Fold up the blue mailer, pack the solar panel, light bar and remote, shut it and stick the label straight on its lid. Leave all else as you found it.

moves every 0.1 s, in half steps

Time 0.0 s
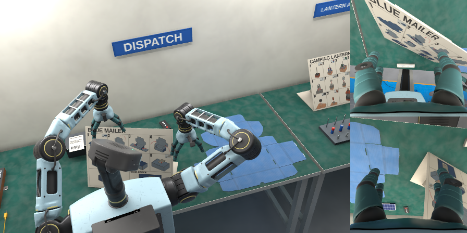C539 R494772520500600500406500466112t519434631i519566631m481566631r481434631e546711464 L409744532500600500594500534112t519566631i519434631m481434631r481566631e375704464

R499498497 L498498496
R499494497 L498494496
R499480497e499482502 L499480497e503484502
R499462497e499464502 L499462497e503466502
R499444497e499448502 L499444497e503450502
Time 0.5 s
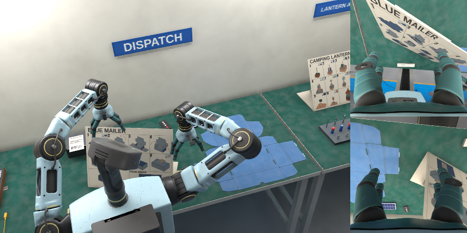C539 R494769520500600500406500466112t519434631i519566631m481566631r481434631e546709464 L409741532500600500594500534112t519566631i519434631m481434631r481566631e375702464

R498432496e499442502 L498434496e505446503
R498432496e499440502 L498434496e506444502
R499436497e499442502 L498438496e503444502
R499450497e501444503 L499450497e499444502
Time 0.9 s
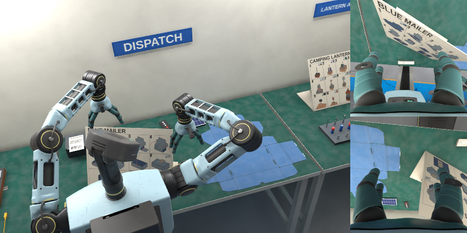C539 R494758520500600500406500466112t519434631i519566631m481566631r481434631e546700464 L409731532500600500594500534112t519566631i519434631m481434631r481566631e375693464

R499468497e501458503 L499468497e496458502
hold
hold
hold
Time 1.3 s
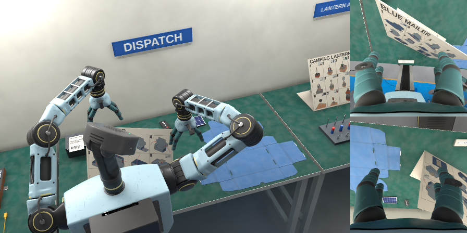C539 R494755520500600500406500466112t519434631i519566631m481566631r481434631e546694464 L409727532500600500594500534112t519566631i519434631m481434631r481566631e375687464

hold
hold
B499497500
B498492500
B497486501
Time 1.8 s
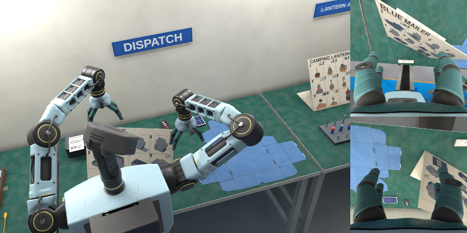C539 R495754520500600500406500466112t519434631i519566631m481566631r481434631e548694464 L409727532500600500594500534112t519566631i519434631m481434631r481566631e376687465

B496482501
B495477501
R501498498 B494473501
B492469502
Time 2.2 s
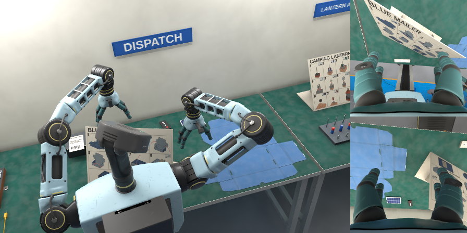C539 R505755522500600500406500466112t519434631i519566631m481566631r481434631e557694466 L419727533500600500594500534112t519566631i519434631m481434631r481566631e386687466

B491465502
B491460502
B490456502
B489453502
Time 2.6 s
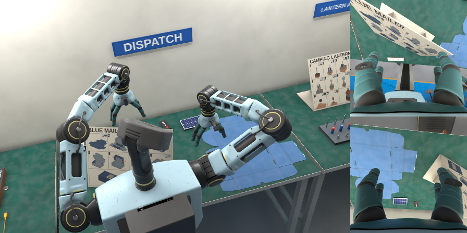C539 R521754524500600500406500465112t519434631i519566631m481566631r481434631e574694468 L436727534500600500594500534112t519566631i519434631m481434631r481566631e403687467

B489450502
B488447502
B487445503
B486442503
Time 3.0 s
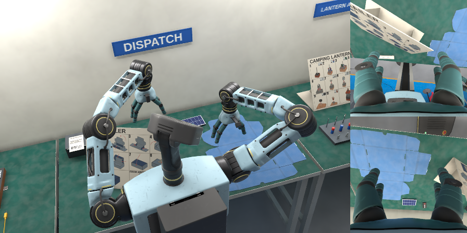C539 R544755527500600500406500465112t519434631i519566631m481566631r481434631e597694472 L458727537500600500594500535112t519566631i519434631m481434631r481566631e425687469

B486440503
B486438502
B486437503
B485436503
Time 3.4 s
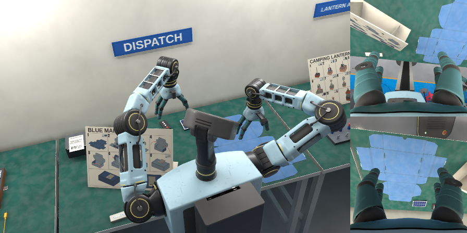C539 R570755531500600500407500464112t519434631i519566631m481566631r481434631e623694477 L484727541500600500593500536112t519566631i519434631m481434631r481566631e452687473

B485435503
B485435503
B485435503
B485436503
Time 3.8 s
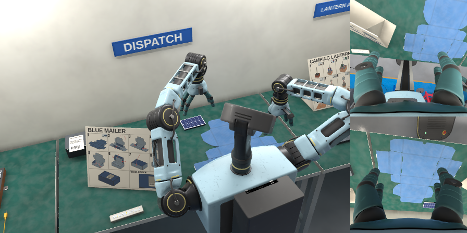C539 R597755536500600500407500463112t519434631i519566631m481566631r481434631e651694482 L512727544500600500593500537112t519566631i519434631m481434631r481566631e480687476

B485436503
B485437503
B486439503
B486441503
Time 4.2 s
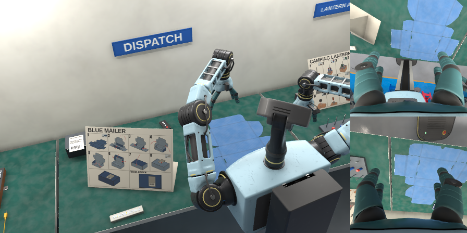C539 R624755540500600500407500462112t519434631i519566631m481566631r481434631e678694487 L538727548500600500593500538112t519566631i519434631m481434631r481566631e507687479

B487443502
B488446502
B488449502
B488452503
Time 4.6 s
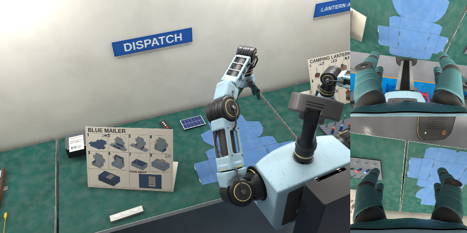C539 R647755545500600500408500462112t519434631i519566631m481566631r481434631e702694491 L561727552500600500592500538112t519566631i519434631m481434631r481566631e530687483

B490455502
B491459502
B491463502
B492467502
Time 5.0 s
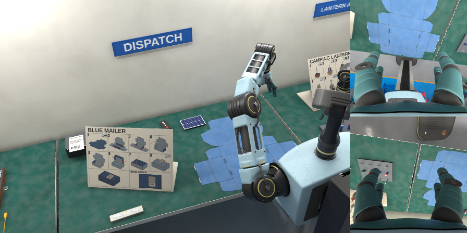C539 R665755548500600500408500461112t519434631i519566631m481566631r481434631e720694495 L579727554500600500592500539112t519566631i519434631m481434631r481566631e548687485

B493471501
B494475501
B495480501
B497485501
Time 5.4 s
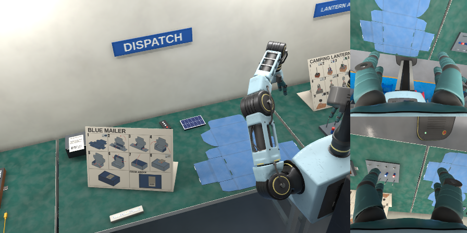C539 R676755550500600500408500461112t519434631i519566631m481566631r481434631e731694497 L590727556500600500592500539112t519566631i519434631m481434631r481566631e559687487

B498490500
B499495500
hold
hold
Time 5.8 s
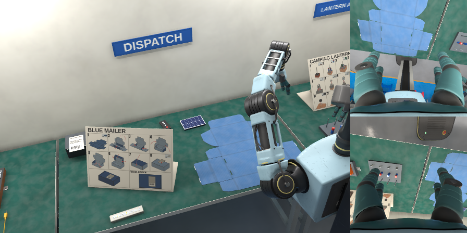C539 R678755550500600500408500461112t519434631i519566631m481566631r481434631e733694498 L592727557500600500592500539112t519566631i519434631m481434631r481566631e562687487

hold
hold
hold
hold
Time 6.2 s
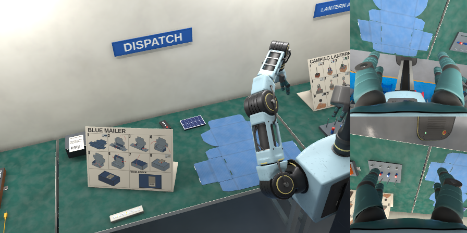C539 R678755550500600500408500461112t519434631i519566631m481566631r481434631e733694498 L592727557500600500592500539112t519566631i519434631m481434631r481566631e562687487

R498502499501500503500
R497510501499500509500e513524506
R495520504498500518500e524548511
R489532507497500524500e533570516
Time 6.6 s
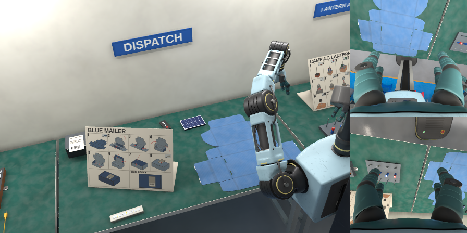C539 R678756551496600499408496461112t519434631i519566631m481566631r481434631e735697498 L592727556500600500592500539112t519566631i519434631m481434631r481566631e562687487

R475542510495496530500e535590527
R454552509494492536500e528608541
R429560507494484539500e520626555
R399564502493476541500e503636573
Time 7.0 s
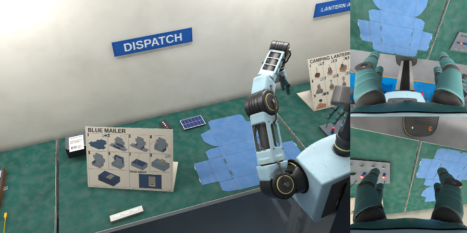C539 R672764553477597495412477458112t519434631i519566631m481566631r481434631e740713503 L592727557500600500592500539112t519566631i519434631m481434631r481566631e562687487

R365564493494466539500e477640592
R336558479496454536500e447632613
R312550461501442529500e419608624
R297538440508432521500e388576633
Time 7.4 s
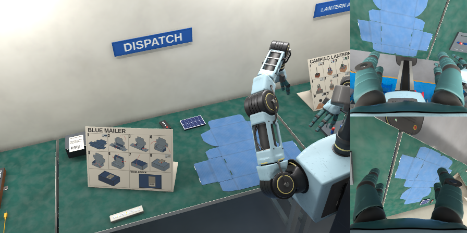C539 R648774551460590485430459441112t519434631i519566631m481566631r481434631e734736520 L592727557500600500592500539112t519566631i519434631m481434631r481566631e562687487

R296532418517426511500e364542632
R311528402525422502500e342510623
R335530394535420494500e331478606
R365534396542420486500e332452586
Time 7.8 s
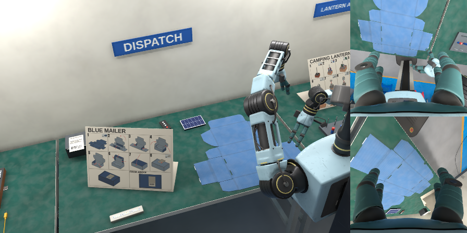C539 R616779537466591478463465414112t519434631i519566631m481566631r481434631e710740541 L592727557500600500592500539112t519566631i519434631m481434631r481566631e562687487

R399542405548424481500e336428564
R429546425550432477500e349416540
R456548446551440475500e361416518
R474546470549450474500e377418503
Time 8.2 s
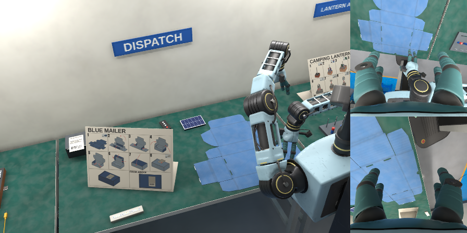C539 R603787524484598493499493400112t519434631i519566631m481566631r481434631e685728549 L592727556500600500592500539112t519566631i519434631m481434631r481566631e562687487

R488540485545458477500e400426494
R497530498538468481500e425436488
R501520503527478487500e446454487
R502512504517488492500
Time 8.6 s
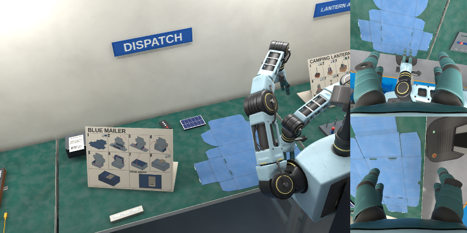C539 R601793524494599513520514403112t519434631i519566631m481566631r481434631e671717548 L592727556500600500592500539112t519566631i519434631m481434631r481566631e562687487

R502504501509494496500
hold
hold
hold
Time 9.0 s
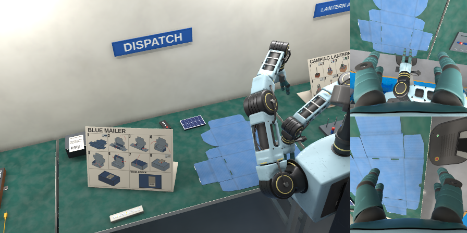C539 R602793524496598517522517404112t519434631i519566631m481566631r481434631e669716547 L592727556500600500592500539112t519566631i519434631m481434631r481566631e562687487

hold
hold
hold
R500500496
hold
hold
R499498497
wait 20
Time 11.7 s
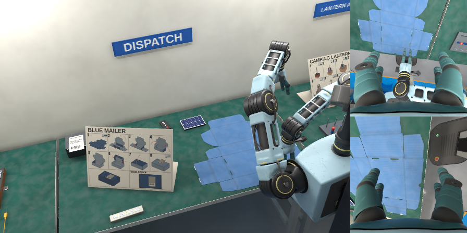C539 R602793524496598517522517404112t519434631i519566631m481566631r481434631e669716547 L592727556500600500592500539112t519566631i519434631m481434631r481566631e562687487

R495508492506500499500t500509500i500491500m500491500r500509500 L487530494502502501500t500490500i500510500m500510500r500490500
R490516489511500502500t500512500i500488500m500488500r500512500 L472564492t500488500i500512500m500512500r500488500
R485524486515500502500t500511500i500489500m500489500r500511500 L459592490506504502500t500489500i500511500m500511500r500489500
R482524484517500503500t500511499i500489499m500489499r500510499 L453606489507506500500t500489500i500511500m500511500r500489500
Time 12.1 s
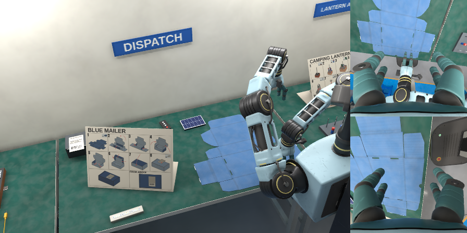C539 R600795523495598521522522405094t519445631i519555632m481555632r481445632e665716547 L589735556499600501592500538094t519555631i519445631m481445631r481555631e557687486

R483524482518500505500t500511499i500489500m500489500r500511500 L451610488509506501500t500489499i500511500m500511500r500489500
R485524483518500505500t500511493i500489495m500489495r500511495 L452614486508506503500t500489494i500511496m500511496r500489496e444514488
R487526483518500505500t500514486i500488489m500488489r500512489 L454614487510508504500t500489488i500511490m500511490r500489490e451516491
R486526484518498505500t500516483i500483482m500483482r500517482 L453614489510508504500t500495491i500506493m500506493r500494493e457520494
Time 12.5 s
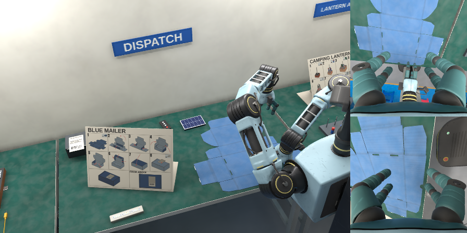C539 R598800521493595531522532408065t519461624i519542627m481542627r481458627e658717545 L581753555498600506594500535066t519540626i519458628m481458628r481542628e547689484

R486526484520498506500t500513486i500486484m500486484r500515484 L451614488510508504500t500497493i500505491m500505491r500495491e457524497
R486524484520500506500t500508491i500489488m500489488r500511488 L451614488508508503500t500498500i500504500m500504500r500496500e460526500
R486524484520500506500t500503497i500496495m500496495r500504495 L449616487508508503500t500493498i500511498m500511498r500489498e455538504
R486524484520500506500t500502498i500498497m500498497r500502497 L450614490509506501500t500498500i500502500m500502500r500498500e449550506
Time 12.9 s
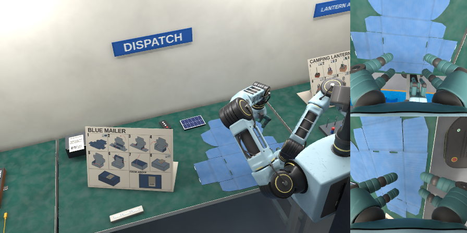C539 R595804519491591541521542412036t519474610i519527611m481527611r481473611e650719542 L573772554497599511595500530054t519535620i519465623m481465623r481535623e540693484

R486526484518500505500i500498499m500498499r500502499 L451616488511506502500t500496498i500507497m500507497r500493497e444564507
R486526484518500505500t500505497i500493497m500493497r500507497 L451614488511506502500t500494497i500510496m500510496r500490496e442574506
R486526484518500505500t500502499i500497499m500497499r500503499 L453614489510508504500t500503500i500495499m500495499r500505499e444578502
R488526485518498505500t500499501i500500499m500500499r500500499 L454612490510508504500i500493499m500493499r500507499e447586502
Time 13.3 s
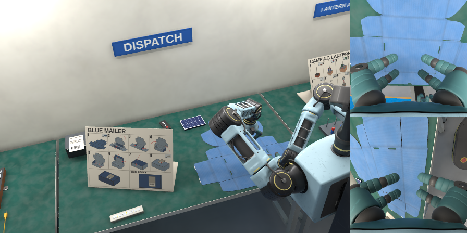C539 R593808517489586550520552417028t519478608i519523609m481523609r481477609e642722539 L564791552496599516596500527042t519530618i519472620m481472620r481528620e531703485

R490528486517498503500 L456608491508506503500t500506501i500491499e452592501
R492528490515500502500i500502500m500502500r500498500e468532480 L460602492508506503500m500496499r500504499e462584500
R493530489514500504500e473540483 L469592492e473568497
R494528491514500504500e478542486 L477576495e486558503
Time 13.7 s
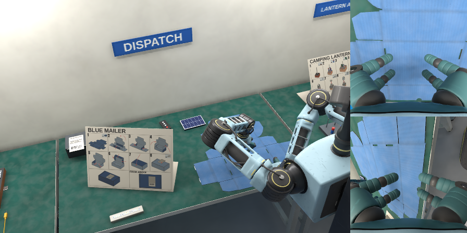C539 R591813515487580558519559422033t519475610i519525609m481525609r481475609e635727535 L557808551496598519597500524057t519536619i519463619m481464619r481536619e524717485

R498520492e485532490 L488550497e492540502
R499510494
L499508497
hold
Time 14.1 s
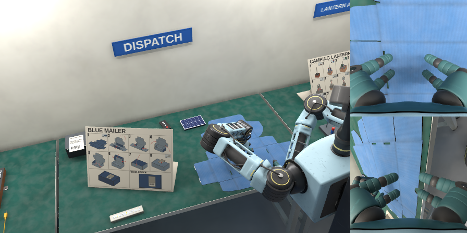C539 R590815514486578561518563424033t519475610i519525609m481525609r481475609e633730533 L556815551495598520597500523057t519536619i519463619m481463619r481537619e523721485

hold
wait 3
R504500500 L504496498
hold
hold
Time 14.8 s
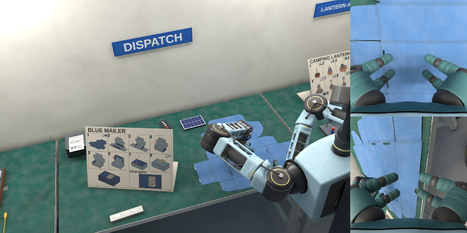C539 R590815515486578561518563424033t519475610i519525609m481525609r481475609e634731534 L556815551495598520597500523057t519536619i519463619m481463619r481537619e523721485

R503498499 L503498499
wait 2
R502502501e502508504 L503512499
R502506501e508518505 L501524498
R502510501e508526505 L501532498
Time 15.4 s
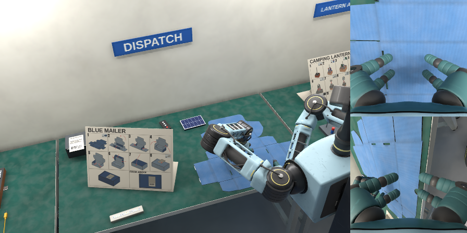C539 R590816515486578561518563424033t519475610i519525609m481525609r481475609e634731534 L556816551495598520597500523057t519536619i519463619m481463619r481537619e523722485

R501512503e510524506 L501532498e499528502
R502512501e507520504 L502528497e496534500
R502512501e505514503 L502524497e497534501
R502510501 L501520498
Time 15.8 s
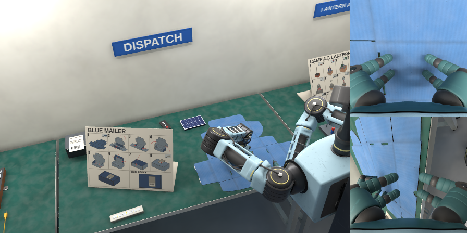C539 R590817515486578561518563424033t519475610i519525609m481525609r481475609e635735535 L556820551495598520597500523057t519536619i519463619m481463619r481537619e523726485

R501512503 L501526498
R500512504
R498512506 L501526498
R498510511
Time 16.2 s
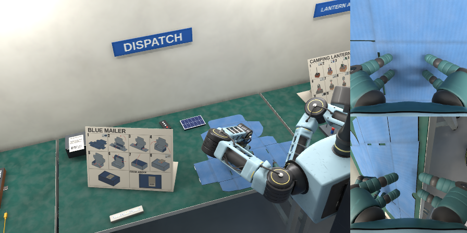C539 R590819515486578561518563424033t519475610i519525609m481525609r481475609e635736535 L556820551495598520597500523057t519536619i519463619m481463619r481536618e523728486

R497508512
R498504515
R497502517
R497502519m500501501 Lr500501501
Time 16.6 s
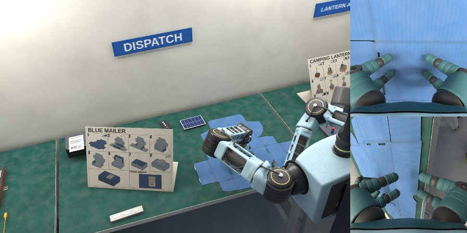C539 R590820517486578561518563424033t519475610i519524609m481524609r481475609e636736535 L556820551495598519597500523057t519536619i519463619m481463619r481536618e523728486

R495502518i500501501
R498502515 Lr500501502
hold
Lm500501501
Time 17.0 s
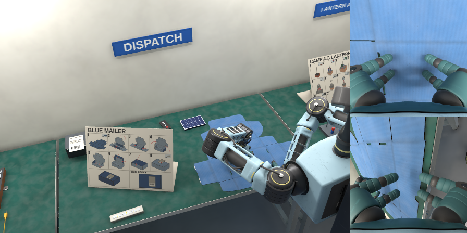C539 R590820518486578560519562424033t519475610i519525609m481525609r481475609e637736536 L556820551495598520597500523057t519536619i519463619m481463619r481536618e523728486

Rm500501501
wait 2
R498498515
R497494517
R495486518i500500501m500500501
R495480518i500499500 Lm500501502
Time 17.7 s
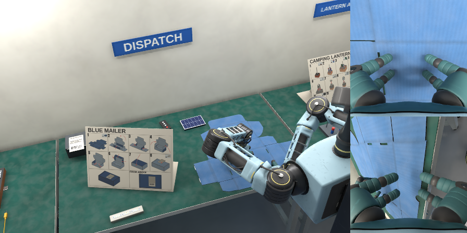C539 R590819518486579560519562424035t519475610i519527611m481527611r481475609e637735536 L556820551495598520597500523057t519536619i519463619m481463619r481536618e523728486

R496472521i500498499 Lr500501503
R494468525i500497498
R493466529m500497498
R490466534i500496497 Lr500502503
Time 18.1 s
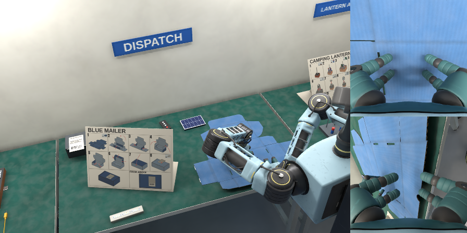C539 R589814519486579560519562424036t519475610i519527612m481527612r481475609e639732537 L556820551495598520597500523057t519536619i519463619m481463619r481536619e523728486

R490466539m500496497
R488470542i500496497
R491482537
R493490526
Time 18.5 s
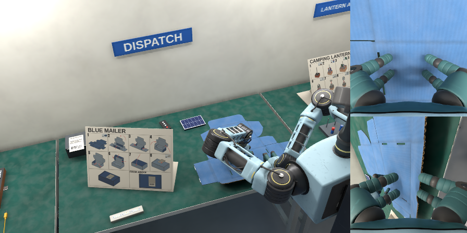C539 R589808523485579560519562424032t519475610i519523608m481523607r481475609e642728539 L556820551495598520597500523057t519536619i519463619m481463619r481536619e523728486

R499498497
R505504473m500500502 Lr500503502
R510522454i500501502m500501502 Lm500502502
R513540449i500502502
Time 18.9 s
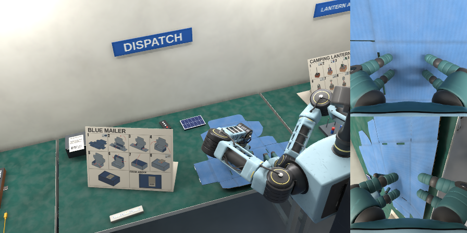C539 R589809520486578561518563424031t519475610i519523608m481523609r481475609e640729538 L556820551495598519597500523057t519536619i519463619m481463619r481536619e523728486

R512560455m500501501 Lm500502502r500503503
R509568468
R502552494m500501500e499550494
R496528521
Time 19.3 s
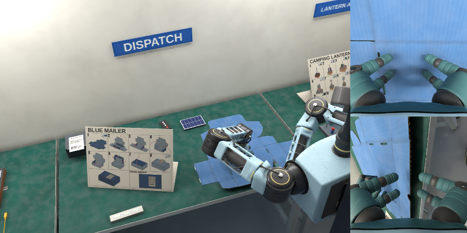C539 R590818515486578561518563425033t519475610i519525610m481524609r481475609e635737535 L556820551495598519597500523057t519536619i519463619m481463619r481536619e523728486

R493504541
R490486546
R490466541
R491452537
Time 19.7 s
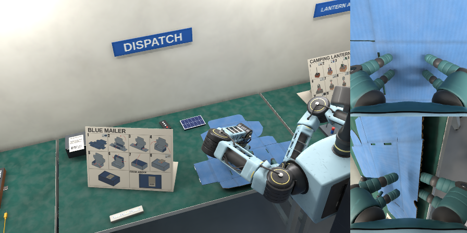C539 R589817521486578561518563424033t519475610i519525610m481525609r481475609e639736538 L556820551495598519597500523057t519536619i519463619m481463619r481536619e523728486

R492444540
R490446546
R487452554 Lm500502503
R487462562i500499499
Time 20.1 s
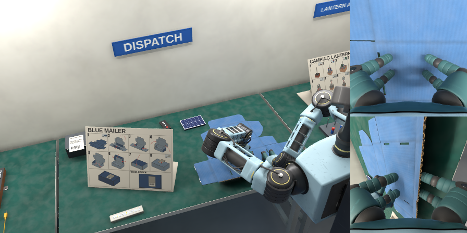C539 R587809527486578561519563424034t519475610i519526610m481526610r481475609e644731541 L556820551495598519597500523057t519536619i519463619m481463619r481536619e523728486

R485474569
R485484573i500498499m500499499
R489498574
R495510572i500498499m500498499 Lr500504503
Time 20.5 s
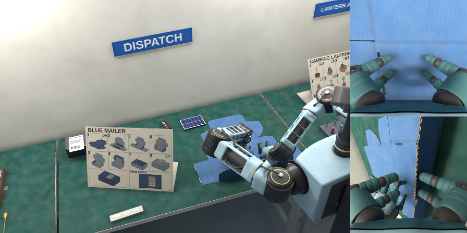C539 R585806538486578561519563424034t519475610i519525610m481526610r481475609e648728543 L556820551495598519597500523057t519536619i519463619m481463619r481536619e523728486

R501522567 Lm500503503
R506530558e515504507
R507534549i500501500e511506505
R506532539i500501500e511510505
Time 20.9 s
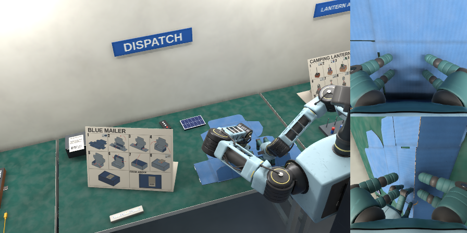C539 R585809547486578561518563424032t519475610i519524609m481524609r481475609e651728544 L556820551495598519597500523057t519536619i519463619m481463619r481536619e523727486

R505526527e505514503
R505518522e505508503 Lr500504503e503508502
Ri500502503m500501503
Ri500503504m500502504
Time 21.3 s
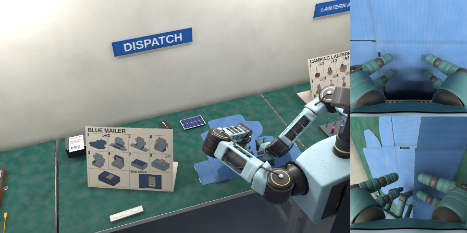C539 R585811548485578560519562424031t519475610i519523607m481523607r481475609e652729545 L556820551495598520597500523057t519536619i519463619m481464619r481537619e523727486

hold
Ri500504505m500503505 Lm500501502
R504512519503500499500i500504505 Lr500502502
Ri500505505m500503505
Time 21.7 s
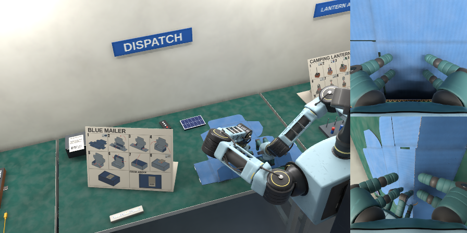C539 R585811548485578560519562424032t519475610i519523608m481524608r481475609e652729545 L556820551495598520597500523057t519536619i519463619m481464619r481537619e523727486

Rm500503505
Ri500505505m500504505
Ri500505505 Lm500500502
Ri500505505m500504505
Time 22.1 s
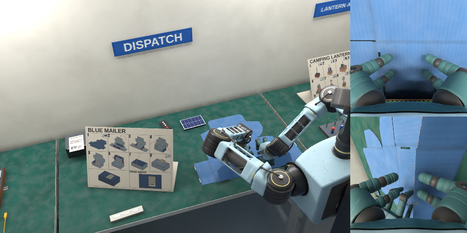C539 R585811548485578560519562424032t519475610i519524608m481524608r481475609e652729545 L556820551495598520597500523057t519536619i519463619m481464619r481537619e523727486

Ri500505505m500504505 Lr500502502
hold
Ri500505505m500504505 Lr500502502
hold
Ri500506505m500504505
Lm500500502
Ri500506505
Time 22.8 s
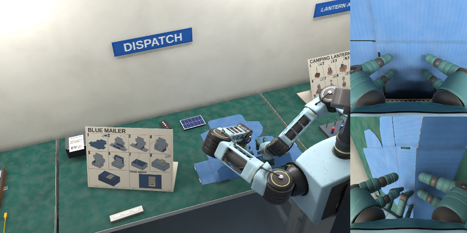C539 R585810548485579560519562424033t519475610i519524609m481525609r481475609e652729545 L556820551495598520597500523057t519536619i519463619m481464619r481537619e523727486

Rm500505505
Lr500502502
Ri500506505
Rm500505505
hold
Ri500506505
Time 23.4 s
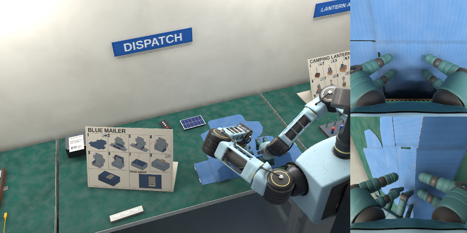C539 R585810548485578560519562424033t519475610i519525610m481525610r481475609e652729545 L556820551495598520597500523057t519536619i519463619m481464619r481537619e523727486

Ri500506505 Lr500501502
R506516516 Lm500499502
R507512511
R507496497497500498500 Lm500499503
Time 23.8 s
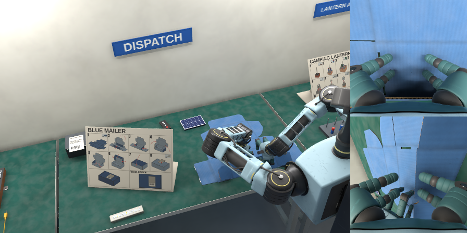C539 R585810548485578560519562424033t519475610i519525611m481525610r481475609e652729545 L556820551496598520597500523057t519536619i519463619m481463619r481537619e523727486

R507482478490500496500
R506476461478500493500 L502526497502500501500
R502480449468500491500i500504502m500503502 Lm500500503
R500492448460500489500i500501499m500501500
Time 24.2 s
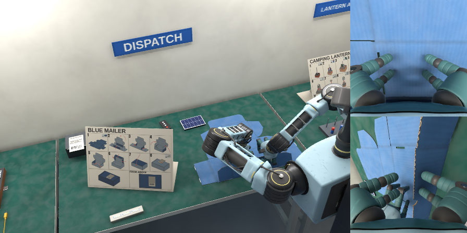C539 R586807542488586550521551417038t519475610i519530614m481529614r481475609e654727545 L556820551495598519597500524057t519536619i519463619m481463619r481536619e523727486

R502504449457500489500i500496496m500499499 Lr500503502
R502516452454500490500i500495496m500498498
R502522456456500491500m500498498
R501518468467500493500i500498498m500498497
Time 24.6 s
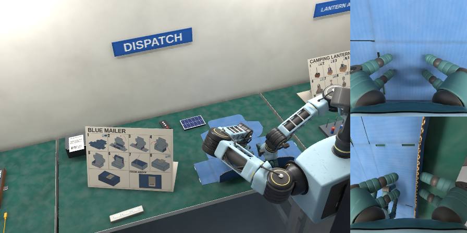C539 R586810534493596528523529407034t519475610i519526610m481527612r481475609e656730546 L556820551495598519597501524057t519536619i519463619m481463619r481536619e523727486

Rm500498498 Lm500501502
Rm500498498
Lr500504503
R500502500 Lm500502503
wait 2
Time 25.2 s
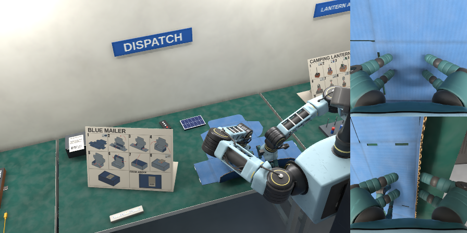C539 R586810533494597523523523406033t519475610i519525609m481525609r481475609e656731546 L556820551495598519597500524057t519536619i519463619m481463619r481536619e523727486

hold
R499504502
R499506502 Lr500504503
hold
hold
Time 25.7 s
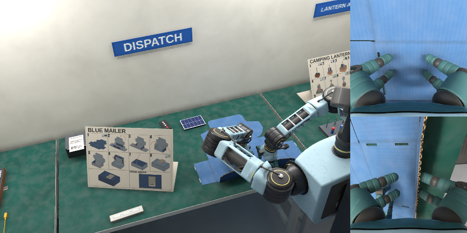C539 R586811533494597523523523406033t519475610i519525609m481525609r481475609e656732546 L556820551495598519597500524057t519536619i519463619m481463619r481536619e523727486

hold
hold
R500510488486500496500 Lm500502503r500505503
R502518478474500493500
R502516478474500493500
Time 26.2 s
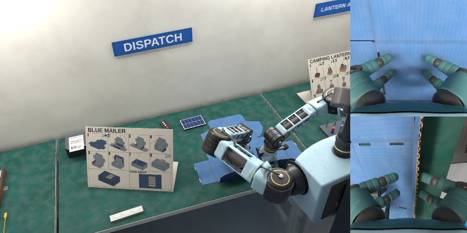C539 R587813531497599515524515404033t519475610i519525609m481525609r481475609e656733546 L556820551495598519597500524057t519536619i519463619m481463619r481536619e523727486

R501510487
hold
Lm500503502
hold
R500500500 Lm500503503
Lr500505504
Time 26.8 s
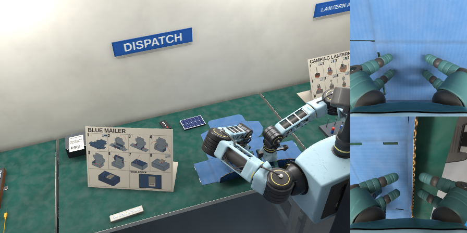C539 R587813529498599510524510403033t519475610i519525609m481525609r481475609e657735546 L556820551495598519597500524057t519536619i519463619m481463619r481536619e523727486

hold
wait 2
R502500497511500502500t500504500i500495500m500495500r500505500e492486497
R503502495520500506500 Lm500503502r500506503e501518503
R503502495520500506500t500506500i500495500m500495500r500505500
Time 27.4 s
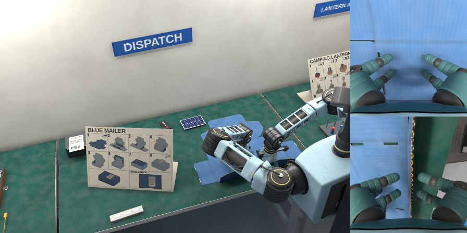C539 R587813529497599515524515404027t519478610i519522609m481522609r481478609e656733546 L556820551495598519597500523057t519536619i519463619m481463619r481536619e523727486

R502502497t500506500i500495500m500495500r500505500
Rt500506500i500495500m500495500r500505500 L499518497
R500500500t500506500i500495500m500495500r500505500 L502510497
Rt500506500i500495500m500495500r500505500 L501500498
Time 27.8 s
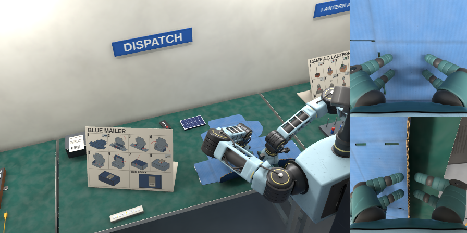C539 R587814529495598520523520405015t519485610i519516609m481516609r481484609e655733546 L556820551495598519597500523057t519536619i519463619m481464619r481537620e523728485

Rt500506500i500495500m500495500r500505500 L502492497
Rt500506500i500495500m500495500r500505500 L501484498m500502501r500505501
Rt500506500i500495500m500495500r500505500 L503476499
Rt500505499i500495500m500495500r500505500 L504470498m500499498r500499498
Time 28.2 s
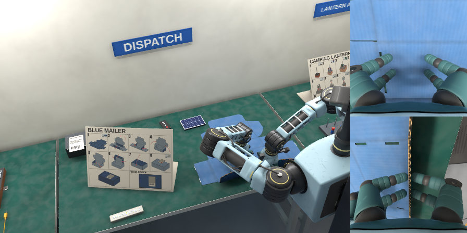C539 R587814529495598520523520405001t519493610i519511609m481511609r481490609e655732546 L556818551495598520597500523057t519536619i519463619m481466621r481541621e522726484

R504500498500498500500t500501499i500495500m500497500r500505500 L504472498502498501500m500498498r500496498
R512500503500496500500t500501499i500499499m500499499r500503500 L510480499500496500500r500496498
R523500508500494500500t500507495i500492493m500491493r500507494 L518490502500494500500
R535500515500492500500t500512489i500485485m500484485r500514486 L527496503500490500500
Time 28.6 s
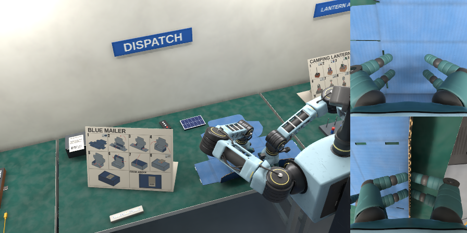C539 R588813529495598520525520405000t519494610i519509609m481509609r481493609e657732546 L557815551495598520597500525057t519536619i519463619m481464619r481538619e522724484

R543500518500488500500t500515486i500480480m500480480r500518481 L535498505500488500500
R548500521500488500500t500513487r500516483 L540500504500486500500r500499500
R551500520500486500500t500513488i500481482m500482482r500516484 L540500504500486500500
R551500520500486500500t500513489m500482483 L540500504500486500500
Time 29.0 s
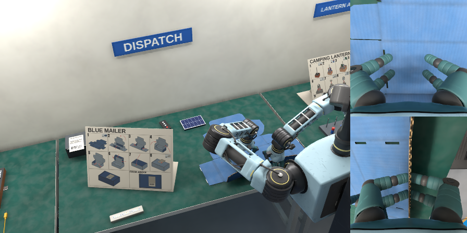C539 R595813533494598519531520407000t519495608i519507608m481507608r481495607e664731548 L562815552493598520595500532057t519536619i519463619m481464619r481537619e525725487

R548500521500486500500 L539500506500486500500
R542500520500488500500 L536498504500488500500
R537500516501490498500 L531498503500490500500
L521498501
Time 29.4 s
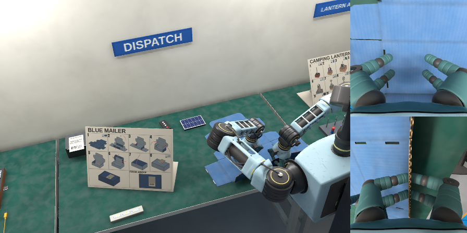C539 R602813536492598519538520410000t519495608i519508608m481507608r481495607e673730549 L568815553492598519592500539057t519536619i519463619m481464619r481537619e529725490

R512500503
hold
hold
hold
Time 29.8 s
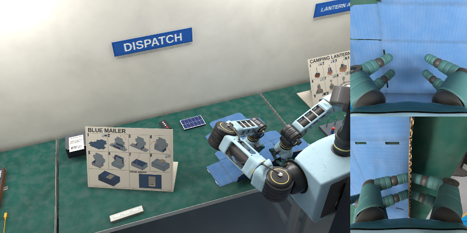C539 R604813537492598519540521410000t519495608i519508608m481507608r481495607e674729550 L569815553492598519592500540057t519536619i519463619m481464619r481537619e530725491

hold
R501498498 L499500497
hold
L499502497
L499500497
L499500497
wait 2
Rt500507495i500490492m500490492r500509493 L501514498503500502500
Rt500500501i500500501m500499500r500499500 L503528499506502502500
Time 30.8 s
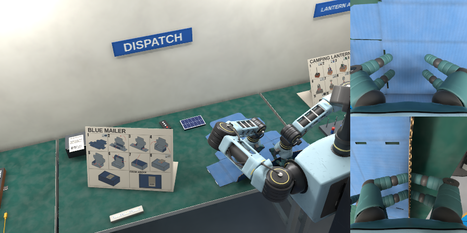C539 R604813537492598519540521410000t519495608i519508608m481507608r481495607e674729550 L569815553492598519592500540057t519536619i519463619m481464619r481537619e530725491

Rt500498500i500502500m500502500r500498500 L503534499508502503500
R502496497t500496499i500504499m500504499r500496499 L503534499508502503500
R503474492t500489499i500510499m500510499r500490500 L503528499508500503500
R507450488t500481500i500518501m500519501r500481501e510470499 L501524498508500503500e510506506
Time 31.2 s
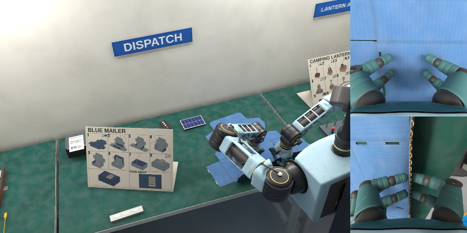C539 R604812536492598519539521410007t519490608i519513608m481512608r481490607e674729550 L570820554490597523592500539057t519536619i519463619m481463619r481536619e531728492

R514434492502494501500i500513501m500514501r500485502e521460497 L501520498
R523434501504486500500t500492501i500507501m500507501r500491501
R534450514506474502500 L501522498502500501500
R545466526509462501500
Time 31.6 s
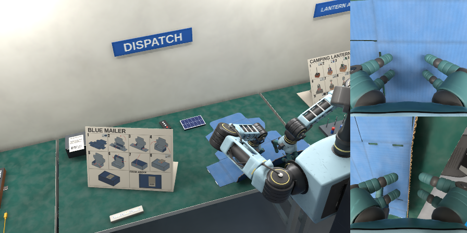C539 R607802536490597521545523414034t519475609i519525609m481525609r481476609e680722549 L570820553490596525592500539057t519536619i519463619m481464618r481536618e531727492

R552478533509454501500
R556484538510450499500 Lm500499501
R555486540510450499500 L499520497511500505500r500501501
R555486540510450499500 L500518496522500509500
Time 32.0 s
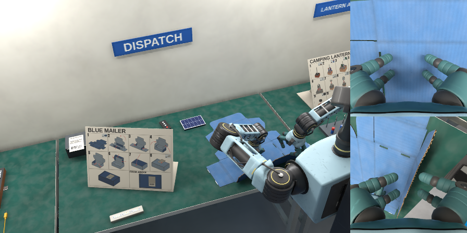C539 R616799541484596523566528430034t519475610i519525610m481525610r481475609e694721547 L570820553489596525592500539057t519536619i519463619m481463618r481536618e532727492

R554486539509450501500 L502518494532500513500e493508496
R555486540509450501500e593498462 L500518493534500514500m500500501r500501502e491522492
R554486541512450500500e589500457 L500518493536500514500e490528496
R554488539512450500500 L500518496536500514500e494530498
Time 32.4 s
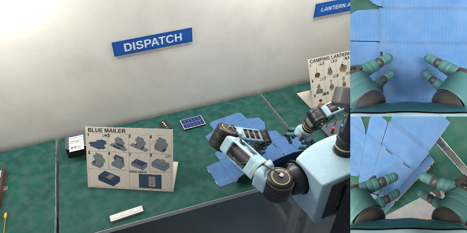C539 R625797548477595522582531453034t519475610i519525610m481525610r481475609e710720541 L570819553482589541592500539057t519536619i519463619m481463619r481536618e530727491

R552490538512450500500 L500520496535500515500m500500502e502528504
R552494538512450500500e578526448 L499520497534500514500r500502502e507530507
R553504536510450499500e575540445 L499520497534500514500e509530508
R552514533510448499500e567538446 L498520499534500514500
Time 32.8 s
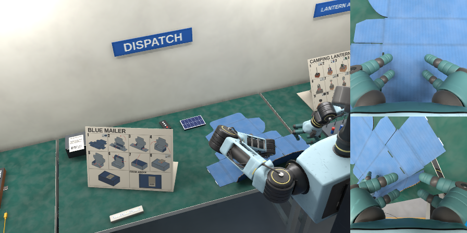C539 R634795553470593521592534480034t519475610i519525610m481525610r481475609e723724533 L570818552475578557592500539057t519536619i519463619m481463619r481536618e530729491

R551532528510448499500 L498520499535500515500r500502503
R549544524512450500500 L497520501534500514500
R548560518511450502500 L496520502525500509500
R547570516511450502500
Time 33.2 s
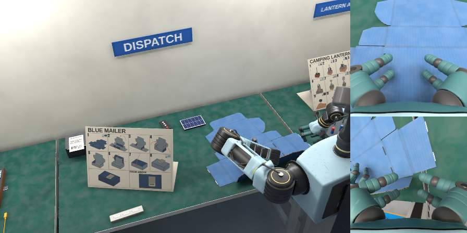C539 R642801557464592517593535509034t519475610i519525610m481525610r481475609e731729525 L571817552470565570592500539057t519536619i519463619m481463619r481536618e532733493

R545578514510452499500 Lr500503503
R542576512510454499500e514524478
R530556509507468500500 L493522507502500501500
R516532505504482500500
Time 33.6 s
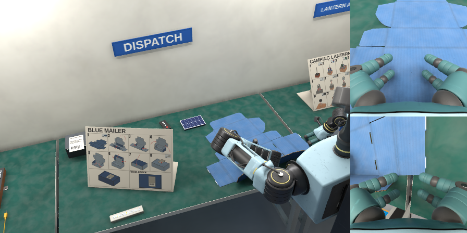C539 R649813558460591512588534534034t519475610i519525610m481525610r481475609e733733521 L571817552470563571592500539057t519536619i519463619m481463619r481536619e532734493

Lm500501502r500504503
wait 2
R497502505
Lr500505503
R499508490501500498500
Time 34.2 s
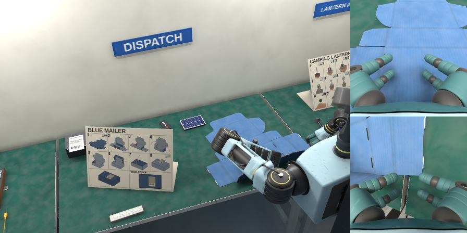C539 R650814558460591511587534537034t519475610i519525610m481525610r481475609e734733521 L571817552470563571592500539057t519536619i519463619m481463619r481536619e532734493

R504518467503500495500
R509528444507502493500
R513534430510502492500 Lm500502502
R499530433510502492500 Lr500506503
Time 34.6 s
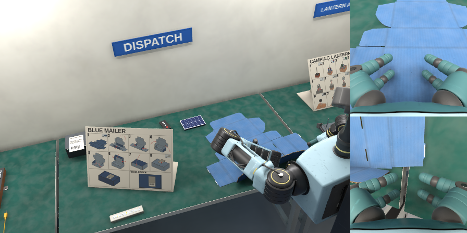C539 R652818551462592515588530537034t519475610i519525610m481525610r481475609e736735518 L571817552470563571592500539057t519536619i519463619m481463619r481536619e532734493

R474520448
R449510468502500494500
R438504489494498494500e454506561
R440502512488496493500e447504566 Lr500506503
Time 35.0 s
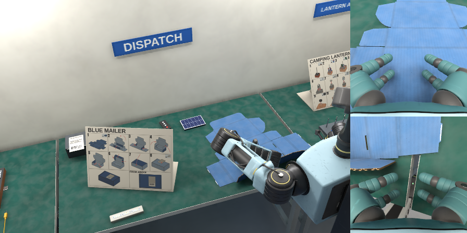C539 R647820544466592517589526538034t519475610i519525610m481525610r481475609e732736523 L571817552470563571592500539057t519536619i519463619m481463619r481536619e532734493

R446500532481494493500
R448498545476492497500 Lr500507503
R445494550472492503500
R440494547472494511500
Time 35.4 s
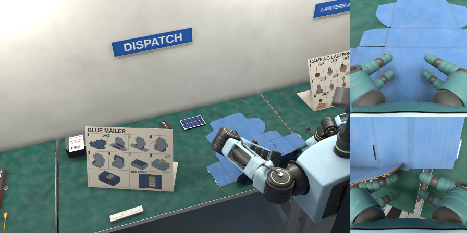C539 R639820549468595505588528538034t519475610i519525610m481525610r481475609e723735532 L571817552470563571592500539057t519536619i519463619m481463619r481536619e532734493

R433494543474494514500
R430496543479496515500
R431496546484498514500
R432500537491498506500
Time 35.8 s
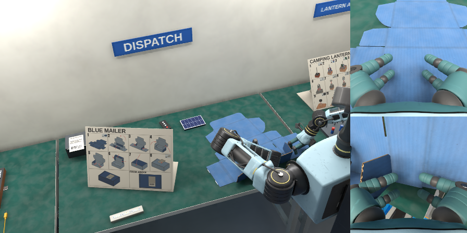C539 R628819555460591492584540536034t519475610i519525610m481525610r481475609e715736539 L571817552470564571592500539057t519536619i519463619m481463619r481536619e532734493

R429506519500500493500
R427512496506500483500e414488543 Lm500502502r500508503
R425512481512500474500e406488540
R434512470514500474500r500500501e408486534
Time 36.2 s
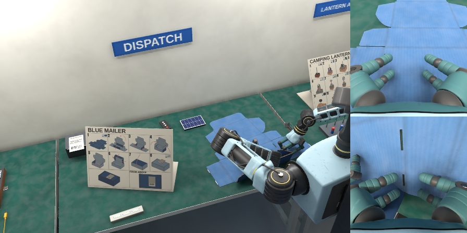C539 R617820556466594492586534537034t519475610i519525610m481525610r481475609e702736545 L571817551470563571592500539057t519536619i519463619m481463619r481536619e532734493

R445508460512500477500e416488525
R461508464508502484500
R476504478
R489504491503500495500r500499500
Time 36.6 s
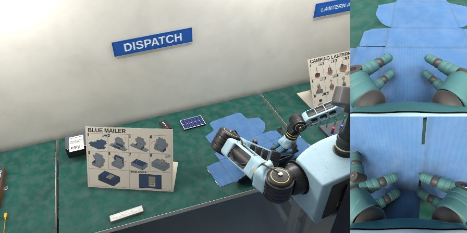C539 R610821550476597497590523538034t519475610i519525610m481525610r481476610e692734548 L570817551470563571592500539057t519536619i519463619m481464619r481537619e532733493

hold
R508500514498500503500
R525496535495500511500
R550492553489500521500 Lm500501503
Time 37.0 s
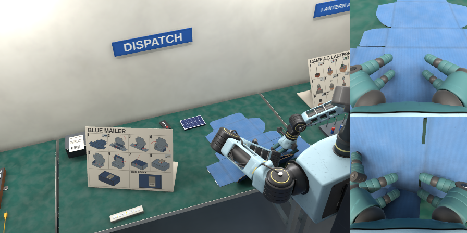C539 R611821551475597497589524538034t519475610i519525610m481525610r481475610e693734548 L570817551470564571592500539057t519536619i519463619m481464619r481537619e532733493

R573490556485500528500
R576490563481498533500
R563488576481498533500
R537490592484498530500
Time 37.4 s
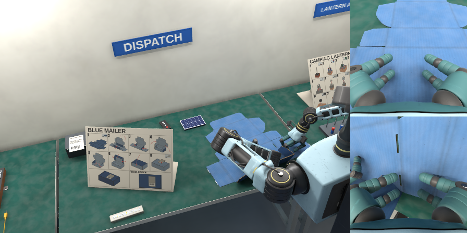C539 R622818560460591488584542536034t519475610i519525610m481525610r481475610e708737542 L571817551470563571592500539057t519536619i519463619m481464619r481536619e532733493

R505490605485498524500 Lm500501502
R481492609487498520500
R467490612489498517500
R464492612489498517500
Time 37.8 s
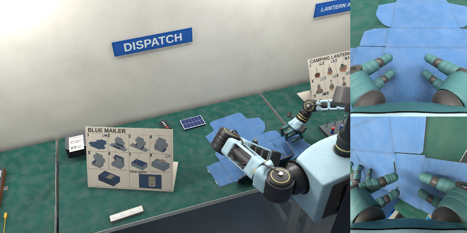C539 R622816577449584480577555533034t519475610i519525610m481525610r481475610e704742544 L571817551470563571592500539057t519536619i519463619m481464619r481536619e532733493

R463492611490498515500 Lm500500502
R468494591491498514500
R477496559 Lr500508503
hold
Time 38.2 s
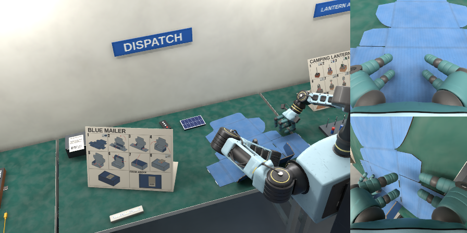C539 R617815592443578475572562530034t519475610i519525610m481525610r481475610e689747547 L571817551470564571592500539057t519536619i519463619m481464619r481536619e532733493

hold
R497504505
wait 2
Lr500509503
hold
R497504505
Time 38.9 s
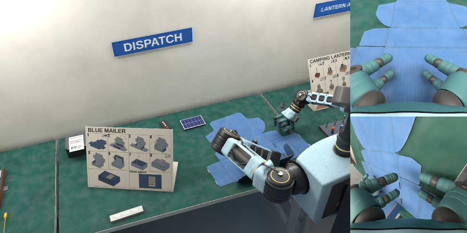C539 R616815593442578476572562531034t519475610i519525610m481525610r481475610e688747547 L571817551470564571592500539057t519536619i519463619m481464619r481536619e532733493

R496506507
hold
hold
hold
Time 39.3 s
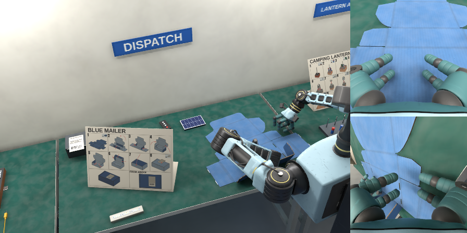C539 R616815593442578476572562531034t519475610i519525610m481525610r481475610e687747547 L571817551470564571592500539057t519536619i519463619m481464619r481536619e532733493

hold
R498514503
R498522503
R497530505
R497532505
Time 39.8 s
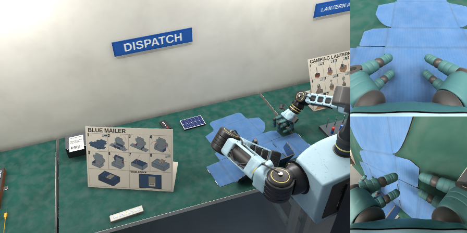C539 R616817594442578476572563530034t519475610i519525610m481525610r481475610e685749547 L571817551470564571592500539057t519536619i519463619m481464619r481536619e532733493

R492526502
R487518499
R483508497
R482506495 Lm500499502
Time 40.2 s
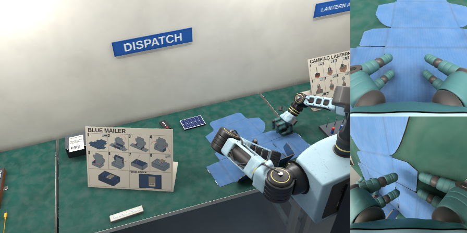C539 R615820593442578476572562531033t519475610i519525609m481525609r481475610e683750547 L571817551470564571592500539057t519536619i519463619m481464619r481536619e532733493

R480504494
R482504495 Lr500510503
R485504498
Rm500500501
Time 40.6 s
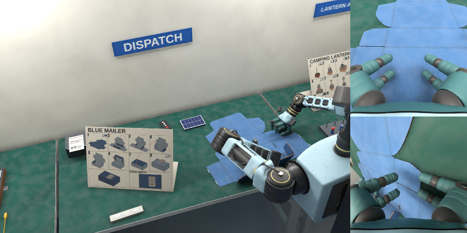C539 R613820593443579476572562531034t519475610i519525609m481525609r481475610e683750547 L571817552470563571592500539057t519536619i519463619m481463619r481536619e532733493

hold
hold
R485500498 Lm500500502
R483496497 Lr500511503
R483488497
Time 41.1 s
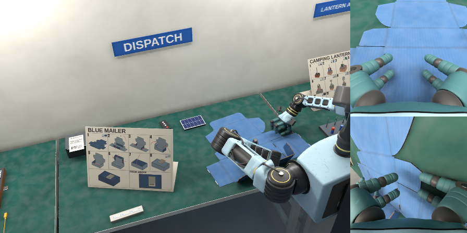C539 R613820593443579476572562531034t519475610i519526610m481526610r481475610e683750547 L571817552470563571592500539057t519536619i519463619m481463619r481536619e532733493

R482482495 Lm500501502r500512503
R480472494
R474466493i500498499m500498499
R469464490
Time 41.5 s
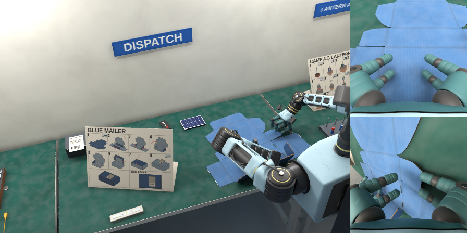C539 R612816592443579476573562531035t519475610i519526611m481526611r481475610e685748547 L571817552470564571592500539057t519536619i519463619m481463619r481536619e532733493

R465464488i500498498m500498498 Lr500513503
R459468486i500498499m500498499e502480504
R459474486e497484505
R465486488e495490504 Lm500501502r500513503
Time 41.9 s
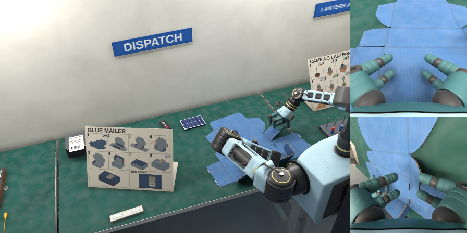C539 R609809591443579476573561531032t519475610i519523607m481523607r481475610e685744548 L571817552470563571592500539057t519536619i519463619m481463619r481536619e532733493

R478496493i500501503
R506504506i500503504m500502504
R530510516m500504504
R544528523i500504504m500504504
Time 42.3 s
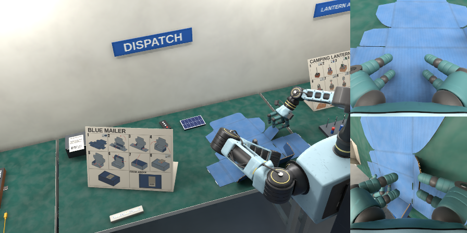C539 R608808591443579476572562531032t519475610i519524609m481524609r481475610e686743548 L570817551470563571592500539057t519536619i519463619m481464619r481537619e532733493

R546546524
R541564521i500501500m500501500
R531572515i500500499m500500499 Lm500499503
R506558506
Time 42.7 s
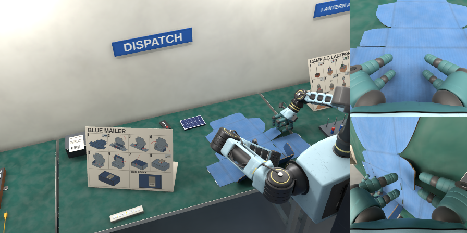C539 R615816594442578475572563531034t519475610i519526610m481526610r481475610e685748547 L570817551470564571592500539057t519536619i519463619m481465619r481537619e532733492

R480534494 Lr500511503
R463506488 Lm500498503
R457486485
R461466487
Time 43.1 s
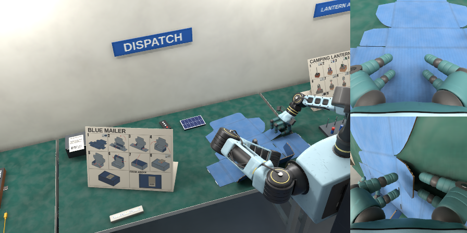C539 R612819592443578476572562531034t519475610i519525610m481525610r481475610e683749547 L570817551470564571592500539057t519536619i519463619m481464619r481537619e532733493

R465452488 Lr500511503
R465448488
R459450483 Lm500498502
R451460476 Lr500511503
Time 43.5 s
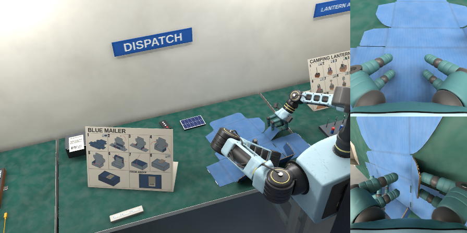C539 R606811589443578476572562531034t519475610i519526610m481525610r481475610e685745548 L570817551470564571592500539057t519536619i519463619m481464619r481537619e532733493

R445468470m500499500 Lm500497502
R443482466e489484502
R444494462i500499500e482488505
R444510462
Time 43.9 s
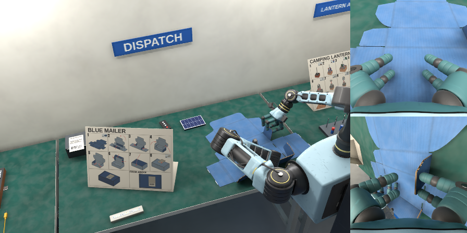C539 R597806584443578476572562531034t519475610i519526610m481525610r481475610e683742549 L571817551470564571592500539057t519536619i519463619m481464619r481536619e532733493

R445522463
R450534471
R455542481
R461548490 Lm500497503
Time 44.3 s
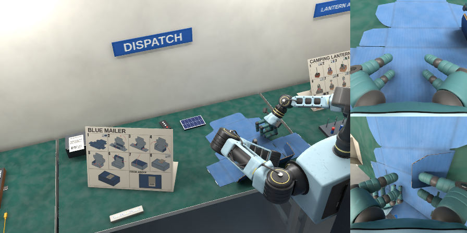C539 R589810578443578476572562531033t519475610i519525610m481525610r481475610e678744548 L571817551470564571592500539057t519536619i519463619m481464619r481537619e532733493

R468550494
R479538499
Ri500501500
Lr500511502
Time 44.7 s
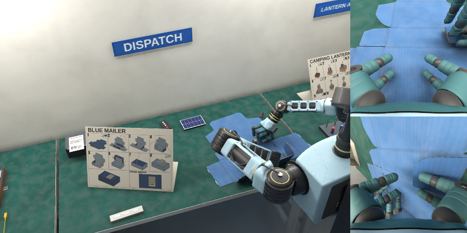C539 R585816577443578475572562531033t519475610i519525610m481525610r481475610e674748548 L570817551470564571592500539057t519536619i519463619m481464619r481537619e532733493

hold
hold
R506486502505500489500 Lt500492494i500509493m500507495r500497496
R517470496511500476500 Lt500492496i500506498m500505499r500496499
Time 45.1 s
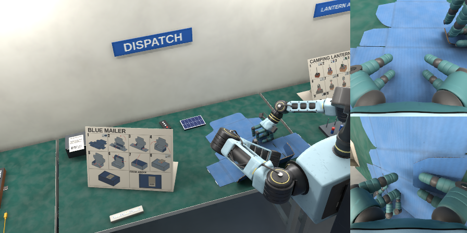C539 R585816577443579476573561531034t519475610i519525609m481525610r481475610e674747548 L570817552470563571592500539053t519534617i519465618m481464618r481536618e532734493

R526464481513500468500 L496522507t500491497i500514496m500516495r500484495
R533472459514500466500 L493518503t500485494i500524489m500527487r500473487
R536484440513500468500 L490498501499500497500t500482489i500529481m500534479r500466479
R535496430514500471500 L485478498497502493500t500485487i500521480m500527478r500473478
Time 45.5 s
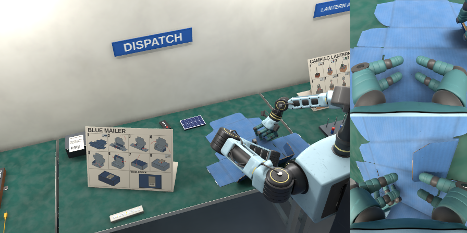C539 R590812573458589483582546535034t519475610i519525610m481524610r481475610e678736550 L570819553470564571592500539012t519517609i519489607m481487607r481513608e532734493

R525504442520502475500 L468464494492502483500t500504500i500490502m500492502r500508502
R511510460531504481500e481446500 L453472489485504472500t500513504i500479509m500480509r500519509
R499514478539506487500 L441484489480504464500e420466428
R492518486544506487500 L434492489475506461500m500490503r500510503e417480414
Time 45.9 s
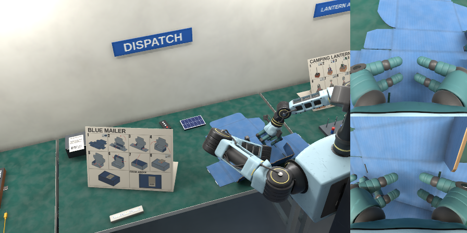C539 R593813566468595498587530538034t519475610i519525610m481524610r481475610e677727550 L564815552480572566592491538028t519523609i519479608m481479609r481521609e522728485

R492520490545506488500e454466494 L434494492476506459500t500502500e426492415
R491520492545506488500e456486496 L436494493476508459500e438496418
R491518492546506491500e457504497 L437494498476510459500e451494429
R491520492546506491500e457520497 L440496502477510457500e466494445
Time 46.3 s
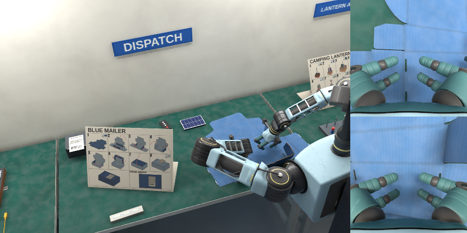C539 R592816565475594522590514541034t519475610i519525610m481524610r481475610e670723549 L553815550499583555590476537034t519525609i519475609m481475609r481525609e511726472

R491522492545508493500e454526494 L444498510479512458500e477498462
R492524495540508492500 L446498518481512459500e486516477
R494524494529506495500 L449498525483514459500
R498526496 L452500527482516458500
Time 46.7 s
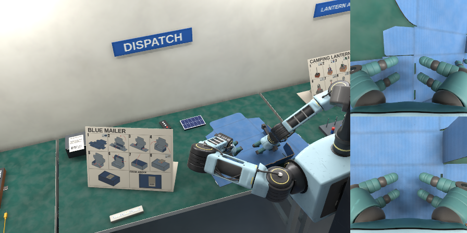C539 R591820565480588543592501539034t519475610i519525610m481524610r481475610e663727548 L544815552522587544585461535034t519525609i519475609m481475609r481525609e508728466

R499526497 L455500526482518458500
R503528499m500501500 L460500527483520456500
R503530499 L460502527485520457500
Rm500501502 L461504528486518458500
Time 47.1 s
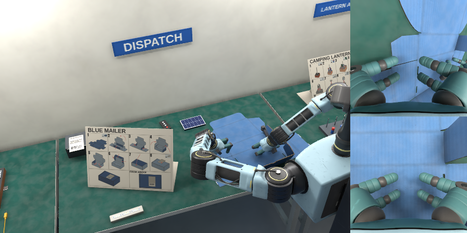C539 R590821565481587546592500539034t519475610i519525610m481524608r481476608e661728548 L537815556545583531578446532034t519525609i519475609m481475609r481525609e510739469

R506528499r500498503 L473502521490512470500
L488502511495506482500
Rm500503504r500497504 L497500505
hold
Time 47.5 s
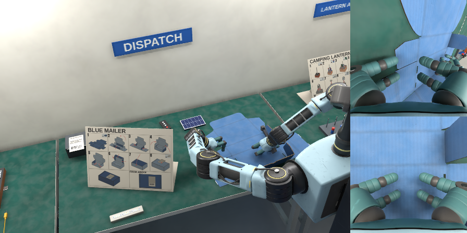C539 R590821565481587545592500539034t519475610i519525610m481523607r481477607e661728548 L534815558558578525571437530034t519525609i519475609m481475609r481525609e515745475

Rm500504505r500496505
hold
Rm500505506r500495506 L502504501
L500514500
L500524500
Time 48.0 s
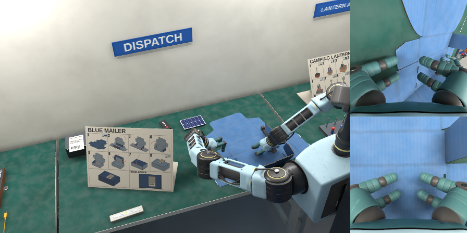C539 R590821565481587545592500539034t519475610i519525610m481523607r481477607e661728548 L534816558558578525571437531034t519525609i519475609m481475609r481525609e515745475

Rm500506507r500494507 L502528501
L505524503
Rr500493508 L511518505
Rm500507508 L515508507
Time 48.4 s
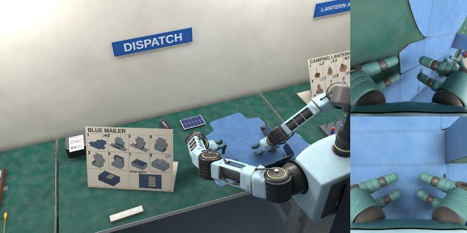C539 R590821565481587545592500539034t519475610i519525610m481523608r481477608e662728548 L535820558558578525571437530034t519525609i519475609m481475609r481525609e517748476

L516504508
Rm500508508r500492508 L518502509
L518502509
Rm500509507r500491507 L516500508
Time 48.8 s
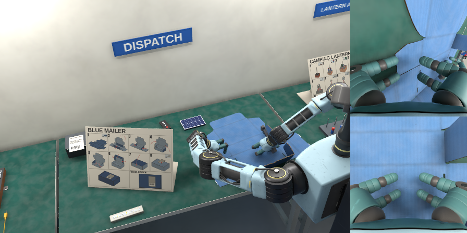C539 R590821565481587545592500539034t519475610i519525610m481523609r481477609e662728548 L536820559558578525572437531034t519525609i519475609m481475609r481525609e517748477

Rm500509507
Rm500509507r500490507
Rm500509507r500489507 L515502507
Rr500488507
Rm500510507
Rr500487507
L515498507
Rr500486507 L516492508
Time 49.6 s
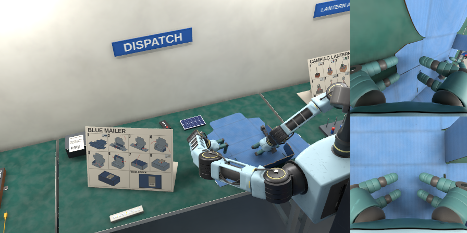C539 R590821565481587545592500539034t519475610i519525610m481524609r481478609e662728548 L536820559557578525572438531034t519525609i519475610m481475610r481525609e517747477

Rm500511507r500485507 L516486508m500501500
L518478509i500501500m500501500
Rr500484507 L521470511
Rm500512507 L526464512
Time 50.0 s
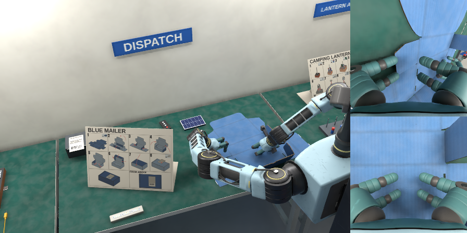C539 R590821565481587545592500539034t519475610i519525610m481524609r481477609e662728548 L537817559557578525572438531035t519525609i519474610m481474610r481525609e516746476

Rr500483507 L531460515i500502499m500502499
L535462515
Rm500513508r500482507 L539466517
L539474517
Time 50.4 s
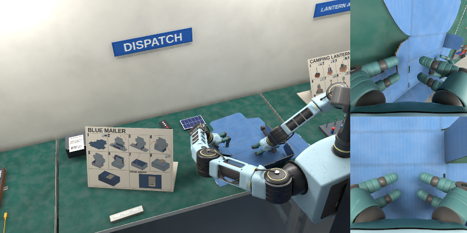C539 R590821565481587545592500539034t519475610i519525610m481523609r481477609e662728548 L540810561557578525572438531033t519525609i519476608m481476608r481525609e515742476

Rr500482507 L533484516
Rm500515508r500482507 L520494510
Rr500482507 L494502498i500498503m500498503
Rm500516508 L468510487m500497504
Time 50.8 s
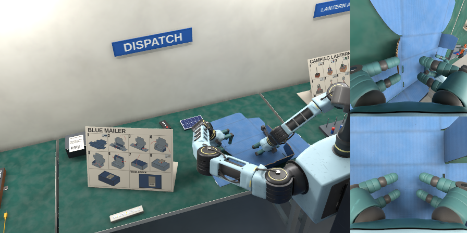C539 R590821565481587545592500539034t519475610i519525610m481522609r481476609e662728548 L543807562557578525572438531032t519525609i519477608m481477607r481525609e515741476

Rm500517508r500482507 L454528483i500497504m500497504
Rm500518507r500481507 L452546482i500498501m500498501
L460564484i500499500m500500499
Rm500519507 L471570486i500500499
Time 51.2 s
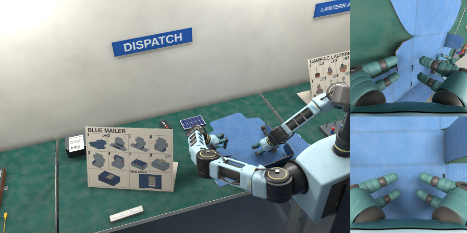C539 R590821565481587545592500539034t519475610i519525610m481522609r481476609e662728548 L535813559558577525571437530034t519525609i519474610m481475610r481525609e515744475

Rm500519508 L496554500
Rm500520508 L520530510
Rr500480508 L537502516e506494516
Rm500521508 L542484520
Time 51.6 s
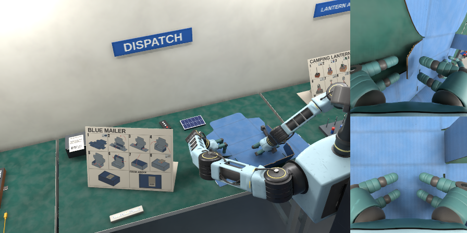C539 R590821565481587545592500539034t519475610i519525610m481523609r481476609e662728548 L536819559558577525571437530034t519525609i519475610m481475609r481525609e517748476

L537464516
Rr500479508 L534450514
Rm500522508 L536444514
L544448516
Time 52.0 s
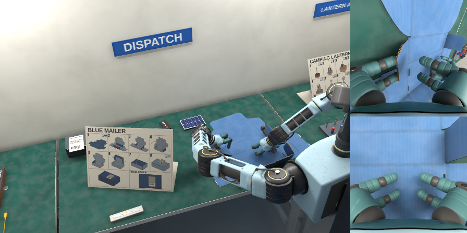C539 R590821565481587545592500539034t519475610i519525610m481523609r481476609e662728548 L542812561558578525572437531034t519525609i519475610m481475609r481525609e516743477

Rm500522508 L553458517
Rm500523508 L560468517
L566482516
Rr500478508 L569494515
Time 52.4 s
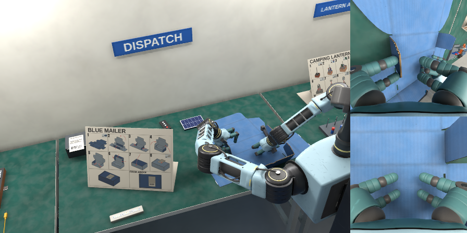C539 R590821565481587545592500539034t519475610i519525610m481524609r481476609e662728548 L551806564558578525572437531034t519525609i519475610m481475610r481525609e516740478

L570508513i500501500
L567518514
L559530516
L549540517
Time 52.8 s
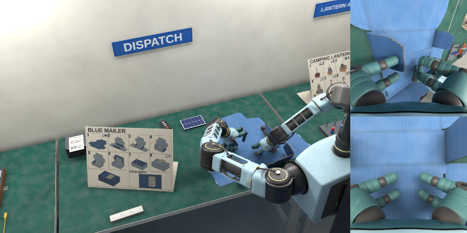C539 R590821565481587545592500539034t519475610i519525610m481525609r481475609e662728548 L562808566558578525572437530034t519525609i519475610m481475609r481525609e520740481

L536548518
Rr500479508 L527548517
L519536512
hold
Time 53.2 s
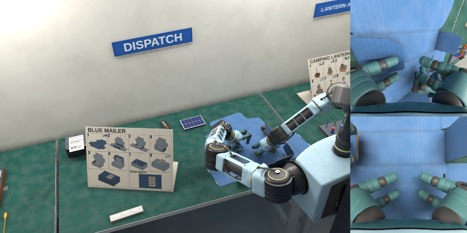C539 R590821565481587545592500539034t519475610i519525610m481525609r481475609e662728548 L567815568558578525571437530033t519525609i519476609m481475609r481525609e524745485

Li500499500
L501504503
hold
hold
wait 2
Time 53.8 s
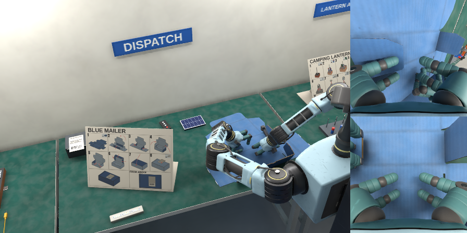C539 R590821565481587545592500539034t519475610i519525610m481525609r481475609e662728548 L567816569558578525571437530033t519525609i519475609m481475609r481525609e525745485

hold
L500502504
L501504506
Rr500480508
Li500499501
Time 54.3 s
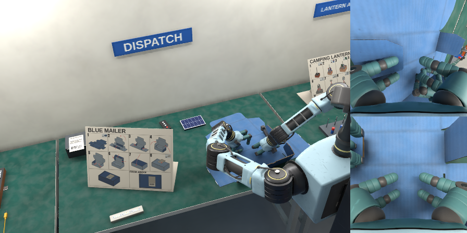C539 R590821565481587545592500539034t519475610i519525610m481525609r481475609e662728548 L567816569558578525571437531034t519525609i519475609m481475609r481525609e525746485

hold
Li500499501
hold
L496494500496500507500t500495500i500504500m500505500r500495500
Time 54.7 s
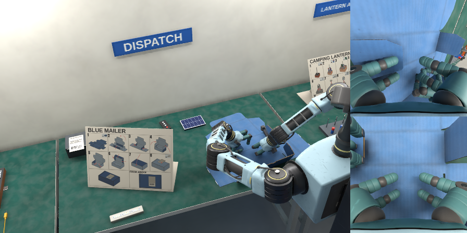C539 R590821565481587545592500539034t519475610i519525610m481525609r481475609e662728548 L567816569558578525571437531034t519525609i519475610m481475609r481525609e525746486

Rm500521508 L490480494492500521500
L481470488486500534500t500495500i500504500r500495500e500432514
L475466484483500541500t500495500i500506500m500505500r500495500
L469472482481500545500t500495500m500505500r500495500
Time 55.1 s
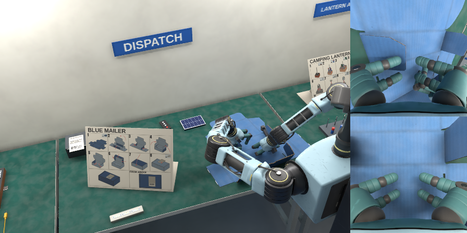C539 R590821565481587545592500539034t519475610i519525610m481525609r481475609e662728548 L564812567543588519581452534021t519518609i519481610m481481609r481518609e525737487

L463480479478500545500t500495500i500505500m500505500r500495500
L460492477478500545500t500495500i500505500m500505500r500495500
L458502476478500545500t500495500i500505500m500505500r500495500
L457508475480500547500t500495500i500505500m500505500r500495500
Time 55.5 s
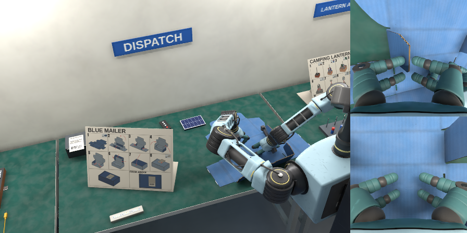C539 R590821565481587545592500539034t519475610i519525610m481525609r481475609e662728548 L557811563520597509590478538009t519512609i519487609m481487609r481513609e528728490

L455512474481500545500t500495500i500505500m500505500r500495500
L462512478483500539500t500495500i500505500m500505500r500495500
L474508486488500526500t500495500i500505500m500505500r500495500
Lt500499500i500501500m500505500r500495500
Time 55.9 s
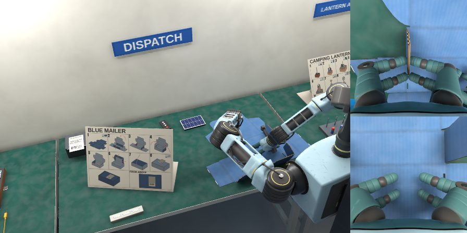C539 R590821565481587545592500539034t519475610i519525610m481525609r481475609e662728548 L551812559501600501592498540000t519507610i519491610m481492609r481507609e532725492

Rr500481508 Lt500496496i500507495m500506495r500494495
L501504498t500491491i500515486m500513487r500487487
L504502493503500502500t500487487i500520479m500518480r500482480e488500493
L507498488507500504500t500488489i500519481m500517482r500483482e481496488
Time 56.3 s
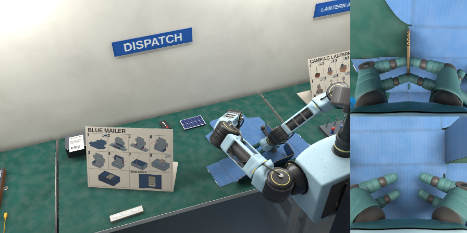C539 R590821565481587545592500539034t519475610i519525610m481525609r481475609e662728548 L550813558499600501592500540000t519505607i519493608m481495607r481504607e532725492

Rm500520508 L509496482510500504500t500488490e477486483
L509496478511500505500i500518483m500517484r500484484e478476482
L513498473513500506500e476476478
L515500469515500507500e474480477
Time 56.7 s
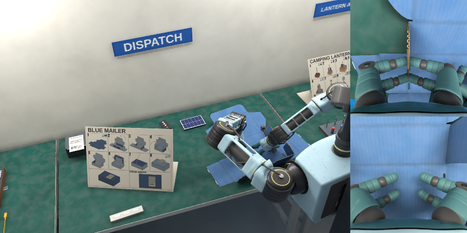C539 R590821565481587545592500539034t519475610i519525610m481525609r481475609e662728548 L552812555496600508592500539000t519505607i519493608m481495607r481504607e528722489

L516502467515500507500e474486477
L517506466515500507500e478488479
L517510466515500507500e478494479
L517514466515500507500e482500484
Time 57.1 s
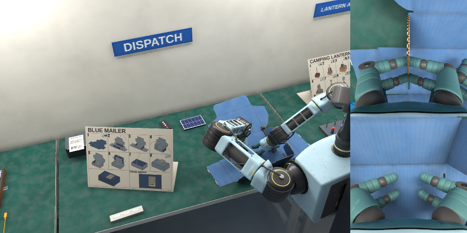C539 R590821565481587545592500539034t519475610i519525610m481525609r481475609e662728548 L554813551492598517592500539000t519505607i519493608m481495607r481504607e524720486

L516518467513500506500e482502484
L515520469514500504500e486508489
L514524471516500505500e486512489
L513528473515500507500e486514489
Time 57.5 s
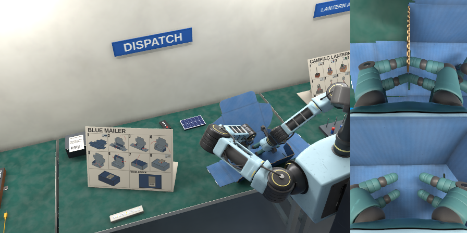C539 R590821565481587545592500539034t519475610i519525610m481525609r481475609e662728548 L556815546489596526592500539000t519505607i519493608m481495607r481504607e522720483

L512530474513500506500e488524493
L511530479511500505500e488524493
L509528482511500505500e488528493
L509526486e490530494
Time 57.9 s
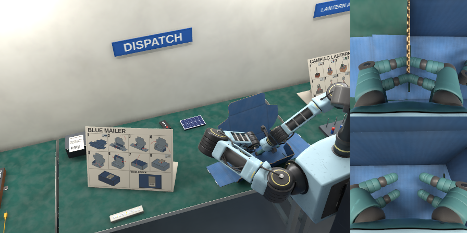C539 R590821565481587545592500539034t519475610i519525610m481525609r481475609e662728548 L557819544486593533592500539000t519505607i519493608m481495607r481504607e520724482

Rr500482509 L505524492506500502500i500519482e492530495
L503524495e493528496
Rm500519508 L502524497
Rm500519508 L501526498
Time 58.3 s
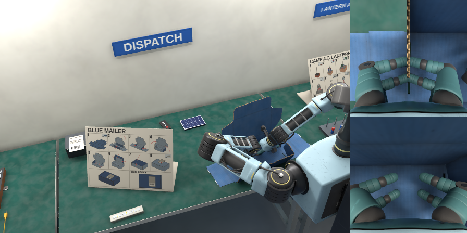C539 R590821565481587545592500539034t519475610i519525610m481525609r481476609e662728548 L557822543486592535592499539000t519505607i519493607m481495607r481504607e519728482

L500526500
Rr500481508 L500524500
L500524500497500501500
hold
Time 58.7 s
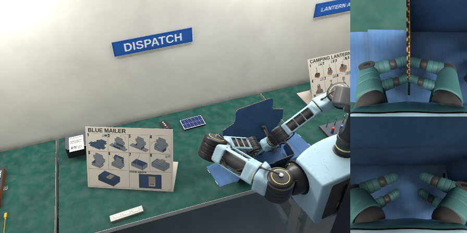C539 R590821565481587545592500539034t519475610i519525610m481525610r481475610e661728548 L558822543485592536592499539000t519505607i519493607m481495606r481504606e519729482

hold
hold
R504516500 L499522502
R506500499501498498500
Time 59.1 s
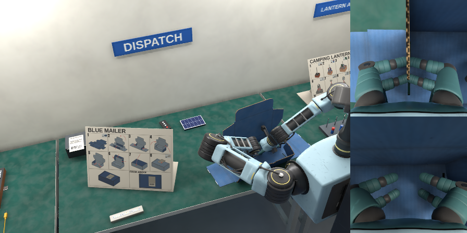C539 R590820564481587545592500539034t519475610i519525610m481527611r481474611e662728548 L558823543485592535592500539000t519505607i519493607m481495605r481504605e519729482

R507478488492498495500
R508458477480498490500m500515505r500485505
R511438464470500488500m500510501r500489501
R516426456462500485500m500494495r500505495
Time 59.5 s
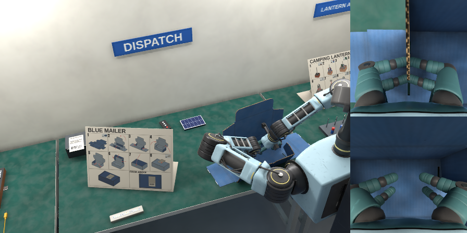C539 R592814560485592535592499539034t519475610i519525610m481535618r481465618e664724548 L558823543485592535592500539000t519505606i519493607m481495605r481504605e519729482

R525424457456500487500m500491492r500509492
R534430465451498491500m500491493r500509493
R548440481450496497500
R563450495449496506500
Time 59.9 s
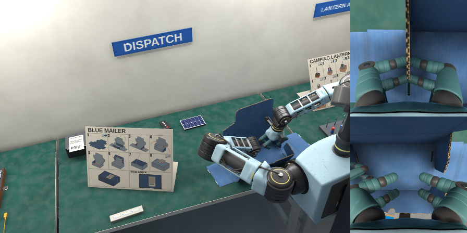C539 R598803554490599512592505540034t519475610i519525610m481526610r481474610e672719548 L558823543485592535592500539000t519505606i519493607m481495605r481504605e519729482

R581468514454496516500m500499499r500501499
R597486526461496525500
R609506538468498532500
R617518548475498536500
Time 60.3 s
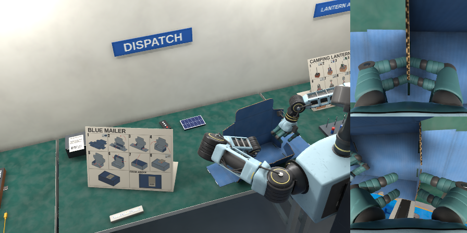C539 R613801558476597491589526538034t519475610i519525610m481525610r481475610e694723547 L558823543485592535592500539000t519505606i519493607m481495605r481504605e519729482

R620528554478500538500
R621536560483500539500
R618542565484502537500
R612548566485502535500
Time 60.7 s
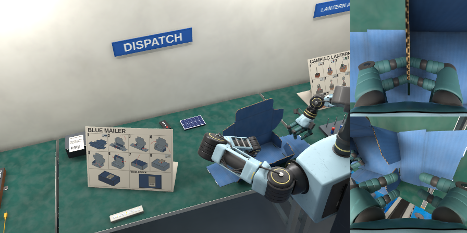C539 R632806567456588481581548534034t519475610i519525610m481525610r481475610e714732539 L558823543485592535592500539000t519505606i519493607m481495605r481504605e519729482

R600560570486500534500
R583566567488500530500
R554554549
R528532527498500511500
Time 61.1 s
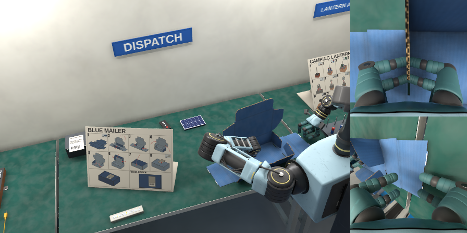C539 R644815577443578475572562531034t519475610i519525610m481525610r481475610e718739536 L558823543485592535592500539000t519505606i519493607m481495605r481504605e519729482

hold
hold
hold
hold
R497510501
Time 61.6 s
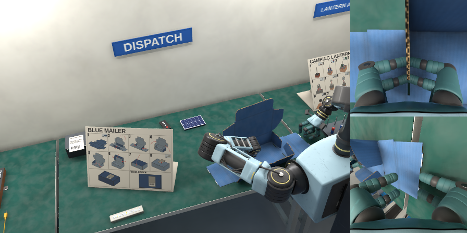C539 R645816577442578475572563531034t519475610i519525610m481525610r481475610e718740536 L558823543485592535592500539000t519505606i519493607m481495605r481504605e519729482

R497520501e490500508
R496526500
R493526500
R488520497
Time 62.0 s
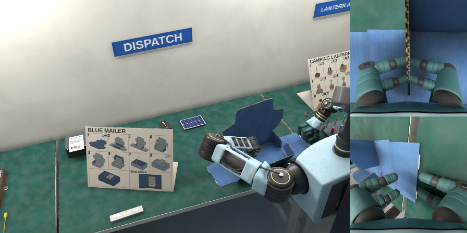C539 R645819577442578475572563531034t519475610i519525610m481525610r481475610e716740537 L558823543485592535592500539000t519505606i519493607m481495605r481504605e519729482

R486512496
R484506495
R483504494
R481502493
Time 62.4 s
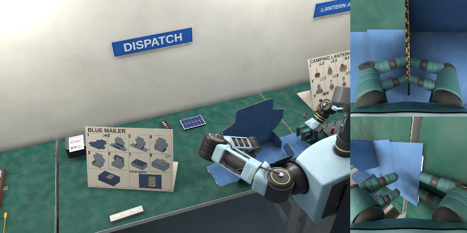C539 R642820576443578476572562531033t519475610i519525609m481524609r481475610e715740538 L558823543485592535592500539000t519505606i519493607m481495605r481504605e519729482

R481502493i500500501
hold
hold
hold
hold
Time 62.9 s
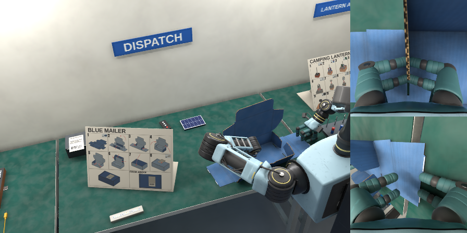C539 R642820576443579476572562531034t519475610i519525610m481525609r481475610e715740538 L558823543485592535592500539000t519505606i519493607m481495605r481504605e519729482

R487500494
R486494496
R484488495
R483480494
R481470493
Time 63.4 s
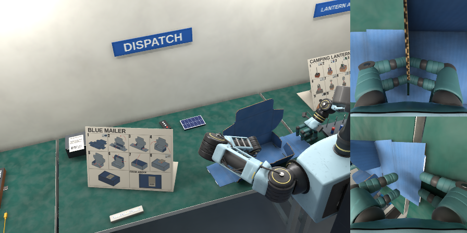C539 R642819576443579476572562531035t519475610i519526611m481526611r481475610e716740538 L558823543485592535592500539000t519505606i519493607m481495605r481504605e519729481

R476464489i500498499
R470460488m500498499
R465460485
R459464483i500498499m500498499
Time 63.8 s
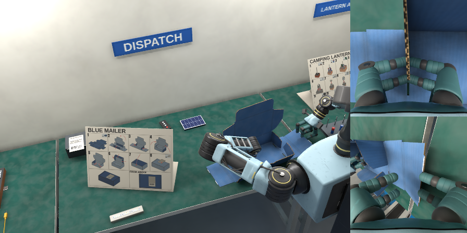C539 R640812576443579476572561531034t519475610i519525609m481525609r481475610e717737537 L558823543485592535592500539000t519505607i519493607m481495605r481504605e519729481

R455470481i500498499
R451476481
R455480481i500500502m500501502
R479482492497500501500i500502503m500502504
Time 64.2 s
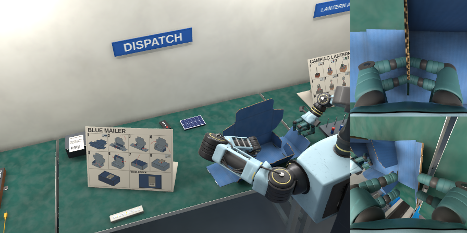C539 R635806573443579476572561531030t519475610i519522606m481522606r481475610e717735537 L558823543485592535592500539000t519505607i519493607m481495605r481504605e519729481

R508490505498500499500i500503504m500504505
R533516516499500497500i500504504
R545542522502500497500 Li500518483m500516487r500484487
R545566519503500495500i500501500m500501500
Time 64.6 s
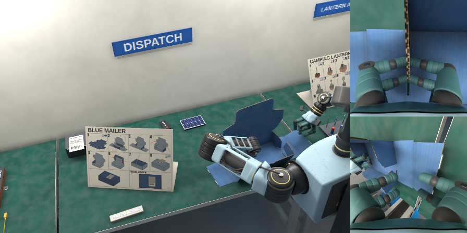C539 R638808575444579476573561531034t519475610i519525610m481525611r481475610e717736537 L558823543485592535592500540000t519505606i519493607m481495605r481504605e519729482

R529574514m500500499
R500564500500500496500
R470546488e477510514
R444526476e473504516
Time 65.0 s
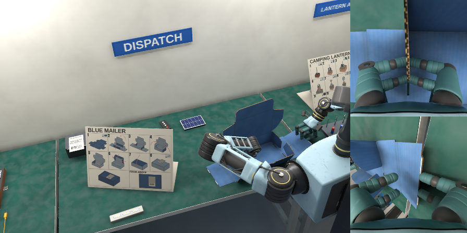C539 R641818576446581476574559531034t519475610i519525609m481525609r481475610e715739538 L558823543485592535592500539000t519505606i519493607m481495605r481504605e519729482

R429512470501500498500e473500516
R433492472e476490516
R439476473e484486511
R447458479
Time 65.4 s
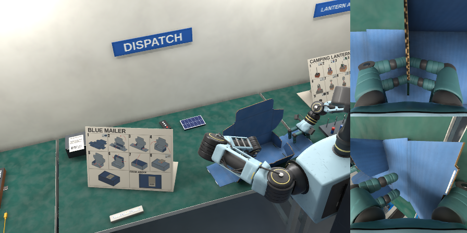C539 R630818571446581477575558532034t519475610i519525610m481525610r481475610e711738540 L558823543485592535592500539000t519505606i519493607m481495605r481504605e519729482

R449446480
R447442479
R446440477i500499500
R441444477
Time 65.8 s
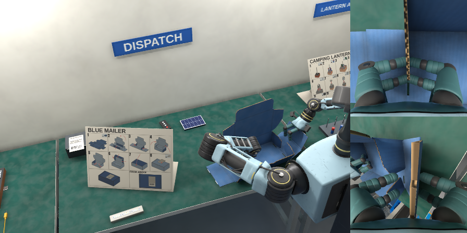C539 R623809568446581477575558532034t519475610i519525610m481525610r481475610e710735541 L558823543485592535592500539000t519505606i519493607m481495605r481504605e519729482

R439450476m500499500
R453466480m500499500
hold
hold
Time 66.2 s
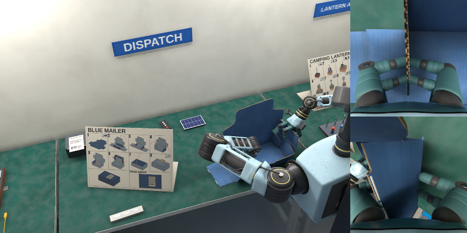C539 R615803565446581477575558532034t519475610i519525610m481525610r481475610e707732543 L558823543485592535592500539000t519505606i519493607m481495605r481504605e519729482

R496498500
hold
R497500501
R517494503500506500500t500489509i500513510m500513510r500488510
R550484510501518498500t500482519i500521521m500521521r500483519
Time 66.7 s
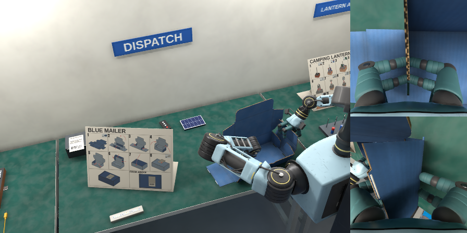C539 R615802565446581477575559531039t519472612i519527612m481527612r481473612e708732543 L558823543485592535592500539000t519505606i519493607m481495605r481504605e519729482

R584474517501528498500t500485517i500521520m500521520
R603470520501534498500i500511512m500514514r500491510
R612470521499538497500i500501502m500504506
R614474518499540497500i500497499m500497500
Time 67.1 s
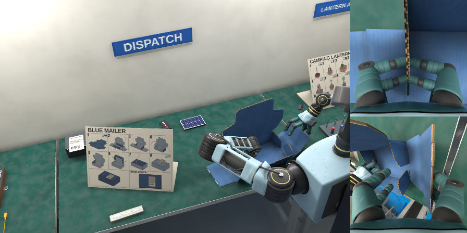C539 R630798568444582488579558519073t519457629i519546631m481549632r481457628e722731534 L558823543485592535592500539000t519505606i519493607m481495605r481504605e519729482

R612486514499544497500i500497498m500494497
R608502509499546497500
R601518505498550496500
R594530500498550496500
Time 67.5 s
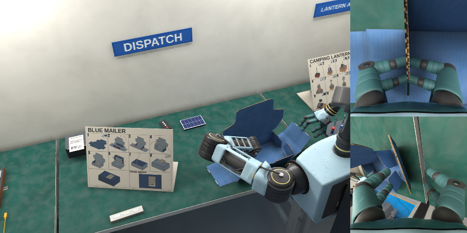C539 R648797570443582502582557498069t519457629i519543629m481543630r481457629e734732520 L558823543485592535592500539000t519505606i519493607m481495605r481504605e519729482

R579542495498552496500m500500499
R560556488499550497500
R532564480499548497500
R503564473501544498500
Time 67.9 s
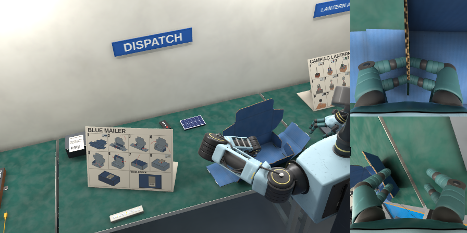C539 R660805569447583517579556474069t519457629i519543629m481543629r481457629e740734510 L558823543485592535592500539000t519505606i519493607m481495605r481504605e519729482

R472550466501534498500
R445528463
R427508461
R419492463
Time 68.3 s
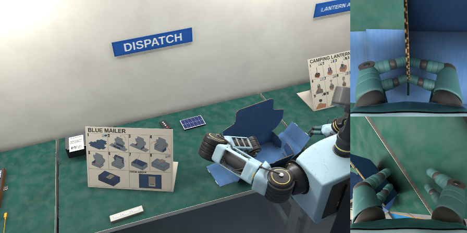C539 R654811563451583525574556463069t519457629i519543629m481543629r481457629e739734512 L558823543485592535592500539000t519505606i519493607m481495605r481504605e519729482

R418484462
R420476461
R426472460501500503500
R430468458503500507500e478492536
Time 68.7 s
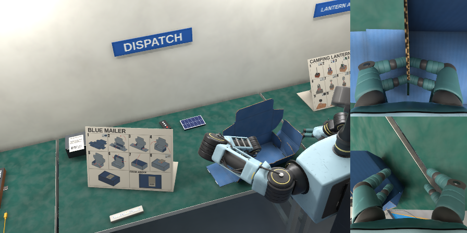C539 R641808557451583526574556463069t519457629i519543629m481543629r481457629e735735519 L558823543485592535592500539000t519505606i519493607m481495605r481504605e519729482

R432468457504500512500e478492531
R432470457506500516500
R431478459508498517500
R433484460508498517500
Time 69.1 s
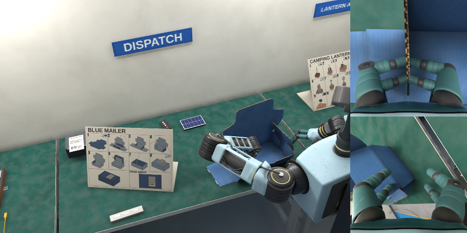C539 R631803550445578529570562465069t519457629i519543629m481543629r481458629e731734524 L558823543485592535592500539000t519505606i519493607m481495605r481504605e519729482

R435490464508498514500
R438494468505500510500
R441498477505500508500r500499500
R445500489
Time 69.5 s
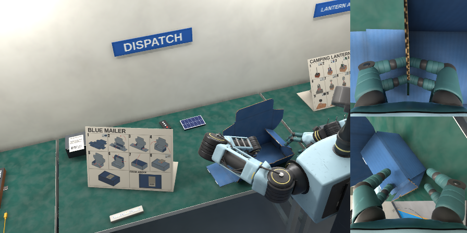C539 R621801545439573531565568467069t519457629i519543629m481543629r481457629e726736530 L558823543485592535592500539000t519505606i519493607m481495605r481504605e519729482

R454500506e458502537
R463500524500500500500e464492531
R471504534497500493500
R478508536491500485500r500500501
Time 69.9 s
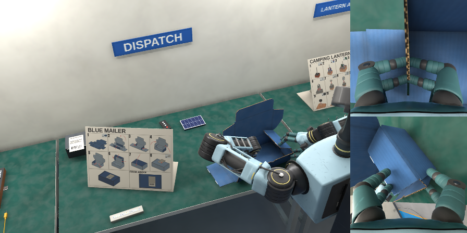C539 R614801547439573531565568467069t519457629i519543629m481544629r481457629e719735536 L558823543485592535592500539000t519505606i519493607m481495605r481504605e519729482

R479512529486500474500
R482516522482500465500
R484518514480500457500
R485520509479500454500
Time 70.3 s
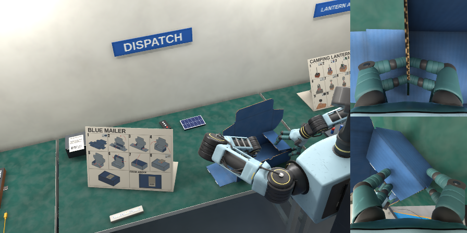C539 R612803551452584524575554462069t519457629i519543629m481544629r481456629e710731542 L558823543485592535592500539000t519505606i519493607m481495605r481504605e519729482

R487522509478500453500m500499501r500501500
R489524507476500452500m500498501
R490528505476500452500
R491534504476500452500t500499500
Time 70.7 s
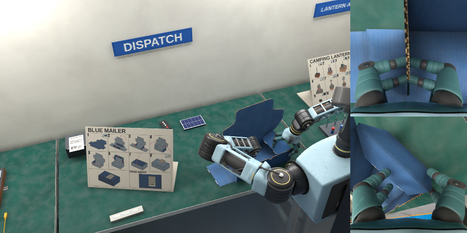C539 R611807551475596513586528456070t519457629i519543629m481544629r481457629e696727547 L558823543485592535592500539000t519505606i519493607m481495605r481504605e519729482

R492540502478500456500m500498500
R492544502481500462500
R494538501487500473500t500501500
R497526501491500485500m500498500
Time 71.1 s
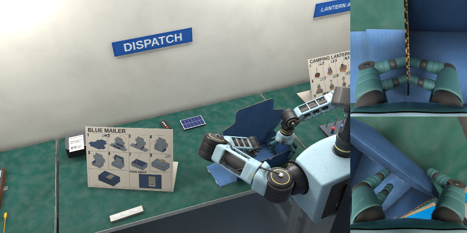C539 R610813551497600502589503455071t519456629i519543629m481543629r481457629e682729550 L558823543485592535592500539000t519505606i519493607m481495605r481504605e519729482

hold
hold
hold
Rt500502501
R500504500500496500500t500501500i500495493m500499500r500504492
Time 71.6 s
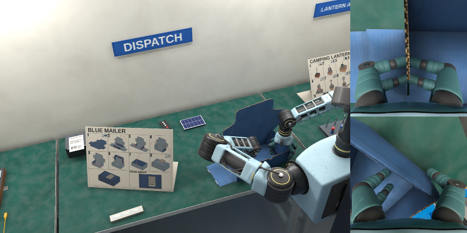C539 R610815551500600500589500455070t519456629i519543629m481543629r481457629e680730550 L558823543485592535592500539000t519505606i519493607m481495605r481504605e519729482

R508506498500484500500i500485483m500500499r500515483
R518508495498468499500i500486484m500501500r500514484
R525508494498456499500i500489487r500511487e517496499
R527510495498452499500t500508500i500500504m500491500r500500504e520492498
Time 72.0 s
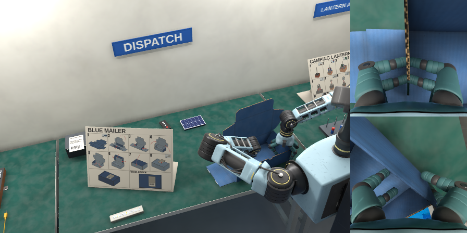C539 R613816551500600500595500468056t519456629i519528613m481543629r481472613e682730550 L558823543485592535592500539000t519505606i519493607m481495605r481504605e519729482

R523510501500450500500i500503507m500490499r500496507
R518510505500450500500t500509495i500501503m500489494r500499503
R514510511501448498500
R511510516501448498500i500498498m500497496
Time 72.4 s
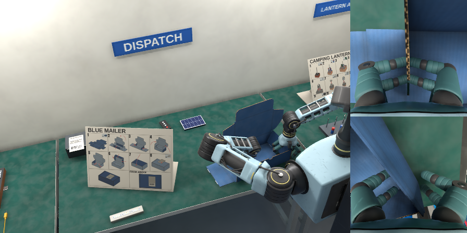C539 R616817551500600500600500496053t519460625i519530618m481532625r481470618e685729549 L558823543485592535592500539000t519505606i519493607m481495605r481504605e519729482

R504510524501448498500m500500498
R499510528498450499500
R494512532498450499500m500501500
R490512534500452500500
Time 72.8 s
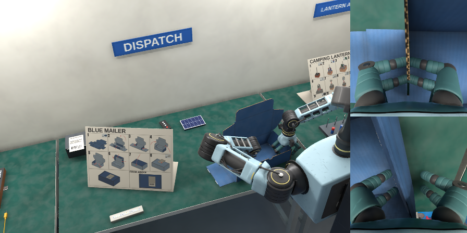C539 R616818555500600500597500525050t518463624i519529617m481532623r481471617e684730549 L558823543485592535592500539000t519505606i519493607m481495605r481504605e519729482

R492510528500466500500t500503498i500499499m500500499r500502499
Rm500499499
Ri500498498m500498498r500506498
Rt500503498i500497498m500497497r500508497
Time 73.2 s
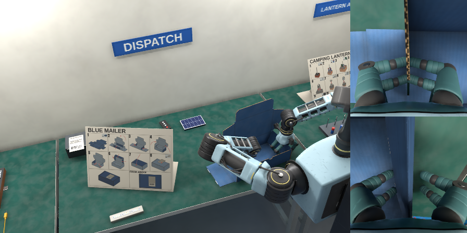C539 R615819557500600499592500539046t518465622i519528616m481531622r481469616e683731549 L558823543485592535592500539000t519505606i519493607m481495605r481504605e519729482

Ri500496498m500496497r500509496
Rt500504498i500495498m500496497r500510496
Rt500504498i500495498m500496498r500511496
R502502504i500496498m500497498r500511496 Lt500490493i500516487m500513490r500487490
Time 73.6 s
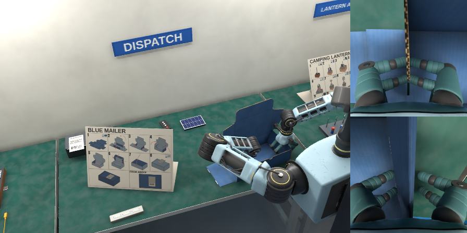C539 R614820557500600500592500540039t518468620i519523613m481527619r481471615e682731550 L558823543485592535592500540000t519505606i519493607m481495605r481504605e519729482

R504502505501500498500t500503498i500497498m500497498r500511495 L496518500t500492495i500513491m500510494r500490494
R504504505t500506494i500496495m500494494r500513491 Lt500494497i500511493m500508496r500492496
Rt500507494i500496495m500494494r500514491 L496516500i500509494m500507497r500493497
R504504505501502498500t500507494i500496495m500494493r500514490 L496514500t500495498i500508495m500506498r500494498
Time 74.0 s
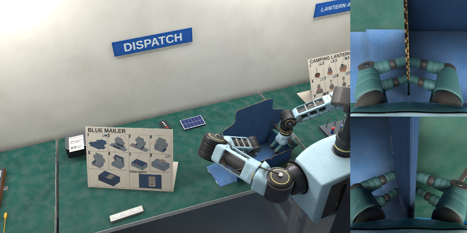C539 R614820558501600500592499540030t519472615i519518609m481521614r481474612e682732550 L558823543485592535592500539000t518505607i519493607m481495605r481505605e519729482

R507504504502502497500t500507494i500496495m500494492r500513490 Li500508496m500505499
Ri500498497m500497494 L497512501t500496498i500507496r500495499
R507502504 Lm500504499
R505502503501500498500t500502498m500501499r500509495 L497510501t500496498i500507496
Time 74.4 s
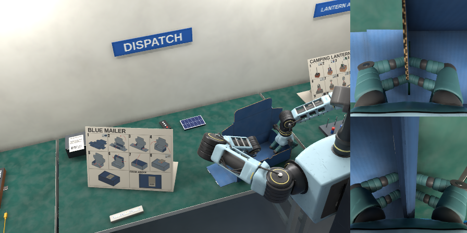C539 R614821558503600501592497539022t519477611i519515605m481516607r481479608e681732550 L558823543485593535592500540000t518506607i519492608m481495605r481505605e519729482

R507502504t500501499i500500501m500502500 Lr500496499
R505504503501500498500 L497508501m500504499
Ri500501501r500508495 L496506500
R506502502499500497500 Li500506497
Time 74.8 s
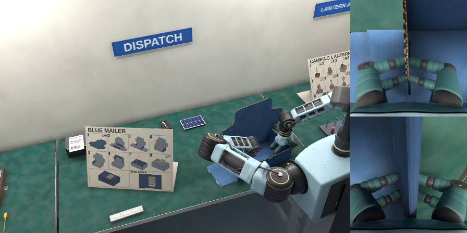C539 R614821558504600502592496539023t519476610i519515606m481518607r481479608e680732550 L558822543485593535592500539000t518506608i519492608m481495606r481506606e519729482

R506502502 L497504501
R506502502501500498500
R506504502t500504498i500496500m500497499r500512494 L498502499
Rt500506496r500509498 L498502499
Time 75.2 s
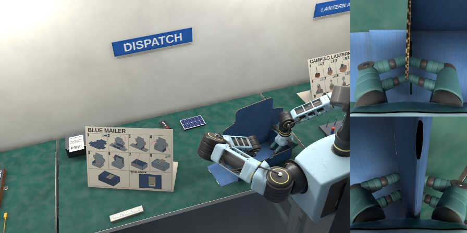C539 R615822558505600502592495539021t519478610i519516606m481517607r481481607e680732550 L558822543485593535592500539000t519506608i519492609m481495607r481506607e519728481

hold
R503500499500500500500
Rt500501499i500497498
Rt500501500i500496498r500507496
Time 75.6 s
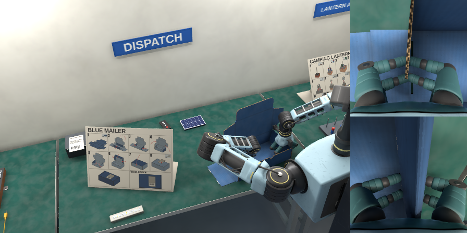C539 R615822559505600502592494539017t519481607i519515607m481516607r481483608e680732550 L558822543485593535592500539000t519506608i519492609m481495607r481506607e519728481

hold
R501498498t500502499i500494496m500496497r500509494
R501496498t500507496i500488491m500490492r500515488
R501494498t500510493i500483486m500485488r500520483
hold
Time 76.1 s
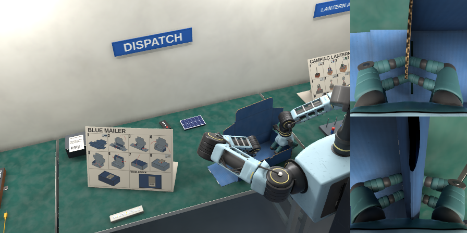C539 R615822559505600502592494539011t519485607i519512605m481513604r481486607e680732550 L558822543485593535592500539000t519506608i519492609m481495607r481506607e519728481

Rm500488491
Rr500517484
Rt500506495
Rr500516483
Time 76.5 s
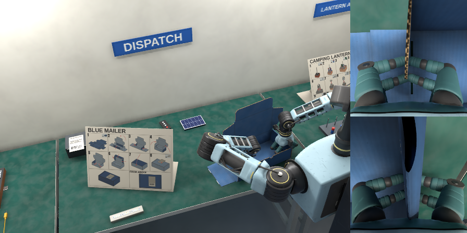C539 R616822559506600503592493539008t519486606i519511605m481512604r481488607e680732550 L558822543485593535592500539000t519506608i519492609m481494607r481506607e519728481

Lt500497498i500507495m500504498
Rm500489492
hold
Rt500505496
hold
R499496497r500516482
R499492497
R499490497
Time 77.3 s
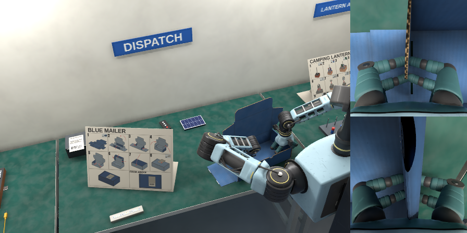C539 R615821559506600503592493539008t519487606i519511605m481512604r481488607e680731550 L557822543485593535592500539000t519506608i519492609m481494607r481506607e518728481

Rr500516481
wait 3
Rt500504497
hold
Ri500486488m500489492r500516480
hold
hold
R499494497
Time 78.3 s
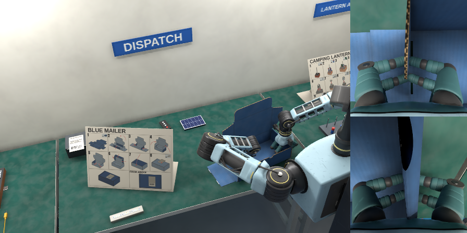C539 R615821559507600503592493538008t519487606i519511605m481512604r481488607e680731550 L557822543485593535592500539000t519506608i519492609m481494607r481506607e518728481

R499490497
hold
hold
hold
Rr500516479
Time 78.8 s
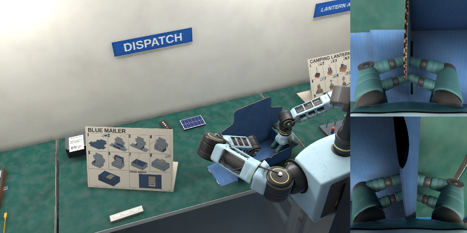C539 R615820559506600503592493538008t519487606i519511604m481512604r481488606e680731550 L557822543485593535592500539000t519506608i519492609m481494607r481506607e518728481

hold
Rt500504498m500490493
hold
hold
R501504498t500501499i500490492m500493496r500513483
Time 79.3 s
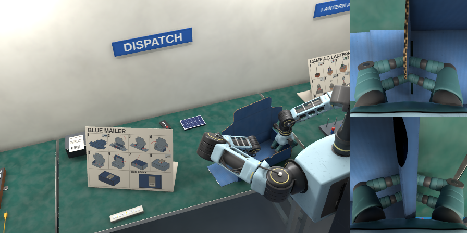C539 R615820559506600503592493538007t519487607i519511605m481512605r481489606e680731550 L557822543485593535592500539000t519506608i519492609m481494607r481506607e518728481

R501512498t500498501i500493495m500497499r500511487
R501520498t500496502i500495497m500499500r500509489
R499522497t500496502i500496497m500500501r500507490
R499522497t500500498i500497499m500500499r500503498
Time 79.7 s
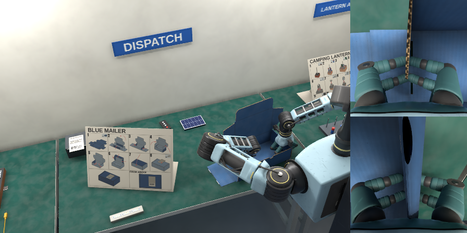C539 R615823559505600502592494539012t519483608i519512605m481513606r481488605e680732550 L558822543485593535592500539000t519506608i519492609m481494607r481506607e518728481

R499520497t500501497i500498499m500500499r500503499
R499518497t500501498i500498499m500500499r500502500
R499520497t500499500i500499500m500501500r500502500
R500500500500500500500r500501500 L500500500
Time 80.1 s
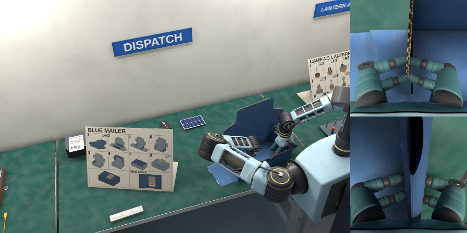C539 R615823559505600502592495539013t519483607i519513605m481515605r481488605e680733550 L558822543485593535592500539000t519506608i519492609m481494607r481506607e519728481

Ri500498500
hold
hold
hold
hold
Ri500498499
hold
hold
hold
Rr500501500
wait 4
Rt500499500
hold
hold
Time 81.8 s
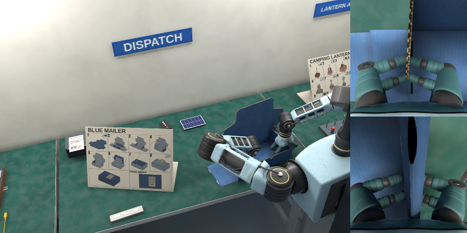C539 R615823559505600502592495539015t519482607i519513606m481515606r481488606e680733550 L558822543485593534592500539000t519506608i519492609m481494607r481506607e519728481

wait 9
R499514497 L500502500
R500524496 L499502502
R500528496498498499500
R502530497i500498500
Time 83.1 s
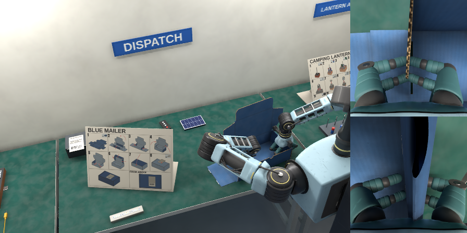C539 R615824559505600503592495539016t519482607i519514606m481516605r481488606e680733550 L557822543485593535592500539000t519506608i519492609m481494607r481506607e519728481

R502534497i500498500
R502536497 L500504500
hold
R504532498497500501500m500499500
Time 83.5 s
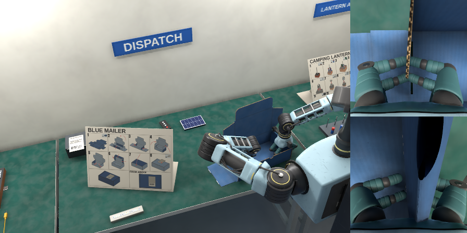C539 R615824559505600503592494539016t519483607i519515606m481517606r481489606e679734550 L557822543485592535592500539000t519506608i519492608m481494607r481506607e519729482

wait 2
R506524499i500497499m500499500r500499500
R506516502t500498501i500501501m500501502r500495502
R506508502t500496502i500505502m500504503r500492503
R507500504497498501500i500506503m500504503r500491503
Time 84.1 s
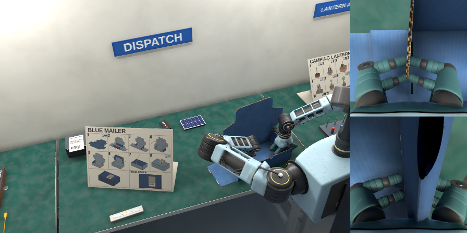C539 R615824559505600503592494539020t519482607i519518608m481519608r481484607e679734550 L557822543485593535592500539000t519506608i519492608m481494607r481506607e519729481

R507494504t500496502i500505502m500504502
R506486506t500496502m500502501r500494502
R506480506t500497502
R506478506r500497501
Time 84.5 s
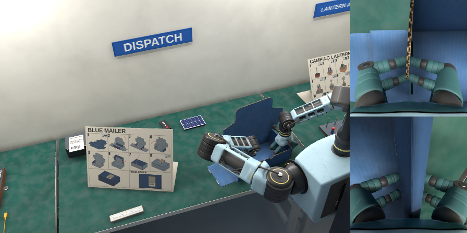C539 R615822560505600502591495540029t519477610i519522609m481521609r481477609e680733550 L557822543485593535592500539000t519506608i519492608m481494607r481506607e519728481

Rr500499501
R502490501500498500500t500501500
Rt500502499r500502499
Rt500498500i500499500m500499500
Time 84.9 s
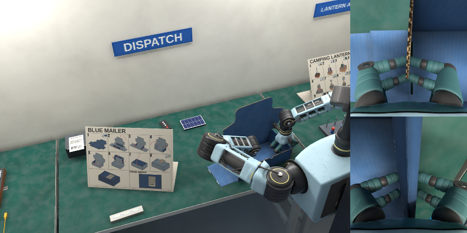C539 R615820560505600502591495541029t519477610i519522609m481521609r481477610e681732550 L557822543485593535592500539000t519506608i519492608m481494607r481506607e519728481

Rt500500499i500496498m500496498r500504497
Rt500502498i500494497m500494497r500506496
Rr500507496
Rt500502500i500503502m500503502r500500501
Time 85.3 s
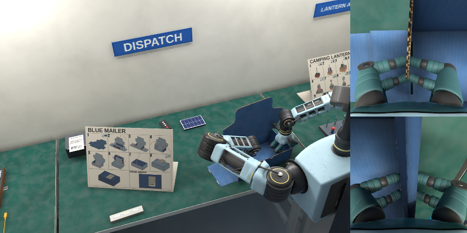C539 R615820560505600502591495541022t519478609i519517607m481516607r481481607e681732550 L557822543485593535592500539000t519506608i519492608m481494607r481506607e519728481

R505498496m500505502
Ri500504502
R505498496
Rr500499501
hold
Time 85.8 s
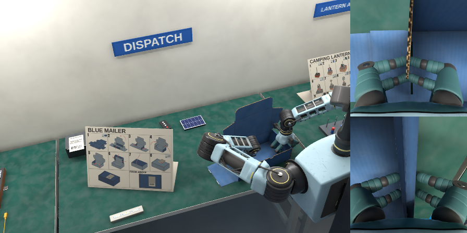C539 R616820560505600502591495541027t519478610i519521609m481521609r481478610e682731550 L557822543485593535592500539000t519506608i519492608m481494607r481506607e519728481

hold
Ri500495500m500495500
Rr500501499
Ri500495500
Ri500495500m500495500
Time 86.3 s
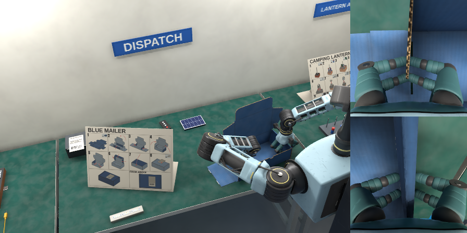C539 R616820560505600502591495541022t519478610i519516609m481517609r481478609e682731550 L557822543485593535592500539000t519506608i519492608m481494607r481506607e519728481

Ri500495500m500495500
Ri500495500
Ri500495500m500495501
Ri500495500m500495501
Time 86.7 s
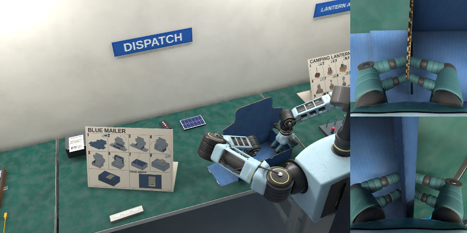C539 R616820560505600502591495541016t519478610i519511609m481511609r481478609e682731550 L557822543485593535592500539000t519506608i519492608m481494607r481506607e519728481

Ri500495500m500495500
Ri500500499m500499499
Rt500508495i500492493m500492493r500511494
Rt500513491i500485486m500485486r500519487
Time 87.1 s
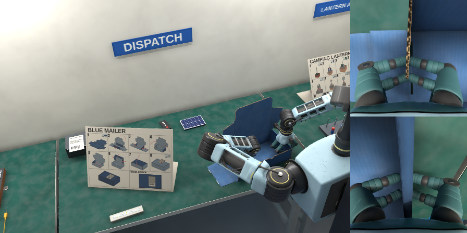C539 R616820560505600502591495541008t519482607i519507607m481507607r481483607e682731550 L557822543485593535592500539000t519506608i519492608m481494607r481506607e519728481

Rt500515489i500481482m500482482r500521483
Rt500510492i500486487m500486487r500515488
Rt500509493i500487489m500487489
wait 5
R497506498t500508493i500488490m500488490r500514490
R497512498t500505496i500492494m500492494r500510494
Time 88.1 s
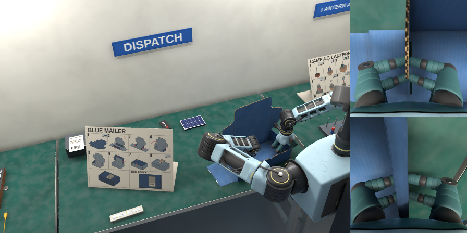C539 R616821560504600502591495541003t519485606i519504605m481504605r481485606e682732550 L557822543485593535592500539000t519506608i519492608m481494608r481506607e519728481

R497518498t500503497i500494496m500494496r500507496
R498518496t500502498i500496497m500496497r500505497
R498522496t500501498i500497498m500497498r500504498
R498526496t500501499i500498499m500498499r500503499 L498504499
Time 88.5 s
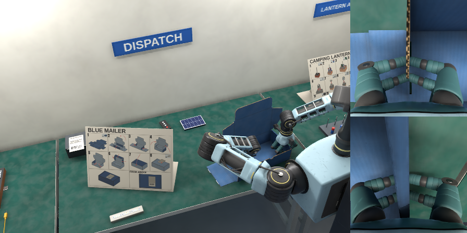C539 R616822560504600502591496541004t519484607i519505604m481505604r481485605e682732550 L557822543485593535592500539000t519506608i519492608m481494608r481506607e519728481

R499530497t500501499
R499532497499500497500t500500499r500502500
R499526497m500498500
R499528497i500498500r500501500
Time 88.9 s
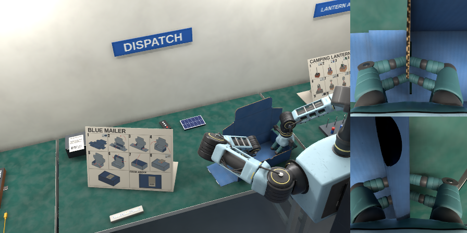C539 R616824560504600502591496540006t519483607i519505605m481505605r481485605e681734550 L557822543485593535592500539000t519506608i519492608m481494608r481506607e519728481

R499530497t500501500r500501501
R499532497
R499532497
Ri500499501m500499501
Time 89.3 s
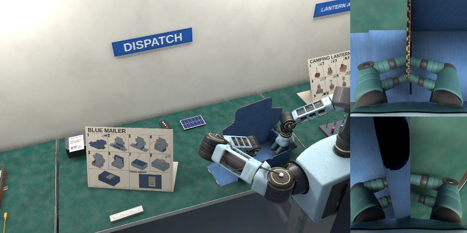C539 R616824560504600502591496541006t519483607i519505605m481506605r481484606e681734550 L557822543485593535592500539000t519506608i519492608m481494608r481506607e519729482

hold
hold
Rm500498500
Ri500498500
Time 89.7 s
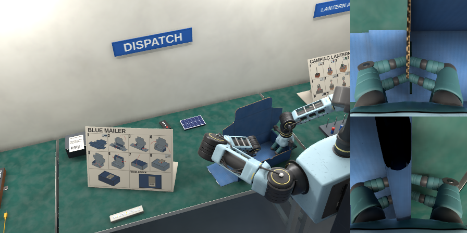C539 R616824560504600502591496541006t519484607i519506605m481506605r481484606e681734550 L557822543485593535592500539000t519506608i519492608m481494608r481506607e519729482

hold
R499532497
R499534497
R499536497
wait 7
R501534498t500503498i500493496m500493496r500506497
R504534498t500508494i500487490m500487490r500513491
Rt500510492i500485487m500485487r500515488
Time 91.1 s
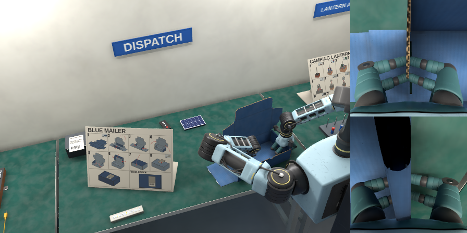C539 R616824560503600502591496541003t519485606i519505605m481505605r481486606e681734550 L557822543485593535592500539000t519506608i519492608m481494608r481506607e519729482

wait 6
R499524497t500505496i500492494m500492494r500508494
R498516499t500499500i500500499m500501500r500501500
R497508498t500498500i500502500m500502500r500498500
R497500498t500496500i500504500m500504500r500496500
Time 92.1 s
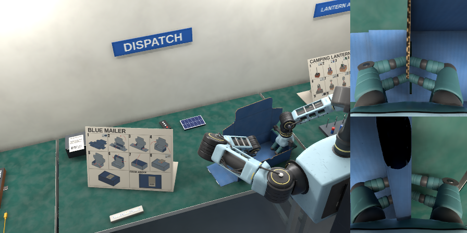C539 R616824560504600502591496541006t519484607i519506606m481507606r481484606e681734550 L557822543485593535592500540000t519506608i519492608m481494608r481506607e519729481

R497492498502500494500t500491503i500516502m500516502r500491503
R495484497504500490500t500492503i500520502m500519502r500490504
R493476496505500484500t500495502i500515503m500515503r500493504
R493472493507500481500i500507502m500507502r500498501
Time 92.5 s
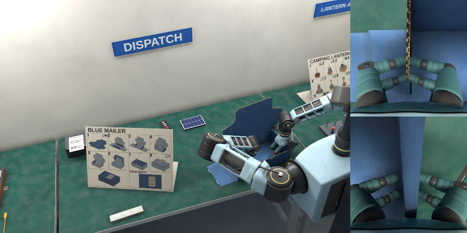C539 R615822560508600503591492541032t519475610i519523608m481523608r481475609e679733550 L557822543485593534592500539000t519506608i519492608m481494607r481506607e519728481

R494474494509500482500m500502501
R494480494507500485500
R497486498505500489500
hold
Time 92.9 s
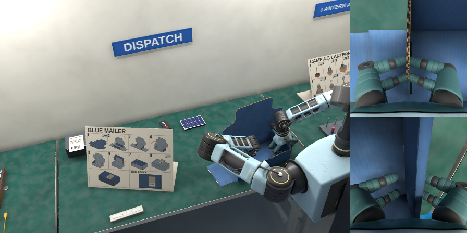C539 R615818559516598507590482540034t519475610i519525609m481525609r481475609e674730550 L557822543485593535592500539000t519506608i519492608m481494607r481506607e519728481

hold
hold
hold
R501504498500500504500t500504500i500495500m500495500r500505500
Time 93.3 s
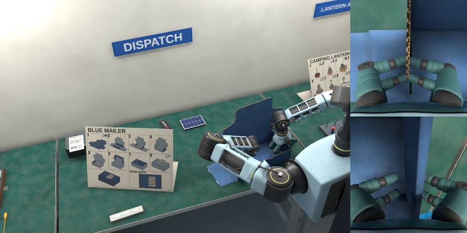C539 R615818559518598508590481540033t519475610i519525609m481525609r481476609e673730550 L557822543485593535592500539000t519506608i519492608m481494607r481506607e519728481

R503506499498500506500e507498500
R504510500497500508500t500505500i500495500m500495500r500505500
R504510500496500507500t500505500i500495500m500495500r500505500
R504510500496500507500t500505500i500495500m500495500r500505500
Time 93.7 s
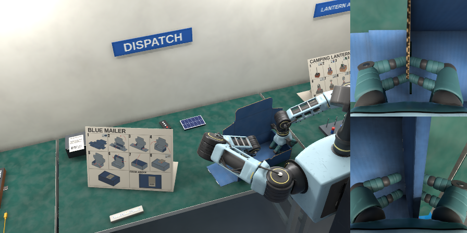C539 R615819559514599506590485540021t519482610i519519609m481519609r481482609e675730550 L557822543485593535592500539000t519506608i519492608m481494607r481506607e519728481

R504510500496500507500t500505500i500495500m500495500r500505500
R504510500497500508500t500505500i500495500m500495500r500505500
R503510499497500508500t500505500i500495500m500495500r500505500
R503510499t500505500i500495500m500495500r500505500
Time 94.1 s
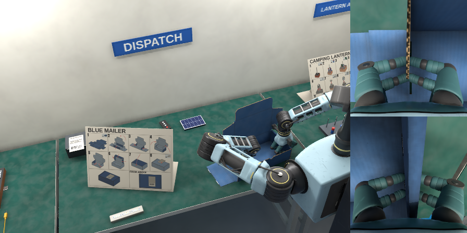C539 R615821560510599504591489541009t519488610i519513609m481513609r481487609e678731550 L557822543485593535592500539000t519506608i519492608m481494607r481506607e519728481

R503510499t500500499i500495500m500495500r500499500
R503512499499500502500i500495500m500495500
R503516499t500502499i500499499m500499499r500502499
R500518500t500505499i500498498m500498498r500506497
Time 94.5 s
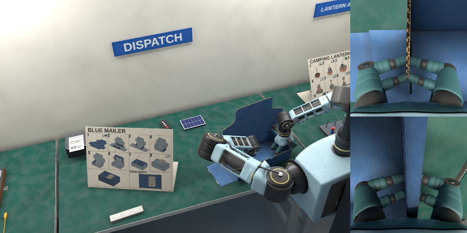C539 R615822560509600504591491541006t519488608i519510609m481510609r481487609e678732550 L557822543485593535592500539000t519506608i519492608m481494607r481506607e519728481

R501520498t500506498i500496496m500496496r500509495
R503522499r500507496
R504526500
R504528500i500495497m500495497
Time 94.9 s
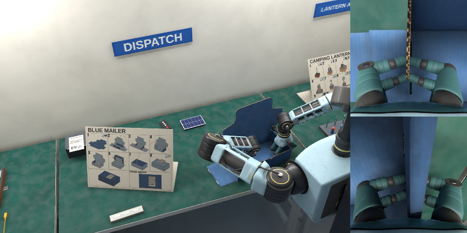C539 R615823559508600504591491541004t519490607i519510607m481510607r481490606e678733550 L557822543485593535592500540000t519506608i519492608m481494607r481506607e519728481

R504530500
R504532500
R504534500
hold
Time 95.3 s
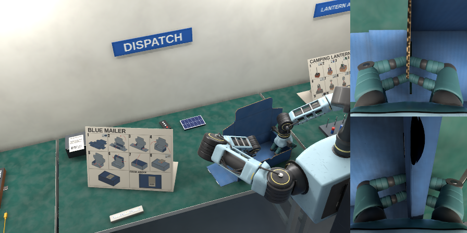C539 R615824559508600504591491541004t519491607i519511606m481511606r481491605e677733550 L557822543485593535592500540000t519506608i519492608m481494607r481506607e519729482

hold
hold
R506534502t500502500i500496499m500496499r500502501
Rt500501501i500497500m500496500r500502502
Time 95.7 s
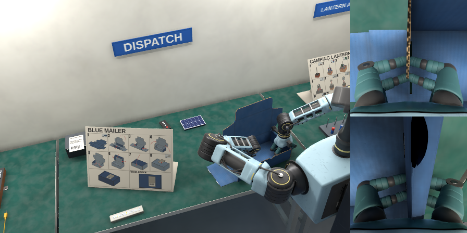C539 R615824559508600504591491541004t519491607i519511607m481511606r481491605e677734550 L557822543485593535592500540000t519506608i519492608m481494607r481506607e519729482

Rm500497500r500501502
R506534502i500497501m500497501
Rt500500501i500498501m500497501r500501502
Rm500498500
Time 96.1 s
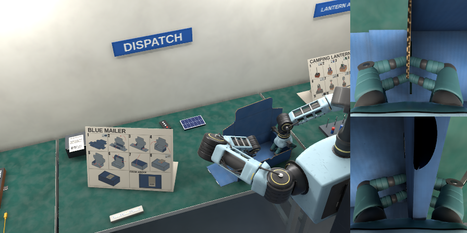C539 R615824559508600505591491541005t519490607i519512608m481512608r481491607e677734550 L557822543485593535592500540000t519506608i519492608m481494607r481506607e519729482

Rr500500501
hold
hold
Rm500498500
hold
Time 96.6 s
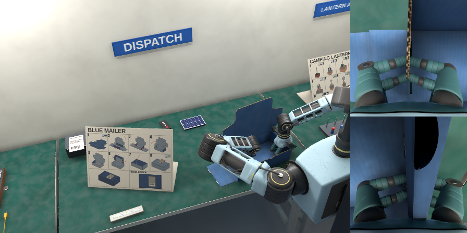C539 R615824559508600505591491541005t519491607i519512609m481512608r481491606e677734550 L557822543485593535592500540000t519506608i519492608m481494607r481506607e519729482

hold
R507522500m500497499
R507512500i500497499
R507504500497500501500
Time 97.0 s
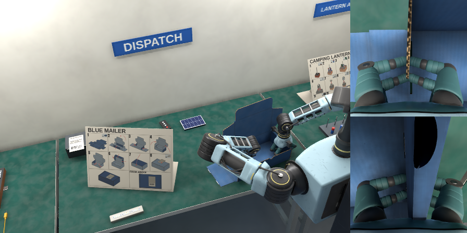C539 R615824559508600504591491541005t519490607i519512609m481512609r481490607e677734550 L557822543485593535592500540000t519506608i519492608m481494607r481506607e519729481

R504496500r500501501
R503494499497500505500
R501494498496500507500
R501500498
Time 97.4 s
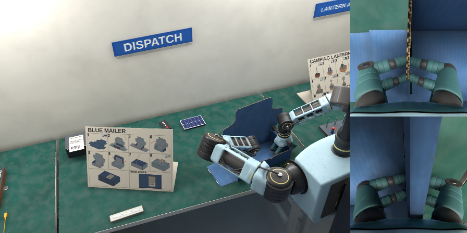C539 R615824560506600503591493541006t519489609i519512609m481512609r481489608e679733550 L557822543485593534592500539000t519506608i519492608m481494607r481506607e519728481

R501506498r500502499
R501514498
R501518498
R503524499
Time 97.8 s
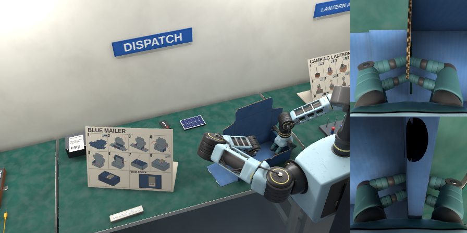C539 R615824559505600503591494541006t519490608i519512609m481512609r481490608e679734550 L557822543485593535592500539000t519506608i519492608m481494607r481506607e519728481

R503528499
R503532499
R503534499
hold
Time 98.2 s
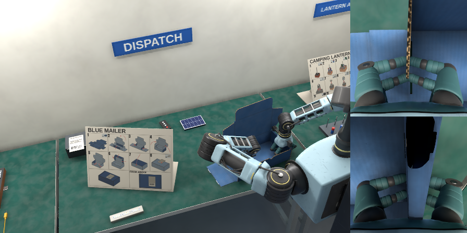C539 R615824559505600503591495541005t519490607i519512609m481512609r481490607e679734550 L557822543485593535592500539000t519506608i519492608m481494607r481506607e519729482

hold
R506534499
hold
hold
hold
hold
hold
hold
R503536499t500503499i500493496m500493496r500504498
Rt500506497i500488492m500488493r500509495
Rt500508494i500485488m500485488r500513491
Ri500485488
hold
Rt500507495m500485489
hold
hold
hold
L501502503
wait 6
Lr500496497
R504534498t500505496i500489492m500489492r500508494 Lt500498499i500505497m500502498r500498498
R506526499t500501499i500497498m500497498r500502498 Lt500499500i500501499m500500499r500500499
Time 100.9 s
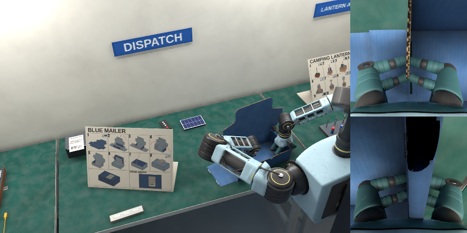C539 R615824559505600503591495541003t519492607i519511608m481511608r481492607e679734550 L557822543485593535592500539000t519506608i519492609m481494608r481506607e519729482

R506518499497500501500t500499500i500501500m500501500r500499500 Lt500501500i500499500m500497500r500503500
R507510500t500497500i500503500m500503500r500497500 Lt500504500i500497500m500495500r500505500
R507502500t500494500i500505500m500505500r500494500 Lt500506500i500495500m500493501r500506501
R507494500499500502500t500484501i500514500m500514500r500484501 L500498500t500517500i500482501m500480502r500519502
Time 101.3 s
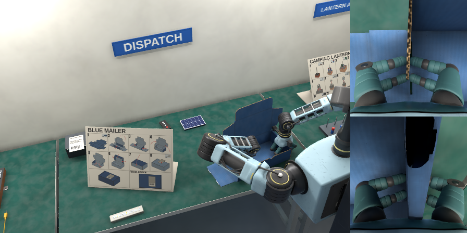C539 R615824559504600502591495541010t519488607i519514609m481515609r481488607e680734550 L557822543485593534592500539005t519510608i519489609m481491606r481509606e519729481

R507482500t500487502i500512501m500512501r500485502 L501494498t500516501i500486501m500478503r500521503
R506458499498500503500i500508501m500507501r500490502 L501492498t500511501m500479502r500520502
R501432498497500505500t500498501i500502500 L503490495501500498500m500486501r500515501
R499410497497500505500r500499501 L509486482498500492500m500493501r500508501
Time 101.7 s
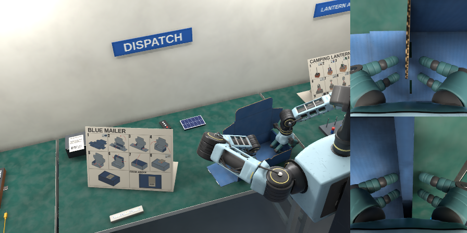C539 R616819560503600501591497541033t519475609i519525610m481525610r481475609e683731550 L557821543485593534592500539033t519525610i519475610m481475609r481525609e518728481

R492400497498500506500 L511482467495498485500m500498501r500502501
R469410492507500507500 L510482450493498477500m500499500r500501500
R439430488517500511500 L497482441493498470500m500501500r500499500
R413456485527500513500 L465488440499500464500e434516395
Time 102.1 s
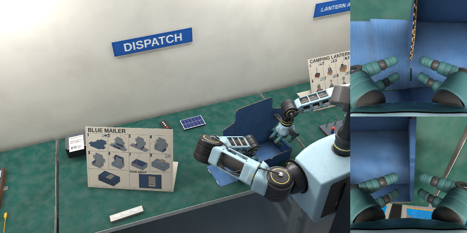C539 R612804559498600505591500541033t519475609i519525609m481525610r481475610e685725549 L559818537495595532591491540034t519525610i519475610m481475610r481525610e513727475

R400482482533500516500e426482501 L431494445504500460500e430524364
R411512484539500517500 L407498446507502459500e435530348
R432538488542500520500e455496500 L399500443507502462500e452530347
R458560492545498522500e455522500 L404500435500504469500e467524365
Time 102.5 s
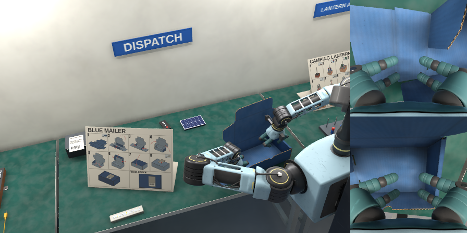C539 R597804558490597524591499540033t519475609i519525609m481525610r481475610e674723549 L547818528516593533587470539034t519525610i519475610m481475610r481525610e502730452

R478572493545498522500 L421500426494504480500
R492580495542498520500 L459504415488504493500
R498578496538498519500 L499510405486504503500
R500564496 L531514399486504510500
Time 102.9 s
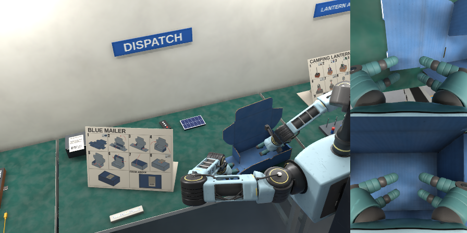C539 R593816558481587546591499541033t519475609i519525609m481525610r481475610e668729549 L538818515524592530585465539034t519525610i519475610m481475610r481525610e500733434

R502548497514500509500 L546516408490502512500
R502536497 L559512445493500512500
R504530498 L563508486495500508500
L559504523
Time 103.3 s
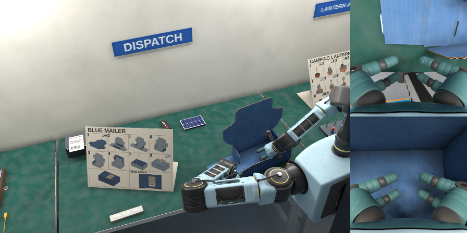C539 R593820558477583551591500541033t519475609i519525609m481525609r481475609e667734549 L546820504518595525588472540034t519525610i519475610m481475610r481525610e501734431

R506526499 L544502547
R506526499 L525500561500500496500
L514498568502502489500
Rm500502503r500498503 L512496574500502481500
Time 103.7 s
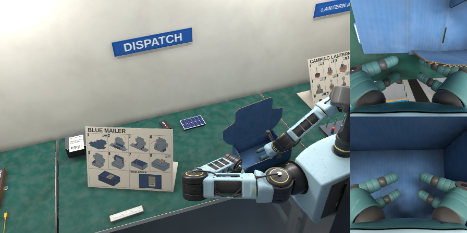C539 R593821558477584550591500541033t519475609i519525609m481524608r481476608e667734549 L551821512520595525587472539034t519525610i519475610m481475610r481525610e501734443

L515494578500504474500
L519492583500504474500
Rm500503504r500497504 L520492584502502478500
L529498578498502492500
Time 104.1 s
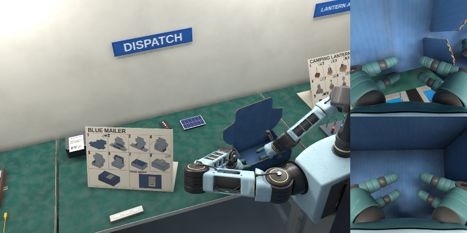C539 R593821558478584550591500541033t519475609i519525609m481524608r481476608e667734549 L554820524533591524584460537034t519525610i519475610m481475610r481525610e503735452

L540504568494500506500
Rm500504505r500496505 L558510558490500520500
L569512544489500529500r500502501
L573508527489498529500
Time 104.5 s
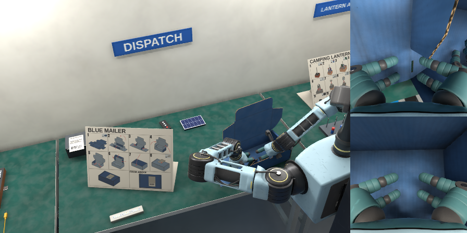C539 R593821558478584550591500541033t519475609i519525609m481524608r481476608e667734549 L561821534529594519586466538034t519525610i519475610m481475610r481524610e508736466

Rm500505506 L567506514491498525500
Rr500495506 L546502506r500501500
hold
Rm500506506 L509500501
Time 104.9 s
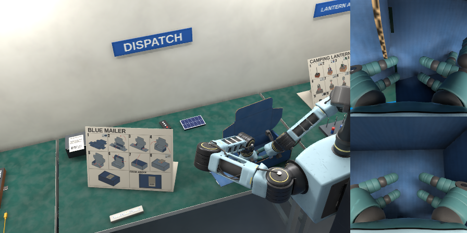C539 R593821557477584550591500541033t519475609i519525609m481524608r481476608e667734549 L569822536518597516589477540034t519525610i519475610m481475610r481526610e514735476

Rm500506507r500495506 L498500499
R506528499493500496500r500494506 L472496496504502490500
R506530499482500491500m500506507 L441492489507502481500
R504532500475500487500m500507507r500494506 L415488477512502470500r500500499
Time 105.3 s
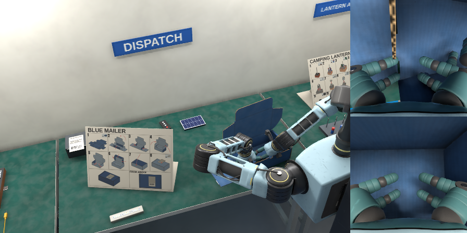C539 R593821557479586546591500541033t519475609i519525609m481523609r481476609e667733549 L566821535522596517588473539034t519525610i519475610m481475610r481526610e511735472

R506532499473500487500r500494506 L401488466514500464500
R506532499473500487500m500508507r500493506 L392486465514500464500
R507532497473500487500m500508507 L387486469512502465500
R507532497473500487500 L386486475510502469500
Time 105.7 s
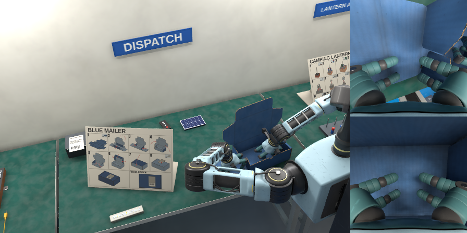C539 R593822558486594531591500541033t519475609i519525609m481523609r481476609e667733549 L550819530540588523581454536034t519525610i519475610m481475610r481525609e503738453

R507532497474498488500m500509507r500492506 L385488479507504471500
R508530495482498491500 L384488481505504473500
L394488485506504475500r500500501
R508526495498500499500m500510507 L425490491e499504490
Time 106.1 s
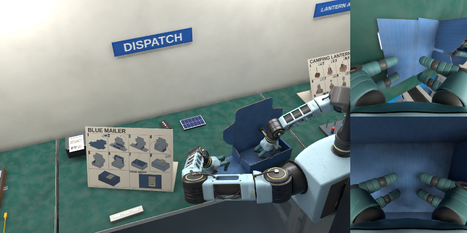C539 R593823557492598518591500541033t519475609i519525609m481523609r481476609e666734549 L531817527554580525573440533034t519525610i519475610m481475610r481525609e502740444

Rr500491507 L461494494
Rm500511507
hold
Rr500490506 L502500501500500500500
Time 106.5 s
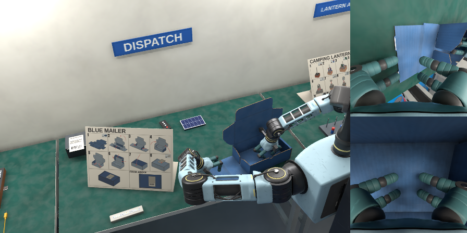C539 R593823557492598517591500541033t519475609i519525609m481524609r481476609e666734549 L526816526557578526571437532034t519525610i519475610m481475610r481525610e502740443

hold
Rm500512507
Rr500489506
hold
Rm500513507
L504498498
Rr500488506
hold
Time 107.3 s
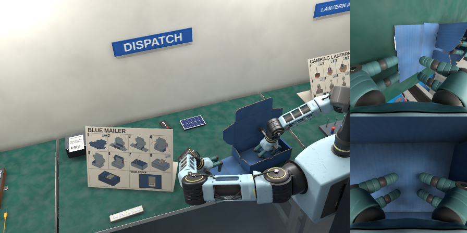C539 R593823557492598517591500541033t519475609i519525609m481524609r481476609e666734549 L526816526557578526571437532034t519525610i519475610m481475610r481525610e502740443

Rm500514507
Rr500487506
hold
Rm500515507
L503506502
Rr500486506 L503514502
Rm500516507 L503522502
Rr500486507 L506526502
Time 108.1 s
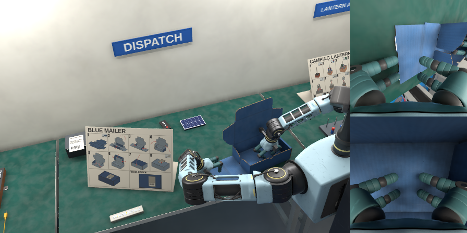C539 R593823557492598517591500541033t519475609i519525609m481524609r481476609e666734549 L526818526557578526571437532034t519525610i519475610m481475610r481525610e502741444

L508522503
Rm500517507r500486507 L511514505
R508526495 L516506508
Rr500485507 L519502507
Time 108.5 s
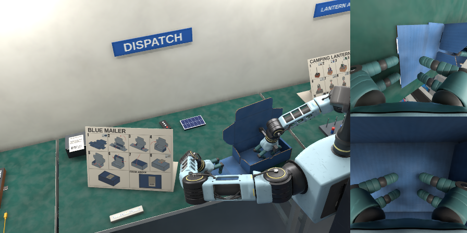C539 R593823557492598517591500541033t519475609i519525609m481524609r481476609e666734549 L527820527557578526571437532034t519525610i519475609m481476609r481525610e502742445

L521502508m500499500
Rm500516507 L519502507
L516502508
Rm500516507 L516502508
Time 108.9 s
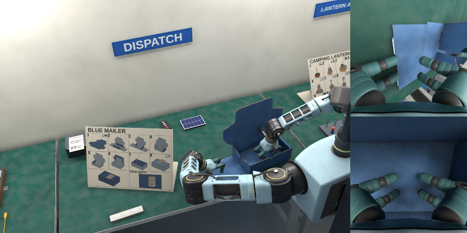C539 R593823557492598518591500541033t519475609i519525609m481525609r481475609e666734549 L529820527557578526571438532034t519525610i519475609m481475609r481525610e502742445

hold
hold
L515498507
Rr500485507 L515492507
L517486506m500500501
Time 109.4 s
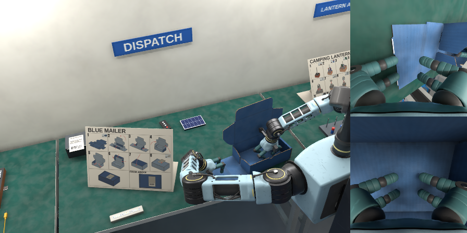C539 R593823557492598518591500541033t519475609i519525609m481525609r481475609e666734549 L529820527557578526571438532035t519525610i519474610m481474610r481525610e502742445

L517478506
L521470508
Rr500484507 L524464511i500502499m500502499
L529460514
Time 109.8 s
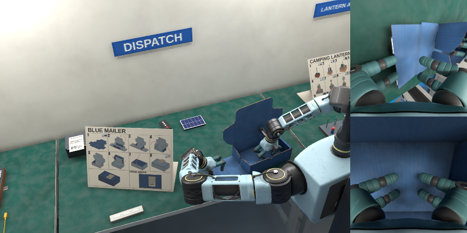C539 R593823557492598518591500541033t519475609i519525609m481525609r481475609e666734549 L529816527556578526571438532036t519525610i519473611m481473611r481525610e502740444

L535460515i500503498m500502498
L540464518m500502499
L547468520
Rm500515507 L548474521
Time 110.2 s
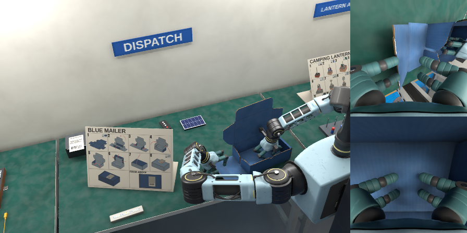C539 R593823557492598518591500541033t519475609i519525609m481525609r481475609e666734549 L533809529556578526572438532032t519525610i519477607m481477607r481525610e501738444

L545478519i500499502
L521482508498502499500i500498503m500498504
L492490495499502502500i500497504m500497505
L466516486498500503500i500496505m500496505
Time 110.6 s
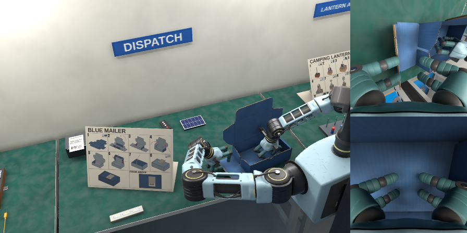C539 R593823557492598517591500541033t519475609i519525609m481525609r481475609e666734549 L537805531556579525572438532032t519525610i519477608m481477608r481525610e501737445

L453542480i500497503m500497503e499504490
L458566480498500503500i500499500m500499500
L473574487498500503500m500500499
L502564501
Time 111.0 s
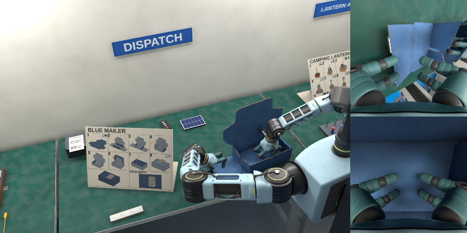C539 R593823557492598517591500541033t519475609i519525609m481525609r481475610e666734549 L530814528555580524573440533034t519525610i519474610m481475611r481525610e502739445

L529544514500500504500
L554526523
L567510528
L567492528
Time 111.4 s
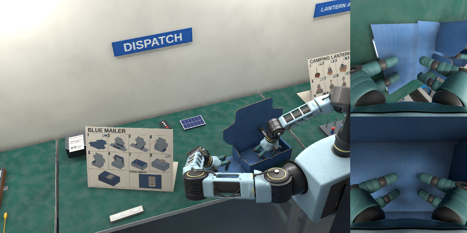C539 R593823557492598517591500541033t519475609i519525609m481525609r481475610e666734549 L536819530554581524574441533034t519525610i519475610m481475610r481525610e503741449

L561474527
Rr500485507 L553458524
L547446523
L548442521
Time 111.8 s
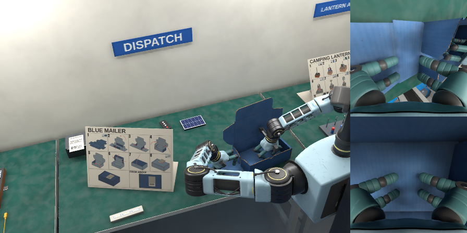C539 R593823557492598517591500541033t519475609i519525609m481525609r481475610e666734549 L545814534553581524574441533034t519525610i519475610m481475610r481525610e503739452

L552440523
L555444525e506476528
L555450525e506474528
Re494504498 L542464520
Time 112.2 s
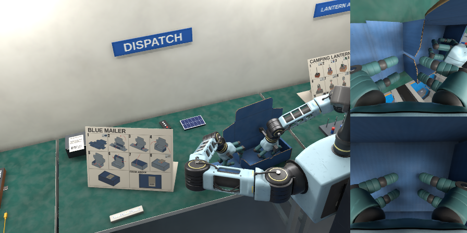C539 R593823557492598517591500541033t519475609i519525609m481525609r481475610e666734548 L553805538553581524574441533034t519525610i519475610m481475610r481525610e504735456

Rr500486507
hold
hold
hold
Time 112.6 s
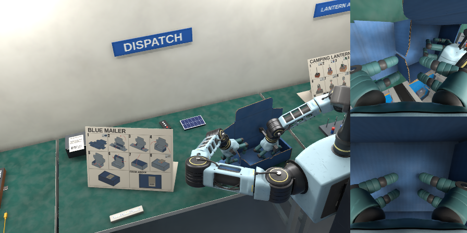C539 R593823557492598517591500541033t519475609i519525609m481525609r481475610e665733548 L556802539554581524574441533034t519525610i519475610m481475610r481525610e504734457

L469508485
L435514471
L410520459
L402522457
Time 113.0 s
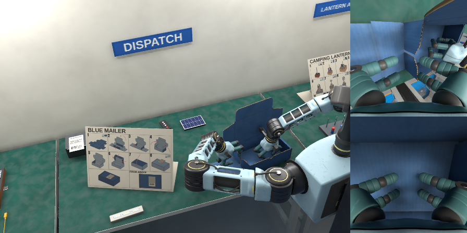C539 R593823557492598517591500541033t519475609i519525609m481525609r481475610e665733548 L548804536554581525574441533034t519525610i519475610m481475610r481525610e503735452

L405526456
L411532461
Rm500515508 L419538463
L429542467
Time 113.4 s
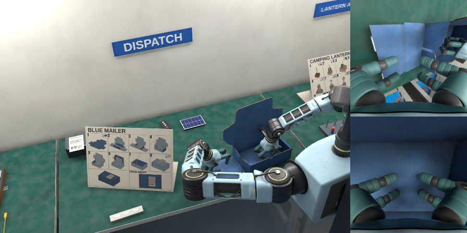C539 R593823557492598517591500541033t519475609i519525609m481525609r481475610e665733548 L533809529554581525574441533034t519525610i519475610m481475610r481525610e501737444

L447544476
L466546486
L485546493
L497542498
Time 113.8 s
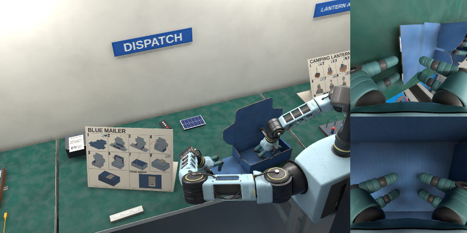C539 R593823557492598517591500541033t519475609i519525609m481525609r481475610e665733548 L526816526554581524574441533034t519525610i519475610m481475610r481525610e502740443

L505530503
L513516506
L523506512
L535502515
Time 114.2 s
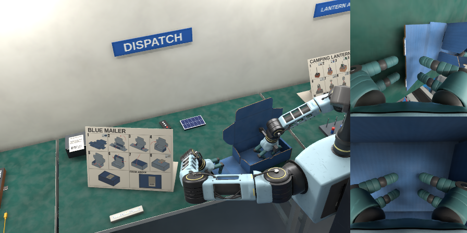C539 R593823557492598517591500541033t519475609i519525609m481525609r481475610e665733548 L527820526554581524574441533034t519525610i519475610m481475610r481525610e502741445

L547500520
L555498525e504496524
L561498527e505496529
Rr500487507 L565494529e506494532
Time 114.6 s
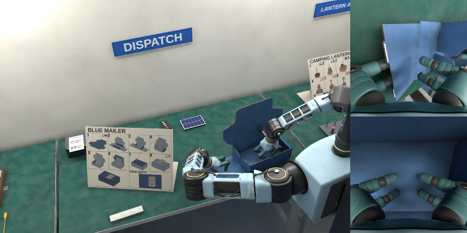C539 R593823557492598517591500541033t519475609i519525609m481525609r481475610e665733548 L535820530554581524574441533034t519525610i519475610m481475610r481525610e503741449

L559484526
L553468524
L548454521
L550446522i500501499m500501499
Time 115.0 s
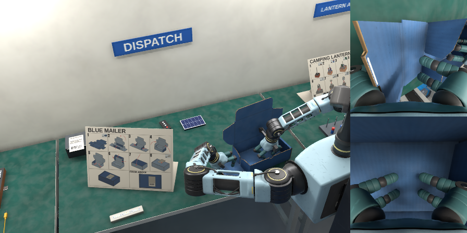C539 R593823557492598517591500541033t519475609i519525609m481525610r481475610e665733548 L543816534553581524574441533035t519525610i519474610m481474610r481525610e503739452

L550442522
L552442523i500501499
L555446525
L558452525i500501500m500501500
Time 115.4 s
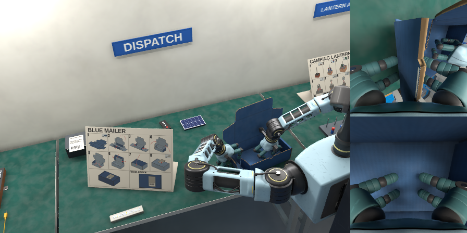C539 R593823557492598517591500541033t519475609i519525609m481525610r481475610e665733548 L551807537553581525574441533034t519525610i519475609m481475609r481525610e503736455

Rm500514508 L545466519
Lm500501500
hold
hold
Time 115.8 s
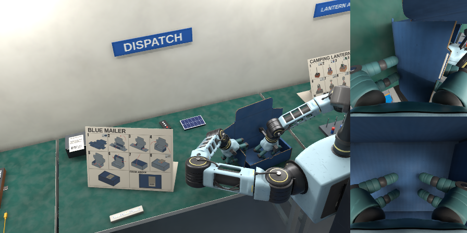C539 R593823557492598517591500541033t519475609i519525609m481525610r481475610e665733548 L556802539554581524574441533034t519525610i519475609m481475610r481525610e504734457

hold
hold
L473484483499500497500
L443470464500500496500
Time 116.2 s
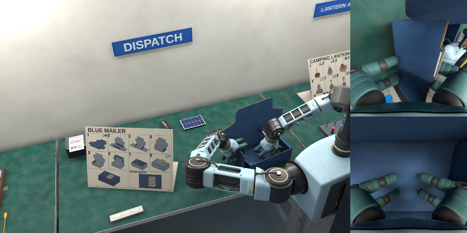C539 R593823557492598517591500541033t519475609i519525609m481525610r481475610e665733548 L554801538554580524573441533034t519525610i519475609m481475610r481525610e504734456

L417462448502500494500
L407466441502500494500
L405486437503500492500i500499500m500499500e487496419
L404506435504500490500
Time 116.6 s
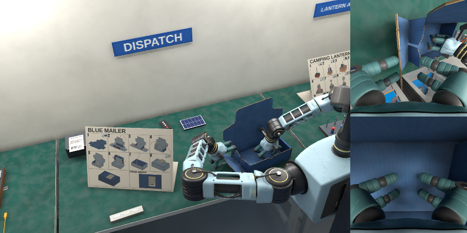C539 R593823557492598517591500541033t519475609i519525609m481525610r481475610e665733548 L540797529557578526571437532034t519525610i519475609m481475609r481525610e501734443

L409526435504500490500
Rm500514507 L415542439504502490500
Rr500487506 L437562453504502490500
L465578469504500490500
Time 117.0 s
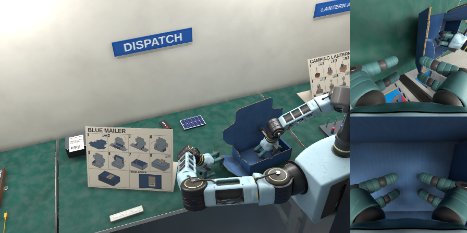C539 R593823557492598517591500541033t519475609i519525609m481525610r481475610e665733548 L527804519562574528567432530034t519525610i519475609m481475609r481525610e501735434

L497578486503500492500
L522566502503500492500
L547538516502500497500
L564512526
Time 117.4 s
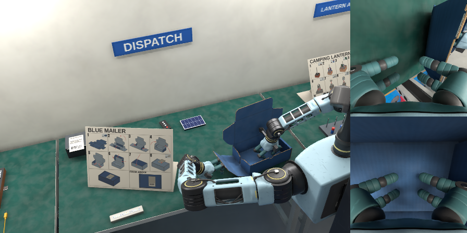C539 R593823557492598517591500541033t519475609i519525609m481525610r481475610e665733548 L530813520565571528564429529034t519525610i519475609m481475609r481525610e501739436

L575492531
Rr500488506 L579482536e501492529
L581478537
L582474538
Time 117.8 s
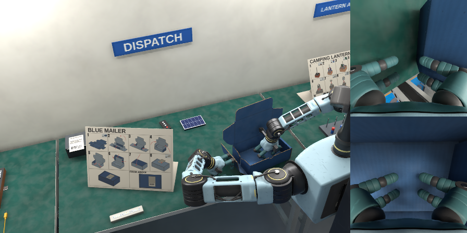C539 R593823557492598517591500541033t519475609i519525609m481525610r481475610e665733548 L543811525565571529565429529034t519525610i519475609m481475609r481525610e501739440

L582470535
L582468535
L580468534498500503500
L579472536496500510500
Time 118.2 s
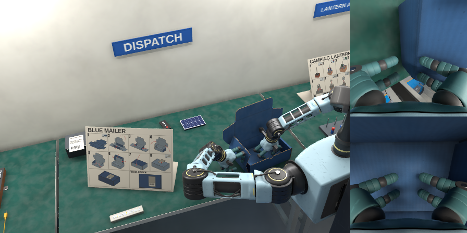C539 R593823557492598517591500541033t519475609i519525609m481525610r481475610e665733548 L555806531564572528565430529034t519525609i519475609m481475609r481525610e502738446

L572482532492500521500e514464571
L563496528486500534500r500501500e520452581
L548510521480500542500
L535524515480500547500r500502500
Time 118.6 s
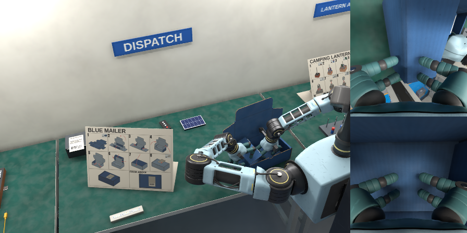C539 R593823557492598517591500541033t519475609i519525609m481525610r481475610e665733548 L565805535551583522576445534033t519524609i519475609m481475609r481524609e504731458

L521534511479500548500
L512540507479500548500
L505542503478500550500
L499544502478500550500
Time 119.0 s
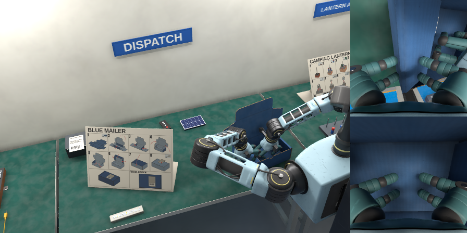C539 R593823557492598517591500541033t519475609i519525609m481525610r481475610e665733548 L566811535527596512587470539034t519525609i519475609m481475609r481525609e511725471

L496544500478500550500
L488544500479500548500m500501500r500500501
L481542500482500543500t500500501
L474538500486500534500
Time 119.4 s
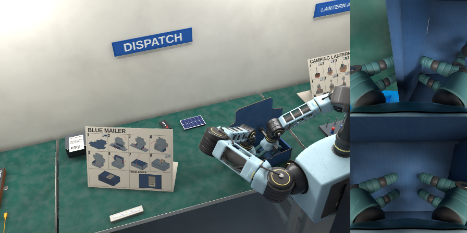C539 R593823557492598517591500541033t519475609i519525609m481525610r481475610e665733548 L564818535503600501591497541034t519525610i519475609m481475609r481525609e521723483

L478526501491500522500m500499500r500500501
Lm500499500
hold
Rr500489506
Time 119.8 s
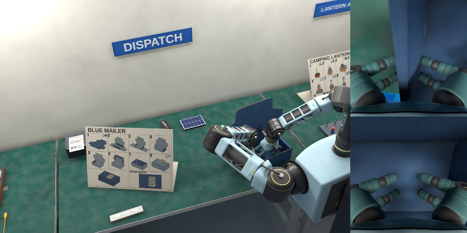C539 R593823557492598517591500541033t519475609i519525609m481525610r481475610e665733548 L561820535495600498591505540034t519526610i519475609m481475609r481526610e524724486

Lt500499499i500503499m500503499r500498499
Lt500497499i500505498m500505498r500495498
Lt500494497i500510495m500510495r500490495
Lt500490495i500513492m500513492r500485492
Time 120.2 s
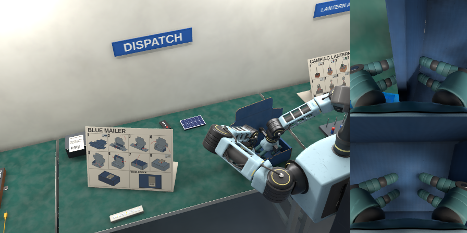C539 R593823557492598517591500541033t519475609i519525609m481525610r481475610e665733548 L562820535495600498591505540025t518523609i519482606m481482606r481523609e524724487

Lt500489494i500513492m500513492r500484491
Lt500489494i500510495m500510495r500483491
Li500510496m500509496
Lt500494496i500507497r500489493
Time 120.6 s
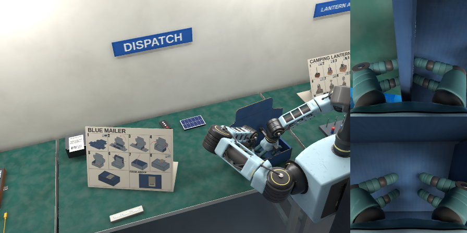C539 R593823557492598517591500541033t519475609i519525609m481525610r481475610e665733548 L561821535495600498591506541008t518514606i519490603m481490603r481512604e524724486

L502496501t500494496i500507497m500507497r500489493
Rr500489506 Lt500493496i500509497m500509497r500490495e505492503
hold
Li500509496r500490494
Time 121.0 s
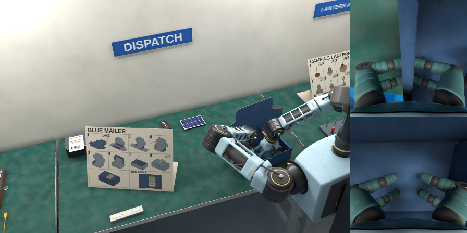C539 R593823557492598517591500541033t519475609i519525609m481525610r481475610e665733548 L561821535495600498591505541004t519512606i519491605m481491605r481511606e524723486

Lt500495497i500509494m500508494r500489492
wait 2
L506504502t500497498i500506496m500506496r500492495
L506510502t500499499i500504497m500504497r500494496
L506516502t500499500i500502499m500502499r500496498
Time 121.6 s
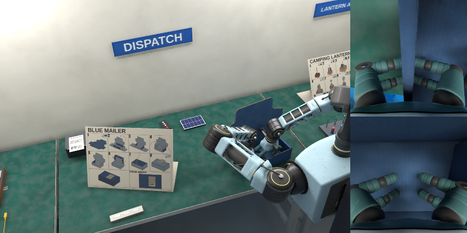C539 R593823557492598517591500541033t519475609i519525609m481525610r481475610e665733548 L561821535495600498591505541005t519512606i519491605m481491604r481511606e525723487

L506520502t500501500i500501499m500501499r500497498e497526501
L506526502t500501501i500501500m500501500r500498499e497530501
L503530502t500502501i500501501m500501501r500499500e497534501
Rm500513507 L503528502t500501500i500500502m500500502r500500501
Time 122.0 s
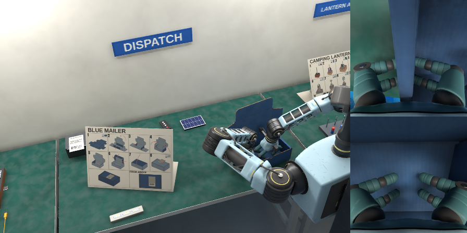C539 R593823557492598517591500541033t519475609i519525609m481525610r481475610e665733548 L561824535496600498591505541008t519513607i519490605m481490605r481511605e524727487

L503524502r500500502
L504524500
L503526499t500500501m500500501r500500501
L503524499
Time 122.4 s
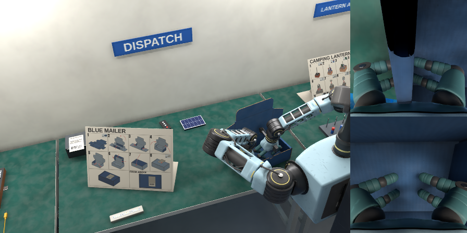C539 R593823557492598518591500541033t519475609i519525609m481525610r481475610e665733548 L561824535496600498591505541009t519513607i519489606m481488606r481512607e524728487

R501502503500500500500 L501502503500500500500i500501500
hold
Rr500490505
Rr500492503
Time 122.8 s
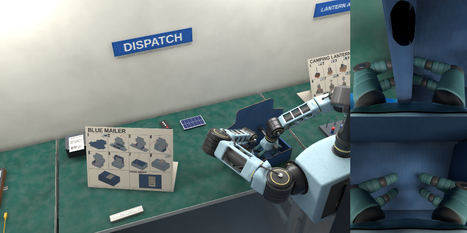C539 R593822557493598517591500541033t519475609i519525609m481529613r481471613e665733548 L561824535496600499591504541009t519514608i519488607m481488607r481512607e524728486

Rm500508503r500494502 L502504501
Rr500495501 Lt500499500i500503500m500503500r500498500
Rm500506502r500496500
Rm500505501r500497499 Li500503499m500503499
Rm500504500r500498499
hold
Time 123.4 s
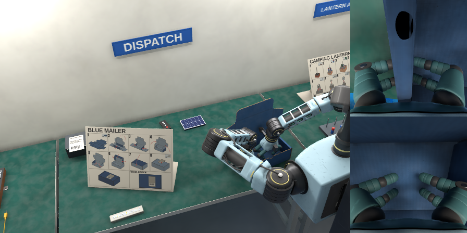C539 R593822557493598517591500541033t519475609i519525609m481528612r481472612e665733548 L561824535496600499591505541007t519513608i519489608m481489608r481511607e524728486

Rm500503500r500499498 Li500502499
hold
Rm500502499r500499498 Lm500502499
Rr500501498
Rm500502499r500501499
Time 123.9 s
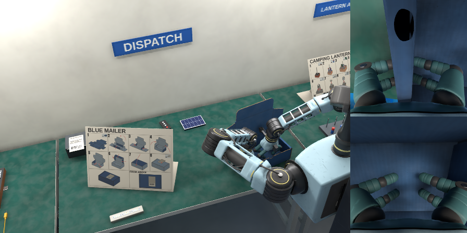C539 R593822557493598517591500541033t519475609i519525609m481526610r481475610e665733548 L561824535496600499591504541007t519513608i519489608m481489608r481511607e523728486

hold
Rm500502500
hold
Rm500502500
hold
hold
Rm500502500
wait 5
R504516498502500501500 L503518499
R505528496 L503530499
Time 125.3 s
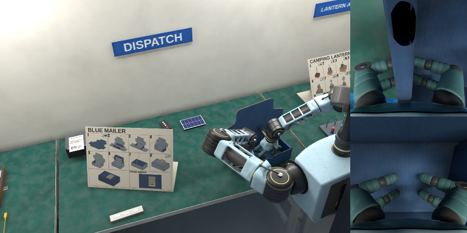C539 R593823557492598518591500541033t519475609i519525609m481525609r481475609e665733548 L561824535496600499591504541007t519513608i519489607m481489607r481511607e524728486

R506530494502500501500 L502532497
hold
Rr500498503 L501530498
Rm500505504
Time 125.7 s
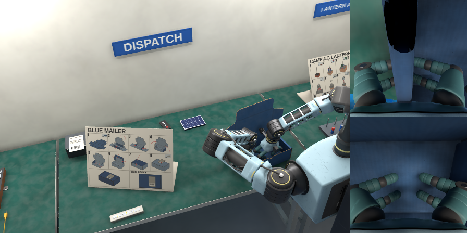C539 R593823557491598518591500541033t519475609i519525609m481523606r481477607e665734548 L561824535496600499591504541007t519512607i519489607m481489607r481511607e524728486

Rm500506505r500497505
Rr500496505
Rm500507506r500496506
Rr500495506
Rm500508507r500495507 L501526498t500501501i500501500m500501500r500501500
Rm500509507r500494507 L501518498t500506501i500495501m500495501r500506501
Rm500509507 L499508497t500511502i500489502m500489502r500512502
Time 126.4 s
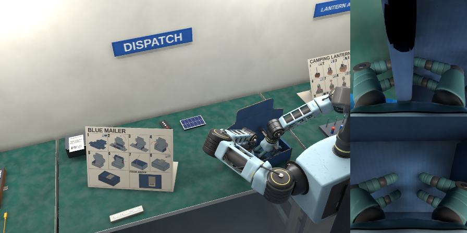C539 R593823557492598517591501541033t519475609i519525609m481523607r481478607e665734548 L561824535496600499591504541012t519515607i519486608m481486608r481513607e524728486

Rm500509508r500493507 L499500497t500512502i500487502m500487502r500513502
Rm500510508r500492508 L499490497498500499500t500510502r500512502
Rm500510509r500491508 L499478497501500498500t500508502r500510502
Rm500511509 L501452498502500497500r500505501
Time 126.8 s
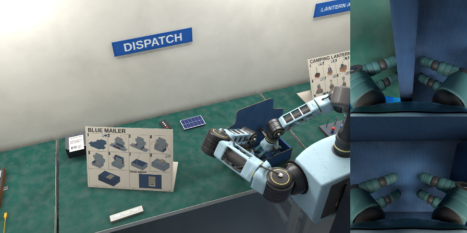C539 R593823557492598517591501541033t519475609i519525609m481523607r481478608e665734548 L561822535497600499591504541033t519525609i519476609m481476609r481525609e523727485

Rr500490508 L500422500502500497500t500501500r500501500
Rm500512509r500489508 L500404500503500492500r500500501
Rr500489508 L496400500504500486500t500499500r500499500
Rm500513509r500488508 L489416495509500478500r500499500
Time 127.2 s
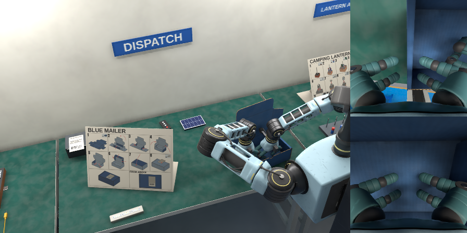C539 R593823557492598517591500541033t519475609i519525609m481523608r481478608e665734548 L561807535502600502591498541034t519525609i519475609m481475609r481525610e519721480

Rr500487509 L477446492513500468500r500500499e444494424
Rm500514509 L465474488516500460500e440514415
Rm500515509r500486508 L460492489519500455500
Rm500515509r500485508 L454500490520500453500
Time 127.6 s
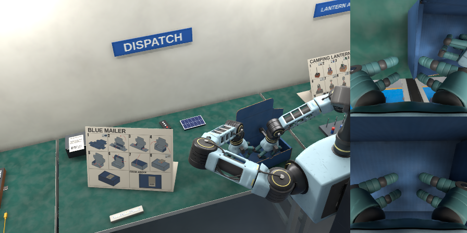C539 R593823557492598517591500541033t519475609i519525609m481523608r481478609e665733548 L556802533523597511588475540033t519524610i519475609m481475609r481525609e509721467

Rm500516509 L448504493520500453500t500501500r500500501
Rr500484508 L437508495520500453500
L426510501520500453500
Rm500517509r500483508 L418514517523498460500
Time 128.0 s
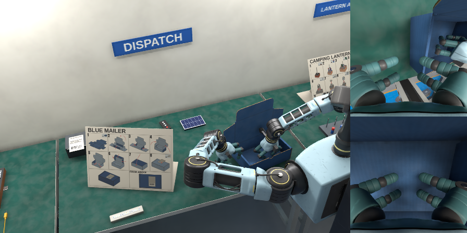C539 R593823557492598517591500541033t519475609i519525609m481523609r481478609e665733548 L546803533547586521578448535034t519525610i519475609m481475609r481525610e503729453

Rr500482508 L415516536526494467500
L422516560526490478500
Rm500518509r500481508 L437514581522488488500
Rr500480508 L459510590518488497500
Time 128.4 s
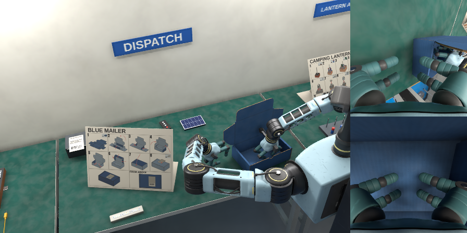C539 R593823557492598517591500541033t519475609i519525609m481523609r481478609e665733548 L534805542556575533569435531034t519525610i519475609m481475609r481525610e503736452

L487506591515488502500
Rr500479508 L516502572512488503500e515502540
Rm500519509 L543500541511490505500
Rr500479508 L552498507511488505500
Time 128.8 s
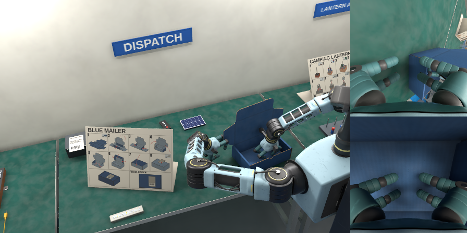C539 R593823557492598517591500541033t519475609i519525609m481523609r481477609e665733548 L536806553553574542568434530034t519525610i519475609m481475609r481525610e505738459

Rr500479508 L551498475510488504500
Rm500520509r500479508 L547494456510484504500
Rr500479508 L548490450510480504500
L554484456510476506500
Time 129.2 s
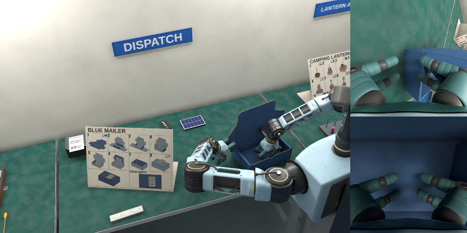C539 R593823557492598517591500541033t519475609i519525609m481523609r481476609e665733548 L543805547547573551567434534034t519525610i519475609m481475609r481525610e503735452

L562478469512472507500e493458474
Rr500479508 L568472482512472507500e499462494
Rm500521508 L573468494513472506500e498494499
Rr500479508 L570466506512472507500e501512510
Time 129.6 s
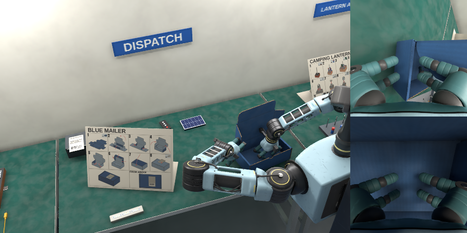C539 R593823557492598517591501541033t519475609i519525609m481523609r481475609e665733548 L553801543535571561563434540034t519525610i519475609m481475609r481525610e502729449

Re498516499 L562468518511470512500e505526522
L549468524511472512500
L534476524510478511500
L516484512505490508500
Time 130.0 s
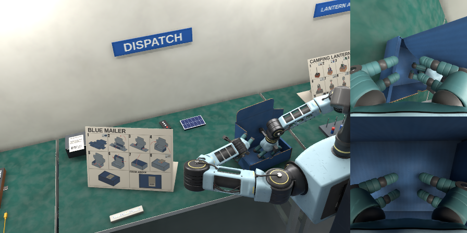C539 R593823557492598517591501541033t519475609i519525609m481524609r481475609e665734549 L560796546522569569561435546034t519525610i519475609m481475609r481525610e503733452

L493496496498504503500
L473500478493518500500
L457504463488528500500
Rr500480508 L444500453483532504500t500499500
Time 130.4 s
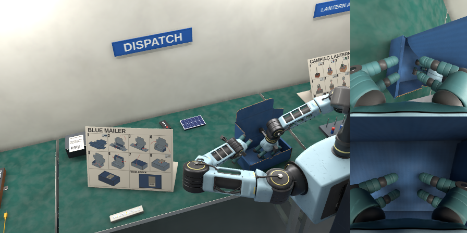C539 R593823557492598517591501541033t519475609i519525609m481524609r481475609e665734548 L556796542528572564566437542034t519525610i519475609m481475609r481525610e502731449

L440496445479534508500
L451492450480530509500
L471494467487522506500
hold
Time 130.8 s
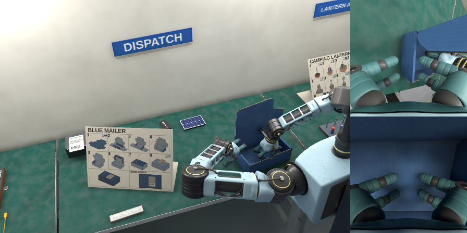C539 R593823557492598517591501541033t519475609i519525609m481524609r481475609e665734548 L549796534534578553574443537033t519524610i519475609m481475609r481525610e501727441

Lt500501500
hold
hold
R507514500
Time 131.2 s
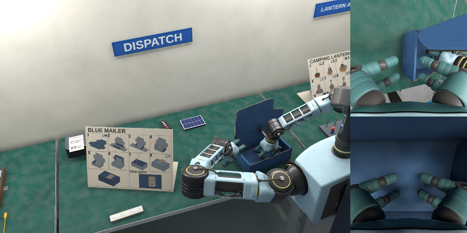C539 R593823557492598517591501541033t519475609i519525609m481524609r481475609e665734548 L549796534534579551575444536034t519525610i519475609m481475609r481525610e501727440

R508496498 L504500500498500503500
R509466494m500520508 L521504490491502514500
R510434492r500483505 L538508477486506526500
R516404489498500503500m500510501r500491501 L555510476481506538500
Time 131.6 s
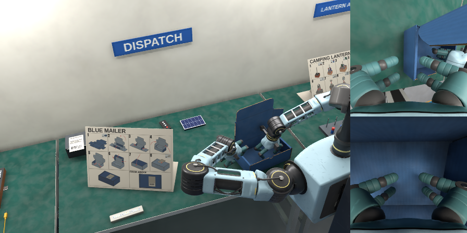C539 R594817556492598518591500541033t519475609i519525609m481536618r481465618e667731549 L552797532528584547579452538034t519525610i519475609m481475609r481525610e501726442

R528388489489500502500m500494494r500506494e553440503 L567506483479506544500
R545402493475500506500m500490492r500509492 L579506505476504546500e543462638
R563428502464498508500m500492493r500508493 L586506528474504545500e565462659
R585458516459498517500m500496496 L590508552473502540500
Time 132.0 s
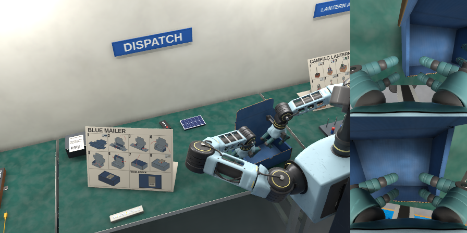C539 R601802555488599505591509541033t519475609i519525609m481526611r481474610e678724549 L563798533507594534589479540034t519525610i519475609m481475609r481525610e507720461

R601482528461496525500m500498498 L592508568473502535500
R612500540467498534500 L586522571476502527500
R615514547474498538500 L574540566480502520500
R603518554477500540500 L551566551
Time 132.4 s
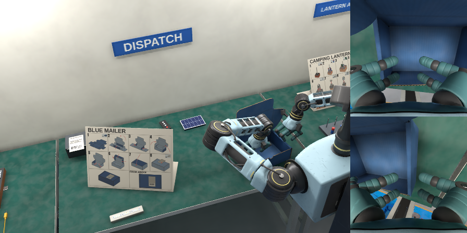C539 R618802561470595487586532539033t519475609i519525609m481525609r481475610e701729546 L576803545492598520591499541034t519525610i519475609m481475609r481525610e524719485

R587520557479500544500 L528588534
R569518563481500545500 L506602520499500502500
R554516567484502544500 L496602514
R534514581492506540500 L493582507
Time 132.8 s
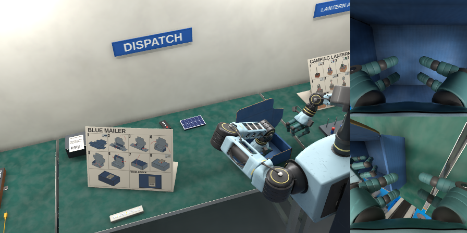C539 R628804571448583477575556534033t519475609i519525609m481525609r481475610e714736539 L578818549491598518591501541034t519525610i519475609m481475609r481525610e532728493

R512516593499510535500 L495558504
R486512597506512525500e458524521 L496542500
R466508592509512515500 L497532498
R446504570511512509500 L495526497
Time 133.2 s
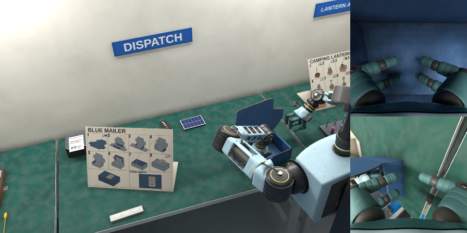C539 R626806587436575482569566531033t519475609i519525609m481525609r481475610e710740541 L578823549491598519591500541034t519525610i519475609m481476608r481524608e533732494

R436502542512512507500
R440502505510510506500 Lr500502503
R455498474510510506500 Lm500497504r500503504
R477496450510512504500 Lm500496505r500504505
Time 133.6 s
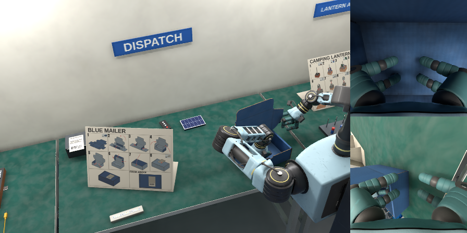C539 R618806588433573489568567530033t519475609i519525609m481525609r481475610e705741543 L578823549492598518591500541034t519525610i519475609m481478606r481522606e534733494

R496494439510514504500
R502490433510518504500 Lm500495506r500505506
R499486431510522504500 Lm500495507r500506507
R486480432511526505500t500499501 Lm500494507
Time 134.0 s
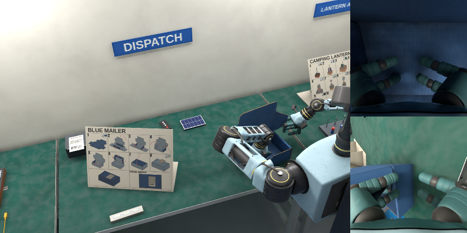C539 R618805578431573501570566526033t519476609i519525609m481525609r481475610e714738539 L578823549492598518591500541034t519525610i519475609m481477607r481522607e534733494

R475474435514530504500 Lm500493508r500507508
R464470442516530505500
R452466448516528505500e498470503 Lm500492508r500508508
R446466459515528502500t500499500e484486511 Lr500509508
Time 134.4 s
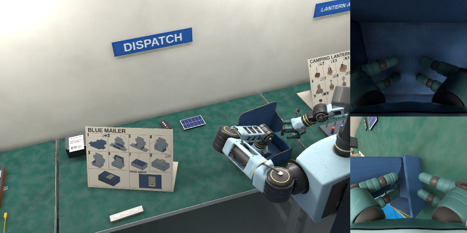C539 R613801570431570518573566519033t519475610i519525609m481525609r481475610e718733537 L578823549492598518591500541034t519525610i519475609m481477608r481522608e534732494

R445468470516526501500 Lm500491508r500510508
R456472484514522500500
R471480493510514499500 Lm500490508r500511508
R497492501504502498500t500500499 Lm500489508
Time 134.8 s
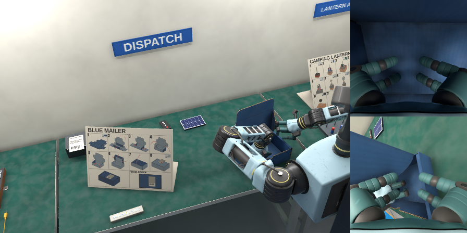C539 R607796567434569530574565515034t519474610i519525609m481525609r481475610e715734539 L578823549492598518591500541034t519525610i519475609m481478608r481522608e534732494

R523500505498488496500 Lr500512508
R548502507494476491500 Lm500488508r500513508
R566502508491470487500 Lm500487508
R577498509490466482500 Lr500514508
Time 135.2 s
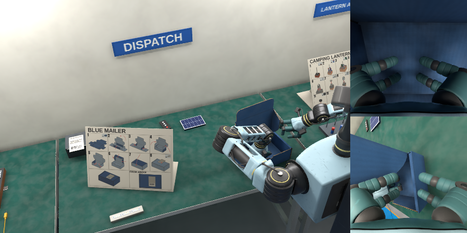C539 R615797567434573520575562522033t519475609i519525609m481525609r481475610e719731536 L578823549492598518591500541034t519525610i519475609m481478608r481522608e534732494

R577494506492466479500 Lm500486508
R557492503495474482500 Lm500485508r500515508
Lr500516508
Lm500484508
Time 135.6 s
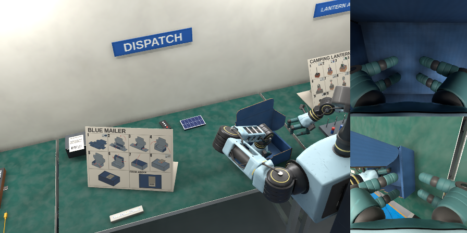C539 R624796568439578510577556531033t519475609i519525609m481525609r481475610e723729532 L578823549492598518591500541034t519525610i519475609m481478608r481522608e534732494

Lm500484509r500517509
Lm500483509
Lm500482509r500518509
R515498510 L495516497r500519509
R547494527 L497502498m500481508
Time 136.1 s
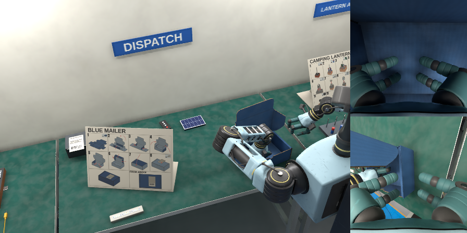C539 R625796568439579509577556531033t519475609i519525609m481525609r481475610e724729532 L578823549492598518591500541034t519525610i519475609m481477609r481523609e534732494

R577488546 L498474496m500481508r500520508
R595484560 L501440491e489456491
R602480567e531502465 L501406487m500489503r500512503e482436484
R604480568 L501378479m500504496r500497496
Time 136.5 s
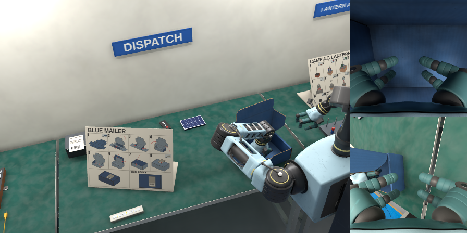C539 R639794577439579509577556531033t519475609i519525609m481525609r481475610e730731526 L578815549491598519591500541034t519525610i519475609m481465618r481535618e532727493

R599478565 L494374468500496500500m500509493r500491493
R590482559 L486382458499490497500m500509493r500491493
R570486547500500500500 L471392444498480496500
R542490527 L452402427496468495500
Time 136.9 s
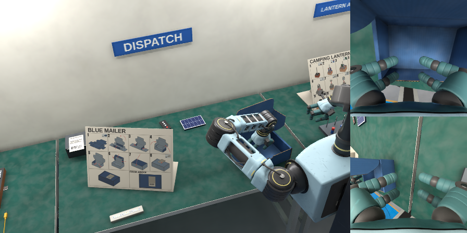C539 R654791587439579509577556531033t519475609i519525609m481525609r481475610e732730523 L577796543491598519589499545034t519525610i519475609m481474611r481526611e526716486

L430408423496458495500m500501499r500499499
L410414429495452492500
L393418449495448492500
L382426470495448492500e450482414
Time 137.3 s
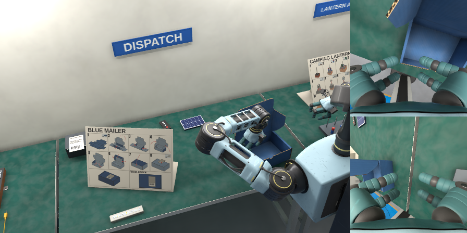C539 R656791589439579509577556531033t519475609i519525609m481525609r481475610e733731522 L564782532491598516575496566034t519525610i519475609m481475610r481525610e515710472

L373440498494448494500
L370458522494448494500
L373484547494448494500
L383512568497448493500
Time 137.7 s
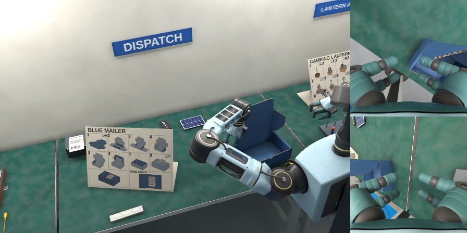C539 R656791589439579509577556531033t519475609i519525609m481525609r481475610e733730523 L544774535491599510553496584034t519525610i519475609m481475610r481525610e510710464

L401540582497448493500
L423562588499450494500
L445574583499458497500
L464574572
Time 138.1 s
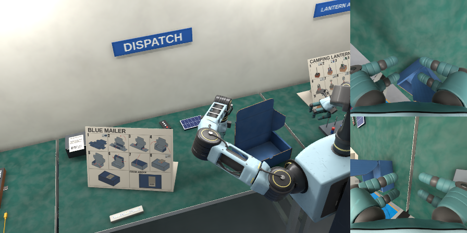C539 R656791589439579509577556531033t519475609i519525609m481525609r481475610e733730522 L531782549493600505528497596034t519525610i519475609m481475610r481525610e514715472

L480560551503486499500
L489538529
hold
R499498497
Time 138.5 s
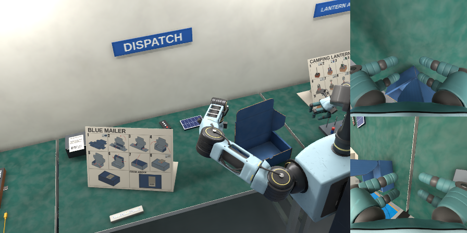C539 R656791589439579509577556531033t519475609i519525609m481525609r481475610e733730522 L528790555493600505522496597034t519525610i519475609m481475610r481525610e517720478

L499502497502500501500
L499500497
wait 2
R498498496 L498498496
L494498494
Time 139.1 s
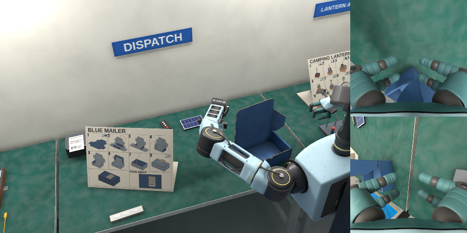C539 R656791589439579509577556531033t519475609i519525609m481525609r481475610e733730522 L528790556493600506522496597034t519525610i519475609m481475610r481525610e517720478

hold
hold
hold
hold
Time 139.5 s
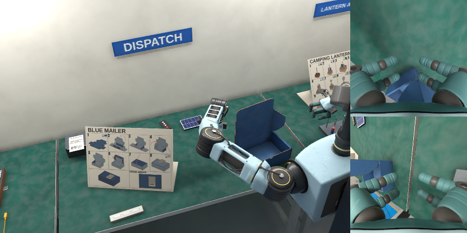C539 R656791589439579509577556531033t519475609i519525609m481525609r481475610e733730522 L528790555493600506522496597034t519525610i519475609m481475610r481525610e517720478

B501503499
B504513497
B508527494
B512540491
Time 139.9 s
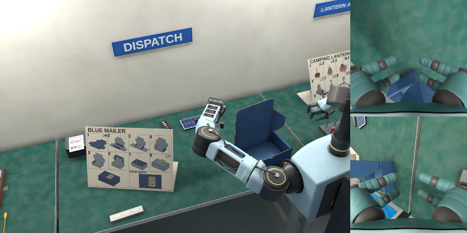C539 R651791588439578509577557530033t519475609i519525609m481525609r481475610e727730521 L522789556492600506524496597034t519525610i519475609m481475610r481525610e511720478

B515548490
B515548490
B512540491
B508527494
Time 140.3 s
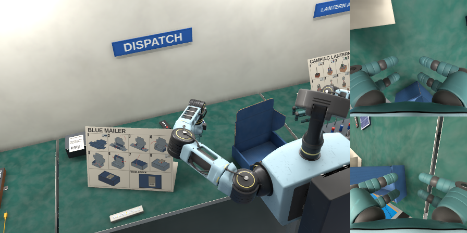C539 R633790585440579511578555528033t519475609i519525609m481525609r481475610e710730516 L503791557494600506526496596034t519525610i519475609m481475610r481525610e492720480

B504511497
B506502499
B513500498
B523503497
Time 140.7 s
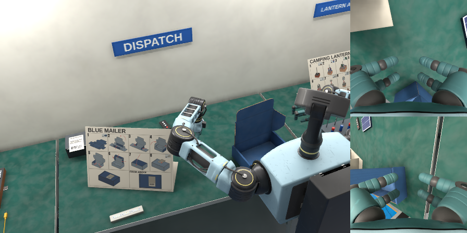C539 R633790588439578512578556527033t519475609i519525609m481525609r481475610e706730517 L503789560493600507527496596034t519525610i519475609m481475610r481525610e488720483

B533505497
B540506496
B546506495
B550507494
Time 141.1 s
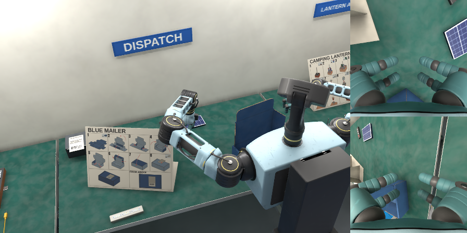C539 R625791604440579512579556526033t519475609i519525609m481525609r481475610e699730531 L495790578493600506528496596034t519525610i519475609m481475610r481525610e481720499

B553508494
B554508493
B553507494
B550507494
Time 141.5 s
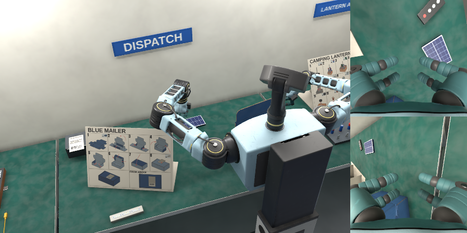C539 R617791624440579513579556525033t519475609i519525609m481525609r481475610e690730549 L487790600493600506530496595034t519525610i519475609m481475610r481525610e471720521

R500498496 B546507495
B540506495
B533504496
B524503497
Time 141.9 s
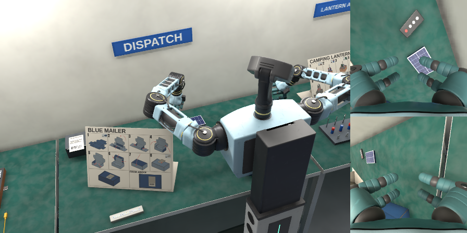C539 R612791638440579514579556524033t519475609i519525609m481525609r481475610e683730563 L481790616494600506531496595034t519525610i519475609m481475610r481525610e464719539

B515502499
hold
hold
hold
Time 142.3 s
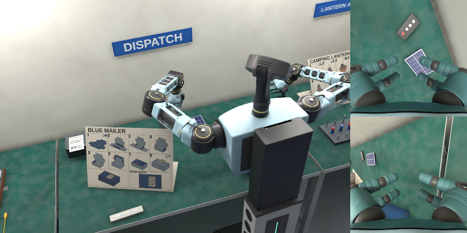C539 R611790640440579514579556524033t519475609i519525609m481525609r481475610e682730566 L480790618493600507531496595034t519525610i519475609m481475610r481525610e462719542

hold
hold
hold
hold
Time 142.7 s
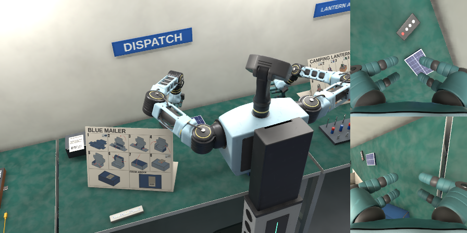C539 R611791640440579514579556523033t519475609i519525609m481525609r481475610e681730567 L480790619493600506531496595034t519525610i519475609m481475610r481525610e462720543

hold
L521512504499488497500t500505505i500495505m500495505r500505505
L542526512498474496500t500515516i500482520m500482519r500518519
L558538517496462495500t500528520i500474520m500474520r500526520
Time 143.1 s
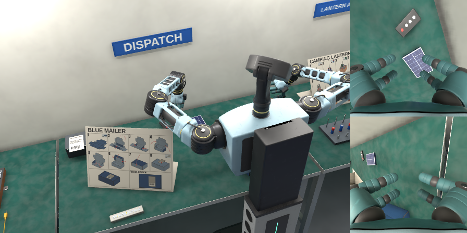C539 R611791640440579514579556524033t519475609i519525609m481525609r481475610e681730567 L484792620494600505524496597055t518536621i519465622m481465622r481536622e464721544

L563540521497456493500t500530515i500474515m500474515r500526515
L564540519499452494500t500520506i500482506m500482506r500518506
L563540516499452494500i500487502m500487502r500512502
L561542515499452494500i500493500m500493500r500507500
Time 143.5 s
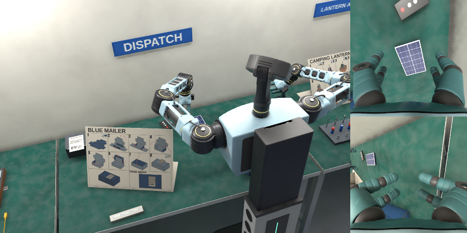C539 R611791640440579514579556524033t519475609i519525609m481525609r481475610e681730567 L495799623496600502497498600104t518561631i519441631m481441632r481559632e471724551

L559546516497454493500
L553554514497458493500
L543558511499464494500
L526544507500476496500
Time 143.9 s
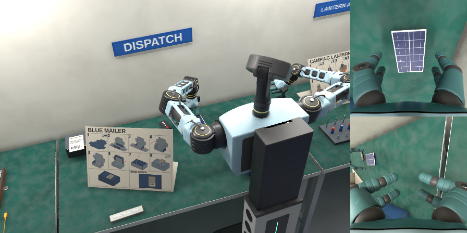C539 R611791640440579514579556523033t519475609i519525609m481525609r481475610e681730567 L503808626499600499474500597106t518561631i519439631m481439631r481561631e479730556

hold
hold
hold
hold
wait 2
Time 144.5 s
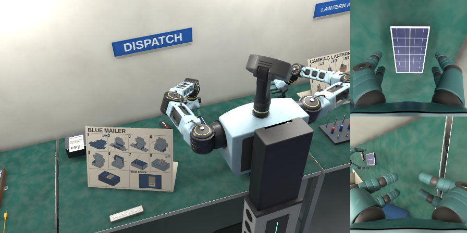C539 R611791640440579514579556524033t519475609i519525609m481525609r481475610e681730567 L504810626500600500471500596106t518561631i519439631m481439631r481561631e480732556

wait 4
L495512497
L491526499
L489534498
L492536497
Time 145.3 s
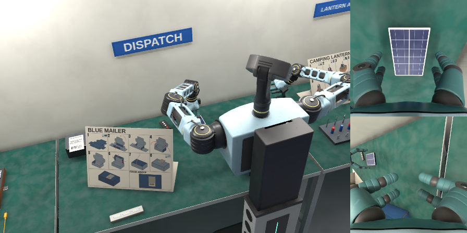C539 R611791640440579514579556524033t519475609i519525609m481525609r481475610e681730567 L503813626500600500471500596106t518561631i519439631m481439631r481561631e481734557

L495534497
L498532496
L499522497
hold
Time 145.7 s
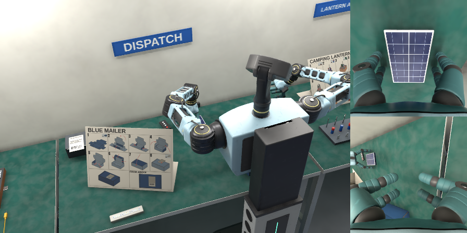C539 R611791640440579514579556524033t519475609i519525609m481525609r481475610e681730567 L502818626500600500471500596106t518561631i519439631m481439631r481561631e482737557

L499504497
hold
hold
hold
Lt500489500i500512500m500512500r500489500
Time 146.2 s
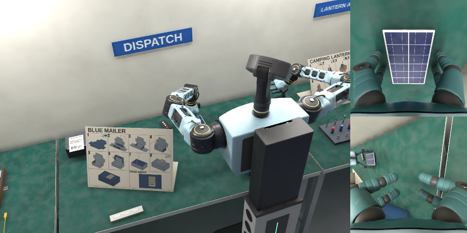C539 R611791640440579514579556524033t519475609i519525609m481525609r481475610e681730567 L502819626500600500471500596106t518561631i519439631m481439631r481561631e482737557

hold
Lt500489500i500511500m500511500r500489500
Lt500490498i500510498m500510498r500490499
Lt500498500i500504500m500503500r500497500
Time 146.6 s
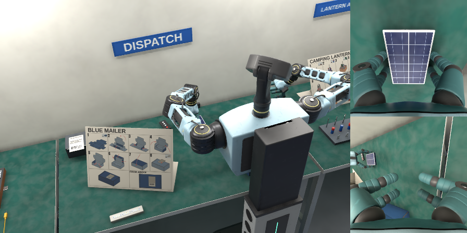C539 R611791640440579514579556524033t519475609i519525609m481525609r481475610e681730567 L502819626500600500471500596082t518549631i519451631m481451631r481549631e482737557

Lt500493501i500513501m500513501r500489501
Lt500486501i500524500m500523500r500478500
Lt500483500i500527499m500527499r500474499
hold
Lm500525499
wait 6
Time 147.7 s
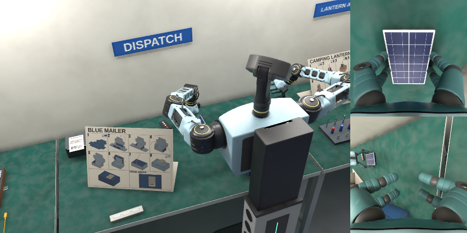C539 R611791640440579514579556524033t519475609i519525609m481525609r481475610e681730567 L502819626500600500471500596079t518548631i519453631m481453631r481548631e482737557

L499486497
L499472497
L500456496500498500500
L506444490
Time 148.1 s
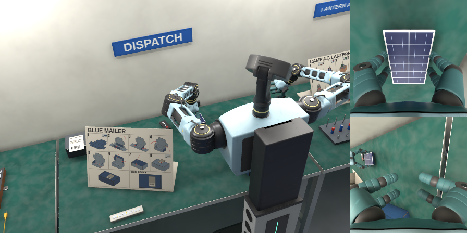C539 R611791640440579514579556524033t519475609i519525609m481525609r481475610e681730567 L503815626500600500471500596079t518548631i519453631m481453631r481548631e481735557

L523438472
L542436453500498500500
L555442440500498500500
L558452438e481452485
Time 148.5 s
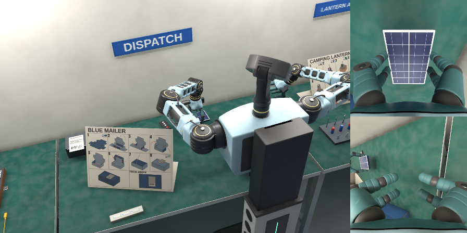C539 R611791640440579514579556524033t519475609i519525609m481525609r481475610e681730567 L509805620500600501470499595079t518548631i519453631m481453631r481548631e476728554

L542468453
L523484472498498499500
hold
hold
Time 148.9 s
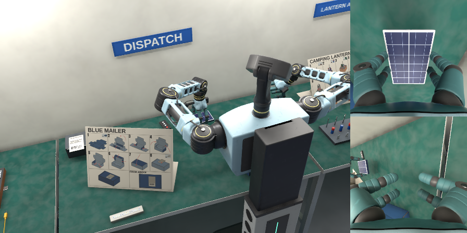C539 R611791640440579514579556523033t519475609i519525609m481525609r481475610e681730567 L513803615500600500469500595079t518548631i519453631m481453631r481548631e475724553

hold
hold
B496498501
B486493506
B472487512
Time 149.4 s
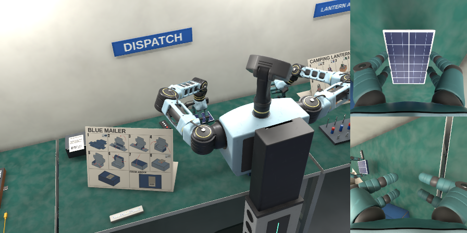C539 R612791639440579514579556524033t519475609i519525609m481525609r481475610e683731565 L514803614501600500468501595079t518548631i519453631m481453631r481548631e476723550

B460481516
B453477519
B452477519
B457480517
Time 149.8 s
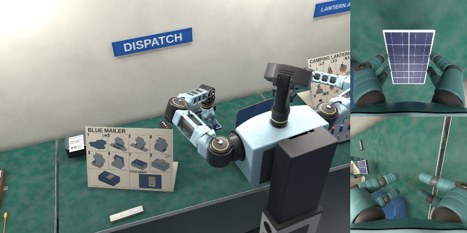C539 R619790624439579511578556529033t519475609i519525609m481525609r481475610e694731556 L523802594500600501463500593079t518548631i519453631m481453631r481548631e488723530

B468484513
B482491508
hold
hold
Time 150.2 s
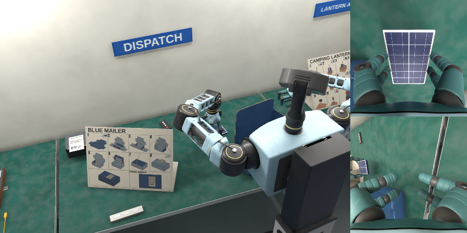C539 R623791619439579509577556530033t519475609i519525609m481525609r481475610e698730552 L528802586500600500461500592079t518548631i519453631m481453631r481548631e494724521

hold
hold
hold
hold
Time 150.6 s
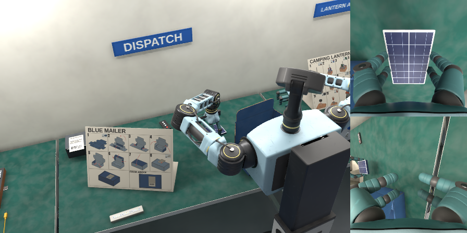C539 R622791619439579509577556530033t519475609i519525609m481525609r481475610e699731552 L527802586500600500461500592079t518548631i519453631m481453631r481548631e494724521

L499498497
hold
hold
hold
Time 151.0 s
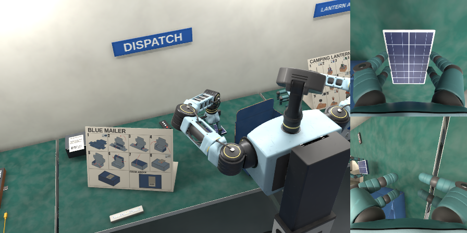C539 R622791619439579509577556530033t519475609i519525609m481525609r481475610e699730552 L527803586500600500461500592079t518548631i519453631m481453631r481548631e494724521

hold
L484476473
L471454449
L465430421
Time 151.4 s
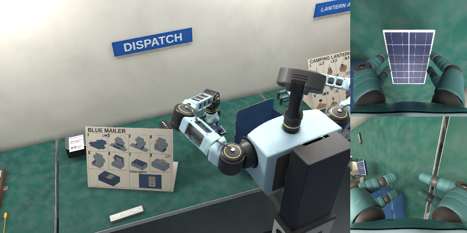C539 R623791619439579509577556530033t519475609i519525609m481525609r481475610e699730552 L525800583500600500461500592079t518548631i519453631m481453631r481548631e491721518

L470416405
L483408397
L495406392
L507408391
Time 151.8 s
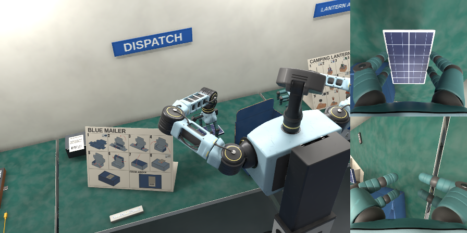C539 R622791619439579509577556530033t519475609i519525609m481525609r481475610e699731552 L522786568500600501461499592079t518548631i519453631m481453631r481548631e481713505

L519410391
L533414391e481460436
L547418392
L563426396497498501500
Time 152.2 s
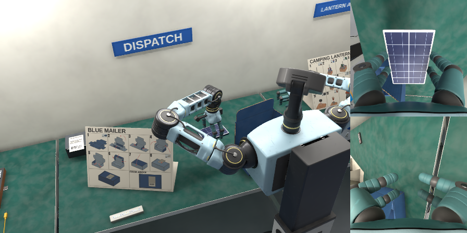C539 R622791619439579509577556530033t519475609i519525609m481525609r481475610e699731552 L526772551500600502461499592079t518548631i519453631m481453631r481548631e476707493

L576434402
L593450412
L607464424
L620486441e556454557
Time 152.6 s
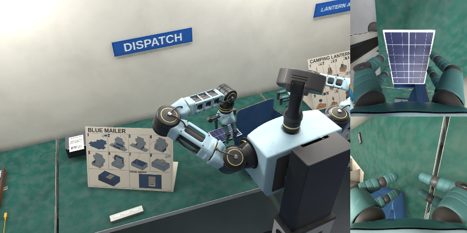C539 R622791619439579509577556530033t519475609i519525609m481525609r481475610e698731552 L540763537500600502460498591079t518548631i519453631m481453631r481548631e479701492

L628508458e575454576
L629532482
L627550502
L618564520
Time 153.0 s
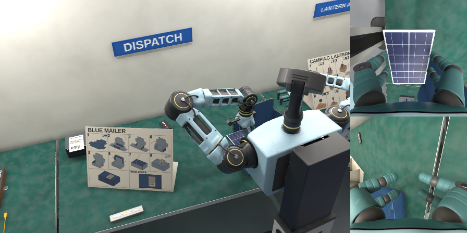C539 R623791619439579509577556530033t519475609i519525609m481525609r481475610e698730552 L561766533499600501460499591079t518548631i519453631m481453631r481548631e492694505

L609576533499500497500
L597584545
L586588552
L570584554
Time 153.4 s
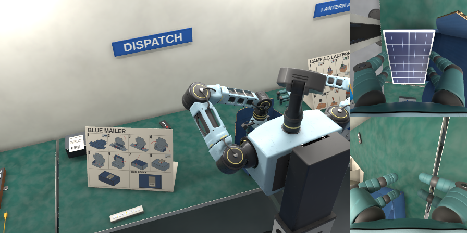C539 R622791619439579509577556530033t519475609i519525609m481525609r481475610e698730552 L577779540499600499459500591079t518548631i519453631m481453631r481548631e508698520

L557578552
L543570548
L530560543
L518540528
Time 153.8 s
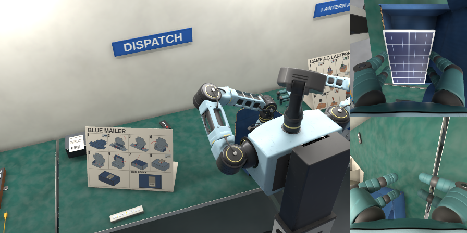C539 R622791619439579509577556530033t519475609i519525609m481525609r481475610e698730552 L585791549499600499460500591079t518548631i519453631m481453631r481548631e518705528

hold
L502508504
hold
hold
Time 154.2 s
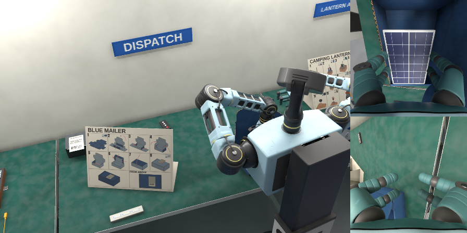C539 R622791619439579509577556530033t519475609i519525609m481525609r481475610e698730552 L586794551500600500460500591079t518548631i519453631m481453631r481548631e520707529

hold
L499528502
L497558505
L496582507500498500500
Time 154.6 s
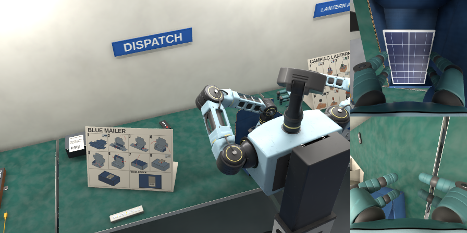C539 R622791619439579509577556530033t519475609i519525609m481525609r481475610e698730552 L586798551500600500460500591079t518548631i519453631m481453631r481548631e521709530

L496588507
L498586503
L497580501
L498566499
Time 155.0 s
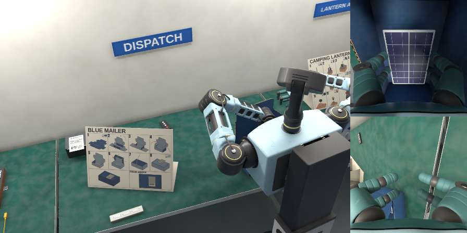C539 R622791619439579509577556530033t519475609i519525609m481525609r481475610e698730552 L586812553500600500459500591079t518548631i519453631m481453631r481548631e524717532

L497548498
L499526497
L498512496
hold
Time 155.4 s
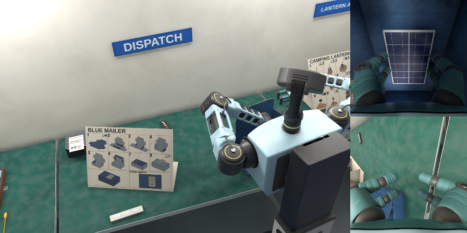C539 R622791619439579509577556530033t519475609i519525609m481525609r481475610e698730552 L586818553500600500459500591079t518548631i519453631m481453631r481548631e525720533

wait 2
Lt500492500i500513500m500513500r500487500
Lt500501500i500501500m500501500r500501500
Lt500502500i500498500m500498500r500502500
Lt500504500i500496500m500496500r500504500
Lt500506500i500493500m500493500r500506500
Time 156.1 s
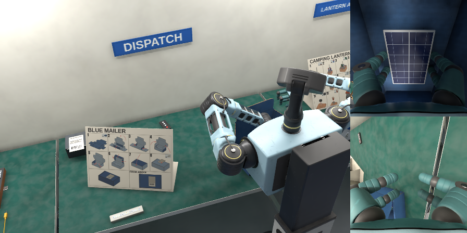C539 R622791619439579509577556530033t519475609i519525609m481525609r481475610e698730552 L586818553500600500459500591084t518551631i519450631m481450631r481551631e525720533

Li500493500
Li500496500r500503500
hold
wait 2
L499492497
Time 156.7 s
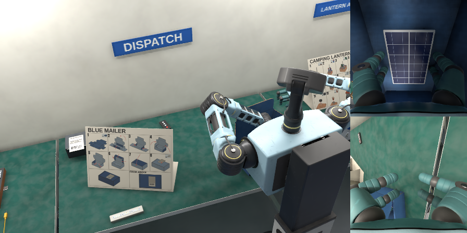C539 R622791619439579509577556530033t519475609i519525609m481525609r481475610e698730552 L586818553500600500459500591095t518556631i519445631m481445631r481556631e525720533

L499476497
L499452497
L502426494
L503404488e486444484
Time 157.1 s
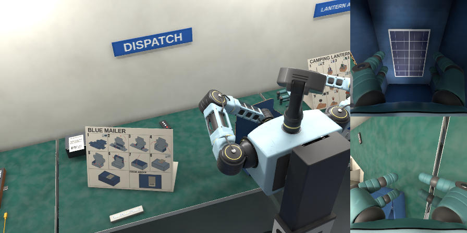C539 R622791619439579509577556530033t519475609i519525609m481525609r481475610e698730552 L586810552500600500459500591095t518556631i519445631m481445631r481556631e524717532

L507386481
L507400481
L505434484
L501468491
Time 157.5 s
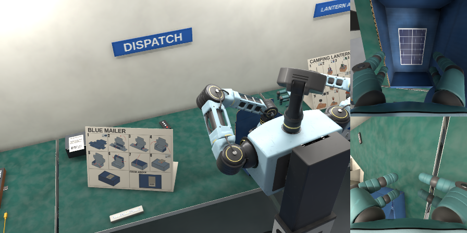C539 R622791619439579509577556530033t519475609i519525609m481525609r481475610e698730552 L587796550500600501459499591095t518556631i519445631m481445631r481556631e521708529

hold
hold
hold
L490472482t500494500i500506500m500505500r500495500
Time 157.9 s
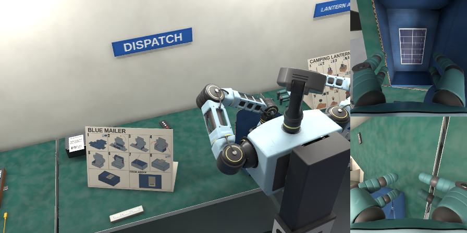C539 R622791619439579509577556530033t519475609i519525609m481525609r481475610e698730552 L587795550500600500459500591095t518556631i519445631m481445631r481556631e521707529

L478442467t500488500i500512500m500511500r500489500
L462416455500502500500t500488497i500512497m500511498r500489499
L449404449t500488489i500511491m500511492r500489493
L435400445t500483482i500515483m500514485r500488486
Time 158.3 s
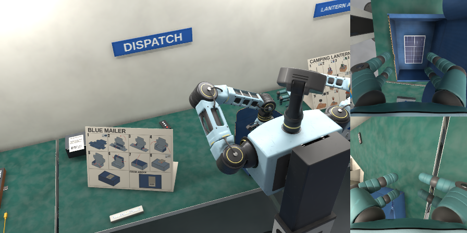C539 R622791619439579509577556530033t519475609i519525609m481525609r481475610e698730552 L581782543500600501459499591064t518539624i519459626m481458627r481542628e514700524

L424400445499502502500t500488488i500512488m500513487r500486487
L411406446t500499500i500506498m500506498r500493498
L400414449497504501500t500499497i500504495m500503495r500497495
L391426452t500497496i500504495m500504494r500496494
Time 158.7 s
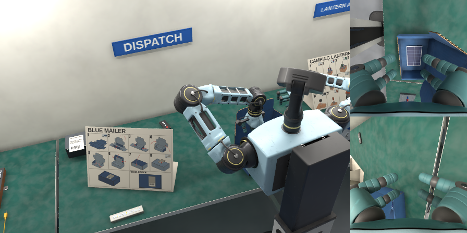C539 R622791619439579509577556530033t519475609i519525609m481525609r481475610e698730552 L567767536501600501460499592046t518531616i519469617m481468618r481533619e499694512

L382438454t500496495i500503494r500498494
L374452456499502502500t500499499i500501499m500501499r500500499
L369464457t500495497i500507497m500507498r500493498
L366476458498502503500t500500499i500500499m500501499r500498498e417544377
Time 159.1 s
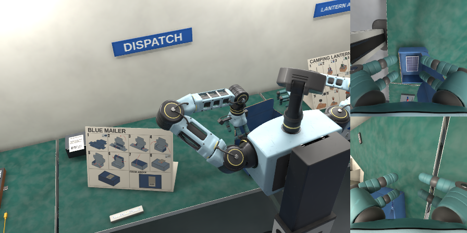C539 R622791619439579509577556530033t519475609i519525609m481525609r481475610e698730552 L547759529501600501461499592036t519526612i519474613m481473614r481528615e481697494

L365486459t500501500e428554374
L365498459498502503500e440566374
L365508459r500501499e451578375
L366516458498504503500
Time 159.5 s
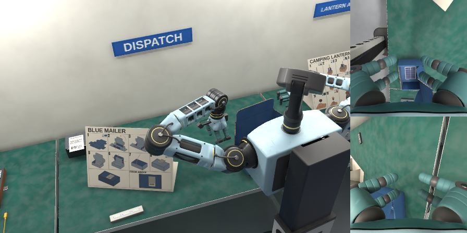C539 R622791619439579509577556530033t519475609i519525609m481525609r481475610e698731552 L525759523501600501462499593040t519528613i519472612m481472613r481529613e470708472

L367524456
L367530456
L370536455
L371542454498502503500
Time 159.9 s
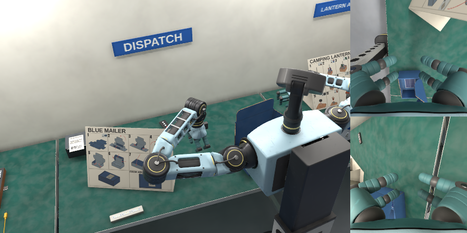C539 R622791619439579509577556530033t519475609i519525609m481525609r481475610e698731552 L504763517501600501464500593040t519528613i519472612m481472613r481529613e467723453

L372546452
L375550451
L376552450498502503500
L377556451e536556433
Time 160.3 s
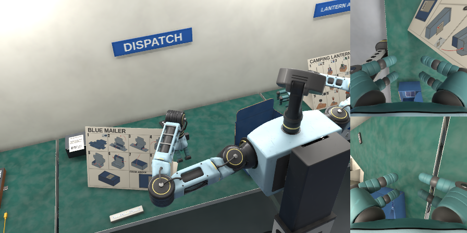C539 R622791619439579509577556530033t519475609i519525609m481525609r481475610e698731552 L483771510501600500465500594040t519528613i519472612m481472613r481529613e472735438

L378558449501502503500
L382562447501502503500
L383564445
L387566443500502504500
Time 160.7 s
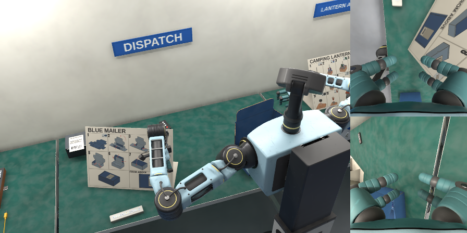C539 R622791619439579509577556530033t519475609i519525609m481525609r481475610e698730552 L464781502502600501466500594040t519528613i519472612m481472613r481529613e478742429

L387568443e523516472
L390570442498502503500e517516480
L391572441
L396572439498502503500
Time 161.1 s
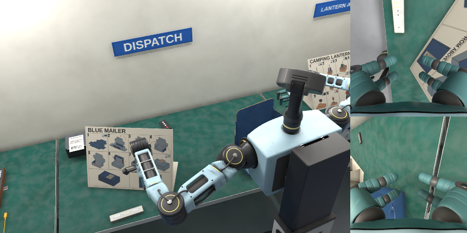C539 R622791619439579509577556530033t519475609i519525609m481525609r481475610e698730552 L447792493502600500467500594040t519528613i519472612m481472613r481529613e480744425

L401572440500502504500
L410568443e500502500
L420564447e497502505
L431560452501502503500e495504508
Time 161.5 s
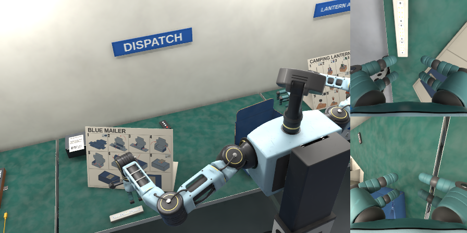C539 R622791619439579509577556530033t519475609i519525609m481525609r481475610e698731552 L432803485501600500468500595040t519528613i519472612m481472613r481529613e480744425

L440558457
L448556462
L459552467
L472536477
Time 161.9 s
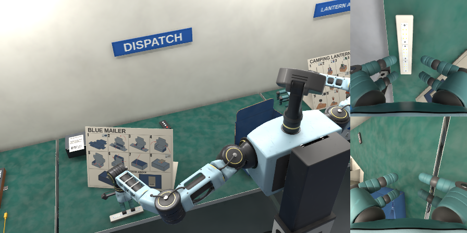C539 R622791619439579509577556530033t519475609i519525609m481525609r481475610e698730552 L424812479501600500468500595040t519528613i519472612m481472613r481529613e479743427

hold
hold
hold
hold
hold
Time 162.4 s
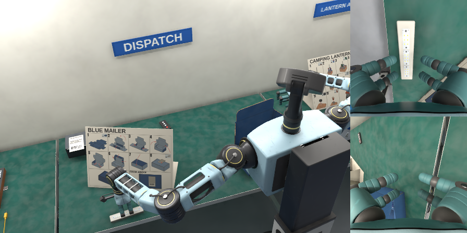C539 R622791619439579509577556530033t519475609i519525609m481525609r481475610e698730552 L423814478500600500468500595040t519528613i519472612m481472613r481529613e479743428

hold
L503500499
hold
hold
L503498499
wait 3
L497512493500498500500
L493526489
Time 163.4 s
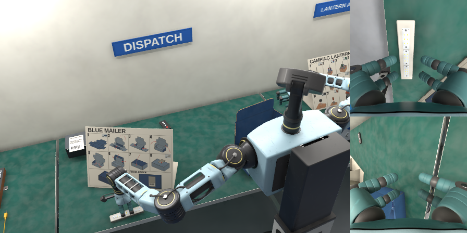C539 R622791619439579509577556530033t519475609i519525609m481525609r481475610e698730552 L423814478500600500468500595040t519528613i519472612m481472613r481529613e479743428

L492536486e493488507
L493538489e488480511
L498536492e487478513
L499534497e489484514
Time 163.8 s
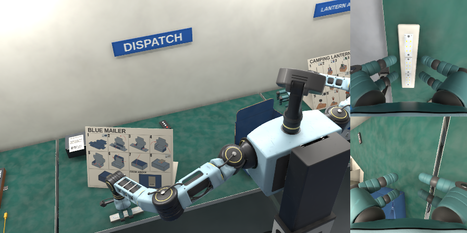C539 R622791619439579509577556530033t519475609i519525609m481525609r481475610e698731552 L422820476501600500468500595040t519528613i519472612m481472613r481529613e477741430

L501522498
L501512498
hold
hold
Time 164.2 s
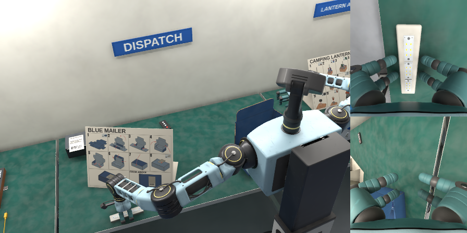C539 R622791619439579509577556530033t519475609i519525609m481525609r481475610e698730552 L422823476500600500468500595040t519528613i519472612m481472613r481529613e476740431

hold
L501500498t500491496i500509496m500508496r500491496
L501502498
L501504498t500492497i500509497m500508497r500492497e498490503
L503506499t500498498i500500499m500499499r500501499e493488507
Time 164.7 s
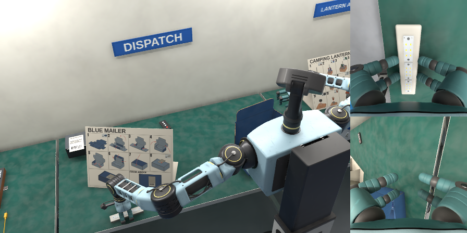C539 R622791619439579509577556530033t519475609i519525609m481525609r481475610e698730552 L422824476500600500468500595029t519522610i519477610m481477611r481523610e476739431

L503506499t500495496i500505497m500504497r500496497e492488509
L501508498t500492494i500510494m500510494r500491494e497492505
L501508498t500491495i500512494m500512494r500489495e497494505
L501506498
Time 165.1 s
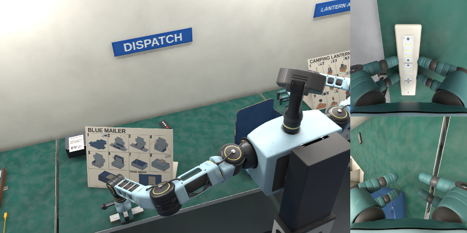C539 R622791619439579509577556530033t519475609i519525609m481525609r481475610e698730552 L422824476500600500468500595028t519521608i519477609m481477609r481522609e475738432

Lr500491496
hold
hold
L501490498
L503472499
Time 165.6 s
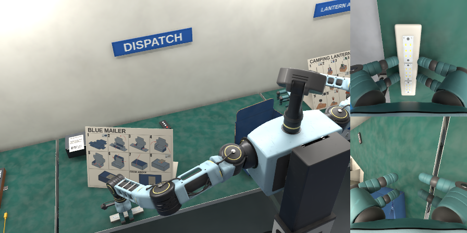C539 R622791619439579509577556530033t519475609i519525609m481525609r481475610e698730553 L422824476500600500468500595028t519521608i519477609m481477609r481522609e475738432

L515452510
L531438522
L554430539
L574428551500498500500
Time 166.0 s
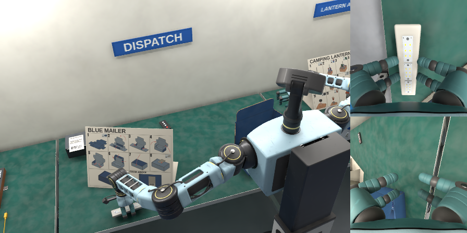C539 R622791619439579509577556530033t519475609i519525609m481525609r481475610e698730552 L426816479500600500468500595028t519521608i519477609m481477609r481522609e478738428

L591426562e516506479
L601426569
L607428567
L611428568499498497500
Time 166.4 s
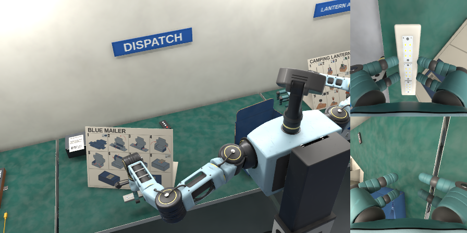C539 R622791619439579509577556530033t519475609i519525609m481525609r481475610e698730552 L441804490499600500467499594028t519521608i519477609m481477609r481522609e480738425

L613428564
L615428565499498497500e487498518
L617430562499498497500t500493497i500512493e481498526
L616430559e477498533
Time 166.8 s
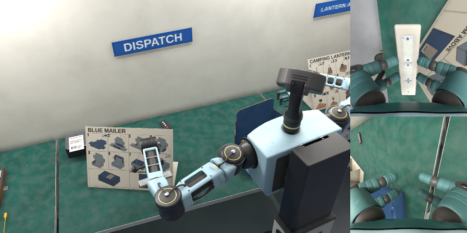C539 R622791619439579509577556530033t519475609i519525609m481525609r481475610e698730552 L459793501499600500465500594028t519521608i519477609m481477609r481522609e478737427

L620430554501498498500
L621430553
L623430549499498497500
L624432547499498497500
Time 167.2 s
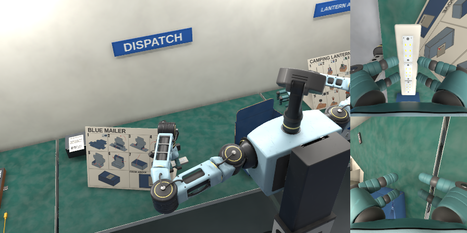C539 R622791619439579509577556530033t519475609i519525609m481525609r481475610e698730552 L478781510499600501464499593028t519521608i519477609m481477609r481522609e474735434

L626434544
L628438541499498497500
L630440537
L634444535499498497500
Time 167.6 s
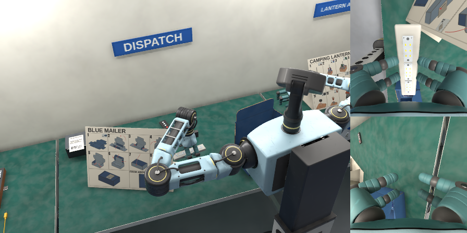C539 R622791619439579509577556530033t519475609i519525609m481525609r481475610e698730552 L498771517499600500463499593028t519521608i519477609m481477609r481522609e468728448

L636450532e487436622
L640458529499498497500e500426630
L643468529
L644480527499498497500
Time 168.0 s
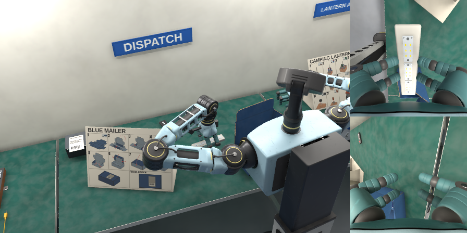C539 R622791619439579509577556530033t519475609i519525609m481525609r481475610e698730552 L520764523499600500462499593028t519521608i519477609m481477609r481522609e467717469

L644494530
L644508530499498497500
L641524535500498496500e575454644
L638536535500498496500
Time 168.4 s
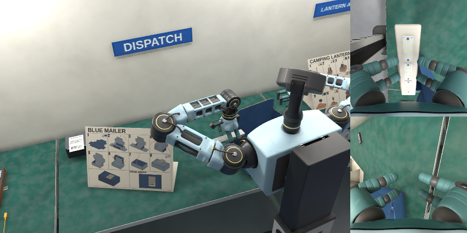C539 R622791619439579509577556530033t519475609i519525609m481525609r481475610e698730552 L543764528498600500461499592028t519521608i519477609m481477609r481522609e476707493

L633550541
L628560545502498497500
L619568547
L611572549502498497500
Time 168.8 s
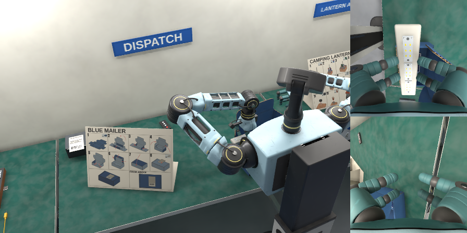C539 R623791619439579509577556530033t519475609i519525609m481525609r481475610e698730552 L563773536498600499460500592028t519521608i519477609m481477609r481522609e492706514

L599572549502498497500
L589570547
L574566544
L563560542
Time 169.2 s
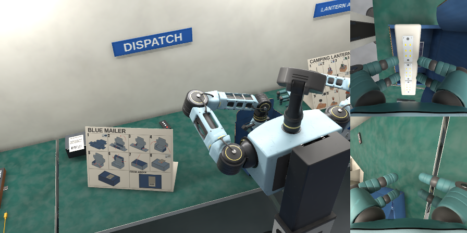C539 R622791619439579509577556530033t519475609i519525609m481525609r481475610e698730552 L578784544499600499459500591028t519521608i519477609m481477609r481522609e507711526

L553556540
L543550537
L529536525
hold
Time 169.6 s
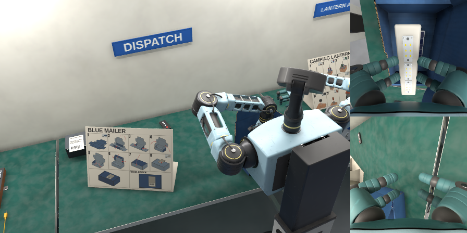C539 R623791619439579509577556530033t519475609i519525609m481525609r481475610e698730552 L586793550499600499459500591028t519521608i519477609m481477609r481522609e516716530

hold
hold
hold
hold
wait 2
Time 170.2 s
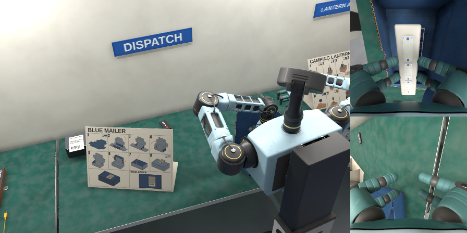C539 R622791619439579509577556530033t519475609i519525609m481525609r481475610e698730552 L587794551500600500459500591028t519521608i519477609m481477609r481522609e516717531

L498498496
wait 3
L496532502
L495564508
L495590508
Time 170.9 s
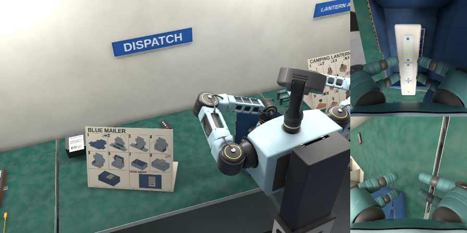C539 R622791619439579509577556530033t519475609i519525609m481525609r481475610e698730552 L586798552500600500459500591028t519521608i519477609m481477609r481522609e517719531

L495598508
L497598505
L497592501
L498574499
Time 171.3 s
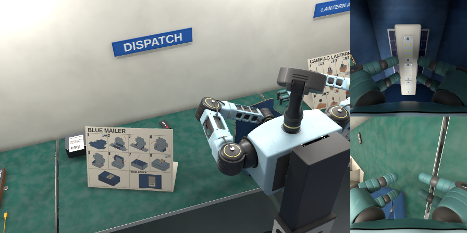C539 R622791619439579509577556530033t519475609i519525609m481525609r481475610e698730552 L586814553500600500459500591028t519521609i519477609m481477609r481522609e519727533

L499554497
L499530497
L499514497
hold
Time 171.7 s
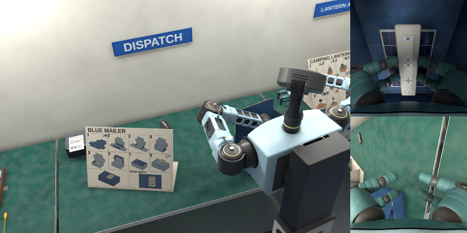C539 R622791619439579509577556530033t519475609i519525609m481525609r481475610e698730552 L586821553500600500459500591028t519521609i519477609m481477609r481522609e521731533

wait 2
L499500497t500496498i500506496m500506497r500495498
L499496497t500500501i500500501m500500501r500500501
L499492497t500502500i500498500m500498500r500502500
L499486497t500503501i500498502m500497501r500503501
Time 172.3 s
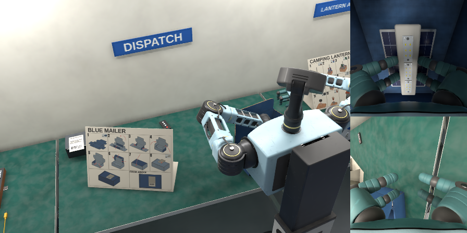C539 R622791619439579509577556530033t519475609i519525609m481525609r481475610e698730552 L586820553500600500459500591031t519523609i519475610m481476610r481523610e520731533

L499472497t500506503i500494504m500495503r500506503
L499452497t500506504i500494505m500495503
L499428494t500504503i500498502m500497502r500503502e487454494
L501406491t500501501
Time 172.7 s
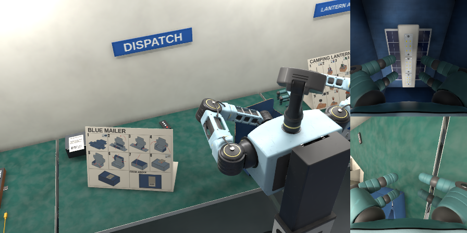C539 R622791619439579509577556530033t519475609i519525609m481525609r481475610e698730552 L586814553500600500459500591042t519529613i519470614m481471613r481528612e519727533

L504392486i500501499
L507390481
L506418483
hold
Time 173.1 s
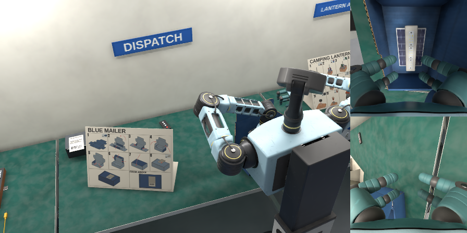C539 R622791619439579509577556530033t519475609i519525609m481525609r481475610e698730552 L587797551500600501459499591041t519529613i519471613m481471613r481528613e517717531

L500482493
hold
hold
hold
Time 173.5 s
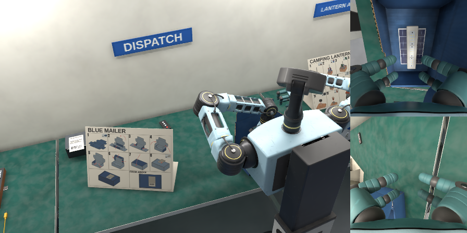C539 R622791619439579509577556530033t519475609i519525609m481525609r481475610e698730552 L587795550500600500459500591041t519529613i519471613m481471613r481528613e517717531

L480474476500506500500t500501501i500499501m500498501r500502501
L459448453500512500500
L434426432500520500500t500501501r500502501
L418420424500526500500r500501501
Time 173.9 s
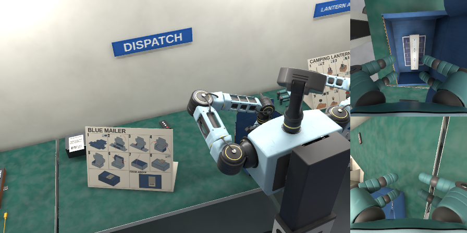C539 R622791619439579509577556530033t519475609i519525609m481525609r481475610e698730552 L580787544500600501466499594043t519530614i519470614m481470614r481529613e510712527

L405422421500530500500
L396428425499534502500
L386440430499534502500
L376456441498534503500
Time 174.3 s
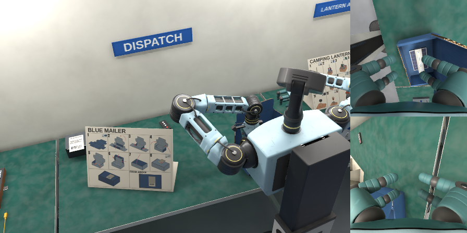C539 R622791619439579509577556530033t519475609i519525609m481525609r481475610e698730552 L564776532501600502483499599044t519530614i519470614m481470614r481530614e492707515

L367480459496534502500
L365506478496534502500
L373538507496534502500
L387564533498534503500
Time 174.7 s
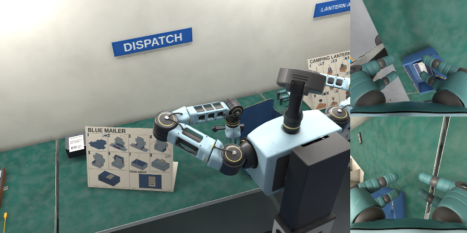C539 R622791619439579509577556530033t519475609i519525609m481525609r481475610e698730552 L543777530501600500502500600044t519530614i519470614m481470614r481530614e476713497

L410582557501534503500e473548468
L428594573501534503500e489540498
L449596581501532503500
L465594585501528503500
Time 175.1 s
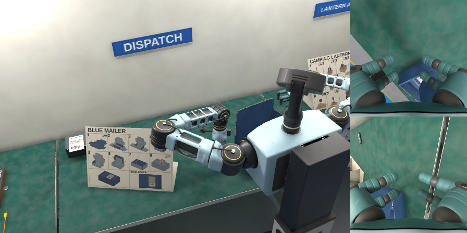C539 R622791619439579509577556530033t519475609i519525609m481525609r481475610e698731552 L532792542501600499521501598044t519530614i519470614m481470614r481530614e473720494

L481580578503520502500
L491566567
L496544544
hold
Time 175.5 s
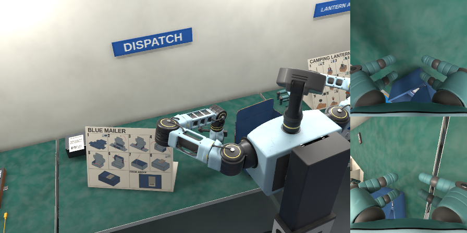C539 R622791619439579509577556530033t519475609i519525609m481525609r481475610e699731552 L530802552500600499527501596044t519530614i519470614m481470614r481530614e476725502

hold
hold
hold
hold
B502502496
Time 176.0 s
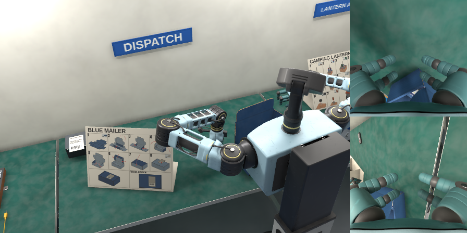C539 R622791619439579509577556530033t519475609i519525609m481525609r481475610e699731552 L530803553500600500527500596044t519530614i519470614m481470614r481530614e477726502

B510506484
B520512467
L496502502 B529517451
B535520440
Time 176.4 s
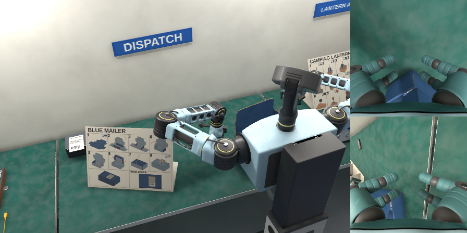C539 R629791621440579515579556523033t519475609i519525609m481525609r481475610e698731548 L531802563500600501536499593044t519530614i519470614m481470614r481530614e473726518

B539522435
B539522435
B536520440
B530517450
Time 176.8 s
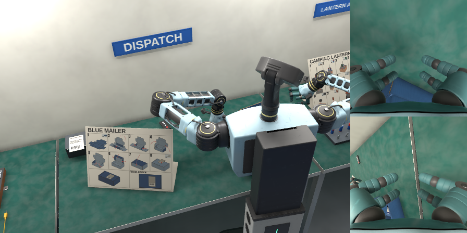C539 R641791625444579526583556508033t519475609i519525609m481525609r481475610e696731539 L535803587500600500553500585044t519530614i519470614m481470614r481530614e469726553

B521512465
B510506482
hold
hold
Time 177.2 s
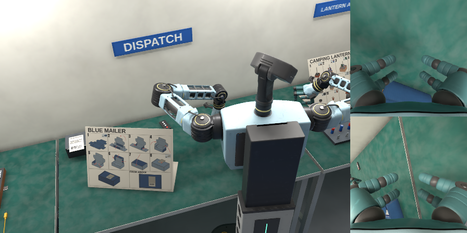C539 R647791625446579529583556502033t519475609i519525609m481525609r481475610e696731536 L537803594500600500558500581044t519530614i519470614m481470614r481530614e470726565

hold
hold
hold
hold
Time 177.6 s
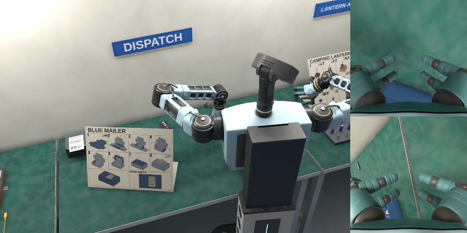C539 R647791625446579529583556502033t519475609i519525609m481525609r481475610e695731536 L537803594500600500558500581044t519530614i519470614m481470614r481530614e470726565

hold
L465502511500504500500
L428506528500510500500
L395512543500516500500
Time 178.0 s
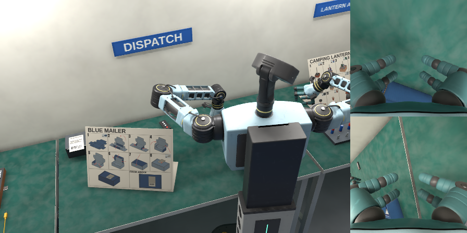C539 R647791625446579529583556502033t519475609i519525609m481525609r481475610e696731536 L533803596500600500560500580044t519530614i519470614m481470614r481530614e467726563

L379512549500520500500
L374512550500524500500
L373510552500526500500
L373510555502526501500
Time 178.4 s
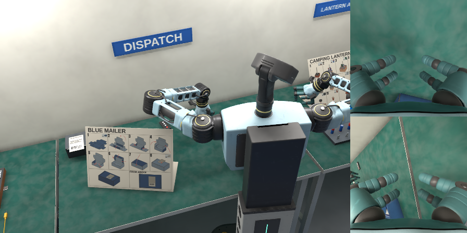C539 R647791625446579529583556502033t519475609i519525609m481525609r481475610e696731536 L514805604501600500569500572044t519530614i519470614m481470614r481530614e459728555

L373508555502526501500e478504472
L373506555502524501500e483502478
L373506555502524501500e490502486
L372504556502526501500
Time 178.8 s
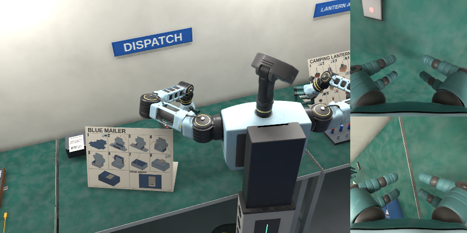C539 R647791625446579529583556502033t519475609i519525609m481525609r481475610e696731536 L493806614501600499579500562044t519530614i519470614m481470614r481530614e456729550

L373506555502526501500
L377512552502524501500
L384522545502522501500
L405534534503516502500
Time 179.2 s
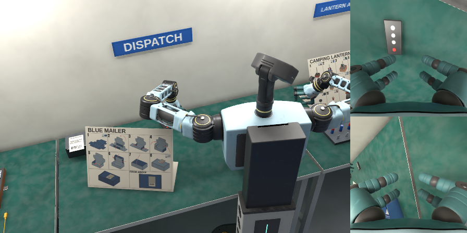C539 R647791625446579529583556502033t519475609i519525609m481525609r481475610e696730536 L473808622501600499587499550044t519530614i519470614m481470614r481530614e456731551

L430544524
L458534514
L481520507
hold
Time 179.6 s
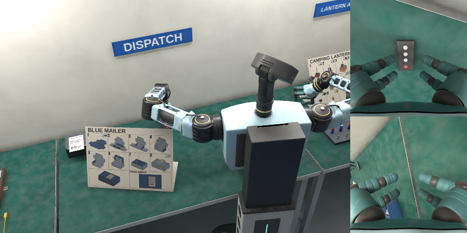C539 R646791625446579529583556502033t519475609i519525609m481525609r481475610e696730536 L464814626501600500588499547044t519530614i519470614m481470614r481530614e458734553

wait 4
L501498498
hold
L501498498
hold
hold
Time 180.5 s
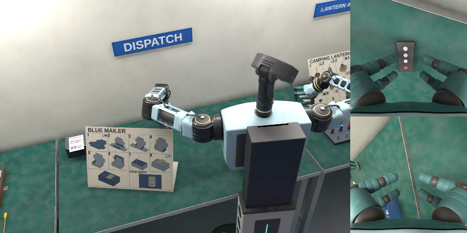C539 R647791625446579529583556502033t519475609i519525609m481525609r481475610e696730536 L464814626500600500588500547044t519530614i519470614m481470614r481530614e458734553

L497512498
L492524497
L490534496
L493534496
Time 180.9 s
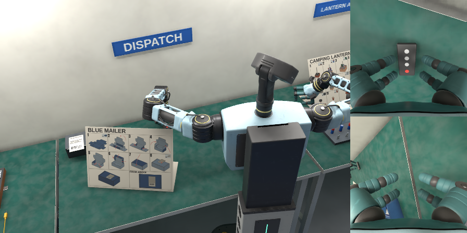C539 R647791625446579529583556502033t519475609i519525609m481525609r481475610e696730536 L463818626500600500588500547044t519530614i519470614m481470614r481530614e458735554

L498532496
L499530497
L499522497
hold
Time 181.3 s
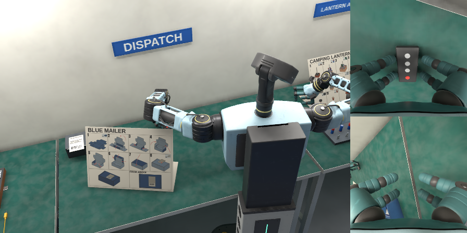C539 R647791625446579529583556502033t519475609i519525609m481525609r481475610e696730536 L463823626500600500588500547044t519530614i519470614m481470614r481530614e459738555

hold
hold
hold
Lt500496496i500504496m500504496r500496496
L500502500t500491495i500509495m500509495r500491495
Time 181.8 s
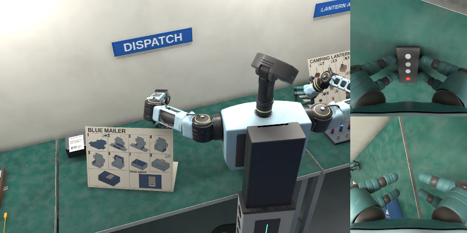C539 R647791625446579529583556502033t519475609i519525609m481525609r481475610e696730536 L463823625500600500588500547039t519528612i519472612m481472612r481528612e459738555

L500504500t500491496i500509496m500509496r500491496
L501506498t500501500i500501500m500501500r500499500
L499506497t500499500i500504499m500503499r500497499
L499510497t500496498i500508497m500507497r500493497
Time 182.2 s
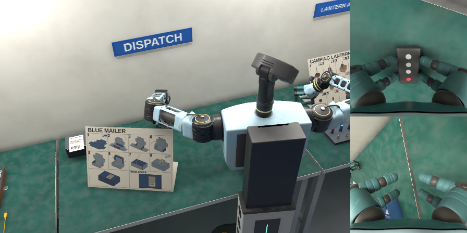C539 R647791625446579529583556502033t519475609i519525609m481525609r481475610e696730536 L463824626500600501588500547036t519526611i519474611m481474611r481526611e460738555

Lt500494497i500510496m500510496r500491496
hold
hold
L499492497
L502474497
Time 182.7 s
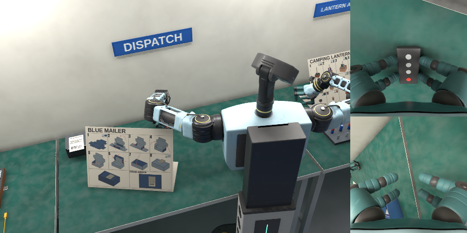C539 R647791625446579529583556502033t519475609i519525609m481525609r481475610e695730536 L463824625500600500588500547034t519525610i519474611m481475611r481526611e460738555

L515452495500494500500
L535434494500486500500
L564434488498472499500e496462500
L591442487498462499500e501466506
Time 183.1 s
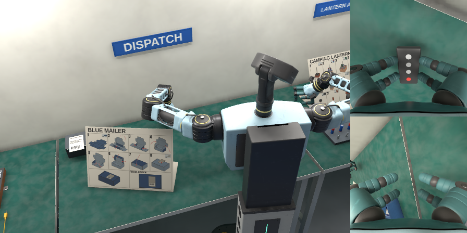C539 R646791625446579529583556502033t519475609i519525609m481525609r481475610e696730536 L469814625500600501584499555034t519525610i519474611m481475611r481526611e458734553

L611452485498454499500
L619460483498450499500
L622460483498450499500
L622460483498450499500
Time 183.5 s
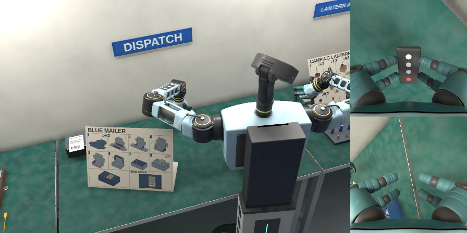C539 R647791625446579529583556502033t519475609i519525609m481525609r481475610e696731536 L488808623500600501566500575034t519525610i519474611m481475611r481526611e459730555

L621458484500450500500
L622458483498450499500
L621458484498448499500
L619460483498450499500e545476541
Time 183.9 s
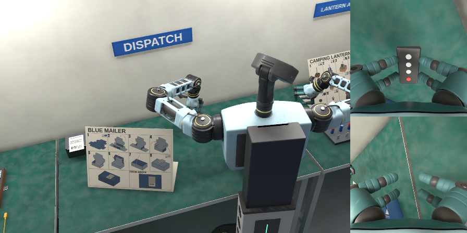C539 R647791625446579529583556502033t519475609i519525609m481525609r481475610e696731536 L508801620500600500542500591034t519525610i519474611m481475611r481526611e463727559

L611464485498462499500
L594470486500476500500
L563480490
L532488494
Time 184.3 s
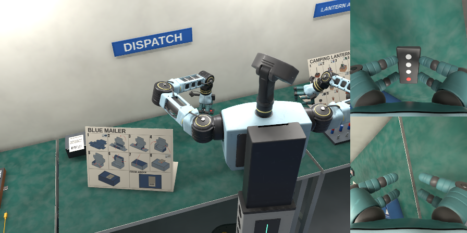C539 R647791625446579529583556502033t519475609i519525609m481525609r481475610e696731536 L523796619499600500529500596034t519525610i519474611m481475611r481526611e470724565

hold
hold
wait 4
L497500498
hold
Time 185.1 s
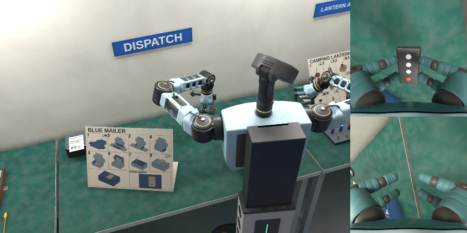C539 R647791625446579529583556502033t519475609i519525609m481525609r481475610e696731536 L523796619500600500529500596034t519525610i519474611m481475611r481526611e471723565

hold
hold
B499500500
B493499503
L498498496 B482499507
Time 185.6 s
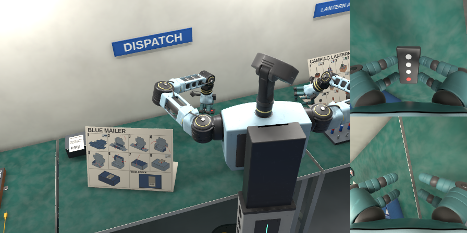C539 R646791625446579529583556502033t519475609i519525609m481525609r481475610e696731535 L523797618500600500529500596034t519525610i519474611m481475611r481526611e471723564

B469498513
Lt500496499i500509495m500509496 B457496517
B447495521
B441495523
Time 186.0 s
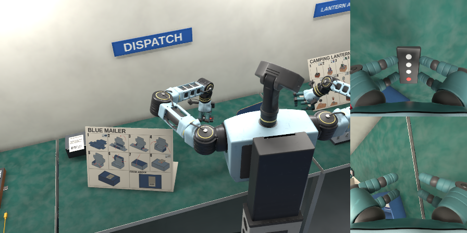C539 R642791610444579527583556507033t519475609i519525609m481525609r481475610e696731524 L519796598500600500524500597034t519526611i519475611m481475611r481526611e469723542

B438495525
B438494525
B440495524
B445495522
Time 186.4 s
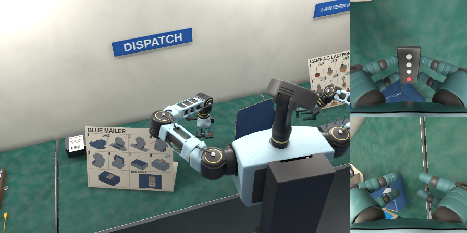C539 R638791589443579522582556513033t519475609i519525609m481525609r481475610e697731507 L516796567500600500517500599034t519526611i519475610m481475611r481526611e471723508

B454496518
B464497514
B477498509
B490499505
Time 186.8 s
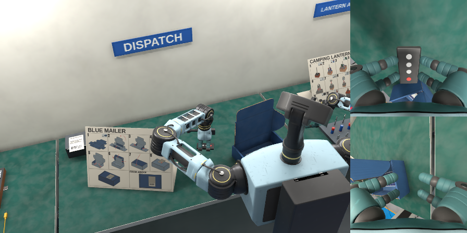C539 R636790575442579520581556516033t519475609i519525609m481525609r481475610e699731497 L515796548500600501512500599034t519526611i519475610m481475611r481526611e473724488

hold
hold
hold
hold
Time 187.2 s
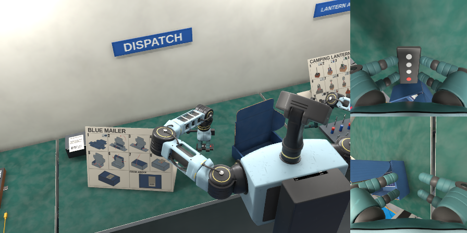C539 R636791576442579519581556516033t519475609i519525609m481525609r481475610e699731497 L515797549500600500512500599034t519526611i519475610m481475611r481526611e473723487

hold
hold
hold
L526480481500496500500
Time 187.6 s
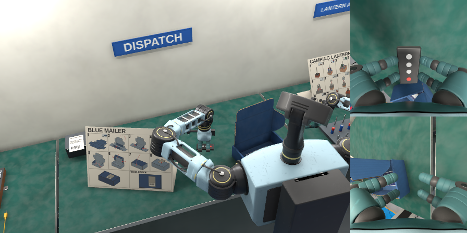C539 R636791576442579520581556516033t519475609i519525609m481525609r481475610e699731497 L515796548500600500512500599034t519526611i519475610m481475611r481526611e473723487

L552456462500490500500
L577434445500484500500
L589422438500480500500
L596418438498476499500
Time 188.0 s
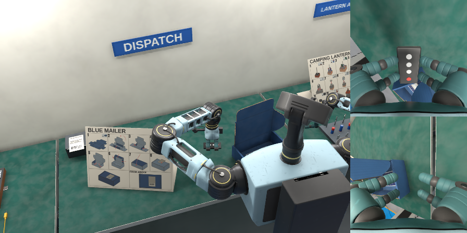C539 R636791576442579520581556516033t519475609i519525609m481525609r481475610e699731497 L525788542500600501505499600034t519526611i519475610m481475611r481526611e473719487

L601418441498476499500t500495498i500508497
L609424448498474499500
L617434458498474499500
L625454475498474499500e582462550
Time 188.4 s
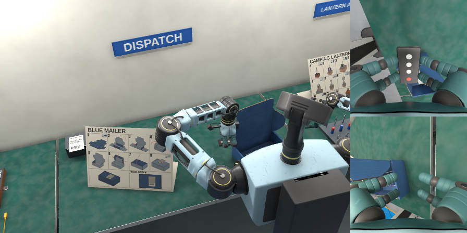C539 R636791576442579520581556516033t519475609i519525609m481525609r481475610e699731497 L543775534499600501491499600034t519526611i519475611m481475611r481526611e480712491

L632476493498474499500
L633504513498474499500
L628528529499474497500
L619552544499474497500
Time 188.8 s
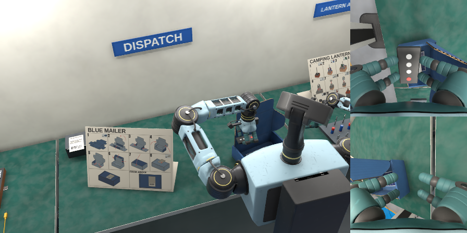C539 R636791576442579520581556516033t519475609i519525609m481525609r481475610e699731497 L564774535499600500476500597034t519526611i519475611m481475611r481526611e497710500

L607566551501474498500
L594574557501476498500
L582578557504478498500
L566574553
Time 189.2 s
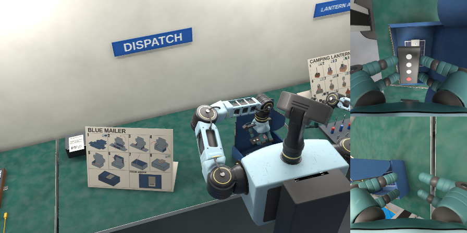C539 R636791576442579520581556516033t519475609i519525609m481525609r481475610e699731497 L580785544499600498463501593034t519526611i519475611m481475611r481526611e515717507

L549564545504492498500
L528542530
hold
hold
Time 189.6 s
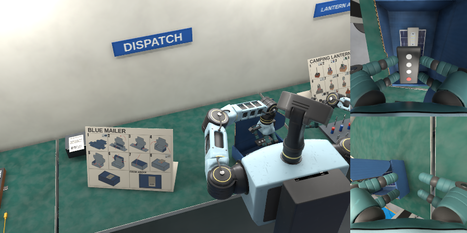C539 R636791576442579520581556516033t519475609i519525609m481525609r481475610e699731497 L587794550500600499460501592034t519526611i519475611m481475611r481526611e524723508

hold
L498500499
hold
hold
L496528502
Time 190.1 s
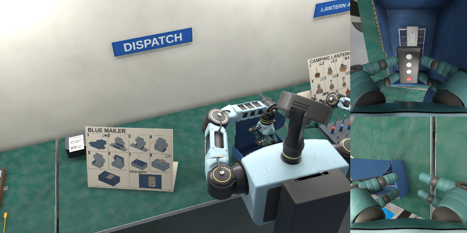C539 R636791576442579520581556516033t519475609i519525609m481525609r481475610e699731497 L587794550500600500460500592034t519526611i519475611m481475611r481526611e524723508

L495556508
L494580510
L496586510
L497584505
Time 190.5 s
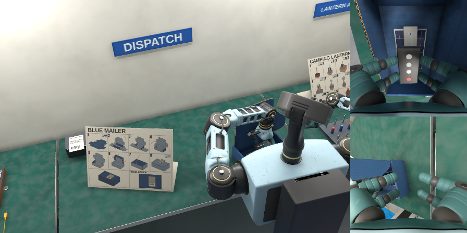C539 R636791576442579520581556516033t519475609i519525609m481525609r481475610e699731497 L586805552500600499460500592034t519526611i519475611m481475611r481526611e526729509

L497576501
L497562498503498499500
L498546496
hold
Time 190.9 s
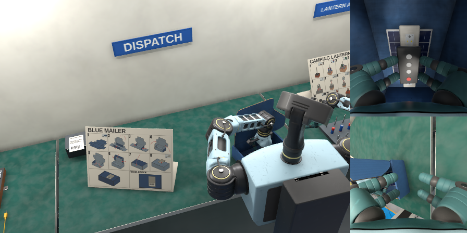C539 R636791576442579520581556516033t519475609i519525609m481525609r481475610e699731497 L586816553500600500459500591034t519526611i519475611m481475611r481526611e528735508

L499512497
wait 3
L498502499t500497499i500504499m500504498r500495498
L498500499t500500501i500501500m500501500r500500501
L498496499t500501501i500499501m500499501r500501501
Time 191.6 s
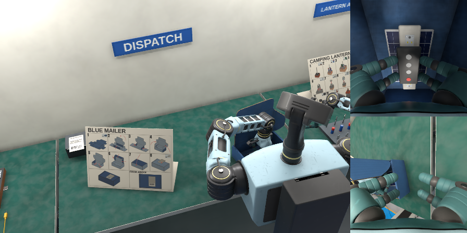C539 R636791576442579520581556516033t519475609i519525609m481525609r481475610e699731497 L586817553500600501459499591036t519526611i519474611m481474611r481526611e528736508

L499490497t500503503i500498503m500498503r500503503
L498478496i500498503m500498503r500503503
L498462496t500502502
L500438493i500499501m500498501r500501501
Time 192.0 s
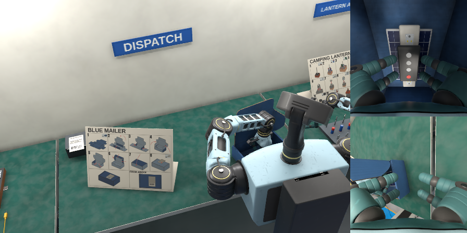C539 R636791576442579520581556516033t519475609i519525609m481525609r481475610e699731497 L586814553500600500459500591041t519529614i519472614m481472614r481530614e527734509

L502418489i500499500
L505404484t500501500i500499500
L505404482m500499500
L503428483i500499500
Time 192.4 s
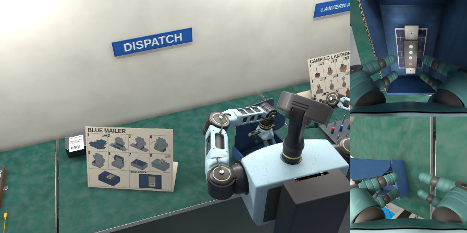C539 R636791576442579520581556516033t519475609i519525609m481525609r481475610e699731497 L587800551500600501459499591043t519530614i519471614m481471614r481530614e525726509

hold
hold
hold
hold
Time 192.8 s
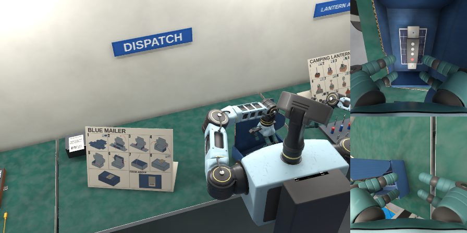C539 R636791576442579520581556516033t519475609i519525609m481525609r481475610e699731497 L587795550500600500459500591043t519530614i519470614m481470614r481530614e524724508

hold
R498488511487508501500t500493506i500507506m500507506r500493506 L498464489503500502500t500496497i500503497m500503497r500497497
R496478526477514502500 L496428483507500504500
R484472537466520505500t500494505 L493396481513500506500t500497497i500503497m500503497r500497497
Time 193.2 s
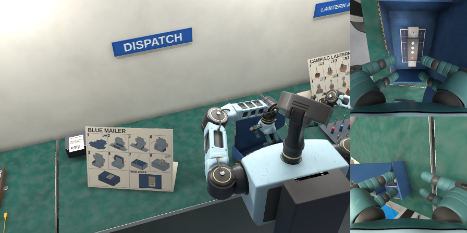C539 R636789578442580516581558508044t519469614i519530614m481530614r481469614e698730499 L587789549499600503459497591038t519527611i519473612m481473612r481527612e523721508

R472474541462524504500 L486382484516500508500t500498498i500503498m500503498r500498498
R461478539457526504500 L481376493518500509500i500503499r500498499
R458482537457526504500 L475376503518500509500t500494497i500509496m500509496r500491496
R454482535457526504500 L469380516518500509500t500498499i500502499m500502499r500497499
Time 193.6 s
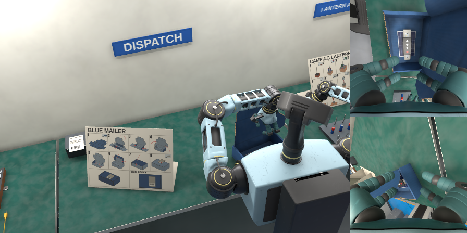C539 R630786585441580505579559483047t519468616i519532615m481532615r481468615e690728510 L584769549495599513459486590028t519523609i519478609m481478609r481522609e520709505

R453484534457526504500 L464384531520500510500t500501500i500498500m500499500r500501499
R451484533457526504500 L457396549520500510500i500496501m500496501
R447484531459526505500 L452412564520500510500
R443486523462524504500 L451446578520500510500
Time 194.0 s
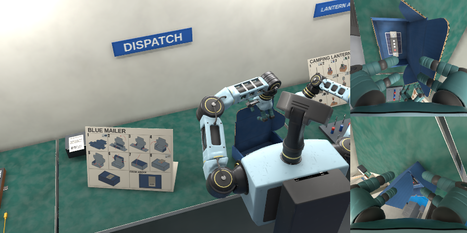C539 R622784590439579494573554458047t519468616i519532615m481532615r481468615e680727520 L577753557489597523461474588033t519525609i519475610m481475609r481525609e519702502

R440488516469520504500 L454480584519500507500
R454492509479512503500 L466518569515500507500
L478542545
L492540521
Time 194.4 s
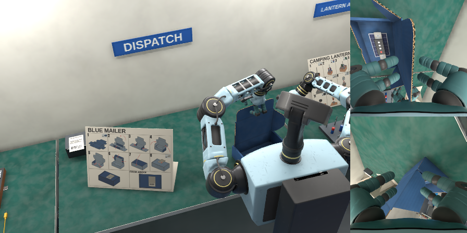C539 R616783592437577489569549447047t519468616i519532615m481532615r481468615e672727525 L572755568486594530462467586033t519525609i519475610m481475609r481525609e520703503

R498496496500502500500 L497526505
L498510499
L497502498503500499500
hold
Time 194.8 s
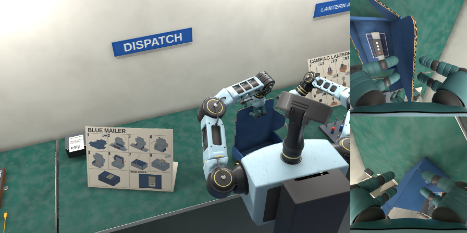C539 R616782592437577490569549446047t519468616i519532615m481532615r481468615e672727525 L572758569486594531462466586033t519525609i519475610m481475609r481525609e520704503

hold
hold
Lt500495500i500504500m500505500r500495500
R498498496
Lt500495500i500504500m500505500r500495500
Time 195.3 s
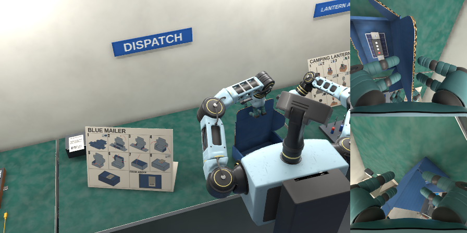C539 R616782592437577490569549446047t519468616i519532615m481532615r481468615e672727525 L572758569486594531462466586027t519521609i519478610m481478609r481522609e519704503

Lt500495500i500506500m500505500r500495500
Lt500495500m500505500r500495500
Lt500495500i500505500m500505500r500495500
Lt500495500i500505500m500505500r500495500
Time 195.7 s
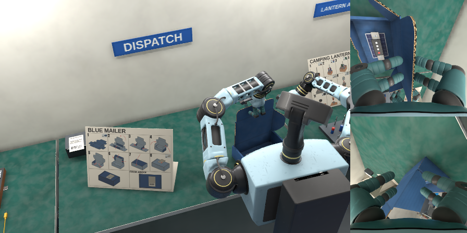C539 R616782592437577490569549446047t519468616i519532615m481532615r481468615e672727525 L572758569486594531462466586016t519515609i519483610m481484609r481516609e519704503

Lt500495500i500505500m500505500r500495500
Lt500495500i500505500m500505500r500495500
Lt500495500i500505500m500505500r500495500
Lt500495500i500505500m500505500r500495500
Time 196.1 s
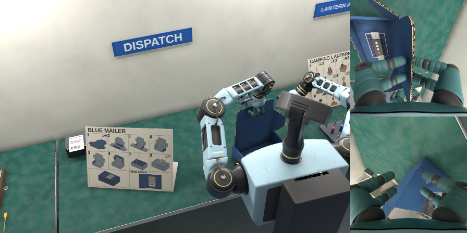C539 R616782592437577490569549446047t519468616i519532615m481532615r481468615e672727525 L572758569486594531462466586004t519509609i519489610m481489609r481511609e519704503

Lt500495500i500505500m500505500r500495500
Lt500500499i500501500m500500499r500495500
Lt500497497i500504496m500504496r500496497
Lt500494494i500509492m500509492r500493493
Lt500492493i500512489m500512490r500490490
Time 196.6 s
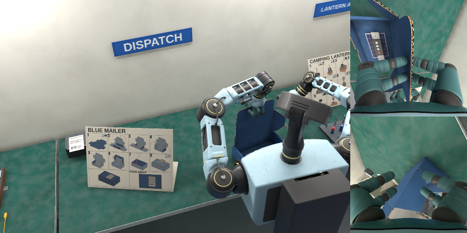C539 R616782592437577490569549446047t519468616i519532615m481532615r481468615e672727525 L572758569486594531462466586000t519507609i519491609m481491609r481507609e519704503

Lt500493494i500511491
Lt500494495i500511492m500511492r500491492
Lr500491493
hold
L502502489508500503500
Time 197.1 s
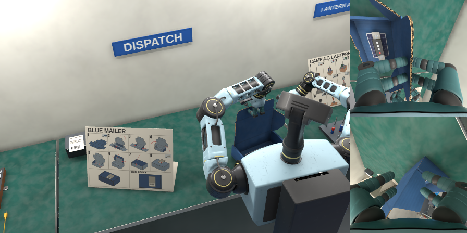C539 R616782592437577490569549446047t519468616i519532615m481532615r481468615e672727525 L572758569486594531462466586000t519506608i519492608m481492608r481506608e519705503

L508508477520500510500e499480490
L512512465529500514500e502468485
L515516457533500516500
L515520457534500514500
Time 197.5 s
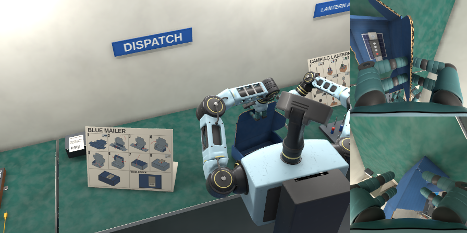C539 R616782592437577490569549447047t519468616i519532615m481532615r481468615e672727525 L574758565481588543464453581000t519507608i519492608m481493608r481507608e519700501

L513526461534500514500
L511532467535500515500t500494496m500509494
L508538472538500519500i500509494r500491493
L507546478540500518500
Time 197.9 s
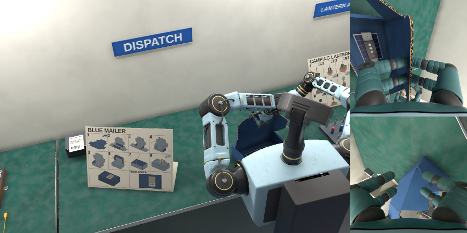C539 R616782592437577490569549447047t519468616i519532615m481532615r481468615e672728525 L576760559474576559469435569000t519506607i519493607m481493607r481506606e523696499

L502552485540500518500
L501554491537500516500i500510493m500510493r500492495
L499554494531500515500
L497554498521500511500e533538516
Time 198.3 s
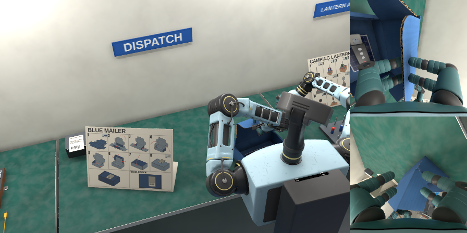C539 R616782592437577490569549447047t519468616i519532615m481532615r481468615e672728525 L577767558467559574476419554000t519507606i519491610m481491610r481507606e531696499

L493554503515500507500i500512488m500512488r500491495e512554526
L493546507e500552526
L494534506i500514486m500514486r500492497e495536518
Lt500495500i500516484m500516484
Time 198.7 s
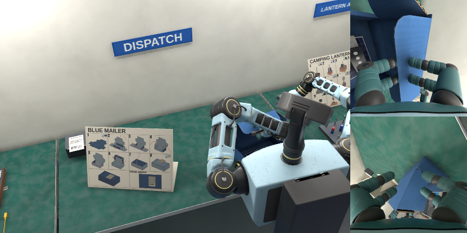C539 R616782592437577490569549447047t519468616i519532615m481532615r481468615e672727525 L577773558465552578479415548002t519507604i519488612m481488612r481506604e533703502

Lt500494499i500515486m500515486r500492497
hold
hold
L498496496490500494500t500495500i500512490m500512490r500494498
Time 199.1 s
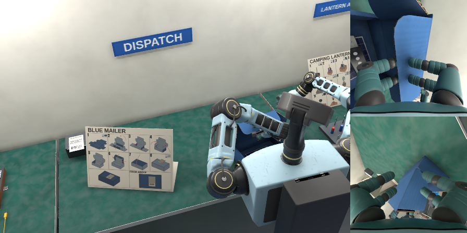C539 R616782592437577490569549447047t519468616i519532615m481532615r481468615e672728525 L577773558465551578479414547002t519507604i519488612m481488612r481507604e533703502

L499478490482500491500t500498500i500504497m500504497r500498500
L501462487473500487500t500501500i500499500m500499500r500501500
L503450483467500484500t500503500i500496500m500496500r500503500
L505444477462500481500t500505500i500494500m500494500r500505500
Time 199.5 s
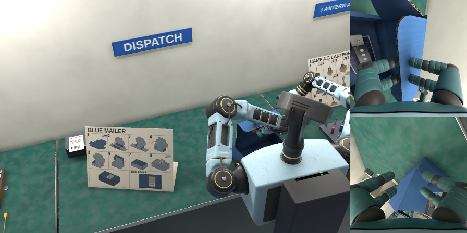C539 R615783592437577489569549446047t519468616i519532615m481532615r481468615e672727525 L577769557468562571475422557004t519508605i519488612m481487612r481508604e528701502

L509442470460500482500t500516504i500484499m500484499r500518504
L508442460458500480500t500523511i500481504m500481504r500525512
L502446456460504482500t500517509m500485504r500520511
L470460465472514480500t500509505i500492503m500492503r500510506
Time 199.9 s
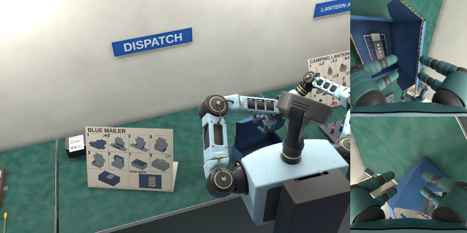C539 R616782592437577490569549446047t519468616i519532615m481532615r481468615e672727525 L579760551475580555468439573043t519529614i519470615m481470615r481529614e520698501

L435478476485526479500t500503501
L408498492493534477500
L399512502498538477500
L399522510499540476500
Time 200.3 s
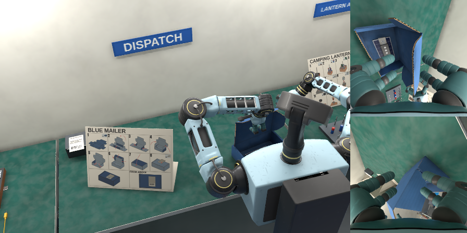C539 R615782592437577490569549447047t519468616i519532615m481532615r481468615e672727525 L567758549494585552474448581048t519532615i519467616m481468616r481532615e498700497

L403530512501542477500e357554438
L405536511501542477500
L406542509502542475500
L409548509502540475500
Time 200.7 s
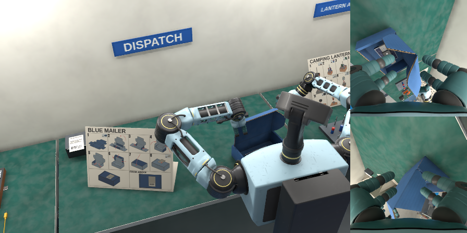C539 R616782592437577490569549446047t519468616i519532615m481532615r481468615e672728525 L553764551518584551487451586048t519532615i519467616m481468616r481532615e476709486

L413556511500540474500
L419564513502540475500
L428568516501540477500
L448570522503532481500
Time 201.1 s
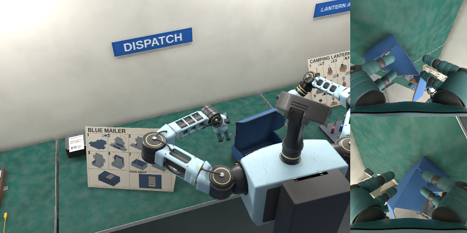C539 R615782592437577490569549447047t519468616i519532615m481532615r481468615e672728525 L540774553541580544500452588048t519532615i519467616m481468616r481532615e464722475

L468566525504524486500
L485546519
L496526510502506497500
L499508502
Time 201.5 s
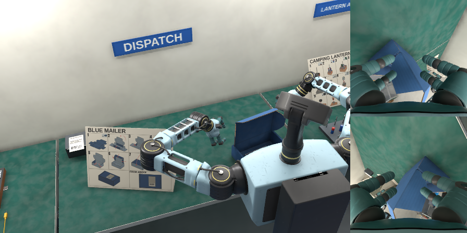C539 R615782592437577490569549446047t519468616i519532615m481532615r481468615e672728525 L536782557550577540506451587048t519532615i519467616m481468616r481532615e463728474

hold
hold
hold
R483498482e504492498 L526498504
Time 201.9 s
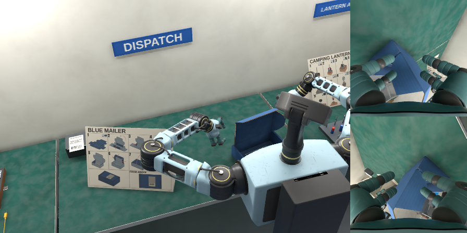C539 R615782592437577490569549446047t519468616i519532615m481532615r481468615e672728525 L536783557550577540506451587048t519532615i519467616m481468616r481532615e463728474

R465496466e513488491 L550496508500502500500
R456494451e519484488 L568494505
R454496445 L572494498
R460496444 L569496492e529482537
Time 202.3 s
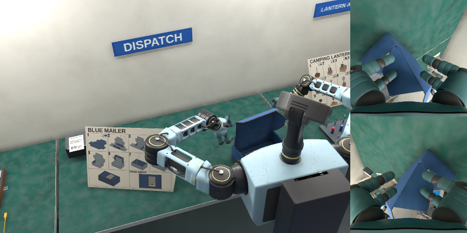C539 R609782585437577490569549447047t519468616i519532615m481532615r481468615e676725523 L547782558550577539507451587048t519532615i519467616m481468616r481532615e467727480

R467498444 L562500485e528488534
R479506439 L555506473m500501500e518488521
R494514439 L546514461m500501500
R505522439 L537524452
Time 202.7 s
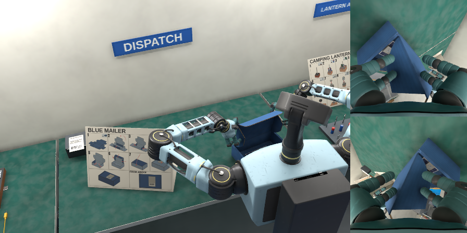C539 R605783576437577490569549447047t519468616i519532615m481532615r481468615e681724519 L555783554550577539507451587048t519532615i519467616m481468616r481532615e470725484

R515528443 L529530450
R517536447 L524536451m500499500
R517540454 L520540453m500499500r500501501
R517546459 L518544460
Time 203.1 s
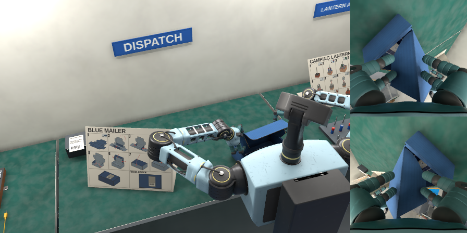C539 R608789568437577490569549447047t519468616i519532615m481532615r481468616e686727514 L559789547551577540507451587048t519532615i519467616m481468616r481532616e470727484

R514546464e512506489 L515546465
R509534475m500501501e506502494 L511534476
R504518486e500500500
Re500500500 Lr500499499
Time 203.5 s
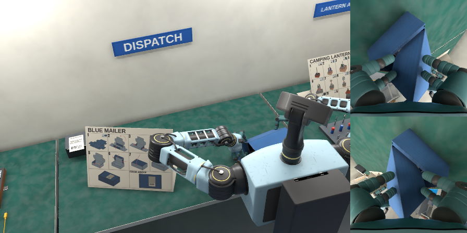C539 R610794565437577490569549447047t519468616i519532615m481533616r481468616e688727512 L561794543551577540507451587048t519532615i519467616m481468616r481533616e470729484

Lm500500499
L499500497
hold
R508494503t500495504i500505504m500505504r500495504
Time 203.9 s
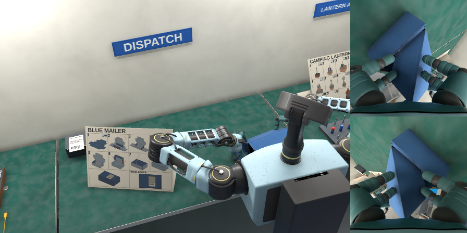C539 R610794565437577490569549447048t519468616i519532615m481533616r481468616e688727512 L561794543551577539507451587048t519532615i519467616m481468615r481533616e470729484

R524484511r500494505
R532464513499506494500t500497502i500504503m500505503r500494504 Lr500499499
R532440506498516485500m500503502r500499501
R523422493497524475500m500500499r500501499 Lm500499500
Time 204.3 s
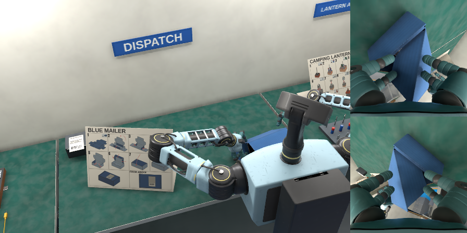C539 R615788566440579492568546443057t519464619i519537619m481539620r481462620e690726510 L561794543551577539507451587048t519532615i519467616m481468615r481532616e470729484

R513414480497530467500m500498499
R498418466496532462500 Lr500499499
R479428454496534462500
R463442446496534462500
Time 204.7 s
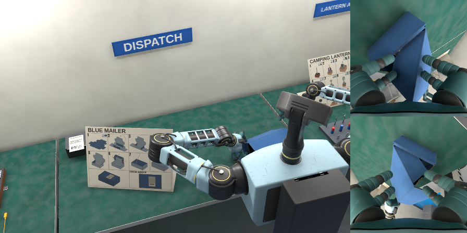C539 R615776562456590499564531430057t519464619i519537619m481537619r481463619e692721507 L561794543551577539507451587048t519532615i519467616m481468615r481532616e470729484

R448458441496534462500
R437476439494534461500e448436538 Lm500499501
R429488441494534461500
R425498443496534462500
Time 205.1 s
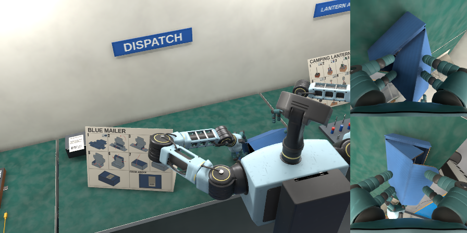C539 R605772552477597503555516418057t519464619i519537619m481537619r481463619e685711511 L561794543551577539507451587048t519532615i519467616m481468616r481532616e470729484

R424506445496534462500
R424514447495530466500
R428524450497524472500
R442526461497516482500 Lr500498499
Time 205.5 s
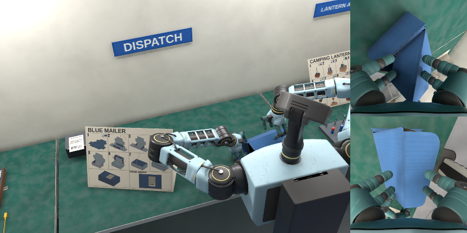C539 R593775545496600503542505410057t519464619i519537619m481537619r481463619e669702520 L561794543551577539507451587048t519532615i519467616m481467616r481532616e470729485

R465518473
R484508488499504497500
hold
hold
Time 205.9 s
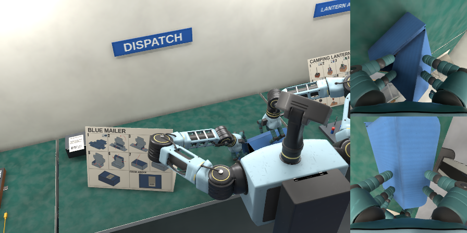C539 R590777542499600503540503408057t519464619i519537619m481537619r481463619e662701522 L561794543551577539507451587048t519532615i519467616m481467616r481532616e470729484

R501500498 Lm500501499
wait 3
R504498498
hold
hold
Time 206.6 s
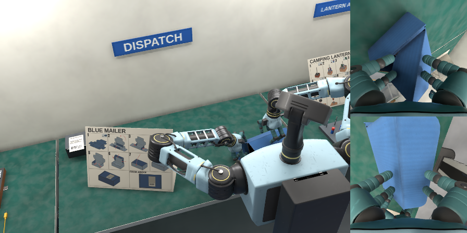C539 R591777542499600503540503408057t519464619i519537619m481537619r481463619e663701522 L561794543551577539507451587048t519532615i519467616m481468616r481532616e470729484

R501500498
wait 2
R502514497
R502530497503500502500e493504503
R502540497510500504500 L494496494
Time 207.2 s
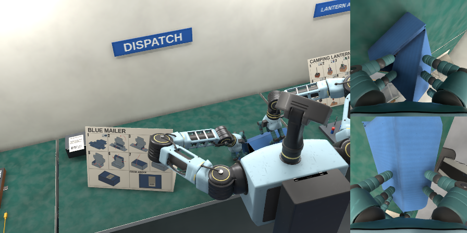C539 R591780542498600504540504408057t519464619i519537619m481537619r481463619e662701523 L561795543551577539507451587048t519532615i519467616m481468616r481532616e470729484

R502540497516500505500 L486494491
R501538498524500511500 L479490492
R500538500529500514500 L474488488
R499538502529500514500 L466480486r500501500
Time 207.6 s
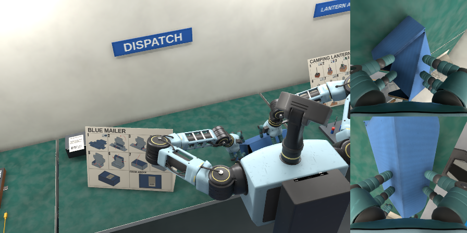C539 R591786543493598517539518410057t519464619i519537619m481537619r481463619e663701522 L557793542551577540507451587048t519532615i519467616m481468615r481531615e468729482

R499536502524500511500e508518505 L456474479r500501501
R497536505520500510500e505530510 L448468474
R496538507515500507500t500500501e505534515 L444468472
R495538508511500505500e499534516 L459476479
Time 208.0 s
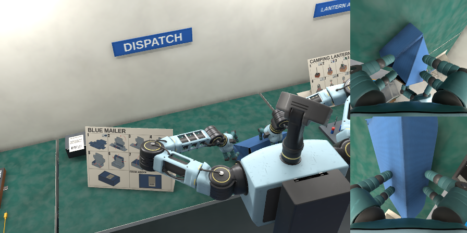C539 R590792544488596527538529412058t519463619i519537619m481538619r481463619e665705523 L549788538551577540507450587048t519532615i519467616m481468615r481532616e462727473

R495538508510500504500e499536516 L477486488
R498538506513500506500e501540513
R500538500516500508500i500498499m500498499e508538510
R501528498515500507500m500497499
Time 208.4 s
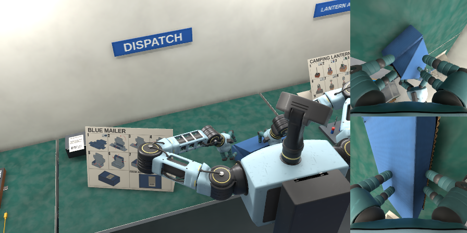C539 R590797545485593534538537415058t519463619i519538619m481538619r481463619e665710525 L547787537551577540507451587048t519532615i519467616m481468615r481532616e461727470

hold
Ri500497499
Rm500497499
hold
Rt500501500m500496499
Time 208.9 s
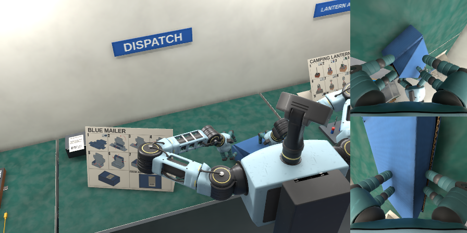C539 R590798544484591537537540416058t519463619i519537619m481537619r481463619e666712525 L547787537551577539507451587048t519532615i519467616m481468615r481532616e461727470

Rr500501501
hold
Rt500501500 L500500500
Rm500496499
Ri500497500
hold
Ri500496499
Rm500495499
hold
R502504497493500496500
R506504487485500493500
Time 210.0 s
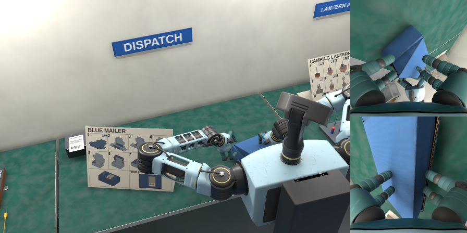C539 R590799544484592536537539416057t519463619i519536619m481536619r481463619e666712525 L547787537551577539507451587048t519532615i519467616m481468615r481532616e461727470

R508506479476500489500
R511506476466502486500i500497500
R511508476461500483500t500502499i500501500m500499500
R511512476458500480500i500502501m500503501 L502498497
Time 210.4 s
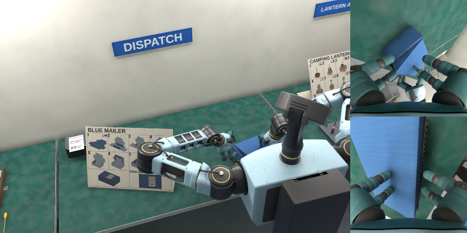C539 R591800541492598519539521410055t519463619i519534618m481533618r481462620e665712526 L547787537551577539507451587048t519532615i519467616m481468615r481532616e461727470

R509518478461500483500i500503501
R507522481466500486500r500504499
R506522487476500489500t500499501
R504520490m500501500r500504499
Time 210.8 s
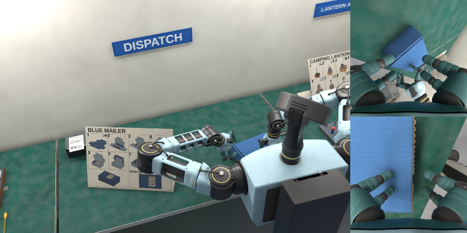C539 R593803538500600502540502408056t519464619i519536619m481536619r481463619e661714528 L547787537551577539507451587048t519532615i519467616m481468615r481532616e461727470

R503516495
Rr500503500
R501496498r500500501
R500480500497500501500
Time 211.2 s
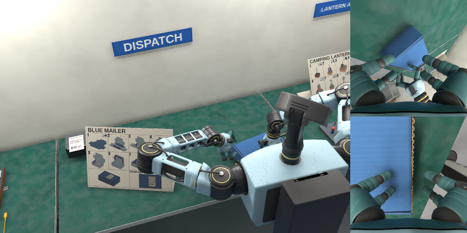C539 R593804538500600501540500408057t519463619i519537619m481536619r481465619e661715528 L547787537551577539507451587048t519532615i519467616m481468615r481532616e461727470

R498462503r500499500e504482493
R497448505e505476492
R498454503
R499470502r500499500
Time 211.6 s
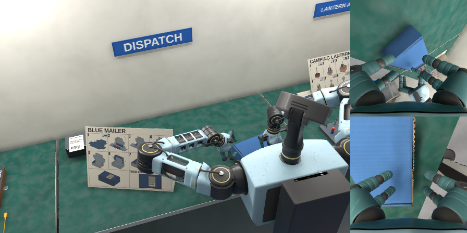C539 R592797538500600500540500408057t519463619i519537619m481536619r481464619e662712527 L547787537551577539507451587048t519532615i519467616m481468615r481532616e461726470

hold
hold
R501498498
hold
R503498502 L500496500502498501500t500495495i500506495m500505495r500495495
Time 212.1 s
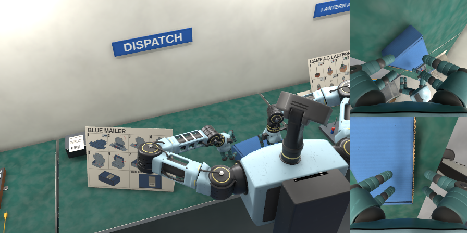C539 R592796539500600500540500408057t519463619i519537619m481536619r481464619e662711527 L547787537551577539507451587048t519532615i519467616m481468615r481532616e461726470

R510490532500502500500 L494482510506492506500t500490494i500510493m500510494r500490493
R521484568500504500500 L488466523511482512500t500491495i500510494m500509495
R528484598500506500500 L485452531516476515500t500499500i500503499m500503499r500497499
R531490616502506501500 L482448536520470517500t500494496i500510494m500510494r500490494
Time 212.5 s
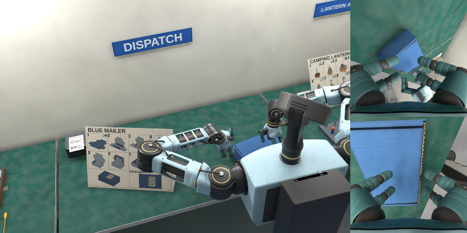C539 R594794547500600499539499408057t519463619i519537619m481536619r481464619e663712527 L545783540544577546503447585030t519523610i519477610m481477610r481523610e461725470

R532496625503508499500 L482446536522470518500t500498498i500503498m500503498r500498498
R532500629503508499500 L482446536523468519500t500493496i500509495m500509495r500491495e515470521
R532502629503508499500e468520517 L482446536523468519500t500501502i500498502m500498502r500502502
R531502626503508499500 L482446536523468519500t500502502m500497502
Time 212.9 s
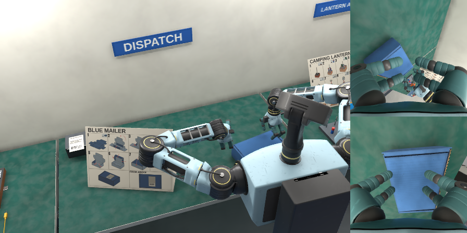C539 R599794568500600499535499406057t519463619i519537619m481536619r481463619e661716529 L542775547527574562495437578019t519518607i519483607m481484607r481517607e463721473

R529502615 L482444536520472517500
R523502598503504499500 L483448534518476513500i500498501
R515502566 L488460526512484510500
hold
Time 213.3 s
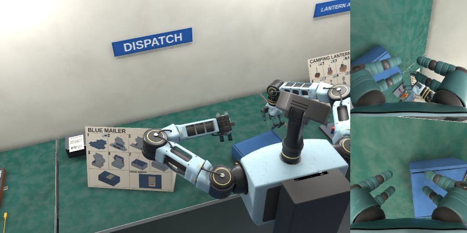C539 R603795585500600499532499405057t519463619i519537619m481536619r481463619e654719531 L539766553511569571490429570025t519521609i519479609m481480609r481521609e466717477

hold
R502498501
L499498497
hold
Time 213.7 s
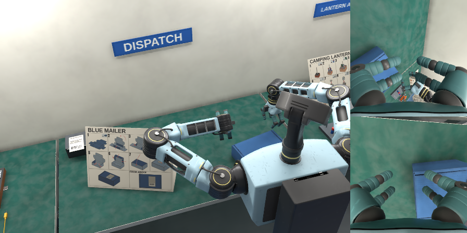C539 R604795586500600500532500405057t519463619i519537619m481536619r481463619e654720532 L538765554509568572490428569025t519521609i519479609m481479609r481521609e467716478

B503502500
B510508500
B520517500
B530526500
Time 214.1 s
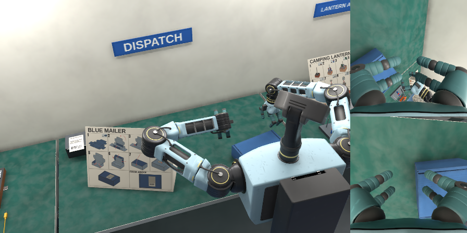C539 R601794589500600500532500405057t519463619i519537619m481536619r481463619e649720535 L535765556509568573491428569025t519521609i519479609m481479609r481521609e462716481

B538533500
B544538500
B547540500
B547539500
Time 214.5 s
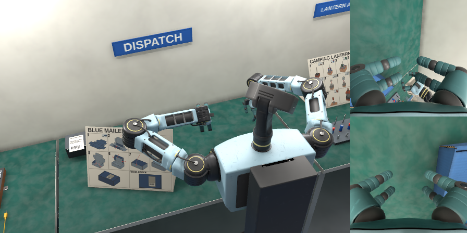C539 R580795604501600500532500405057t519463619i519537619m481536619r481463619e630720549 L514766572509569572490428569025t519521609i519479609m481479609r481521609e443716495

B543536500
B537532500
B530526500
B521517500
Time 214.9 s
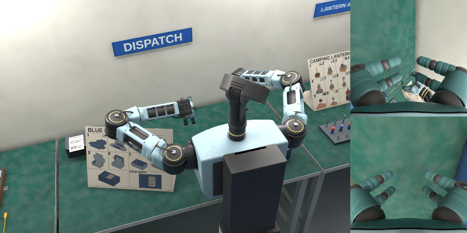C539 R563795617501600500532499405057t519463619i519537619m481536619r481463619e613719562 L497766585510569572490428569025t519521609i519479609m481479609r481521609e426716508

B510508500
hold
hold
hold
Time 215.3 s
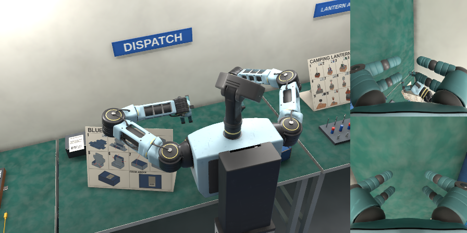C539 R561794619500600500532500405057t519463619i519537619m481536619r481463619e611719564 L496765586509568572491428569025t519521609i519479609m481479609r481521609e424716510

hold
hold
hold
hold
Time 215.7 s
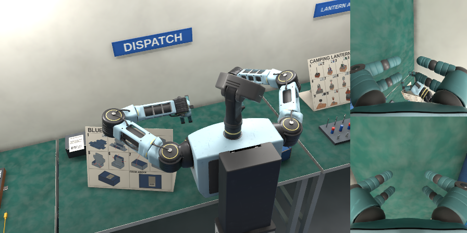C539 R561795619501600500532499405057t519463619i519537619m481536619r481463619e611720564 L495766587509569572490428569025t519521609i519479609m481479609r481521609e424716510

hold
hold
hold
hold
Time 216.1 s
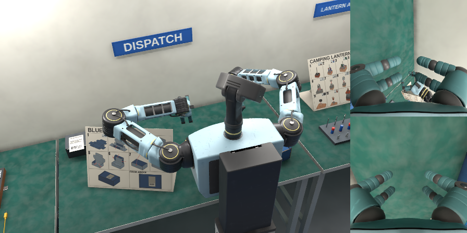C539 R561795619500600500532500405057t519463619i519537619m481536619r481463619e611720564 L495765586509568572490428569025t519521609i519479609m481479609r481521609e424716510

hold
hold
L458492502502498501500
L413488507503496502500
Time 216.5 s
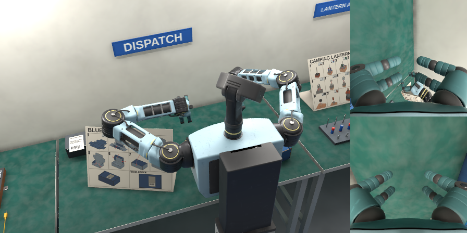C539 R561795619500600500532500405057t519463619i519537619m481536619r481463619e611720564 L492765587509568573490428569025t519521609i519479609m481479609r481521609e423716509

L378482510503496502500
L363482511505494503500
L362480512e462518410
L362482512504494505500e471516418
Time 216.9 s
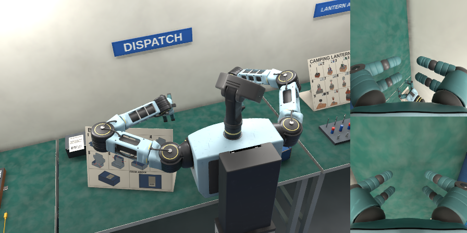C539 R561795619500600500532500405057t519463619i519537619m481536619r481463619e611720564 L471762589506567574490427567025t519521609i519479609m481479609r481521609e415720495

L362480512504494505500
L364480509504492505500
L362480505505492503500
L362480501505492503500
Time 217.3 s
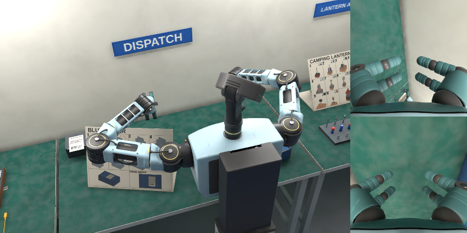C539 R561795619500600500532500405057t519463619i519537619m481536619r481463619e611720564 L448759591502565576489425565025t519521609i519479609m481479609r481521609e412723482

L362480498504494505500
L363480496504494505500
L362478493504494505500
L362480493505492503500
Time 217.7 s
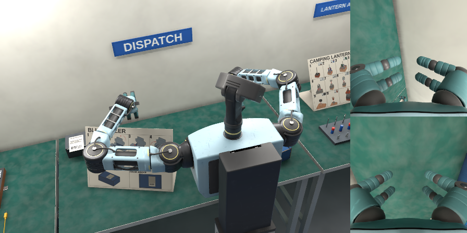C539 R561795619500600500532500405057t519463619i519537619m481536619r481463619e611720564 L426756591499564577488423563025t519521609i519479609m481479609r481521609e411727474

L362478493505492503500
L362478493506492506500
L362478493506492506500
L365478493
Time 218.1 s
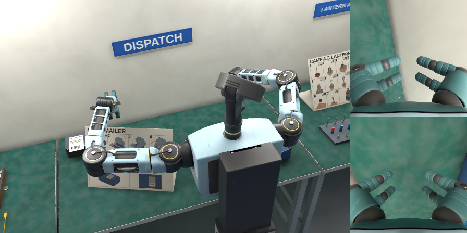C539 R561795619500600500532500405057t519463619i519537619m481536619r481463619e611720564 L403753590495562579488422561025t519521609i519479609m481479609r481521609e411728470

L365480493505494503500
L364478494504492505500
L364478494506492506500e503486528
L365482493506492506500e501480539
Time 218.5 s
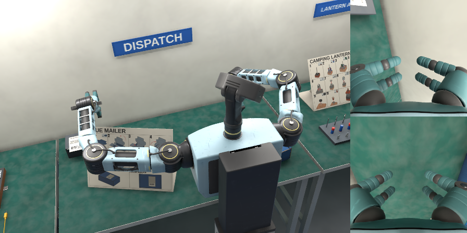C539 R561795619501600500532500405057t519463619i519537619m481536619r481463619e611720564 L380750589491560580487420559025t519521609i519479609m481479609r481521609e411727473

L368488488506492506500e502482542
L372498481506490506500e502490542
L384516470506490506500
L397534461507490507500
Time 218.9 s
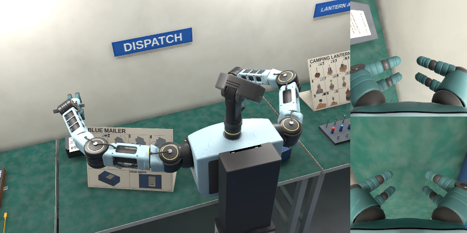C539 R561795619501600500532500405057t519463619i519537619m481536619r481463619e611720564 L360751586487557581487418556025t519521609i519479609m481479609r481521609e411725479

L410550452507490507500
L420560447507490507500
L440568445506490506500
L459574448504492505500
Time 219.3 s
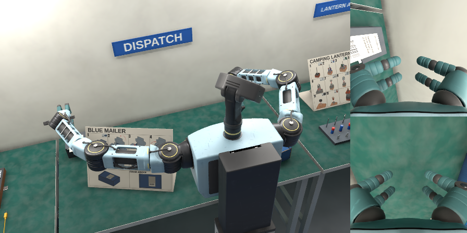C539 R561795619501600500532500405057t519463619i519537619m481536619r481463619e611720564 L347761578481554582487416552025t519521609i519479609m481479609r481521609e411728478

L483580452
L503582454
L515582457
L520580458
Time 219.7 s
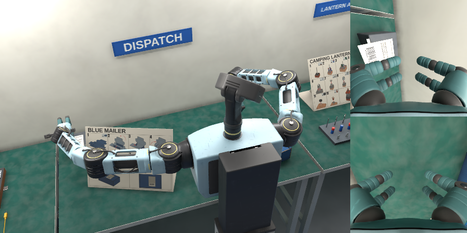C539 R561795619500600500532500405057t519463619i519537619m481536619r481463619e611720564 L346774571479553582487415551025t519521609i519479609m481479609r481521609e411732472

L523578460
L525576461
L528572463
L530566464
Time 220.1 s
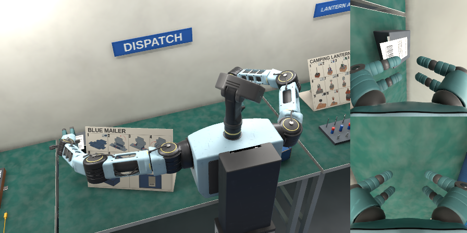C539 R561795619501600500532500405057t519463619i519537619m481536619r481463619e611720564 L350787566479553582487415551025t519521609i519479609m481479609r481521609e411734467

L533558466
L531552470
L524536477
hold
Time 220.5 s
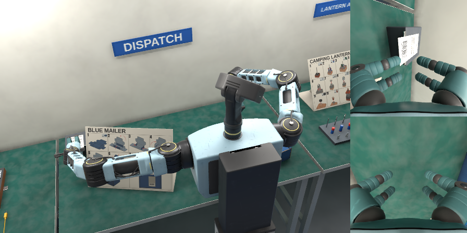C539 R561795619501600500532500405057t519463619i519537619m481536619r481463619e611720564 L354795561479553582487415551025t519521609i519479609m481479609r481521609e411734463

hold
hold
hold
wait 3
L506494499
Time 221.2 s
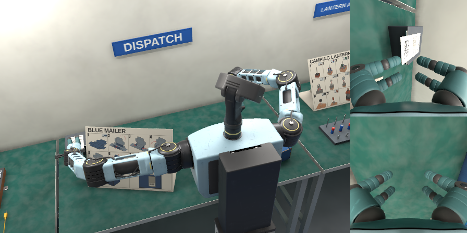C539 R561795619501600500532500405057t519463619i519537619m481536619r481463619e611720564 L354796561479553582487415551025t519521609i519479609m481479609r481521609e411734463

hold
hold
hold
hold
L497518508
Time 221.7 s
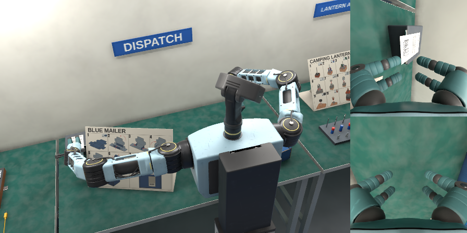C539 R561795619501600500532500405057t519463619i519537619m481536619r481463619e611720564 L355795561479553582487415551025t519521609i519479609m481479609r481521609e411734462

L489536517
L484548525
L482548529
L485536531
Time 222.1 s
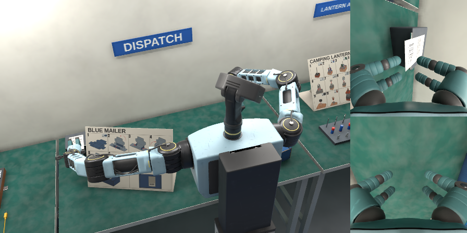C539 R561795619501600500532500405057t519463619i519537619m481536619r481463619e611720564 L352802565480553582487415551025t519521609i519479609m481479609r481521609e411736470

L488524530
L491510532
L492504531
L497500524
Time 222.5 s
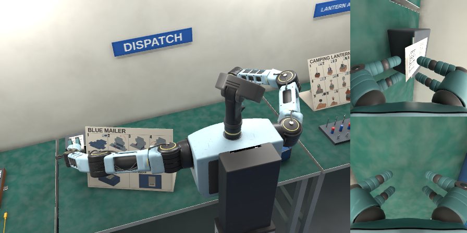C539 R561795619501600500532500405057t519463619i519537619m481536619r481463619e611720564 L350805570480553582487415551025t519521609i519479609m481479609r481521609e411740478

hold
hold
hold
hold
Lt500495500i500505500m500505500r500495500
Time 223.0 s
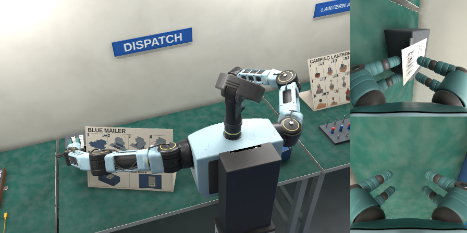C539 R561795619501600500532500405057t519463619i519537619m481536619r481463619e611720564 L350805572479553582487415551025t519521609i519479609m481479609r481521609e412740480

hold
Lt500495500i500505500m500505500r500495500
Lt500495500i500505500m500505500r500495500
Lt500495500i500505500m500505500r500495500
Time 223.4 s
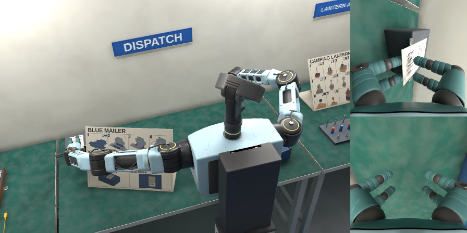C539 R561795619501600500532500405057t519463619i519537619m481536619r481463619e611720564 L350805572479553582487415551014t519515609i519485609m481485609r481515609e412740480

Lt500495500i500505500m500505500r500495500
Lt500495500i500505500m500505500r500495500
Lt500495500i500505500m500505500r500495500
Lt500495500i500505500m500505500r500495500
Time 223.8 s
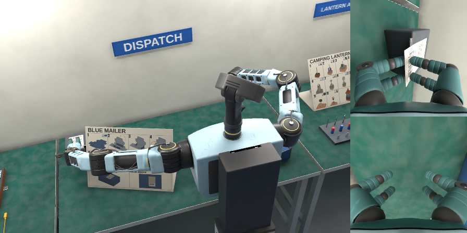C539 R561795619501600500532500405057t519463619i519537619m481536619r481463619e611720564 L350805572479553582487415551001t519508609i519491609m481491609r481509609e412740480

Lt500496500i500505500m500505500r500495500
Lt500499498i500502498m500501498r500498498
Lt500497497i500504496m500504496r500496496
Lt500495495i500507493m500507493r500493493
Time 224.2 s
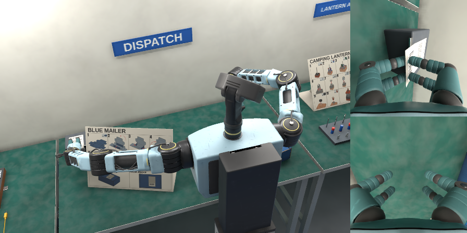C539 R561795619501600500532500405057t519463619i519537619m481536619r481463619e611720564 L350805572479553582487415551000t519507609i519493609m481493609r481507609e412740480

hold
Li500506495m500506495r500494495
Lt500496497i500505496m500505496
L502494497
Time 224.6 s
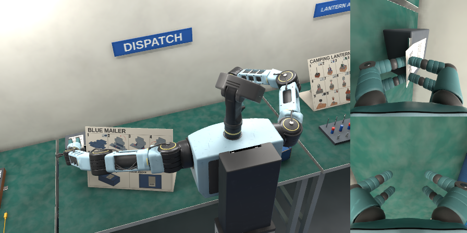C539 R561795619501600500532500405057t519463619i519537619m481536619r481463619e611720564 L350805572479553582487415551000t519507608i519494608m481494608r481507608e412740480

L502484501
L500474507e500486507
L499466509e499482509
L499458513498498499500
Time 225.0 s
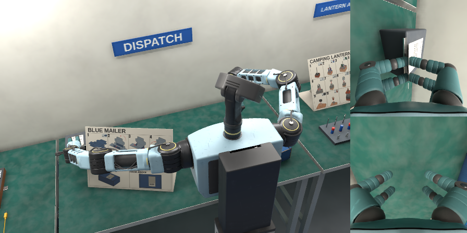C539 R561795619501600500532500405057t519463619i519537619m481536619r481463619e611720564 L349802573479553582487415551000t519506608i519494607m481494607r481506608e412739481

L497452517
L497448519496500500500
L496444521494500498500
L499438516493500500500
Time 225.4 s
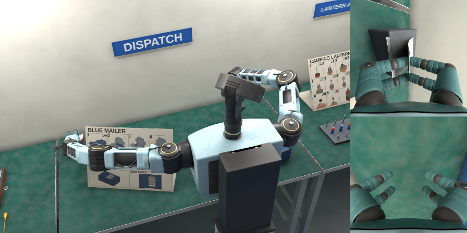C539 R561795619501600500532500405057t519463619i519537619m481536619r481463619e611720564 L348795576479555581486416553000t519506608i519494607m481494607r481506608e411735482

L500428507491500499500
L503422499489500498500e498474489
L502418494489500498500e498478485
L503432492490500496500
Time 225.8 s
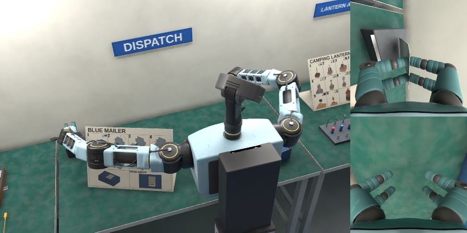C539 R561795619501600500532500405057t519463619i519537619m481536619r481463619e611720564 L348783577480559578485420558000t519506608i519494607m481494607r481506608e411730481

L503456495
L502478497i500504498m500504498
hold
hold
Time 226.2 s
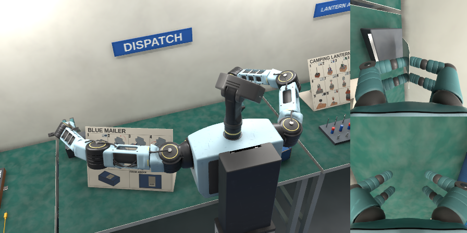C539 R561795619501600500532500405057t519463619i519537619m481536619r481463619e611720564 L348778577481562576484421560000t519506608i519494607m481494607r481506608e411729480

hold
hold
hold
L504498498
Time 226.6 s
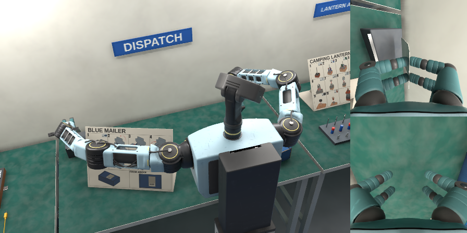C539 R561795619501600500532500405057t519463619i519537619m481536619r481463619e611720564 L348778577481562576484421560000t519506608i519494607m481494607r481506608e411729480

hold
L505498496
hold
hold
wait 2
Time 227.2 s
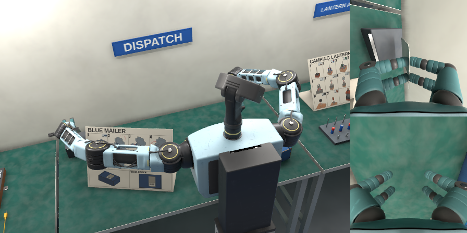C539 R561795619501600500532500405057t519463619i519537619m481536619r481463619e611720564 L348778576481562576484421560000t519506608i519494607m481494607r481506608e411729479

L507464511
L513434525
L530408543
L548402552499498502500
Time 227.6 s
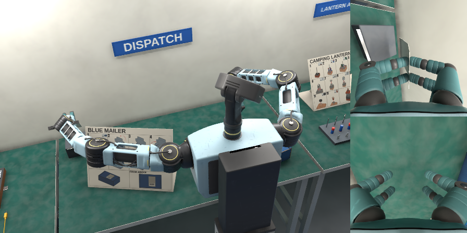C539 R561795619501600500532500405057t519463619i519537619m481536619r481463619e611720564 L351769581481562576484421560000t519506608i519494607m481494607r481506608e411726481

L575410554e502478501
L594424550e501488487
L615446539500498500500e499496476
L627464531e498496477
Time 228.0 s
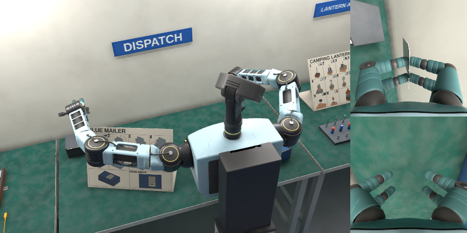C539 R561795619501600500532500405057t519463619i519537619m481536619r481463619e611720564 L366758589480562575484422560000t519506608i519494607m481494607r481506608e411724479

L635482522e497504475
L640494515
L641506509500500500500t500496497i500503499m500504499
L641512506
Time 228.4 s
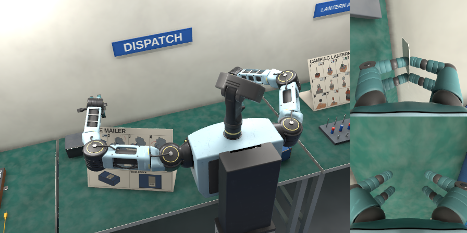C539 R561795619501600500532500405057t519463619i519537619m481536619r481463619e611720564 L387757592479562575484422560000t519506608i519494607m481494607r481506608e411725475

L642516504500498500500
L642518504
L640520503
L640522503499500497500
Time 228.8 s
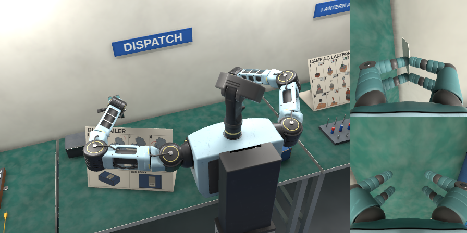C539 R561795619501600500532500405057t519463619i519537619m481536619r481463619e611720564 L410760593478562575483421560000t519506608i519494608m481494608r481506608e411725475

L638520502e507478542
L640522503e509472553
L638520502498500499500e513472565
L638522502e517474574
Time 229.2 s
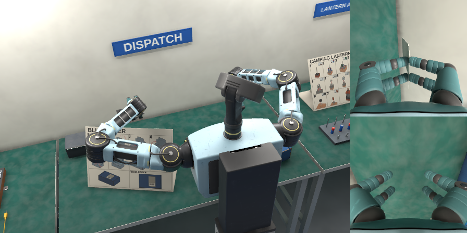C539 R561795619501600500532500405057t519463619i519537619m481536619r481463619e611720564 L432763594478562575482422560000t519506608i519494608m481494608r481506608e412721482

L638522502e523472583
L639520505498500499500
L639520505
L639518505500498500500
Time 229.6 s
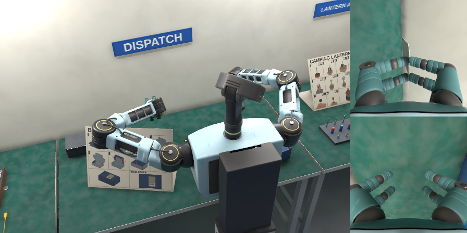C539 R561795619501600500532500405057t519463619i519537619m481536619r481463619e611720564 L454767595477563574482422560000t519506608i519494608m481494608r481506608e416717496

L634518504e557478605
L628516507e563478599
L614514506m500504498r500494495
L603512506
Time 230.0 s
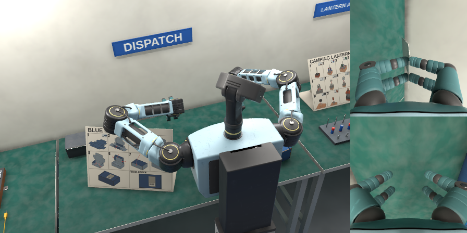C539 R561795619500600500532500405057t519463619i519537619m481536619r481463619e611720564 L474770596476563574482422560000t519506608i519494608m481494608r481506608e426714512

L589508504
L576508503
L553504503
L529502499
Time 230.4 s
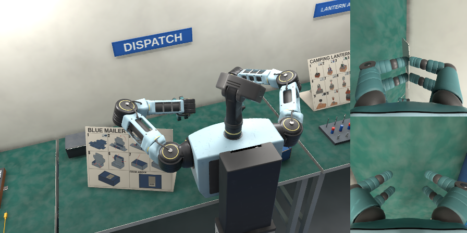C539 R561795619500600500532500405057t519463619i519537619m481536619r481463619e611720564 L486771597477563574482422560000t519506608i519494608m481494608r481506608e434714521

hold
hold
hold
hold
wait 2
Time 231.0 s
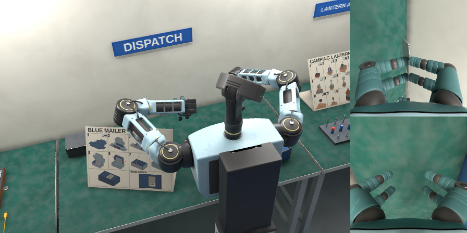C539 R561795619500600500532500405057t519463619i519537619m481536619r481463619e611720564 L487771597477563574482422560000t519506608i519494608m481494608r481506608e435714522

L497500498
L495500497
hold
L497500498
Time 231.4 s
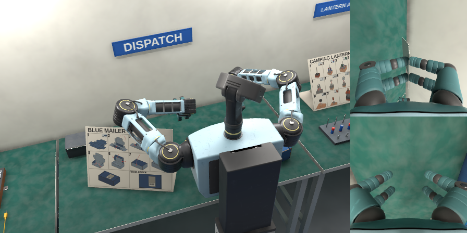C539 R561795619500600500532500405057t519463619i519537619m481536619r481463619e611720564 L486771597477563574482422560000t519506608i519494608m481494608r481506608e434714522

hold
hold
B499499500
B493494502
B483486504
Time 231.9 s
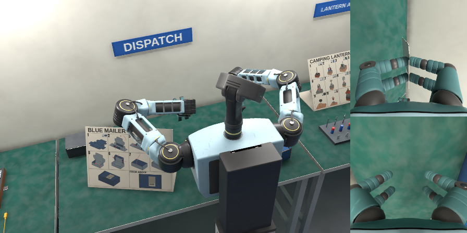C539 R561795619501600500532499405057t519463619i519537619m481536619r481463619e612720563 L486772597477563574481422560000t519506608i519494608m481494608r481506608e435714521

L506496494500500500500 B473477507
B465469509
B458464510
B454460511
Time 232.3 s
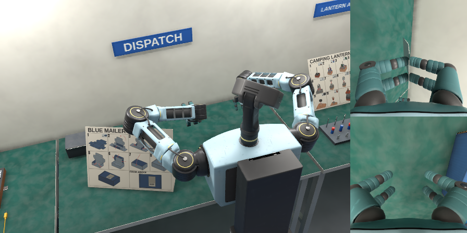C539 R573794608500600500535500406057t519463619i519537619m481536619r481463619e625719554 L499771584475563574480422560000t519506608i519494608m481494608r481506608e449714507

B452458512
B452458513
B454461512
B459465510
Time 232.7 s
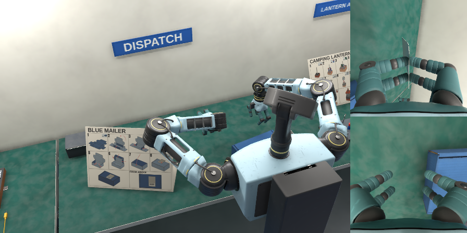C539 R590795593500600500538500408057t519463619i519537619m481536619r481463619e643720541 L517771566472563573478422559000t519506608i519494608m481494608r481506608e470714487

B465470509
B473476507
B482485504
B492493502
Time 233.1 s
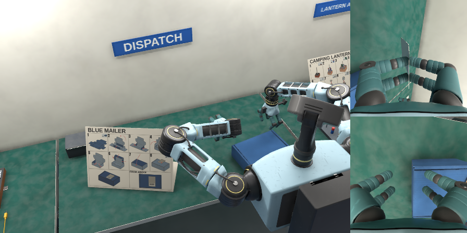C539 R601795584500600500540500408057t519463619i519537619m481536619r481463619e654720534 L528771556471563572477422558000t519506608i519494608m481494608r481506608e482714477

hold
hold
hold
hold
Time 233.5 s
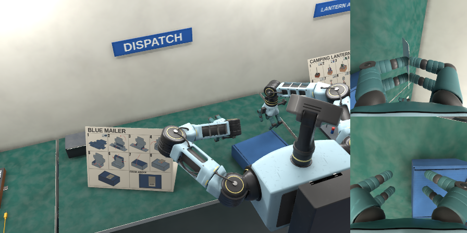C539 R600795584501600500540499408057t519463619i519537619m481536619r481463619e655720534 L527772556471563572476423559000t519506608i519494608m481494608r481506608e483714476

hold
hold
hold
Li500503499m500504497r500494494
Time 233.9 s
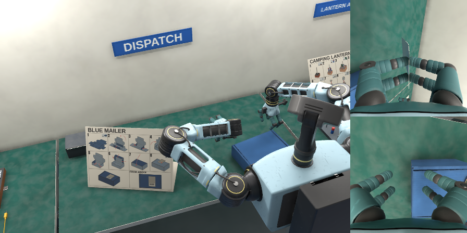C539 R601795584500600500540500408057t519463619i519537619m481536619r481463619e655720533 L528771556471563572476422559000t519506608i519494608m481494608r481506608e483714476

hold
hold
L538502496
L575508498
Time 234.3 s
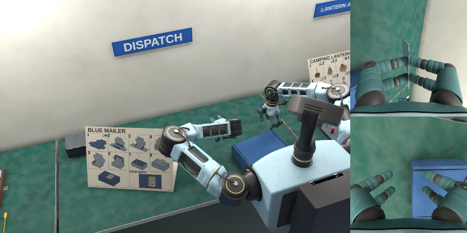C539 R600795584500600500540500408057t519463619i519537619m481536619r481463619e655720533 L529771556471563572476422558000t519506608i519494608m481494607r481506607e483714477

L608512497500498500500
L623514497e593506573
L629514494
L630516492
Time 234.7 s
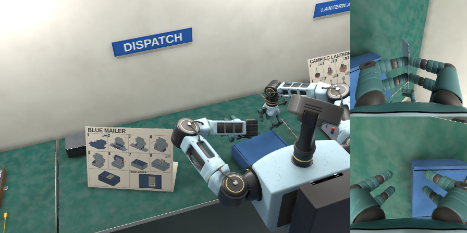C539 R601795584500600500540500408057t519463619i519537619m481536619r481463619e655720533 L547774556470563571476423558000t519506608i519494608m481494607r481506607e497715488

L630516492502498501500
L629516494
L629518494
L625520494501500498500
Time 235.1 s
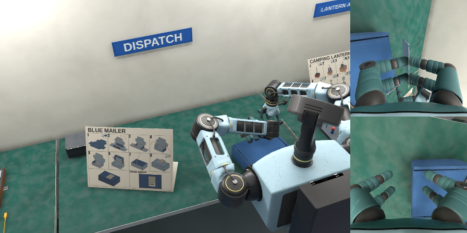C539 R601795584500600500540500408057t519463619i519537619m481536619r481463619e655720533 L568777555468563571476422558000t519506608i519494608m481494607r481506607e515719497

L610526494501500498500
L587530493
L554522496
hold
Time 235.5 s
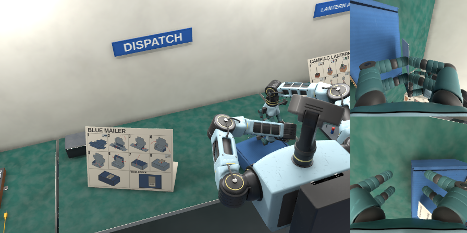C539 R601795584500600500540500408057t519463619i519537619m481536619r481463619e655720533 L584781555468563571475422558000t519506608i519494608m481494607r481506607e530724499

L507504497
hold
hold
hold
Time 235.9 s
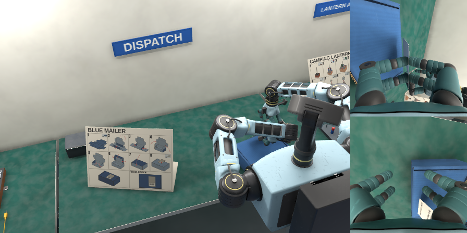C539 R601795584500600500540500408057t519463619i519537619m481536619r481463619e655720533 L585782555469563571475422558000t519506608i519494608m481494607r481506607e531724500

R474502488497500498500 L498514499
R448506481492500497500 L497528498
R428510476490500496500 L499538494e509512501
R420512473489500495500 L500542488e509516501
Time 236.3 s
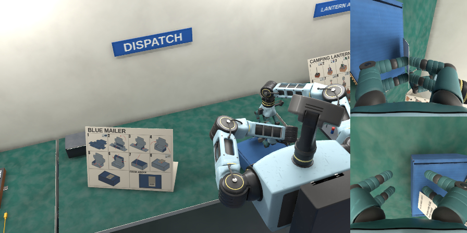C539 R595796582502600496540496408057t519463619i519537619m481536619r481463619e649721534 L585785555469563571475422558000t519506608i519494608m481494607r481506607e531726500

R418512472489500495500 L503540483
R421512471489500495500 L507540481498500499500
R425514469490500496500 L508540479495500497500
R435520468492500497500 L507538481492500495500
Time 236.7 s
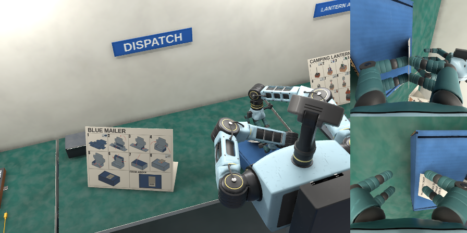C539 R582798578505599490540489409057t519463619i519537619m481536619r481463619e636725534 L586792552469563571475423558000t519506608i519494608m481494607r481506607e533729500

R455524469 L504528486490500496500
R478530472497500498500
R494530475
R503528481
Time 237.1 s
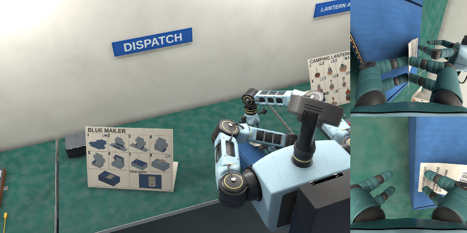C539 R577802574506599487540486409057t519463619i519537619m481536619r481463619e631728534 L587796551470567568474425561000t519506608i519494608m481494607r481506607e534731500

R504520486
hold
R503504488498500499500
R506506483497500498500
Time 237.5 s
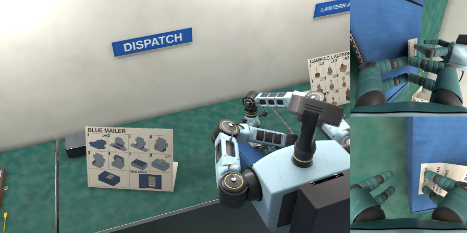C539 R577805572506599487540485409056t519463619i519535618m481536618r481463619e632728534 L587796551470567568474426561000t519506608i519494608m481494607r481506607e534731500

R508506479494500498500
R509506478494500498500m500502501
R508504477494500498500
R508504477495500497500i500502501
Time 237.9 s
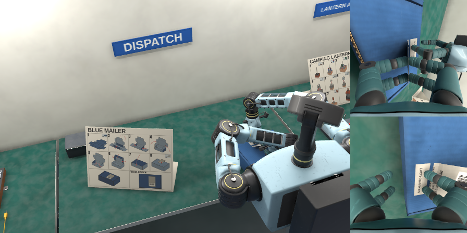C539 R578805569507598483539482410056t519463619i519536618m481536619r481463619e633729534 L587796551470567568474426561000t519506608i519494608m481494607r481506607e534731500

R506504483495500497500
Li500504498m500504498r500494496
Ri500502501m500502501
hold
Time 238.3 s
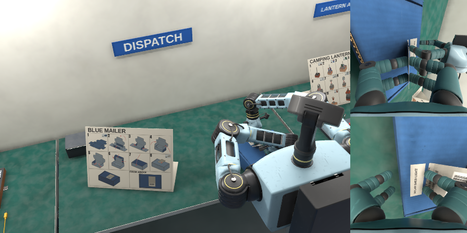C539 R579806567509598480539479410057t519463619i519536619m481536619r481463619e633729534 L587796551470567568474426561000t519506608i519494608m481494607r481506608e533731500

R500502496502500501500
hold
hold
hold
R499506497m500501500 Lt500498499i500502499m500502499r500497498
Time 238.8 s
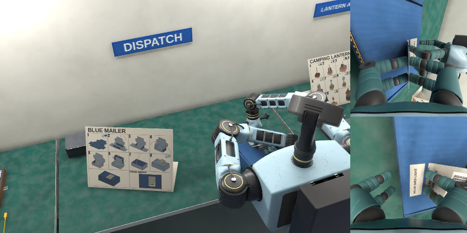C539 R579805567508598480539479410057t519463619i519536619m481537619r481463619e634729534 L587796551470567568474426561000t519506608i519494608m481494607r481506608e533731500

R499508497 Lt500501500i500500501m500499500r500500499
R499510497 Lt500502500i500498500m500498500r500502500
Ri500502501 Lt500504500i500496500m500496500r500504500
L500498493t500508500i500491500m500491500r500509500
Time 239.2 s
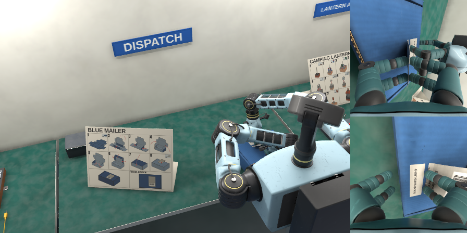C539 R579806567509598480539478411057t519463619i519537619m481537619r481463619e633729534 L587796551470567568474426561000t519508608i519492608m481492607r481508608e533731500

L503498488t500508500i500491500m500490501r500508501
L506496483i500494501m500490502
Rm500501501 L508496479t500502501
L509494478
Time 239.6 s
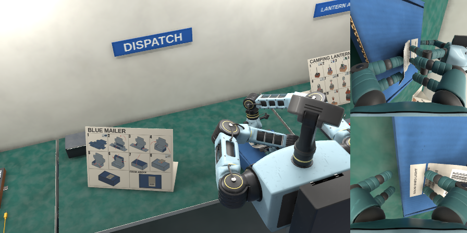C539 R579806567509598480539478411057t519463619i519537619m481537619r481463619e633729534 L587796549470567568474425561016t519516609i519484609m481480611r481515609e534731500

L511494476
L512492474m500502496
Ri500501501 L515492472m500503495
R501508498m500499500 L515492472m500504495
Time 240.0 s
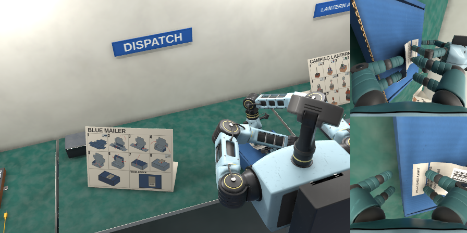C539 R579806567509597479539478411059t519463619i519539620m481539620r481463619e633729534 L588795546469566568474425561016t519516609i519484609m481479611r481516609e534731500

Ri500499500 L513494475m500504495
Ri500497500m500497500 Lm500505495
Ri500496499m500497499 L509496486m500505495
Ri500495498 Lm500505494
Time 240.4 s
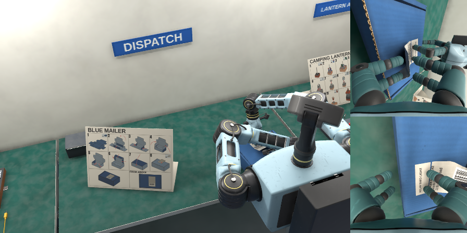C539 R579806567509597479539477411061t519463619i519541621m481539620r481463619e633729534 L589795544469566568474425561016t519516609i519484609m481482611r481516609e535731500

Ri500494498m500496499
Ri500493498 Lm500504494
Ri500493498 L505496492
Ri500492497
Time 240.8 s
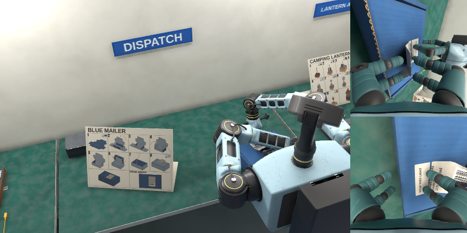C539 R579806567509597480539477411060t519463619i519540620m481537619r481463619e633729534 L589795544469566568474425561016t519516609i519484609m481484609r481516609e535731500

hold
Ri500493497m500498500 Lm500500501
L499498497m500498504
Ri500496499 L500498496
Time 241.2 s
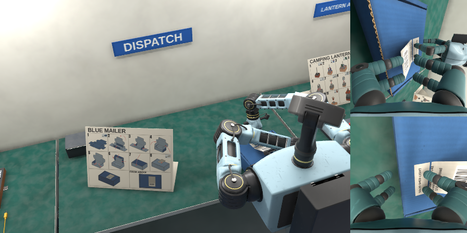C539 R579806567509598480539478411054t519463619i519534617m481536618r481463619e633729534 L590795543470567568474425561016t519516609i519484609m481485607r481516609e535730500

Ri500498500 L502498494
Ri500500501 L503498492
Rm500498501 L503498492
Ri500501502
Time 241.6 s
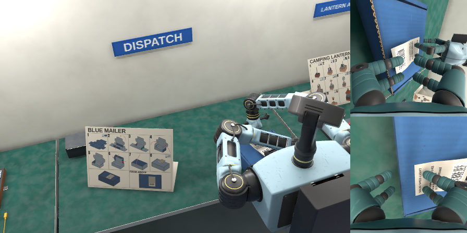C539 R579806567508598480539478411053t519463619i519533617m481537619r481463619e633729534 L590794542470567568474426561016t519516609i519484609m481484609r481516609e536730500

Ri500502502
Ri500502502
Ri500503502
hold
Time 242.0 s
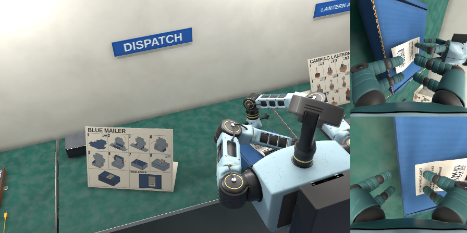C539 R579806567509598480539478411054t519463619i519534618m481537619r481463619e633729534 L591794542470567568474426561016t519516609i519484609m481484609r481516609e536730500

Ri500504503
L496500495t500506500i500494500m500494500r500506500
Ri500505503m500496500 L481498478493500496500t500509500i500491500m500491500r500509500
L464498460485500493500r500508500
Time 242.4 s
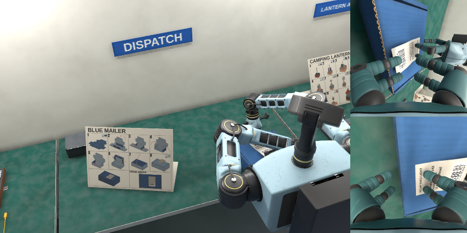C539 R579806567509598480539478411055t519463619i519534618m481538619r481463619e633729534 L590794541470567568473426562025t519521609i519480609m481479609r481520609e535730500

Ri500506503 L440498453476500489500
R501508498506500502500 L423500454468498487500i500498500m500498500
R504502493517500506500i500506503 L410502462461498483500
R509494489527500513500i500507503m500495500 L404504472460498482500
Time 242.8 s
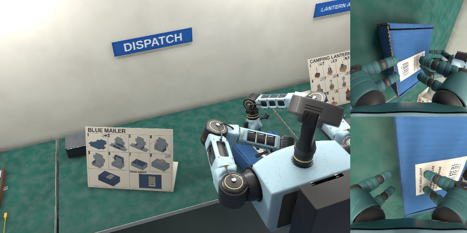C539 R579805567508598482539480410056t519463619i519535619m481537619r481463619e634728534 L579794533476579556469438572034t519525609i519475609m481475609r481525609e520729499

R513492480533500516500 L400502482457500482500e374492460
R516492475533500516500e569454499 L397500491457500482500
R518494469527500513500e560460495 L391496500455500481500
R517496466521500511500m500501501e546464494 L386494508455498481500
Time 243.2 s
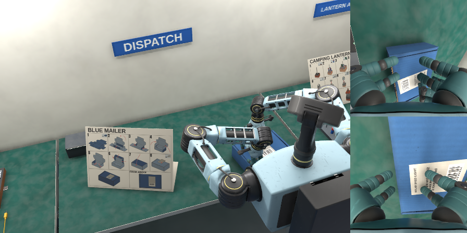C539 R581804564501600499540499408058t519463619i519537620m481532619r481463619e645721534 L563795531484592536463461584034t519525609i519475609m481475609r481525609e499728492

R516498463516500508500m500503501 L380494514457498482500
R516500460510500506500i500504501m500504500 L385494517460500482500
R516502460508500505500 L417494511471500486500
R517502461507500504500
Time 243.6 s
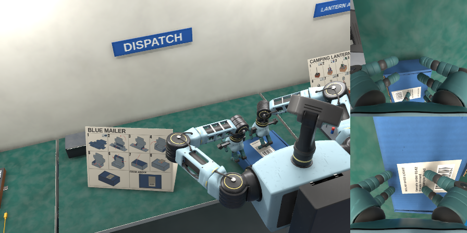C539 R583803559497600507540507409057t519463619i519536620m481535619r481463619e651716533 L545794533494599514461485591034t519525609i519475609m481475609r481525609e486729482

R519502462507500504500 L485498502
R520502461507500504500i500505501
R520502461507500504500
R516502463507500504500
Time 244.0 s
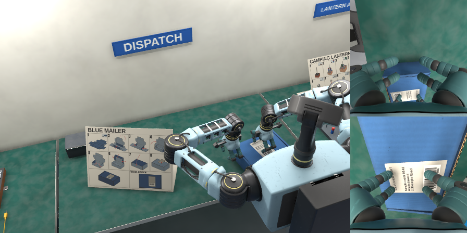C539 R586803553495599511540512409056t519463619i519536619m481536619r481463619e656714532 L543794533495599511460488591034t519525609i519475609m481475609r481525609e485729482

R513502473i500506501
hold
R503502492
hold
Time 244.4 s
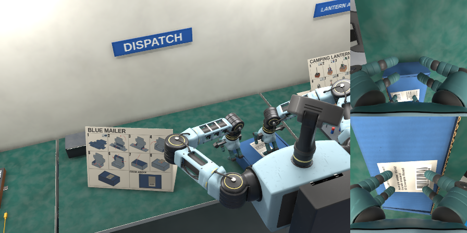C539 R587803550494599512540514409057t519463619i519537619m481536619r481463619e658713531 L543794533495599511460488591034t519525609i519475609m481475609r481525609e485729482

hold
R504482498 L499498497
R509464501
R536450514i500502500
R569448529i500498499
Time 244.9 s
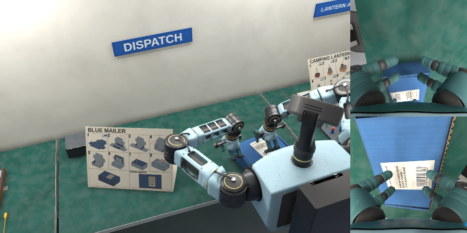C539 R589799551494599513540514409060t519463619i519540620m481536619r481463619e661712530 L543794533495599511460487591034t519525609i519475609m481475609r481525609e485729481

R598454540i500497499
R614460548e603516461
R620464550
R623464552
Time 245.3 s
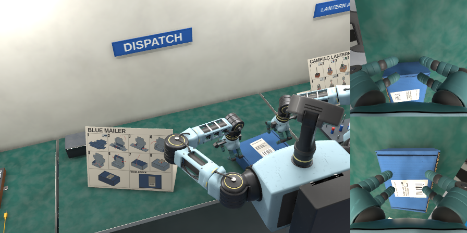C539 R606791558493599513540514409058t519463619i519537619m481536619r481463619e677713524 L543794533495599511460487591034t519525609i519475609m481475609r481525609e485729481

R623464552
R618466549e572532453
R585474535e549528467
R550486518e525518483
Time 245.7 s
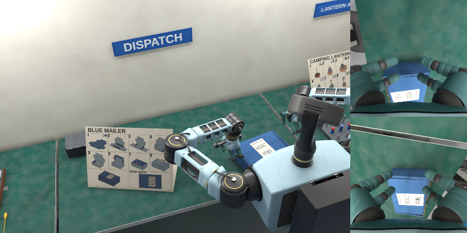C539 R624786566493599513540514409058t519463619i519537619m481536619r481463619e690718516 L543794533495599511460487591034t519525609i519475609m481475609r481525609e485729481

hold
R504498500
hold
hold
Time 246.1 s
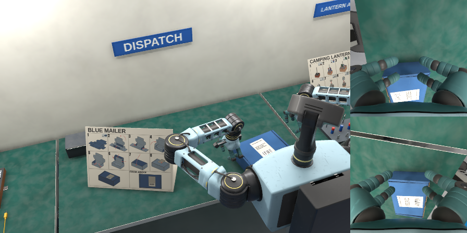C539 R626786567494599513540514409058t519463619i519537619m481536619r481463619e691718515 L543794533495599511460488591034t519525609i519475609m481475609r481525609e485729481

hold
hold
R497498498
hold
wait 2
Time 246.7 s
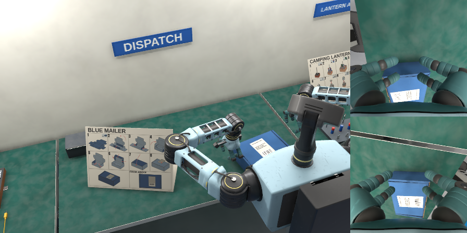C539 R626786567494599513540514409058t519463619i519537619m481536619r481463619e691718516 L543794533495599511460487591034t519525609i519475609m481475609r481525609e485729482

hold
hold
hold
hold
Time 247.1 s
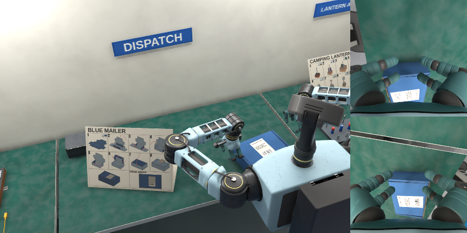C539 R626786567494599513540514409058t519463619i519537619m481536619r481463619e691718516 L543794533495599511460487591034t519525609i519475609m481475609r481525609e485729481

hold
hold
hold
hold
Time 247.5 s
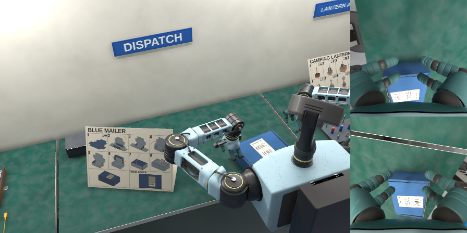C539 R626786567494599513540514409058t519463619i519537619m481536619r481463619e691718516 L543794533495599511460487591034t519525609i519475609m481475609r481525609e485729481

done
